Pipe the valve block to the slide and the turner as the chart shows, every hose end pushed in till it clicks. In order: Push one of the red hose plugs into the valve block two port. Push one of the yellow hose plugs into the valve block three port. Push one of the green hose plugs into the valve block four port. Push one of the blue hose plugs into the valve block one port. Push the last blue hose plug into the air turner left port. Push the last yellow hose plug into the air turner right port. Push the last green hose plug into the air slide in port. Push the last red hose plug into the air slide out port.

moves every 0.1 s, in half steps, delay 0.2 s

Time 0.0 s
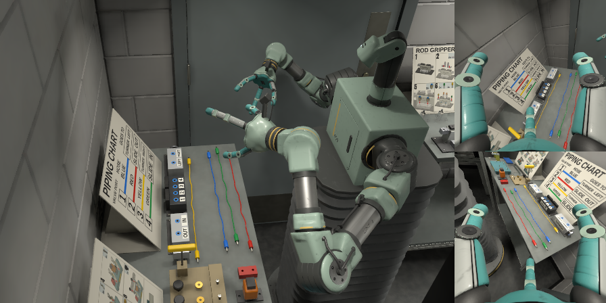C540 R534733601463541416418528550142t500418647i571541647m429541647e610753647 L510677487431527567565482574142t500582647i571459647m429459647e564708397

R503498500 L504498498
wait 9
R502496497
R501496496498498499500
R501496493497498498500
R502498488494494495500
R501498486489492494500
R501498480486490492500
R499496476483486489500
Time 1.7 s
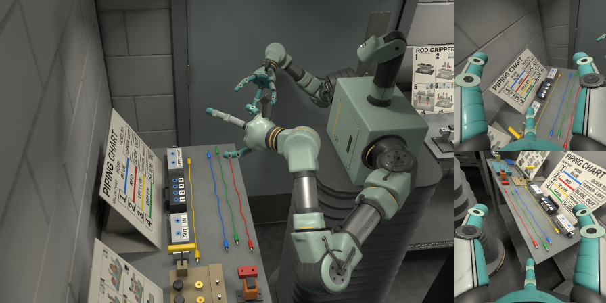C540 R533733600465540415418530548142t500418647i571541647m429541647e609753647 L510677487431527567565482574142t500582647i571459647m429459647e564708397

R498496470481484485500e465508493
R498494468478480483500e458508492
R496494463476478479500e453510491
R494494459476478476500e450510489
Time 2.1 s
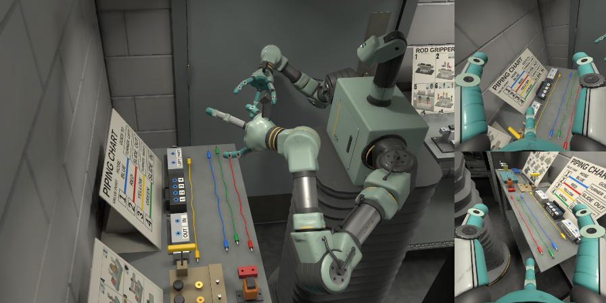C540 R533733597472535410416537540142t500418647i571541647m429541647e606754647 L510677487431527567565482574142t500582647i571459647m429459647e564708397

R489496453478480473500e444512487
R485500445482482468500e438512482
R480504435487482464500e432514479
R478506429491482460500e426512474
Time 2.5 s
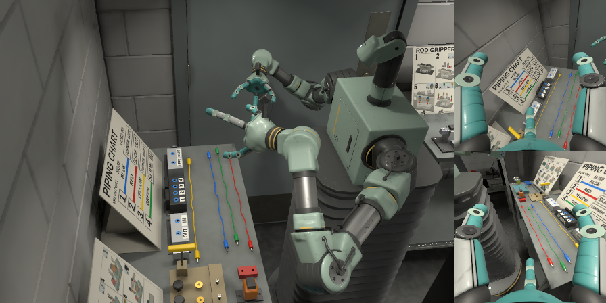C540 R532732591486525404418552525142t500418647i571541647m429541647e599755645 L510677487431527567565482574142t500582647i571459647m429459647e564708397

R475504422496482456500e420510472
R477504416499482453500e415508469
R477502410503482451500e411504465
R482504404507480452500
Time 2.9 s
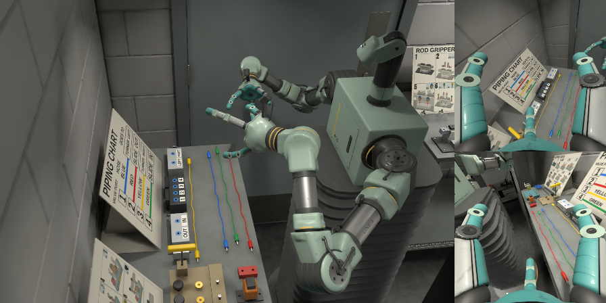C540 R530733582499521402427566515142t500418647i571541647m429541647e589757642 L510677487431527567565482574142t500582647i571459647m429459647e564708397

R484504398513480452500
R488504393519478451500
R493504390526480451500
R497504388532480454500e396476451
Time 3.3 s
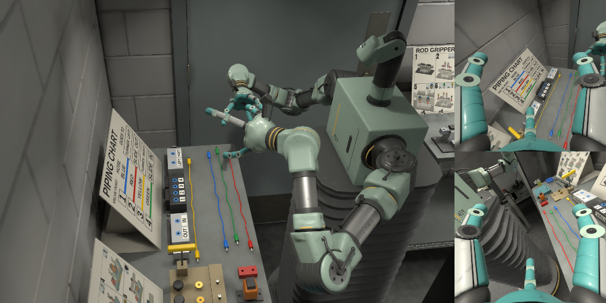C540 R526734567516521404447584509142t500418647i571541647m429541647e575758636 L510677487431527567565482574142t500582647i571459647m429459647e564708397

R501506389538482456500e395468450
R507506391542482457500e395458450
R511508396548484459500e396452448
R514510402555488462500e400444446
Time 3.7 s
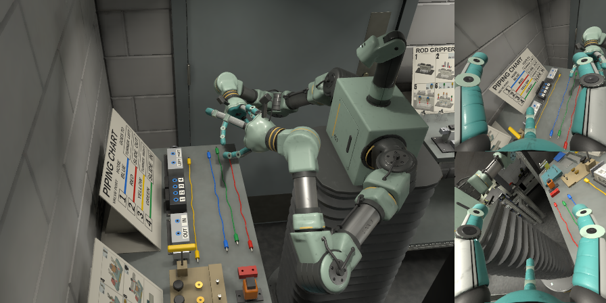C540 R525735550533528410468593517142t500418647i571541647m429541647e560755629 L510677487431527567565482574142t500582647i571459647m429459647e564708397

R515514410560492466500e403434446
R516518418566496471500e407426447
R516522428570500476500e411420448
R514526440573504482500e416412449
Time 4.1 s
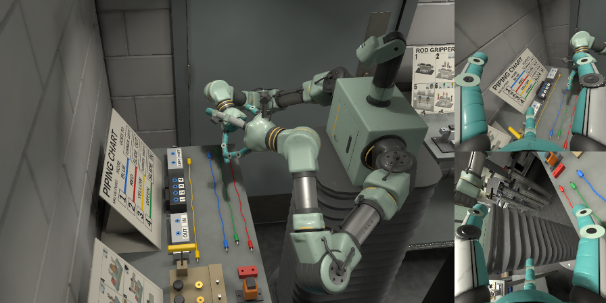C540 R527737535547542423486590540142t500418647i571541647m429541647e545747621 L510677487431527567565482574142t500582647i571459647m429459647e564708397

R513530452575508486500e421408448
R510534462576512491500e429404448
R507536472578516498500e436400449
R501538486579520504500e443398450
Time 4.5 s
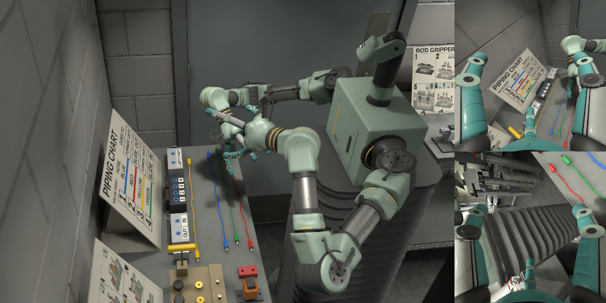C540 R529742525554561442497570571142t500418647i571541647m429541647e531735614 L510677487431527567565482574142t500582647i571459647m429459647e564708397

R494538498578524508500e450398450
R487536510577526512500e456392450
R480532522575530518500e463394450
R471528533571532523500e471392456
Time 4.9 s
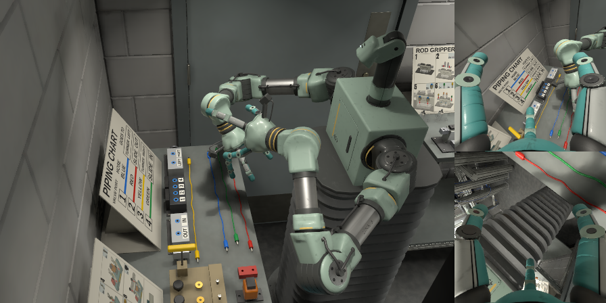C540 R529748522551578463503541591142t500418647i571541647m429541647e522720606 L510677486431527567565482574142t500582647i571459647m429459647e564707397

R464522543567534528500e479394463
R457516550565536531500e484396462
R452508557562538534500e490396464
R449500561558538536500e495402465
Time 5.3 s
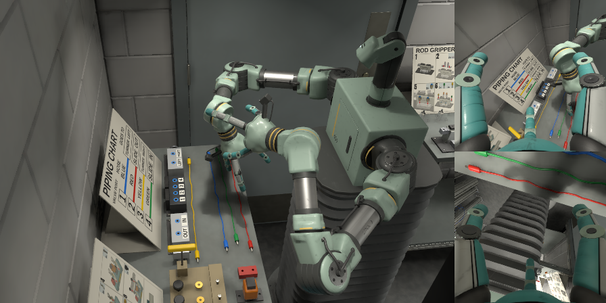C540 R526754526541591490516504599142t500418647i571541647m429541647e517704600 L510677486431527567565482574142t500582647i571459647m429459647e564708397

R446494565554538538500e499408469
R445488566549536539500e504410472
R444480568545536540500e507414472
R447476567540534539500e509424476
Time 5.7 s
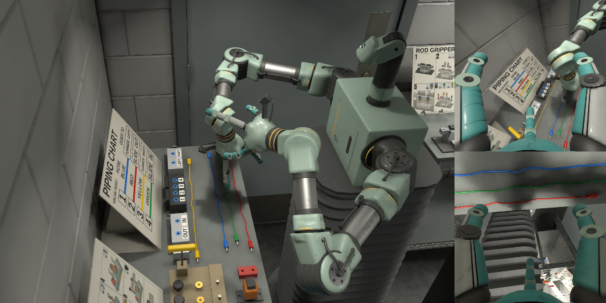C540 R517756536523596517540475588142t500418647i571541647m429541647e516689595 L510677486431527567565482574142t500582647i571459647m429459647e564708397

R449472567537532537500e510430477
R453470565533530536500e512436479
R458468559530526534500e512442482
R462468554525522530500e512450484
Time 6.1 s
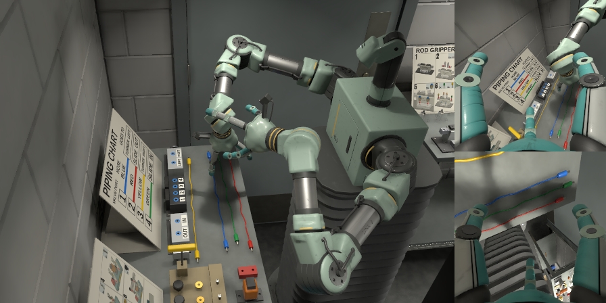C540 R508753547509593535561467572142t500418647i571541647m429541647e517677592 L510677486431527567565482574142t500582647i571459647m429459647e564708397

R467468548522520527500e511458486
R472472542517518524500e510464487
R478476534515514520500e509470489
R486480527510510516500e506478489
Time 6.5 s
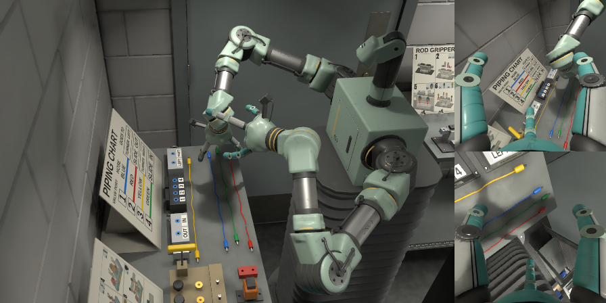C540 R501748556500588548575469559142t500418647i571541647m429541647e519669590 L510677486431527567565482574142t500582647i571459647m429459647e564708397

R491486518507506511500
hold
R499494507
hold
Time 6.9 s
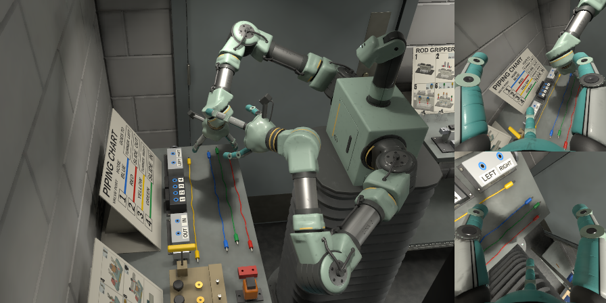C540 R498746560495585553581472552142t500418647i571541647m429541647e521664589 L510677486431527567565482574142t500582647i571459647m429459647e564707397

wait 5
R503496502
hold
hold
hold
R503498502
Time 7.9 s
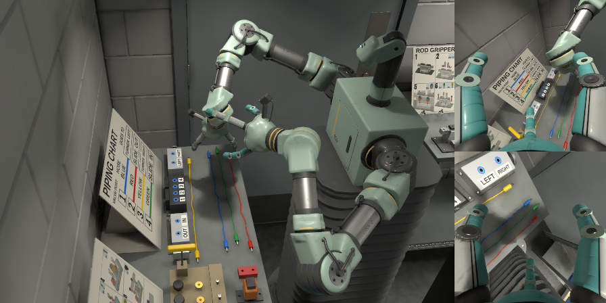C540 R497745561494584554582473551142t500418647i571541647m429541647e521664589 L510677486431527567565482574142t500582647i571459647m429459647e564707397

B503495500
B509484500
B518470499
B524458499
L488500521 B528452498
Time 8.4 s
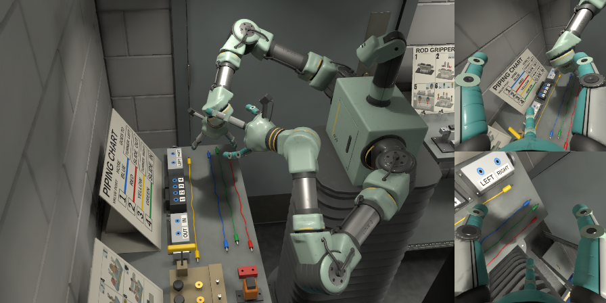C540 R497744561494584554582473551142t500418647i571541647m429541647e519663592 L510677486431527567565482574142t500582647i571459647m429459647e562707399

B528451499
B525457499
R513490487502500501500 B518469499
B509484499
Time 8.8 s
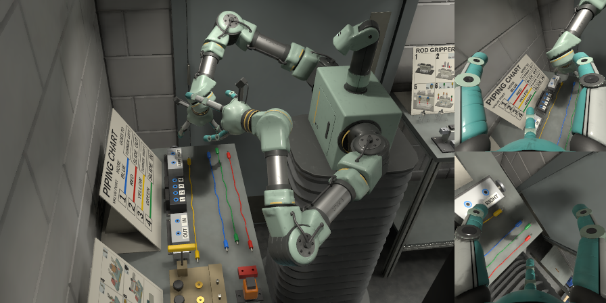C540 R482746582495584554582473551142t500418647i571541647m429541647e506664609 L493678508432528568565482574142t500582647i571459647m429459647e547707416

hold
R512492489
hold
hold
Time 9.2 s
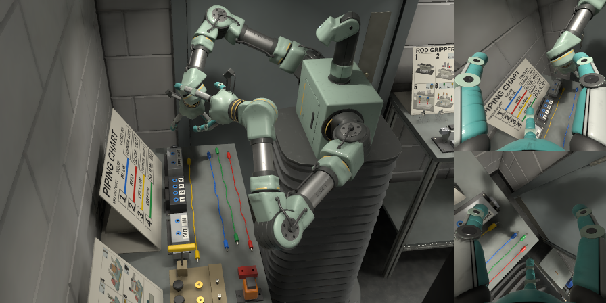C540 R476745589495584554582473550142t500418647i571541647m429541647e500663616 L487678515432528567565482574142t500582647i571459647m429459647e543708423

hold
hold
hold
hold
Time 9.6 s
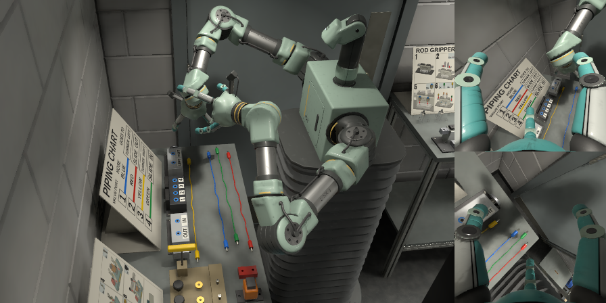C540 R477745588495584554582473550142t500418647i571541647m429541647e501664616 L489677513431527568565482574142t500582647i571459647m429459647e542708423

L508496496
hold
hold
hold
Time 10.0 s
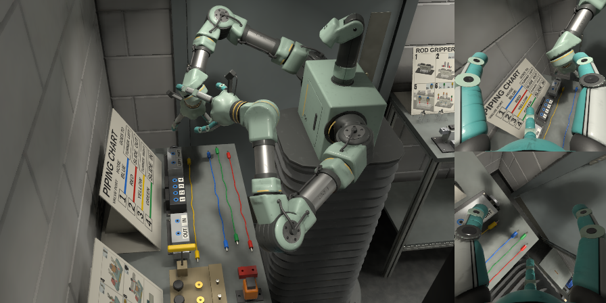C540 R477745588495584554582473550142t500418647i571541647m429541647e501663616 L489677514431527568565482574142t500582647i571459647m429459647e542707423

hold
hold
hold
hold
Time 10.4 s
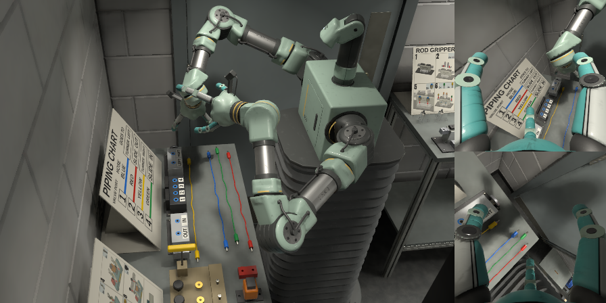C540 R477745588495584554582473550142t500418647i571541647m429541647e501663616 L489677513431527568565482574142t500582647i571459647m429459647e542707423

hold
hold
hold
hold
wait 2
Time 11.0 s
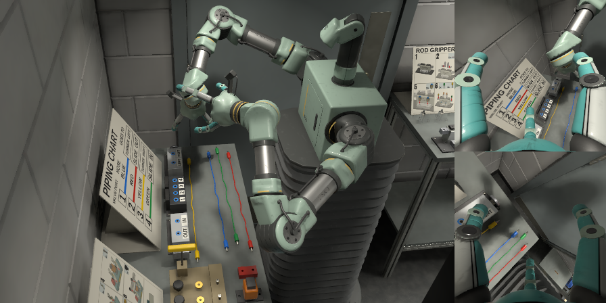C540 R477745588495584554582473550142t500418647i571541647m429541647e501663616 L489677513431527568565482574142t500582647i571459647m429459647e542707423

hold
L503498502
L502504504500500497500
L500512510499500492500
L500522516497498485500e491490505
L500534523496498479500e489482507
L499546527494496472500e487476507
L498560529492494468500e485474509
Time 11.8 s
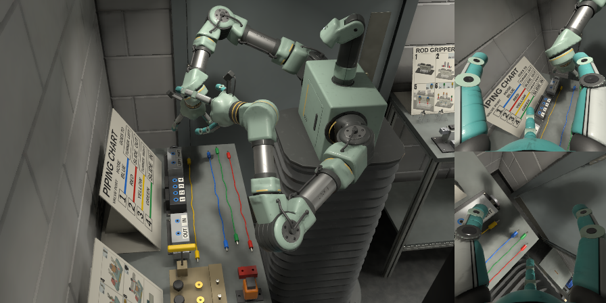C540 R477745588495584554582473550142t500418647i571541647m429541647e501663616 L488680515433531567564479574142t500582647i571459647m429459647e542707424

L499572527490490461500e483466512
L500582526488486457500e482460514
L502592520484482452500e480454515
Re497502495 L503600512481478449500e479450517
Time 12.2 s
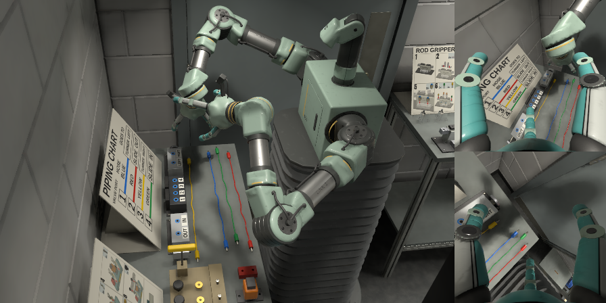C540 R477745588495584554582473550142t500418647i571541647m429541647e501663616 L488689518437544564557472577142t500582647i571459647m429459647e540703425

L506606502478472447500e481444518
L509610489475466447500e482442519
L511612473473458448500e484440520
L514610457471452449500e489436517
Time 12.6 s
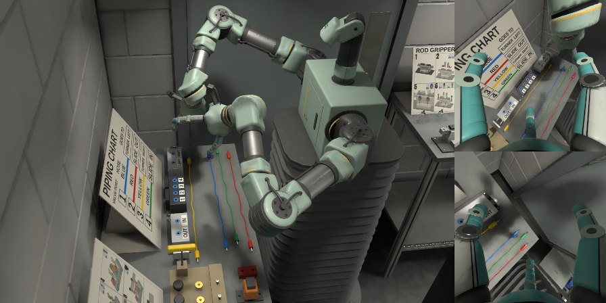C540 R477745588495584554582473550142t500418647i571541647m429541647e500663616 L488706520445566551540466585142t500582647i571459647m429459647e537695427

L516606441469446452500e492434517
L518600425465442457500e495432516
L521590409464438461500e498432519
L524578396462434467500e501434518
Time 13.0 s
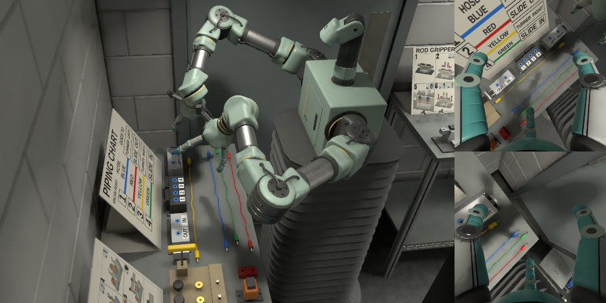C540 R477745588495584554582473550142t500418647i571541647m429541647e501663616 L490723513455585528509473596142t500582647i571459647m429459647e535686430

L525566387461432472500e504434518
L528552381461430479500e505436519
L530540378460432483500e506438518
L533528378462434487500e509440517
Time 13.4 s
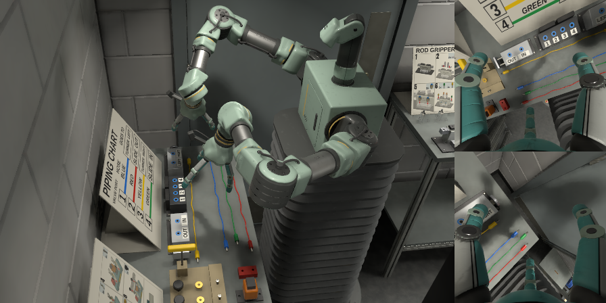C540 R477745588495584554582473550142t500418647i571541647m429541647e501663616 L493736496467594497473494596142t500582647i571459647m429459647e536676432

L533516381463438491500e510446516
L533506388465442495500e511454512
L532500398468446498500e510458513
L530494411472452500500e508464512
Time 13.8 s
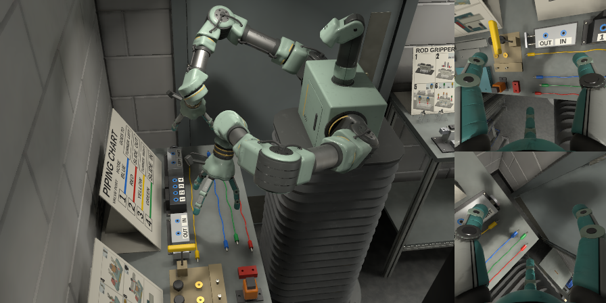C540 R477745588495584554582473550142t500418647i571541647m429541647e501663616 L498741477479593469442514580142t500582647i571459647m429459647e537667434

L527492424476460501500e508468512
L524490440479468501500e505476509
L520492455483476502500e504482508
L514492470489484501500
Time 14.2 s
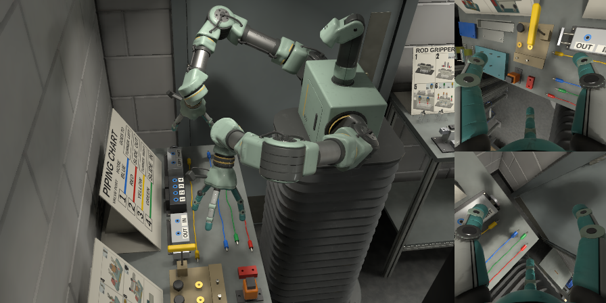C540 R477745588495584554582473550142t500418647i571541647m429541647e501663616 L502741463489587452425524561142t500582647i571459647m429459647e540660435

hold
hold
hold
hold
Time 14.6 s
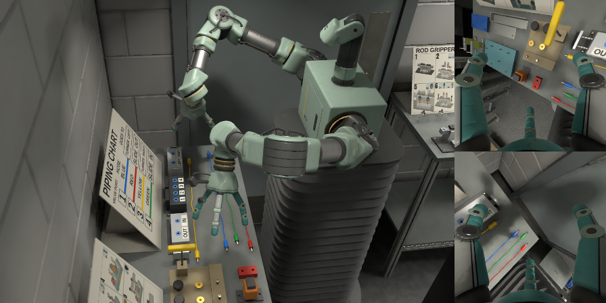C540 R477745588495584554582473550142t500418647i571541647m429541647e501663616 L504740458493584447420527553142t500582647i571459647m429459647e541658436

hold
hold
hold
L506496502
L506494502
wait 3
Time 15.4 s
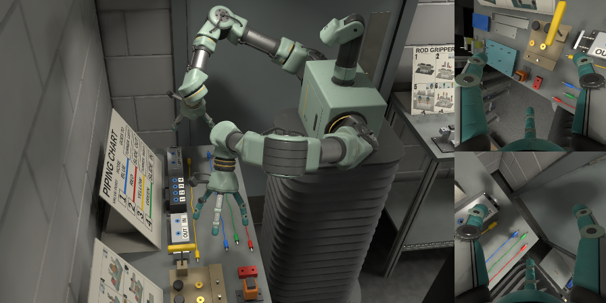C540 R477745588495584554582473550142t500418647i571541647m429541647e501663616 L504740458493584446419527552142t500582647i571459647m429459647e541658436

hold
R509504502t500502501i497499501m503499501
R517514501497498500500t500509503i489494504m511494504
R533532500496496499500t500507500i494496500m506496500
R547548499493496499500t500510499i492495499m508495499
R557560499493494499500t500507498i495497498m505497498
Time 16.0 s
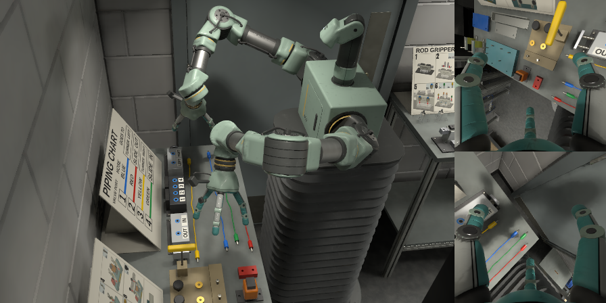C540 R478745588495584554582473550142t500420648i568540648m432540648e501664616 L505740458493584446419527552142t500582647i571459647m429459647e541657436

R564566497491494498500t500507499i493496498m507496498
R567570497491494498500t500506499i492495499m508495499
R568570498491494498500t500507500i491495500m509495500
R568572498491494498500t500507500i490494500m510494500
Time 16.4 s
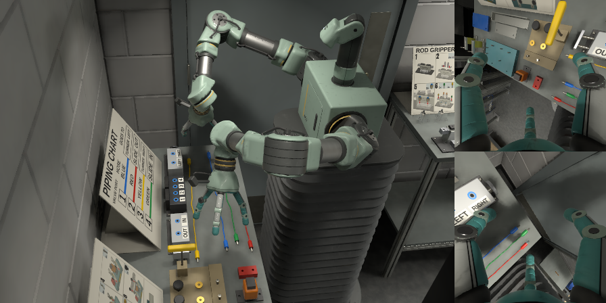C540 R485754588493586551580474554119t500432647i558534647m442534647e499669619 L505740458493584446419527552142t500582647i571459647m429459647e541658436

R568572498490494500500t500507500i489494500m511494500
R567572497490494500500t500507500i490494500m510494500
R564572497491494498500t500508500i490494498m510494498
R555568498t500508500i490494494m510494494
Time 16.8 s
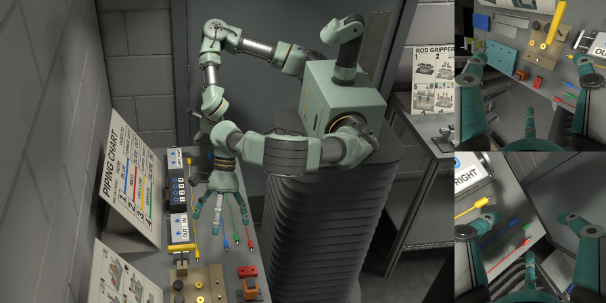C540 R495765587492588547578476557096t500440647i547527647m453527647e497678620 L505740458493584446419527552142t500582647i571459647m429459647e541658436

R547564499494496498500t500508500i490494491m510494491
R536554500t500508500i488494488m512494488
R526542500t500512495i490494491m510494491
R518526499t500512491i490495494m510495494
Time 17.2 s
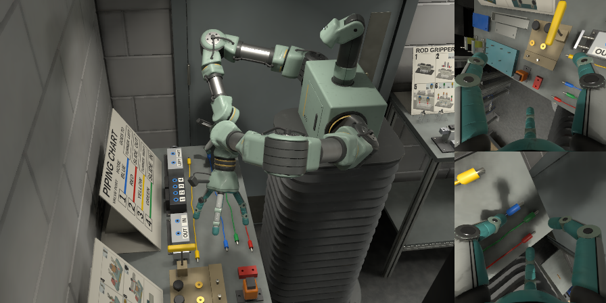C540 R503776586492590544577478560070t500449647i534520642m466520642e495688620 L505740458493584446419527552142t500582647i571459647m429459647e541658436

R511514499t500512488i491495498m509495498
Rt500512490i495497499m505497499
Rt500509494i496497500m504497500
Rt500507497i497498500m503498500
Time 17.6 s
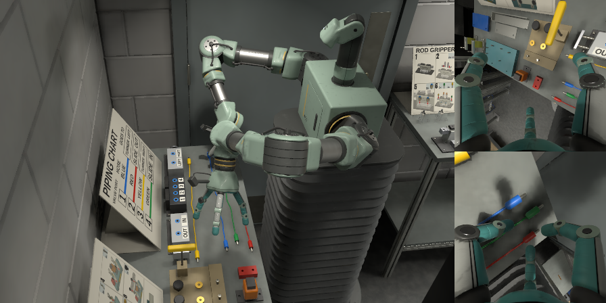C540 R506781586492590542576478561043t500464639i523513633m477513633e495693619 L505740458493584446419527552142t500582647i571459647m429459647e541658436

Rt500505499
Rt500505500
Rt500505500
Ri498499499m502499499
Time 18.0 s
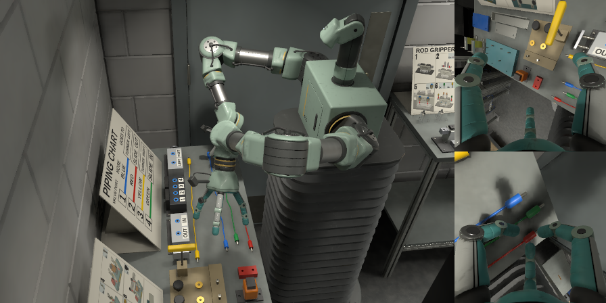C540 R507782586492590542576478561029t500474632i518510633m482510633e495693619 L505740458493584446419527552142t500582647i571459647m429459647e541658436

Rt500505497i493496496m507496496
Rt500501499i498499499m502499499
Rt500504498i495497497m505497497
R503500502t500500502i504502502m496502502
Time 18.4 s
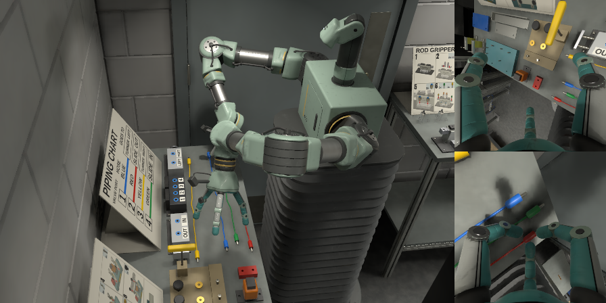C540 R507782586492590542576478561023t500479632i516509632m484509632e495693619 L505740458493584446419527552142t500582647i571459647m429459647e541658436

R513508506
R525516510500502500500
R533524510
R531528509499504502500
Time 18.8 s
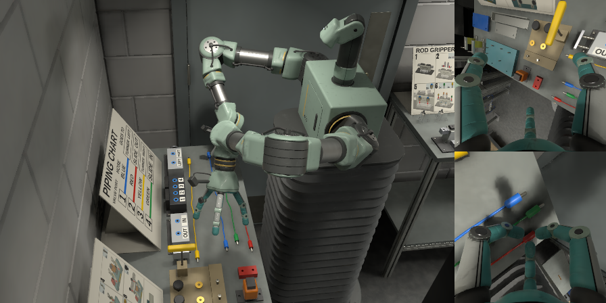C540 R507782586492590542576478561022t500481632i516509632m484509632e495693619 L505740458493584446419527552142t500582647i571459647m429459647e541658436

R522530507
R515528504
R506524502
R504520501
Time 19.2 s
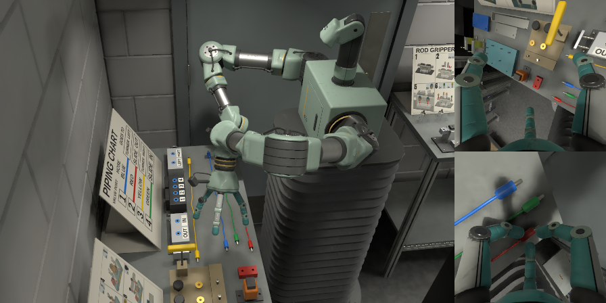C540 R511786587492590542577479560023t500480633i517510632m483510632e495697619 L505740458493584446419527552142t500582647i571459647m429459647e541658436

hold
hold
Rm500500501
Rt500504501i497498501m502498501
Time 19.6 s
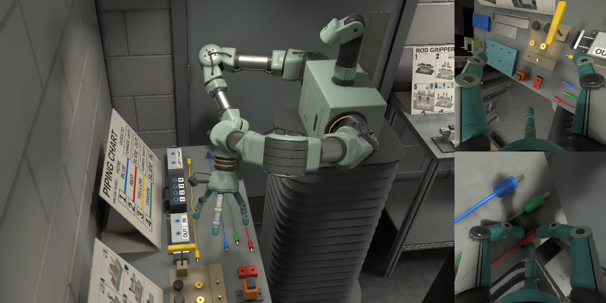C540 R512790587492590542578479560023t500481632i517510632m483510632e495700618 L505740458493584446419527552142t500582647i571459647m429459647e541658436

Rt500505501i496498501m503498501
Ri500500501m503498501
Rt500501500i501501500m504498501
Rt500501498i495497497m503498498
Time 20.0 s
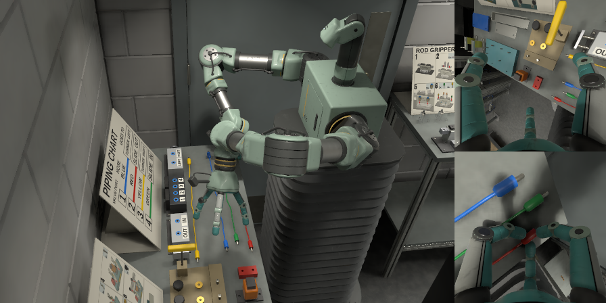C540 R512790587492590542578479560018t500484633i517510633m485509632e495700619 L505740458493584446419527552142t500582647i571459647m429459647e541658436

Rt500503498i493496497m504497497
hold
R500494503
R502484501
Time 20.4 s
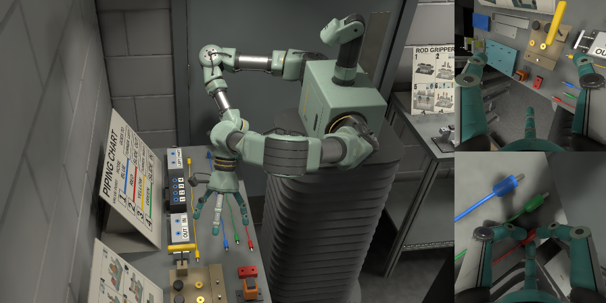C540 R512790587492590542577479560016t500485632i516510632m487508632e495700618 L505740458493584446419527552142t500582647i571459647m429459647e541658436

R502470501
R502458501
R502462501t500503498i495497497m504497497
Ri494497496m505497497 L503498502
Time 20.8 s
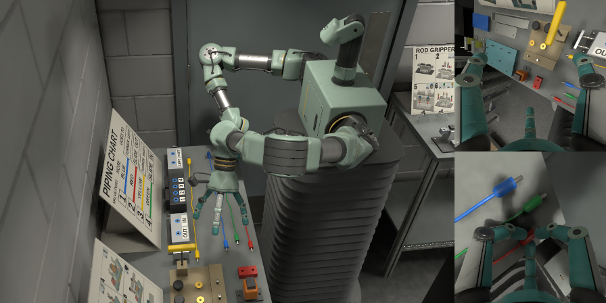C540 R512788587492590542577479560014t500486632i514508632m487508632e495699619 L504740458493584446419527552142t500582647i571459647m429459647e541658436

Rt500504497m506497496
Ri493496495m506496496
Rt500505497m507496495
hold
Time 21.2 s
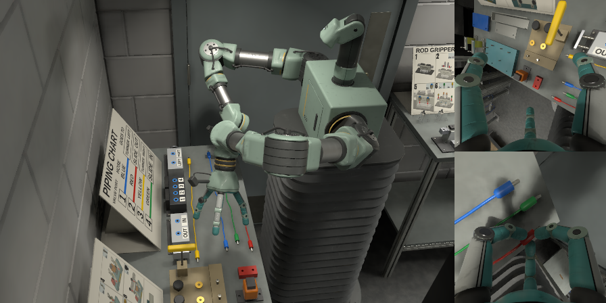C540 R512784587492590542577479560014t500486632i514508632m487508632e495696619 L505740458493584446419527552142t500582647i571459647m429459647e541658436

hold
R502492501500492497500
R500486500498484496500
R491476498495468491500
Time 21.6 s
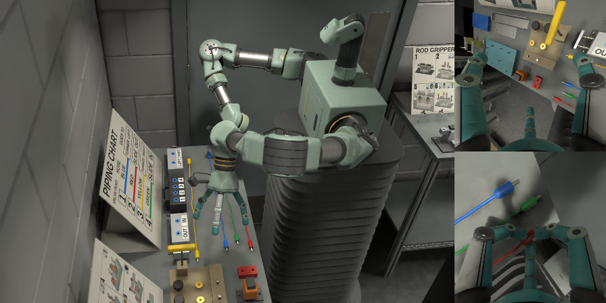C540 R512784587492590542577479560014t500486632i514508632m487508632e495696619 L505740458493584446419527552142t500582647i571459647m429459647e541658436

R480470497490452487500
R464468494487438484500
R452470493486430482500
R443470491486426482500i492496494m507495495
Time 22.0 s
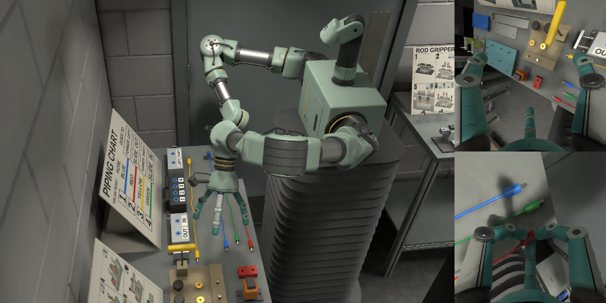C540 R510781587490592539568478570014t500486632i514508632m487508632e495692621 L505740458493584446419527552142t500582647i571459647m429459647e541658436

R439472490486426482500t500506497i491495494m508494495
R436476490485426480500t500507496i490495493m509494494
R436482490485426480500t500506497i492495494m508494495
R437490489485424480500t500507496i491495493m509494493
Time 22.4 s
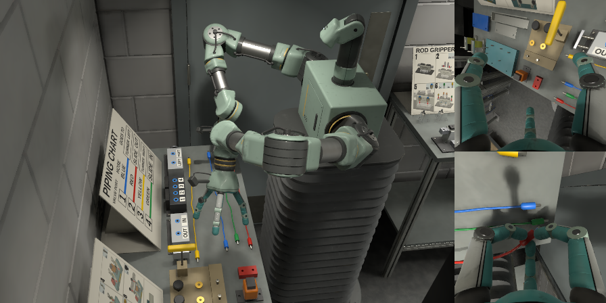C540 R501777585487595527531478593013t500486632i513508632m487508632e498684627 L505740458493584446419527552142t500582647i571459647m429459647e541658436

R437496489485424480500t500506496i492495494m508494494
R437502489485424480500t500504497i493496495m506495495
R437506489484424482500
R436510490484426482500
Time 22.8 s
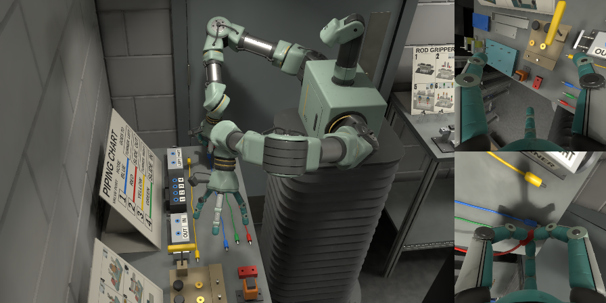C540 R491776583490598514491485598013t500486632i513508632m487508632e501681634 L505740458493584446419527552142t500582647i571459647m429459647e541658436

R439514490485428483500t500505497
R441516491488438486500
R443516491492450488500
R451512491493466492500
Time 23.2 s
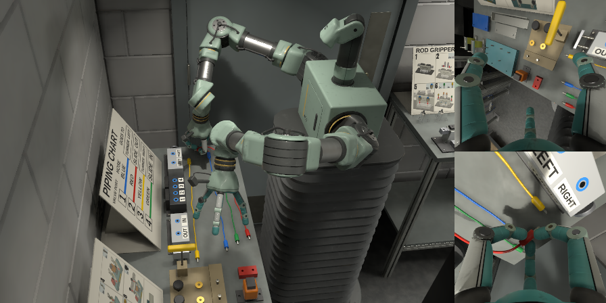C540 R483777581495600505458494590013t500486632i513507632m487507632e502682637 L505740458493584446419527552142t500582647i571459647m429459647e541658436

R456506491
R467498494
R472492496
R477484497
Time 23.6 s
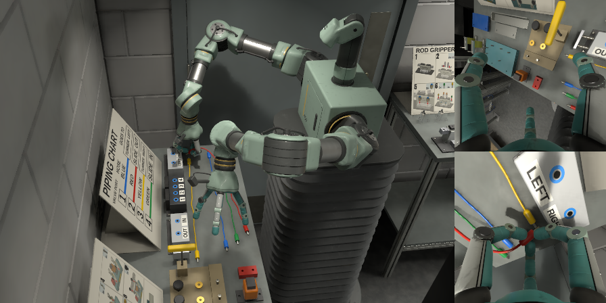C540 R474780580500600500438500579013t500486632i513507632m487507632e500684635 L504740458493584446419527552142t500582647i571459647m429459647e541658436

R478480498
R478476495
R475474496t500506497m508495495
R475476496t500507496i496498498m509494494
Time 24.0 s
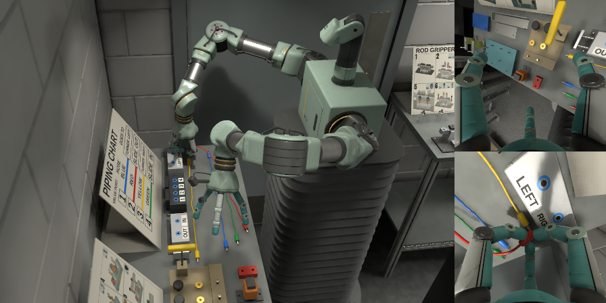C540 R470778579501600500438501578011t500486632i511506630m487507632e500684633 L505740458493584446419527552142t500582647i571459647m429459647e541658436

R475476496t500508495i497498498m510493493
R481472495
R486464489t500506496i499500500m508493494
R492456471t500505496i500501500m506493494
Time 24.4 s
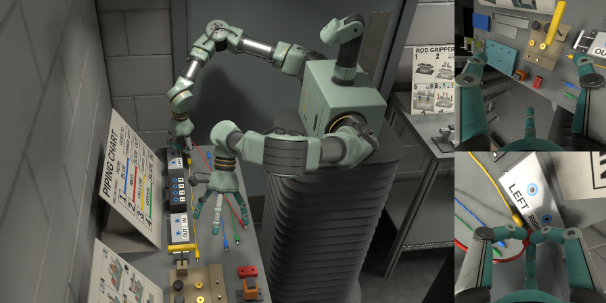C540 R466775579501600500438501578008t500486632i506504627m488509632e499683632 L505740458493584446419527552142t500582647i571459647m429459647e541658436

R494450447t500508495i497499499m510493493
R499454415t500507496i498499499m508493494
R501458389t500507497i499499500m508493495
R503464367
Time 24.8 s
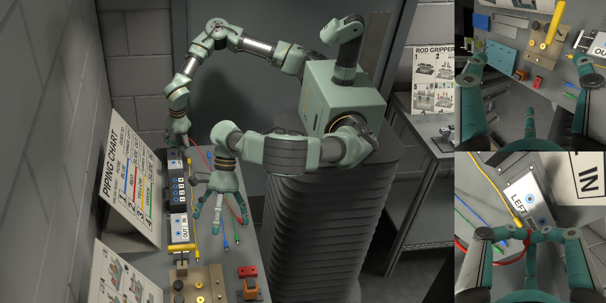C540 R464769574500600500438500578008t500486632i507504628m488509632e499680629 L505740458493584446419527552142t500582647i571459647m429459647e541658436

R507470355
R511474348
R512480349
R512490356
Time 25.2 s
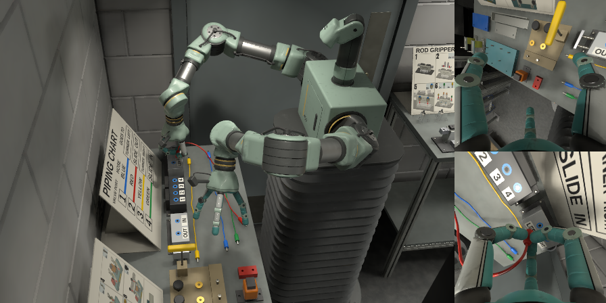C540 R464764554500600500438500578008t500487633i507504628m489510633e496678614 L504740458493584446419527552142t500582647i571459647m429459647e541658436

R512504369
R510522393
R508534419
R506540451
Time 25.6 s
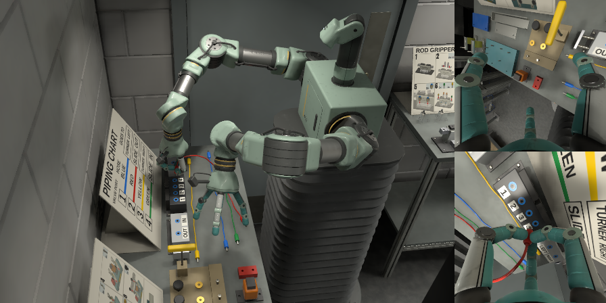C540 R465763533501600500438500578008t500487633i507504628m489510633e495679595 L505740458493584446419527552142t500582647i571459647m429459647e541658436

R503538474
R502530491
R501520498
R502510501
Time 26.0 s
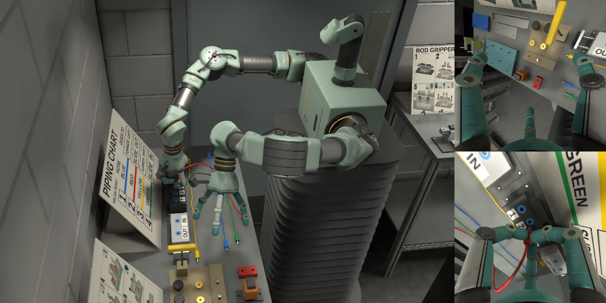C540 R466768524501600500438500578008t500487633i507504628m489510633e495685584 L505740457493584446419527552142t500582647i571459647m429459647e541658436

hold
hold
hold
hold
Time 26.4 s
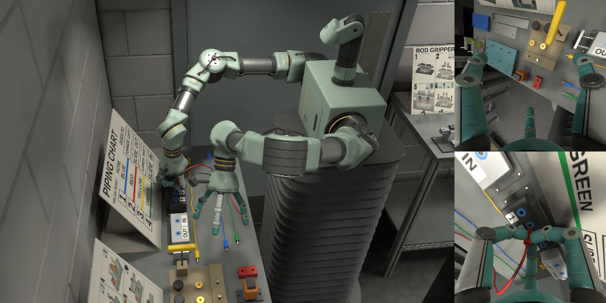C540 R466771524500600500438500578008t500487633i507504629m489510633e495687583 L505740458493584446419527552142t500582647i571459647m429459647e541658436

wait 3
R505500504
R506504505
R505508507
R505510507
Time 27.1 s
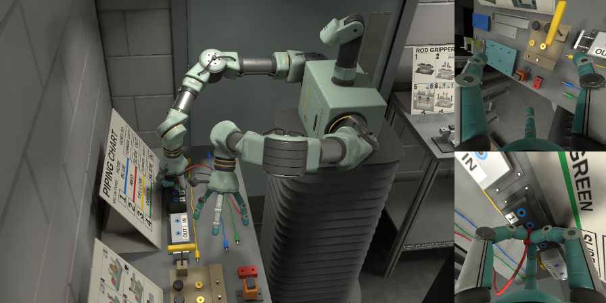C540 R466771524500600500438500578008t500487633i507504629m489510633e495687583 L505740458493584446419527552142t500582647i571459647m429459647e541658436

R503508505
R503508502
R502506501
R499506502t500506496i497500499
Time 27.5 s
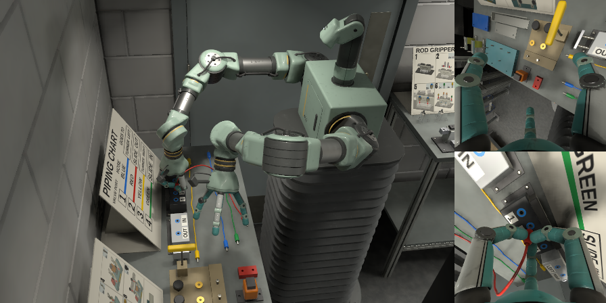C540 R466773524500600500438500578008t500487633i507504629m489510633e495688584 L505740458493584446419527552142t500582647i571459647m429459647e541658436

R497506500
R496508499t500507495m507492493
Ri496499497m508491492
Rt500508494i494498496m509490491
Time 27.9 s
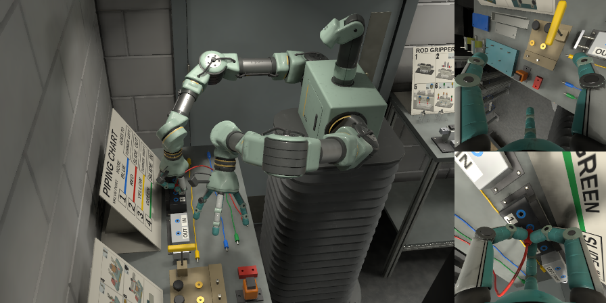C540 R466774524500600500438500578008t500487633i507504629m489510633e495689583 L505740458493584446419527552142t500582647i571459647m429459647e541658436

Ri494497496m510490491
hold
Rm510490492
hold
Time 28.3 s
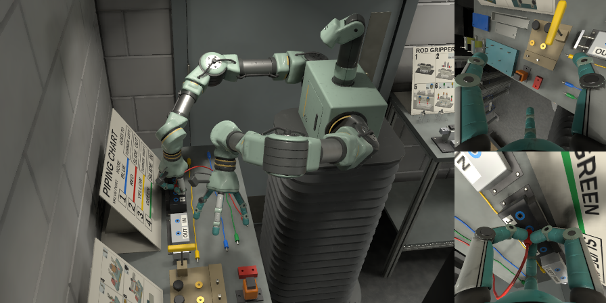C540 R465775524500600500438500578008t500487632i507505628m488510632e495690582 L505740458493584446419527552142t500582647i571459647m429459647e541658436

Rt500510494i492496495m512489490
R499502502t500514491i488494490m517486485
R499504502t500515490i487493489m518486484
R499508502
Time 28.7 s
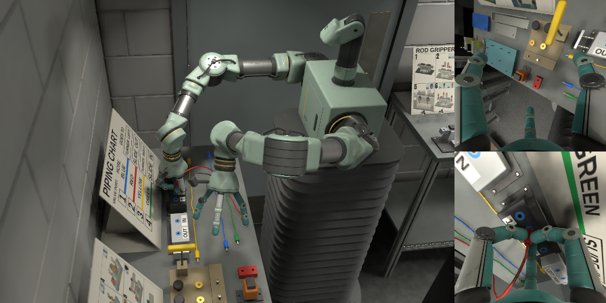C540 R465775524500600500438500578008t500487632i507505629m488510632e495690582 L505740458493584446419527552142t500582647i571459647m429459647e541658436

R499510502m518486483
R498516503
R498520503
R499522502
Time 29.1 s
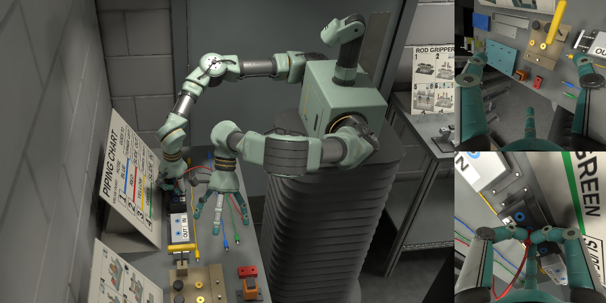C540 R465775523501600500438501578008t500487632i507505629m488510632e495690582 L505740458493584446419527552142t500582647i571459647m429459647e541658436

R500524503
R500524503
R500520503
R500518503
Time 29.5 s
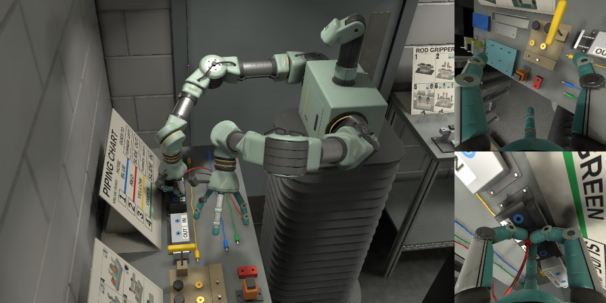C540 R465777523501600500438501578008t500487632i507504628m488510632e495692582 L505740458493584446419527552142t500582647i571459647m429459647e541658436

R500516503
R502514504
hold
hold
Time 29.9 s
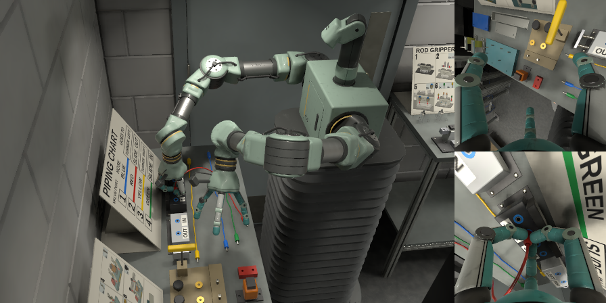C540 R465777523500600500438501578008t500487632i507504628m488510632e495692581 L505740458493584446419527552142t500582647i571459647m429459647e541658436

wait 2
R502510504t500514490i488493490m518486485
R502504504
R503498502i489493491m517487486
R503494502
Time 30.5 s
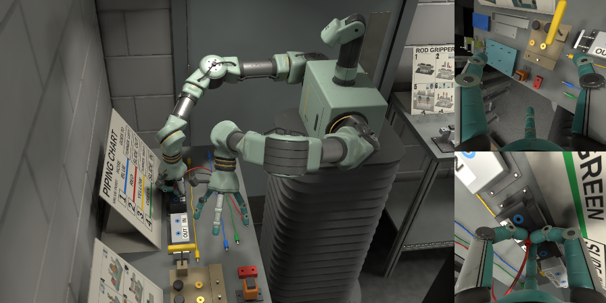C540 R465777523500600500438501578008t500487632i507504628m488510632e495692581 L505740458493584446419527552142t500582647i571459647m429459647e541658436

hold
R503496502t500510493i492495494m513490490 L503496502
R503498502t500504498i497498498m505496497
R503500502t500499500i501500500m499500500
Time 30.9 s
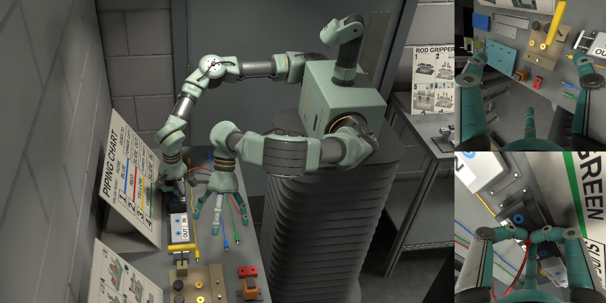C540 R465777523501600500438500578008t500487633i507504629m488510632e495691582 L504740458493584446419527552142t500582647i571459647m429459647e541658436

R503498502t500498500i502501500m498501500
R503492502t500499500i500501500m500500499
R505476504t500499500i501501500m499501500
R506456505t500496500i503502500m496502500
R510434503500504503500t500486500i514508502m487506500
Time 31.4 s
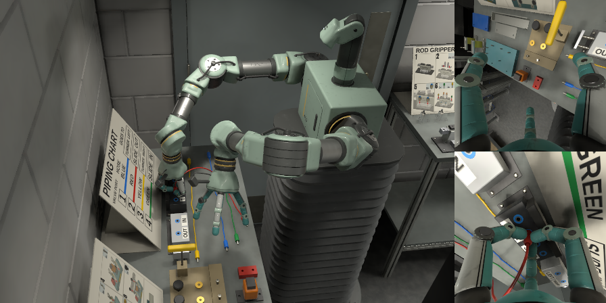C540 R465777523500600500438500578011t500485633i508505629m487511632e495691582 L505740458493584446419527552142t500582647i571459647m429459647e541657436

R516420505502508504500t500495500i507504503m495500501
R523406506503512505500t500491500i512506503m491503500
R527400511505518507500t500499500i505503502m497500500e514420508
R530404526505524509500t500490501i512506503m490505504
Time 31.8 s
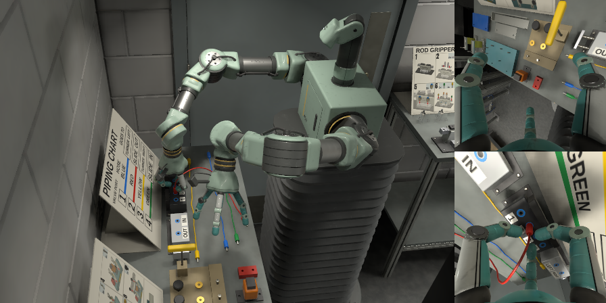C540 R466769523499600500439500579029t500476633i516510630m480514632e496685583 L505740458493584446419527552142t500582647i571459647m429459647e541657436

R534418547507530513500t500498501i503502500m498500500
R539438579509536515500t500495500i506503500m497501500
R542456608509542517500t500501499i499499499m501499498
R545470627509544517500t500502499m502499499
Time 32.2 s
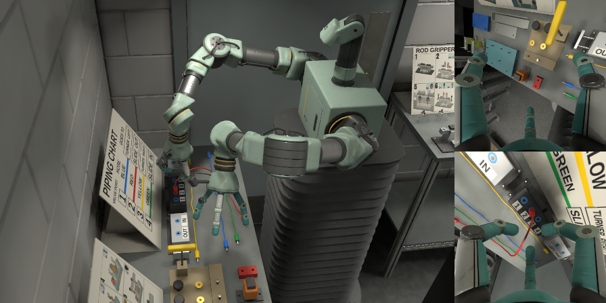C540 R470755526495600503448495585044t500470634i525514633m473516635e498673587 L505740457493584446419527552142t500582647i571459647m429459647e541658436

R544476637511546519500t500501499i495497498m505497497
R545478640511546519500t500505500i497499500m503498500
R542478640512548520500t500506500i496498500m504498500
R538478642514550521500t500505500i497498501m503498501
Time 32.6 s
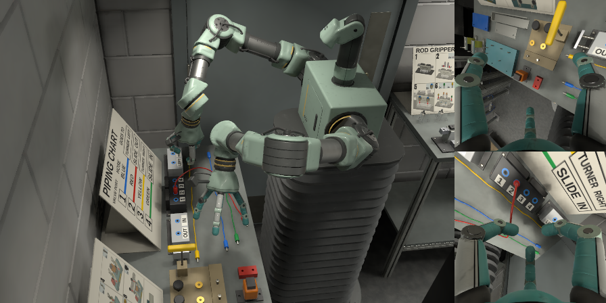C540 R475750543487599510469487594040t500471633i524514632m475514632e500662600 L505740458493584446419527552142t500582647i571459647m429459647e541658436

R532478643514554521500t500504500i496498500m504498500
R527478644514558524500t500500499i498499499m502499499
R521478644516562525500t500504497i493496496m507496496 L502500501
R518476645514564527500t500499500i499499500m501499500e526486574 L499510502498500499500
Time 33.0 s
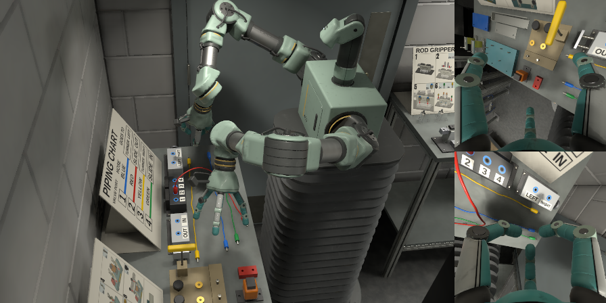C540 R481747565480596520495478598031t500477633i520511632m479512632e504655613 L505740458493584446419527552142t500582647i571459647m429459647e541658436

R517476643516564528500t500503499i494497498m506497498e521500580 L497524500500500497500
R516476640514562527500t500501502i501501502m499500502e520516587 L493552499498500493500
R516478635516560525500t500502499i497498499m503498499e520522585 L487576497499500489500
R513480615514550521500t500506497i493496496m508495496e517526572 L484598498498502486500
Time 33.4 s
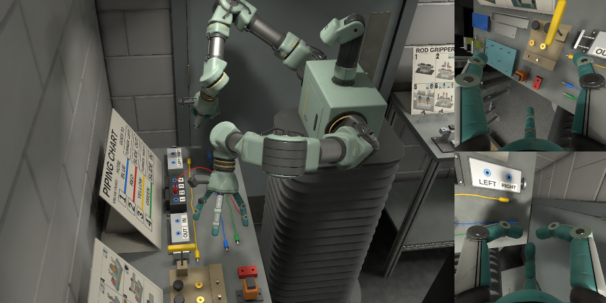C540 R484743587476591534530473592024t500478631i516509631m483510631e509652625 L504741458494584446419528552142t500582647i571459647m429459647e540658436

R512484588510540516500t500500501i502501502m498501502e512526558 L484604498500502487500
R508488555507526511500i504502502e507520536 L488596496497502490500
L492584497
R504496511m497502501 L497564498500500497500
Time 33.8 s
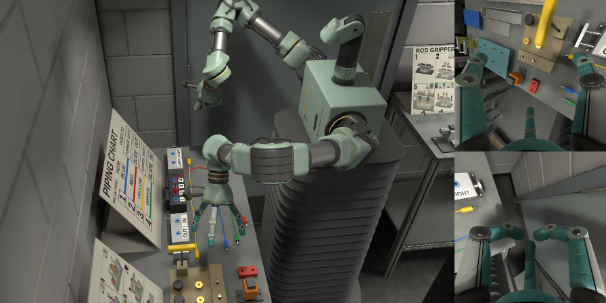C540 R485740606478585547557473577013t500483630i512507629m488507629e512655638 L502754457499584445422533552142t500582647i571459647m429459647e533667438

L498544499
L501526498
hold
hold
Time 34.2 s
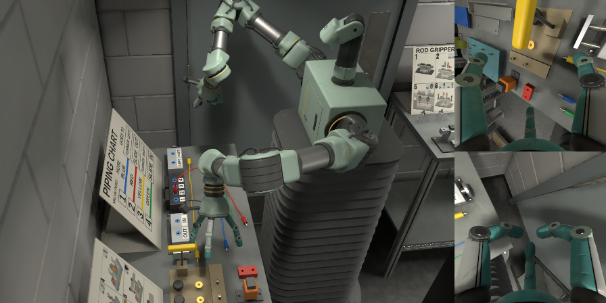C540 R486740609478584550563473573024t500480633i517510632m483510633e513656640 L501765457501583445423536552142t500582647i571459647m429459647e529675440

hold
hold
hold
hold
hold
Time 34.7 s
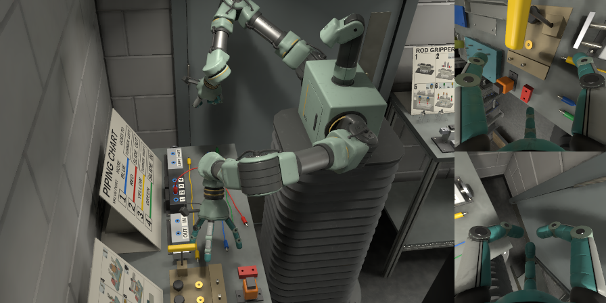C540 R486740609478584550563473573024t500480633i518510632m482510633e513656640 L501767457501583445423536552142t500582647i571459647m429459647e529677440

L502498501
hold
R504496498
hold
L503498500
R503498500
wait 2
L502506501
L500514500
L498530499
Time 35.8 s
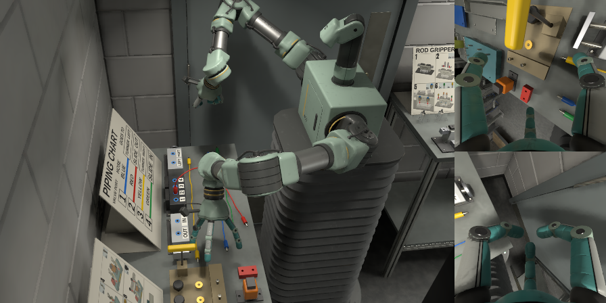C540 R486740609478584550563473573024t500480633i518510632m482510633e512656640 L501767457501583445423536552142t500582647i571459647m429459647e529677440

L498542499
L498548499
L500548500
L500540500
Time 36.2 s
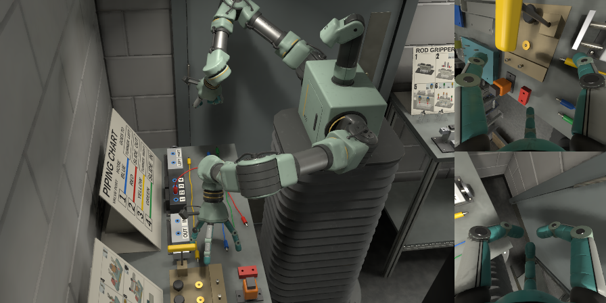C540 R486740609478584550563473573024t500480633i518510632m482510633e512656640 L500770457501583445423536552142t500582647i571459647m429459647e528679440

L502532501
L507522501
L514512501
L528504504
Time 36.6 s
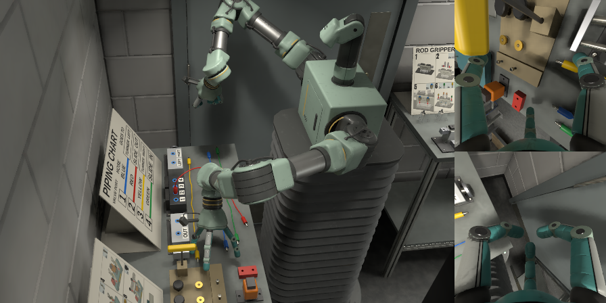C540 R486740609478584550563473573024t500480633i518510632m482510633e512656640 L500777457501583445423536552142t500582647i571459647m429459647e526685441

L541500507
L552498508
L559498509
L559496509
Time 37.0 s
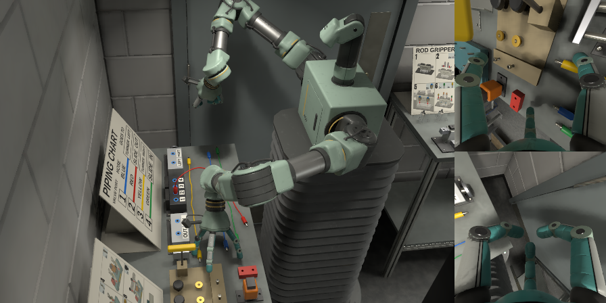C540 R486740609478584550563473573024t500480633i518510632m482510633e513656640 L503780457501583445423536552142t500582647i571459647m429459647e526686441

L557492509
L543482506
L526470503500496500500t500496500i496502500m504502500
L509456502503490502500t500488500i489506500m511506500
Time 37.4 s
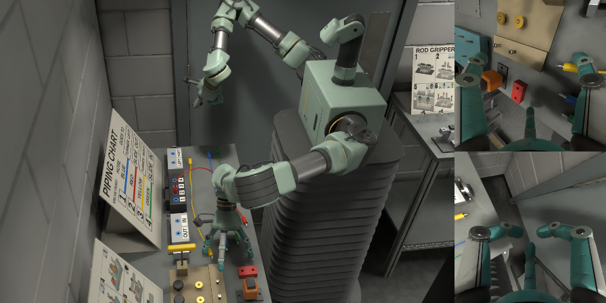C540 R486740609478584550563473573024t500480633i518510632m482510633e513656640 L511780458501583445423536552142t500582647i571459647m429459647e527686439

L496446499505484504500t500488500
L486446502506480505500t500490500i491506500m509506500
L475454506507478508500t500493500i491506500m509506500
L460466515507476508500t500494500i490506500m510506500
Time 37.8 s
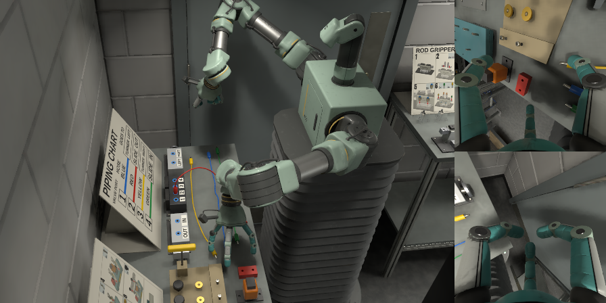C540 R486740609478584550563473573024t500480633i518510632m482510633e512656640 L514775459502584446420534550128t500572647i562464647m438464647e529682437

L447478522507476508500t500495500i490505500m510505500
L438486527507476508500t500494500i490505500m510505500
L434492529507476508500t500493500i490506500m510506500
L434496529507476508500t500492500i490506500m510506500
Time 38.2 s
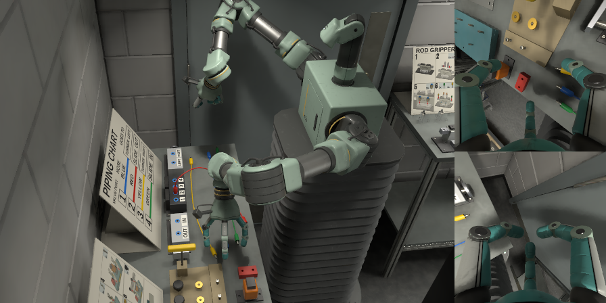C540 R486740609478584550563473573024t500480633i518510632m482510633e512656640 L509769460506586449414530541106t500564647i552470647m448470647e530680437

L436500526507478508500t500492500i490506497m510506497
L444510522505482507500t500492500i490506493m510506493
L455518515503488505500t500492500i490506489m510506489
L465528508t500492499i489506488m511506488
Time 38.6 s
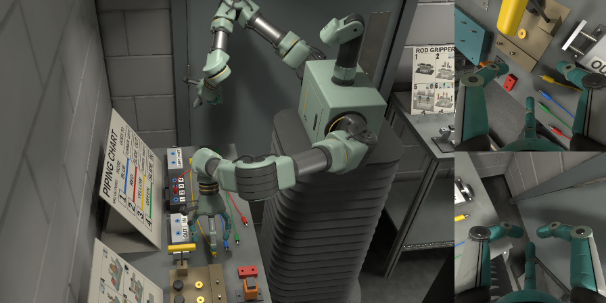C540 R486740609478584550563473573024t500480633i518510632m482510633e512656640 L498768465509588453408525531083t500555647i540477646m460477646e527681441

L474534500t500489494i490506492m510506492
L483530499502498501500t500488490i491505496m509505496
L490524497t500488489i492505499m508505499
L494514498502500501500t500488491i495503500m505503500
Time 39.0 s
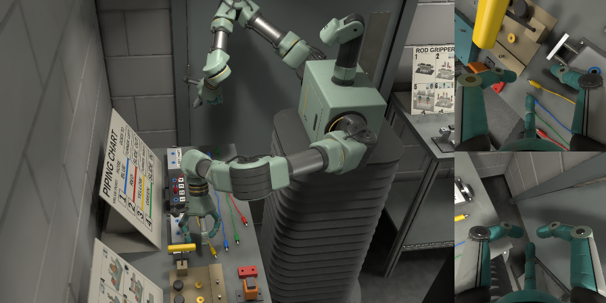C540 R486740609478584550563473573024t500480633i518510632m482510633e513656640 L492772467509589455406523526055t500545646i527485634m473485634e524685444

Lt500490495i495503500m505503500
Lt500492498
L503498500t500494499
Lt500495500
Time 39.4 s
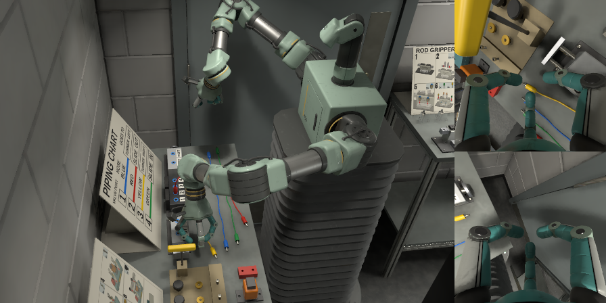C540 R486740609478584550563473573024t500480633i518510632m482510633e513656640 L490775466509589456406523526034t500529634i519489633m481489633e523687445

Lt500496499
Lt500496498i496502498m504502498
Lt500497500i500500499m500500499
Li501500500m499500500
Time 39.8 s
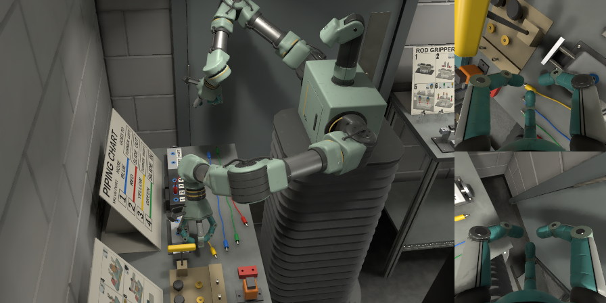C540 R486740609478584550563473573024t500480633i518510632m482510633e513656640 L490776466509589456406523526026t500523633i517490633m483490633e523688445

Li502499501m498499501
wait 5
L514506501500496500500
L528514504500494500500
L538524507500492500500
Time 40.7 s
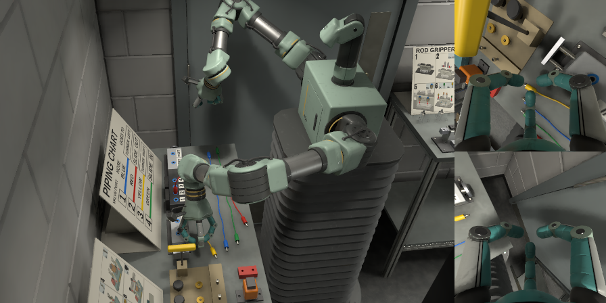C540 R486740609478584550563473573024t500480633i518510632m482510633e513656640 L490776466509589456406523526024t500520633i517490633m483490633e523687445

L544530509500490500500
L545534510500490500500
L544538509500490500500
L535538507500490500500
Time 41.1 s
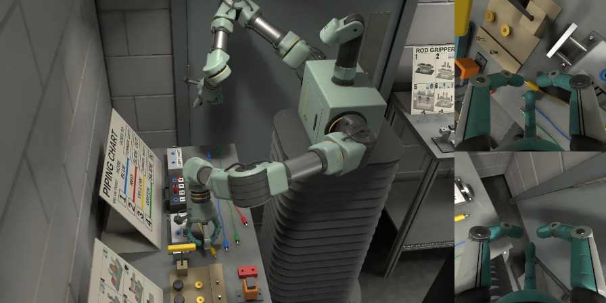C540 R486740609478584550563473573024t500480633i518510632m482510633e513656640 L495779467511589456405523522024t500520633i517490633m483490633e523690444

L525536504500490500500
L513532503
L507528501
L504524501
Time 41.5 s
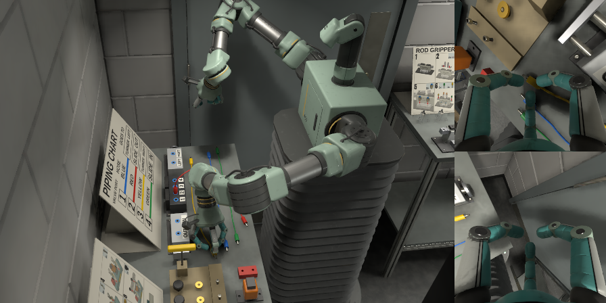C540 R486740609478584550563473573024t500480633i518510632m482510633e513656640 L500785468513589457404523517024t500520633i517490633m483490633e524695443

L503518500
L502512501
hold
Lt500501500
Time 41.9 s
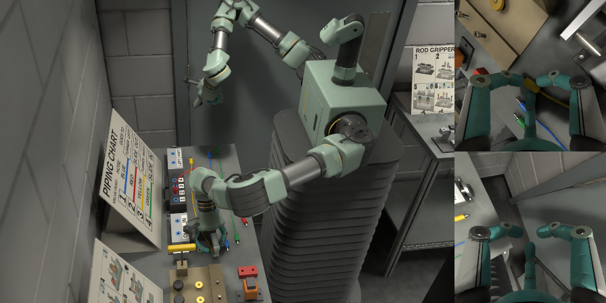C540 R486740609478584550563473573024t500480633i518510632m482510633e513656640 L501789468514589457404523516024t500520633i517490633m483490633e523698443

L503502500t500496500i496502500m503502500
Lm504503500
Li495502500
Li499500499m501501500
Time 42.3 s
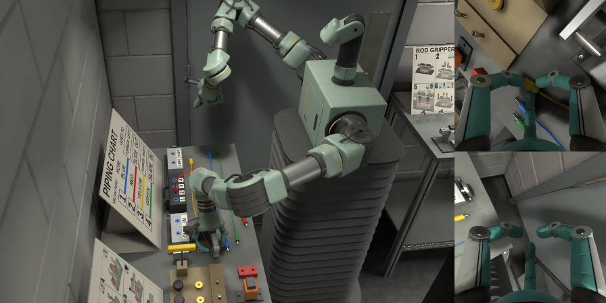C540 R486740609478584550563473573024t500480633i518510632m482510633e512656640 L500789469514589457404523516022t500518632i517491633m484490632e523698444

Lt500499498i495503497m503502497
hold
L503500500
L503492500i495502498m503502499
L502482501t500499500
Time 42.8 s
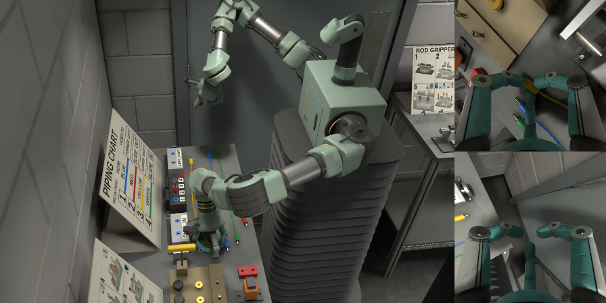C540 R486740609478584550563473573024t500480633i518510632m482510633e512656640 L501790468514589457404523516017t500515631i516492632m486492631e523698444

L502468501
L502458501t500497500i496501499m504503498
L503462500t500496499m505503497
Lt500495498i495502498m506504496
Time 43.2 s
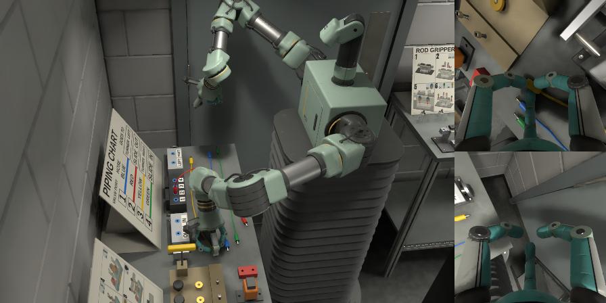C540 R486740609479584550563473573024t500480633i518510632m482510633e512656640 L500788469514589457404523516015t500516631i513493631m487492632e523697443

Lt500495497i495503497m507505495
Li494503496m508506494
hold
Lt500495497i494503497
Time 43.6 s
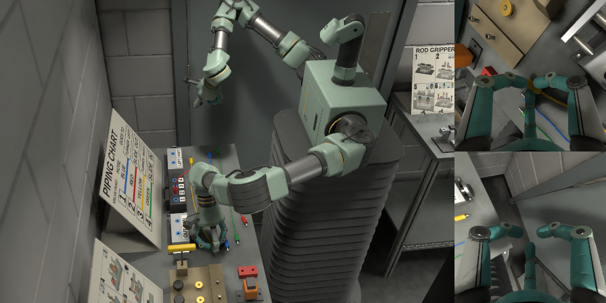C540 R486740609478584550563473573024t500480633i518510632m482510633e513656640 L501784469514589457404523516014t500515632i513493632m487492632e524694443

hold
L503492500503506500500
L503486502504516498500
L502476504509534495500
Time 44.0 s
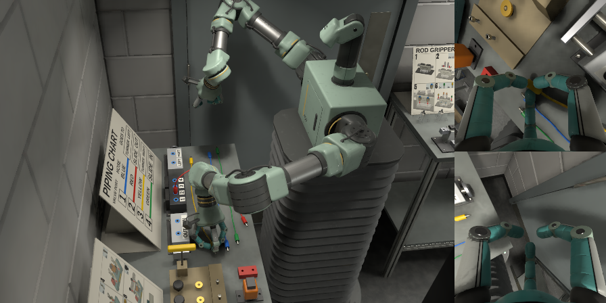C540 R486740609478584550563473573024t500480633i518510632m482510633e513656640 L500784468514589457404523516014t500515632i512494632m487492632e524694443

L501468508513548493500
L498466512516560490500
L498464516519568489500
L498466519519572489500t500494496i494503496m509507493
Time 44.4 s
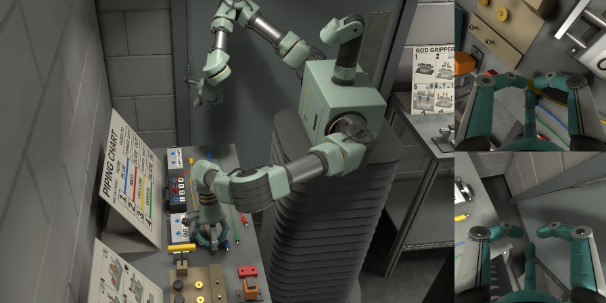C540 R486740609478584550563473573024t500480633i518510632m482510633e513656640 L500782469511590458406524526013t500515632i512494632m487492632e525691441

L497466520519572489500t500493495i493503495m510508492
L497470520520572488500t500492494i491504494m511509491
L495472522520572488500
L494482521520572488500t500492495
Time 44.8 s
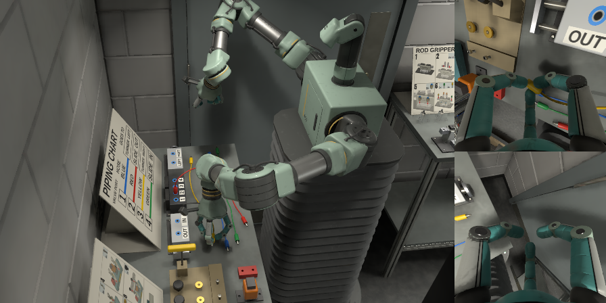C540 R486740609478584550563473573024t500480633i518510632m482510633e513656640 L499776472502594465426524562013t500514632i512494632m487492632e528686439

L491490521520572488500i492504495
L492500519520572488500
L489506520520574488500
L489510520520574491500t500493496i494503496m510508492
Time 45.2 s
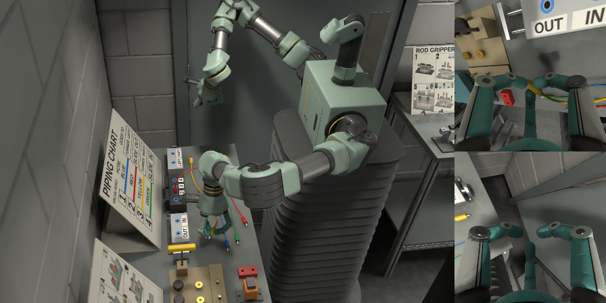C540 R486740609478584550563473573024t500480633i518510632m482510633e512656640 L498774475497597475456521587013t500514632i512493632m486492632e530683436

L488514518520574491500t500494496i496503497m509507493
L486516517520572491500i496502497m508507493
L482518514519570489500i497502498
L474520510517562491500
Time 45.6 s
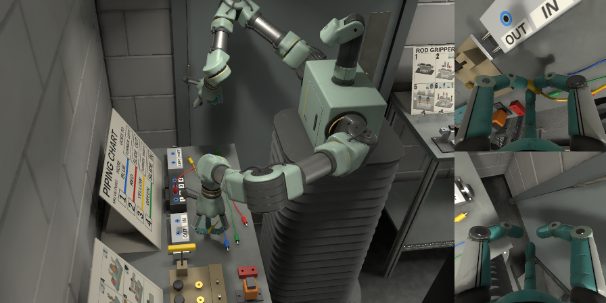C540 R486740609478584550563473573024t500480633i518510632m482510633e512656640 L496775479496599487494513599013t500514632i512493632m486492632e532683434

L466520504515552491500
L462514500509536495500
L462508496507522498500
L465500495
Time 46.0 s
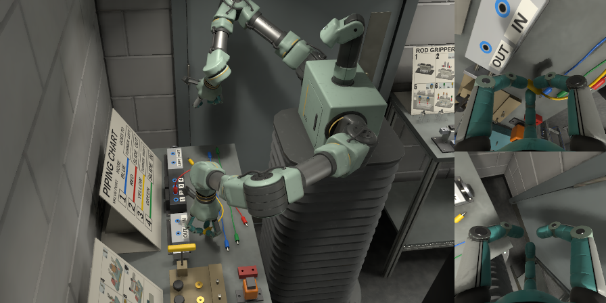C540 R486740609478584550563473573024t500480633i518510632m482510633e512656640 L493778480498600496524504597013t500514632i512493632m486492632e532686433

L471494495
L477486497
L480482497
L481478498
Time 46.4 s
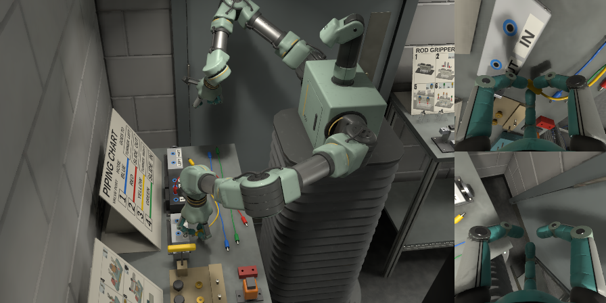C540 R486740609478584550563473573024t500480633i518510632m482510633e512656640 L487780480500600501536500593013t500514632i512493632m486492632e531688435

L478476498m509508492
L477478497t500493496i493504495m511507492
R500498500 L475478496t500492495i494503495m512508491
L480474497i494503495
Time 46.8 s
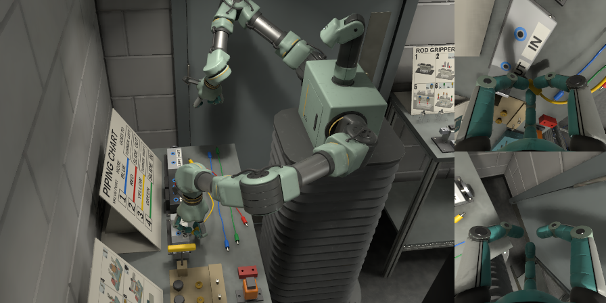C540 R486740609478584550563473573024t500480633i518510632m482510633e513656640 L484777480500600501537499593012t500514632i509495630m486493632e530687436

L484466500i497501498m512509490
L486452512t500491495i496502498m513507492
L484438526
L480428548t500492495i497502499m511507493
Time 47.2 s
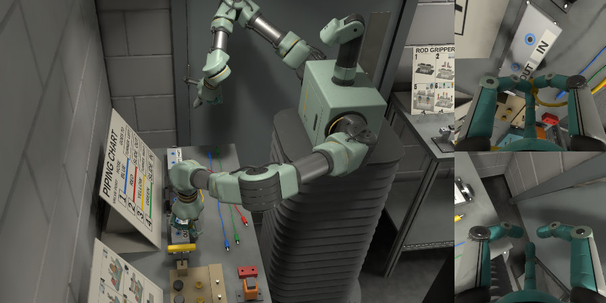C540 R486740609479584550563473573024t500480633i518510632m482510633e512656640 L481775479500600501536499593009t500514632i506497627m486492632e529685437

L474426569498500499500t500493496i498501500m509507494
L468434592
L466446614
L464460629
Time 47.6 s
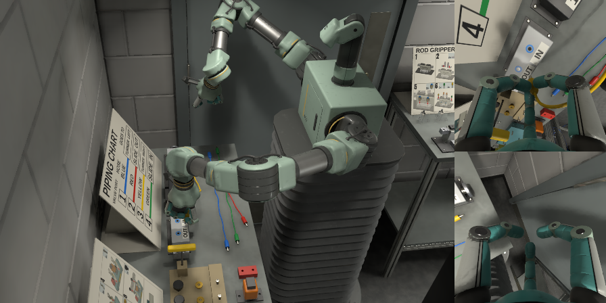C540 R486740609478584550563473573024t500480633i518510632m482510633e513656640 L478766483499600501537500593008t500514633i506497628m488491633e527680441

L465468638
L467476642
L468484640
L471498630
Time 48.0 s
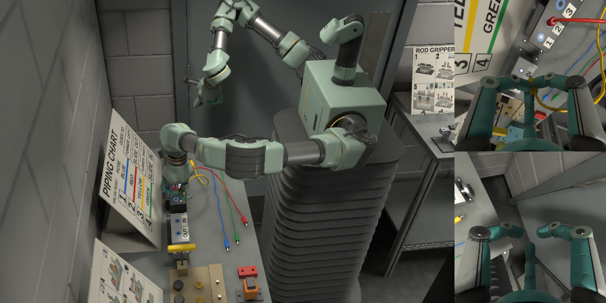C540 R486740609478584550563473573024t500480633i518510632m482510633e513656640 L471758503500600500537500593008t500514633i506496629m488491633e519676455

L473514614t500494496i498501499m508507494
L480532589
L485546564
L493554538
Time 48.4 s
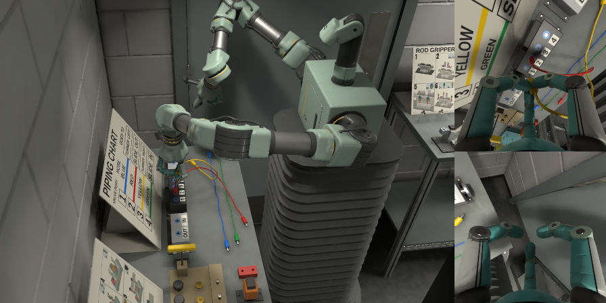C540 R486740609478584550563473573024t500480633i518510632m482510633e513656640 L466757523501600500537500593008t500514633i506496629m488491633e513678473

L496556518
L502542504
L503524500
hold
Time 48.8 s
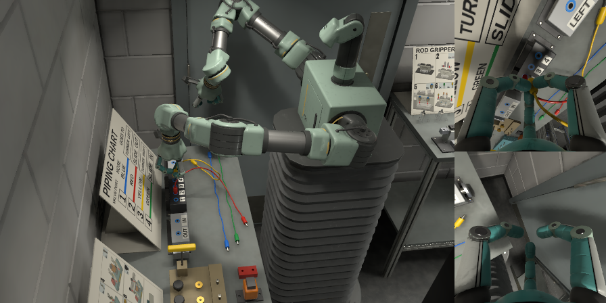C540 R486740610478584550563473573024t500480633i518510632m482510633e513656640 L464764531501600500537500593008t500514633i506496629m488491633e510684482

hold
hold
hold
hold
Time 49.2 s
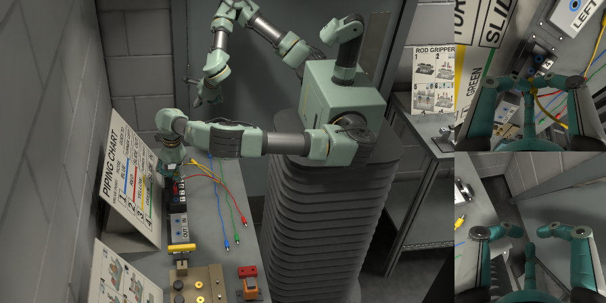C540 R486740609478584550563473573024t500480633i518510632m482510633e513656640 L464768532500600500537500593008t500514633i506496629m488491633e510686482

hold
L502498497
L504498495
hold
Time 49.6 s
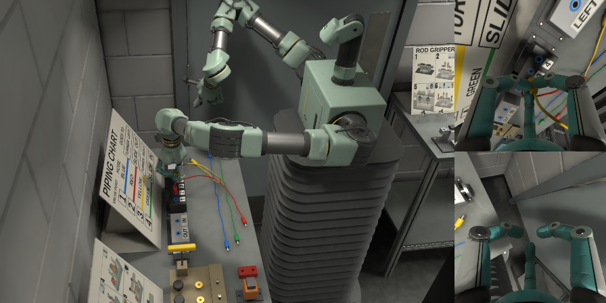C540 R486740609478584550563473573024t500480633i518510632m482510633e513656640 L464768532500600500537500593008t500514633i506496629m488491633e510686482

hold
hold
hold
hold
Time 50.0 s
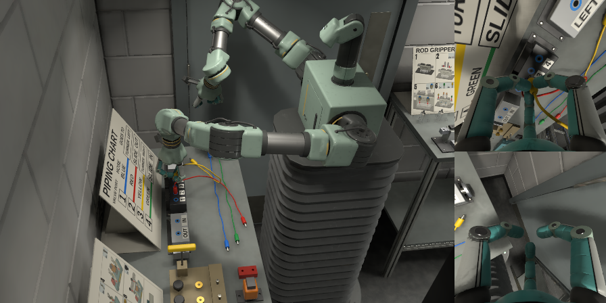C540 R486740609478584550563473573024t500480633i518510632m482510633e513656640 L464768531500600500537500593008t500514633i506496629m488491633e510686482

hold
hold
L502508497
L502518497
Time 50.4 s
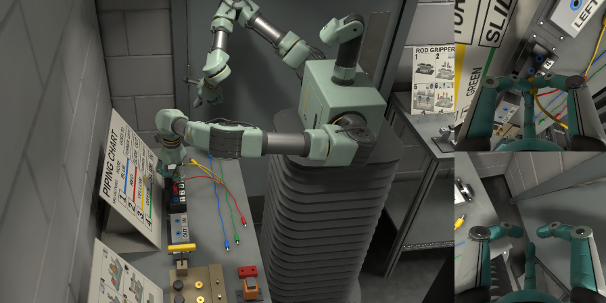C540 R486740609478584550563473573024t500480633i518510632m482510633e513656640 L464768531500600500537500593008t500514633i506496629m488491633e510686482

L502522497
L501518498
Lt500493495i497502498m509507493
L501506498t500492495i496502497m510508492
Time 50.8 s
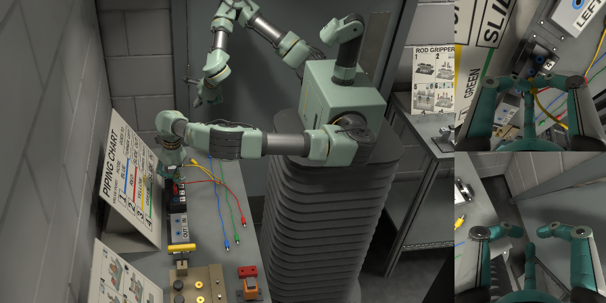C540 R486740609478584550563473573024t500480633i518510632m482510633e513656640 L464769531500600500536500593008t500514633i506496629m488491633e509687482

Lt500491495i495503497m511508492
hold
hold
hold
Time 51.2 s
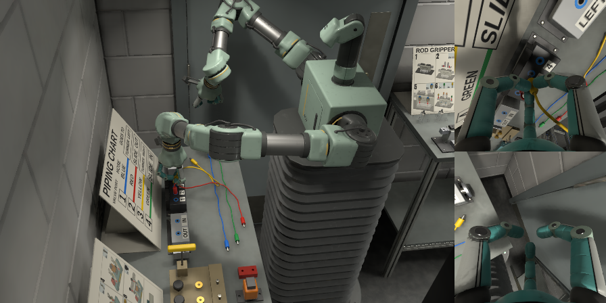C540 R486740610478584550563473573024t500480633i518510632m482510633e512656640 L464771531500600500536500593008t500514633i506496629m488491633e509688482

L506506499
L510510500t500492495i496502498m510508493
L510514500i497502498
L507514501t500493495
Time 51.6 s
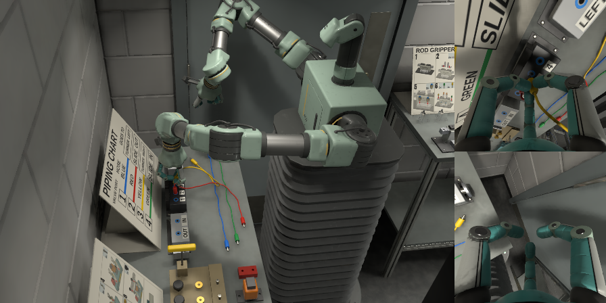C540 R486740609478584550563473573024t500480633i518510632m482510633e512656640 L464771531500600500536500593008t500513633i506496629m488491633e509689482

L504512498m509507493
L501510498t500493496m509507494
L500510497
L497510498
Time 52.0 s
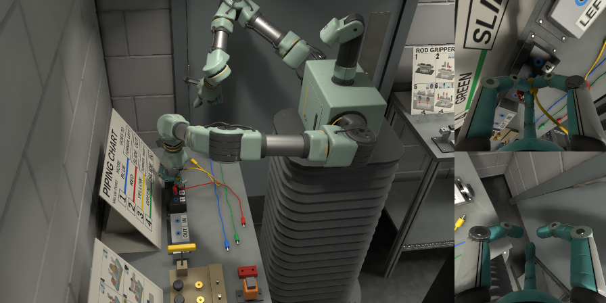C540 R486740609478584550563473573024t500480633i518510632m482510633e512656640 L465773532500600500536500593008t500513633i506496629m488491633e509690482

L492510497
L491510495i498501499
L491510495
hold
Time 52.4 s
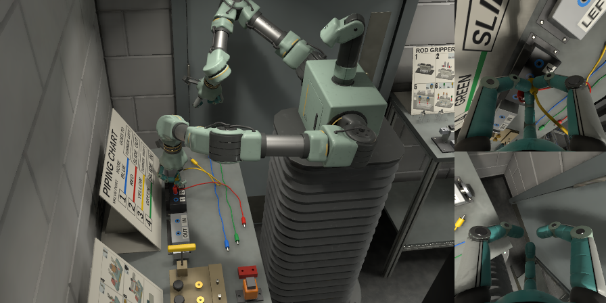C540 R486740610478584550563473573024t500480633i518510632m482510633e512656640 L465774532500600500536500593008t500514633i506496629m488492633e509690483

hold
hold
hold
hold
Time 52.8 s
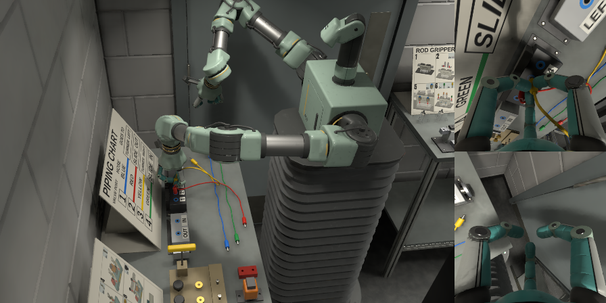C540 R486740610478584550563473573024t500480633i518510632m482510633e512656640 L464774532501600500536500593008t500514633i506496629m487492633e509691484

hold
hold
Lm509506494
hold
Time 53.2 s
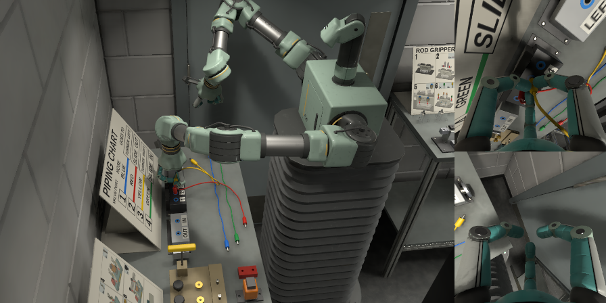C540 R486740610478584550563473573024t500480633i518510632m482510633e512656640 L464775532501600500536500593008t500514633i506496629m487492633e509691484

hold
hold
hold
hold
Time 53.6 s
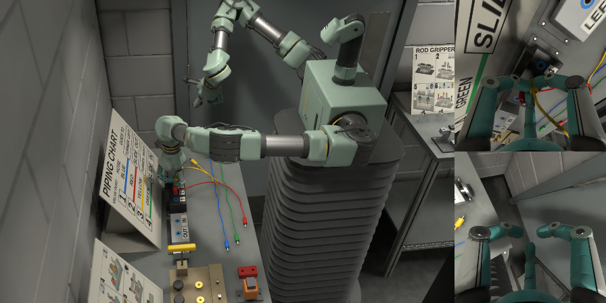C540 R486740610478584550563473573024t500480633i518510632m482510633e512656640 L464775532501600499536500593008t500514633i506496629m487492633e509691484

L499506494t500491494i496502497m512507492
L498508496t500487491i491506492m517511487
L497512495t500483488i487508488m522513482
L497514495m522513481
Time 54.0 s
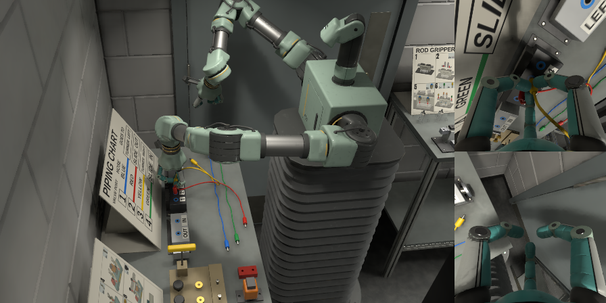C540 R486740609478584550563473573024t500480633i518510632m482510633e512656640 L464775532501600500536500593008t500514633i506496629m487492633e509691484

L497518495
L497524495
L497528495
L497532495
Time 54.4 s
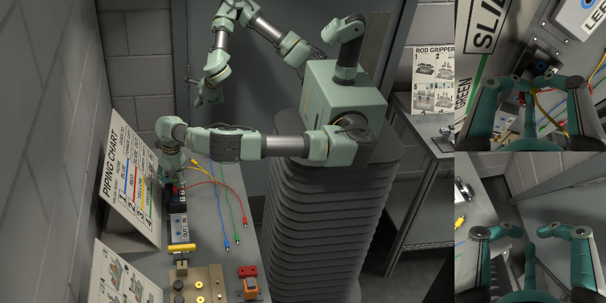C540 R486739610478584550563473573024t500480633i518510632m482510633e512656640 L464775532501600500536500593008t500514633i506496629m487492633e509692484

L497534495
L499532494
L499524494
L501518496
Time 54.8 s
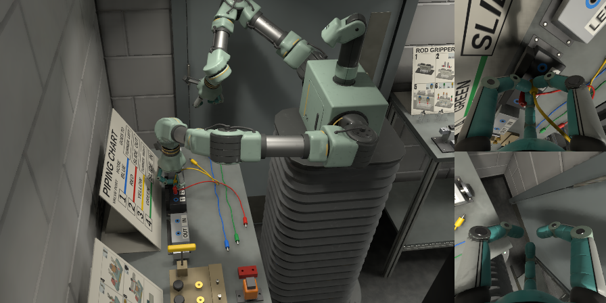C540 R486740609478584550563473573024t500480633i518510632m482510633e512656640 L463777532501600500536500593008t500514633i506497629m487492633e509693484

hold
hold
hold
L501512496m522513483
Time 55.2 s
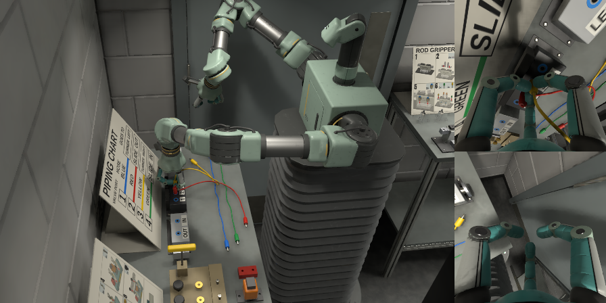C540 R486740610478584550563473573024t500480633i518510632m482510633e512656640 L463777532501600499536500593008t500514633i506497629m487492633e509693484

L501506496
L502502497t500484489i488507490m521513484
L502498497
hold
Lt500485489m520512484
L502502497t500489491i493504494m516510488
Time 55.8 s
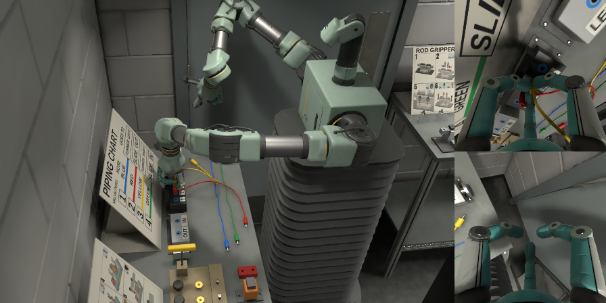C540 R486740610478584550563473573024t500480633i518510632m482510633e512656640 L463777532501600499536500593008t500513634i506497629m487492633e509693484

L501504498t500496496i501500500m507505495
L501500498t500508500i513493503m495498499
L501494498t500503499i509495504m499500499
L504478498t500512499i516491503m491495499
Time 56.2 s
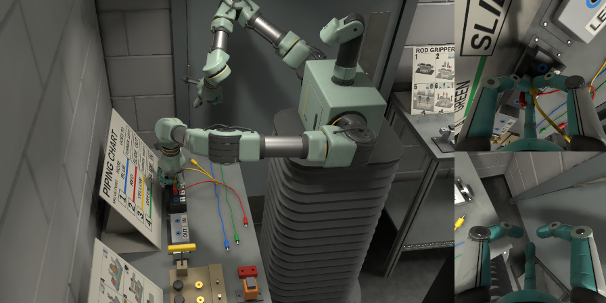C540 R486740609478584550563473573024t500480633i518510632m482510633e512656640 L463777532500600499536500593008t500514634i506496629m487492633e509693484

L506458499t500503499i506496502m496497501
L510436497500498503500t500510501i511493501m488492500
L514418498498494503500t500502500i503498500m494494500
L523404500496488505500t500509501i509495501m487490500
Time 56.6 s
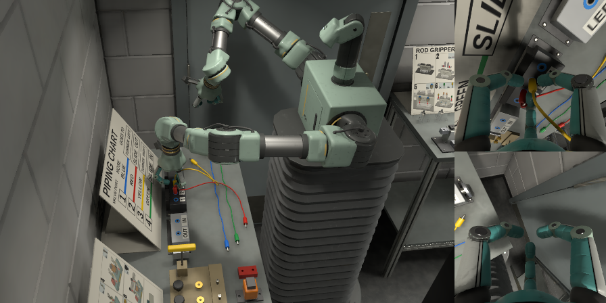C540 R486740610479584550563473573024t500480633i518510632m482510633e512656640 L463775532500600500536500593028t500523632i519489633m481491632e509691483

L531400499495482506500t500502499i502499499m498498500
L540406485491474508500t500507502i508496504m494497505
L549418464490470510500i502499499m501501500
L561438436487464513500t500503499
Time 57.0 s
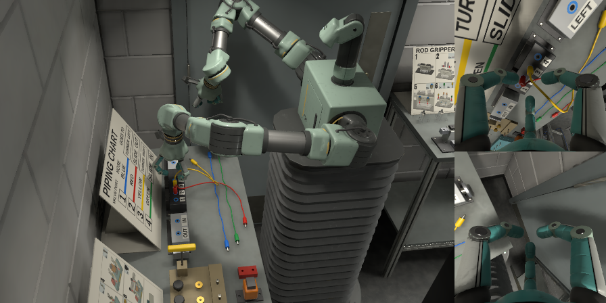C540 R486740609478584550563473573024t500480633i518510632m482510633e513656640 L466762532498600498532502595046t500529633i525485633m471483632e510682481

L574456410487460513500t500497499i498501498m504503498
L580470393484456513500t500495498i496502499m505503499
L583476382484454513500t500497499i497502499m504502499
L584478381483454515500t500500499i498502500m503501500
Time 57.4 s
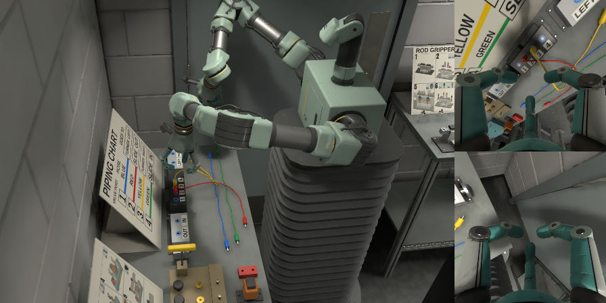C540 R486740610479584550563473573024t500480633i518510632m482510633e513656640 L473752525492599491515510598048t500532633i527484633m472484633e515670473

R504498498t500496500i503502500m497502500 L584478378483452515500t500495500i496503500m505502500e551454423
R508502499501502498500 L580478377482450516500t500493500
R515508497 L575478373481446518500t500494500i496502500m504503500
R527518491502506494500t500490501i509505501m491505501 L569478371479442519500t500497500i496502500m503502500
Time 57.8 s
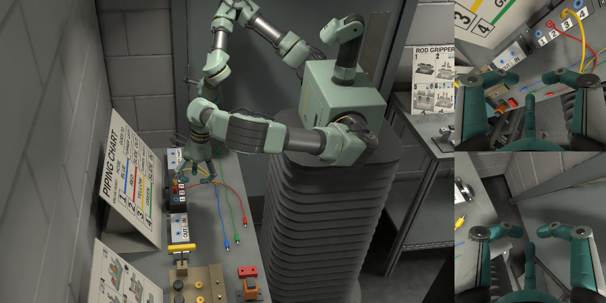C540 R486740609479584550563473573025t500479633i518510632m482510633e513656640 L485748506488597481490518598040t500529632i524486632m476486633e522663460

R538528487503510492500t500497500i503502500m497502500 L565478370478438521500t500500499i496502498m503502498
R548536484505512491500t500492502i509505504m491505504 L562476368477438520500t500496497i491505495m509505495
R552540485505514491500t500498501i501501499m499501499 L560476369477438520500t500501500i499500500m501501500
R557542486503514490500t500494503i508505506m492505506 L559474371477438520500t500498499i496502498m505503498e551496439
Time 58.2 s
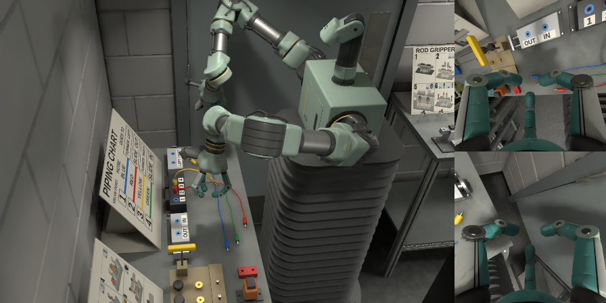C540 R489742608482584551564471571041t500471633i524514633m476514633e511658639 L495745487486594468460525588029t500522632i519489632m481489632e530657449

R558542485503514490500t500495504m494503504 L557476377478440521500t500500502i503498503m497499503e551510433
R558544485502514488500t500489511i509505511m490505511 L548480395481448518500t500498500i497502500m503502499e543516442
R558544485503514490500t500492506i503501502m497501502 L537484417484460513500t500499501i502499502m497498502
R557548486503514490500t500490508i507504507m493504507 L524490450t500500501m498499501
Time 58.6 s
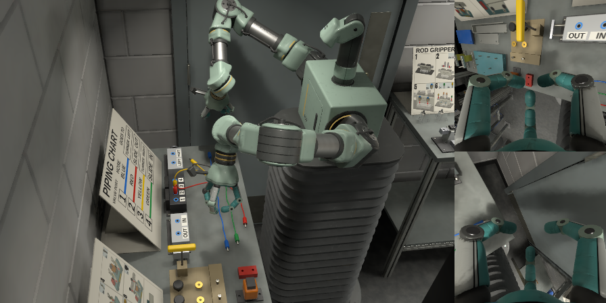C540 R497748606490584554567466566054t500466636i531518637m469518638e506663635 L504742466489588453432528568022t500521631i515491630m485491631e539655440

R553550488503514490500t500499500i500500501m500500501 L514492476495486503500
R547554489502512491500t500494502i508505504m492505504
R540556491502508491500t500489501i512507502m488507502 L504496498
R533550493501506496500t500477502i520512502m480512502
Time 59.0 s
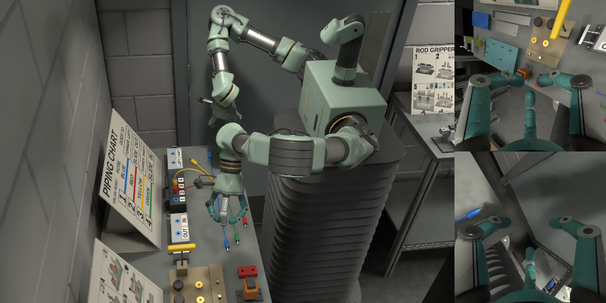C540 R505756604498583556570461560071t500456646i538522645m462522645e502670631 L508740456493584446420527553024t500520632i517490632m483490632e544656434

R524540496t500474501i523513501m477513501
R517526498t500474501i523514500m477514500
R510516497t500484500m484509499
Rt500492500
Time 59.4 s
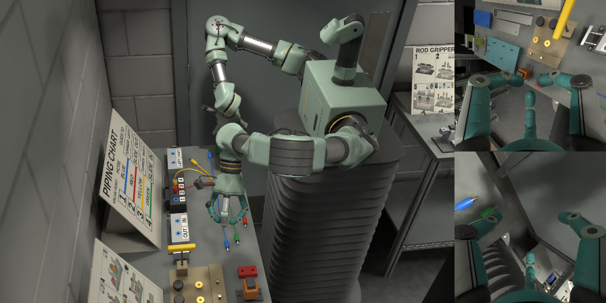C540 R511764603503583556571458557111t500436647i555532647m445532647e499678628 L509740455493584446419527552025t500521633i517490632m483490632e544656434

Rt500495499
Rt500497499
Rt500499499
hold
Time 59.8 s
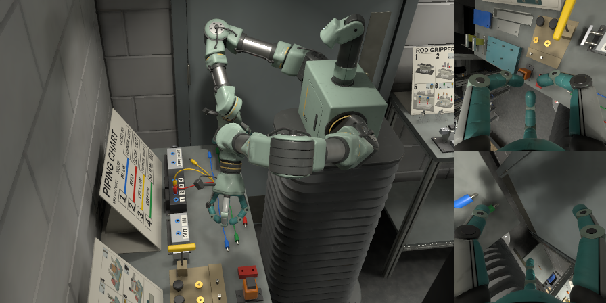C540 R512766602503583556571458557142t500419647i571541647m429541647e498680627 L509740455493584446419527552025t500521633i517490632m483490632e544656434

hold
hold
R503498502
L502498504
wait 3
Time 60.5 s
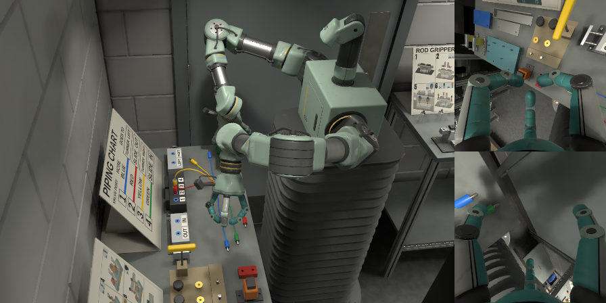C540 R512766602503583556571458557142t500418646i571541647m429541647e498680627 L509740455493584446419527552025t500521633i517490632m483490632e544656434

hold
R502506501
R502514501
R499530502
R499542502
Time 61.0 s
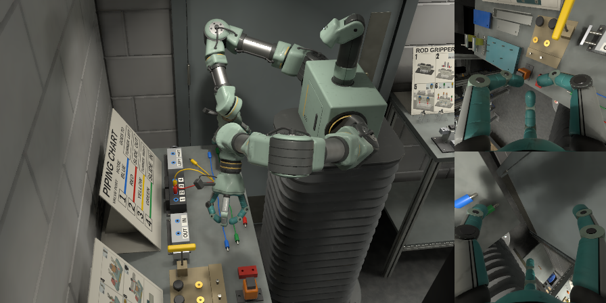C540 R512766602503583556571458557142t500418646i571541647m429541647e498680627 L509740456493584446419527552025t500521633i517490632m483490632e543656434

R499550502
R500548503500500500500
R502542501
R502532501 L503496502
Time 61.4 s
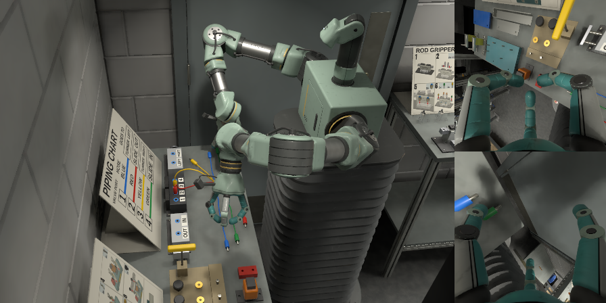C540 R511773602503583556571458557142t500418646i571541647m429541647e497684627 L509740456493584446419527552025t500521633i517490632m483490632e543656434

R507522501
R514512501
R528504504
R541500507
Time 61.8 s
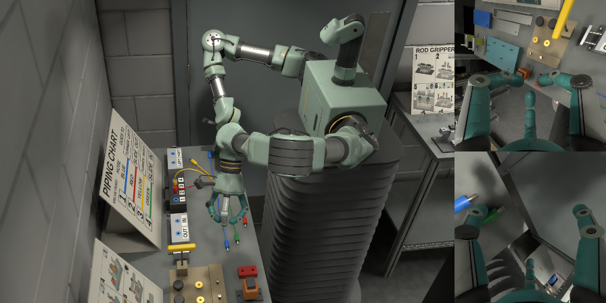C540 R512778603504582556571458557142t500418646i571541647m429541647e497689625 L509740456493584446419527552025t500521633i517490632m483490632e543656434

R549496509
R549494509
R539482508500502500500
R525470504499502502500t500505500i497497500m504498500
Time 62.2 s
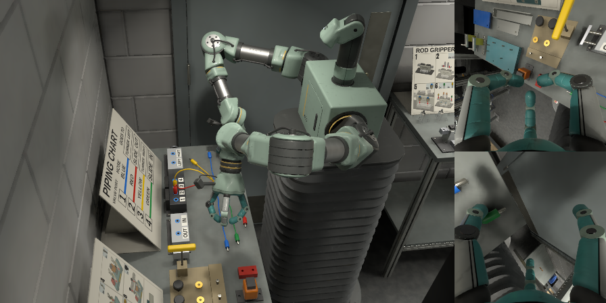C540 R516778603503583556571458557142t500418646i571541647m429541647e497691625 L509740456493584446419527552025t500521633i517490632m483490632e543656434

R509456502495506503500t500513500i490494500m511494500
R497448500492508507500t500513500i490494500
R487450497491512508500t500510500i491495499m510495499
R481460492491512511500t500506500i491495499m510495499
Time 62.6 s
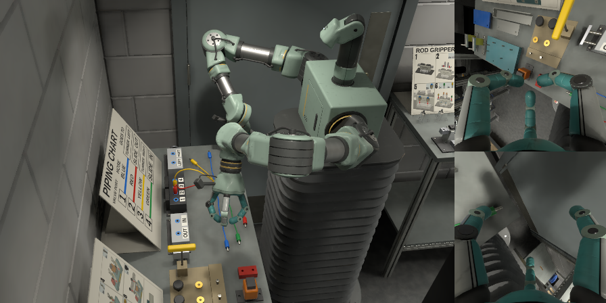C540 R520774604503583555572460556131t500427647i564537647m436537647e497690626 L509740456493584446419527552025t500521633i517490632m483490632e543656434

R471480485491514511500t500504500i491494500m510494500
R465498477491514511500t500505500i490494500m511493500
R458512472488514511500t500506500i489494500m511493500
R454518468488514511500t500507500i490494500m511494500
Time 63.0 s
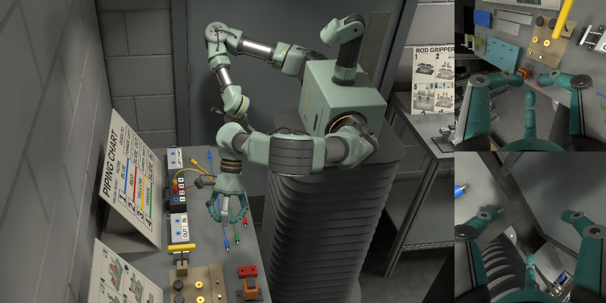C540 R518769603502586552577466554111t500435647i555532646m447531646e499685631 L509740456493584446419527552025t500521633i517490632m483490632e543656434

R452522470488512511500t500508500i490494500m511494498
R456526472491512511500t500509500i489494496m511494494
R460530476493508509500t500509500i490494493m510494491
R466534481494506508500t500509500i489494489m511493488
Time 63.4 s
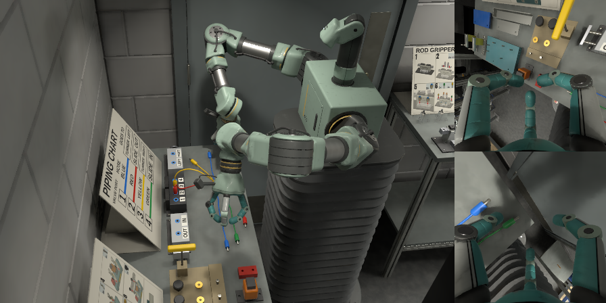C540 R511772598501588547583473549087t500442647i543525647m459524646e499686631 L509740456493584446419527552025t500521633i517490632m483490632e543656434

R473536489t500511497i489494489m510494491
R478538493t500512493i490494493m509495495
R484532498t500512489i491495496m509495498
R488524498t500512489m505497500
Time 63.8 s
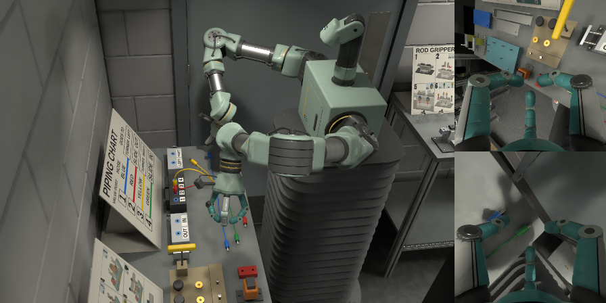C540 R505777595499590544586478547058t500454646i529517636m473516634e498690630 L509740456493584446419527552025t500521633i517490632m483490632e543656434

Rt500510492i495497499m504497500
R497506500t500508496i495497500m503498500
Rt500506499
Rt500505500
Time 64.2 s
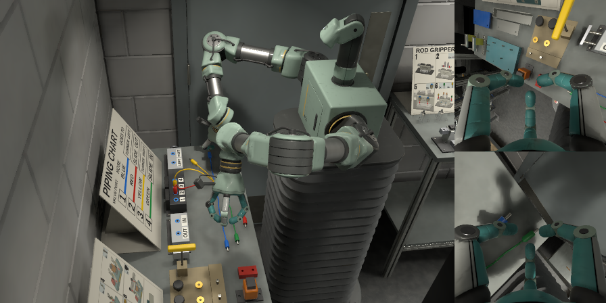C540 R502781594499590543586478547034t500471633i520512632m480511633e498693629 L509740456493584446419527552025t500521633i517490632m483490632e543656434

Rt500505500
Rt500503499i499499499m501500499
Rt500504498i495497497m505497497
Rt500501499i498499499m502499499
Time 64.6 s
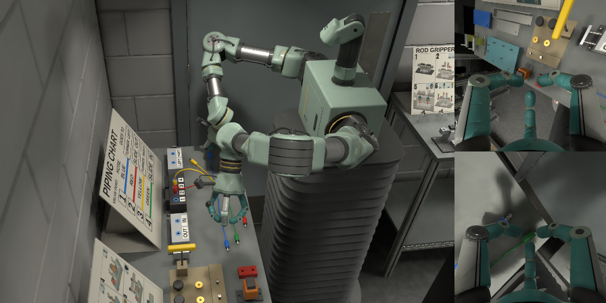C540 R502782594499590543586478547026t500476633i517510633m482510632e497693629 L509740456493584446419527552025t500521633i517490632m483490632e543656434

Rt500503499i495497498m505497498
Rt500501502i503502502m498502502
R504498501m497502502
R514506501500502500500t500500501
R526514503
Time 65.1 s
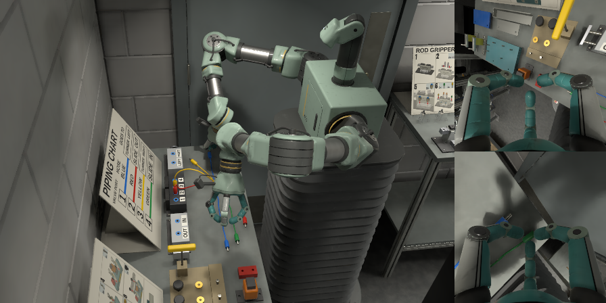C540 R502782594499590543586478547018t500480631i513508631m486508631e498693629 L509740456493584446419527552025t500521633i517490632m483490632e543656434

R532524502
R532528502500502500500
R522528502
R514528501
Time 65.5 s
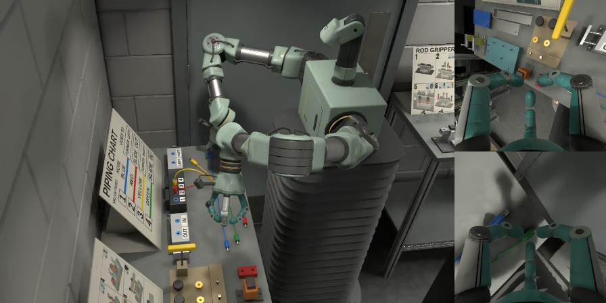C540 R505784594499590543586478546024t500480632i517510633m483510633e497695629 L509740456493584446419527552025t500521633i517490632m483490632e543656434

R507524501
R504520501
hold
hold
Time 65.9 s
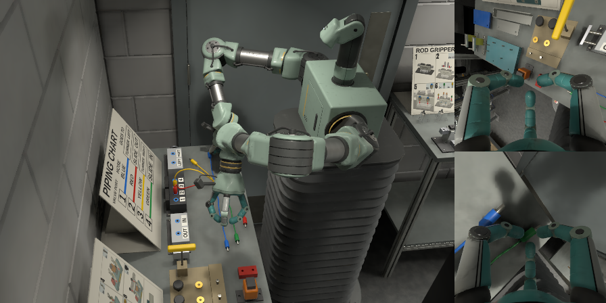C540 R507788594500590543586478546024t500480632i517510633m483510633e497699628 L509740456493584446419527552025t500521633i517490632m483490632e543656434

hold
Rt500505500i495497499m504497500
Ri495497500
Ri499500500
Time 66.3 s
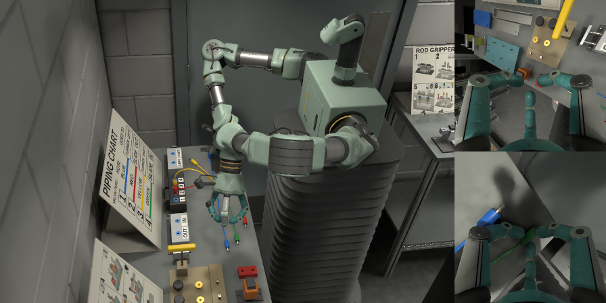C540 R507789594500590543586478546023t500481632i517510633m483510632e497700628 L509740456493584446419527552025t500521633i517490632m483490632e543656434

R502500501t500499500i499499500m500499500
Rt500502498i496497497m503498497
hold
R502496501i495497498m504498498
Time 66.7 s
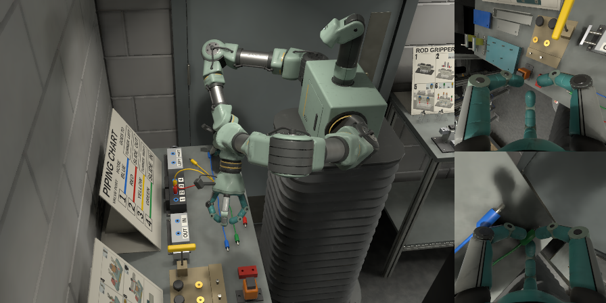C540 R507790594500590543586478546017t500484632i515509632m486508632e497700628 L509740456493584446419527552025t500521633i517490632m483490632e543656434

R502488501
R502476501t500502499
R502462501t500503499i496498498m504498498
R502458501t500504498m505497497
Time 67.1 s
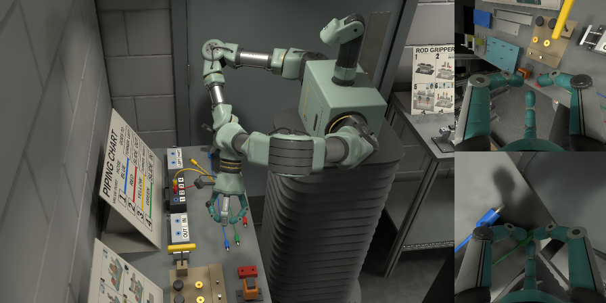C540 R507789595500590543586478546013t500485631i513507631m488508631e497700628 L509740456493584446419527552025t500521633i517490632m483490632e543656434

Rt500505498i495497497m505496497
Rt500505497i494496496m506495496
Rt500506497
hold
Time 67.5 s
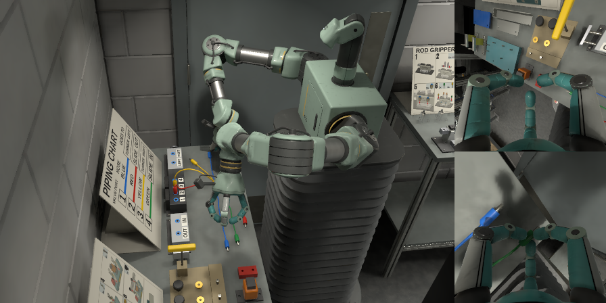C540 R507784595500590543586478546013t500485632i512507632m488508632e497696629 L509740456493584446419527552025t500521633i517490632m483490632e543656434

hold
R503492500500494497500
R501484498497484495500
R494476495493466492500
R485468493490450490500
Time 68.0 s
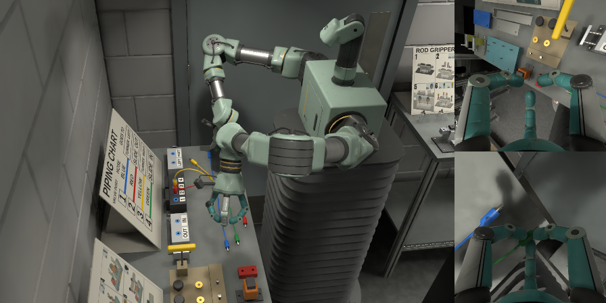C540 R507783595500590543586478547013t500485632i512507631m488508632e497696629 L509740456493584446419527552025t500521633i517490632m483490632e543656434

R474466487487438487500
R465466483487432484500
R458468479485428483500t500506496m507494495
R452468477485426483500
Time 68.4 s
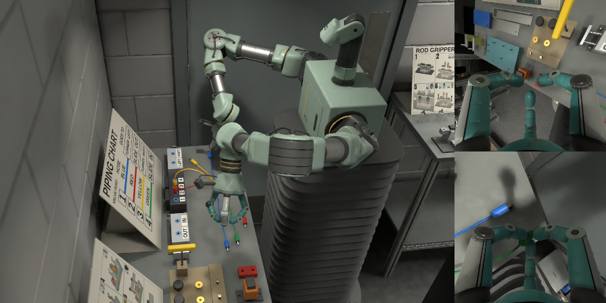C540 R504779593495592538570476567013t500485632i512507631m488508632e498691630 L509740456493584446419527552025t500521633i517490632m483490632e543656434

R452472477485426483500t500507496i493495496m508493494
R452474477485426483500t500508495i492495495m509492493
R452482477485426483500i492494494
R452492477484426485500t500507495i494495495m508493494
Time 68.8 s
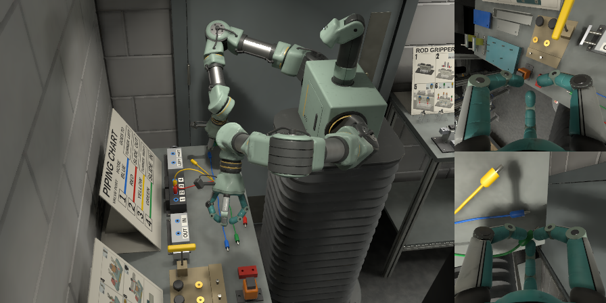C540 R498776590491595529542477588012t500485632i512507632m488507632e500684633 L509740456493584446419527552025t500521633i517490632m483490632e543656434

R452500477484426485500t500506496i495496497m507494495
R452508477484426485500m506494495
R452510477485426483500
R453512478485426483500
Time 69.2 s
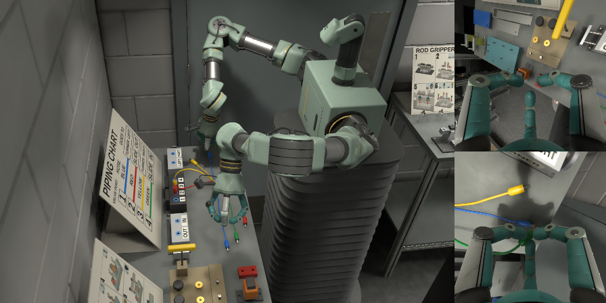C540 R490774585491598517499483599012t500485632i512507632m488507632e501681636 L509740456493584446419527552025t500521633i517490632m483490632e543656434

R452516480485428483500
R449518480486430486500
R450518483487440487500
R450516486489452491500
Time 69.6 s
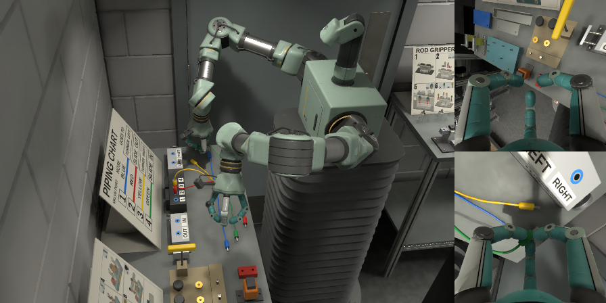C540 R482777582496600506461492592012t500485632i512507632m488507632e502682637 L509740456493584446419527552025t500521633i517490632m483490632e543656434

R455512490
R459506493497484498500
R468496495
R475490496i496497497m505494495 L503498500
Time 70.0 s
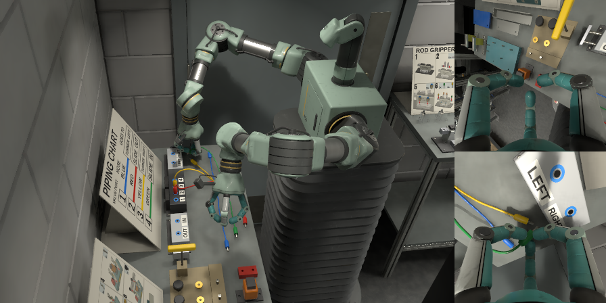C540 R474780579500600500440500580012t500485632i512507632m487507632e501685636 L509740456493584446419527552025t500521633i517490632m483490632e543656434

R480484497
R481478498
R480476497i496496496m506493495
R477476497t500507495i493496494m508493494
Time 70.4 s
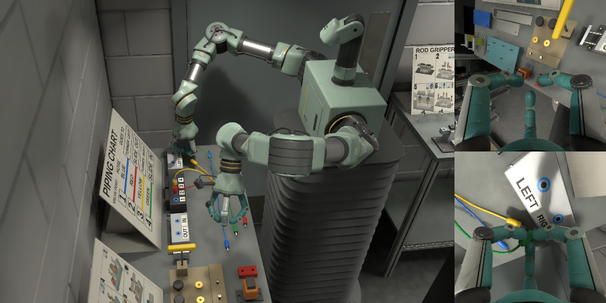C540 R471779579500600500438500578012t500485632i511507632m487507632e500686634 L509740456493584446419527552025t500521633i517490632m483490632e544656434

R477476497t500508494i494497495m509492493
R480472497m510492492
R482464494t500509494i498499499
R488452486
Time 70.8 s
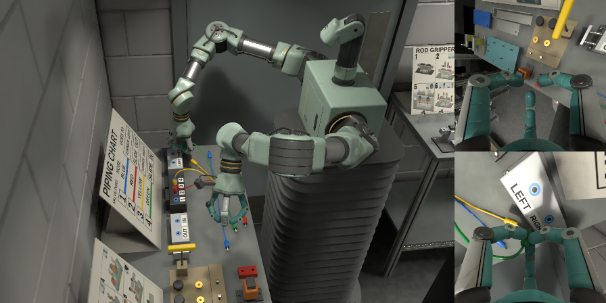C540 R467776578501600500438500578008t500485632i505503627m486507632e499684632 L509740456493584446419527552025t500521633i517490632m483490632e544656434

R491436470
R493426451t500507495i499499499m509493493
R493422425t500506496i501500501m507494495
R495426404
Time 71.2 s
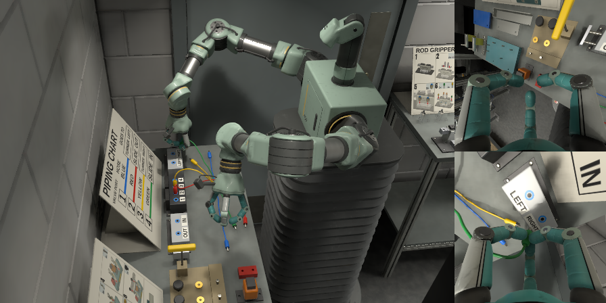C540 R465769576500600500438500579008t500486632i506503627m487507632e499681631 L509740456493584446419527552025t500521633i517490632m483490632e543656434

R494438383
R498454371i499500500
R499478369
R503500377
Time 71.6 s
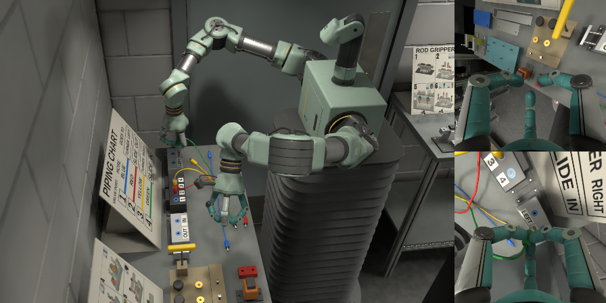C540 R463759564500600500438500579008t500486632i507503628m487508632e498675621 L509740456493584446419527552025t500521633i517490632m483490632e544656434

R506524403
R506542428
R505554458
R503558480i498499498m506494495
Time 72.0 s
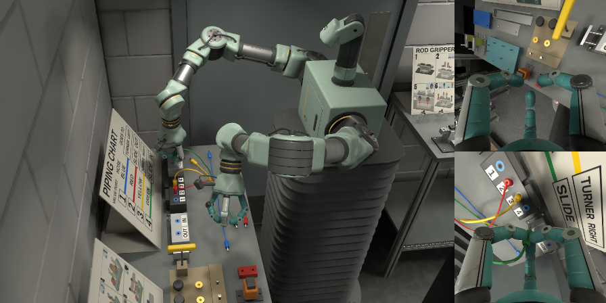C540 R463759543500600501438500579008t500486632i507504628m487508632e495676604 L509740455493584446419527552025t500521633i517490632m483490632e544656434

R502554494
R503546500t500506497i498499499m509494494
R502534501
R500522503t500507497i497499499
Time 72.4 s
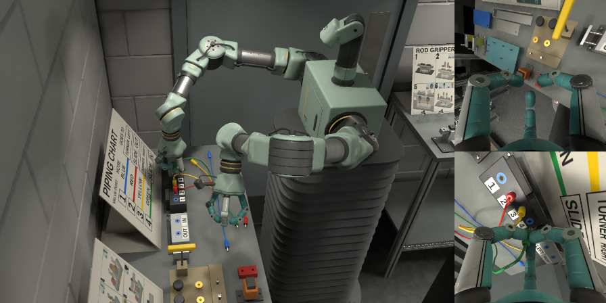C540 R463767539500600501438500578008t500486632i507504628m487508632e494683598 L509740456493584446419527552025t500521633i517490632m483490632e544656434

R500512503t500508496i496498498m510493493
Rt500509495i494497497m511492492
Ri494497496m512491491
hold
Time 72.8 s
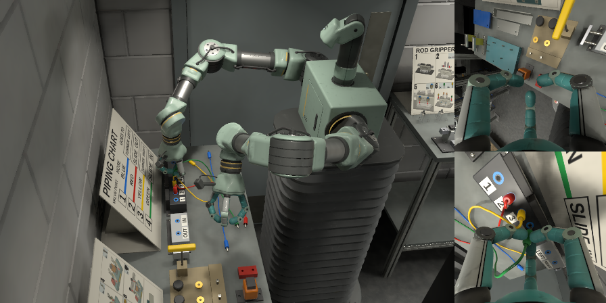C540 R463771539500600500438500578008t500487632i507504629m488509633e494686597 L509740456493584446419527552025t500521633i517490632m483490632e544656434

R502498501t500509494i493496496
hold
hold
hold
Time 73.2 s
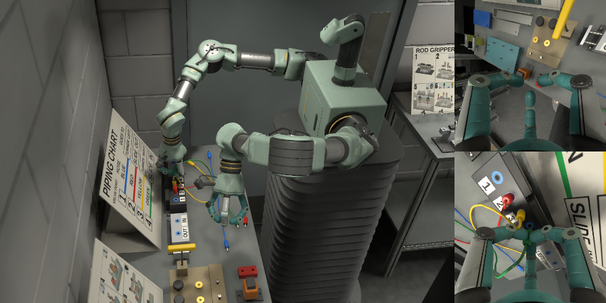C540 R463771539500600500438500578008t500487632i507504629m488509633e494686598 L509740456493584446419527552025t500521633i517490632m483490632e544656434

hold
hold
hold
hold
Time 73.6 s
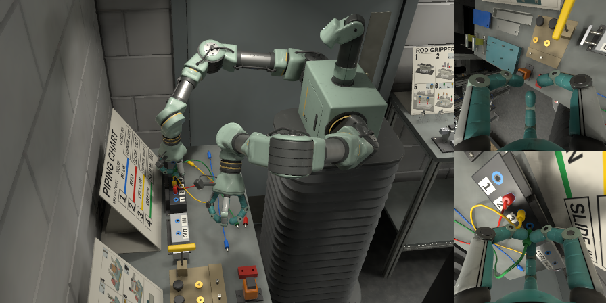C540 R463771539500600500438500578008t500487632i507504629m488509633e494686597 L509740456493584446419527552025t500521633i517490632m483490632e544656434

hold
hold
R505504504
R508510506e500504497
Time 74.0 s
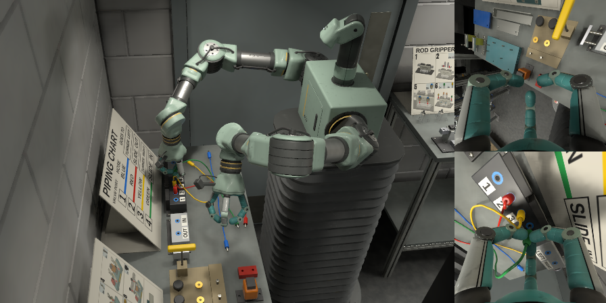C540 R463771539500600500438500578008t500487632i507503629m488509633e494686597 L509740456493584446419527552025t500521633i517490632m483490632e544656434

R508514506t500509495i494497496m511492492
R506514505t500507496i496498497m510492493
R505512504t500506497i497499499m508493495
R503510502i497499498m508493494
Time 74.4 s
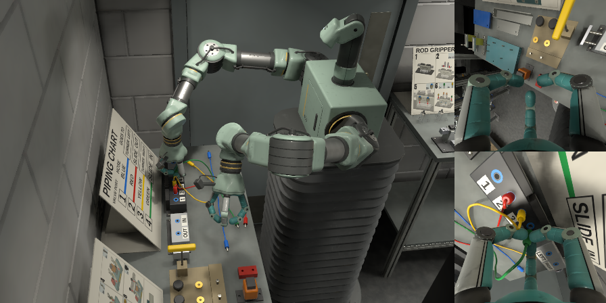C540 R464773540500600500438500578008t500487632i507503629m488509633e494686598 L509740456493584446419527552025t500521633i517490632m483490632e543656434

R500508500i497499499
R497508500
R494508501m507493495
R493508499i496499498m508492494
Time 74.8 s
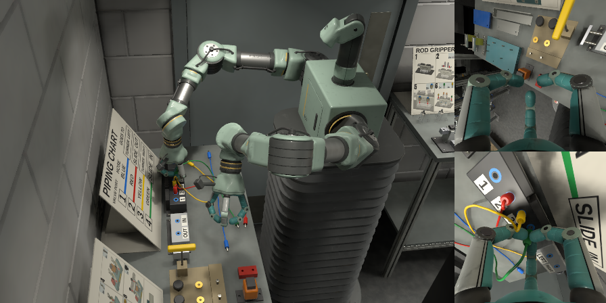C540 R464774540500600500438500578008t500487633i507503630m489509633e494687597 L509740456493584446419527552025t500521633i517490632m483490632e543656434

R493508499t500507496i496498497
Ri495498497m509492493
hold
hold
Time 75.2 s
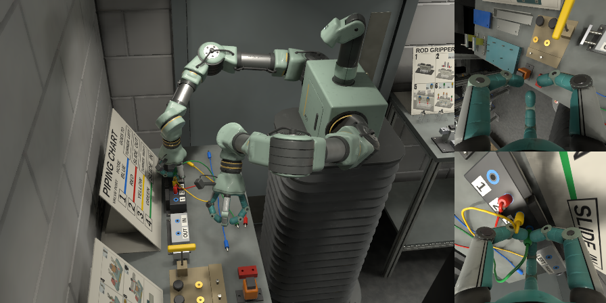C540 R463775539500600500438500579008t500487633i507504630m489510633e494688597 L509740456493584446419527552025t500521633i517490632m483490632e543656434

hold
hold
hold
hold
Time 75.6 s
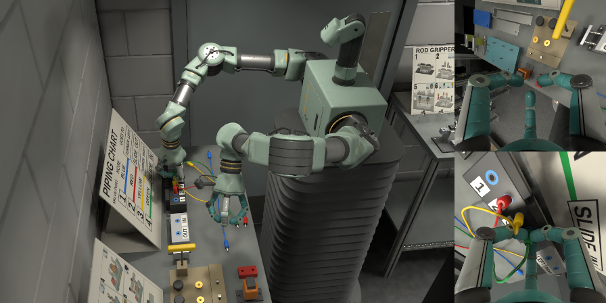C540 R463775539500600500438500578008t500487633i507504630m489510633e494688596 L509740456493584446419527552025t500521633i517490632m483490632e543656434

hold
R499504502t500511493i491495493m513489489
R499506502t500516489i485492487m519485482
R497510500i485492486m520485482
R497514500
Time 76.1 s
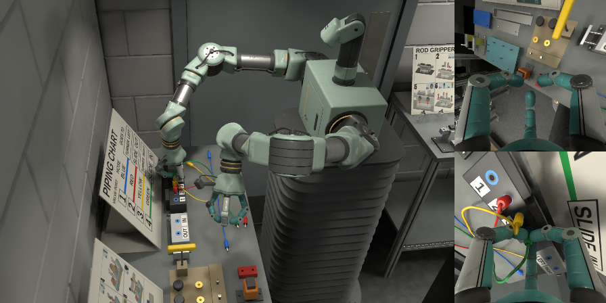C540 R463775539500600500438500578008t500487633i507504630m489510633e494688596 L509740456493584446419527552025t500521633i517490632m483490632e543656434

R496518502
R496522502
R496524502
R497526500
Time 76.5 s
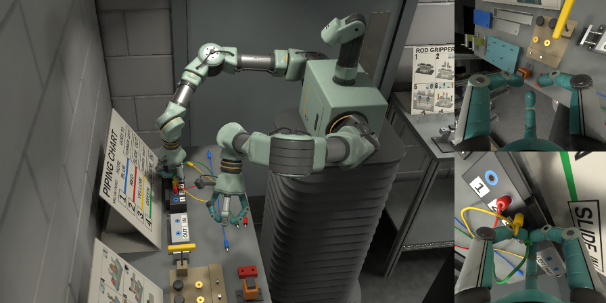C540 R463776539500600500438500579008t500487633i508504630m489510633e493689596 L509740456493584446419527552025t500521633i517490632m483490632e543656434

R499524502
R499524502
R498522503
R498518503
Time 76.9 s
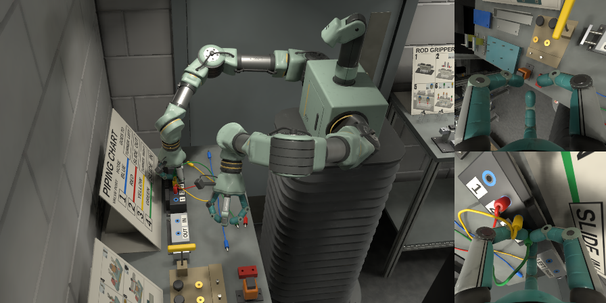C540 R463777539500600500438500579008t500487632i508504630m489510633e493690596 L509740456493584446419527552025t500521633i517490632m483490632e543656434

hold
hold
hold
hold
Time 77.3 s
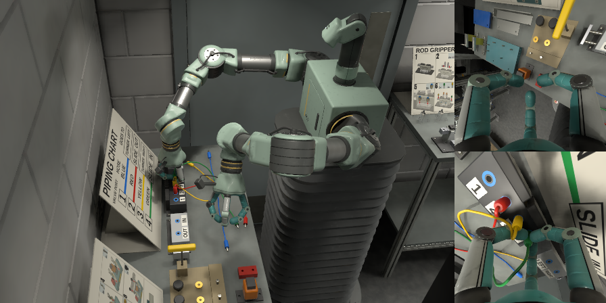C540 R463777539500600500438500578008t500487632i507504630m489511633e493690595 L509740456493584446419527552025t500521633i517490632m483490632e543656434

R500512503
R500506503t500515490i486492488m519485483
R500500503
R502496501
hold
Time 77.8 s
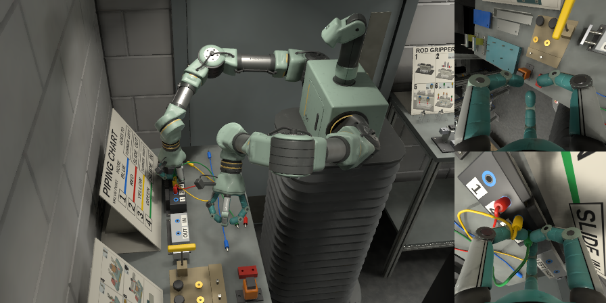C540 R463777539500600500438500578008t500487632i507504630m489511633e493690596 L509740456493584446419527552025t500521633i517490632m483490632e543656434

Rt500514490i487493489m518486484
R502500501t500510493i491496493m513489488
R502502501t500503497i500500499m505494495
R502498501t500492500i511507503m493501499
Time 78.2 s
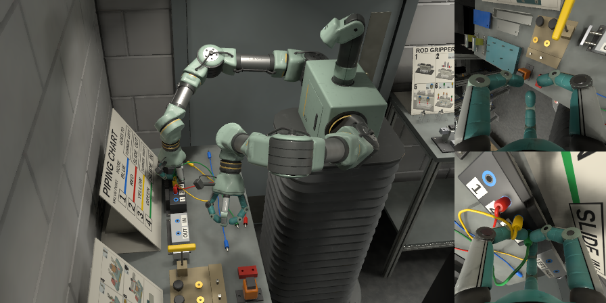C540 R463777539501600501438500578008t500487633i507504630m489510633e493689596 L508740456493584446419527552025t500521633i517490632m483490632e543656434

R502490501t500496500i507505503m497498499
R503474502t500487502i515509503m488503500
R504454501t500493501i508505503m495500500
R510434503500504503500t500485501i512507501m490505500
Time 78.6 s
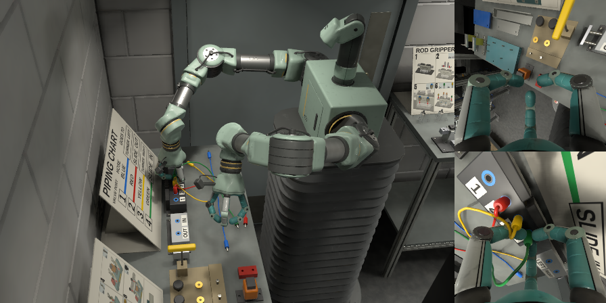C540 R463777539500600500438500578016t500483632i512507631m486510632e493689596 L509740456493584446419527552025t500521633i517490632m483490632e543656434

R518416504502508504500t500493500i502501500m498501500
R523404506503514505500t500486499i507504500m492505501
R530398511504520508500t500490500i506503501m493504502
R536406529507528511500t500495503i507504503m492505504
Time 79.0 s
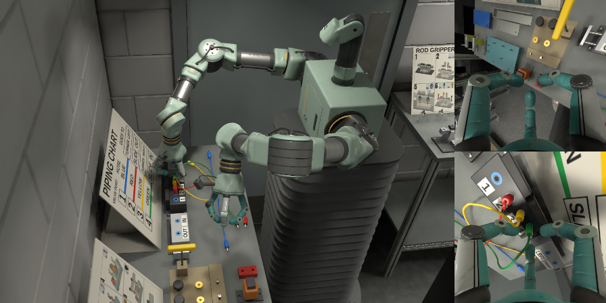C540 R463769539499600501439499579039t500470633i523513633m478513632e494683597 L508740456493584446419527552025t500521633i517490632m483490632e543656434

R540418549509534515500t500505501i500500499m499501499
R545438582509542517500t500508499
R551456607511548519500t500508498
R554468625511552522500t500505498i497498499m503498499
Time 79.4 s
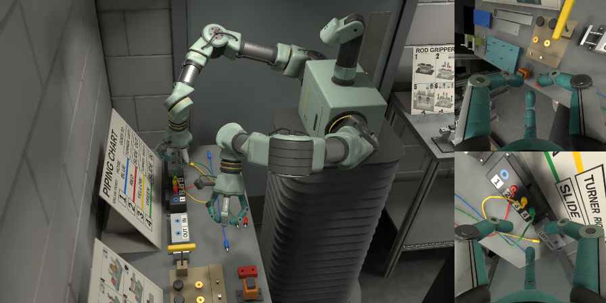C540 R468755542494600504450494586053t500463635i529516635m471517635e497671601 L509740455493584446419527552025t500521633i517490632m483490632e543656434

R555474630513554523500t500507499i496498500m504497500
R552476633514556524500t500507500i496498500
R547476631514558524500t500506500i496498500m504498500
R539474631516562525500i496498500m504498500
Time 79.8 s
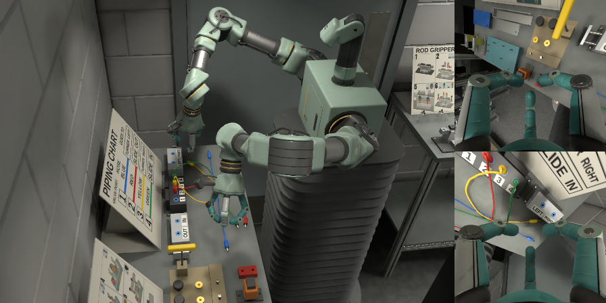C540 R475749559485598512474484595041t500472632i525514632m475515632e501662614 L509740456493584446419527552025t500521633i517490632m483490632e543656434

R533474629516566528500t500502500i496498500m504498500 L502500501
R528474629516568528500t500499499i498499499m502499499 L501512508500498500500
R525474627518568529500t500503498i494496497m506496497e525488555 L499528517502494501500
R523472625516568528500t500499499i499499499m502499499e524498557 L495558535504486501500
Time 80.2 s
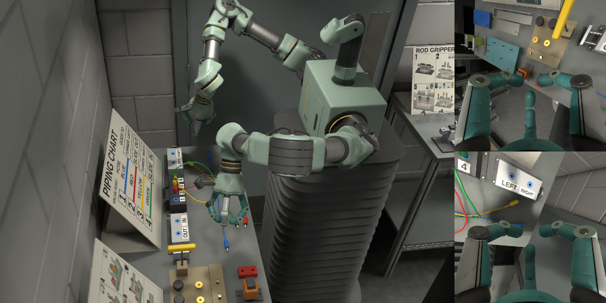C540 R481746579478594525507476597030t500478633i520512632m479512633e506656625 L509740456493584446419527552025t500521633i517490632m483490632e543656434

R520474620516566528500t500504498i493496497m507496497e518514561 L493586548507480501500
R518478603514556524500t500501502i501501502m500500502e516514554 L490610558510474500500
R513484580511544519500t500503500i496498499m503498499 L490622564513472500500
R511488550508528512500t500499502i503502503m497502503 L490624564513472500500
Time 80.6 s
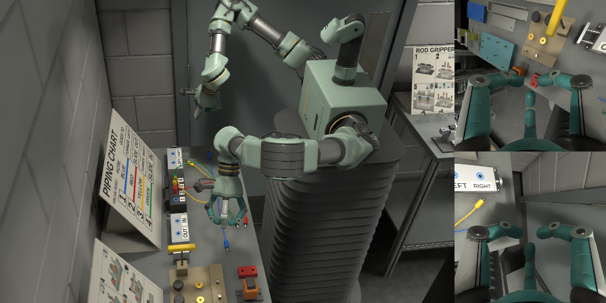C540 R484742598477588541544472585024t500479631i517509631m483510631e510654634 L508747459496585447416526548025t500521633i517490632m483490632e538661436

Ri502501501m498501501 L492622562512472502500
R505494509t500499501 L493612553509476502500
L495600545509482502500
L497578533506488502500
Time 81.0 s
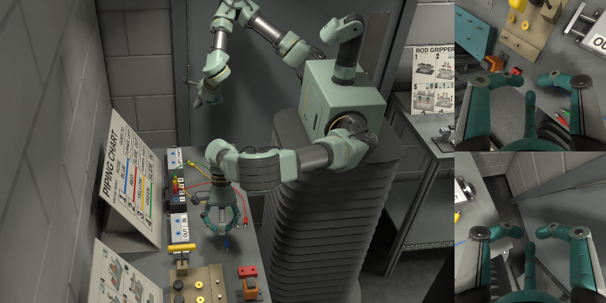C540 R486740609478584549562473574022t500480632i516510632m484509632e512656640 L506766469504588452410524536025t500521633i517490632m483490632e527677442

L499556524504492501500
L500534516
L501518508
hold
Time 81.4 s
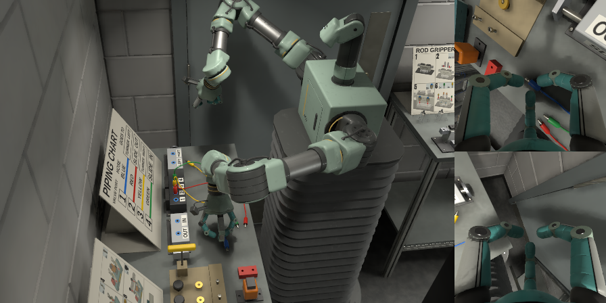C540 R486740609478584550563472573024t500480633i518510632m483510632e512655639 L505778475507589455407523530025t500521633i517490632m483490632e522689446

hold
hold
hold
hold
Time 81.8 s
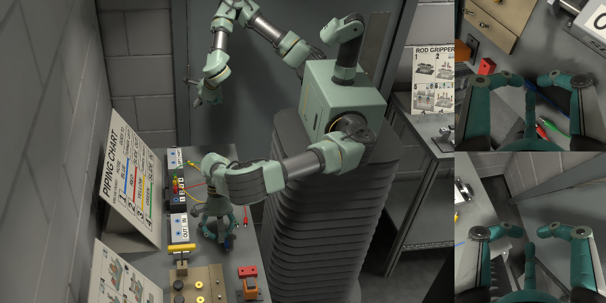C540 R486740609478584550563472573024t500480633i518510632m483510632e512655639 L505782476508589456407522529025t500521633i517490632m483490632e521691447

L516506500
L527514501
L537522501
L534526502
L524528501
L514528501
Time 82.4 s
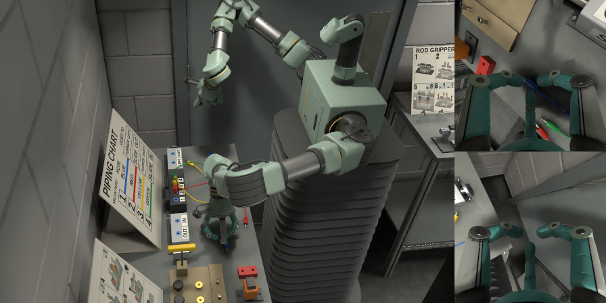C540 R486740609478584550563472573024t500480633i518510632m483510632e512655639 L507783476508589456407522529025t500521633i517490632m483490632e522693446

L507524501
L504520501
L503512500
hold
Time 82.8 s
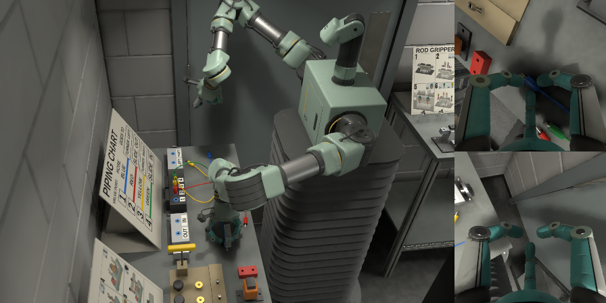C540 R486740609478584550563472573024t500480633i518510632m483510632e512655639 L511788477508589456407522529025t500521633i517490632m483490632e521696446

hold
Lt500496501i497502501m503502501
Li496502501
Lt500496501i500500501m503502501
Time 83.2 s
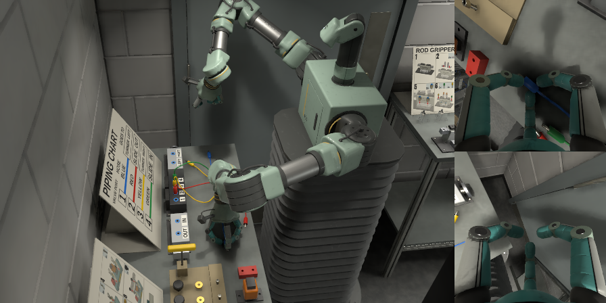C540 R486740609478584550563472573024t500480633i518510632m483510632e512655639 L511789477508590456407522529024t500520632i517490632m483490632e521697446

Lt500496500i501500500m504503500
Lt500498498i496503497m504502497
Li494503497m503502497
L501500498
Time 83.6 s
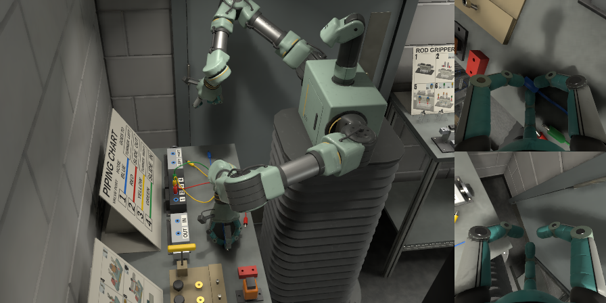C540 R486740609478584550563472573024t500480633i518510632m483510632e512655639 L511789477508589456407522529018t500515633i517490633m486492633e521697447

L501492498
L503484500
L503468500i496502499
L503458500t500498499m503502499
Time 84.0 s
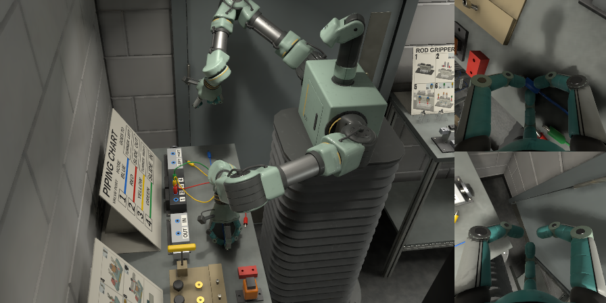C540 R486740609478584550563472573024t500480633i518510632m483510632e512655639 L511789477508589456407522529016t500515631i515492631m487492631e521697447

L503462500t500497499i496502498m505503498
Lt500496498i495503497m506504497
Lt500495498i494503497
Lt500495497i493504496m507505495
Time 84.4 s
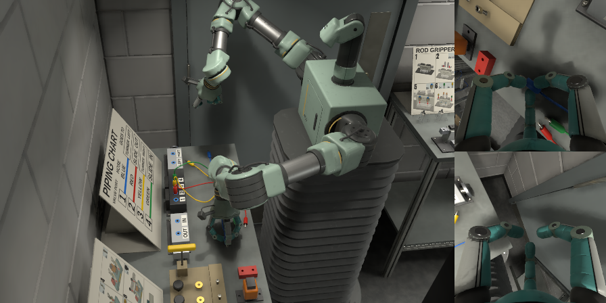C540 R486740609478584550563472573024t500480633i518510632m483510632e512655639 L511784477508590456407522529015t500515632i514492632m487492632e522694446

hold
hold
hold
L502492501503508500500
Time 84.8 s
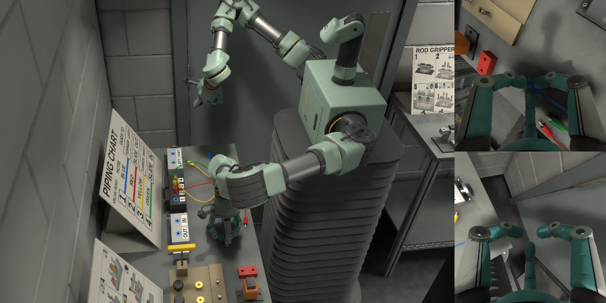C540 R486740609478584550563472573024t500480633i518510632m483510632e512655639 L511784477508589456407522529014t500515632i513493632m487493632e522693446

L500486500505516497500
L497476500509532495500
L493470502512546492500
L486466504516558490500
L481468505517566488500
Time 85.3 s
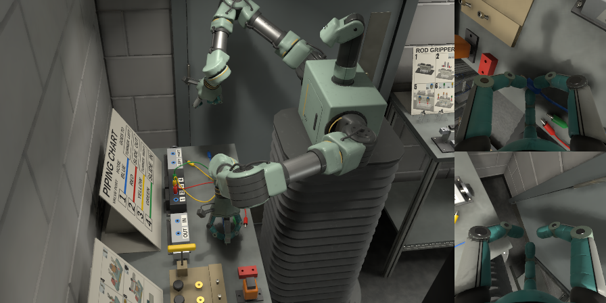C540 R486740609478584550563472573024t500480633i518510632m483510632e512655639 L510782477506590457409523535014t500515632i513493632m487493632e523691445

L475468506518570486500t500495497m507506495
L475470506518572486500t500494496i492504494m508507494
L472472506520572488500t500493496i491505494m509507493
L474476507520572488500t500492495i491505493
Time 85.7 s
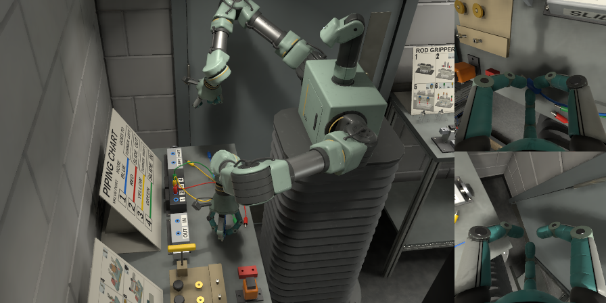C540 R486740609478584550563472573024t500480633i518510632m483510632e512655639 L507778478499593464427524564014t500515632i513493632m487493632e525686442

L472484506520572488500
L472494506520572488500t500495497i495503496m506506495
L472502506520572488500
L472508506520572485500
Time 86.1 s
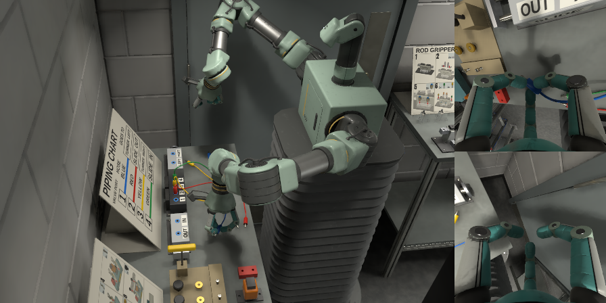C540 R486740609478584550563472573024t500480633i518510632m483510632e512655639 L503775479494597475457520588014t500515632i513493632m487493632e529681438

L472510506520572485500
L469512506518572486500
L466514504520570488500
L462518500519564489500
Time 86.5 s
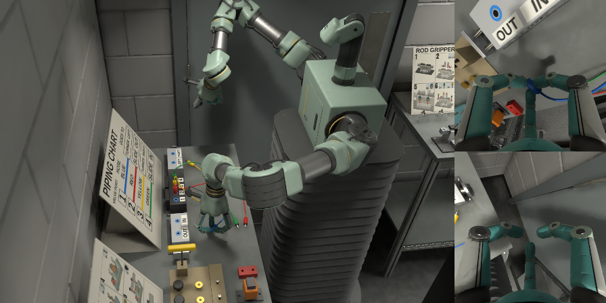C540 R486740609478584550563472573024t500480633i518510632m483510632e512655639 L498776480495599488494512599014t500515632i513493631m487493632e531681435

L458516498515550491500
L455514495509534495500
L460508496506520499500
L465500495503510500500
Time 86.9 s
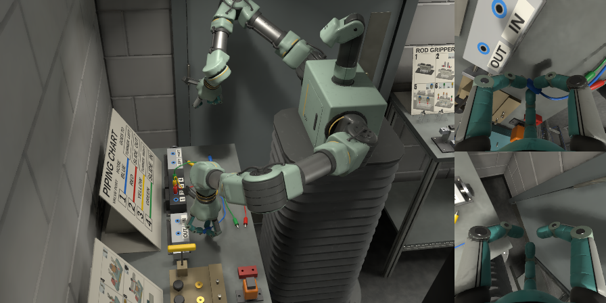C540 R486740609478584550563472573024t500480633i518510632m483510632e512655639 L494778481499600497525503597014t500515632i513493631m487493632e531684434

L472492496
L477486497
L480482497
L480478497
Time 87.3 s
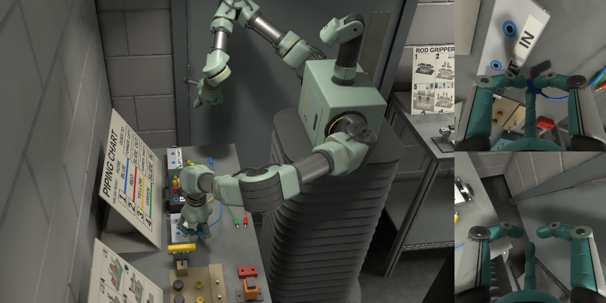C540 R486740609478584550563472573024t500480633i518510632m483510632e512655639 L487780480500600501537499593014t500515632i513493631m487493632e530685436

L475476496t500494496i495504496m508506494
L475476496t500493495i495503497m509506493
L477476497t500492494i495502497m510507492
L481472498t500492495
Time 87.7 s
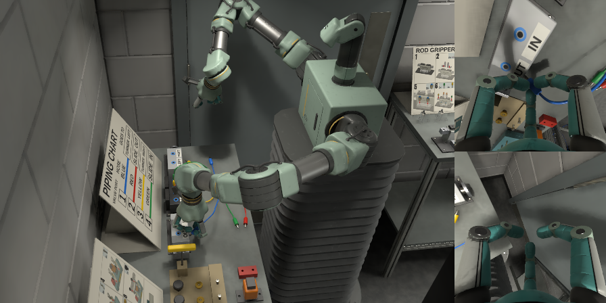C540 R486740609478584550563472573024t500480633i518510632m483510632e512655639 L484777480501600501537499593011t500515632i509495628m486494632e529685437

L485462503i498501499
L487452513t500491495i497502498m512507492
L482438529
L478428547t500492496i498501500m510506494
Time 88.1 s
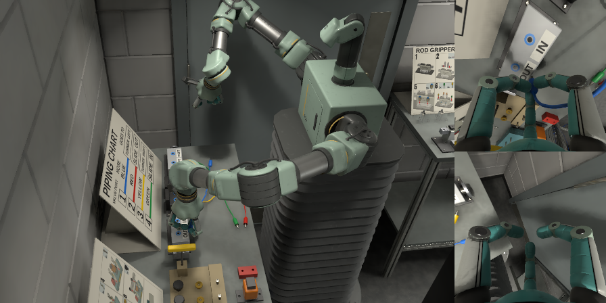C540 R486740609478584550563472573024t500480633i518510632m483510632e512655639 L480774479501600501537499593009t500515632i506496627m487493632e529683438

L471424569t500494497i499501501m508506495
L466428591i499501500
L461440610i498501499
L460456621
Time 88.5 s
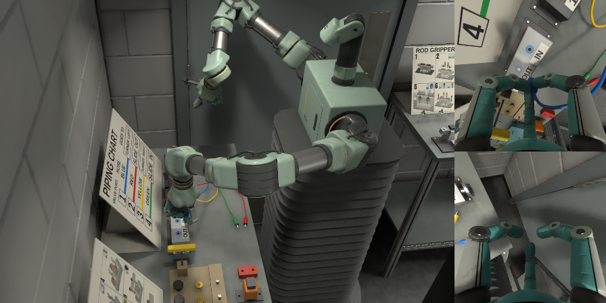C540 R486740609478584550563472573024t500480633i518510632m483510632e512655639 L477764485500600501537499593009t500514632i507496628m488491633e527677442

L462478623
L468500615
L475524595
L483542570
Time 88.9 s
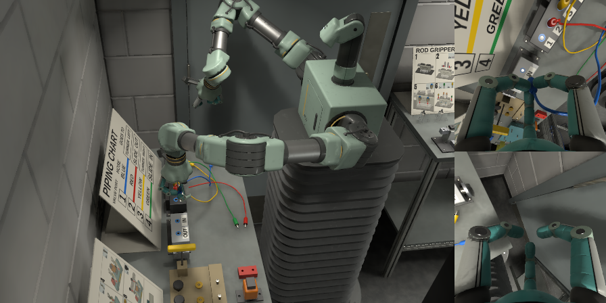C540 R486740609478584550563472573024t500480633i518510632m483510632e512655639 L471757502500600500537500593009t500514632i507496629m489491633e519674456

L491554544
L497558520
L501554506
L504546501
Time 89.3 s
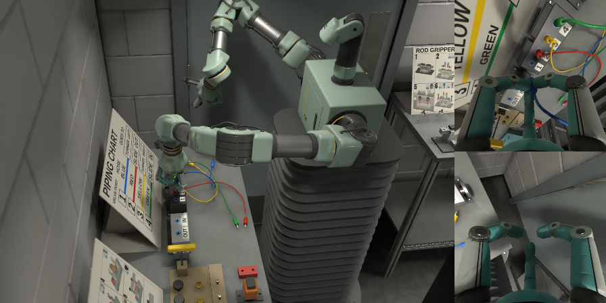C540 R486740610478584550563472573024t500480633i518510632m483510632e512655639 L467762515501600500537499593009t500514632i507496629m489491633e514679467

L503532500
L503522500
hold
hold
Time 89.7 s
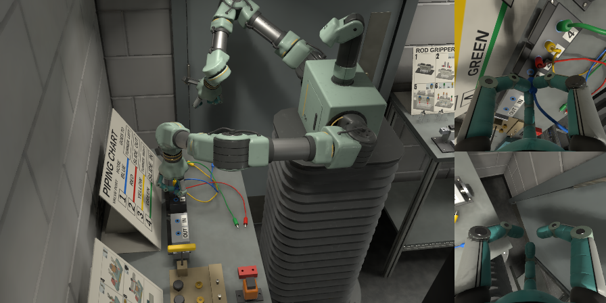C540 R486740609478584550563472573024t500480633i518510632m483510632e512655639 L467769516500600501537499593009t500514632i507496629m489491633e513684468

hold
hold
Li497501498
hold
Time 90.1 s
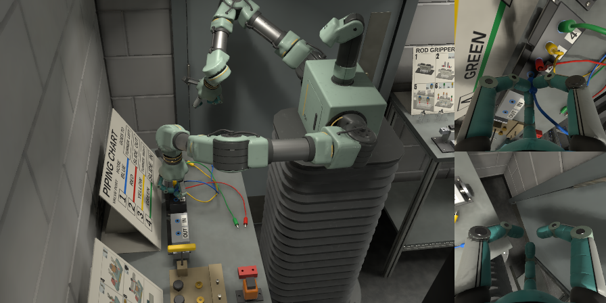C540 R486740609478584550563472573024t500480633i518510632m483510632e512655639 L467771516500600501537499593009t500514632i507496629m489491633e512685469

L505498497
L504498495
hold
hold
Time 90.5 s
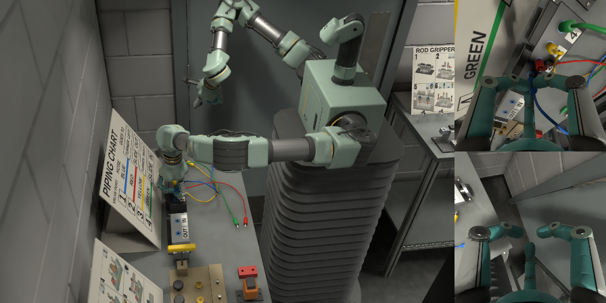C540 R486740609478584550563472573024t500480633i518510632m483510632e512655639 L467771516500600501537499593009t500514632i507496629m489491633e512685469

hold
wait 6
L507500501
L510504500
L510506500t500495497i496501497m506508495
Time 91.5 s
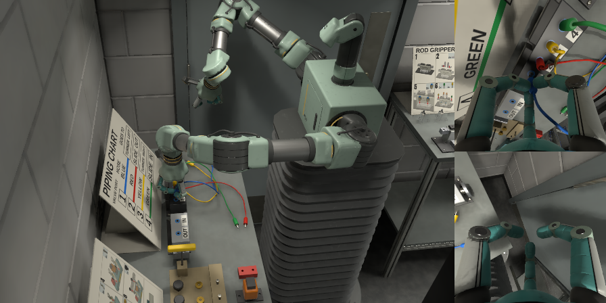C540 R486740609478584550563472573024t500480633i518510632m483510632e512655639 L467771515500600501537499593009t500514632i507496629m489491633e513685468

L507508501
L504508498
L503508500
L500506500
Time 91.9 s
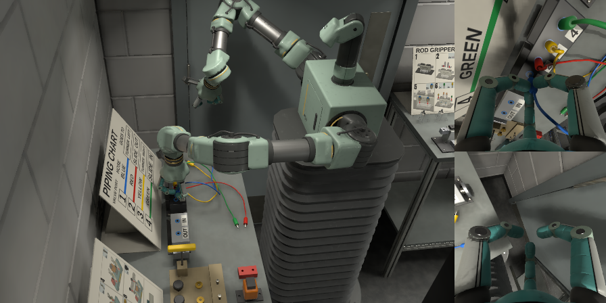C540 R486740609478584550563472573024t500480633i518510632m483510632e512655639 L467773516500600501537499593009t500514633i507496628m488491633e513686468

L498506499
L496506499
L496506499
Lt500494496i496503497m508507494
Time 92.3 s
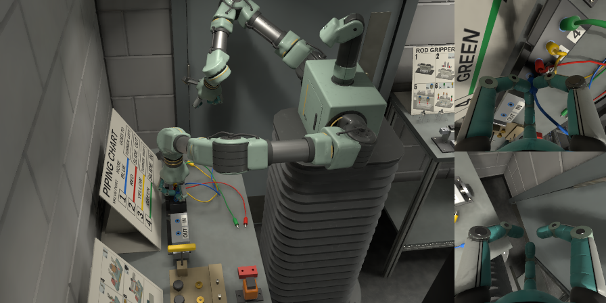C540 R486740609478584550563472573024t500480633i518510632m483510632e512655639 L467774516500600501537499593009t500514633i507496628m488492633e512687468

L497504500t500493495i496503496m510508492
Lt500492495i495504495
Lm511508492
hold
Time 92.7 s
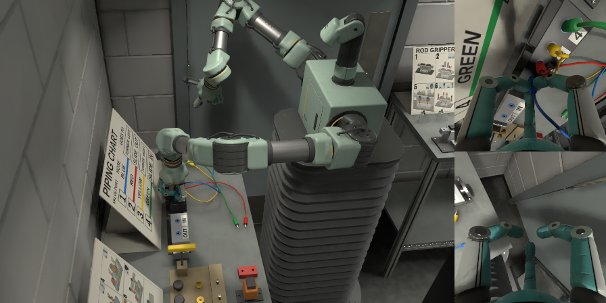C540 R486740609478584550563472573024t500480633i518510632m483510632e512655639 L466774516500600500537499593009t500514632i507496628m488492633e512687469

hold
L501504498t500488492i490506491m516511487
L498506499t500486490i488508488m518513484
L498508499
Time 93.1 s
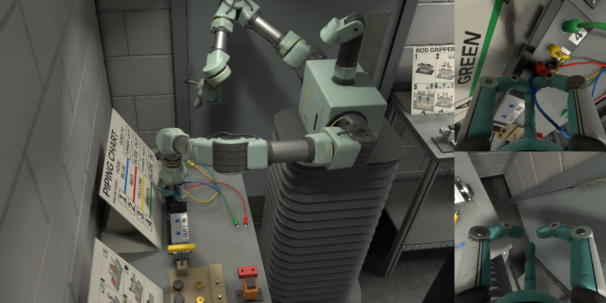C540 R486740609478584550563472573024t500480633i518510632m483510632e512655639 L466775516501600500537499593009t500514632i507496628m488492632e512688469

L498512499
L498514499
L498518499
L498522499
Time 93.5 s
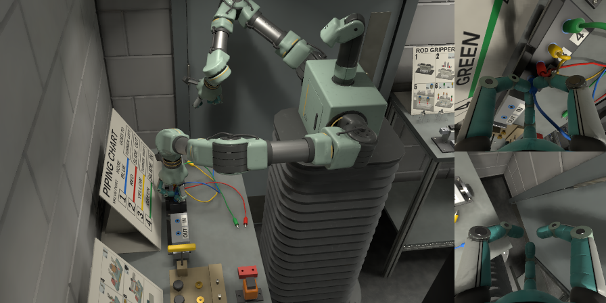C540 R486740609478584550563472573024t500480633i518510632m483510632e512655639 L466775516501600501537499593009t500514632i507496628m488492632e512688469

L498526499
L498526499
L501526498t500485490i488507491m520513483
L501518498
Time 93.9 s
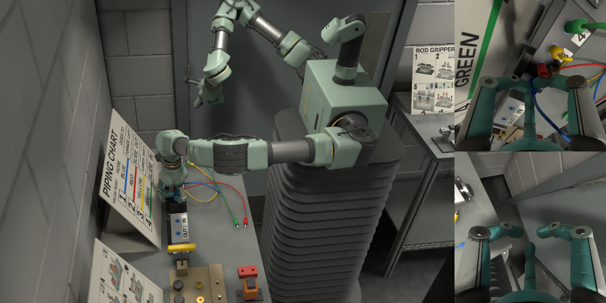C540 R486740609478584550563473573024t500480633i518510632m483510632e512656639 L466776516500600501537499593009t500514632i507496627m488491632e512689470

L501514498
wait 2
L501508498m519513484
L503502500t500486491i489507492
L503498500m518512485
L503494500
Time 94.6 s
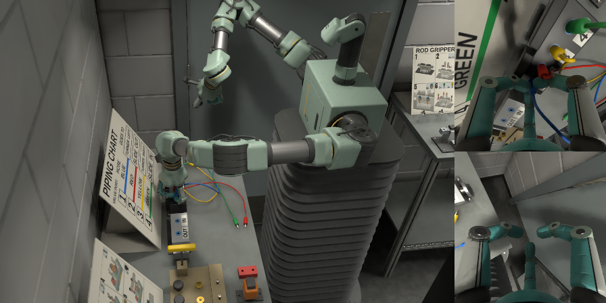C540 R486740609478584550563472573024t500480633i518510632m483510632e512656639 L466777516500600501537499593009t500514632i507496628m488491632e512690470

hold
Li489507492m518512485
L503498500t500490493i493504495m513510489
L503500500t500498497i502500501m504504496
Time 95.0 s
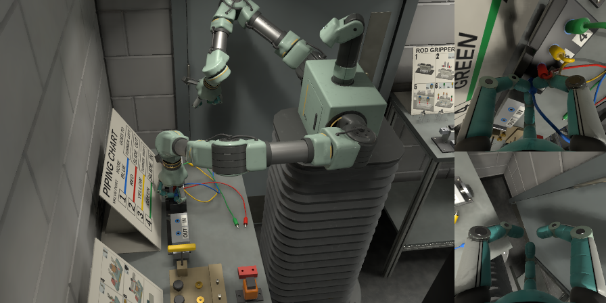C540 R486740609478584550563472573024t500480633i518510632m483510632e512655639 L466777516501600501537499593009t500513632i507496628m488491633e512689470

L503498500t500508501i511494504m494498499
L504490498t500504500i509495504m497500499
L506474499t500513501i516491504m488496500
L507454501t500507501i505497502m495499501
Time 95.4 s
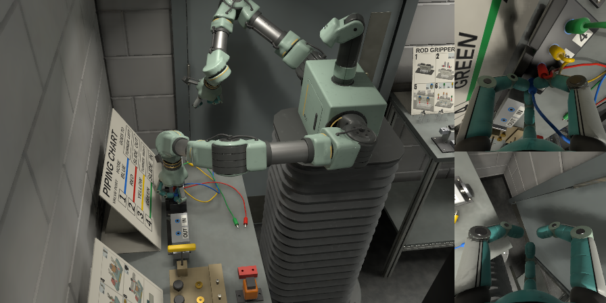C540 R486740609478584550563472573024t500480633i518510632m483510632e512655639 L466777516500600501537499593015t500516632i511493630m487491632e512689469

L512434502499496502500t500514500i509495500m490495500
L517420501496492502500t500504500i502499500m498498500
L523406500495486503500t500508501i509495502m492495502e513428500
L530400498492480507500m494496502
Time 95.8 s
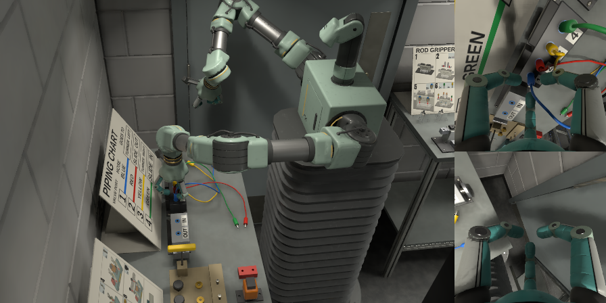C540 R486740609478584550563472573024t500480633i518510632m483510632e512655639 L467771516500600500536500593037t500528633i522488633m478488632e512686469

L541404484490474510500t500505503i507496504m493496504
L553418465488466511500t500500501i500500499m500500499
L570438438484458513500t500497498i498501498
L581454414483452515500t500494497
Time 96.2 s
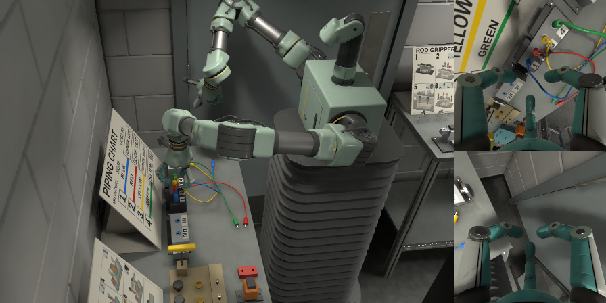C540 R486740609478584550563472573024t500480633i518510632m483510632e512655639 L470758516497600497528504596050t500534634i529484635m472484634e515674467

L589466397482448516500t500495498i497502499m503502499
L593474390481444518500t500493499i494504499m505503499
L591476388479442519500t500493500i495503500m505503500
R502498497 L585476386479440519500t500494500i495503500m505503500
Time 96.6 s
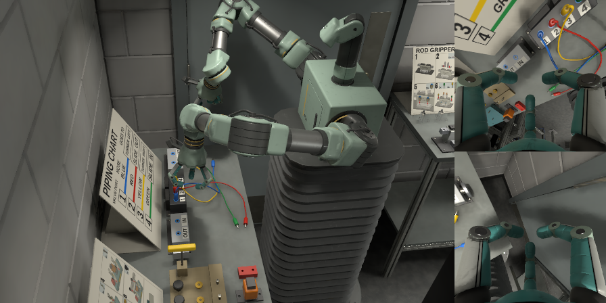C540 R486740609478584550563472573024t500480633i518510632m483510632e512655639 L482749503490599486501514599043t500528633i526485633m474485633e522663458

R503508490499504502500 L577474387478436521500i496502500m504502500
R506522477497508500500 L569474387475434521500t500499499i496502498m503502498
R509546456496514499500 L564474387475432521500t500499500i497501500m503501500e543490452
R513568436494518498500 L561474388475432521500t500499499i496502498m504502498e541498451
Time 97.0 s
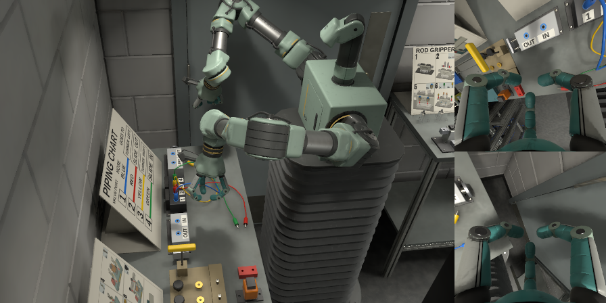C540 R486740609479584550563473573024t500480633i518510632m483510632e512656639 L494746485487595472469523592030t500522633i520489633m480488633e531657448

R513586419491522498500 L558474388475432521500t500495497i491505495m509505495e539514444
R515596410491526498500 L556474391475434521500t500499499i498501499m502501499e537512450
R516600406491526498500 L548478408478444518500t500495498i494504497m506504497
R518602407491528498500 L537482430483456515500t500502502i504498503m496498503e524510470
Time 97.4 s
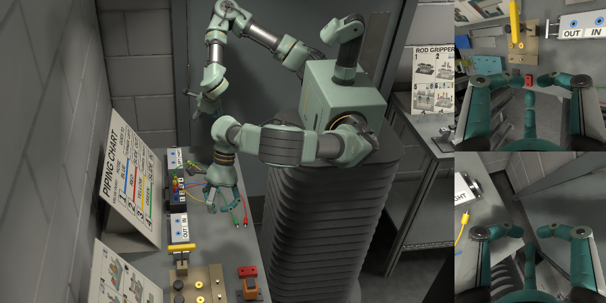C540 R487751599484586549570474567024t500480633i518510632m483510632e505663632 L503742467489589456436528572019t500519631i514492630m486491629e538655440

R518602410490526497500 L525488459488472508500i504498503m496498503e513512477
R516598416490524497500 L515492478e504516485
R514590427491520498500 Lt500501501
R513580439493516499500
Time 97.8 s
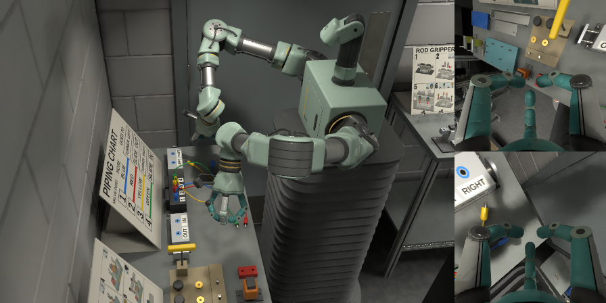C540 R490766585492588547578476557024t500480633i518510632m483510632e497677619 L508740456494584447420527553022t500520632i516491632m484491632e543657434

R510564455
R508548468497506500500
R505530481
hold
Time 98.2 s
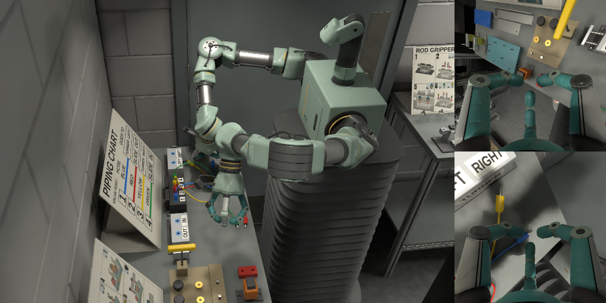C540 R491779575497589545583477551024t500480633i518510632m483510632e494689610 L509739455494584446419528551025t500520632i517490633m482490632e543658433

R502506497
hold
hold
hold
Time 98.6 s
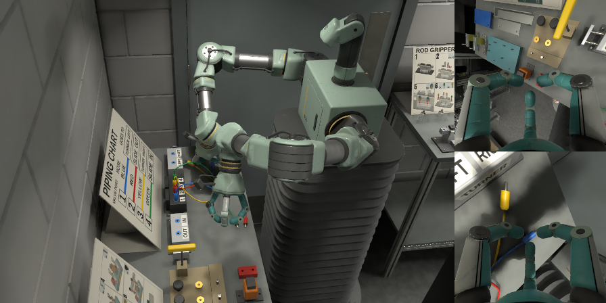C540 R491782574497589545583477551024t500480633i518510632m483510632e493693608 L509739455494584446419528551025t500520632i517490633m482490632e543658433

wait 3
R502498504 L501496506
hold
hold
L502498504
L503498502
hold
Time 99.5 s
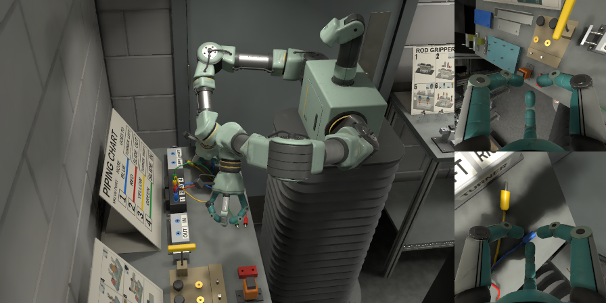C540 R491782574497589545583477551024t500480633i518510632m483510632e493693608 L509739456494584446419528551025t500520632i517490633m482490632e543658433

hold
R516506502499504502500
R528514504499506502500
R535524505497508500500
R532528505497508500500
R522530505
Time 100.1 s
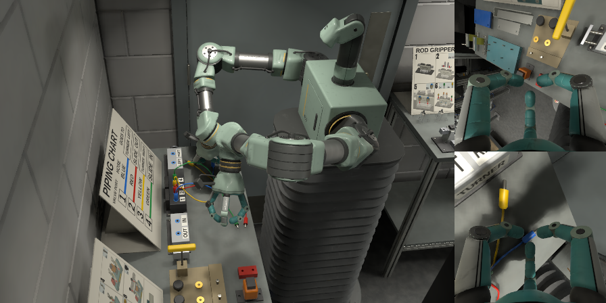C540 R493783574497589545584478550024t500480633i518510632m483510632e493694608 L509739456494584446419528551025t500520632i517490633m482490632e543658433

R513528503
R506524502500502500500
R504520501
hold
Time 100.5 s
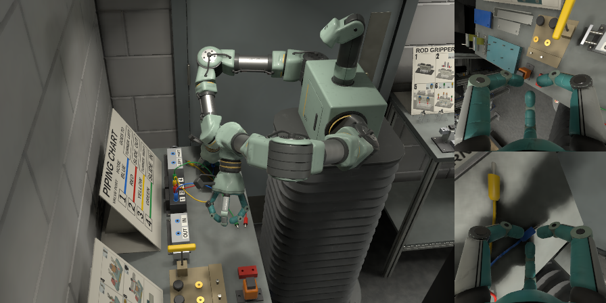C540 R496787574499590544585478547024t500480633i518510632m483510632e493698609 L509739456494584446419528551025t500520632i517490633m482490632e543658433

hold
R503502502
Rt500505500i496498500m504498500
hold
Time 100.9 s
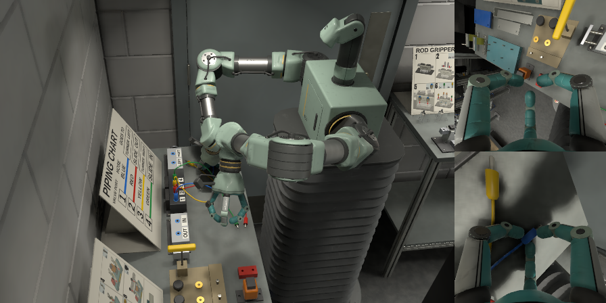C540 R497789574499590544586478547024t500480632i518510632m483510632e493700608 L509739456494584446419528551025t500520632i517490633m482490632e543658433

hold
Rt500503500i501500500m503498500
Rt500501499i496498498m503498498
Rt500502498i495497497
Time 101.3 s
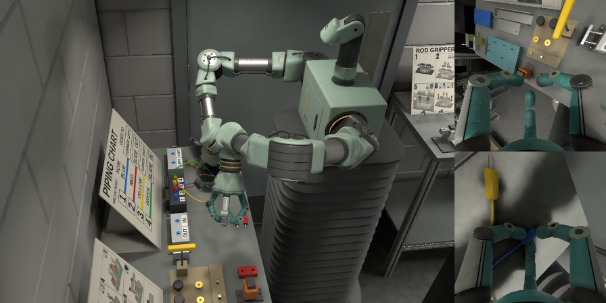C540 R497790574499590544586478547018t500484632i516509632m486509632e493700608 L509739456494584446419528551025t500520632i517490633m482490632e543658433

R502496501t500501498
R502488501i495497498
R502476501
R502462501t500503499m503497498
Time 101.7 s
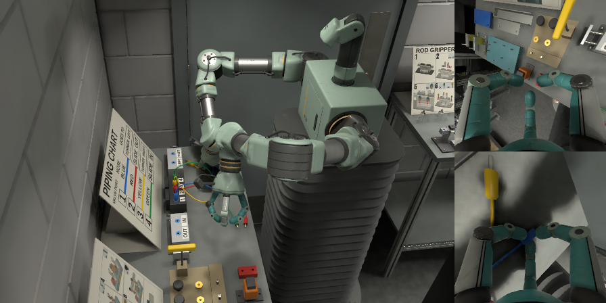C540 R497790574499590544586478547016t500485632i516509631m487508632e493700608 L509739456494584446419528551025t500520632i517490633m482490632e543658433

R502458501t500504498i497498498m504497497
Rt500505498i496498498m505496497
R503482502t500505497i495497497m506496496
Rt500506497m507495496
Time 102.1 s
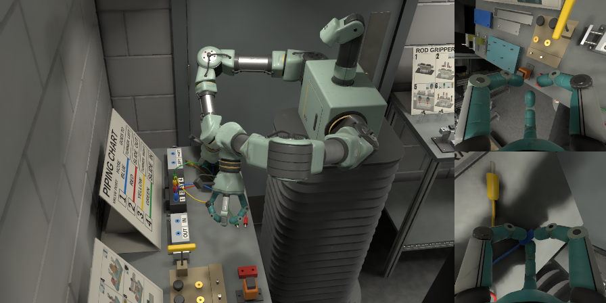C540 R497786574499590544585478547014t500485632i513508631m487508631e493697609 L509739456494584446419528551025t500520632i517490633m482490632e543658433

Ri495496497
hold
hold
R502492501498492499500
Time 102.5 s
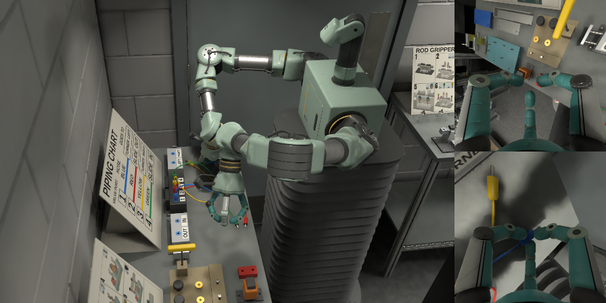C540 R497784574499590544586478547014t500485632i513508631m487508632e493696609 L509739456494584446419528551025t500520632i517490633m482490632e543658433

R502486501497482498500
R497478500493466492500
R493472502490450487500
R486470502487438484500m506494494
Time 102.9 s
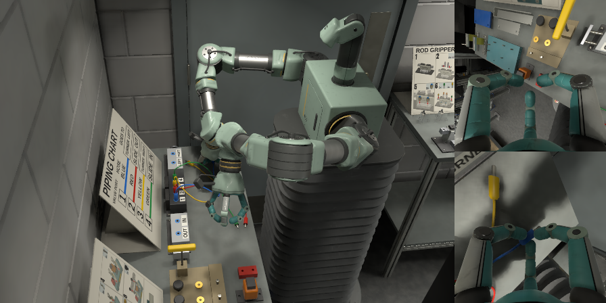C540 R497783574498590543584478550014t500485632i513508631m488508632e493695610 L509739456494584446419528551025t500520632i517490633m482490632e543658433

R480470502485430483500
R478472503485428483500t500507495i494496496m507493493
R476474501485426483500t500508495i493495496m508493493
R474476500485426483500t500509494i492495495m509492492
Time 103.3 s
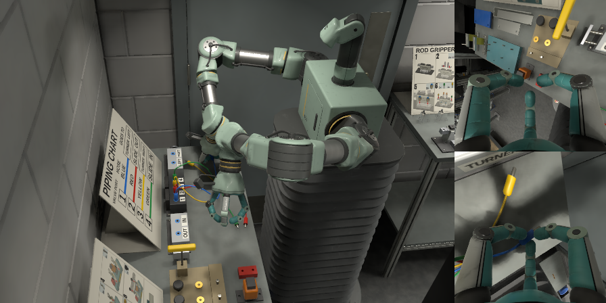C540 R495780574494592538568476569014t500485632i513508631m487508632e494689613 L509739456494584446419528551025t500520632i517490633m482490632e543658433

R474480500484426482500
R472486500484426482500
R473494502484424482500
R473500502485424483500
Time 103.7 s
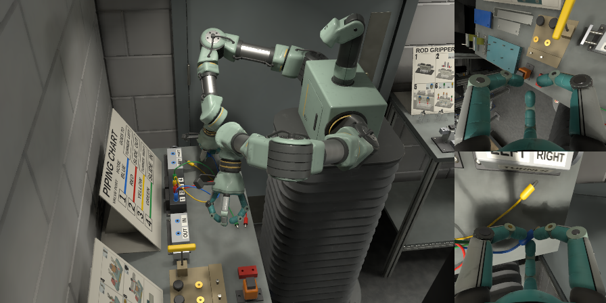C540 R490776574489596526530478593013t500485632i513507631m487508632e496684619 L509739456494584446419528551025t500520632i517490633m482490632e543658433

R473504502485424483500t500507495i494496496m508492493
R473504502485426483500t500508494i493496495
R472506500484426482500t500507495i494496497
R467510500485428483500i496497497m506493494
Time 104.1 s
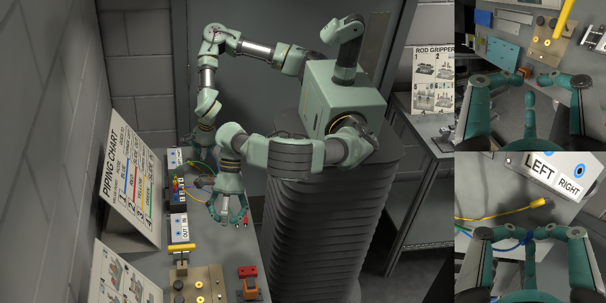C540 R486776573491599514490485598013t500485632i513507631m487508632e498683626 L509739456494584446419528551025t500520632i517490633m482490632e543658433

R464514497485432483500
R460516496489446488500t500506496m506493495
R458514495491462493500i496497498
R458508495495478496500
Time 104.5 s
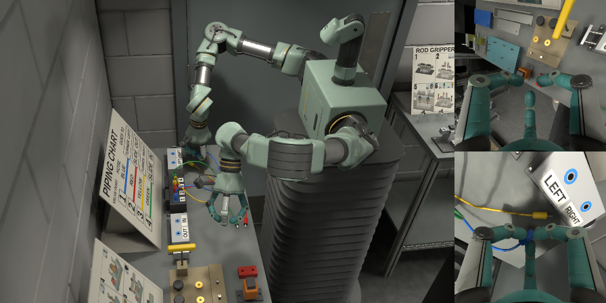C540 R481778573497600504453495588013t500485632i513507632m487507632e499684630 L509739456494584446419528551025t500520632i517490633m482490632e543658433

R464502494497488498500
R470494496
R477488497
R478482498
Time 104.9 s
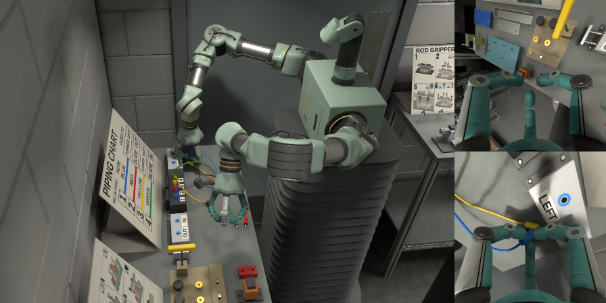C540 R476780572500600500440500580013t500485632i513507632m487507632e498687629 L509739456494584446419528551025t500520632i517490633m482490632e543658433

R480478497
R477476497t500507495
R475476496t500508495i494497495m508493494
R477476497t500509494i495498495m509492492
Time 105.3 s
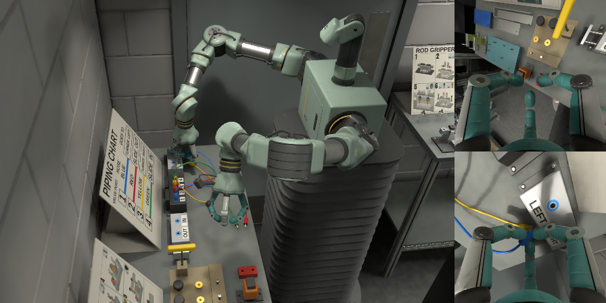C540 R471778571501600500438501579012t500485632i511506631m487507632e498686628 L509739456494584446419528551025t500520632i517490633m482490632e543658433

R480474497i495498496m510491492
R484470495t500507495i499500499m508492493
R485464493t500506496i503502503m506493495
R482460484t500507495i501501501m507492493
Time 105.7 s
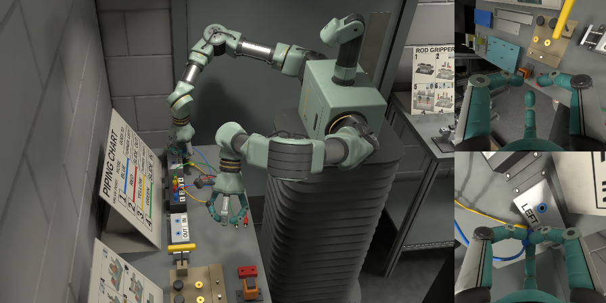C540 R468775571501600500438501579008t500485632i506503626m487508632e498685627 L509739456494584446419528551025t500520632i517490633m482490632e543658433

R477462474t500506496i502501501m506493494
R472472465t500504498i503502502m504495497
R470486464
R476502469i502501501
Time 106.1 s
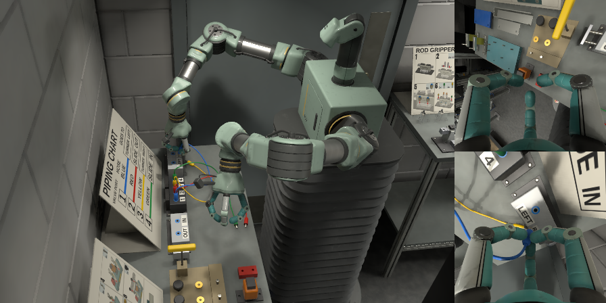C540 R465770569501600500438501579009t500486632i507504628m487508632e497682625 L509739456494584446419528551025t500520632i517490633m482490632e543658433

R483512479
R492516488
R498512496
R501508498
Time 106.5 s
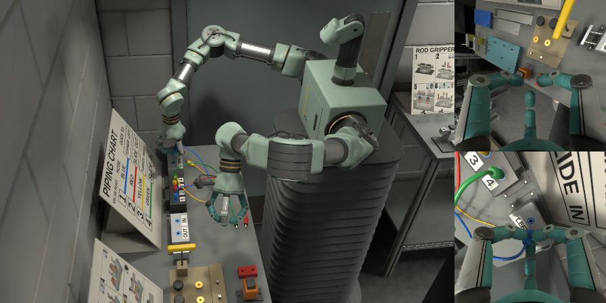C540 R460769564501600500438501579011t500486632i510506630m487508632e496683619 L509739456494584446419528551025t500520632i517490633m482490632e543658433

hold
hold
hold
hold
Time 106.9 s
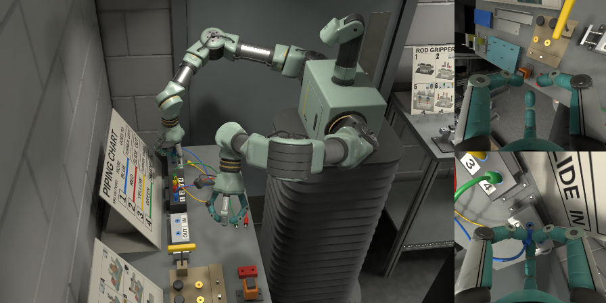C540 R460771563501600500438501579011t500486632i510506629m487508632e495684618 L509739456494584446419528551025t500520632i517490633m482490632e543658433

R506504502
R510508503
R510512503
R508510503
R504510501
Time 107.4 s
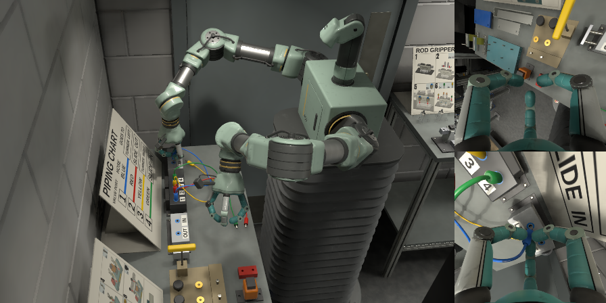C540 R460772563501600500438501579011t500486632i510506629m487508632e495685618 L509739456494584446419528551025t500520632i517490633m482490632e543658433

R502508501
R500506500
R497506500
R494506501
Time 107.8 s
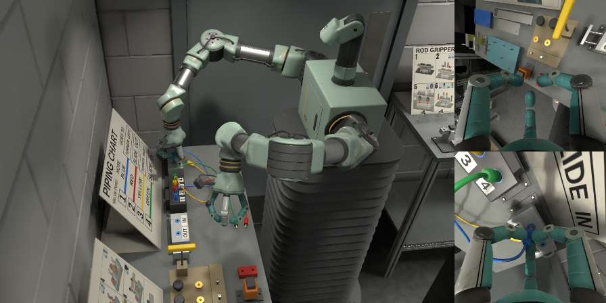C540 R460774563501600500438501579011t500486632i510506629m487508632e495686618 L509739456494584446419528551025t500520632i517490633m482490632e543658433

R490508500t500504497i499499499m505494496
Rt500505497i498499499m506493495
Rt500506496i497498498m507493494
Ri496498497m508492493
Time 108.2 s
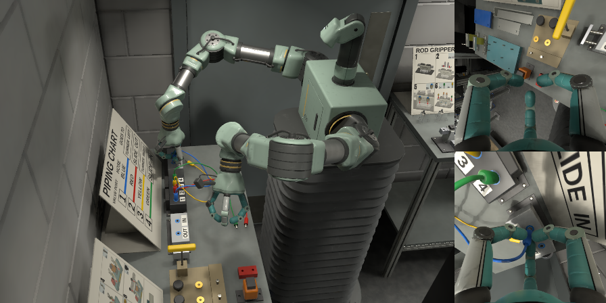C540 R459774563501600500438501579011t500486632i510506629m487508632e495687617 L509739456494584446419528551025t500520632i517490633m482490632e543658433

Rt500508495i496498497m509491492
hold
hold
R500500500t500512492i493496495m514488487
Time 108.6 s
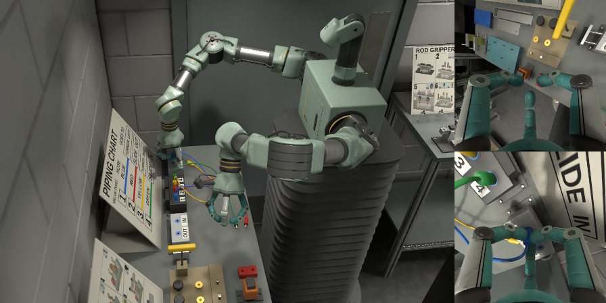C540 R459775563501600500438501579009t500486632i507504627m487508632e495687617 L509739456494584446419528551025t500520632i517490633m482490632e543658433

R499502502t500514490i491495492m516486484
R497506500m517486484
R497510500i491494492
R497516500
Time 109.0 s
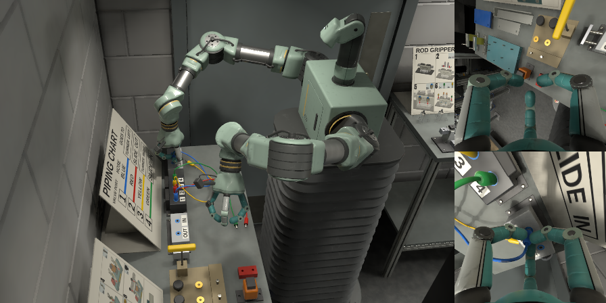C540 R459775563501600500438501579009t500486632i507504627m487508632e495687617 L509739456494584446419528551025t500520632i517490633m482490632e543658433

R497520500
R497522500
R499524502
R499522502
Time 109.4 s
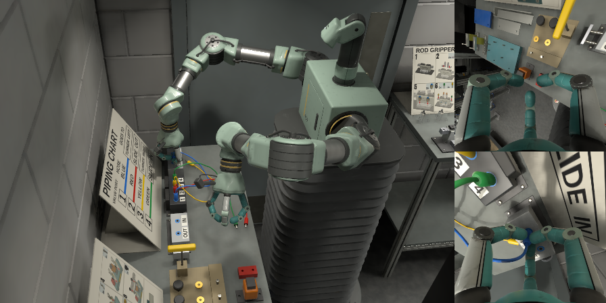C540 R459776563501600500438501579009t500486632i506504627m487508632e495688616 L509739456494584446419528551025t500520632i517490633m482490632e543658433

hold
Rm519489485
R499516502
R499514502
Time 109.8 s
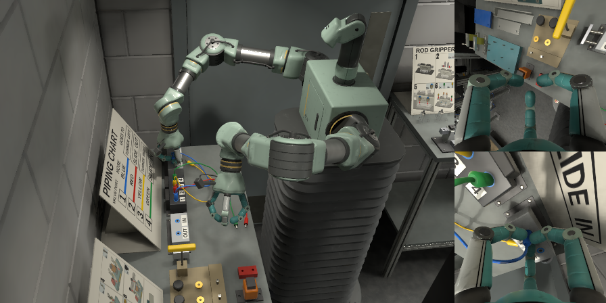C540 R459777563501600500438501579009t500486631i506504627m487508631e495689616 L509739456494584446419528551025t500520632i517490633m482490632e543658433

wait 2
R500510503
R502504501t500512492i491494493m518489486
R502498501
R502494501i492495494m517490487
hold
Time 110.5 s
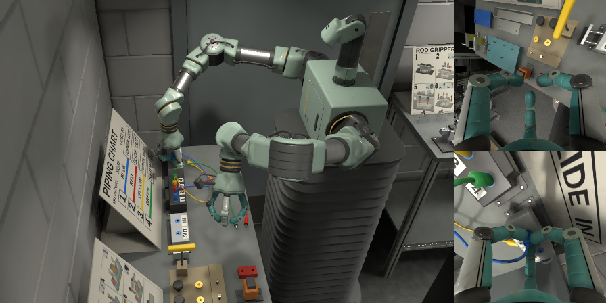C540 R459777563501600500438501579009t500486631i507504627m487508632e495689616 L509739456494584446419528551025t500520632i517490633m482490632e543658434

R502496501t500509494i494496495m513492490
R502498501t500503498i498499498m505497497
R502500501t500499500i501500500m499500500
Rt500498500i502501500m498501500
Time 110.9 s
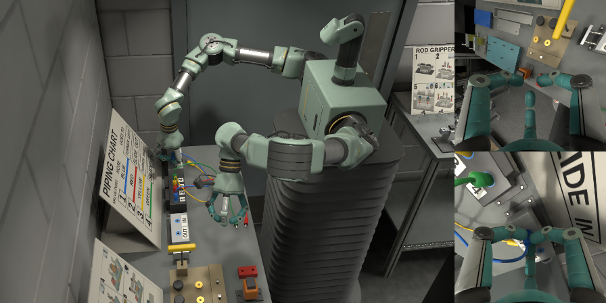C540 R459777563501600500438501579009t500486631i507504627m487508632e495689616 L509739456494584446419528551025t500520632i517490633m482490632e543658433

R503494502t500499500i501500500m499500500
R504480501t500499500i501501500m499501500
R506462502t500496500i503502500m497502500
R509440502502502501500t500485500i514508503m489506500
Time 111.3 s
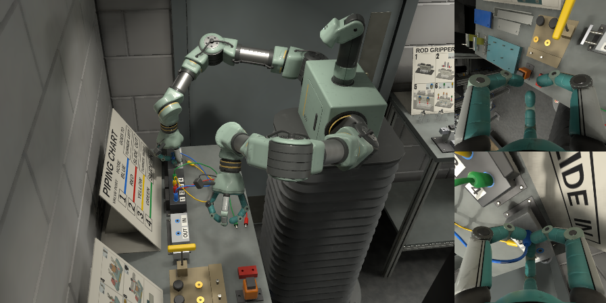C540 R459777563501600500438501579012t500484632i508505627m486509632e495689616 L509739456494584446419528551025t500520632i517490633m482490632e543658433

R513424503500504503500t500495501i508504504m496502501
R520410503502508504500t500491501i513507505m491504501
R525402504502512507500t500499501i506503503m497501501
R529402505504520511500t500491502i512507505m490505504
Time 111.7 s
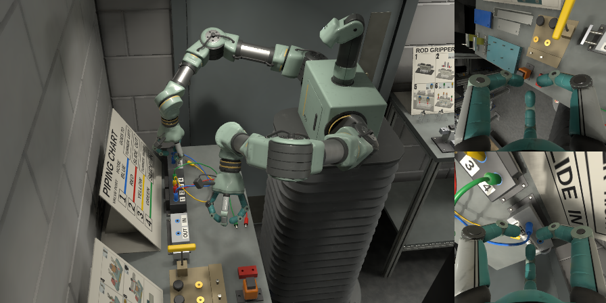C540 R459770563500600500439500579030t500474632i516510629m479513632e495684618 L509739456494584446419528551025t500520632i517490633m482490632e543658433

R531410506504528514500t500496501i503502501m499500500
R529426508507540521500t500500499m501500499
R527442508509550525500t500507499i494497499m506497498
R524464509510558529500t500501499i495497498m500500499
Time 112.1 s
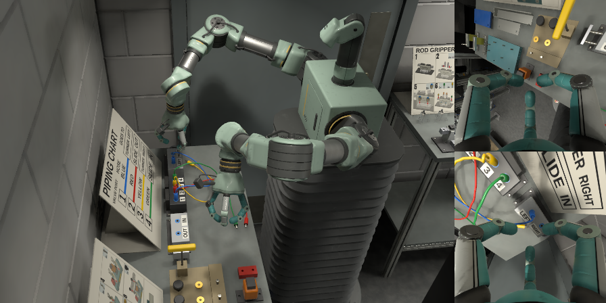C540 R463755564494600502448495585045t500469634i525515634m473515635e498673621 L509739456494584446419528551025t500520632i517490633m482490632e543658433

R522486507511562531500t500506497i489493495m506496496
R521512506512564533500t500505500i497498500m505497500
R518532506511564534500t500505500i498499500m504498500
R516550505511560531500i501501502m503499501
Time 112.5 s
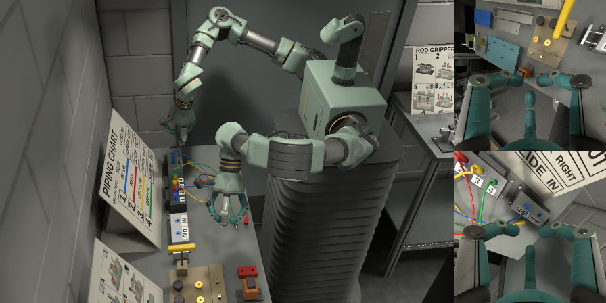C540 R466749565482598511476485596032t500474631i518510631m478513631e500666620 L509739456494584446419528551025t500520632i517490633m482490632e543658433

R513562506509556530500m501500500
R510572503509546525500t500502499i495497498m505497498
R506580502507538521500t500502500i500500501m501499500
R506582502506528515500t500503499i495497498m505497498
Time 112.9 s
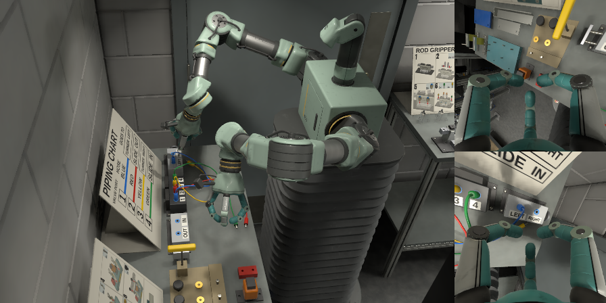C540 R468757566472593524510478597026t500478632i518510632m481511632e499667613 L509739456494584446419528551025t500520632i517490633m482490632e543658433

R504582501503522512500t500501501i502501501m499500501
R504568501503516510500
R503554502501512506500
R502534501t500499501m499501501
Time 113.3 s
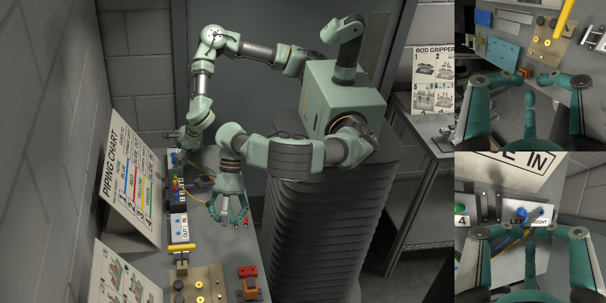C540 R468769566469589532527476593020t500481632i515509632m484509631e496676606 L509739456494584446419528551025t500520632i517490633m482490632e543658433

R503520502
hold
hold
hold
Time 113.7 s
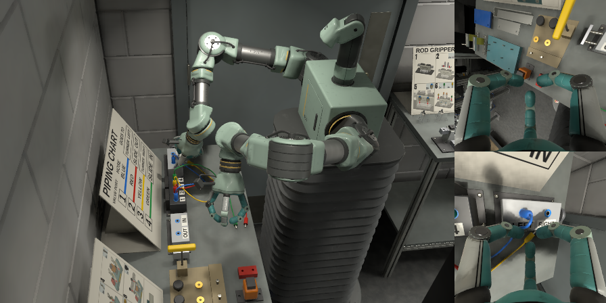C540 R468775566468589533531477592023t500481632i517510632m483510632e494681603 L509739456494584446419528551025t500520632i517490633m482490632e543658433

hold
Rt500498501
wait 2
R508506512t500499501
R517516521500498500500
R525526530
R527532534500496500500t500499501
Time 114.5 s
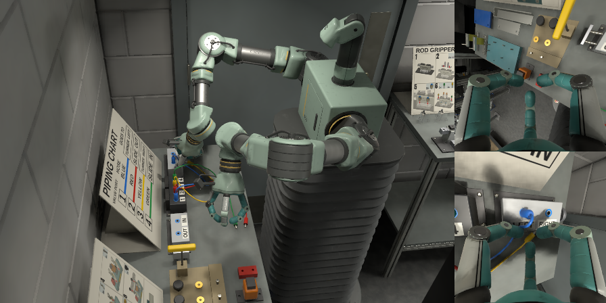C540 R468775566468589533531477592024t500480632i517510632m483510633e494682603 L509739456494584446419528551025t500520632i517490633m482490632e543658433

R528538535499496502500
R530542534500496500500
R528552532501496498500t500499502
R513546523503496500500
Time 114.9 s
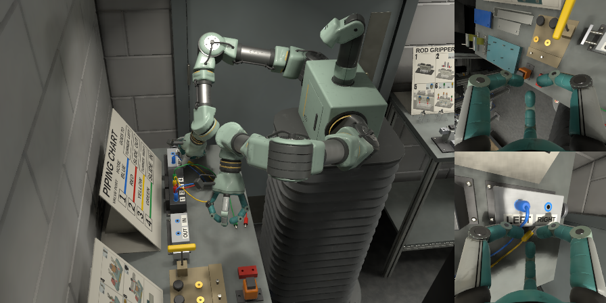C540 R471778570467589532530478593023t500480632i517510632m483510633e494683607 L509739456494584446419528551025t500520632i517490633m482490632e543658433

R507534511
R506528505
R506524502
R503518502t500501499
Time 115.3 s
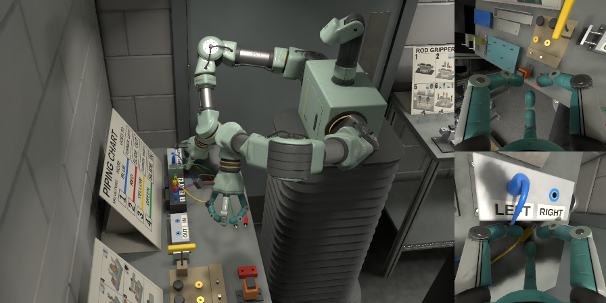C540 R474786574467589532528477593024t500479634i517510632m483510633e494688609 L508739456494584446419528551025t500520632i517490633m482490632e543658433

R503514502
hold
hold
Rt500504501i497498500m504498500
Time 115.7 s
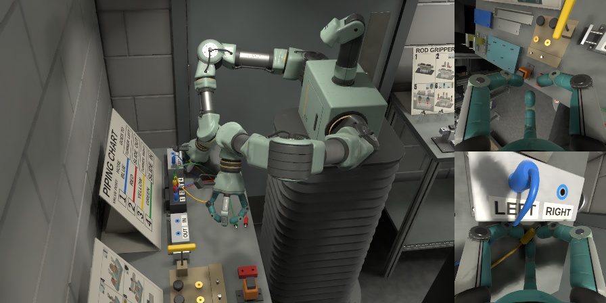C540 R475789574466589532528477593023t500480632i517510632m483510633e493690608 L509739456494584446419528551025t500520632i517490633m482490632e543658433

Rt500504501i496498500m504497500
Rt500504501m504497500
Rt500499500i499500500m500499500
Rt500502498i495497497m505497497
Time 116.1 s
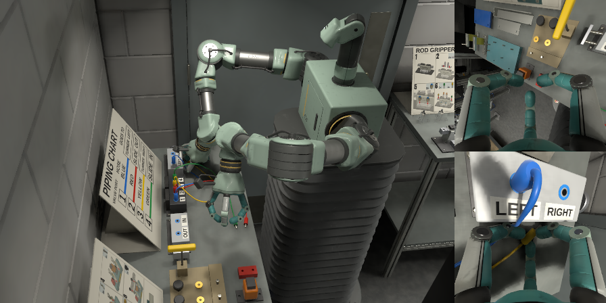C540 R475789573466589531528478593018t500484632i515509632m485509633e493691608 L509739456494584446419528551025t500520632i517490633m482490632e543658433

Rt500503498
Rt500503499
hold
Rt500504499i494497497m505497497
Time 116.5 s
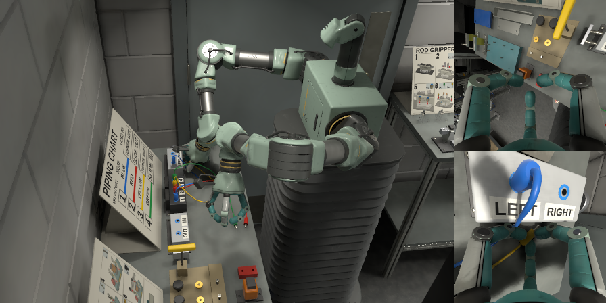C540 R475789574466589531528478593015t500485631i514508632m487508632e493691608 L509739456494584446419528551025t500520632i517490633m482490632e543658433

Ri493496496m505497496
R502502504t500505498m506496496
R502496504i492495495m507496495
R502486504t500506497i491495495m507495495
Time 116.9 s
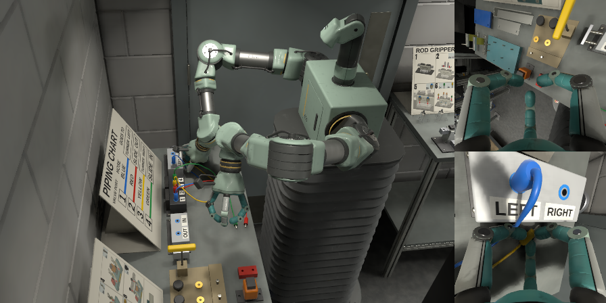C540 R475789574466589531528478593014t500485632i514508632m488508632e493691608 L509739456494584446419528551025t500520632i517490633m482490632e543658433

R503472502m508495494
R503458502t500507496i490494494m508494494
R503462502t500506497i492495495m507495495
hold
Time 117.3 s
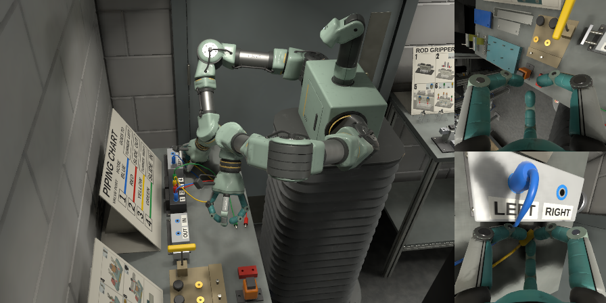C540 R475788574466589532528477593013t500485632i513508632m488508632e494690609 L509739456494584446419528551025t500520632i517490633m482490632e543658433

hold
R502494501
hold
hold
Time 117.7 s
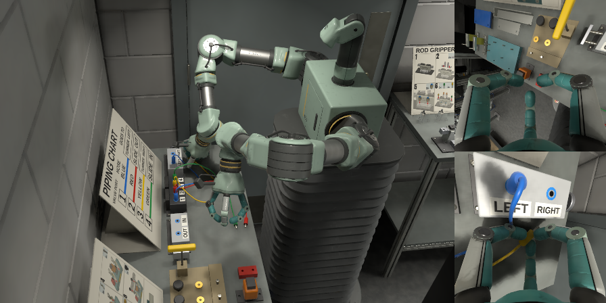C540 R475784574466589532528477593013t500485632i512508632m488508632e494686609 L509739456494584446419528551025t500520632i517490633m482490632e543658433

hold
R505490504500492497500
R508480506498484493500
R514466514494470485500
R524456521493456477500
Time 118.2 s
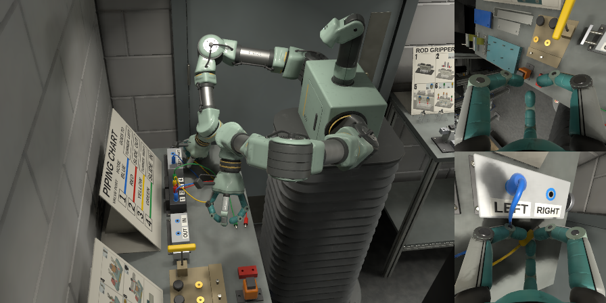C540 R475784574467589532527477593013t500485632i512508632m488508632e494686609 L509739456494584446419528551025t500520632i517490633m482490632e543658433

R532452530491446470500
R537454537490440467500m508495495e530470608
R529466538489436466500t500507496i491494494m509494494e533488613
R517480536487434464500t500508496i490493493m510493493e533514610
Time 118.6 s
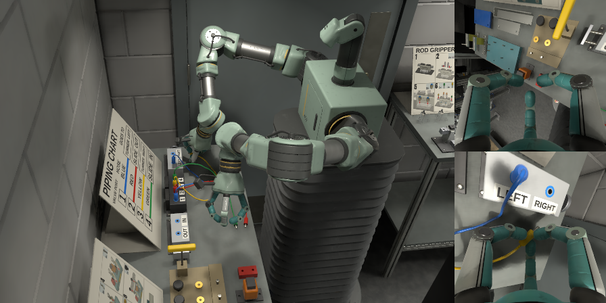C540 R477779576469592525511477597013t500485632i512508632m488508632e496680618 L509739456494584446419528551025t500520632i517490633m482490632e543658433

R501498534487434464500t500509495i489493492m511493492e527524588
R486510530489436466500e521528567
R476520524489440469500t500508495i490493492e512526540
R466524517490446474500
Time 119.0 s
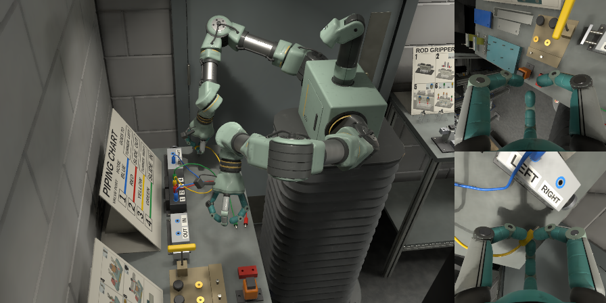C540 R481775581483598509471486594012t500485632i512508632m488507632e501680635 L509739456494584446419528551025t500520632i517490633m482490632e543658433

R461522507492460478500i491494493m510494493
R459516500496474486500t500505497i494496495m506496495
R460508496498486493500
R465502495
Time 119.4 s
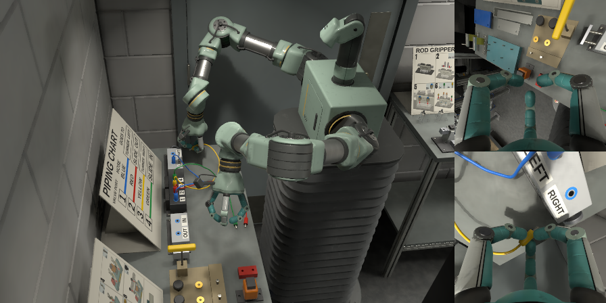C540 R477779584497600501443497582012t500485632i512508632m488508632e502683639 L509739456494584446419528551025t500520632i517490633m482490632e543658433

R472494496
R477488497
R480482497
R480478497
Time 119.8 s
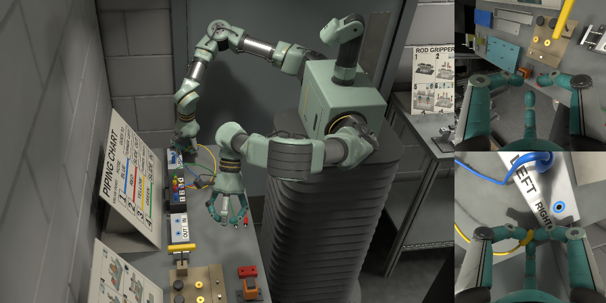C540 R471780583500600500438500579012t500485632i512508632m488508632e501685637 L509739456494584446419528551025t500520632i517490633m482490632e543658433

R477476497t500506496i493495494m508494494
R477476497t500507496i495497496m509493493
R480476497t500506496i498499499m507493494
R482472496t500507495i498499499m509492493
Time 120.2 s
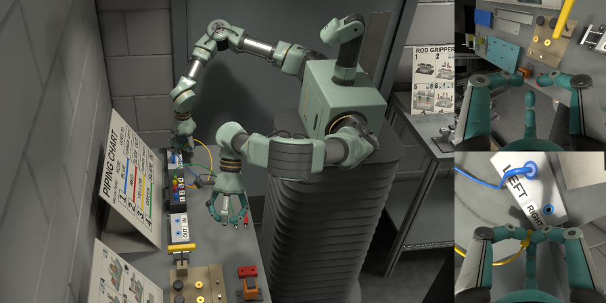C540 R468777583500600500438500579008t500486632i507504628m489509632e501684636 L509739456494584446419528551025t500520632i517490633m482490632e543658433

R488468496499506502500t500508495i496498498m510490492
R489464494499514502500
R486462489499530502500
R484466485500546500500t500507495i497499499m508491493
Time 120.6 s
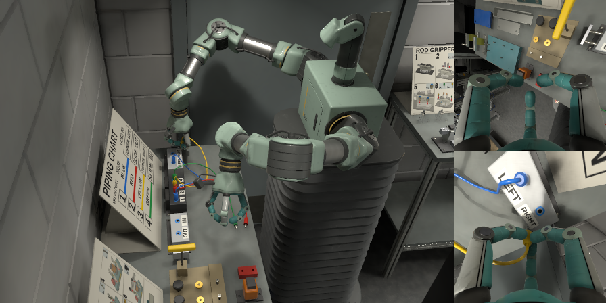C540 R465774583500600500439500579008t500486632i507504629m489509632e501682635 L509739456494584446419528551025t500520632i517490633m482490632e543658433

R481472479500560500500t500506496i499500500m506491494
R477480477500568500500
R476490476500568500500
R479502478500562500500i498500499
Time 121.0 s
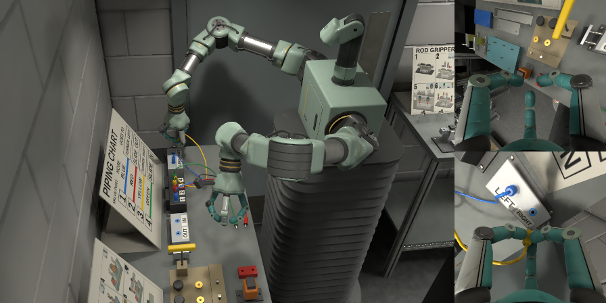C540 R463770581499600500451500587008t500486632i507504629m489509632e500680633 L509739456494584446419528551025t500520632i517490633m482490632e543658433

R485510483500546500500i499501500
R490516490500532500500
R495516496m505490494
R500514500
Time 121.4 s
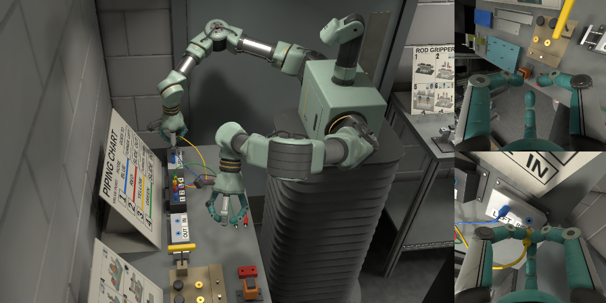C540 R458769577500600500487500599008t500486632i507504629m489509632e499682629 L509739456494584446419528551025t500520632i517490633m482490632e543658433

R503508500
hold
hold
hold
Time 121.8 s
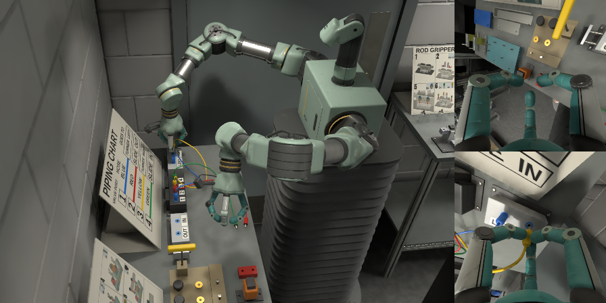C540 R458771576500600500494500600008t500486632i506505629m489508632e498684628 L509739456494584446419528551025t500520632i517490633m482490632e543658433

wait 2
R506502499
R508506499
R510508500
R507510501
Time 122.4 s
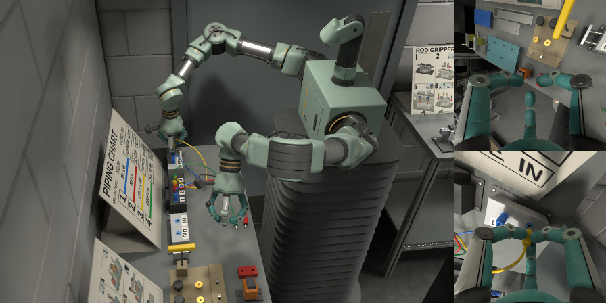C540 R458772576500600500494500600008t500486632i506505629m489508632e498684628 L509739456494584446419528551025t500520632i517490633m482490632e543658433

R504508501
R503508502
R500506503
R498506503
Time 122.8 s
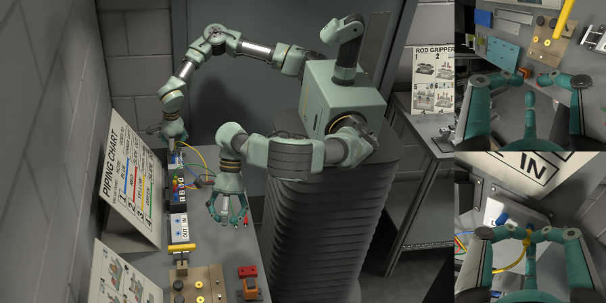C540 R458773576499600500494500600008t500486632i506505629m489508632e498685628 L509739456494584446419528551025t500520632i517490633m482490632e543658433

R493506502
R492506501
Rt500507495i499499499m507490492
Rt500508495i498498499m509489492
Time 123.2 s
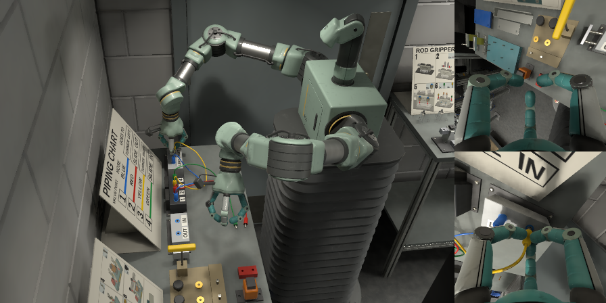C540 R458775576500600500494500600008t500485632i506505629m488508632e498686628 L509739456494584446419528551025t500520632i517490633m482490632e543658433

R498502503t500509494i497497498m510489491
hold
hold
R498502503t500511493i495497496m512488489
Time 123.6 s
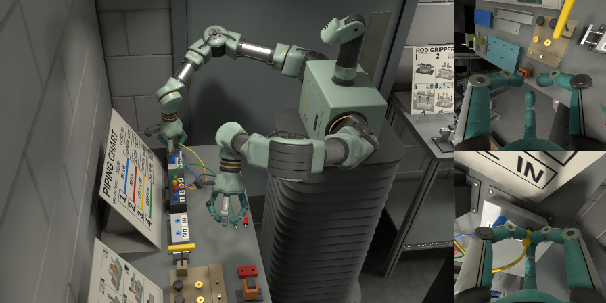C540 R457775576500600500494500600008t500485632i506504629m487507632e497686627 L509739456494584446419528551025t500520632i517490633m482490632e543658433

R498504503t500514490i491494492m517486484
R498508503t500515489i490493491m518485483
R498512503
R498514503
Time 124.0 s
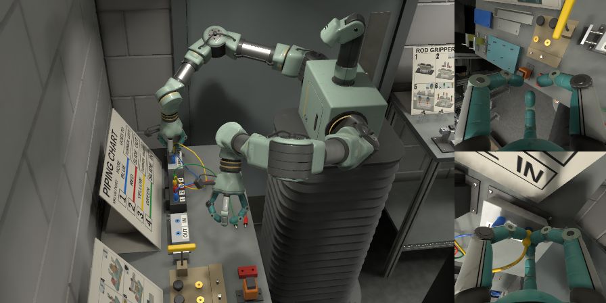C540 R457775576500600500494500600008t500485632i506504629m487507632e497687627 L509739456494584446419528551025t500520632i517490633m482490632e543658433

R498518503
R498522503
R498524503
R498526503
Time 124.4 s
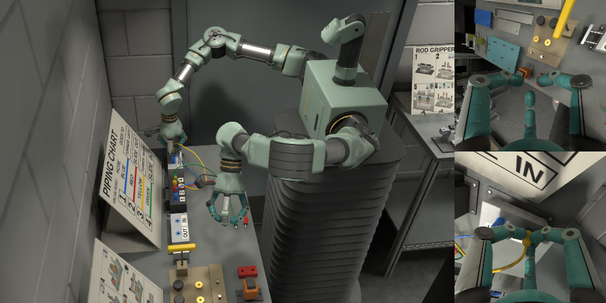C540 R457776576500600500494500600008t500485632i506504629m487507632e497687627 L509739456494584446419528551025t500520632i517490633m482490632e543658433

hold
Ri489492489m520489484
R500514503
hold
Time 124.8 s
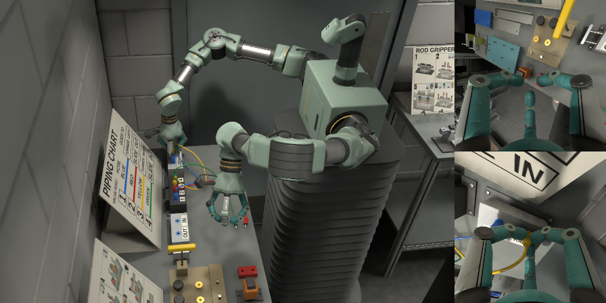C540 R457777576500600500494500600009t500486632i506505629m487508632e497688626 L509739456494584446419528551025t500520632i517490633m482490632e543658433

R499512504
hold
hold
R500508503
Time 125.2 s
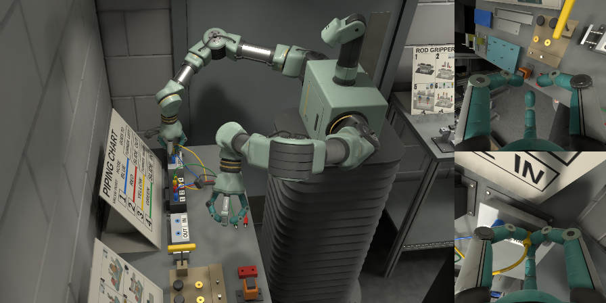C540 R457778576500600500494500600009t500486632i506505628m487508632e497689626 L509739456494584446419528551025t500520632i517490633m482490632e543658434

R500502503t500514491i490493491m519489486
R502498501
R502494501
hold
R502496501t500510494i493494494m514491490
R502498501t500503498i497498498m505497497
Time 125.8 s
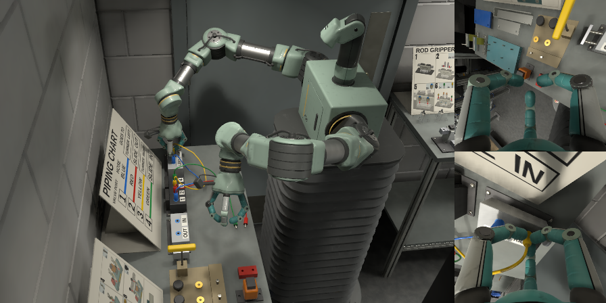C540 R457777576500600500494500600008t500486632i506505629m487508632e497688626 L509739456494584446419528551025t500520632i517490633m482490632e543658433

R502502501t500499500i501500500m500500499
R502500501t500498500i502501500m498501500
R503494500t500499500i501500500m500500499
R504480501t500499500i501501500m499500500
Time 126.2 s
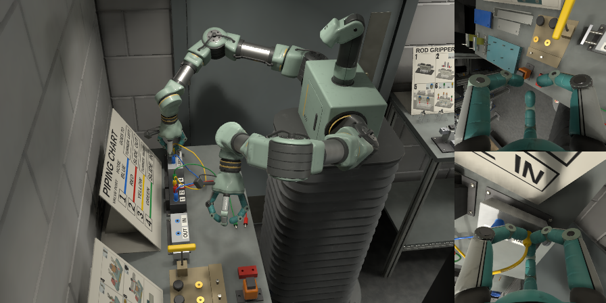C540 R457777576500600500494500600009t500486632i506505629m487509632e497688627 L509739456494584446419528551025t500520632i517490633m482490632e543658433

R504462501t500496500i503502500m497502500
R509442502502502501500t500486500i514508502m487506500
R514424501t500495500i508503502m495502500
R522410502503506502500t500491500i513506503m491504501
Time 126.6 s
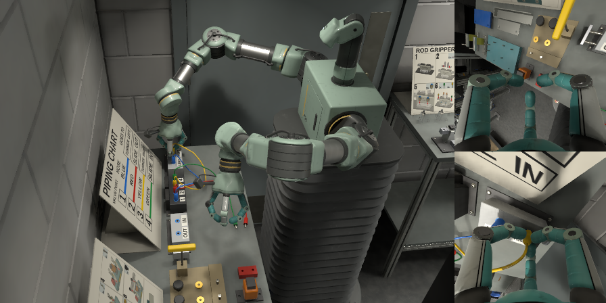C540 R457776576500600500494500600013t500484632i507506629m485509632e497687627 L509739456494584446419528551025t500520632i517490633m482490632e543658433

R526402506506510505500t500499500i506502502m498501500e518426506
R536404513508514509500t500491502i512507504m491505505
R546410526511520512500t500498501i504502501m499501500 L503500502
R564426545516526515500t500499499i503501500 L504506511502498501500
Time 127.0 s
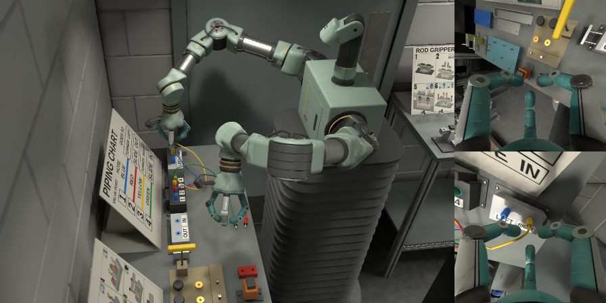C540 R459764577498600501497499600035t500474632i520512632m476514633e499678629 L509739456494584446419528551025t500520632i517490633m482490632e543658433

R577440564521534519500t500501499i495497499m501499498 L504518524502496501500
R586454578525540523500t500503499m506497499 L506538548504492501500
R584460587529544525500t500506500m505497500e537452537 L505556568506488499500
R577462589532548528500i497498500e530462529 L507572585507482501500
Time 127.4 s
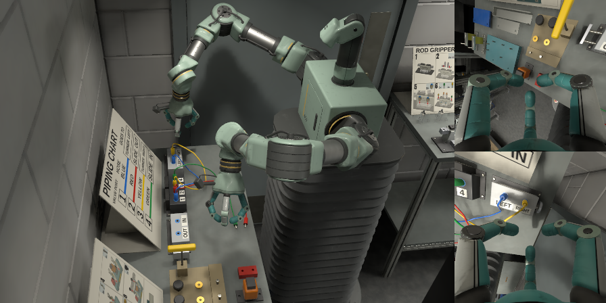C540 R467752582492599509509491599041t500471633i524514633m475515633e505666634 L509740457494584446418527551025t500520632i517490633m482490632e542658434

R567460589533552529500i497498500m505497500e523476523 L508582593507480501500
R558460584534554532500t500503500e517476511 L509586599509480502500
R550460578532552530500t500503500i498499500 L510588600510480500500
R540466565527544527500t500500499i498499499m502499499 L512590601510480500500
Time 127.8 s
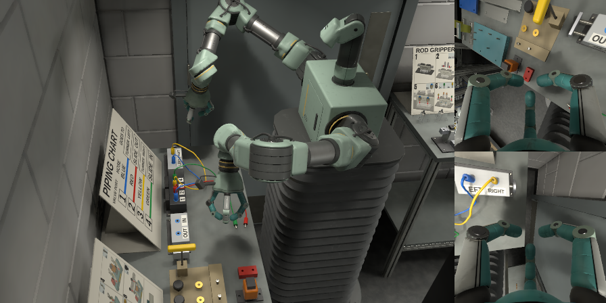C540 R478746596482595527534480592030t500477633i519511633m480512633e510660639 L510750468499585448415526545025t500520632i517490633m482490632e532666440

R531472548522534520500t500504498i492496496m507496496e503486492 L512590601510480500500
R522482530t500500499i498499499m502498499e498500496 L511586596510482500500
Rt500504498i495497497m506497497e494510501 L510582587509484502500
Rt500500501i504502502m497502502 L508574573507486501500
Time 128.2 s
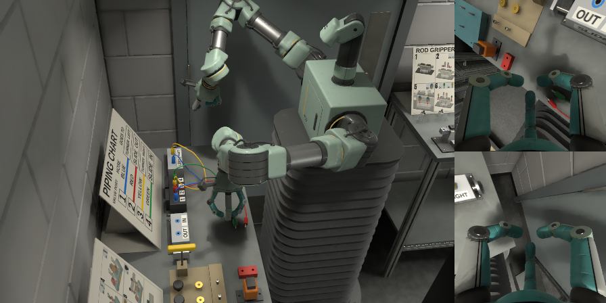C540 R485741607478586546559474577023t500479632i516510632m484510632e513656640 L511764483504588452410524537025t500520632i517490633m482490632e521680451

L507566559506490502500
R503498500 L506552543504492501500
Rt500499501 L505538529
L504522518
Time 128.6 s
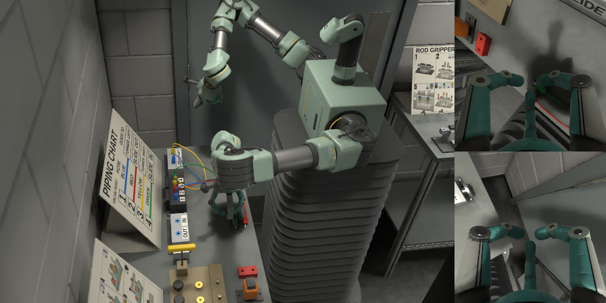C540 R486739609478584549563473573018t500481631i514508631m486508631e512657641 L512775494507589455408523531025t500520632i517490633m482490632e515692459

L503512510
hold
hold
hold
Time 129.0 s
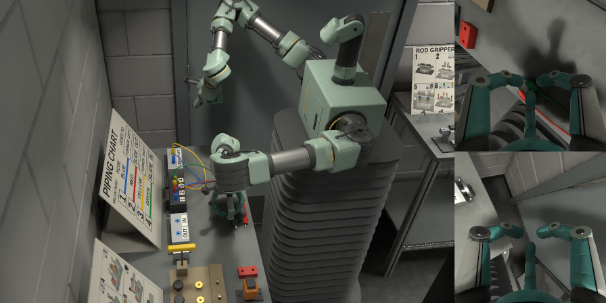C540 R486739609478584550563473573023t500480632i517510632m483510633e512657641 L512781500508590457407522529025t500520632i517490633m482490632e514697463

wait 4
R502498497 L502498497
hold
hold
L502498497
R504496498
hold
hold
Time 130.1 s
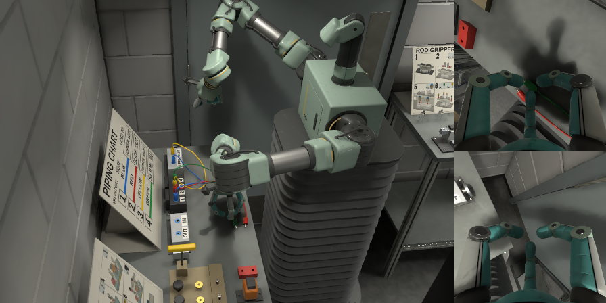C540 R486740609478584550562473573023t500480632i517510632m483510633e512657640 L512782500508590457407522529025t500520632i517490633m482490632e514697463

L516508500500502500500
L527516501
L536526503500504500500
L533528503
L524528501
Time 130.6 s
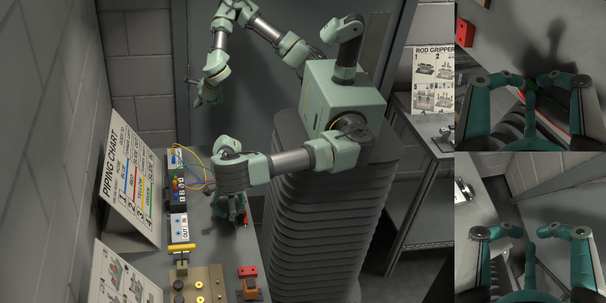C540 R486740609478584550562473573023t500480632i517510632m483510633e512657640 L514783499508590457407522529025t500520632i517490633m482490632e514698462

L516528500
L508524499
L504520498
L503512500
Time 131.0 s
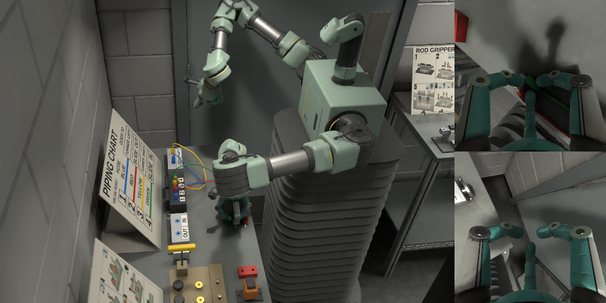C540 R486739609478584550562473573023t500480632i517510632m483510633e512657640 L518788500507590457407522531025t500520632i517490633m482490632e514702463

hold
hold
Lt500495501i496502500m503503501
hold
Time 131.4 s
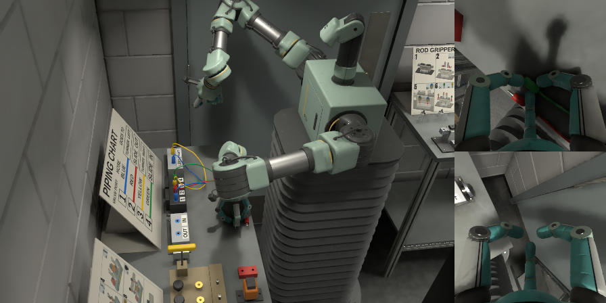C540 R486739609478584550562473573023t500480632i517510632m483510633e512657640 L518789500507590457407522531024t500520632i517490633m483490632e514704464

Li499500500m503503501
Lt500499500i499500500
Lt500498498i494503497m504503497
Lm504503497
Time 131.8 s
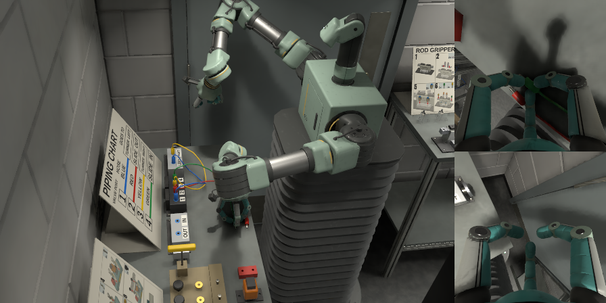C540 R486740609478584549562473573023t500480632i517510632m483510633e512657640 L518790500507590457407522531018t500515633i516491633m486492633e514704464

L501498498
L501490498t500498499
L501476498
L501462498
L503458500t500497498m504502497
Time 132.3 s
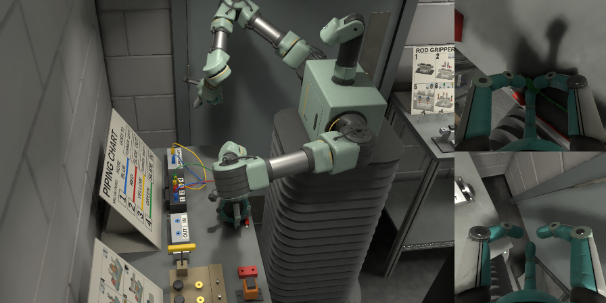C540 R486740609478584550562473573023t500480632i517510632m483510633e512657640 L518789500507590457407522531015t500515632i514492632m487492632e514704464

L503468500i496503498m505503497
Lt500496497i495503497
Lm506504496
Lt500495497i494504496m507505496
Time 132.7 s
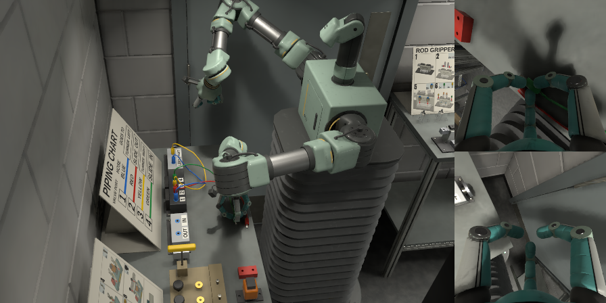C540 R486739609478584550562473573023t500480632i517510632m483510633e512657640 L518784500507590457407522531015t500515632i514492632m487492632e514700463

hold
Lm506505495
L503496500502504501500
L503490500503510500500
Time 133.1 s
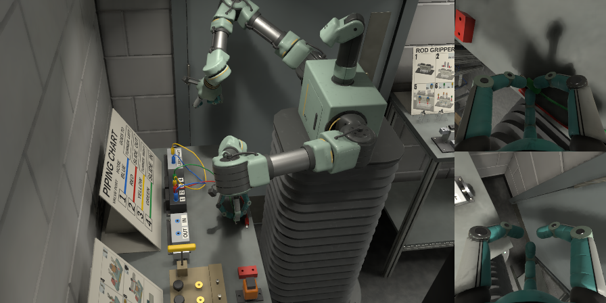C540 R486739609478584550562473573023t500480632i517510632m483510633e512657640 L518784500507590457407522531014t500515632i513492632m487492632e514699463

L498482496507524498500
L491472493511538493500
L482468488513554490500
L472466483517562488500
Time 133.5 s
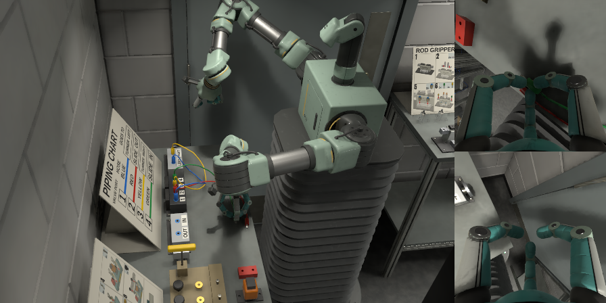C540 R486740609478584550562473573023t500480632i517510632m483510633e512657640 L518782500505591458410522537014t500515632i513493632m487492632e514698462

L465468477518568486500
L460468476518570486500t500494496i493504495m507507494
L459470475518572486500t500493495i492505494m508507493
L456474475520572488500t500492495i491505494m509508493
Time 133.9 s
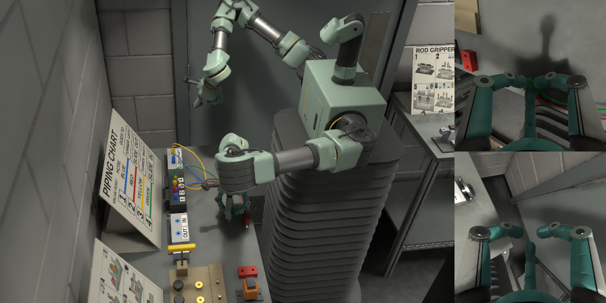C540 R486739609478584549562473573023t500480632i517510632m483510633e512657640 L513778498499594465428523565014t500515632i513493632m487492632e516691457

L456482475520572488500
L456490475520572488500
L456498475520574488500
L456504475520574488500
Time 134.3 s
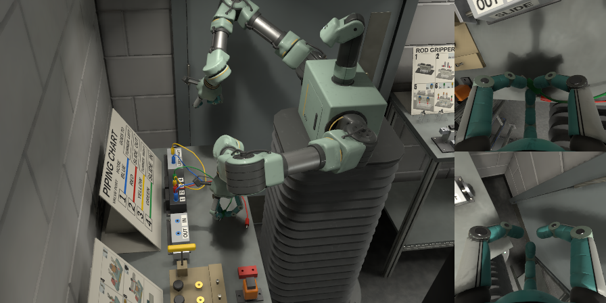C540 R486739609478584550562473573023t500480632i517510632m483510633e512657640 L507775495495597475454520587014t500515632i513493632m487493632e521685449

L456510475518572486500t500495496i496503497m506506495
L455512477518572486500t500494496i494504496m507507494
L453514478517570488500i496503497m506506495
L452518480519566489500
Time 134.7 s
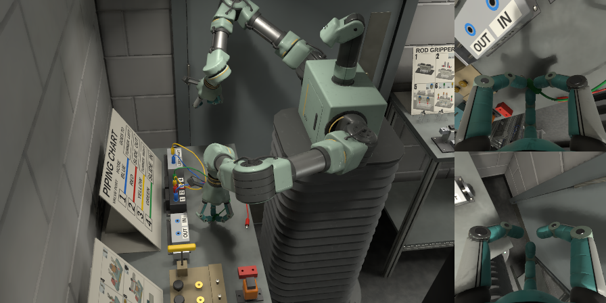C540 R486739609478584550562473573023t500480632i517510632m483510633e512657640 L499776491495599488496512599014t500515632i513493632m487493632e526684441

L452518483515554491500
L454516487511540493500
L457510489507524498500
L462502493504514498500
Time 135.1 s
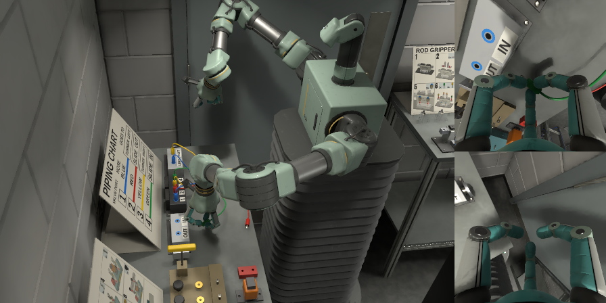C540 R486739609478584550562473573023t500480632i517510632m483510633e512657640 L491779489499600498529502596014t500515632i513493632m487493632e528686438

L470496496
L477490497
L480484497
L481480498
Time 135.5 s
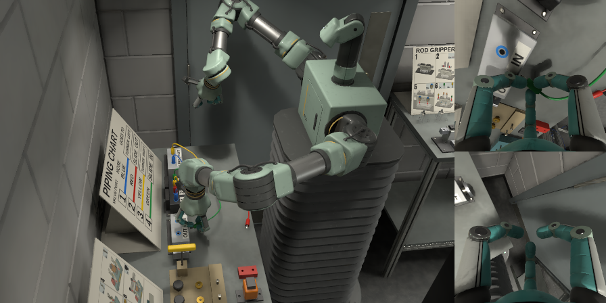C540 R486739609478584550562473573023t500480632i517510632m483510633e512657640 L485780488500600500537499593014t500515632i513493632m487493632e527687440

L478476495m507507494
L477478497t500493495i494503496m509507493
L477478497t500492494i495503496m510508492
L480476497i495502497
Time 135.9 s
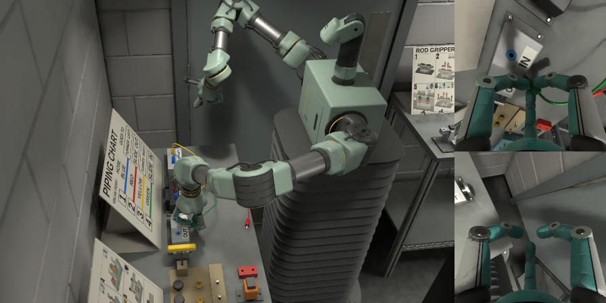C540 R486739609478584550563473573023t500480632i517510632m483510633e512657640 L483777487501600501537499593011t500515632i509495629m486493632e526687441

L483470499
L485464503t500494497i503498503m506507495
L481460508t500494496i501499501m508507494
L475460516t500493495i500500499m509508492
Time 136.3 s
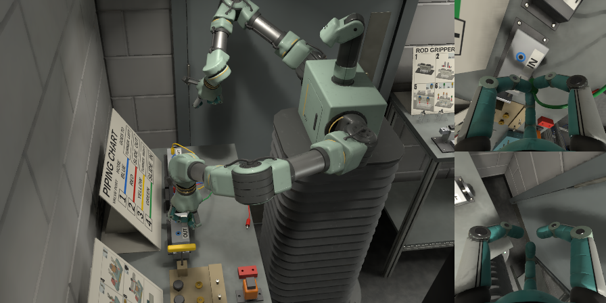C540 R486740609478584550562473573023t500480632i517510632m483510633e512657640 L479774487501600501537499593009t500515632i506496627m486493632e525685442

L467470522t500496497i501499500m506506495
L462482526t500497499i504498503m503505497
L466496524t500497498i503498502m504506496
L475510519i502499501m503505497
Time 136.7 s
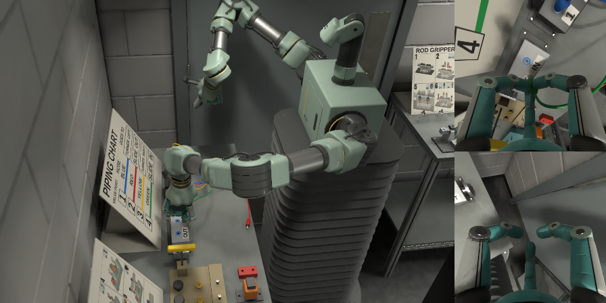C540 R486739609478584550562473573023t500480632i517510632m483510633e512657640 L475769489500600500537499593009t500514631i507496628m488492632e524682444

L486514512t500497498
L493514505
L499510502
hold
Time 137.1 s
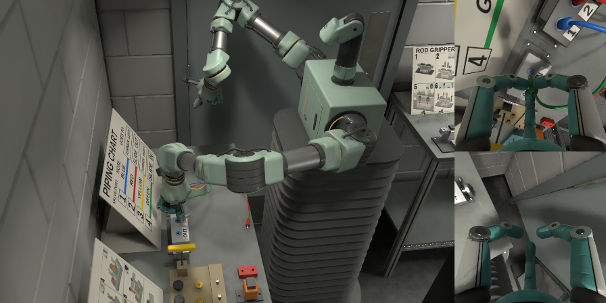C540 R486740609478584550562473573023t500480632i517510632m483510633e512657640 L471770492501600500537499593011t500514631i510494630m487492632e521684449

L503502500
hold
hold
hold
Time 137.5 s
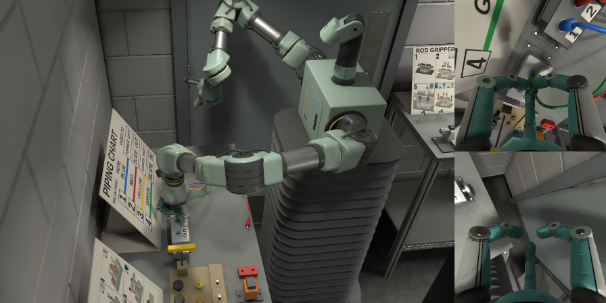C540 R486739609478584550562473573023t500480632i517510632m483510633e512657640 L470771492500600500537499593011t500514631i510494629m487492632e520685450

L506502502
L509506502
L509510502
L507510501
L504508501
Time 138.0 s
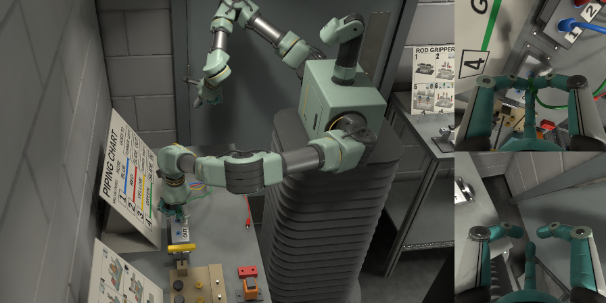C540 R486739609478584550562473573023t500480632i517510632m483510633e512657640 L471772492500600500537499593011t500514631i510494629m487492632e520685450

L502506501
L500506500
L497506500
L494506498
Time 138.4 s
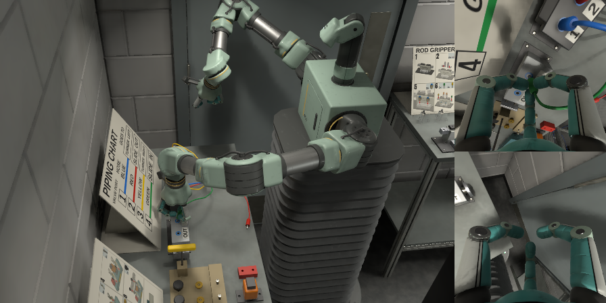C540 R486739609478584550562473573023t500480632i517510632m483510633e512657640 L471774492500600500537500593011t500514631i510494629m487492632e520686450

L491506498
Lt500496498i499501499m505505496
Li498502499m506506496
Lt500495497i497502498m507507495
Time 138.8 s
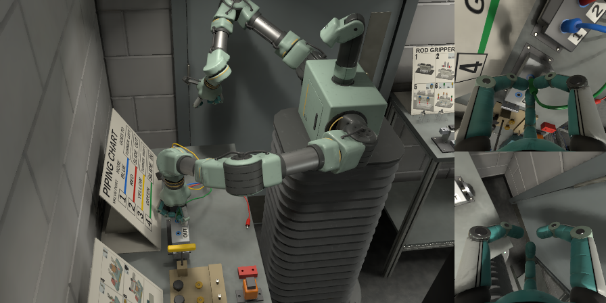C540 R486739609478584550563473573023t500480632i517510632m483510633e512657640 L470774492500600500537499593012t500514631i510494629m487492631e520687450

Lt500494497i496502498m508508494
Lt500493496i496502497m509508493
Lm509509493
Lt500491495i496503497m511510491
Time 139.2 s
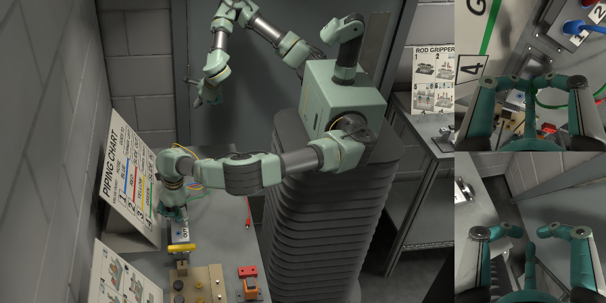C540 R486739609478584550562473573023t500480632i517510632m483510633e512657640 L469775492501600500537499593010t500514631i507496628m487492631e519687451

L501502498t500487492i491505493m516513486
L498504499t500487491i490505492m517513485
L498508499
L498510499m517513484
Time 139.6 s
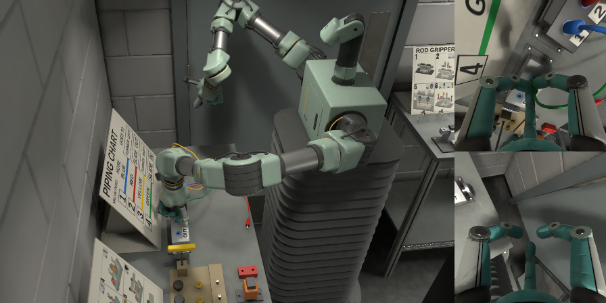C540 R486739609478584550562473573023t500480632i517510632m483510633e512657640 L470775492501600500537499593009t500514631i506496628m487492632e519688451

L498514499
L498518499
L500522497
L500524497
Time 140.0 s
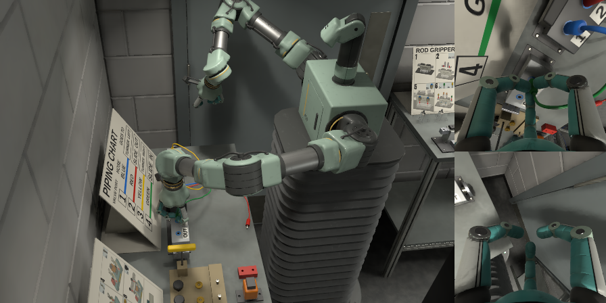C540 R486739609478584550563473573023t500480632i517510632m483510633e512657640 L469776492501600501537499593009t500514631i506496628m486492631e519688451

L501524498
L501520498
Li491506492m519510486
L501514498
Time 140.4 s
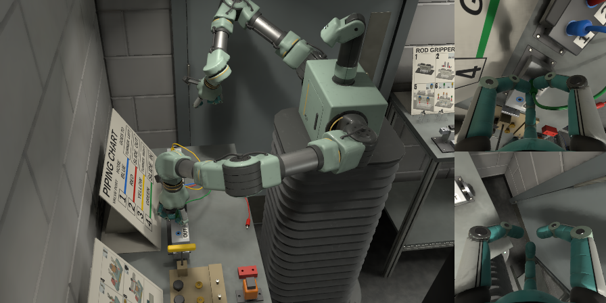C540 R486739609478584550563473573023t500480632i517510632m483510633e512657640 L469777492500600501537499593009t500514631i506496627m486492631e519689451

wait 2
L501508498
L503504500t500488492i492506493m518510487
L503498500
L503494500
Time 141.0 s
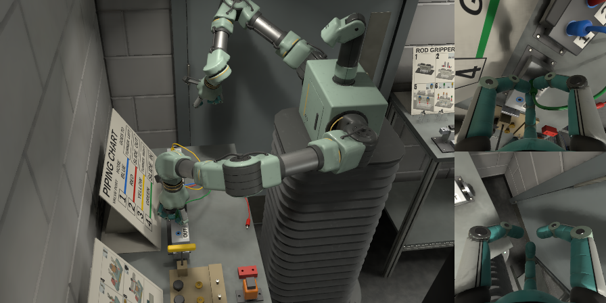C540 R486739609478584550563473573023t500480632i517510632m483510633e512657640 L469777492501600501537499593009t500514631i506496627m486492631e519690451

hold
L503496500t500491495i494504495m513507491
L503498500t500497498i498502498m505503497
L503500500t500501500i501500500m499500500
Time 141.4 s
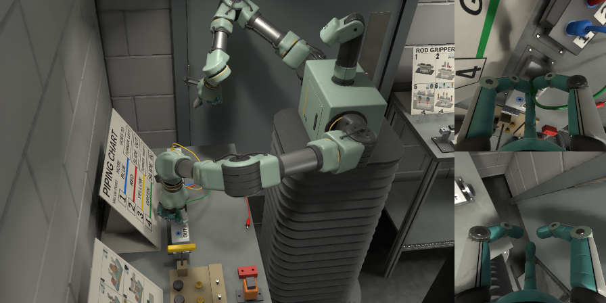C540 R486740609478584550562473573023t500480632i517510632m483510633e512657640 L469777492501600501537499593009t500514631i506496627m486492631e519689451

L503498500t500502500i502499500m498499500
L504492501t500501500i500500499m500501500
L504478501t500501500i501499500m499500500
L507458501t500504500i503498500m497498500
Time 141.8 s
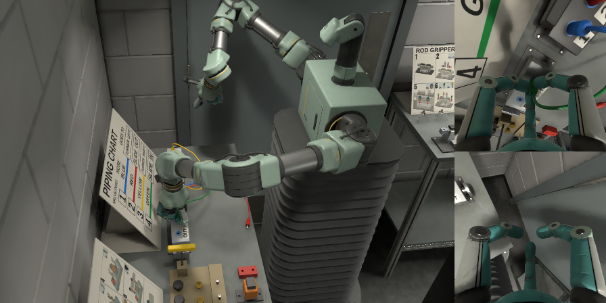C540 R486739609478584550562473573023t500480632i517510632m483510633e512657640 L469777492500600500537499593012t500515631i507495628m485491631e519689451

L512436502499496502500t500513501i515492503m487493500
L516420502498494503500t500504501i508496504m495497501
L522408502496488505500t500509501i514493504m491495501
L528400504495482503500t500502500i506497502m498499500
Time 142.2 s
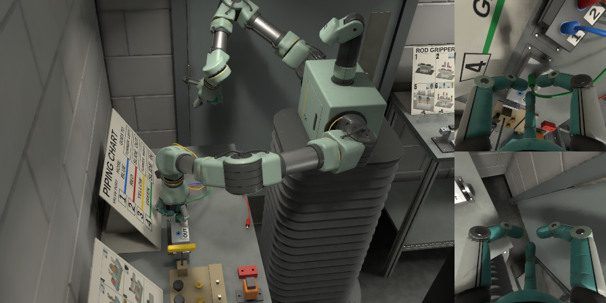C540 R486739609478584550562473573023t500480632i517510632m483510633e512657640 L470771492500600500536500593026t500523632i514491629m479488632e520686450

L545404508492474507500t500510502i512493504m491495505
L563414511491466508500t500504502i503498501m500499500
L592434516488456511500t500503500i503498501m500499500
L615450519487448513500t500498499i496503499
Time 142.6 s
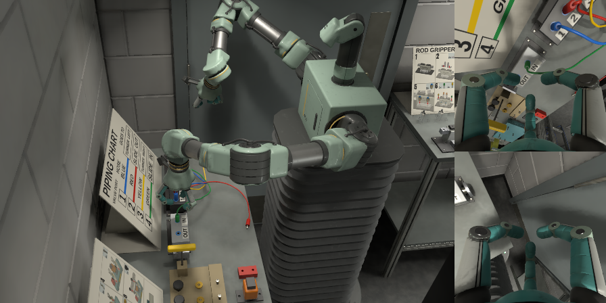C540 R486739609478584550563473573023t500480632i517510632m483510633e512657640 L474757493497600497527503596044t500529633i525486633m473485635e523676448

L632464523484442513500t500497499m502502499
L638474522483440515500t500493499i495503499m505503499
L635488523482436516500i496502500
L625504523482434516500t500495500i496502500m505503500
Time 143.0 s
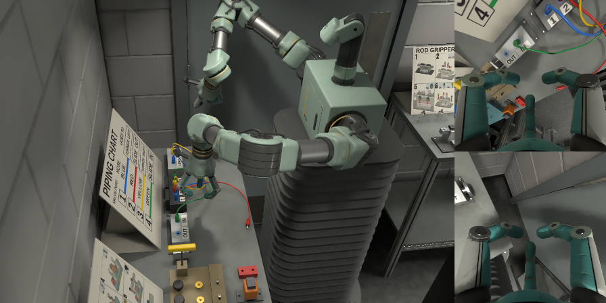C540 R486739609478584550563473573023t500480632i517510632m483510633e512657640 L490750496492599489501511599040t500528633i523487633m474485633e528667445

L615520522481430518500t500497500m504503500
L606534520481430518500t500498500m504503500
L598544519481430518500t500502500m501501500
L587550516484434518500t500498498i494504497m505503497
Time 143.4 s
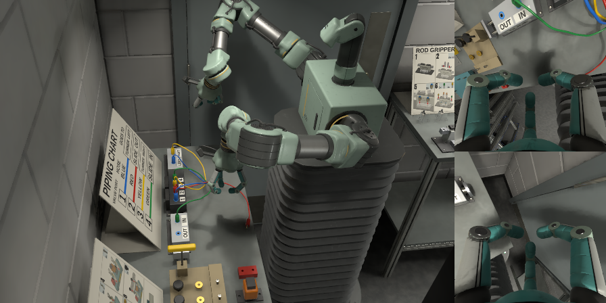C540 R486739609478584550563473573023t500480632i517510632m483510633e512657640 L509750499489596476466519592029t500522633i519489633m480489633e527663449

L568562513486444514500t500498500i499501500m501500500
L547572509488454511500t500497499i496503498m505502498
L526584506491464508500t500499501i502499501m499499501
L513590503494470508500
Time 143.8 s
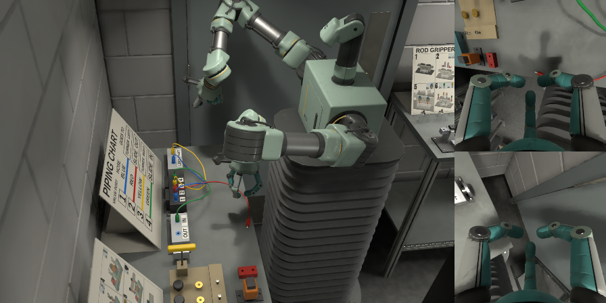C540 R486740609478584550562473573023t500480632i517510632m483510633e512657640 L520757501490593465439522576023t500521631i515491631m483491631e519669460

L507590501494476508500
L506586499495478506500
L504572498495484506500
L503556500498488503500
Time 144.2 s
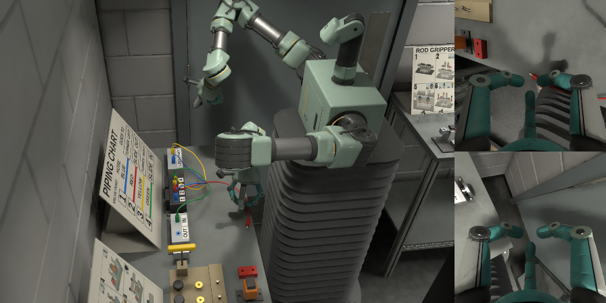C540 R486740609478584550562473573023t500480632i517510632m483510633e512657640 L523770501493591460425522563024t500520632i517491632m483490632e514681466

L503536500
L503520500
hold
hold
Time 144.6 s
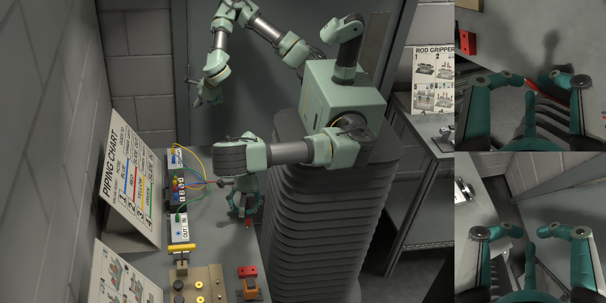C540 R486740609478584549562473573023t500480632i517510632m483510633e512657640 L524781501495590457420522556024t500520632i517490632m483490632e512690469

L501500498
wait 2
L515508497499500502500
L525518494
L533526493499502502500
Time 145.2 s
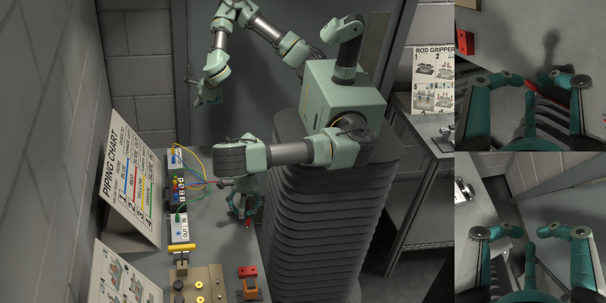C540 R486739609478584550562473573023t500480632i517510632m483510633e512657640 L523782501495590457420522556024t500520632i517490632m483490632e512692469

L531528494
L522528495
L515528497
L507524498
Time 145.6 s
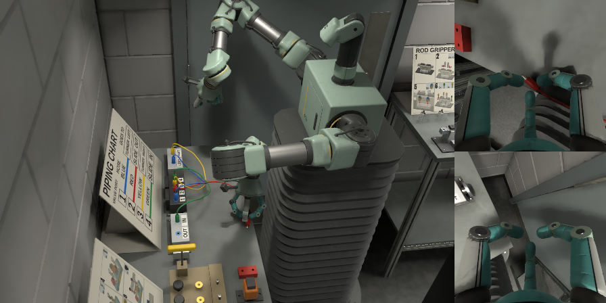C540 R486740609478584550562473573023t500480632i517510632m483510633e512657640 L527785500494590457420522556024t500520632i517490632m483490632e511695470

L504520498
hold
L503506500
hold
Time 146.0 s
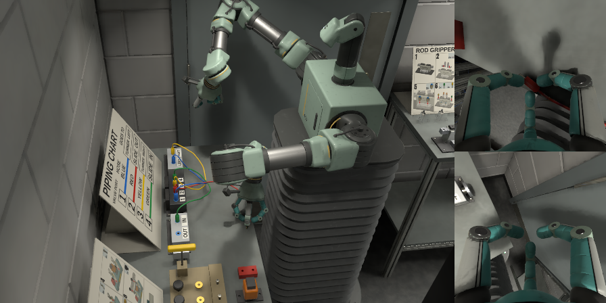C540 R486740609478584550562473573023t500480632i517510632m483510633e512657640 L528789500494590457421522557024t500520632i517490632m483490632e511699470

Lt500496501m503503501
hold
Lt500496501m503503501
Lt500497500m503503500
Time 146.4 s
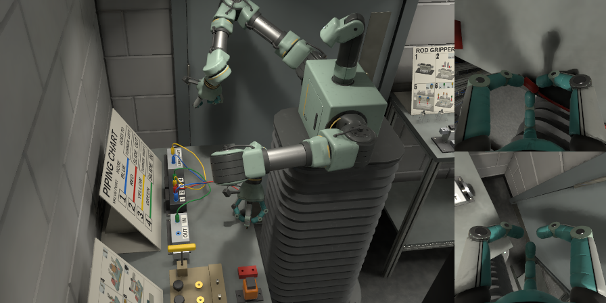C540 R486739609478584549562473573023t500480632i517510632m483510633e512657640 L528790500494590457420521557023t500519632i518490632m483489632e511699471

Lt500499499i496502498m503502498
Li495503497m503503497
L502496497
L501488498i495502498m502502498
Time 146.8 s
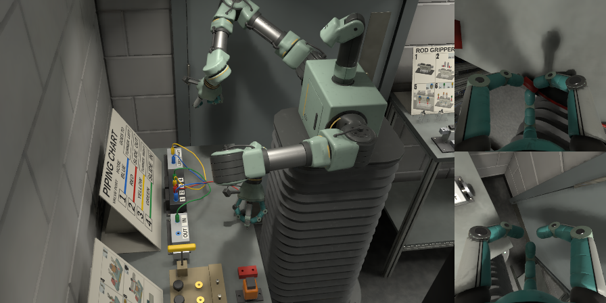C540 R486740609478584549562473573023t500480632i517510632m483510633e512657640 L529790500494590457421522557018t500515632i518490632m487491632e511699471

L501476498t500499499i496501499m502501499
L501462498t500497499i496501500m503502499
L503460500t500496498i497502499m504502498
L503470500i496503498m505503497
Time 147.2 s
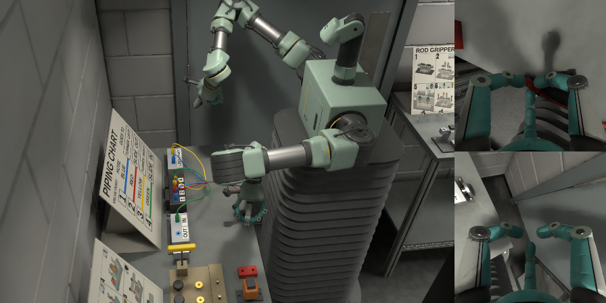C540 R486740609478584550562473573023t500480632i517510632m483510633e512657640 L528789500494590457421522557016t500515632i515492631m487492631e511698470

Lt500495497i495504497m506504496
Li494504496m507505496
hold
Lt500495497
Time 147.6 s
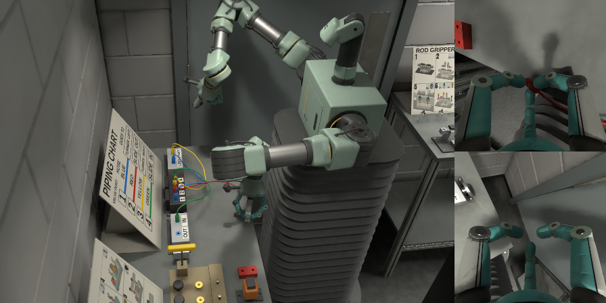C540 R486739609478584550562473573023t500480632i517510632m483510633e512657640 L529784500494590457421522557015t500515631i515492632m488492631e511695470

hold
L502494497501504498500
L501488496504510498500
L495478491507522495500
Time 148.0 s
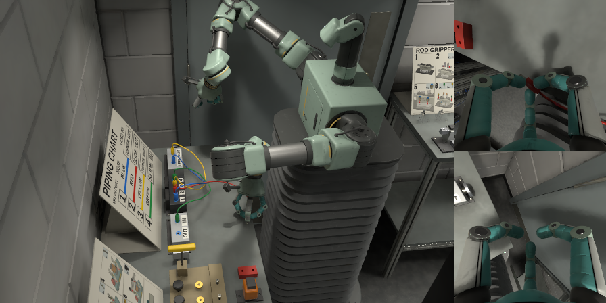C540 R486740609478584550562473573023t500480632i517510632m483510633e512657640 L528784500494590457421522557015t500515632i515492632m488492632e511695470

L481468482510536490500
L465458470513550487500
L448454459517560485500
L437454450519566482500t500494497i494504496m506506495
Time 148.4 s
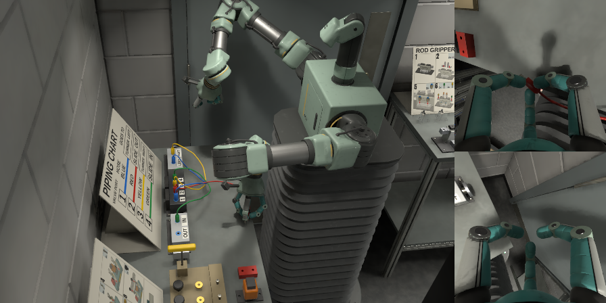C540 R486740609478584549562473573023t500480632i517510632m483510633e512657640 L527781499492592461429522567015t500515632i515492632m488492632e512691467

L429456444519570482500t500493496i493505495m507507494
L428466443519570482500t500492495i492506494m509507493
L425478443519572482500m509508493e572480396
L427494444519572482500e567514403
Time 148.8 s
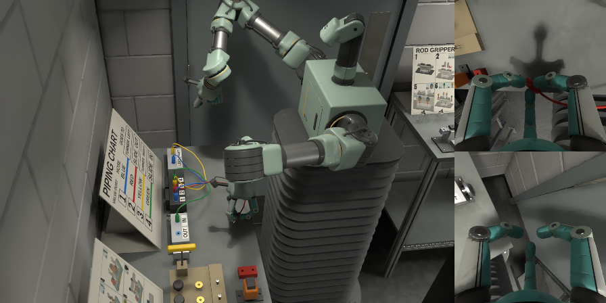C540 R486739609478584550562473573023t500480632i517510632m483510633e512657640 L517775492489596473457520588014t500515632i514492631m488493632e520680453

L427508444519572482500e558530414
L427516444519570482500t500494497i495504497m506506496e547538430
L428522446520570485500e537544447
L430526453518564484500e520542468
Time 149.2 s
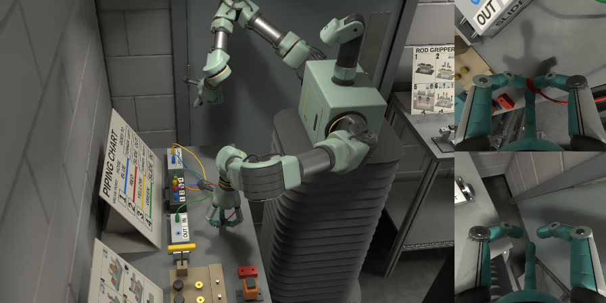C540 R486739609478584550562473573023t500480632i517510632m483510633e512657640 L506774484492599486494513599014t500515632i514492631m488493632e530678438

L436526462516556487500t500494496m506506495
L441522474513544490500
L448514485
L457506489504516498500
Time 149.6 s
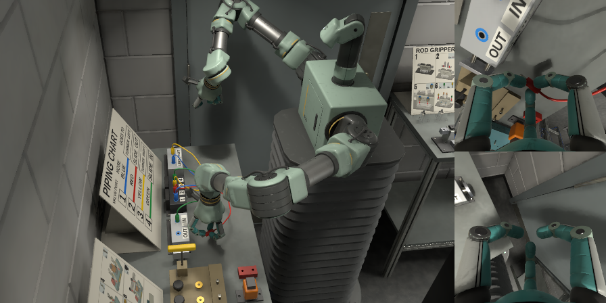C540 R486739609478584550562473573023t500480632i517510632m483510633e512657640 L495778478498600497527503596014t500515632i514492632m488493632e534684431

L464498494
L472492496
L477488497
L480482497
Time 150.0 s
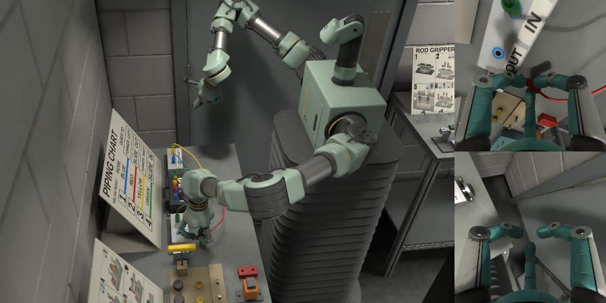C540 R486739609478584550562473573023t500480632i517510632m483510633e512657640 L488780476500600500536500593014t500515632i514492632m488493632e533686432

L480478497
L475476496t500493495i495504496m507506494
L475478496t500492495i495502496m509507493
L475478496t500492494i495501496m509508492
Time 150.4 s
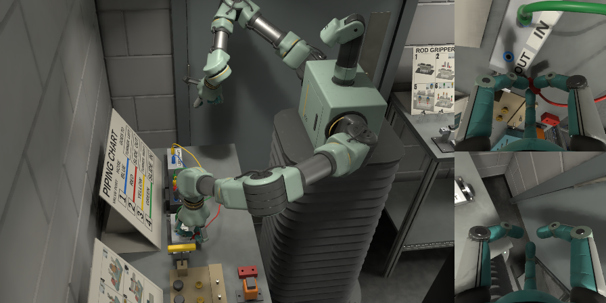C540 R486739609478584550563473573023t500480632i517510632m483510633e512657640 L485778476500600500536500593011t500515632i510496629m487493632e532686434

L480476497i496501498
L483470499500496500500m509509492
L488464503500490500500t500493496i500500501m508508493
L485462506500476500500t500491495i496502498m512507492
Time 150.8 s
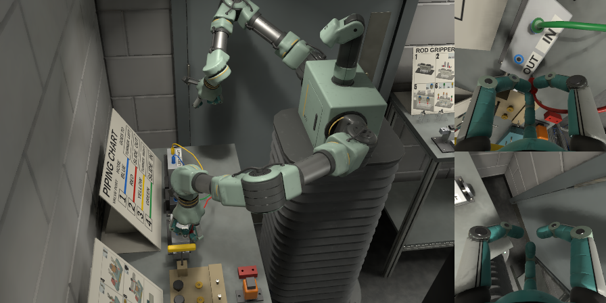C540 R486740609478584550562473573023t500480632i517510632m483510633e512657640 L481775475500600500536500593009t500514632i507496627m487492632e531684435

L480464509499460502500
L476470514500446500500t500494497i499500500m508506495
L472476516500436500500
L472486516500432500500
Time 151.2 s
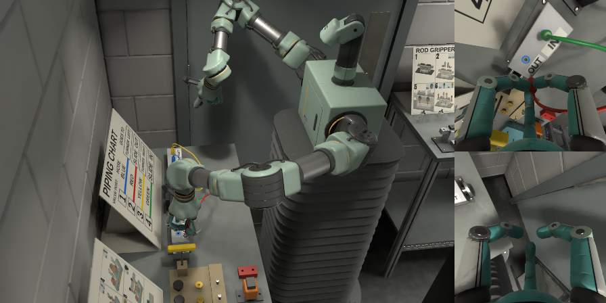C540 R486739609478584550562473573023t500480632i517510632m483510633e512657640 L478770476500600500524500597009t500514632i508496628m488492632e530682436

L475498516500436500500m508506494
L480506512500446500500
L485514509500462500500
L492516507
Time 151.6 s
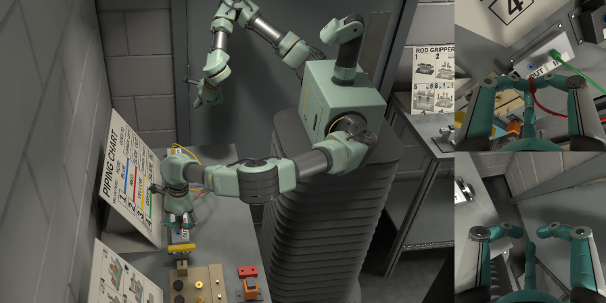C540 R486739609478584550562473573023t500480632i517510632m483510633e512657640 L474768478500600500490500599009t500513632i508496628m489491633e528682439

L498516503499488502500
hold
L503506500
L503502500500500500500
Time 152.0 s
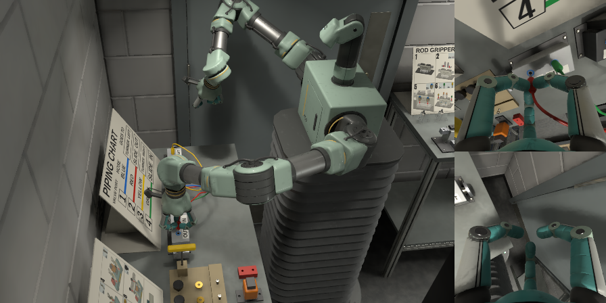C540 R486739609478584550562473573023t500480632i517510632m483510633e512657640 L472770479500600500477500597009t500513632i508496628m489491632e526684441

hold
L503498500
hold
hold
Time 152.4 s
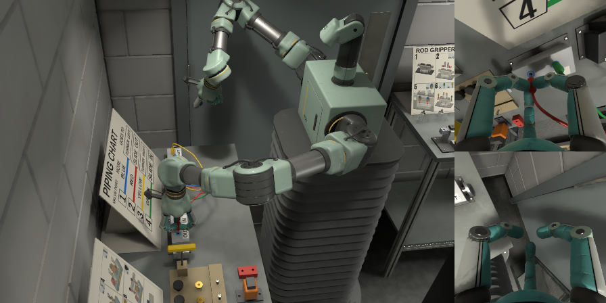C540 R486739609478584550562473573023t500480632i517510632m483510633e512657640 L472771479500600500476500597009t500513632i508496628m489491632e526685441

hold
hold
L503496502
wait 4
L503500500
L503502500
L503506500
L503508500
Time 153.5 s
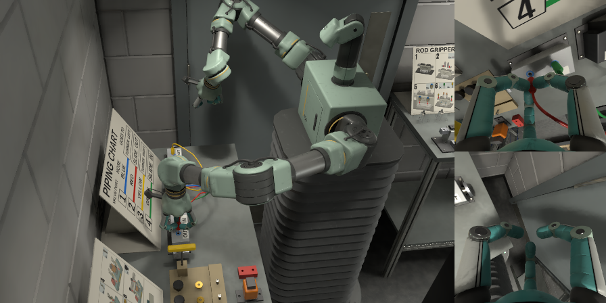C540 R486739609478584550562473573023t500480632i517510632m483510633e512657640 L472771479500600500476500597009t500513632i508496628m489491632e526685441

L503508500
L503506500
L501506498
L501506498
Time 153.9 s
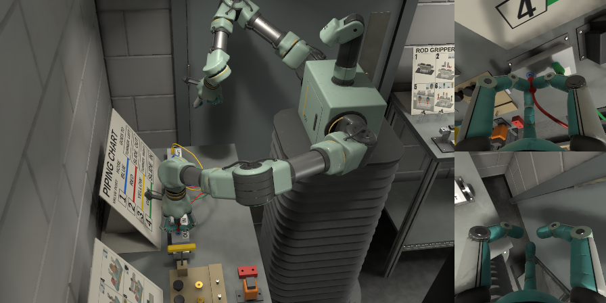C540 R486739609478584550562473573023t500480632i517510632m483510633e512657640 L472773479500600500476500597009t500513632i508496628m489491632e526686441

L501506498
L501506498
Li497501498m508508494
L501504498t500493496i496502498m509509493
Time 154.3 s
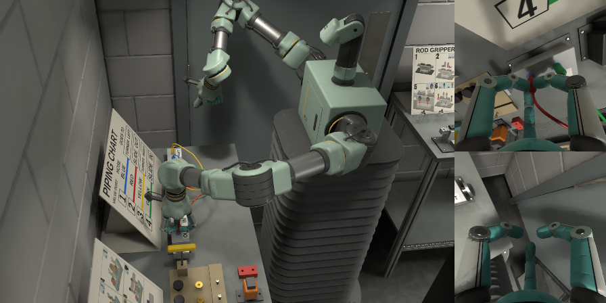C540 R486739609478584550562473573023t500480632i517510632m483510633e512657640 L472774479500600500476500597009t500513632i508495628m489491632e525686441

Lt500492495i495502497m510509492
Li495503496
hold
hold
L501504498t500488492i490505492m515512487
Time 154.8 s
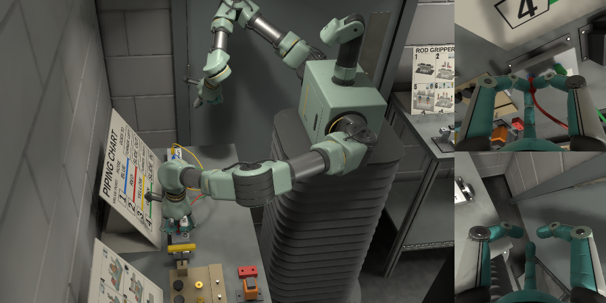C540 R486739609478584550562473573023t500480632i517510632m483510633e512657640 L472774479500600500476500597009t500513632i508495628m489491632e525687441

L500506497t500486490i488507490m518514484
L500510497
L500512497
L500514497t500485490i487507490m519513483
L500520497
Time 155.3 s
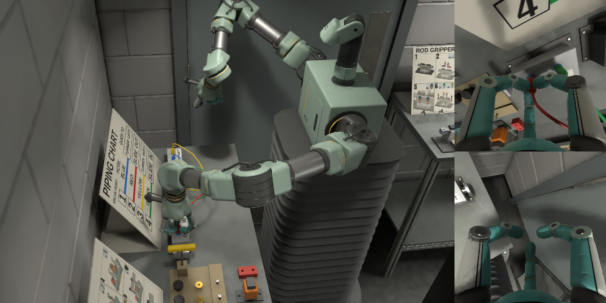C540 R486739609478584550562473573023t500480632i517510632m483510633e512657640 L472775479500600500476500597009t500513632i508495628m489491632e525687442

L500524497
L500526497
L501526498
L501522498
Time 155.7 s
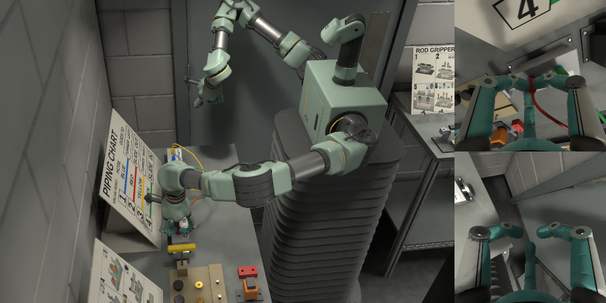C540 R486739609478584549563473573023t500480632i517510632m483510633e512657640 L472776479500600500476500597009t500513632i508495628m489491632e525688442

L502518497
L502516497
hold
hold
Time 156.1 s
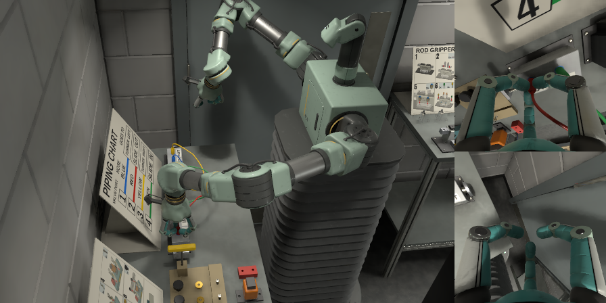C540 R486739609478584549563473573023t500480632i517510632m483510633e512657640 L472777479499600500476500597009t500513632i508495628m488491632e525689442

L502510497t500487491i489506492m518513486
L503504500t500488492i490506493m516512487
L503498500t500489493i491505495m515511489
L503494500i492504495m514511489
Lt500490494i493504496m513510490
hold
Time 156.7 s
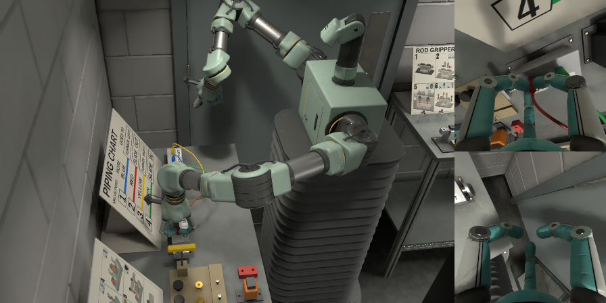C540 R486740609478584550562473573023t500480632i517510632m483510633e512657640 L472777479500600500476500597009t500513632i508495629m489491632e525689442

L503498500t500493496i496502498m510508493
L503500500t500500498i502499501m502504497
Lt500509501i510494504m493498500
L504494501t500505500i507496504m496500500
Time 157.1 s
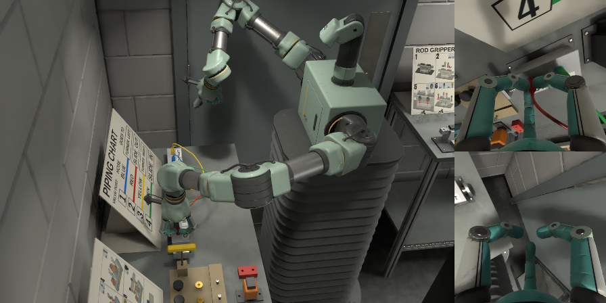C540 R486739609478584550562473573023t500480632i517510632m483510633e512657640 L472776479500600500476500597009t500513633i508495629m489491633e525688442

L503480502t500513500i513492503m488496500
L505462504t500506500i504498501m496499500
L508442503t500514500i509495500m491495500
L513428503499498502500t500507500i502499499m498499500
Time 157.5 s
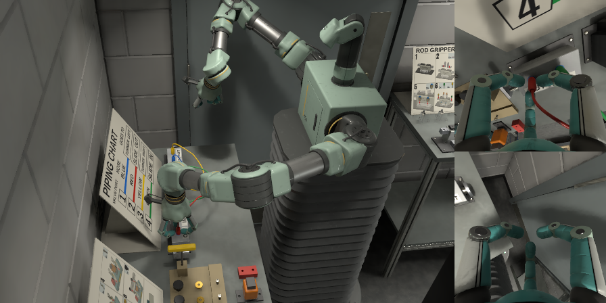C540 R486739609478584550562473573023t500480632i517510632m483510633e512657640 L472776479500600500476500597027t500522632i518490633m482490632e525688442

L520412503496494502500t500514501i509495502m492495502
L526404503493490502500t500508502i507496502
L537404499489486504500t500504504i509495505m492495505
L550410491485482506500t500496502i500500499m500500499
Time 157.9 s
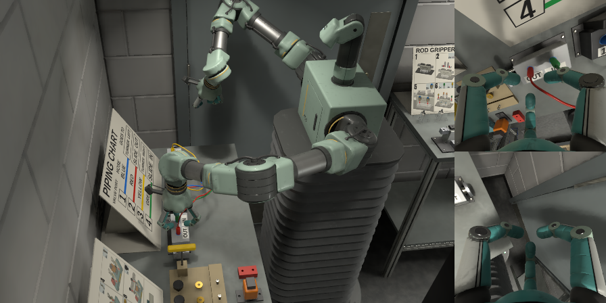C540 R486739609478584550562473573023t500480632i517510632m483510633e512657640 L473765479499600499475501597045t500535633i524486633m475486633e527682440

L573424476480474509500t500493498
L592438461474466513500t500492497i497501497m503501497e551430474
L605450448468460515500i497501498m503501498e552438473
L608458440464454517500i495503499m505503499e549440480
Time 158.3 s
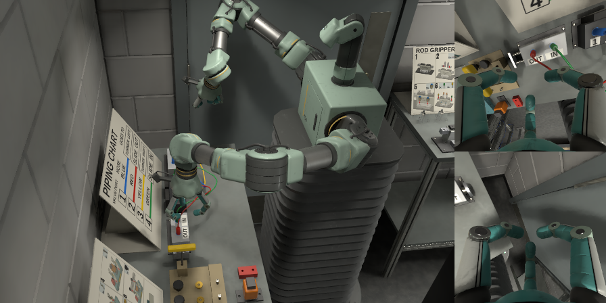C540 R486739609478584550562473573023t500480632i517510632m483510633e512657640 L481752477496599491465507593047t500532634i527485634m473485633e532671438

L602462438461450517500e540452485
L591462437459448519500t500496500i496503500m504503500e529468490
L581464437459448519500i497502500m503502500
L571464439459448519500t500497499i499501499m501501499
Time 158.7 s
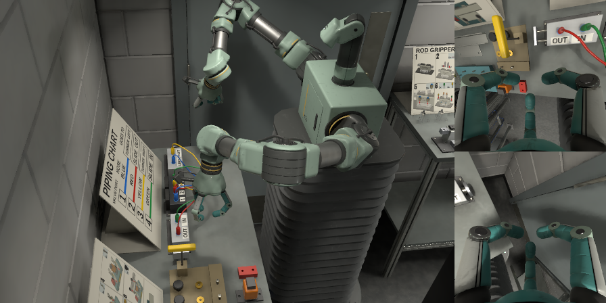C540 R486739609478584550563473573023t500480632i517510632m483510633e512657640 L496746468491595471443519580038t500528633i522487632m478487632e540662434

L557470448466456517500t500496498i495503497m505503497
L543476462474466513500t500500499i498501499m502501499
L526486477484480508500t500497499i494503498m505503498
L514492488t500500501i502499502m498499502
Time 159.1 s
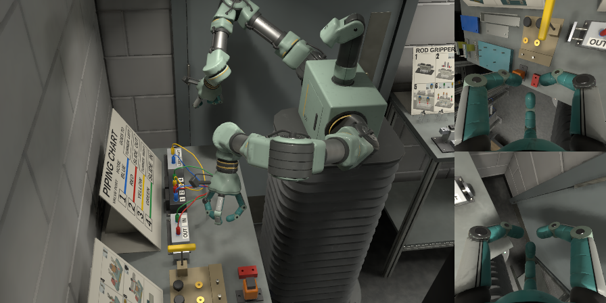C540 R486739609478584550562473573023t500480632i517510632m483510633e512657640 L506741458492587451423526558029t500524631i519489631m481489631e544657433

Lt500498500i498501500m502501500
Lt500501501i503498502m497498502
hold
Lt500501501
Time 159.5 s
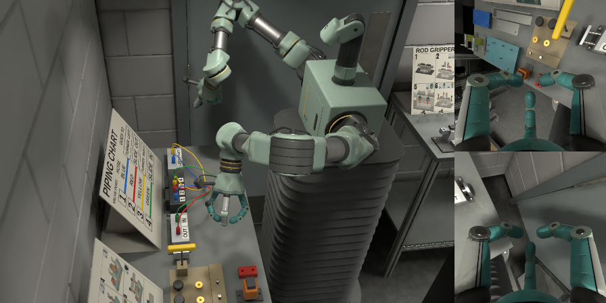C540 R486739609478584550562473573023t500480632i517510632m483510633e512657640 L509739456493584446419527552026t500523632i518490631m482490631e544656434

hold
hold
hold
hold
hold
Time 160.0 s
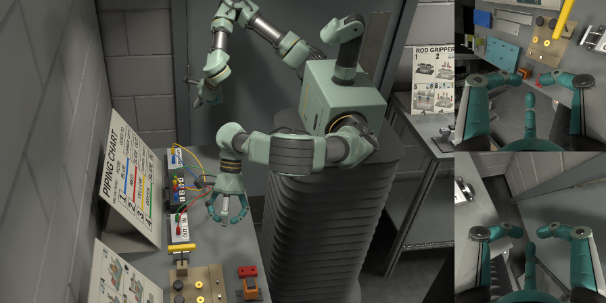C540 R486739609478584550562473573023t500480632i517510632m483510633e512657640 L509739456494584446419527552030t500524633i520489632m480489632e544656434

hold
hold
hold
hold
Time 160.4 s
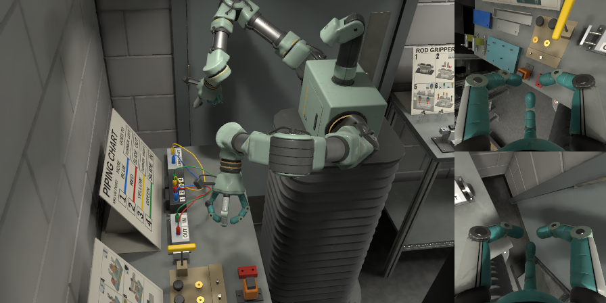C540 R486739609478584550562473573023t500480632i517510632m483510633e512657640 L509739456494584446419527552030t500524633i520489632m480489632e544656434

done
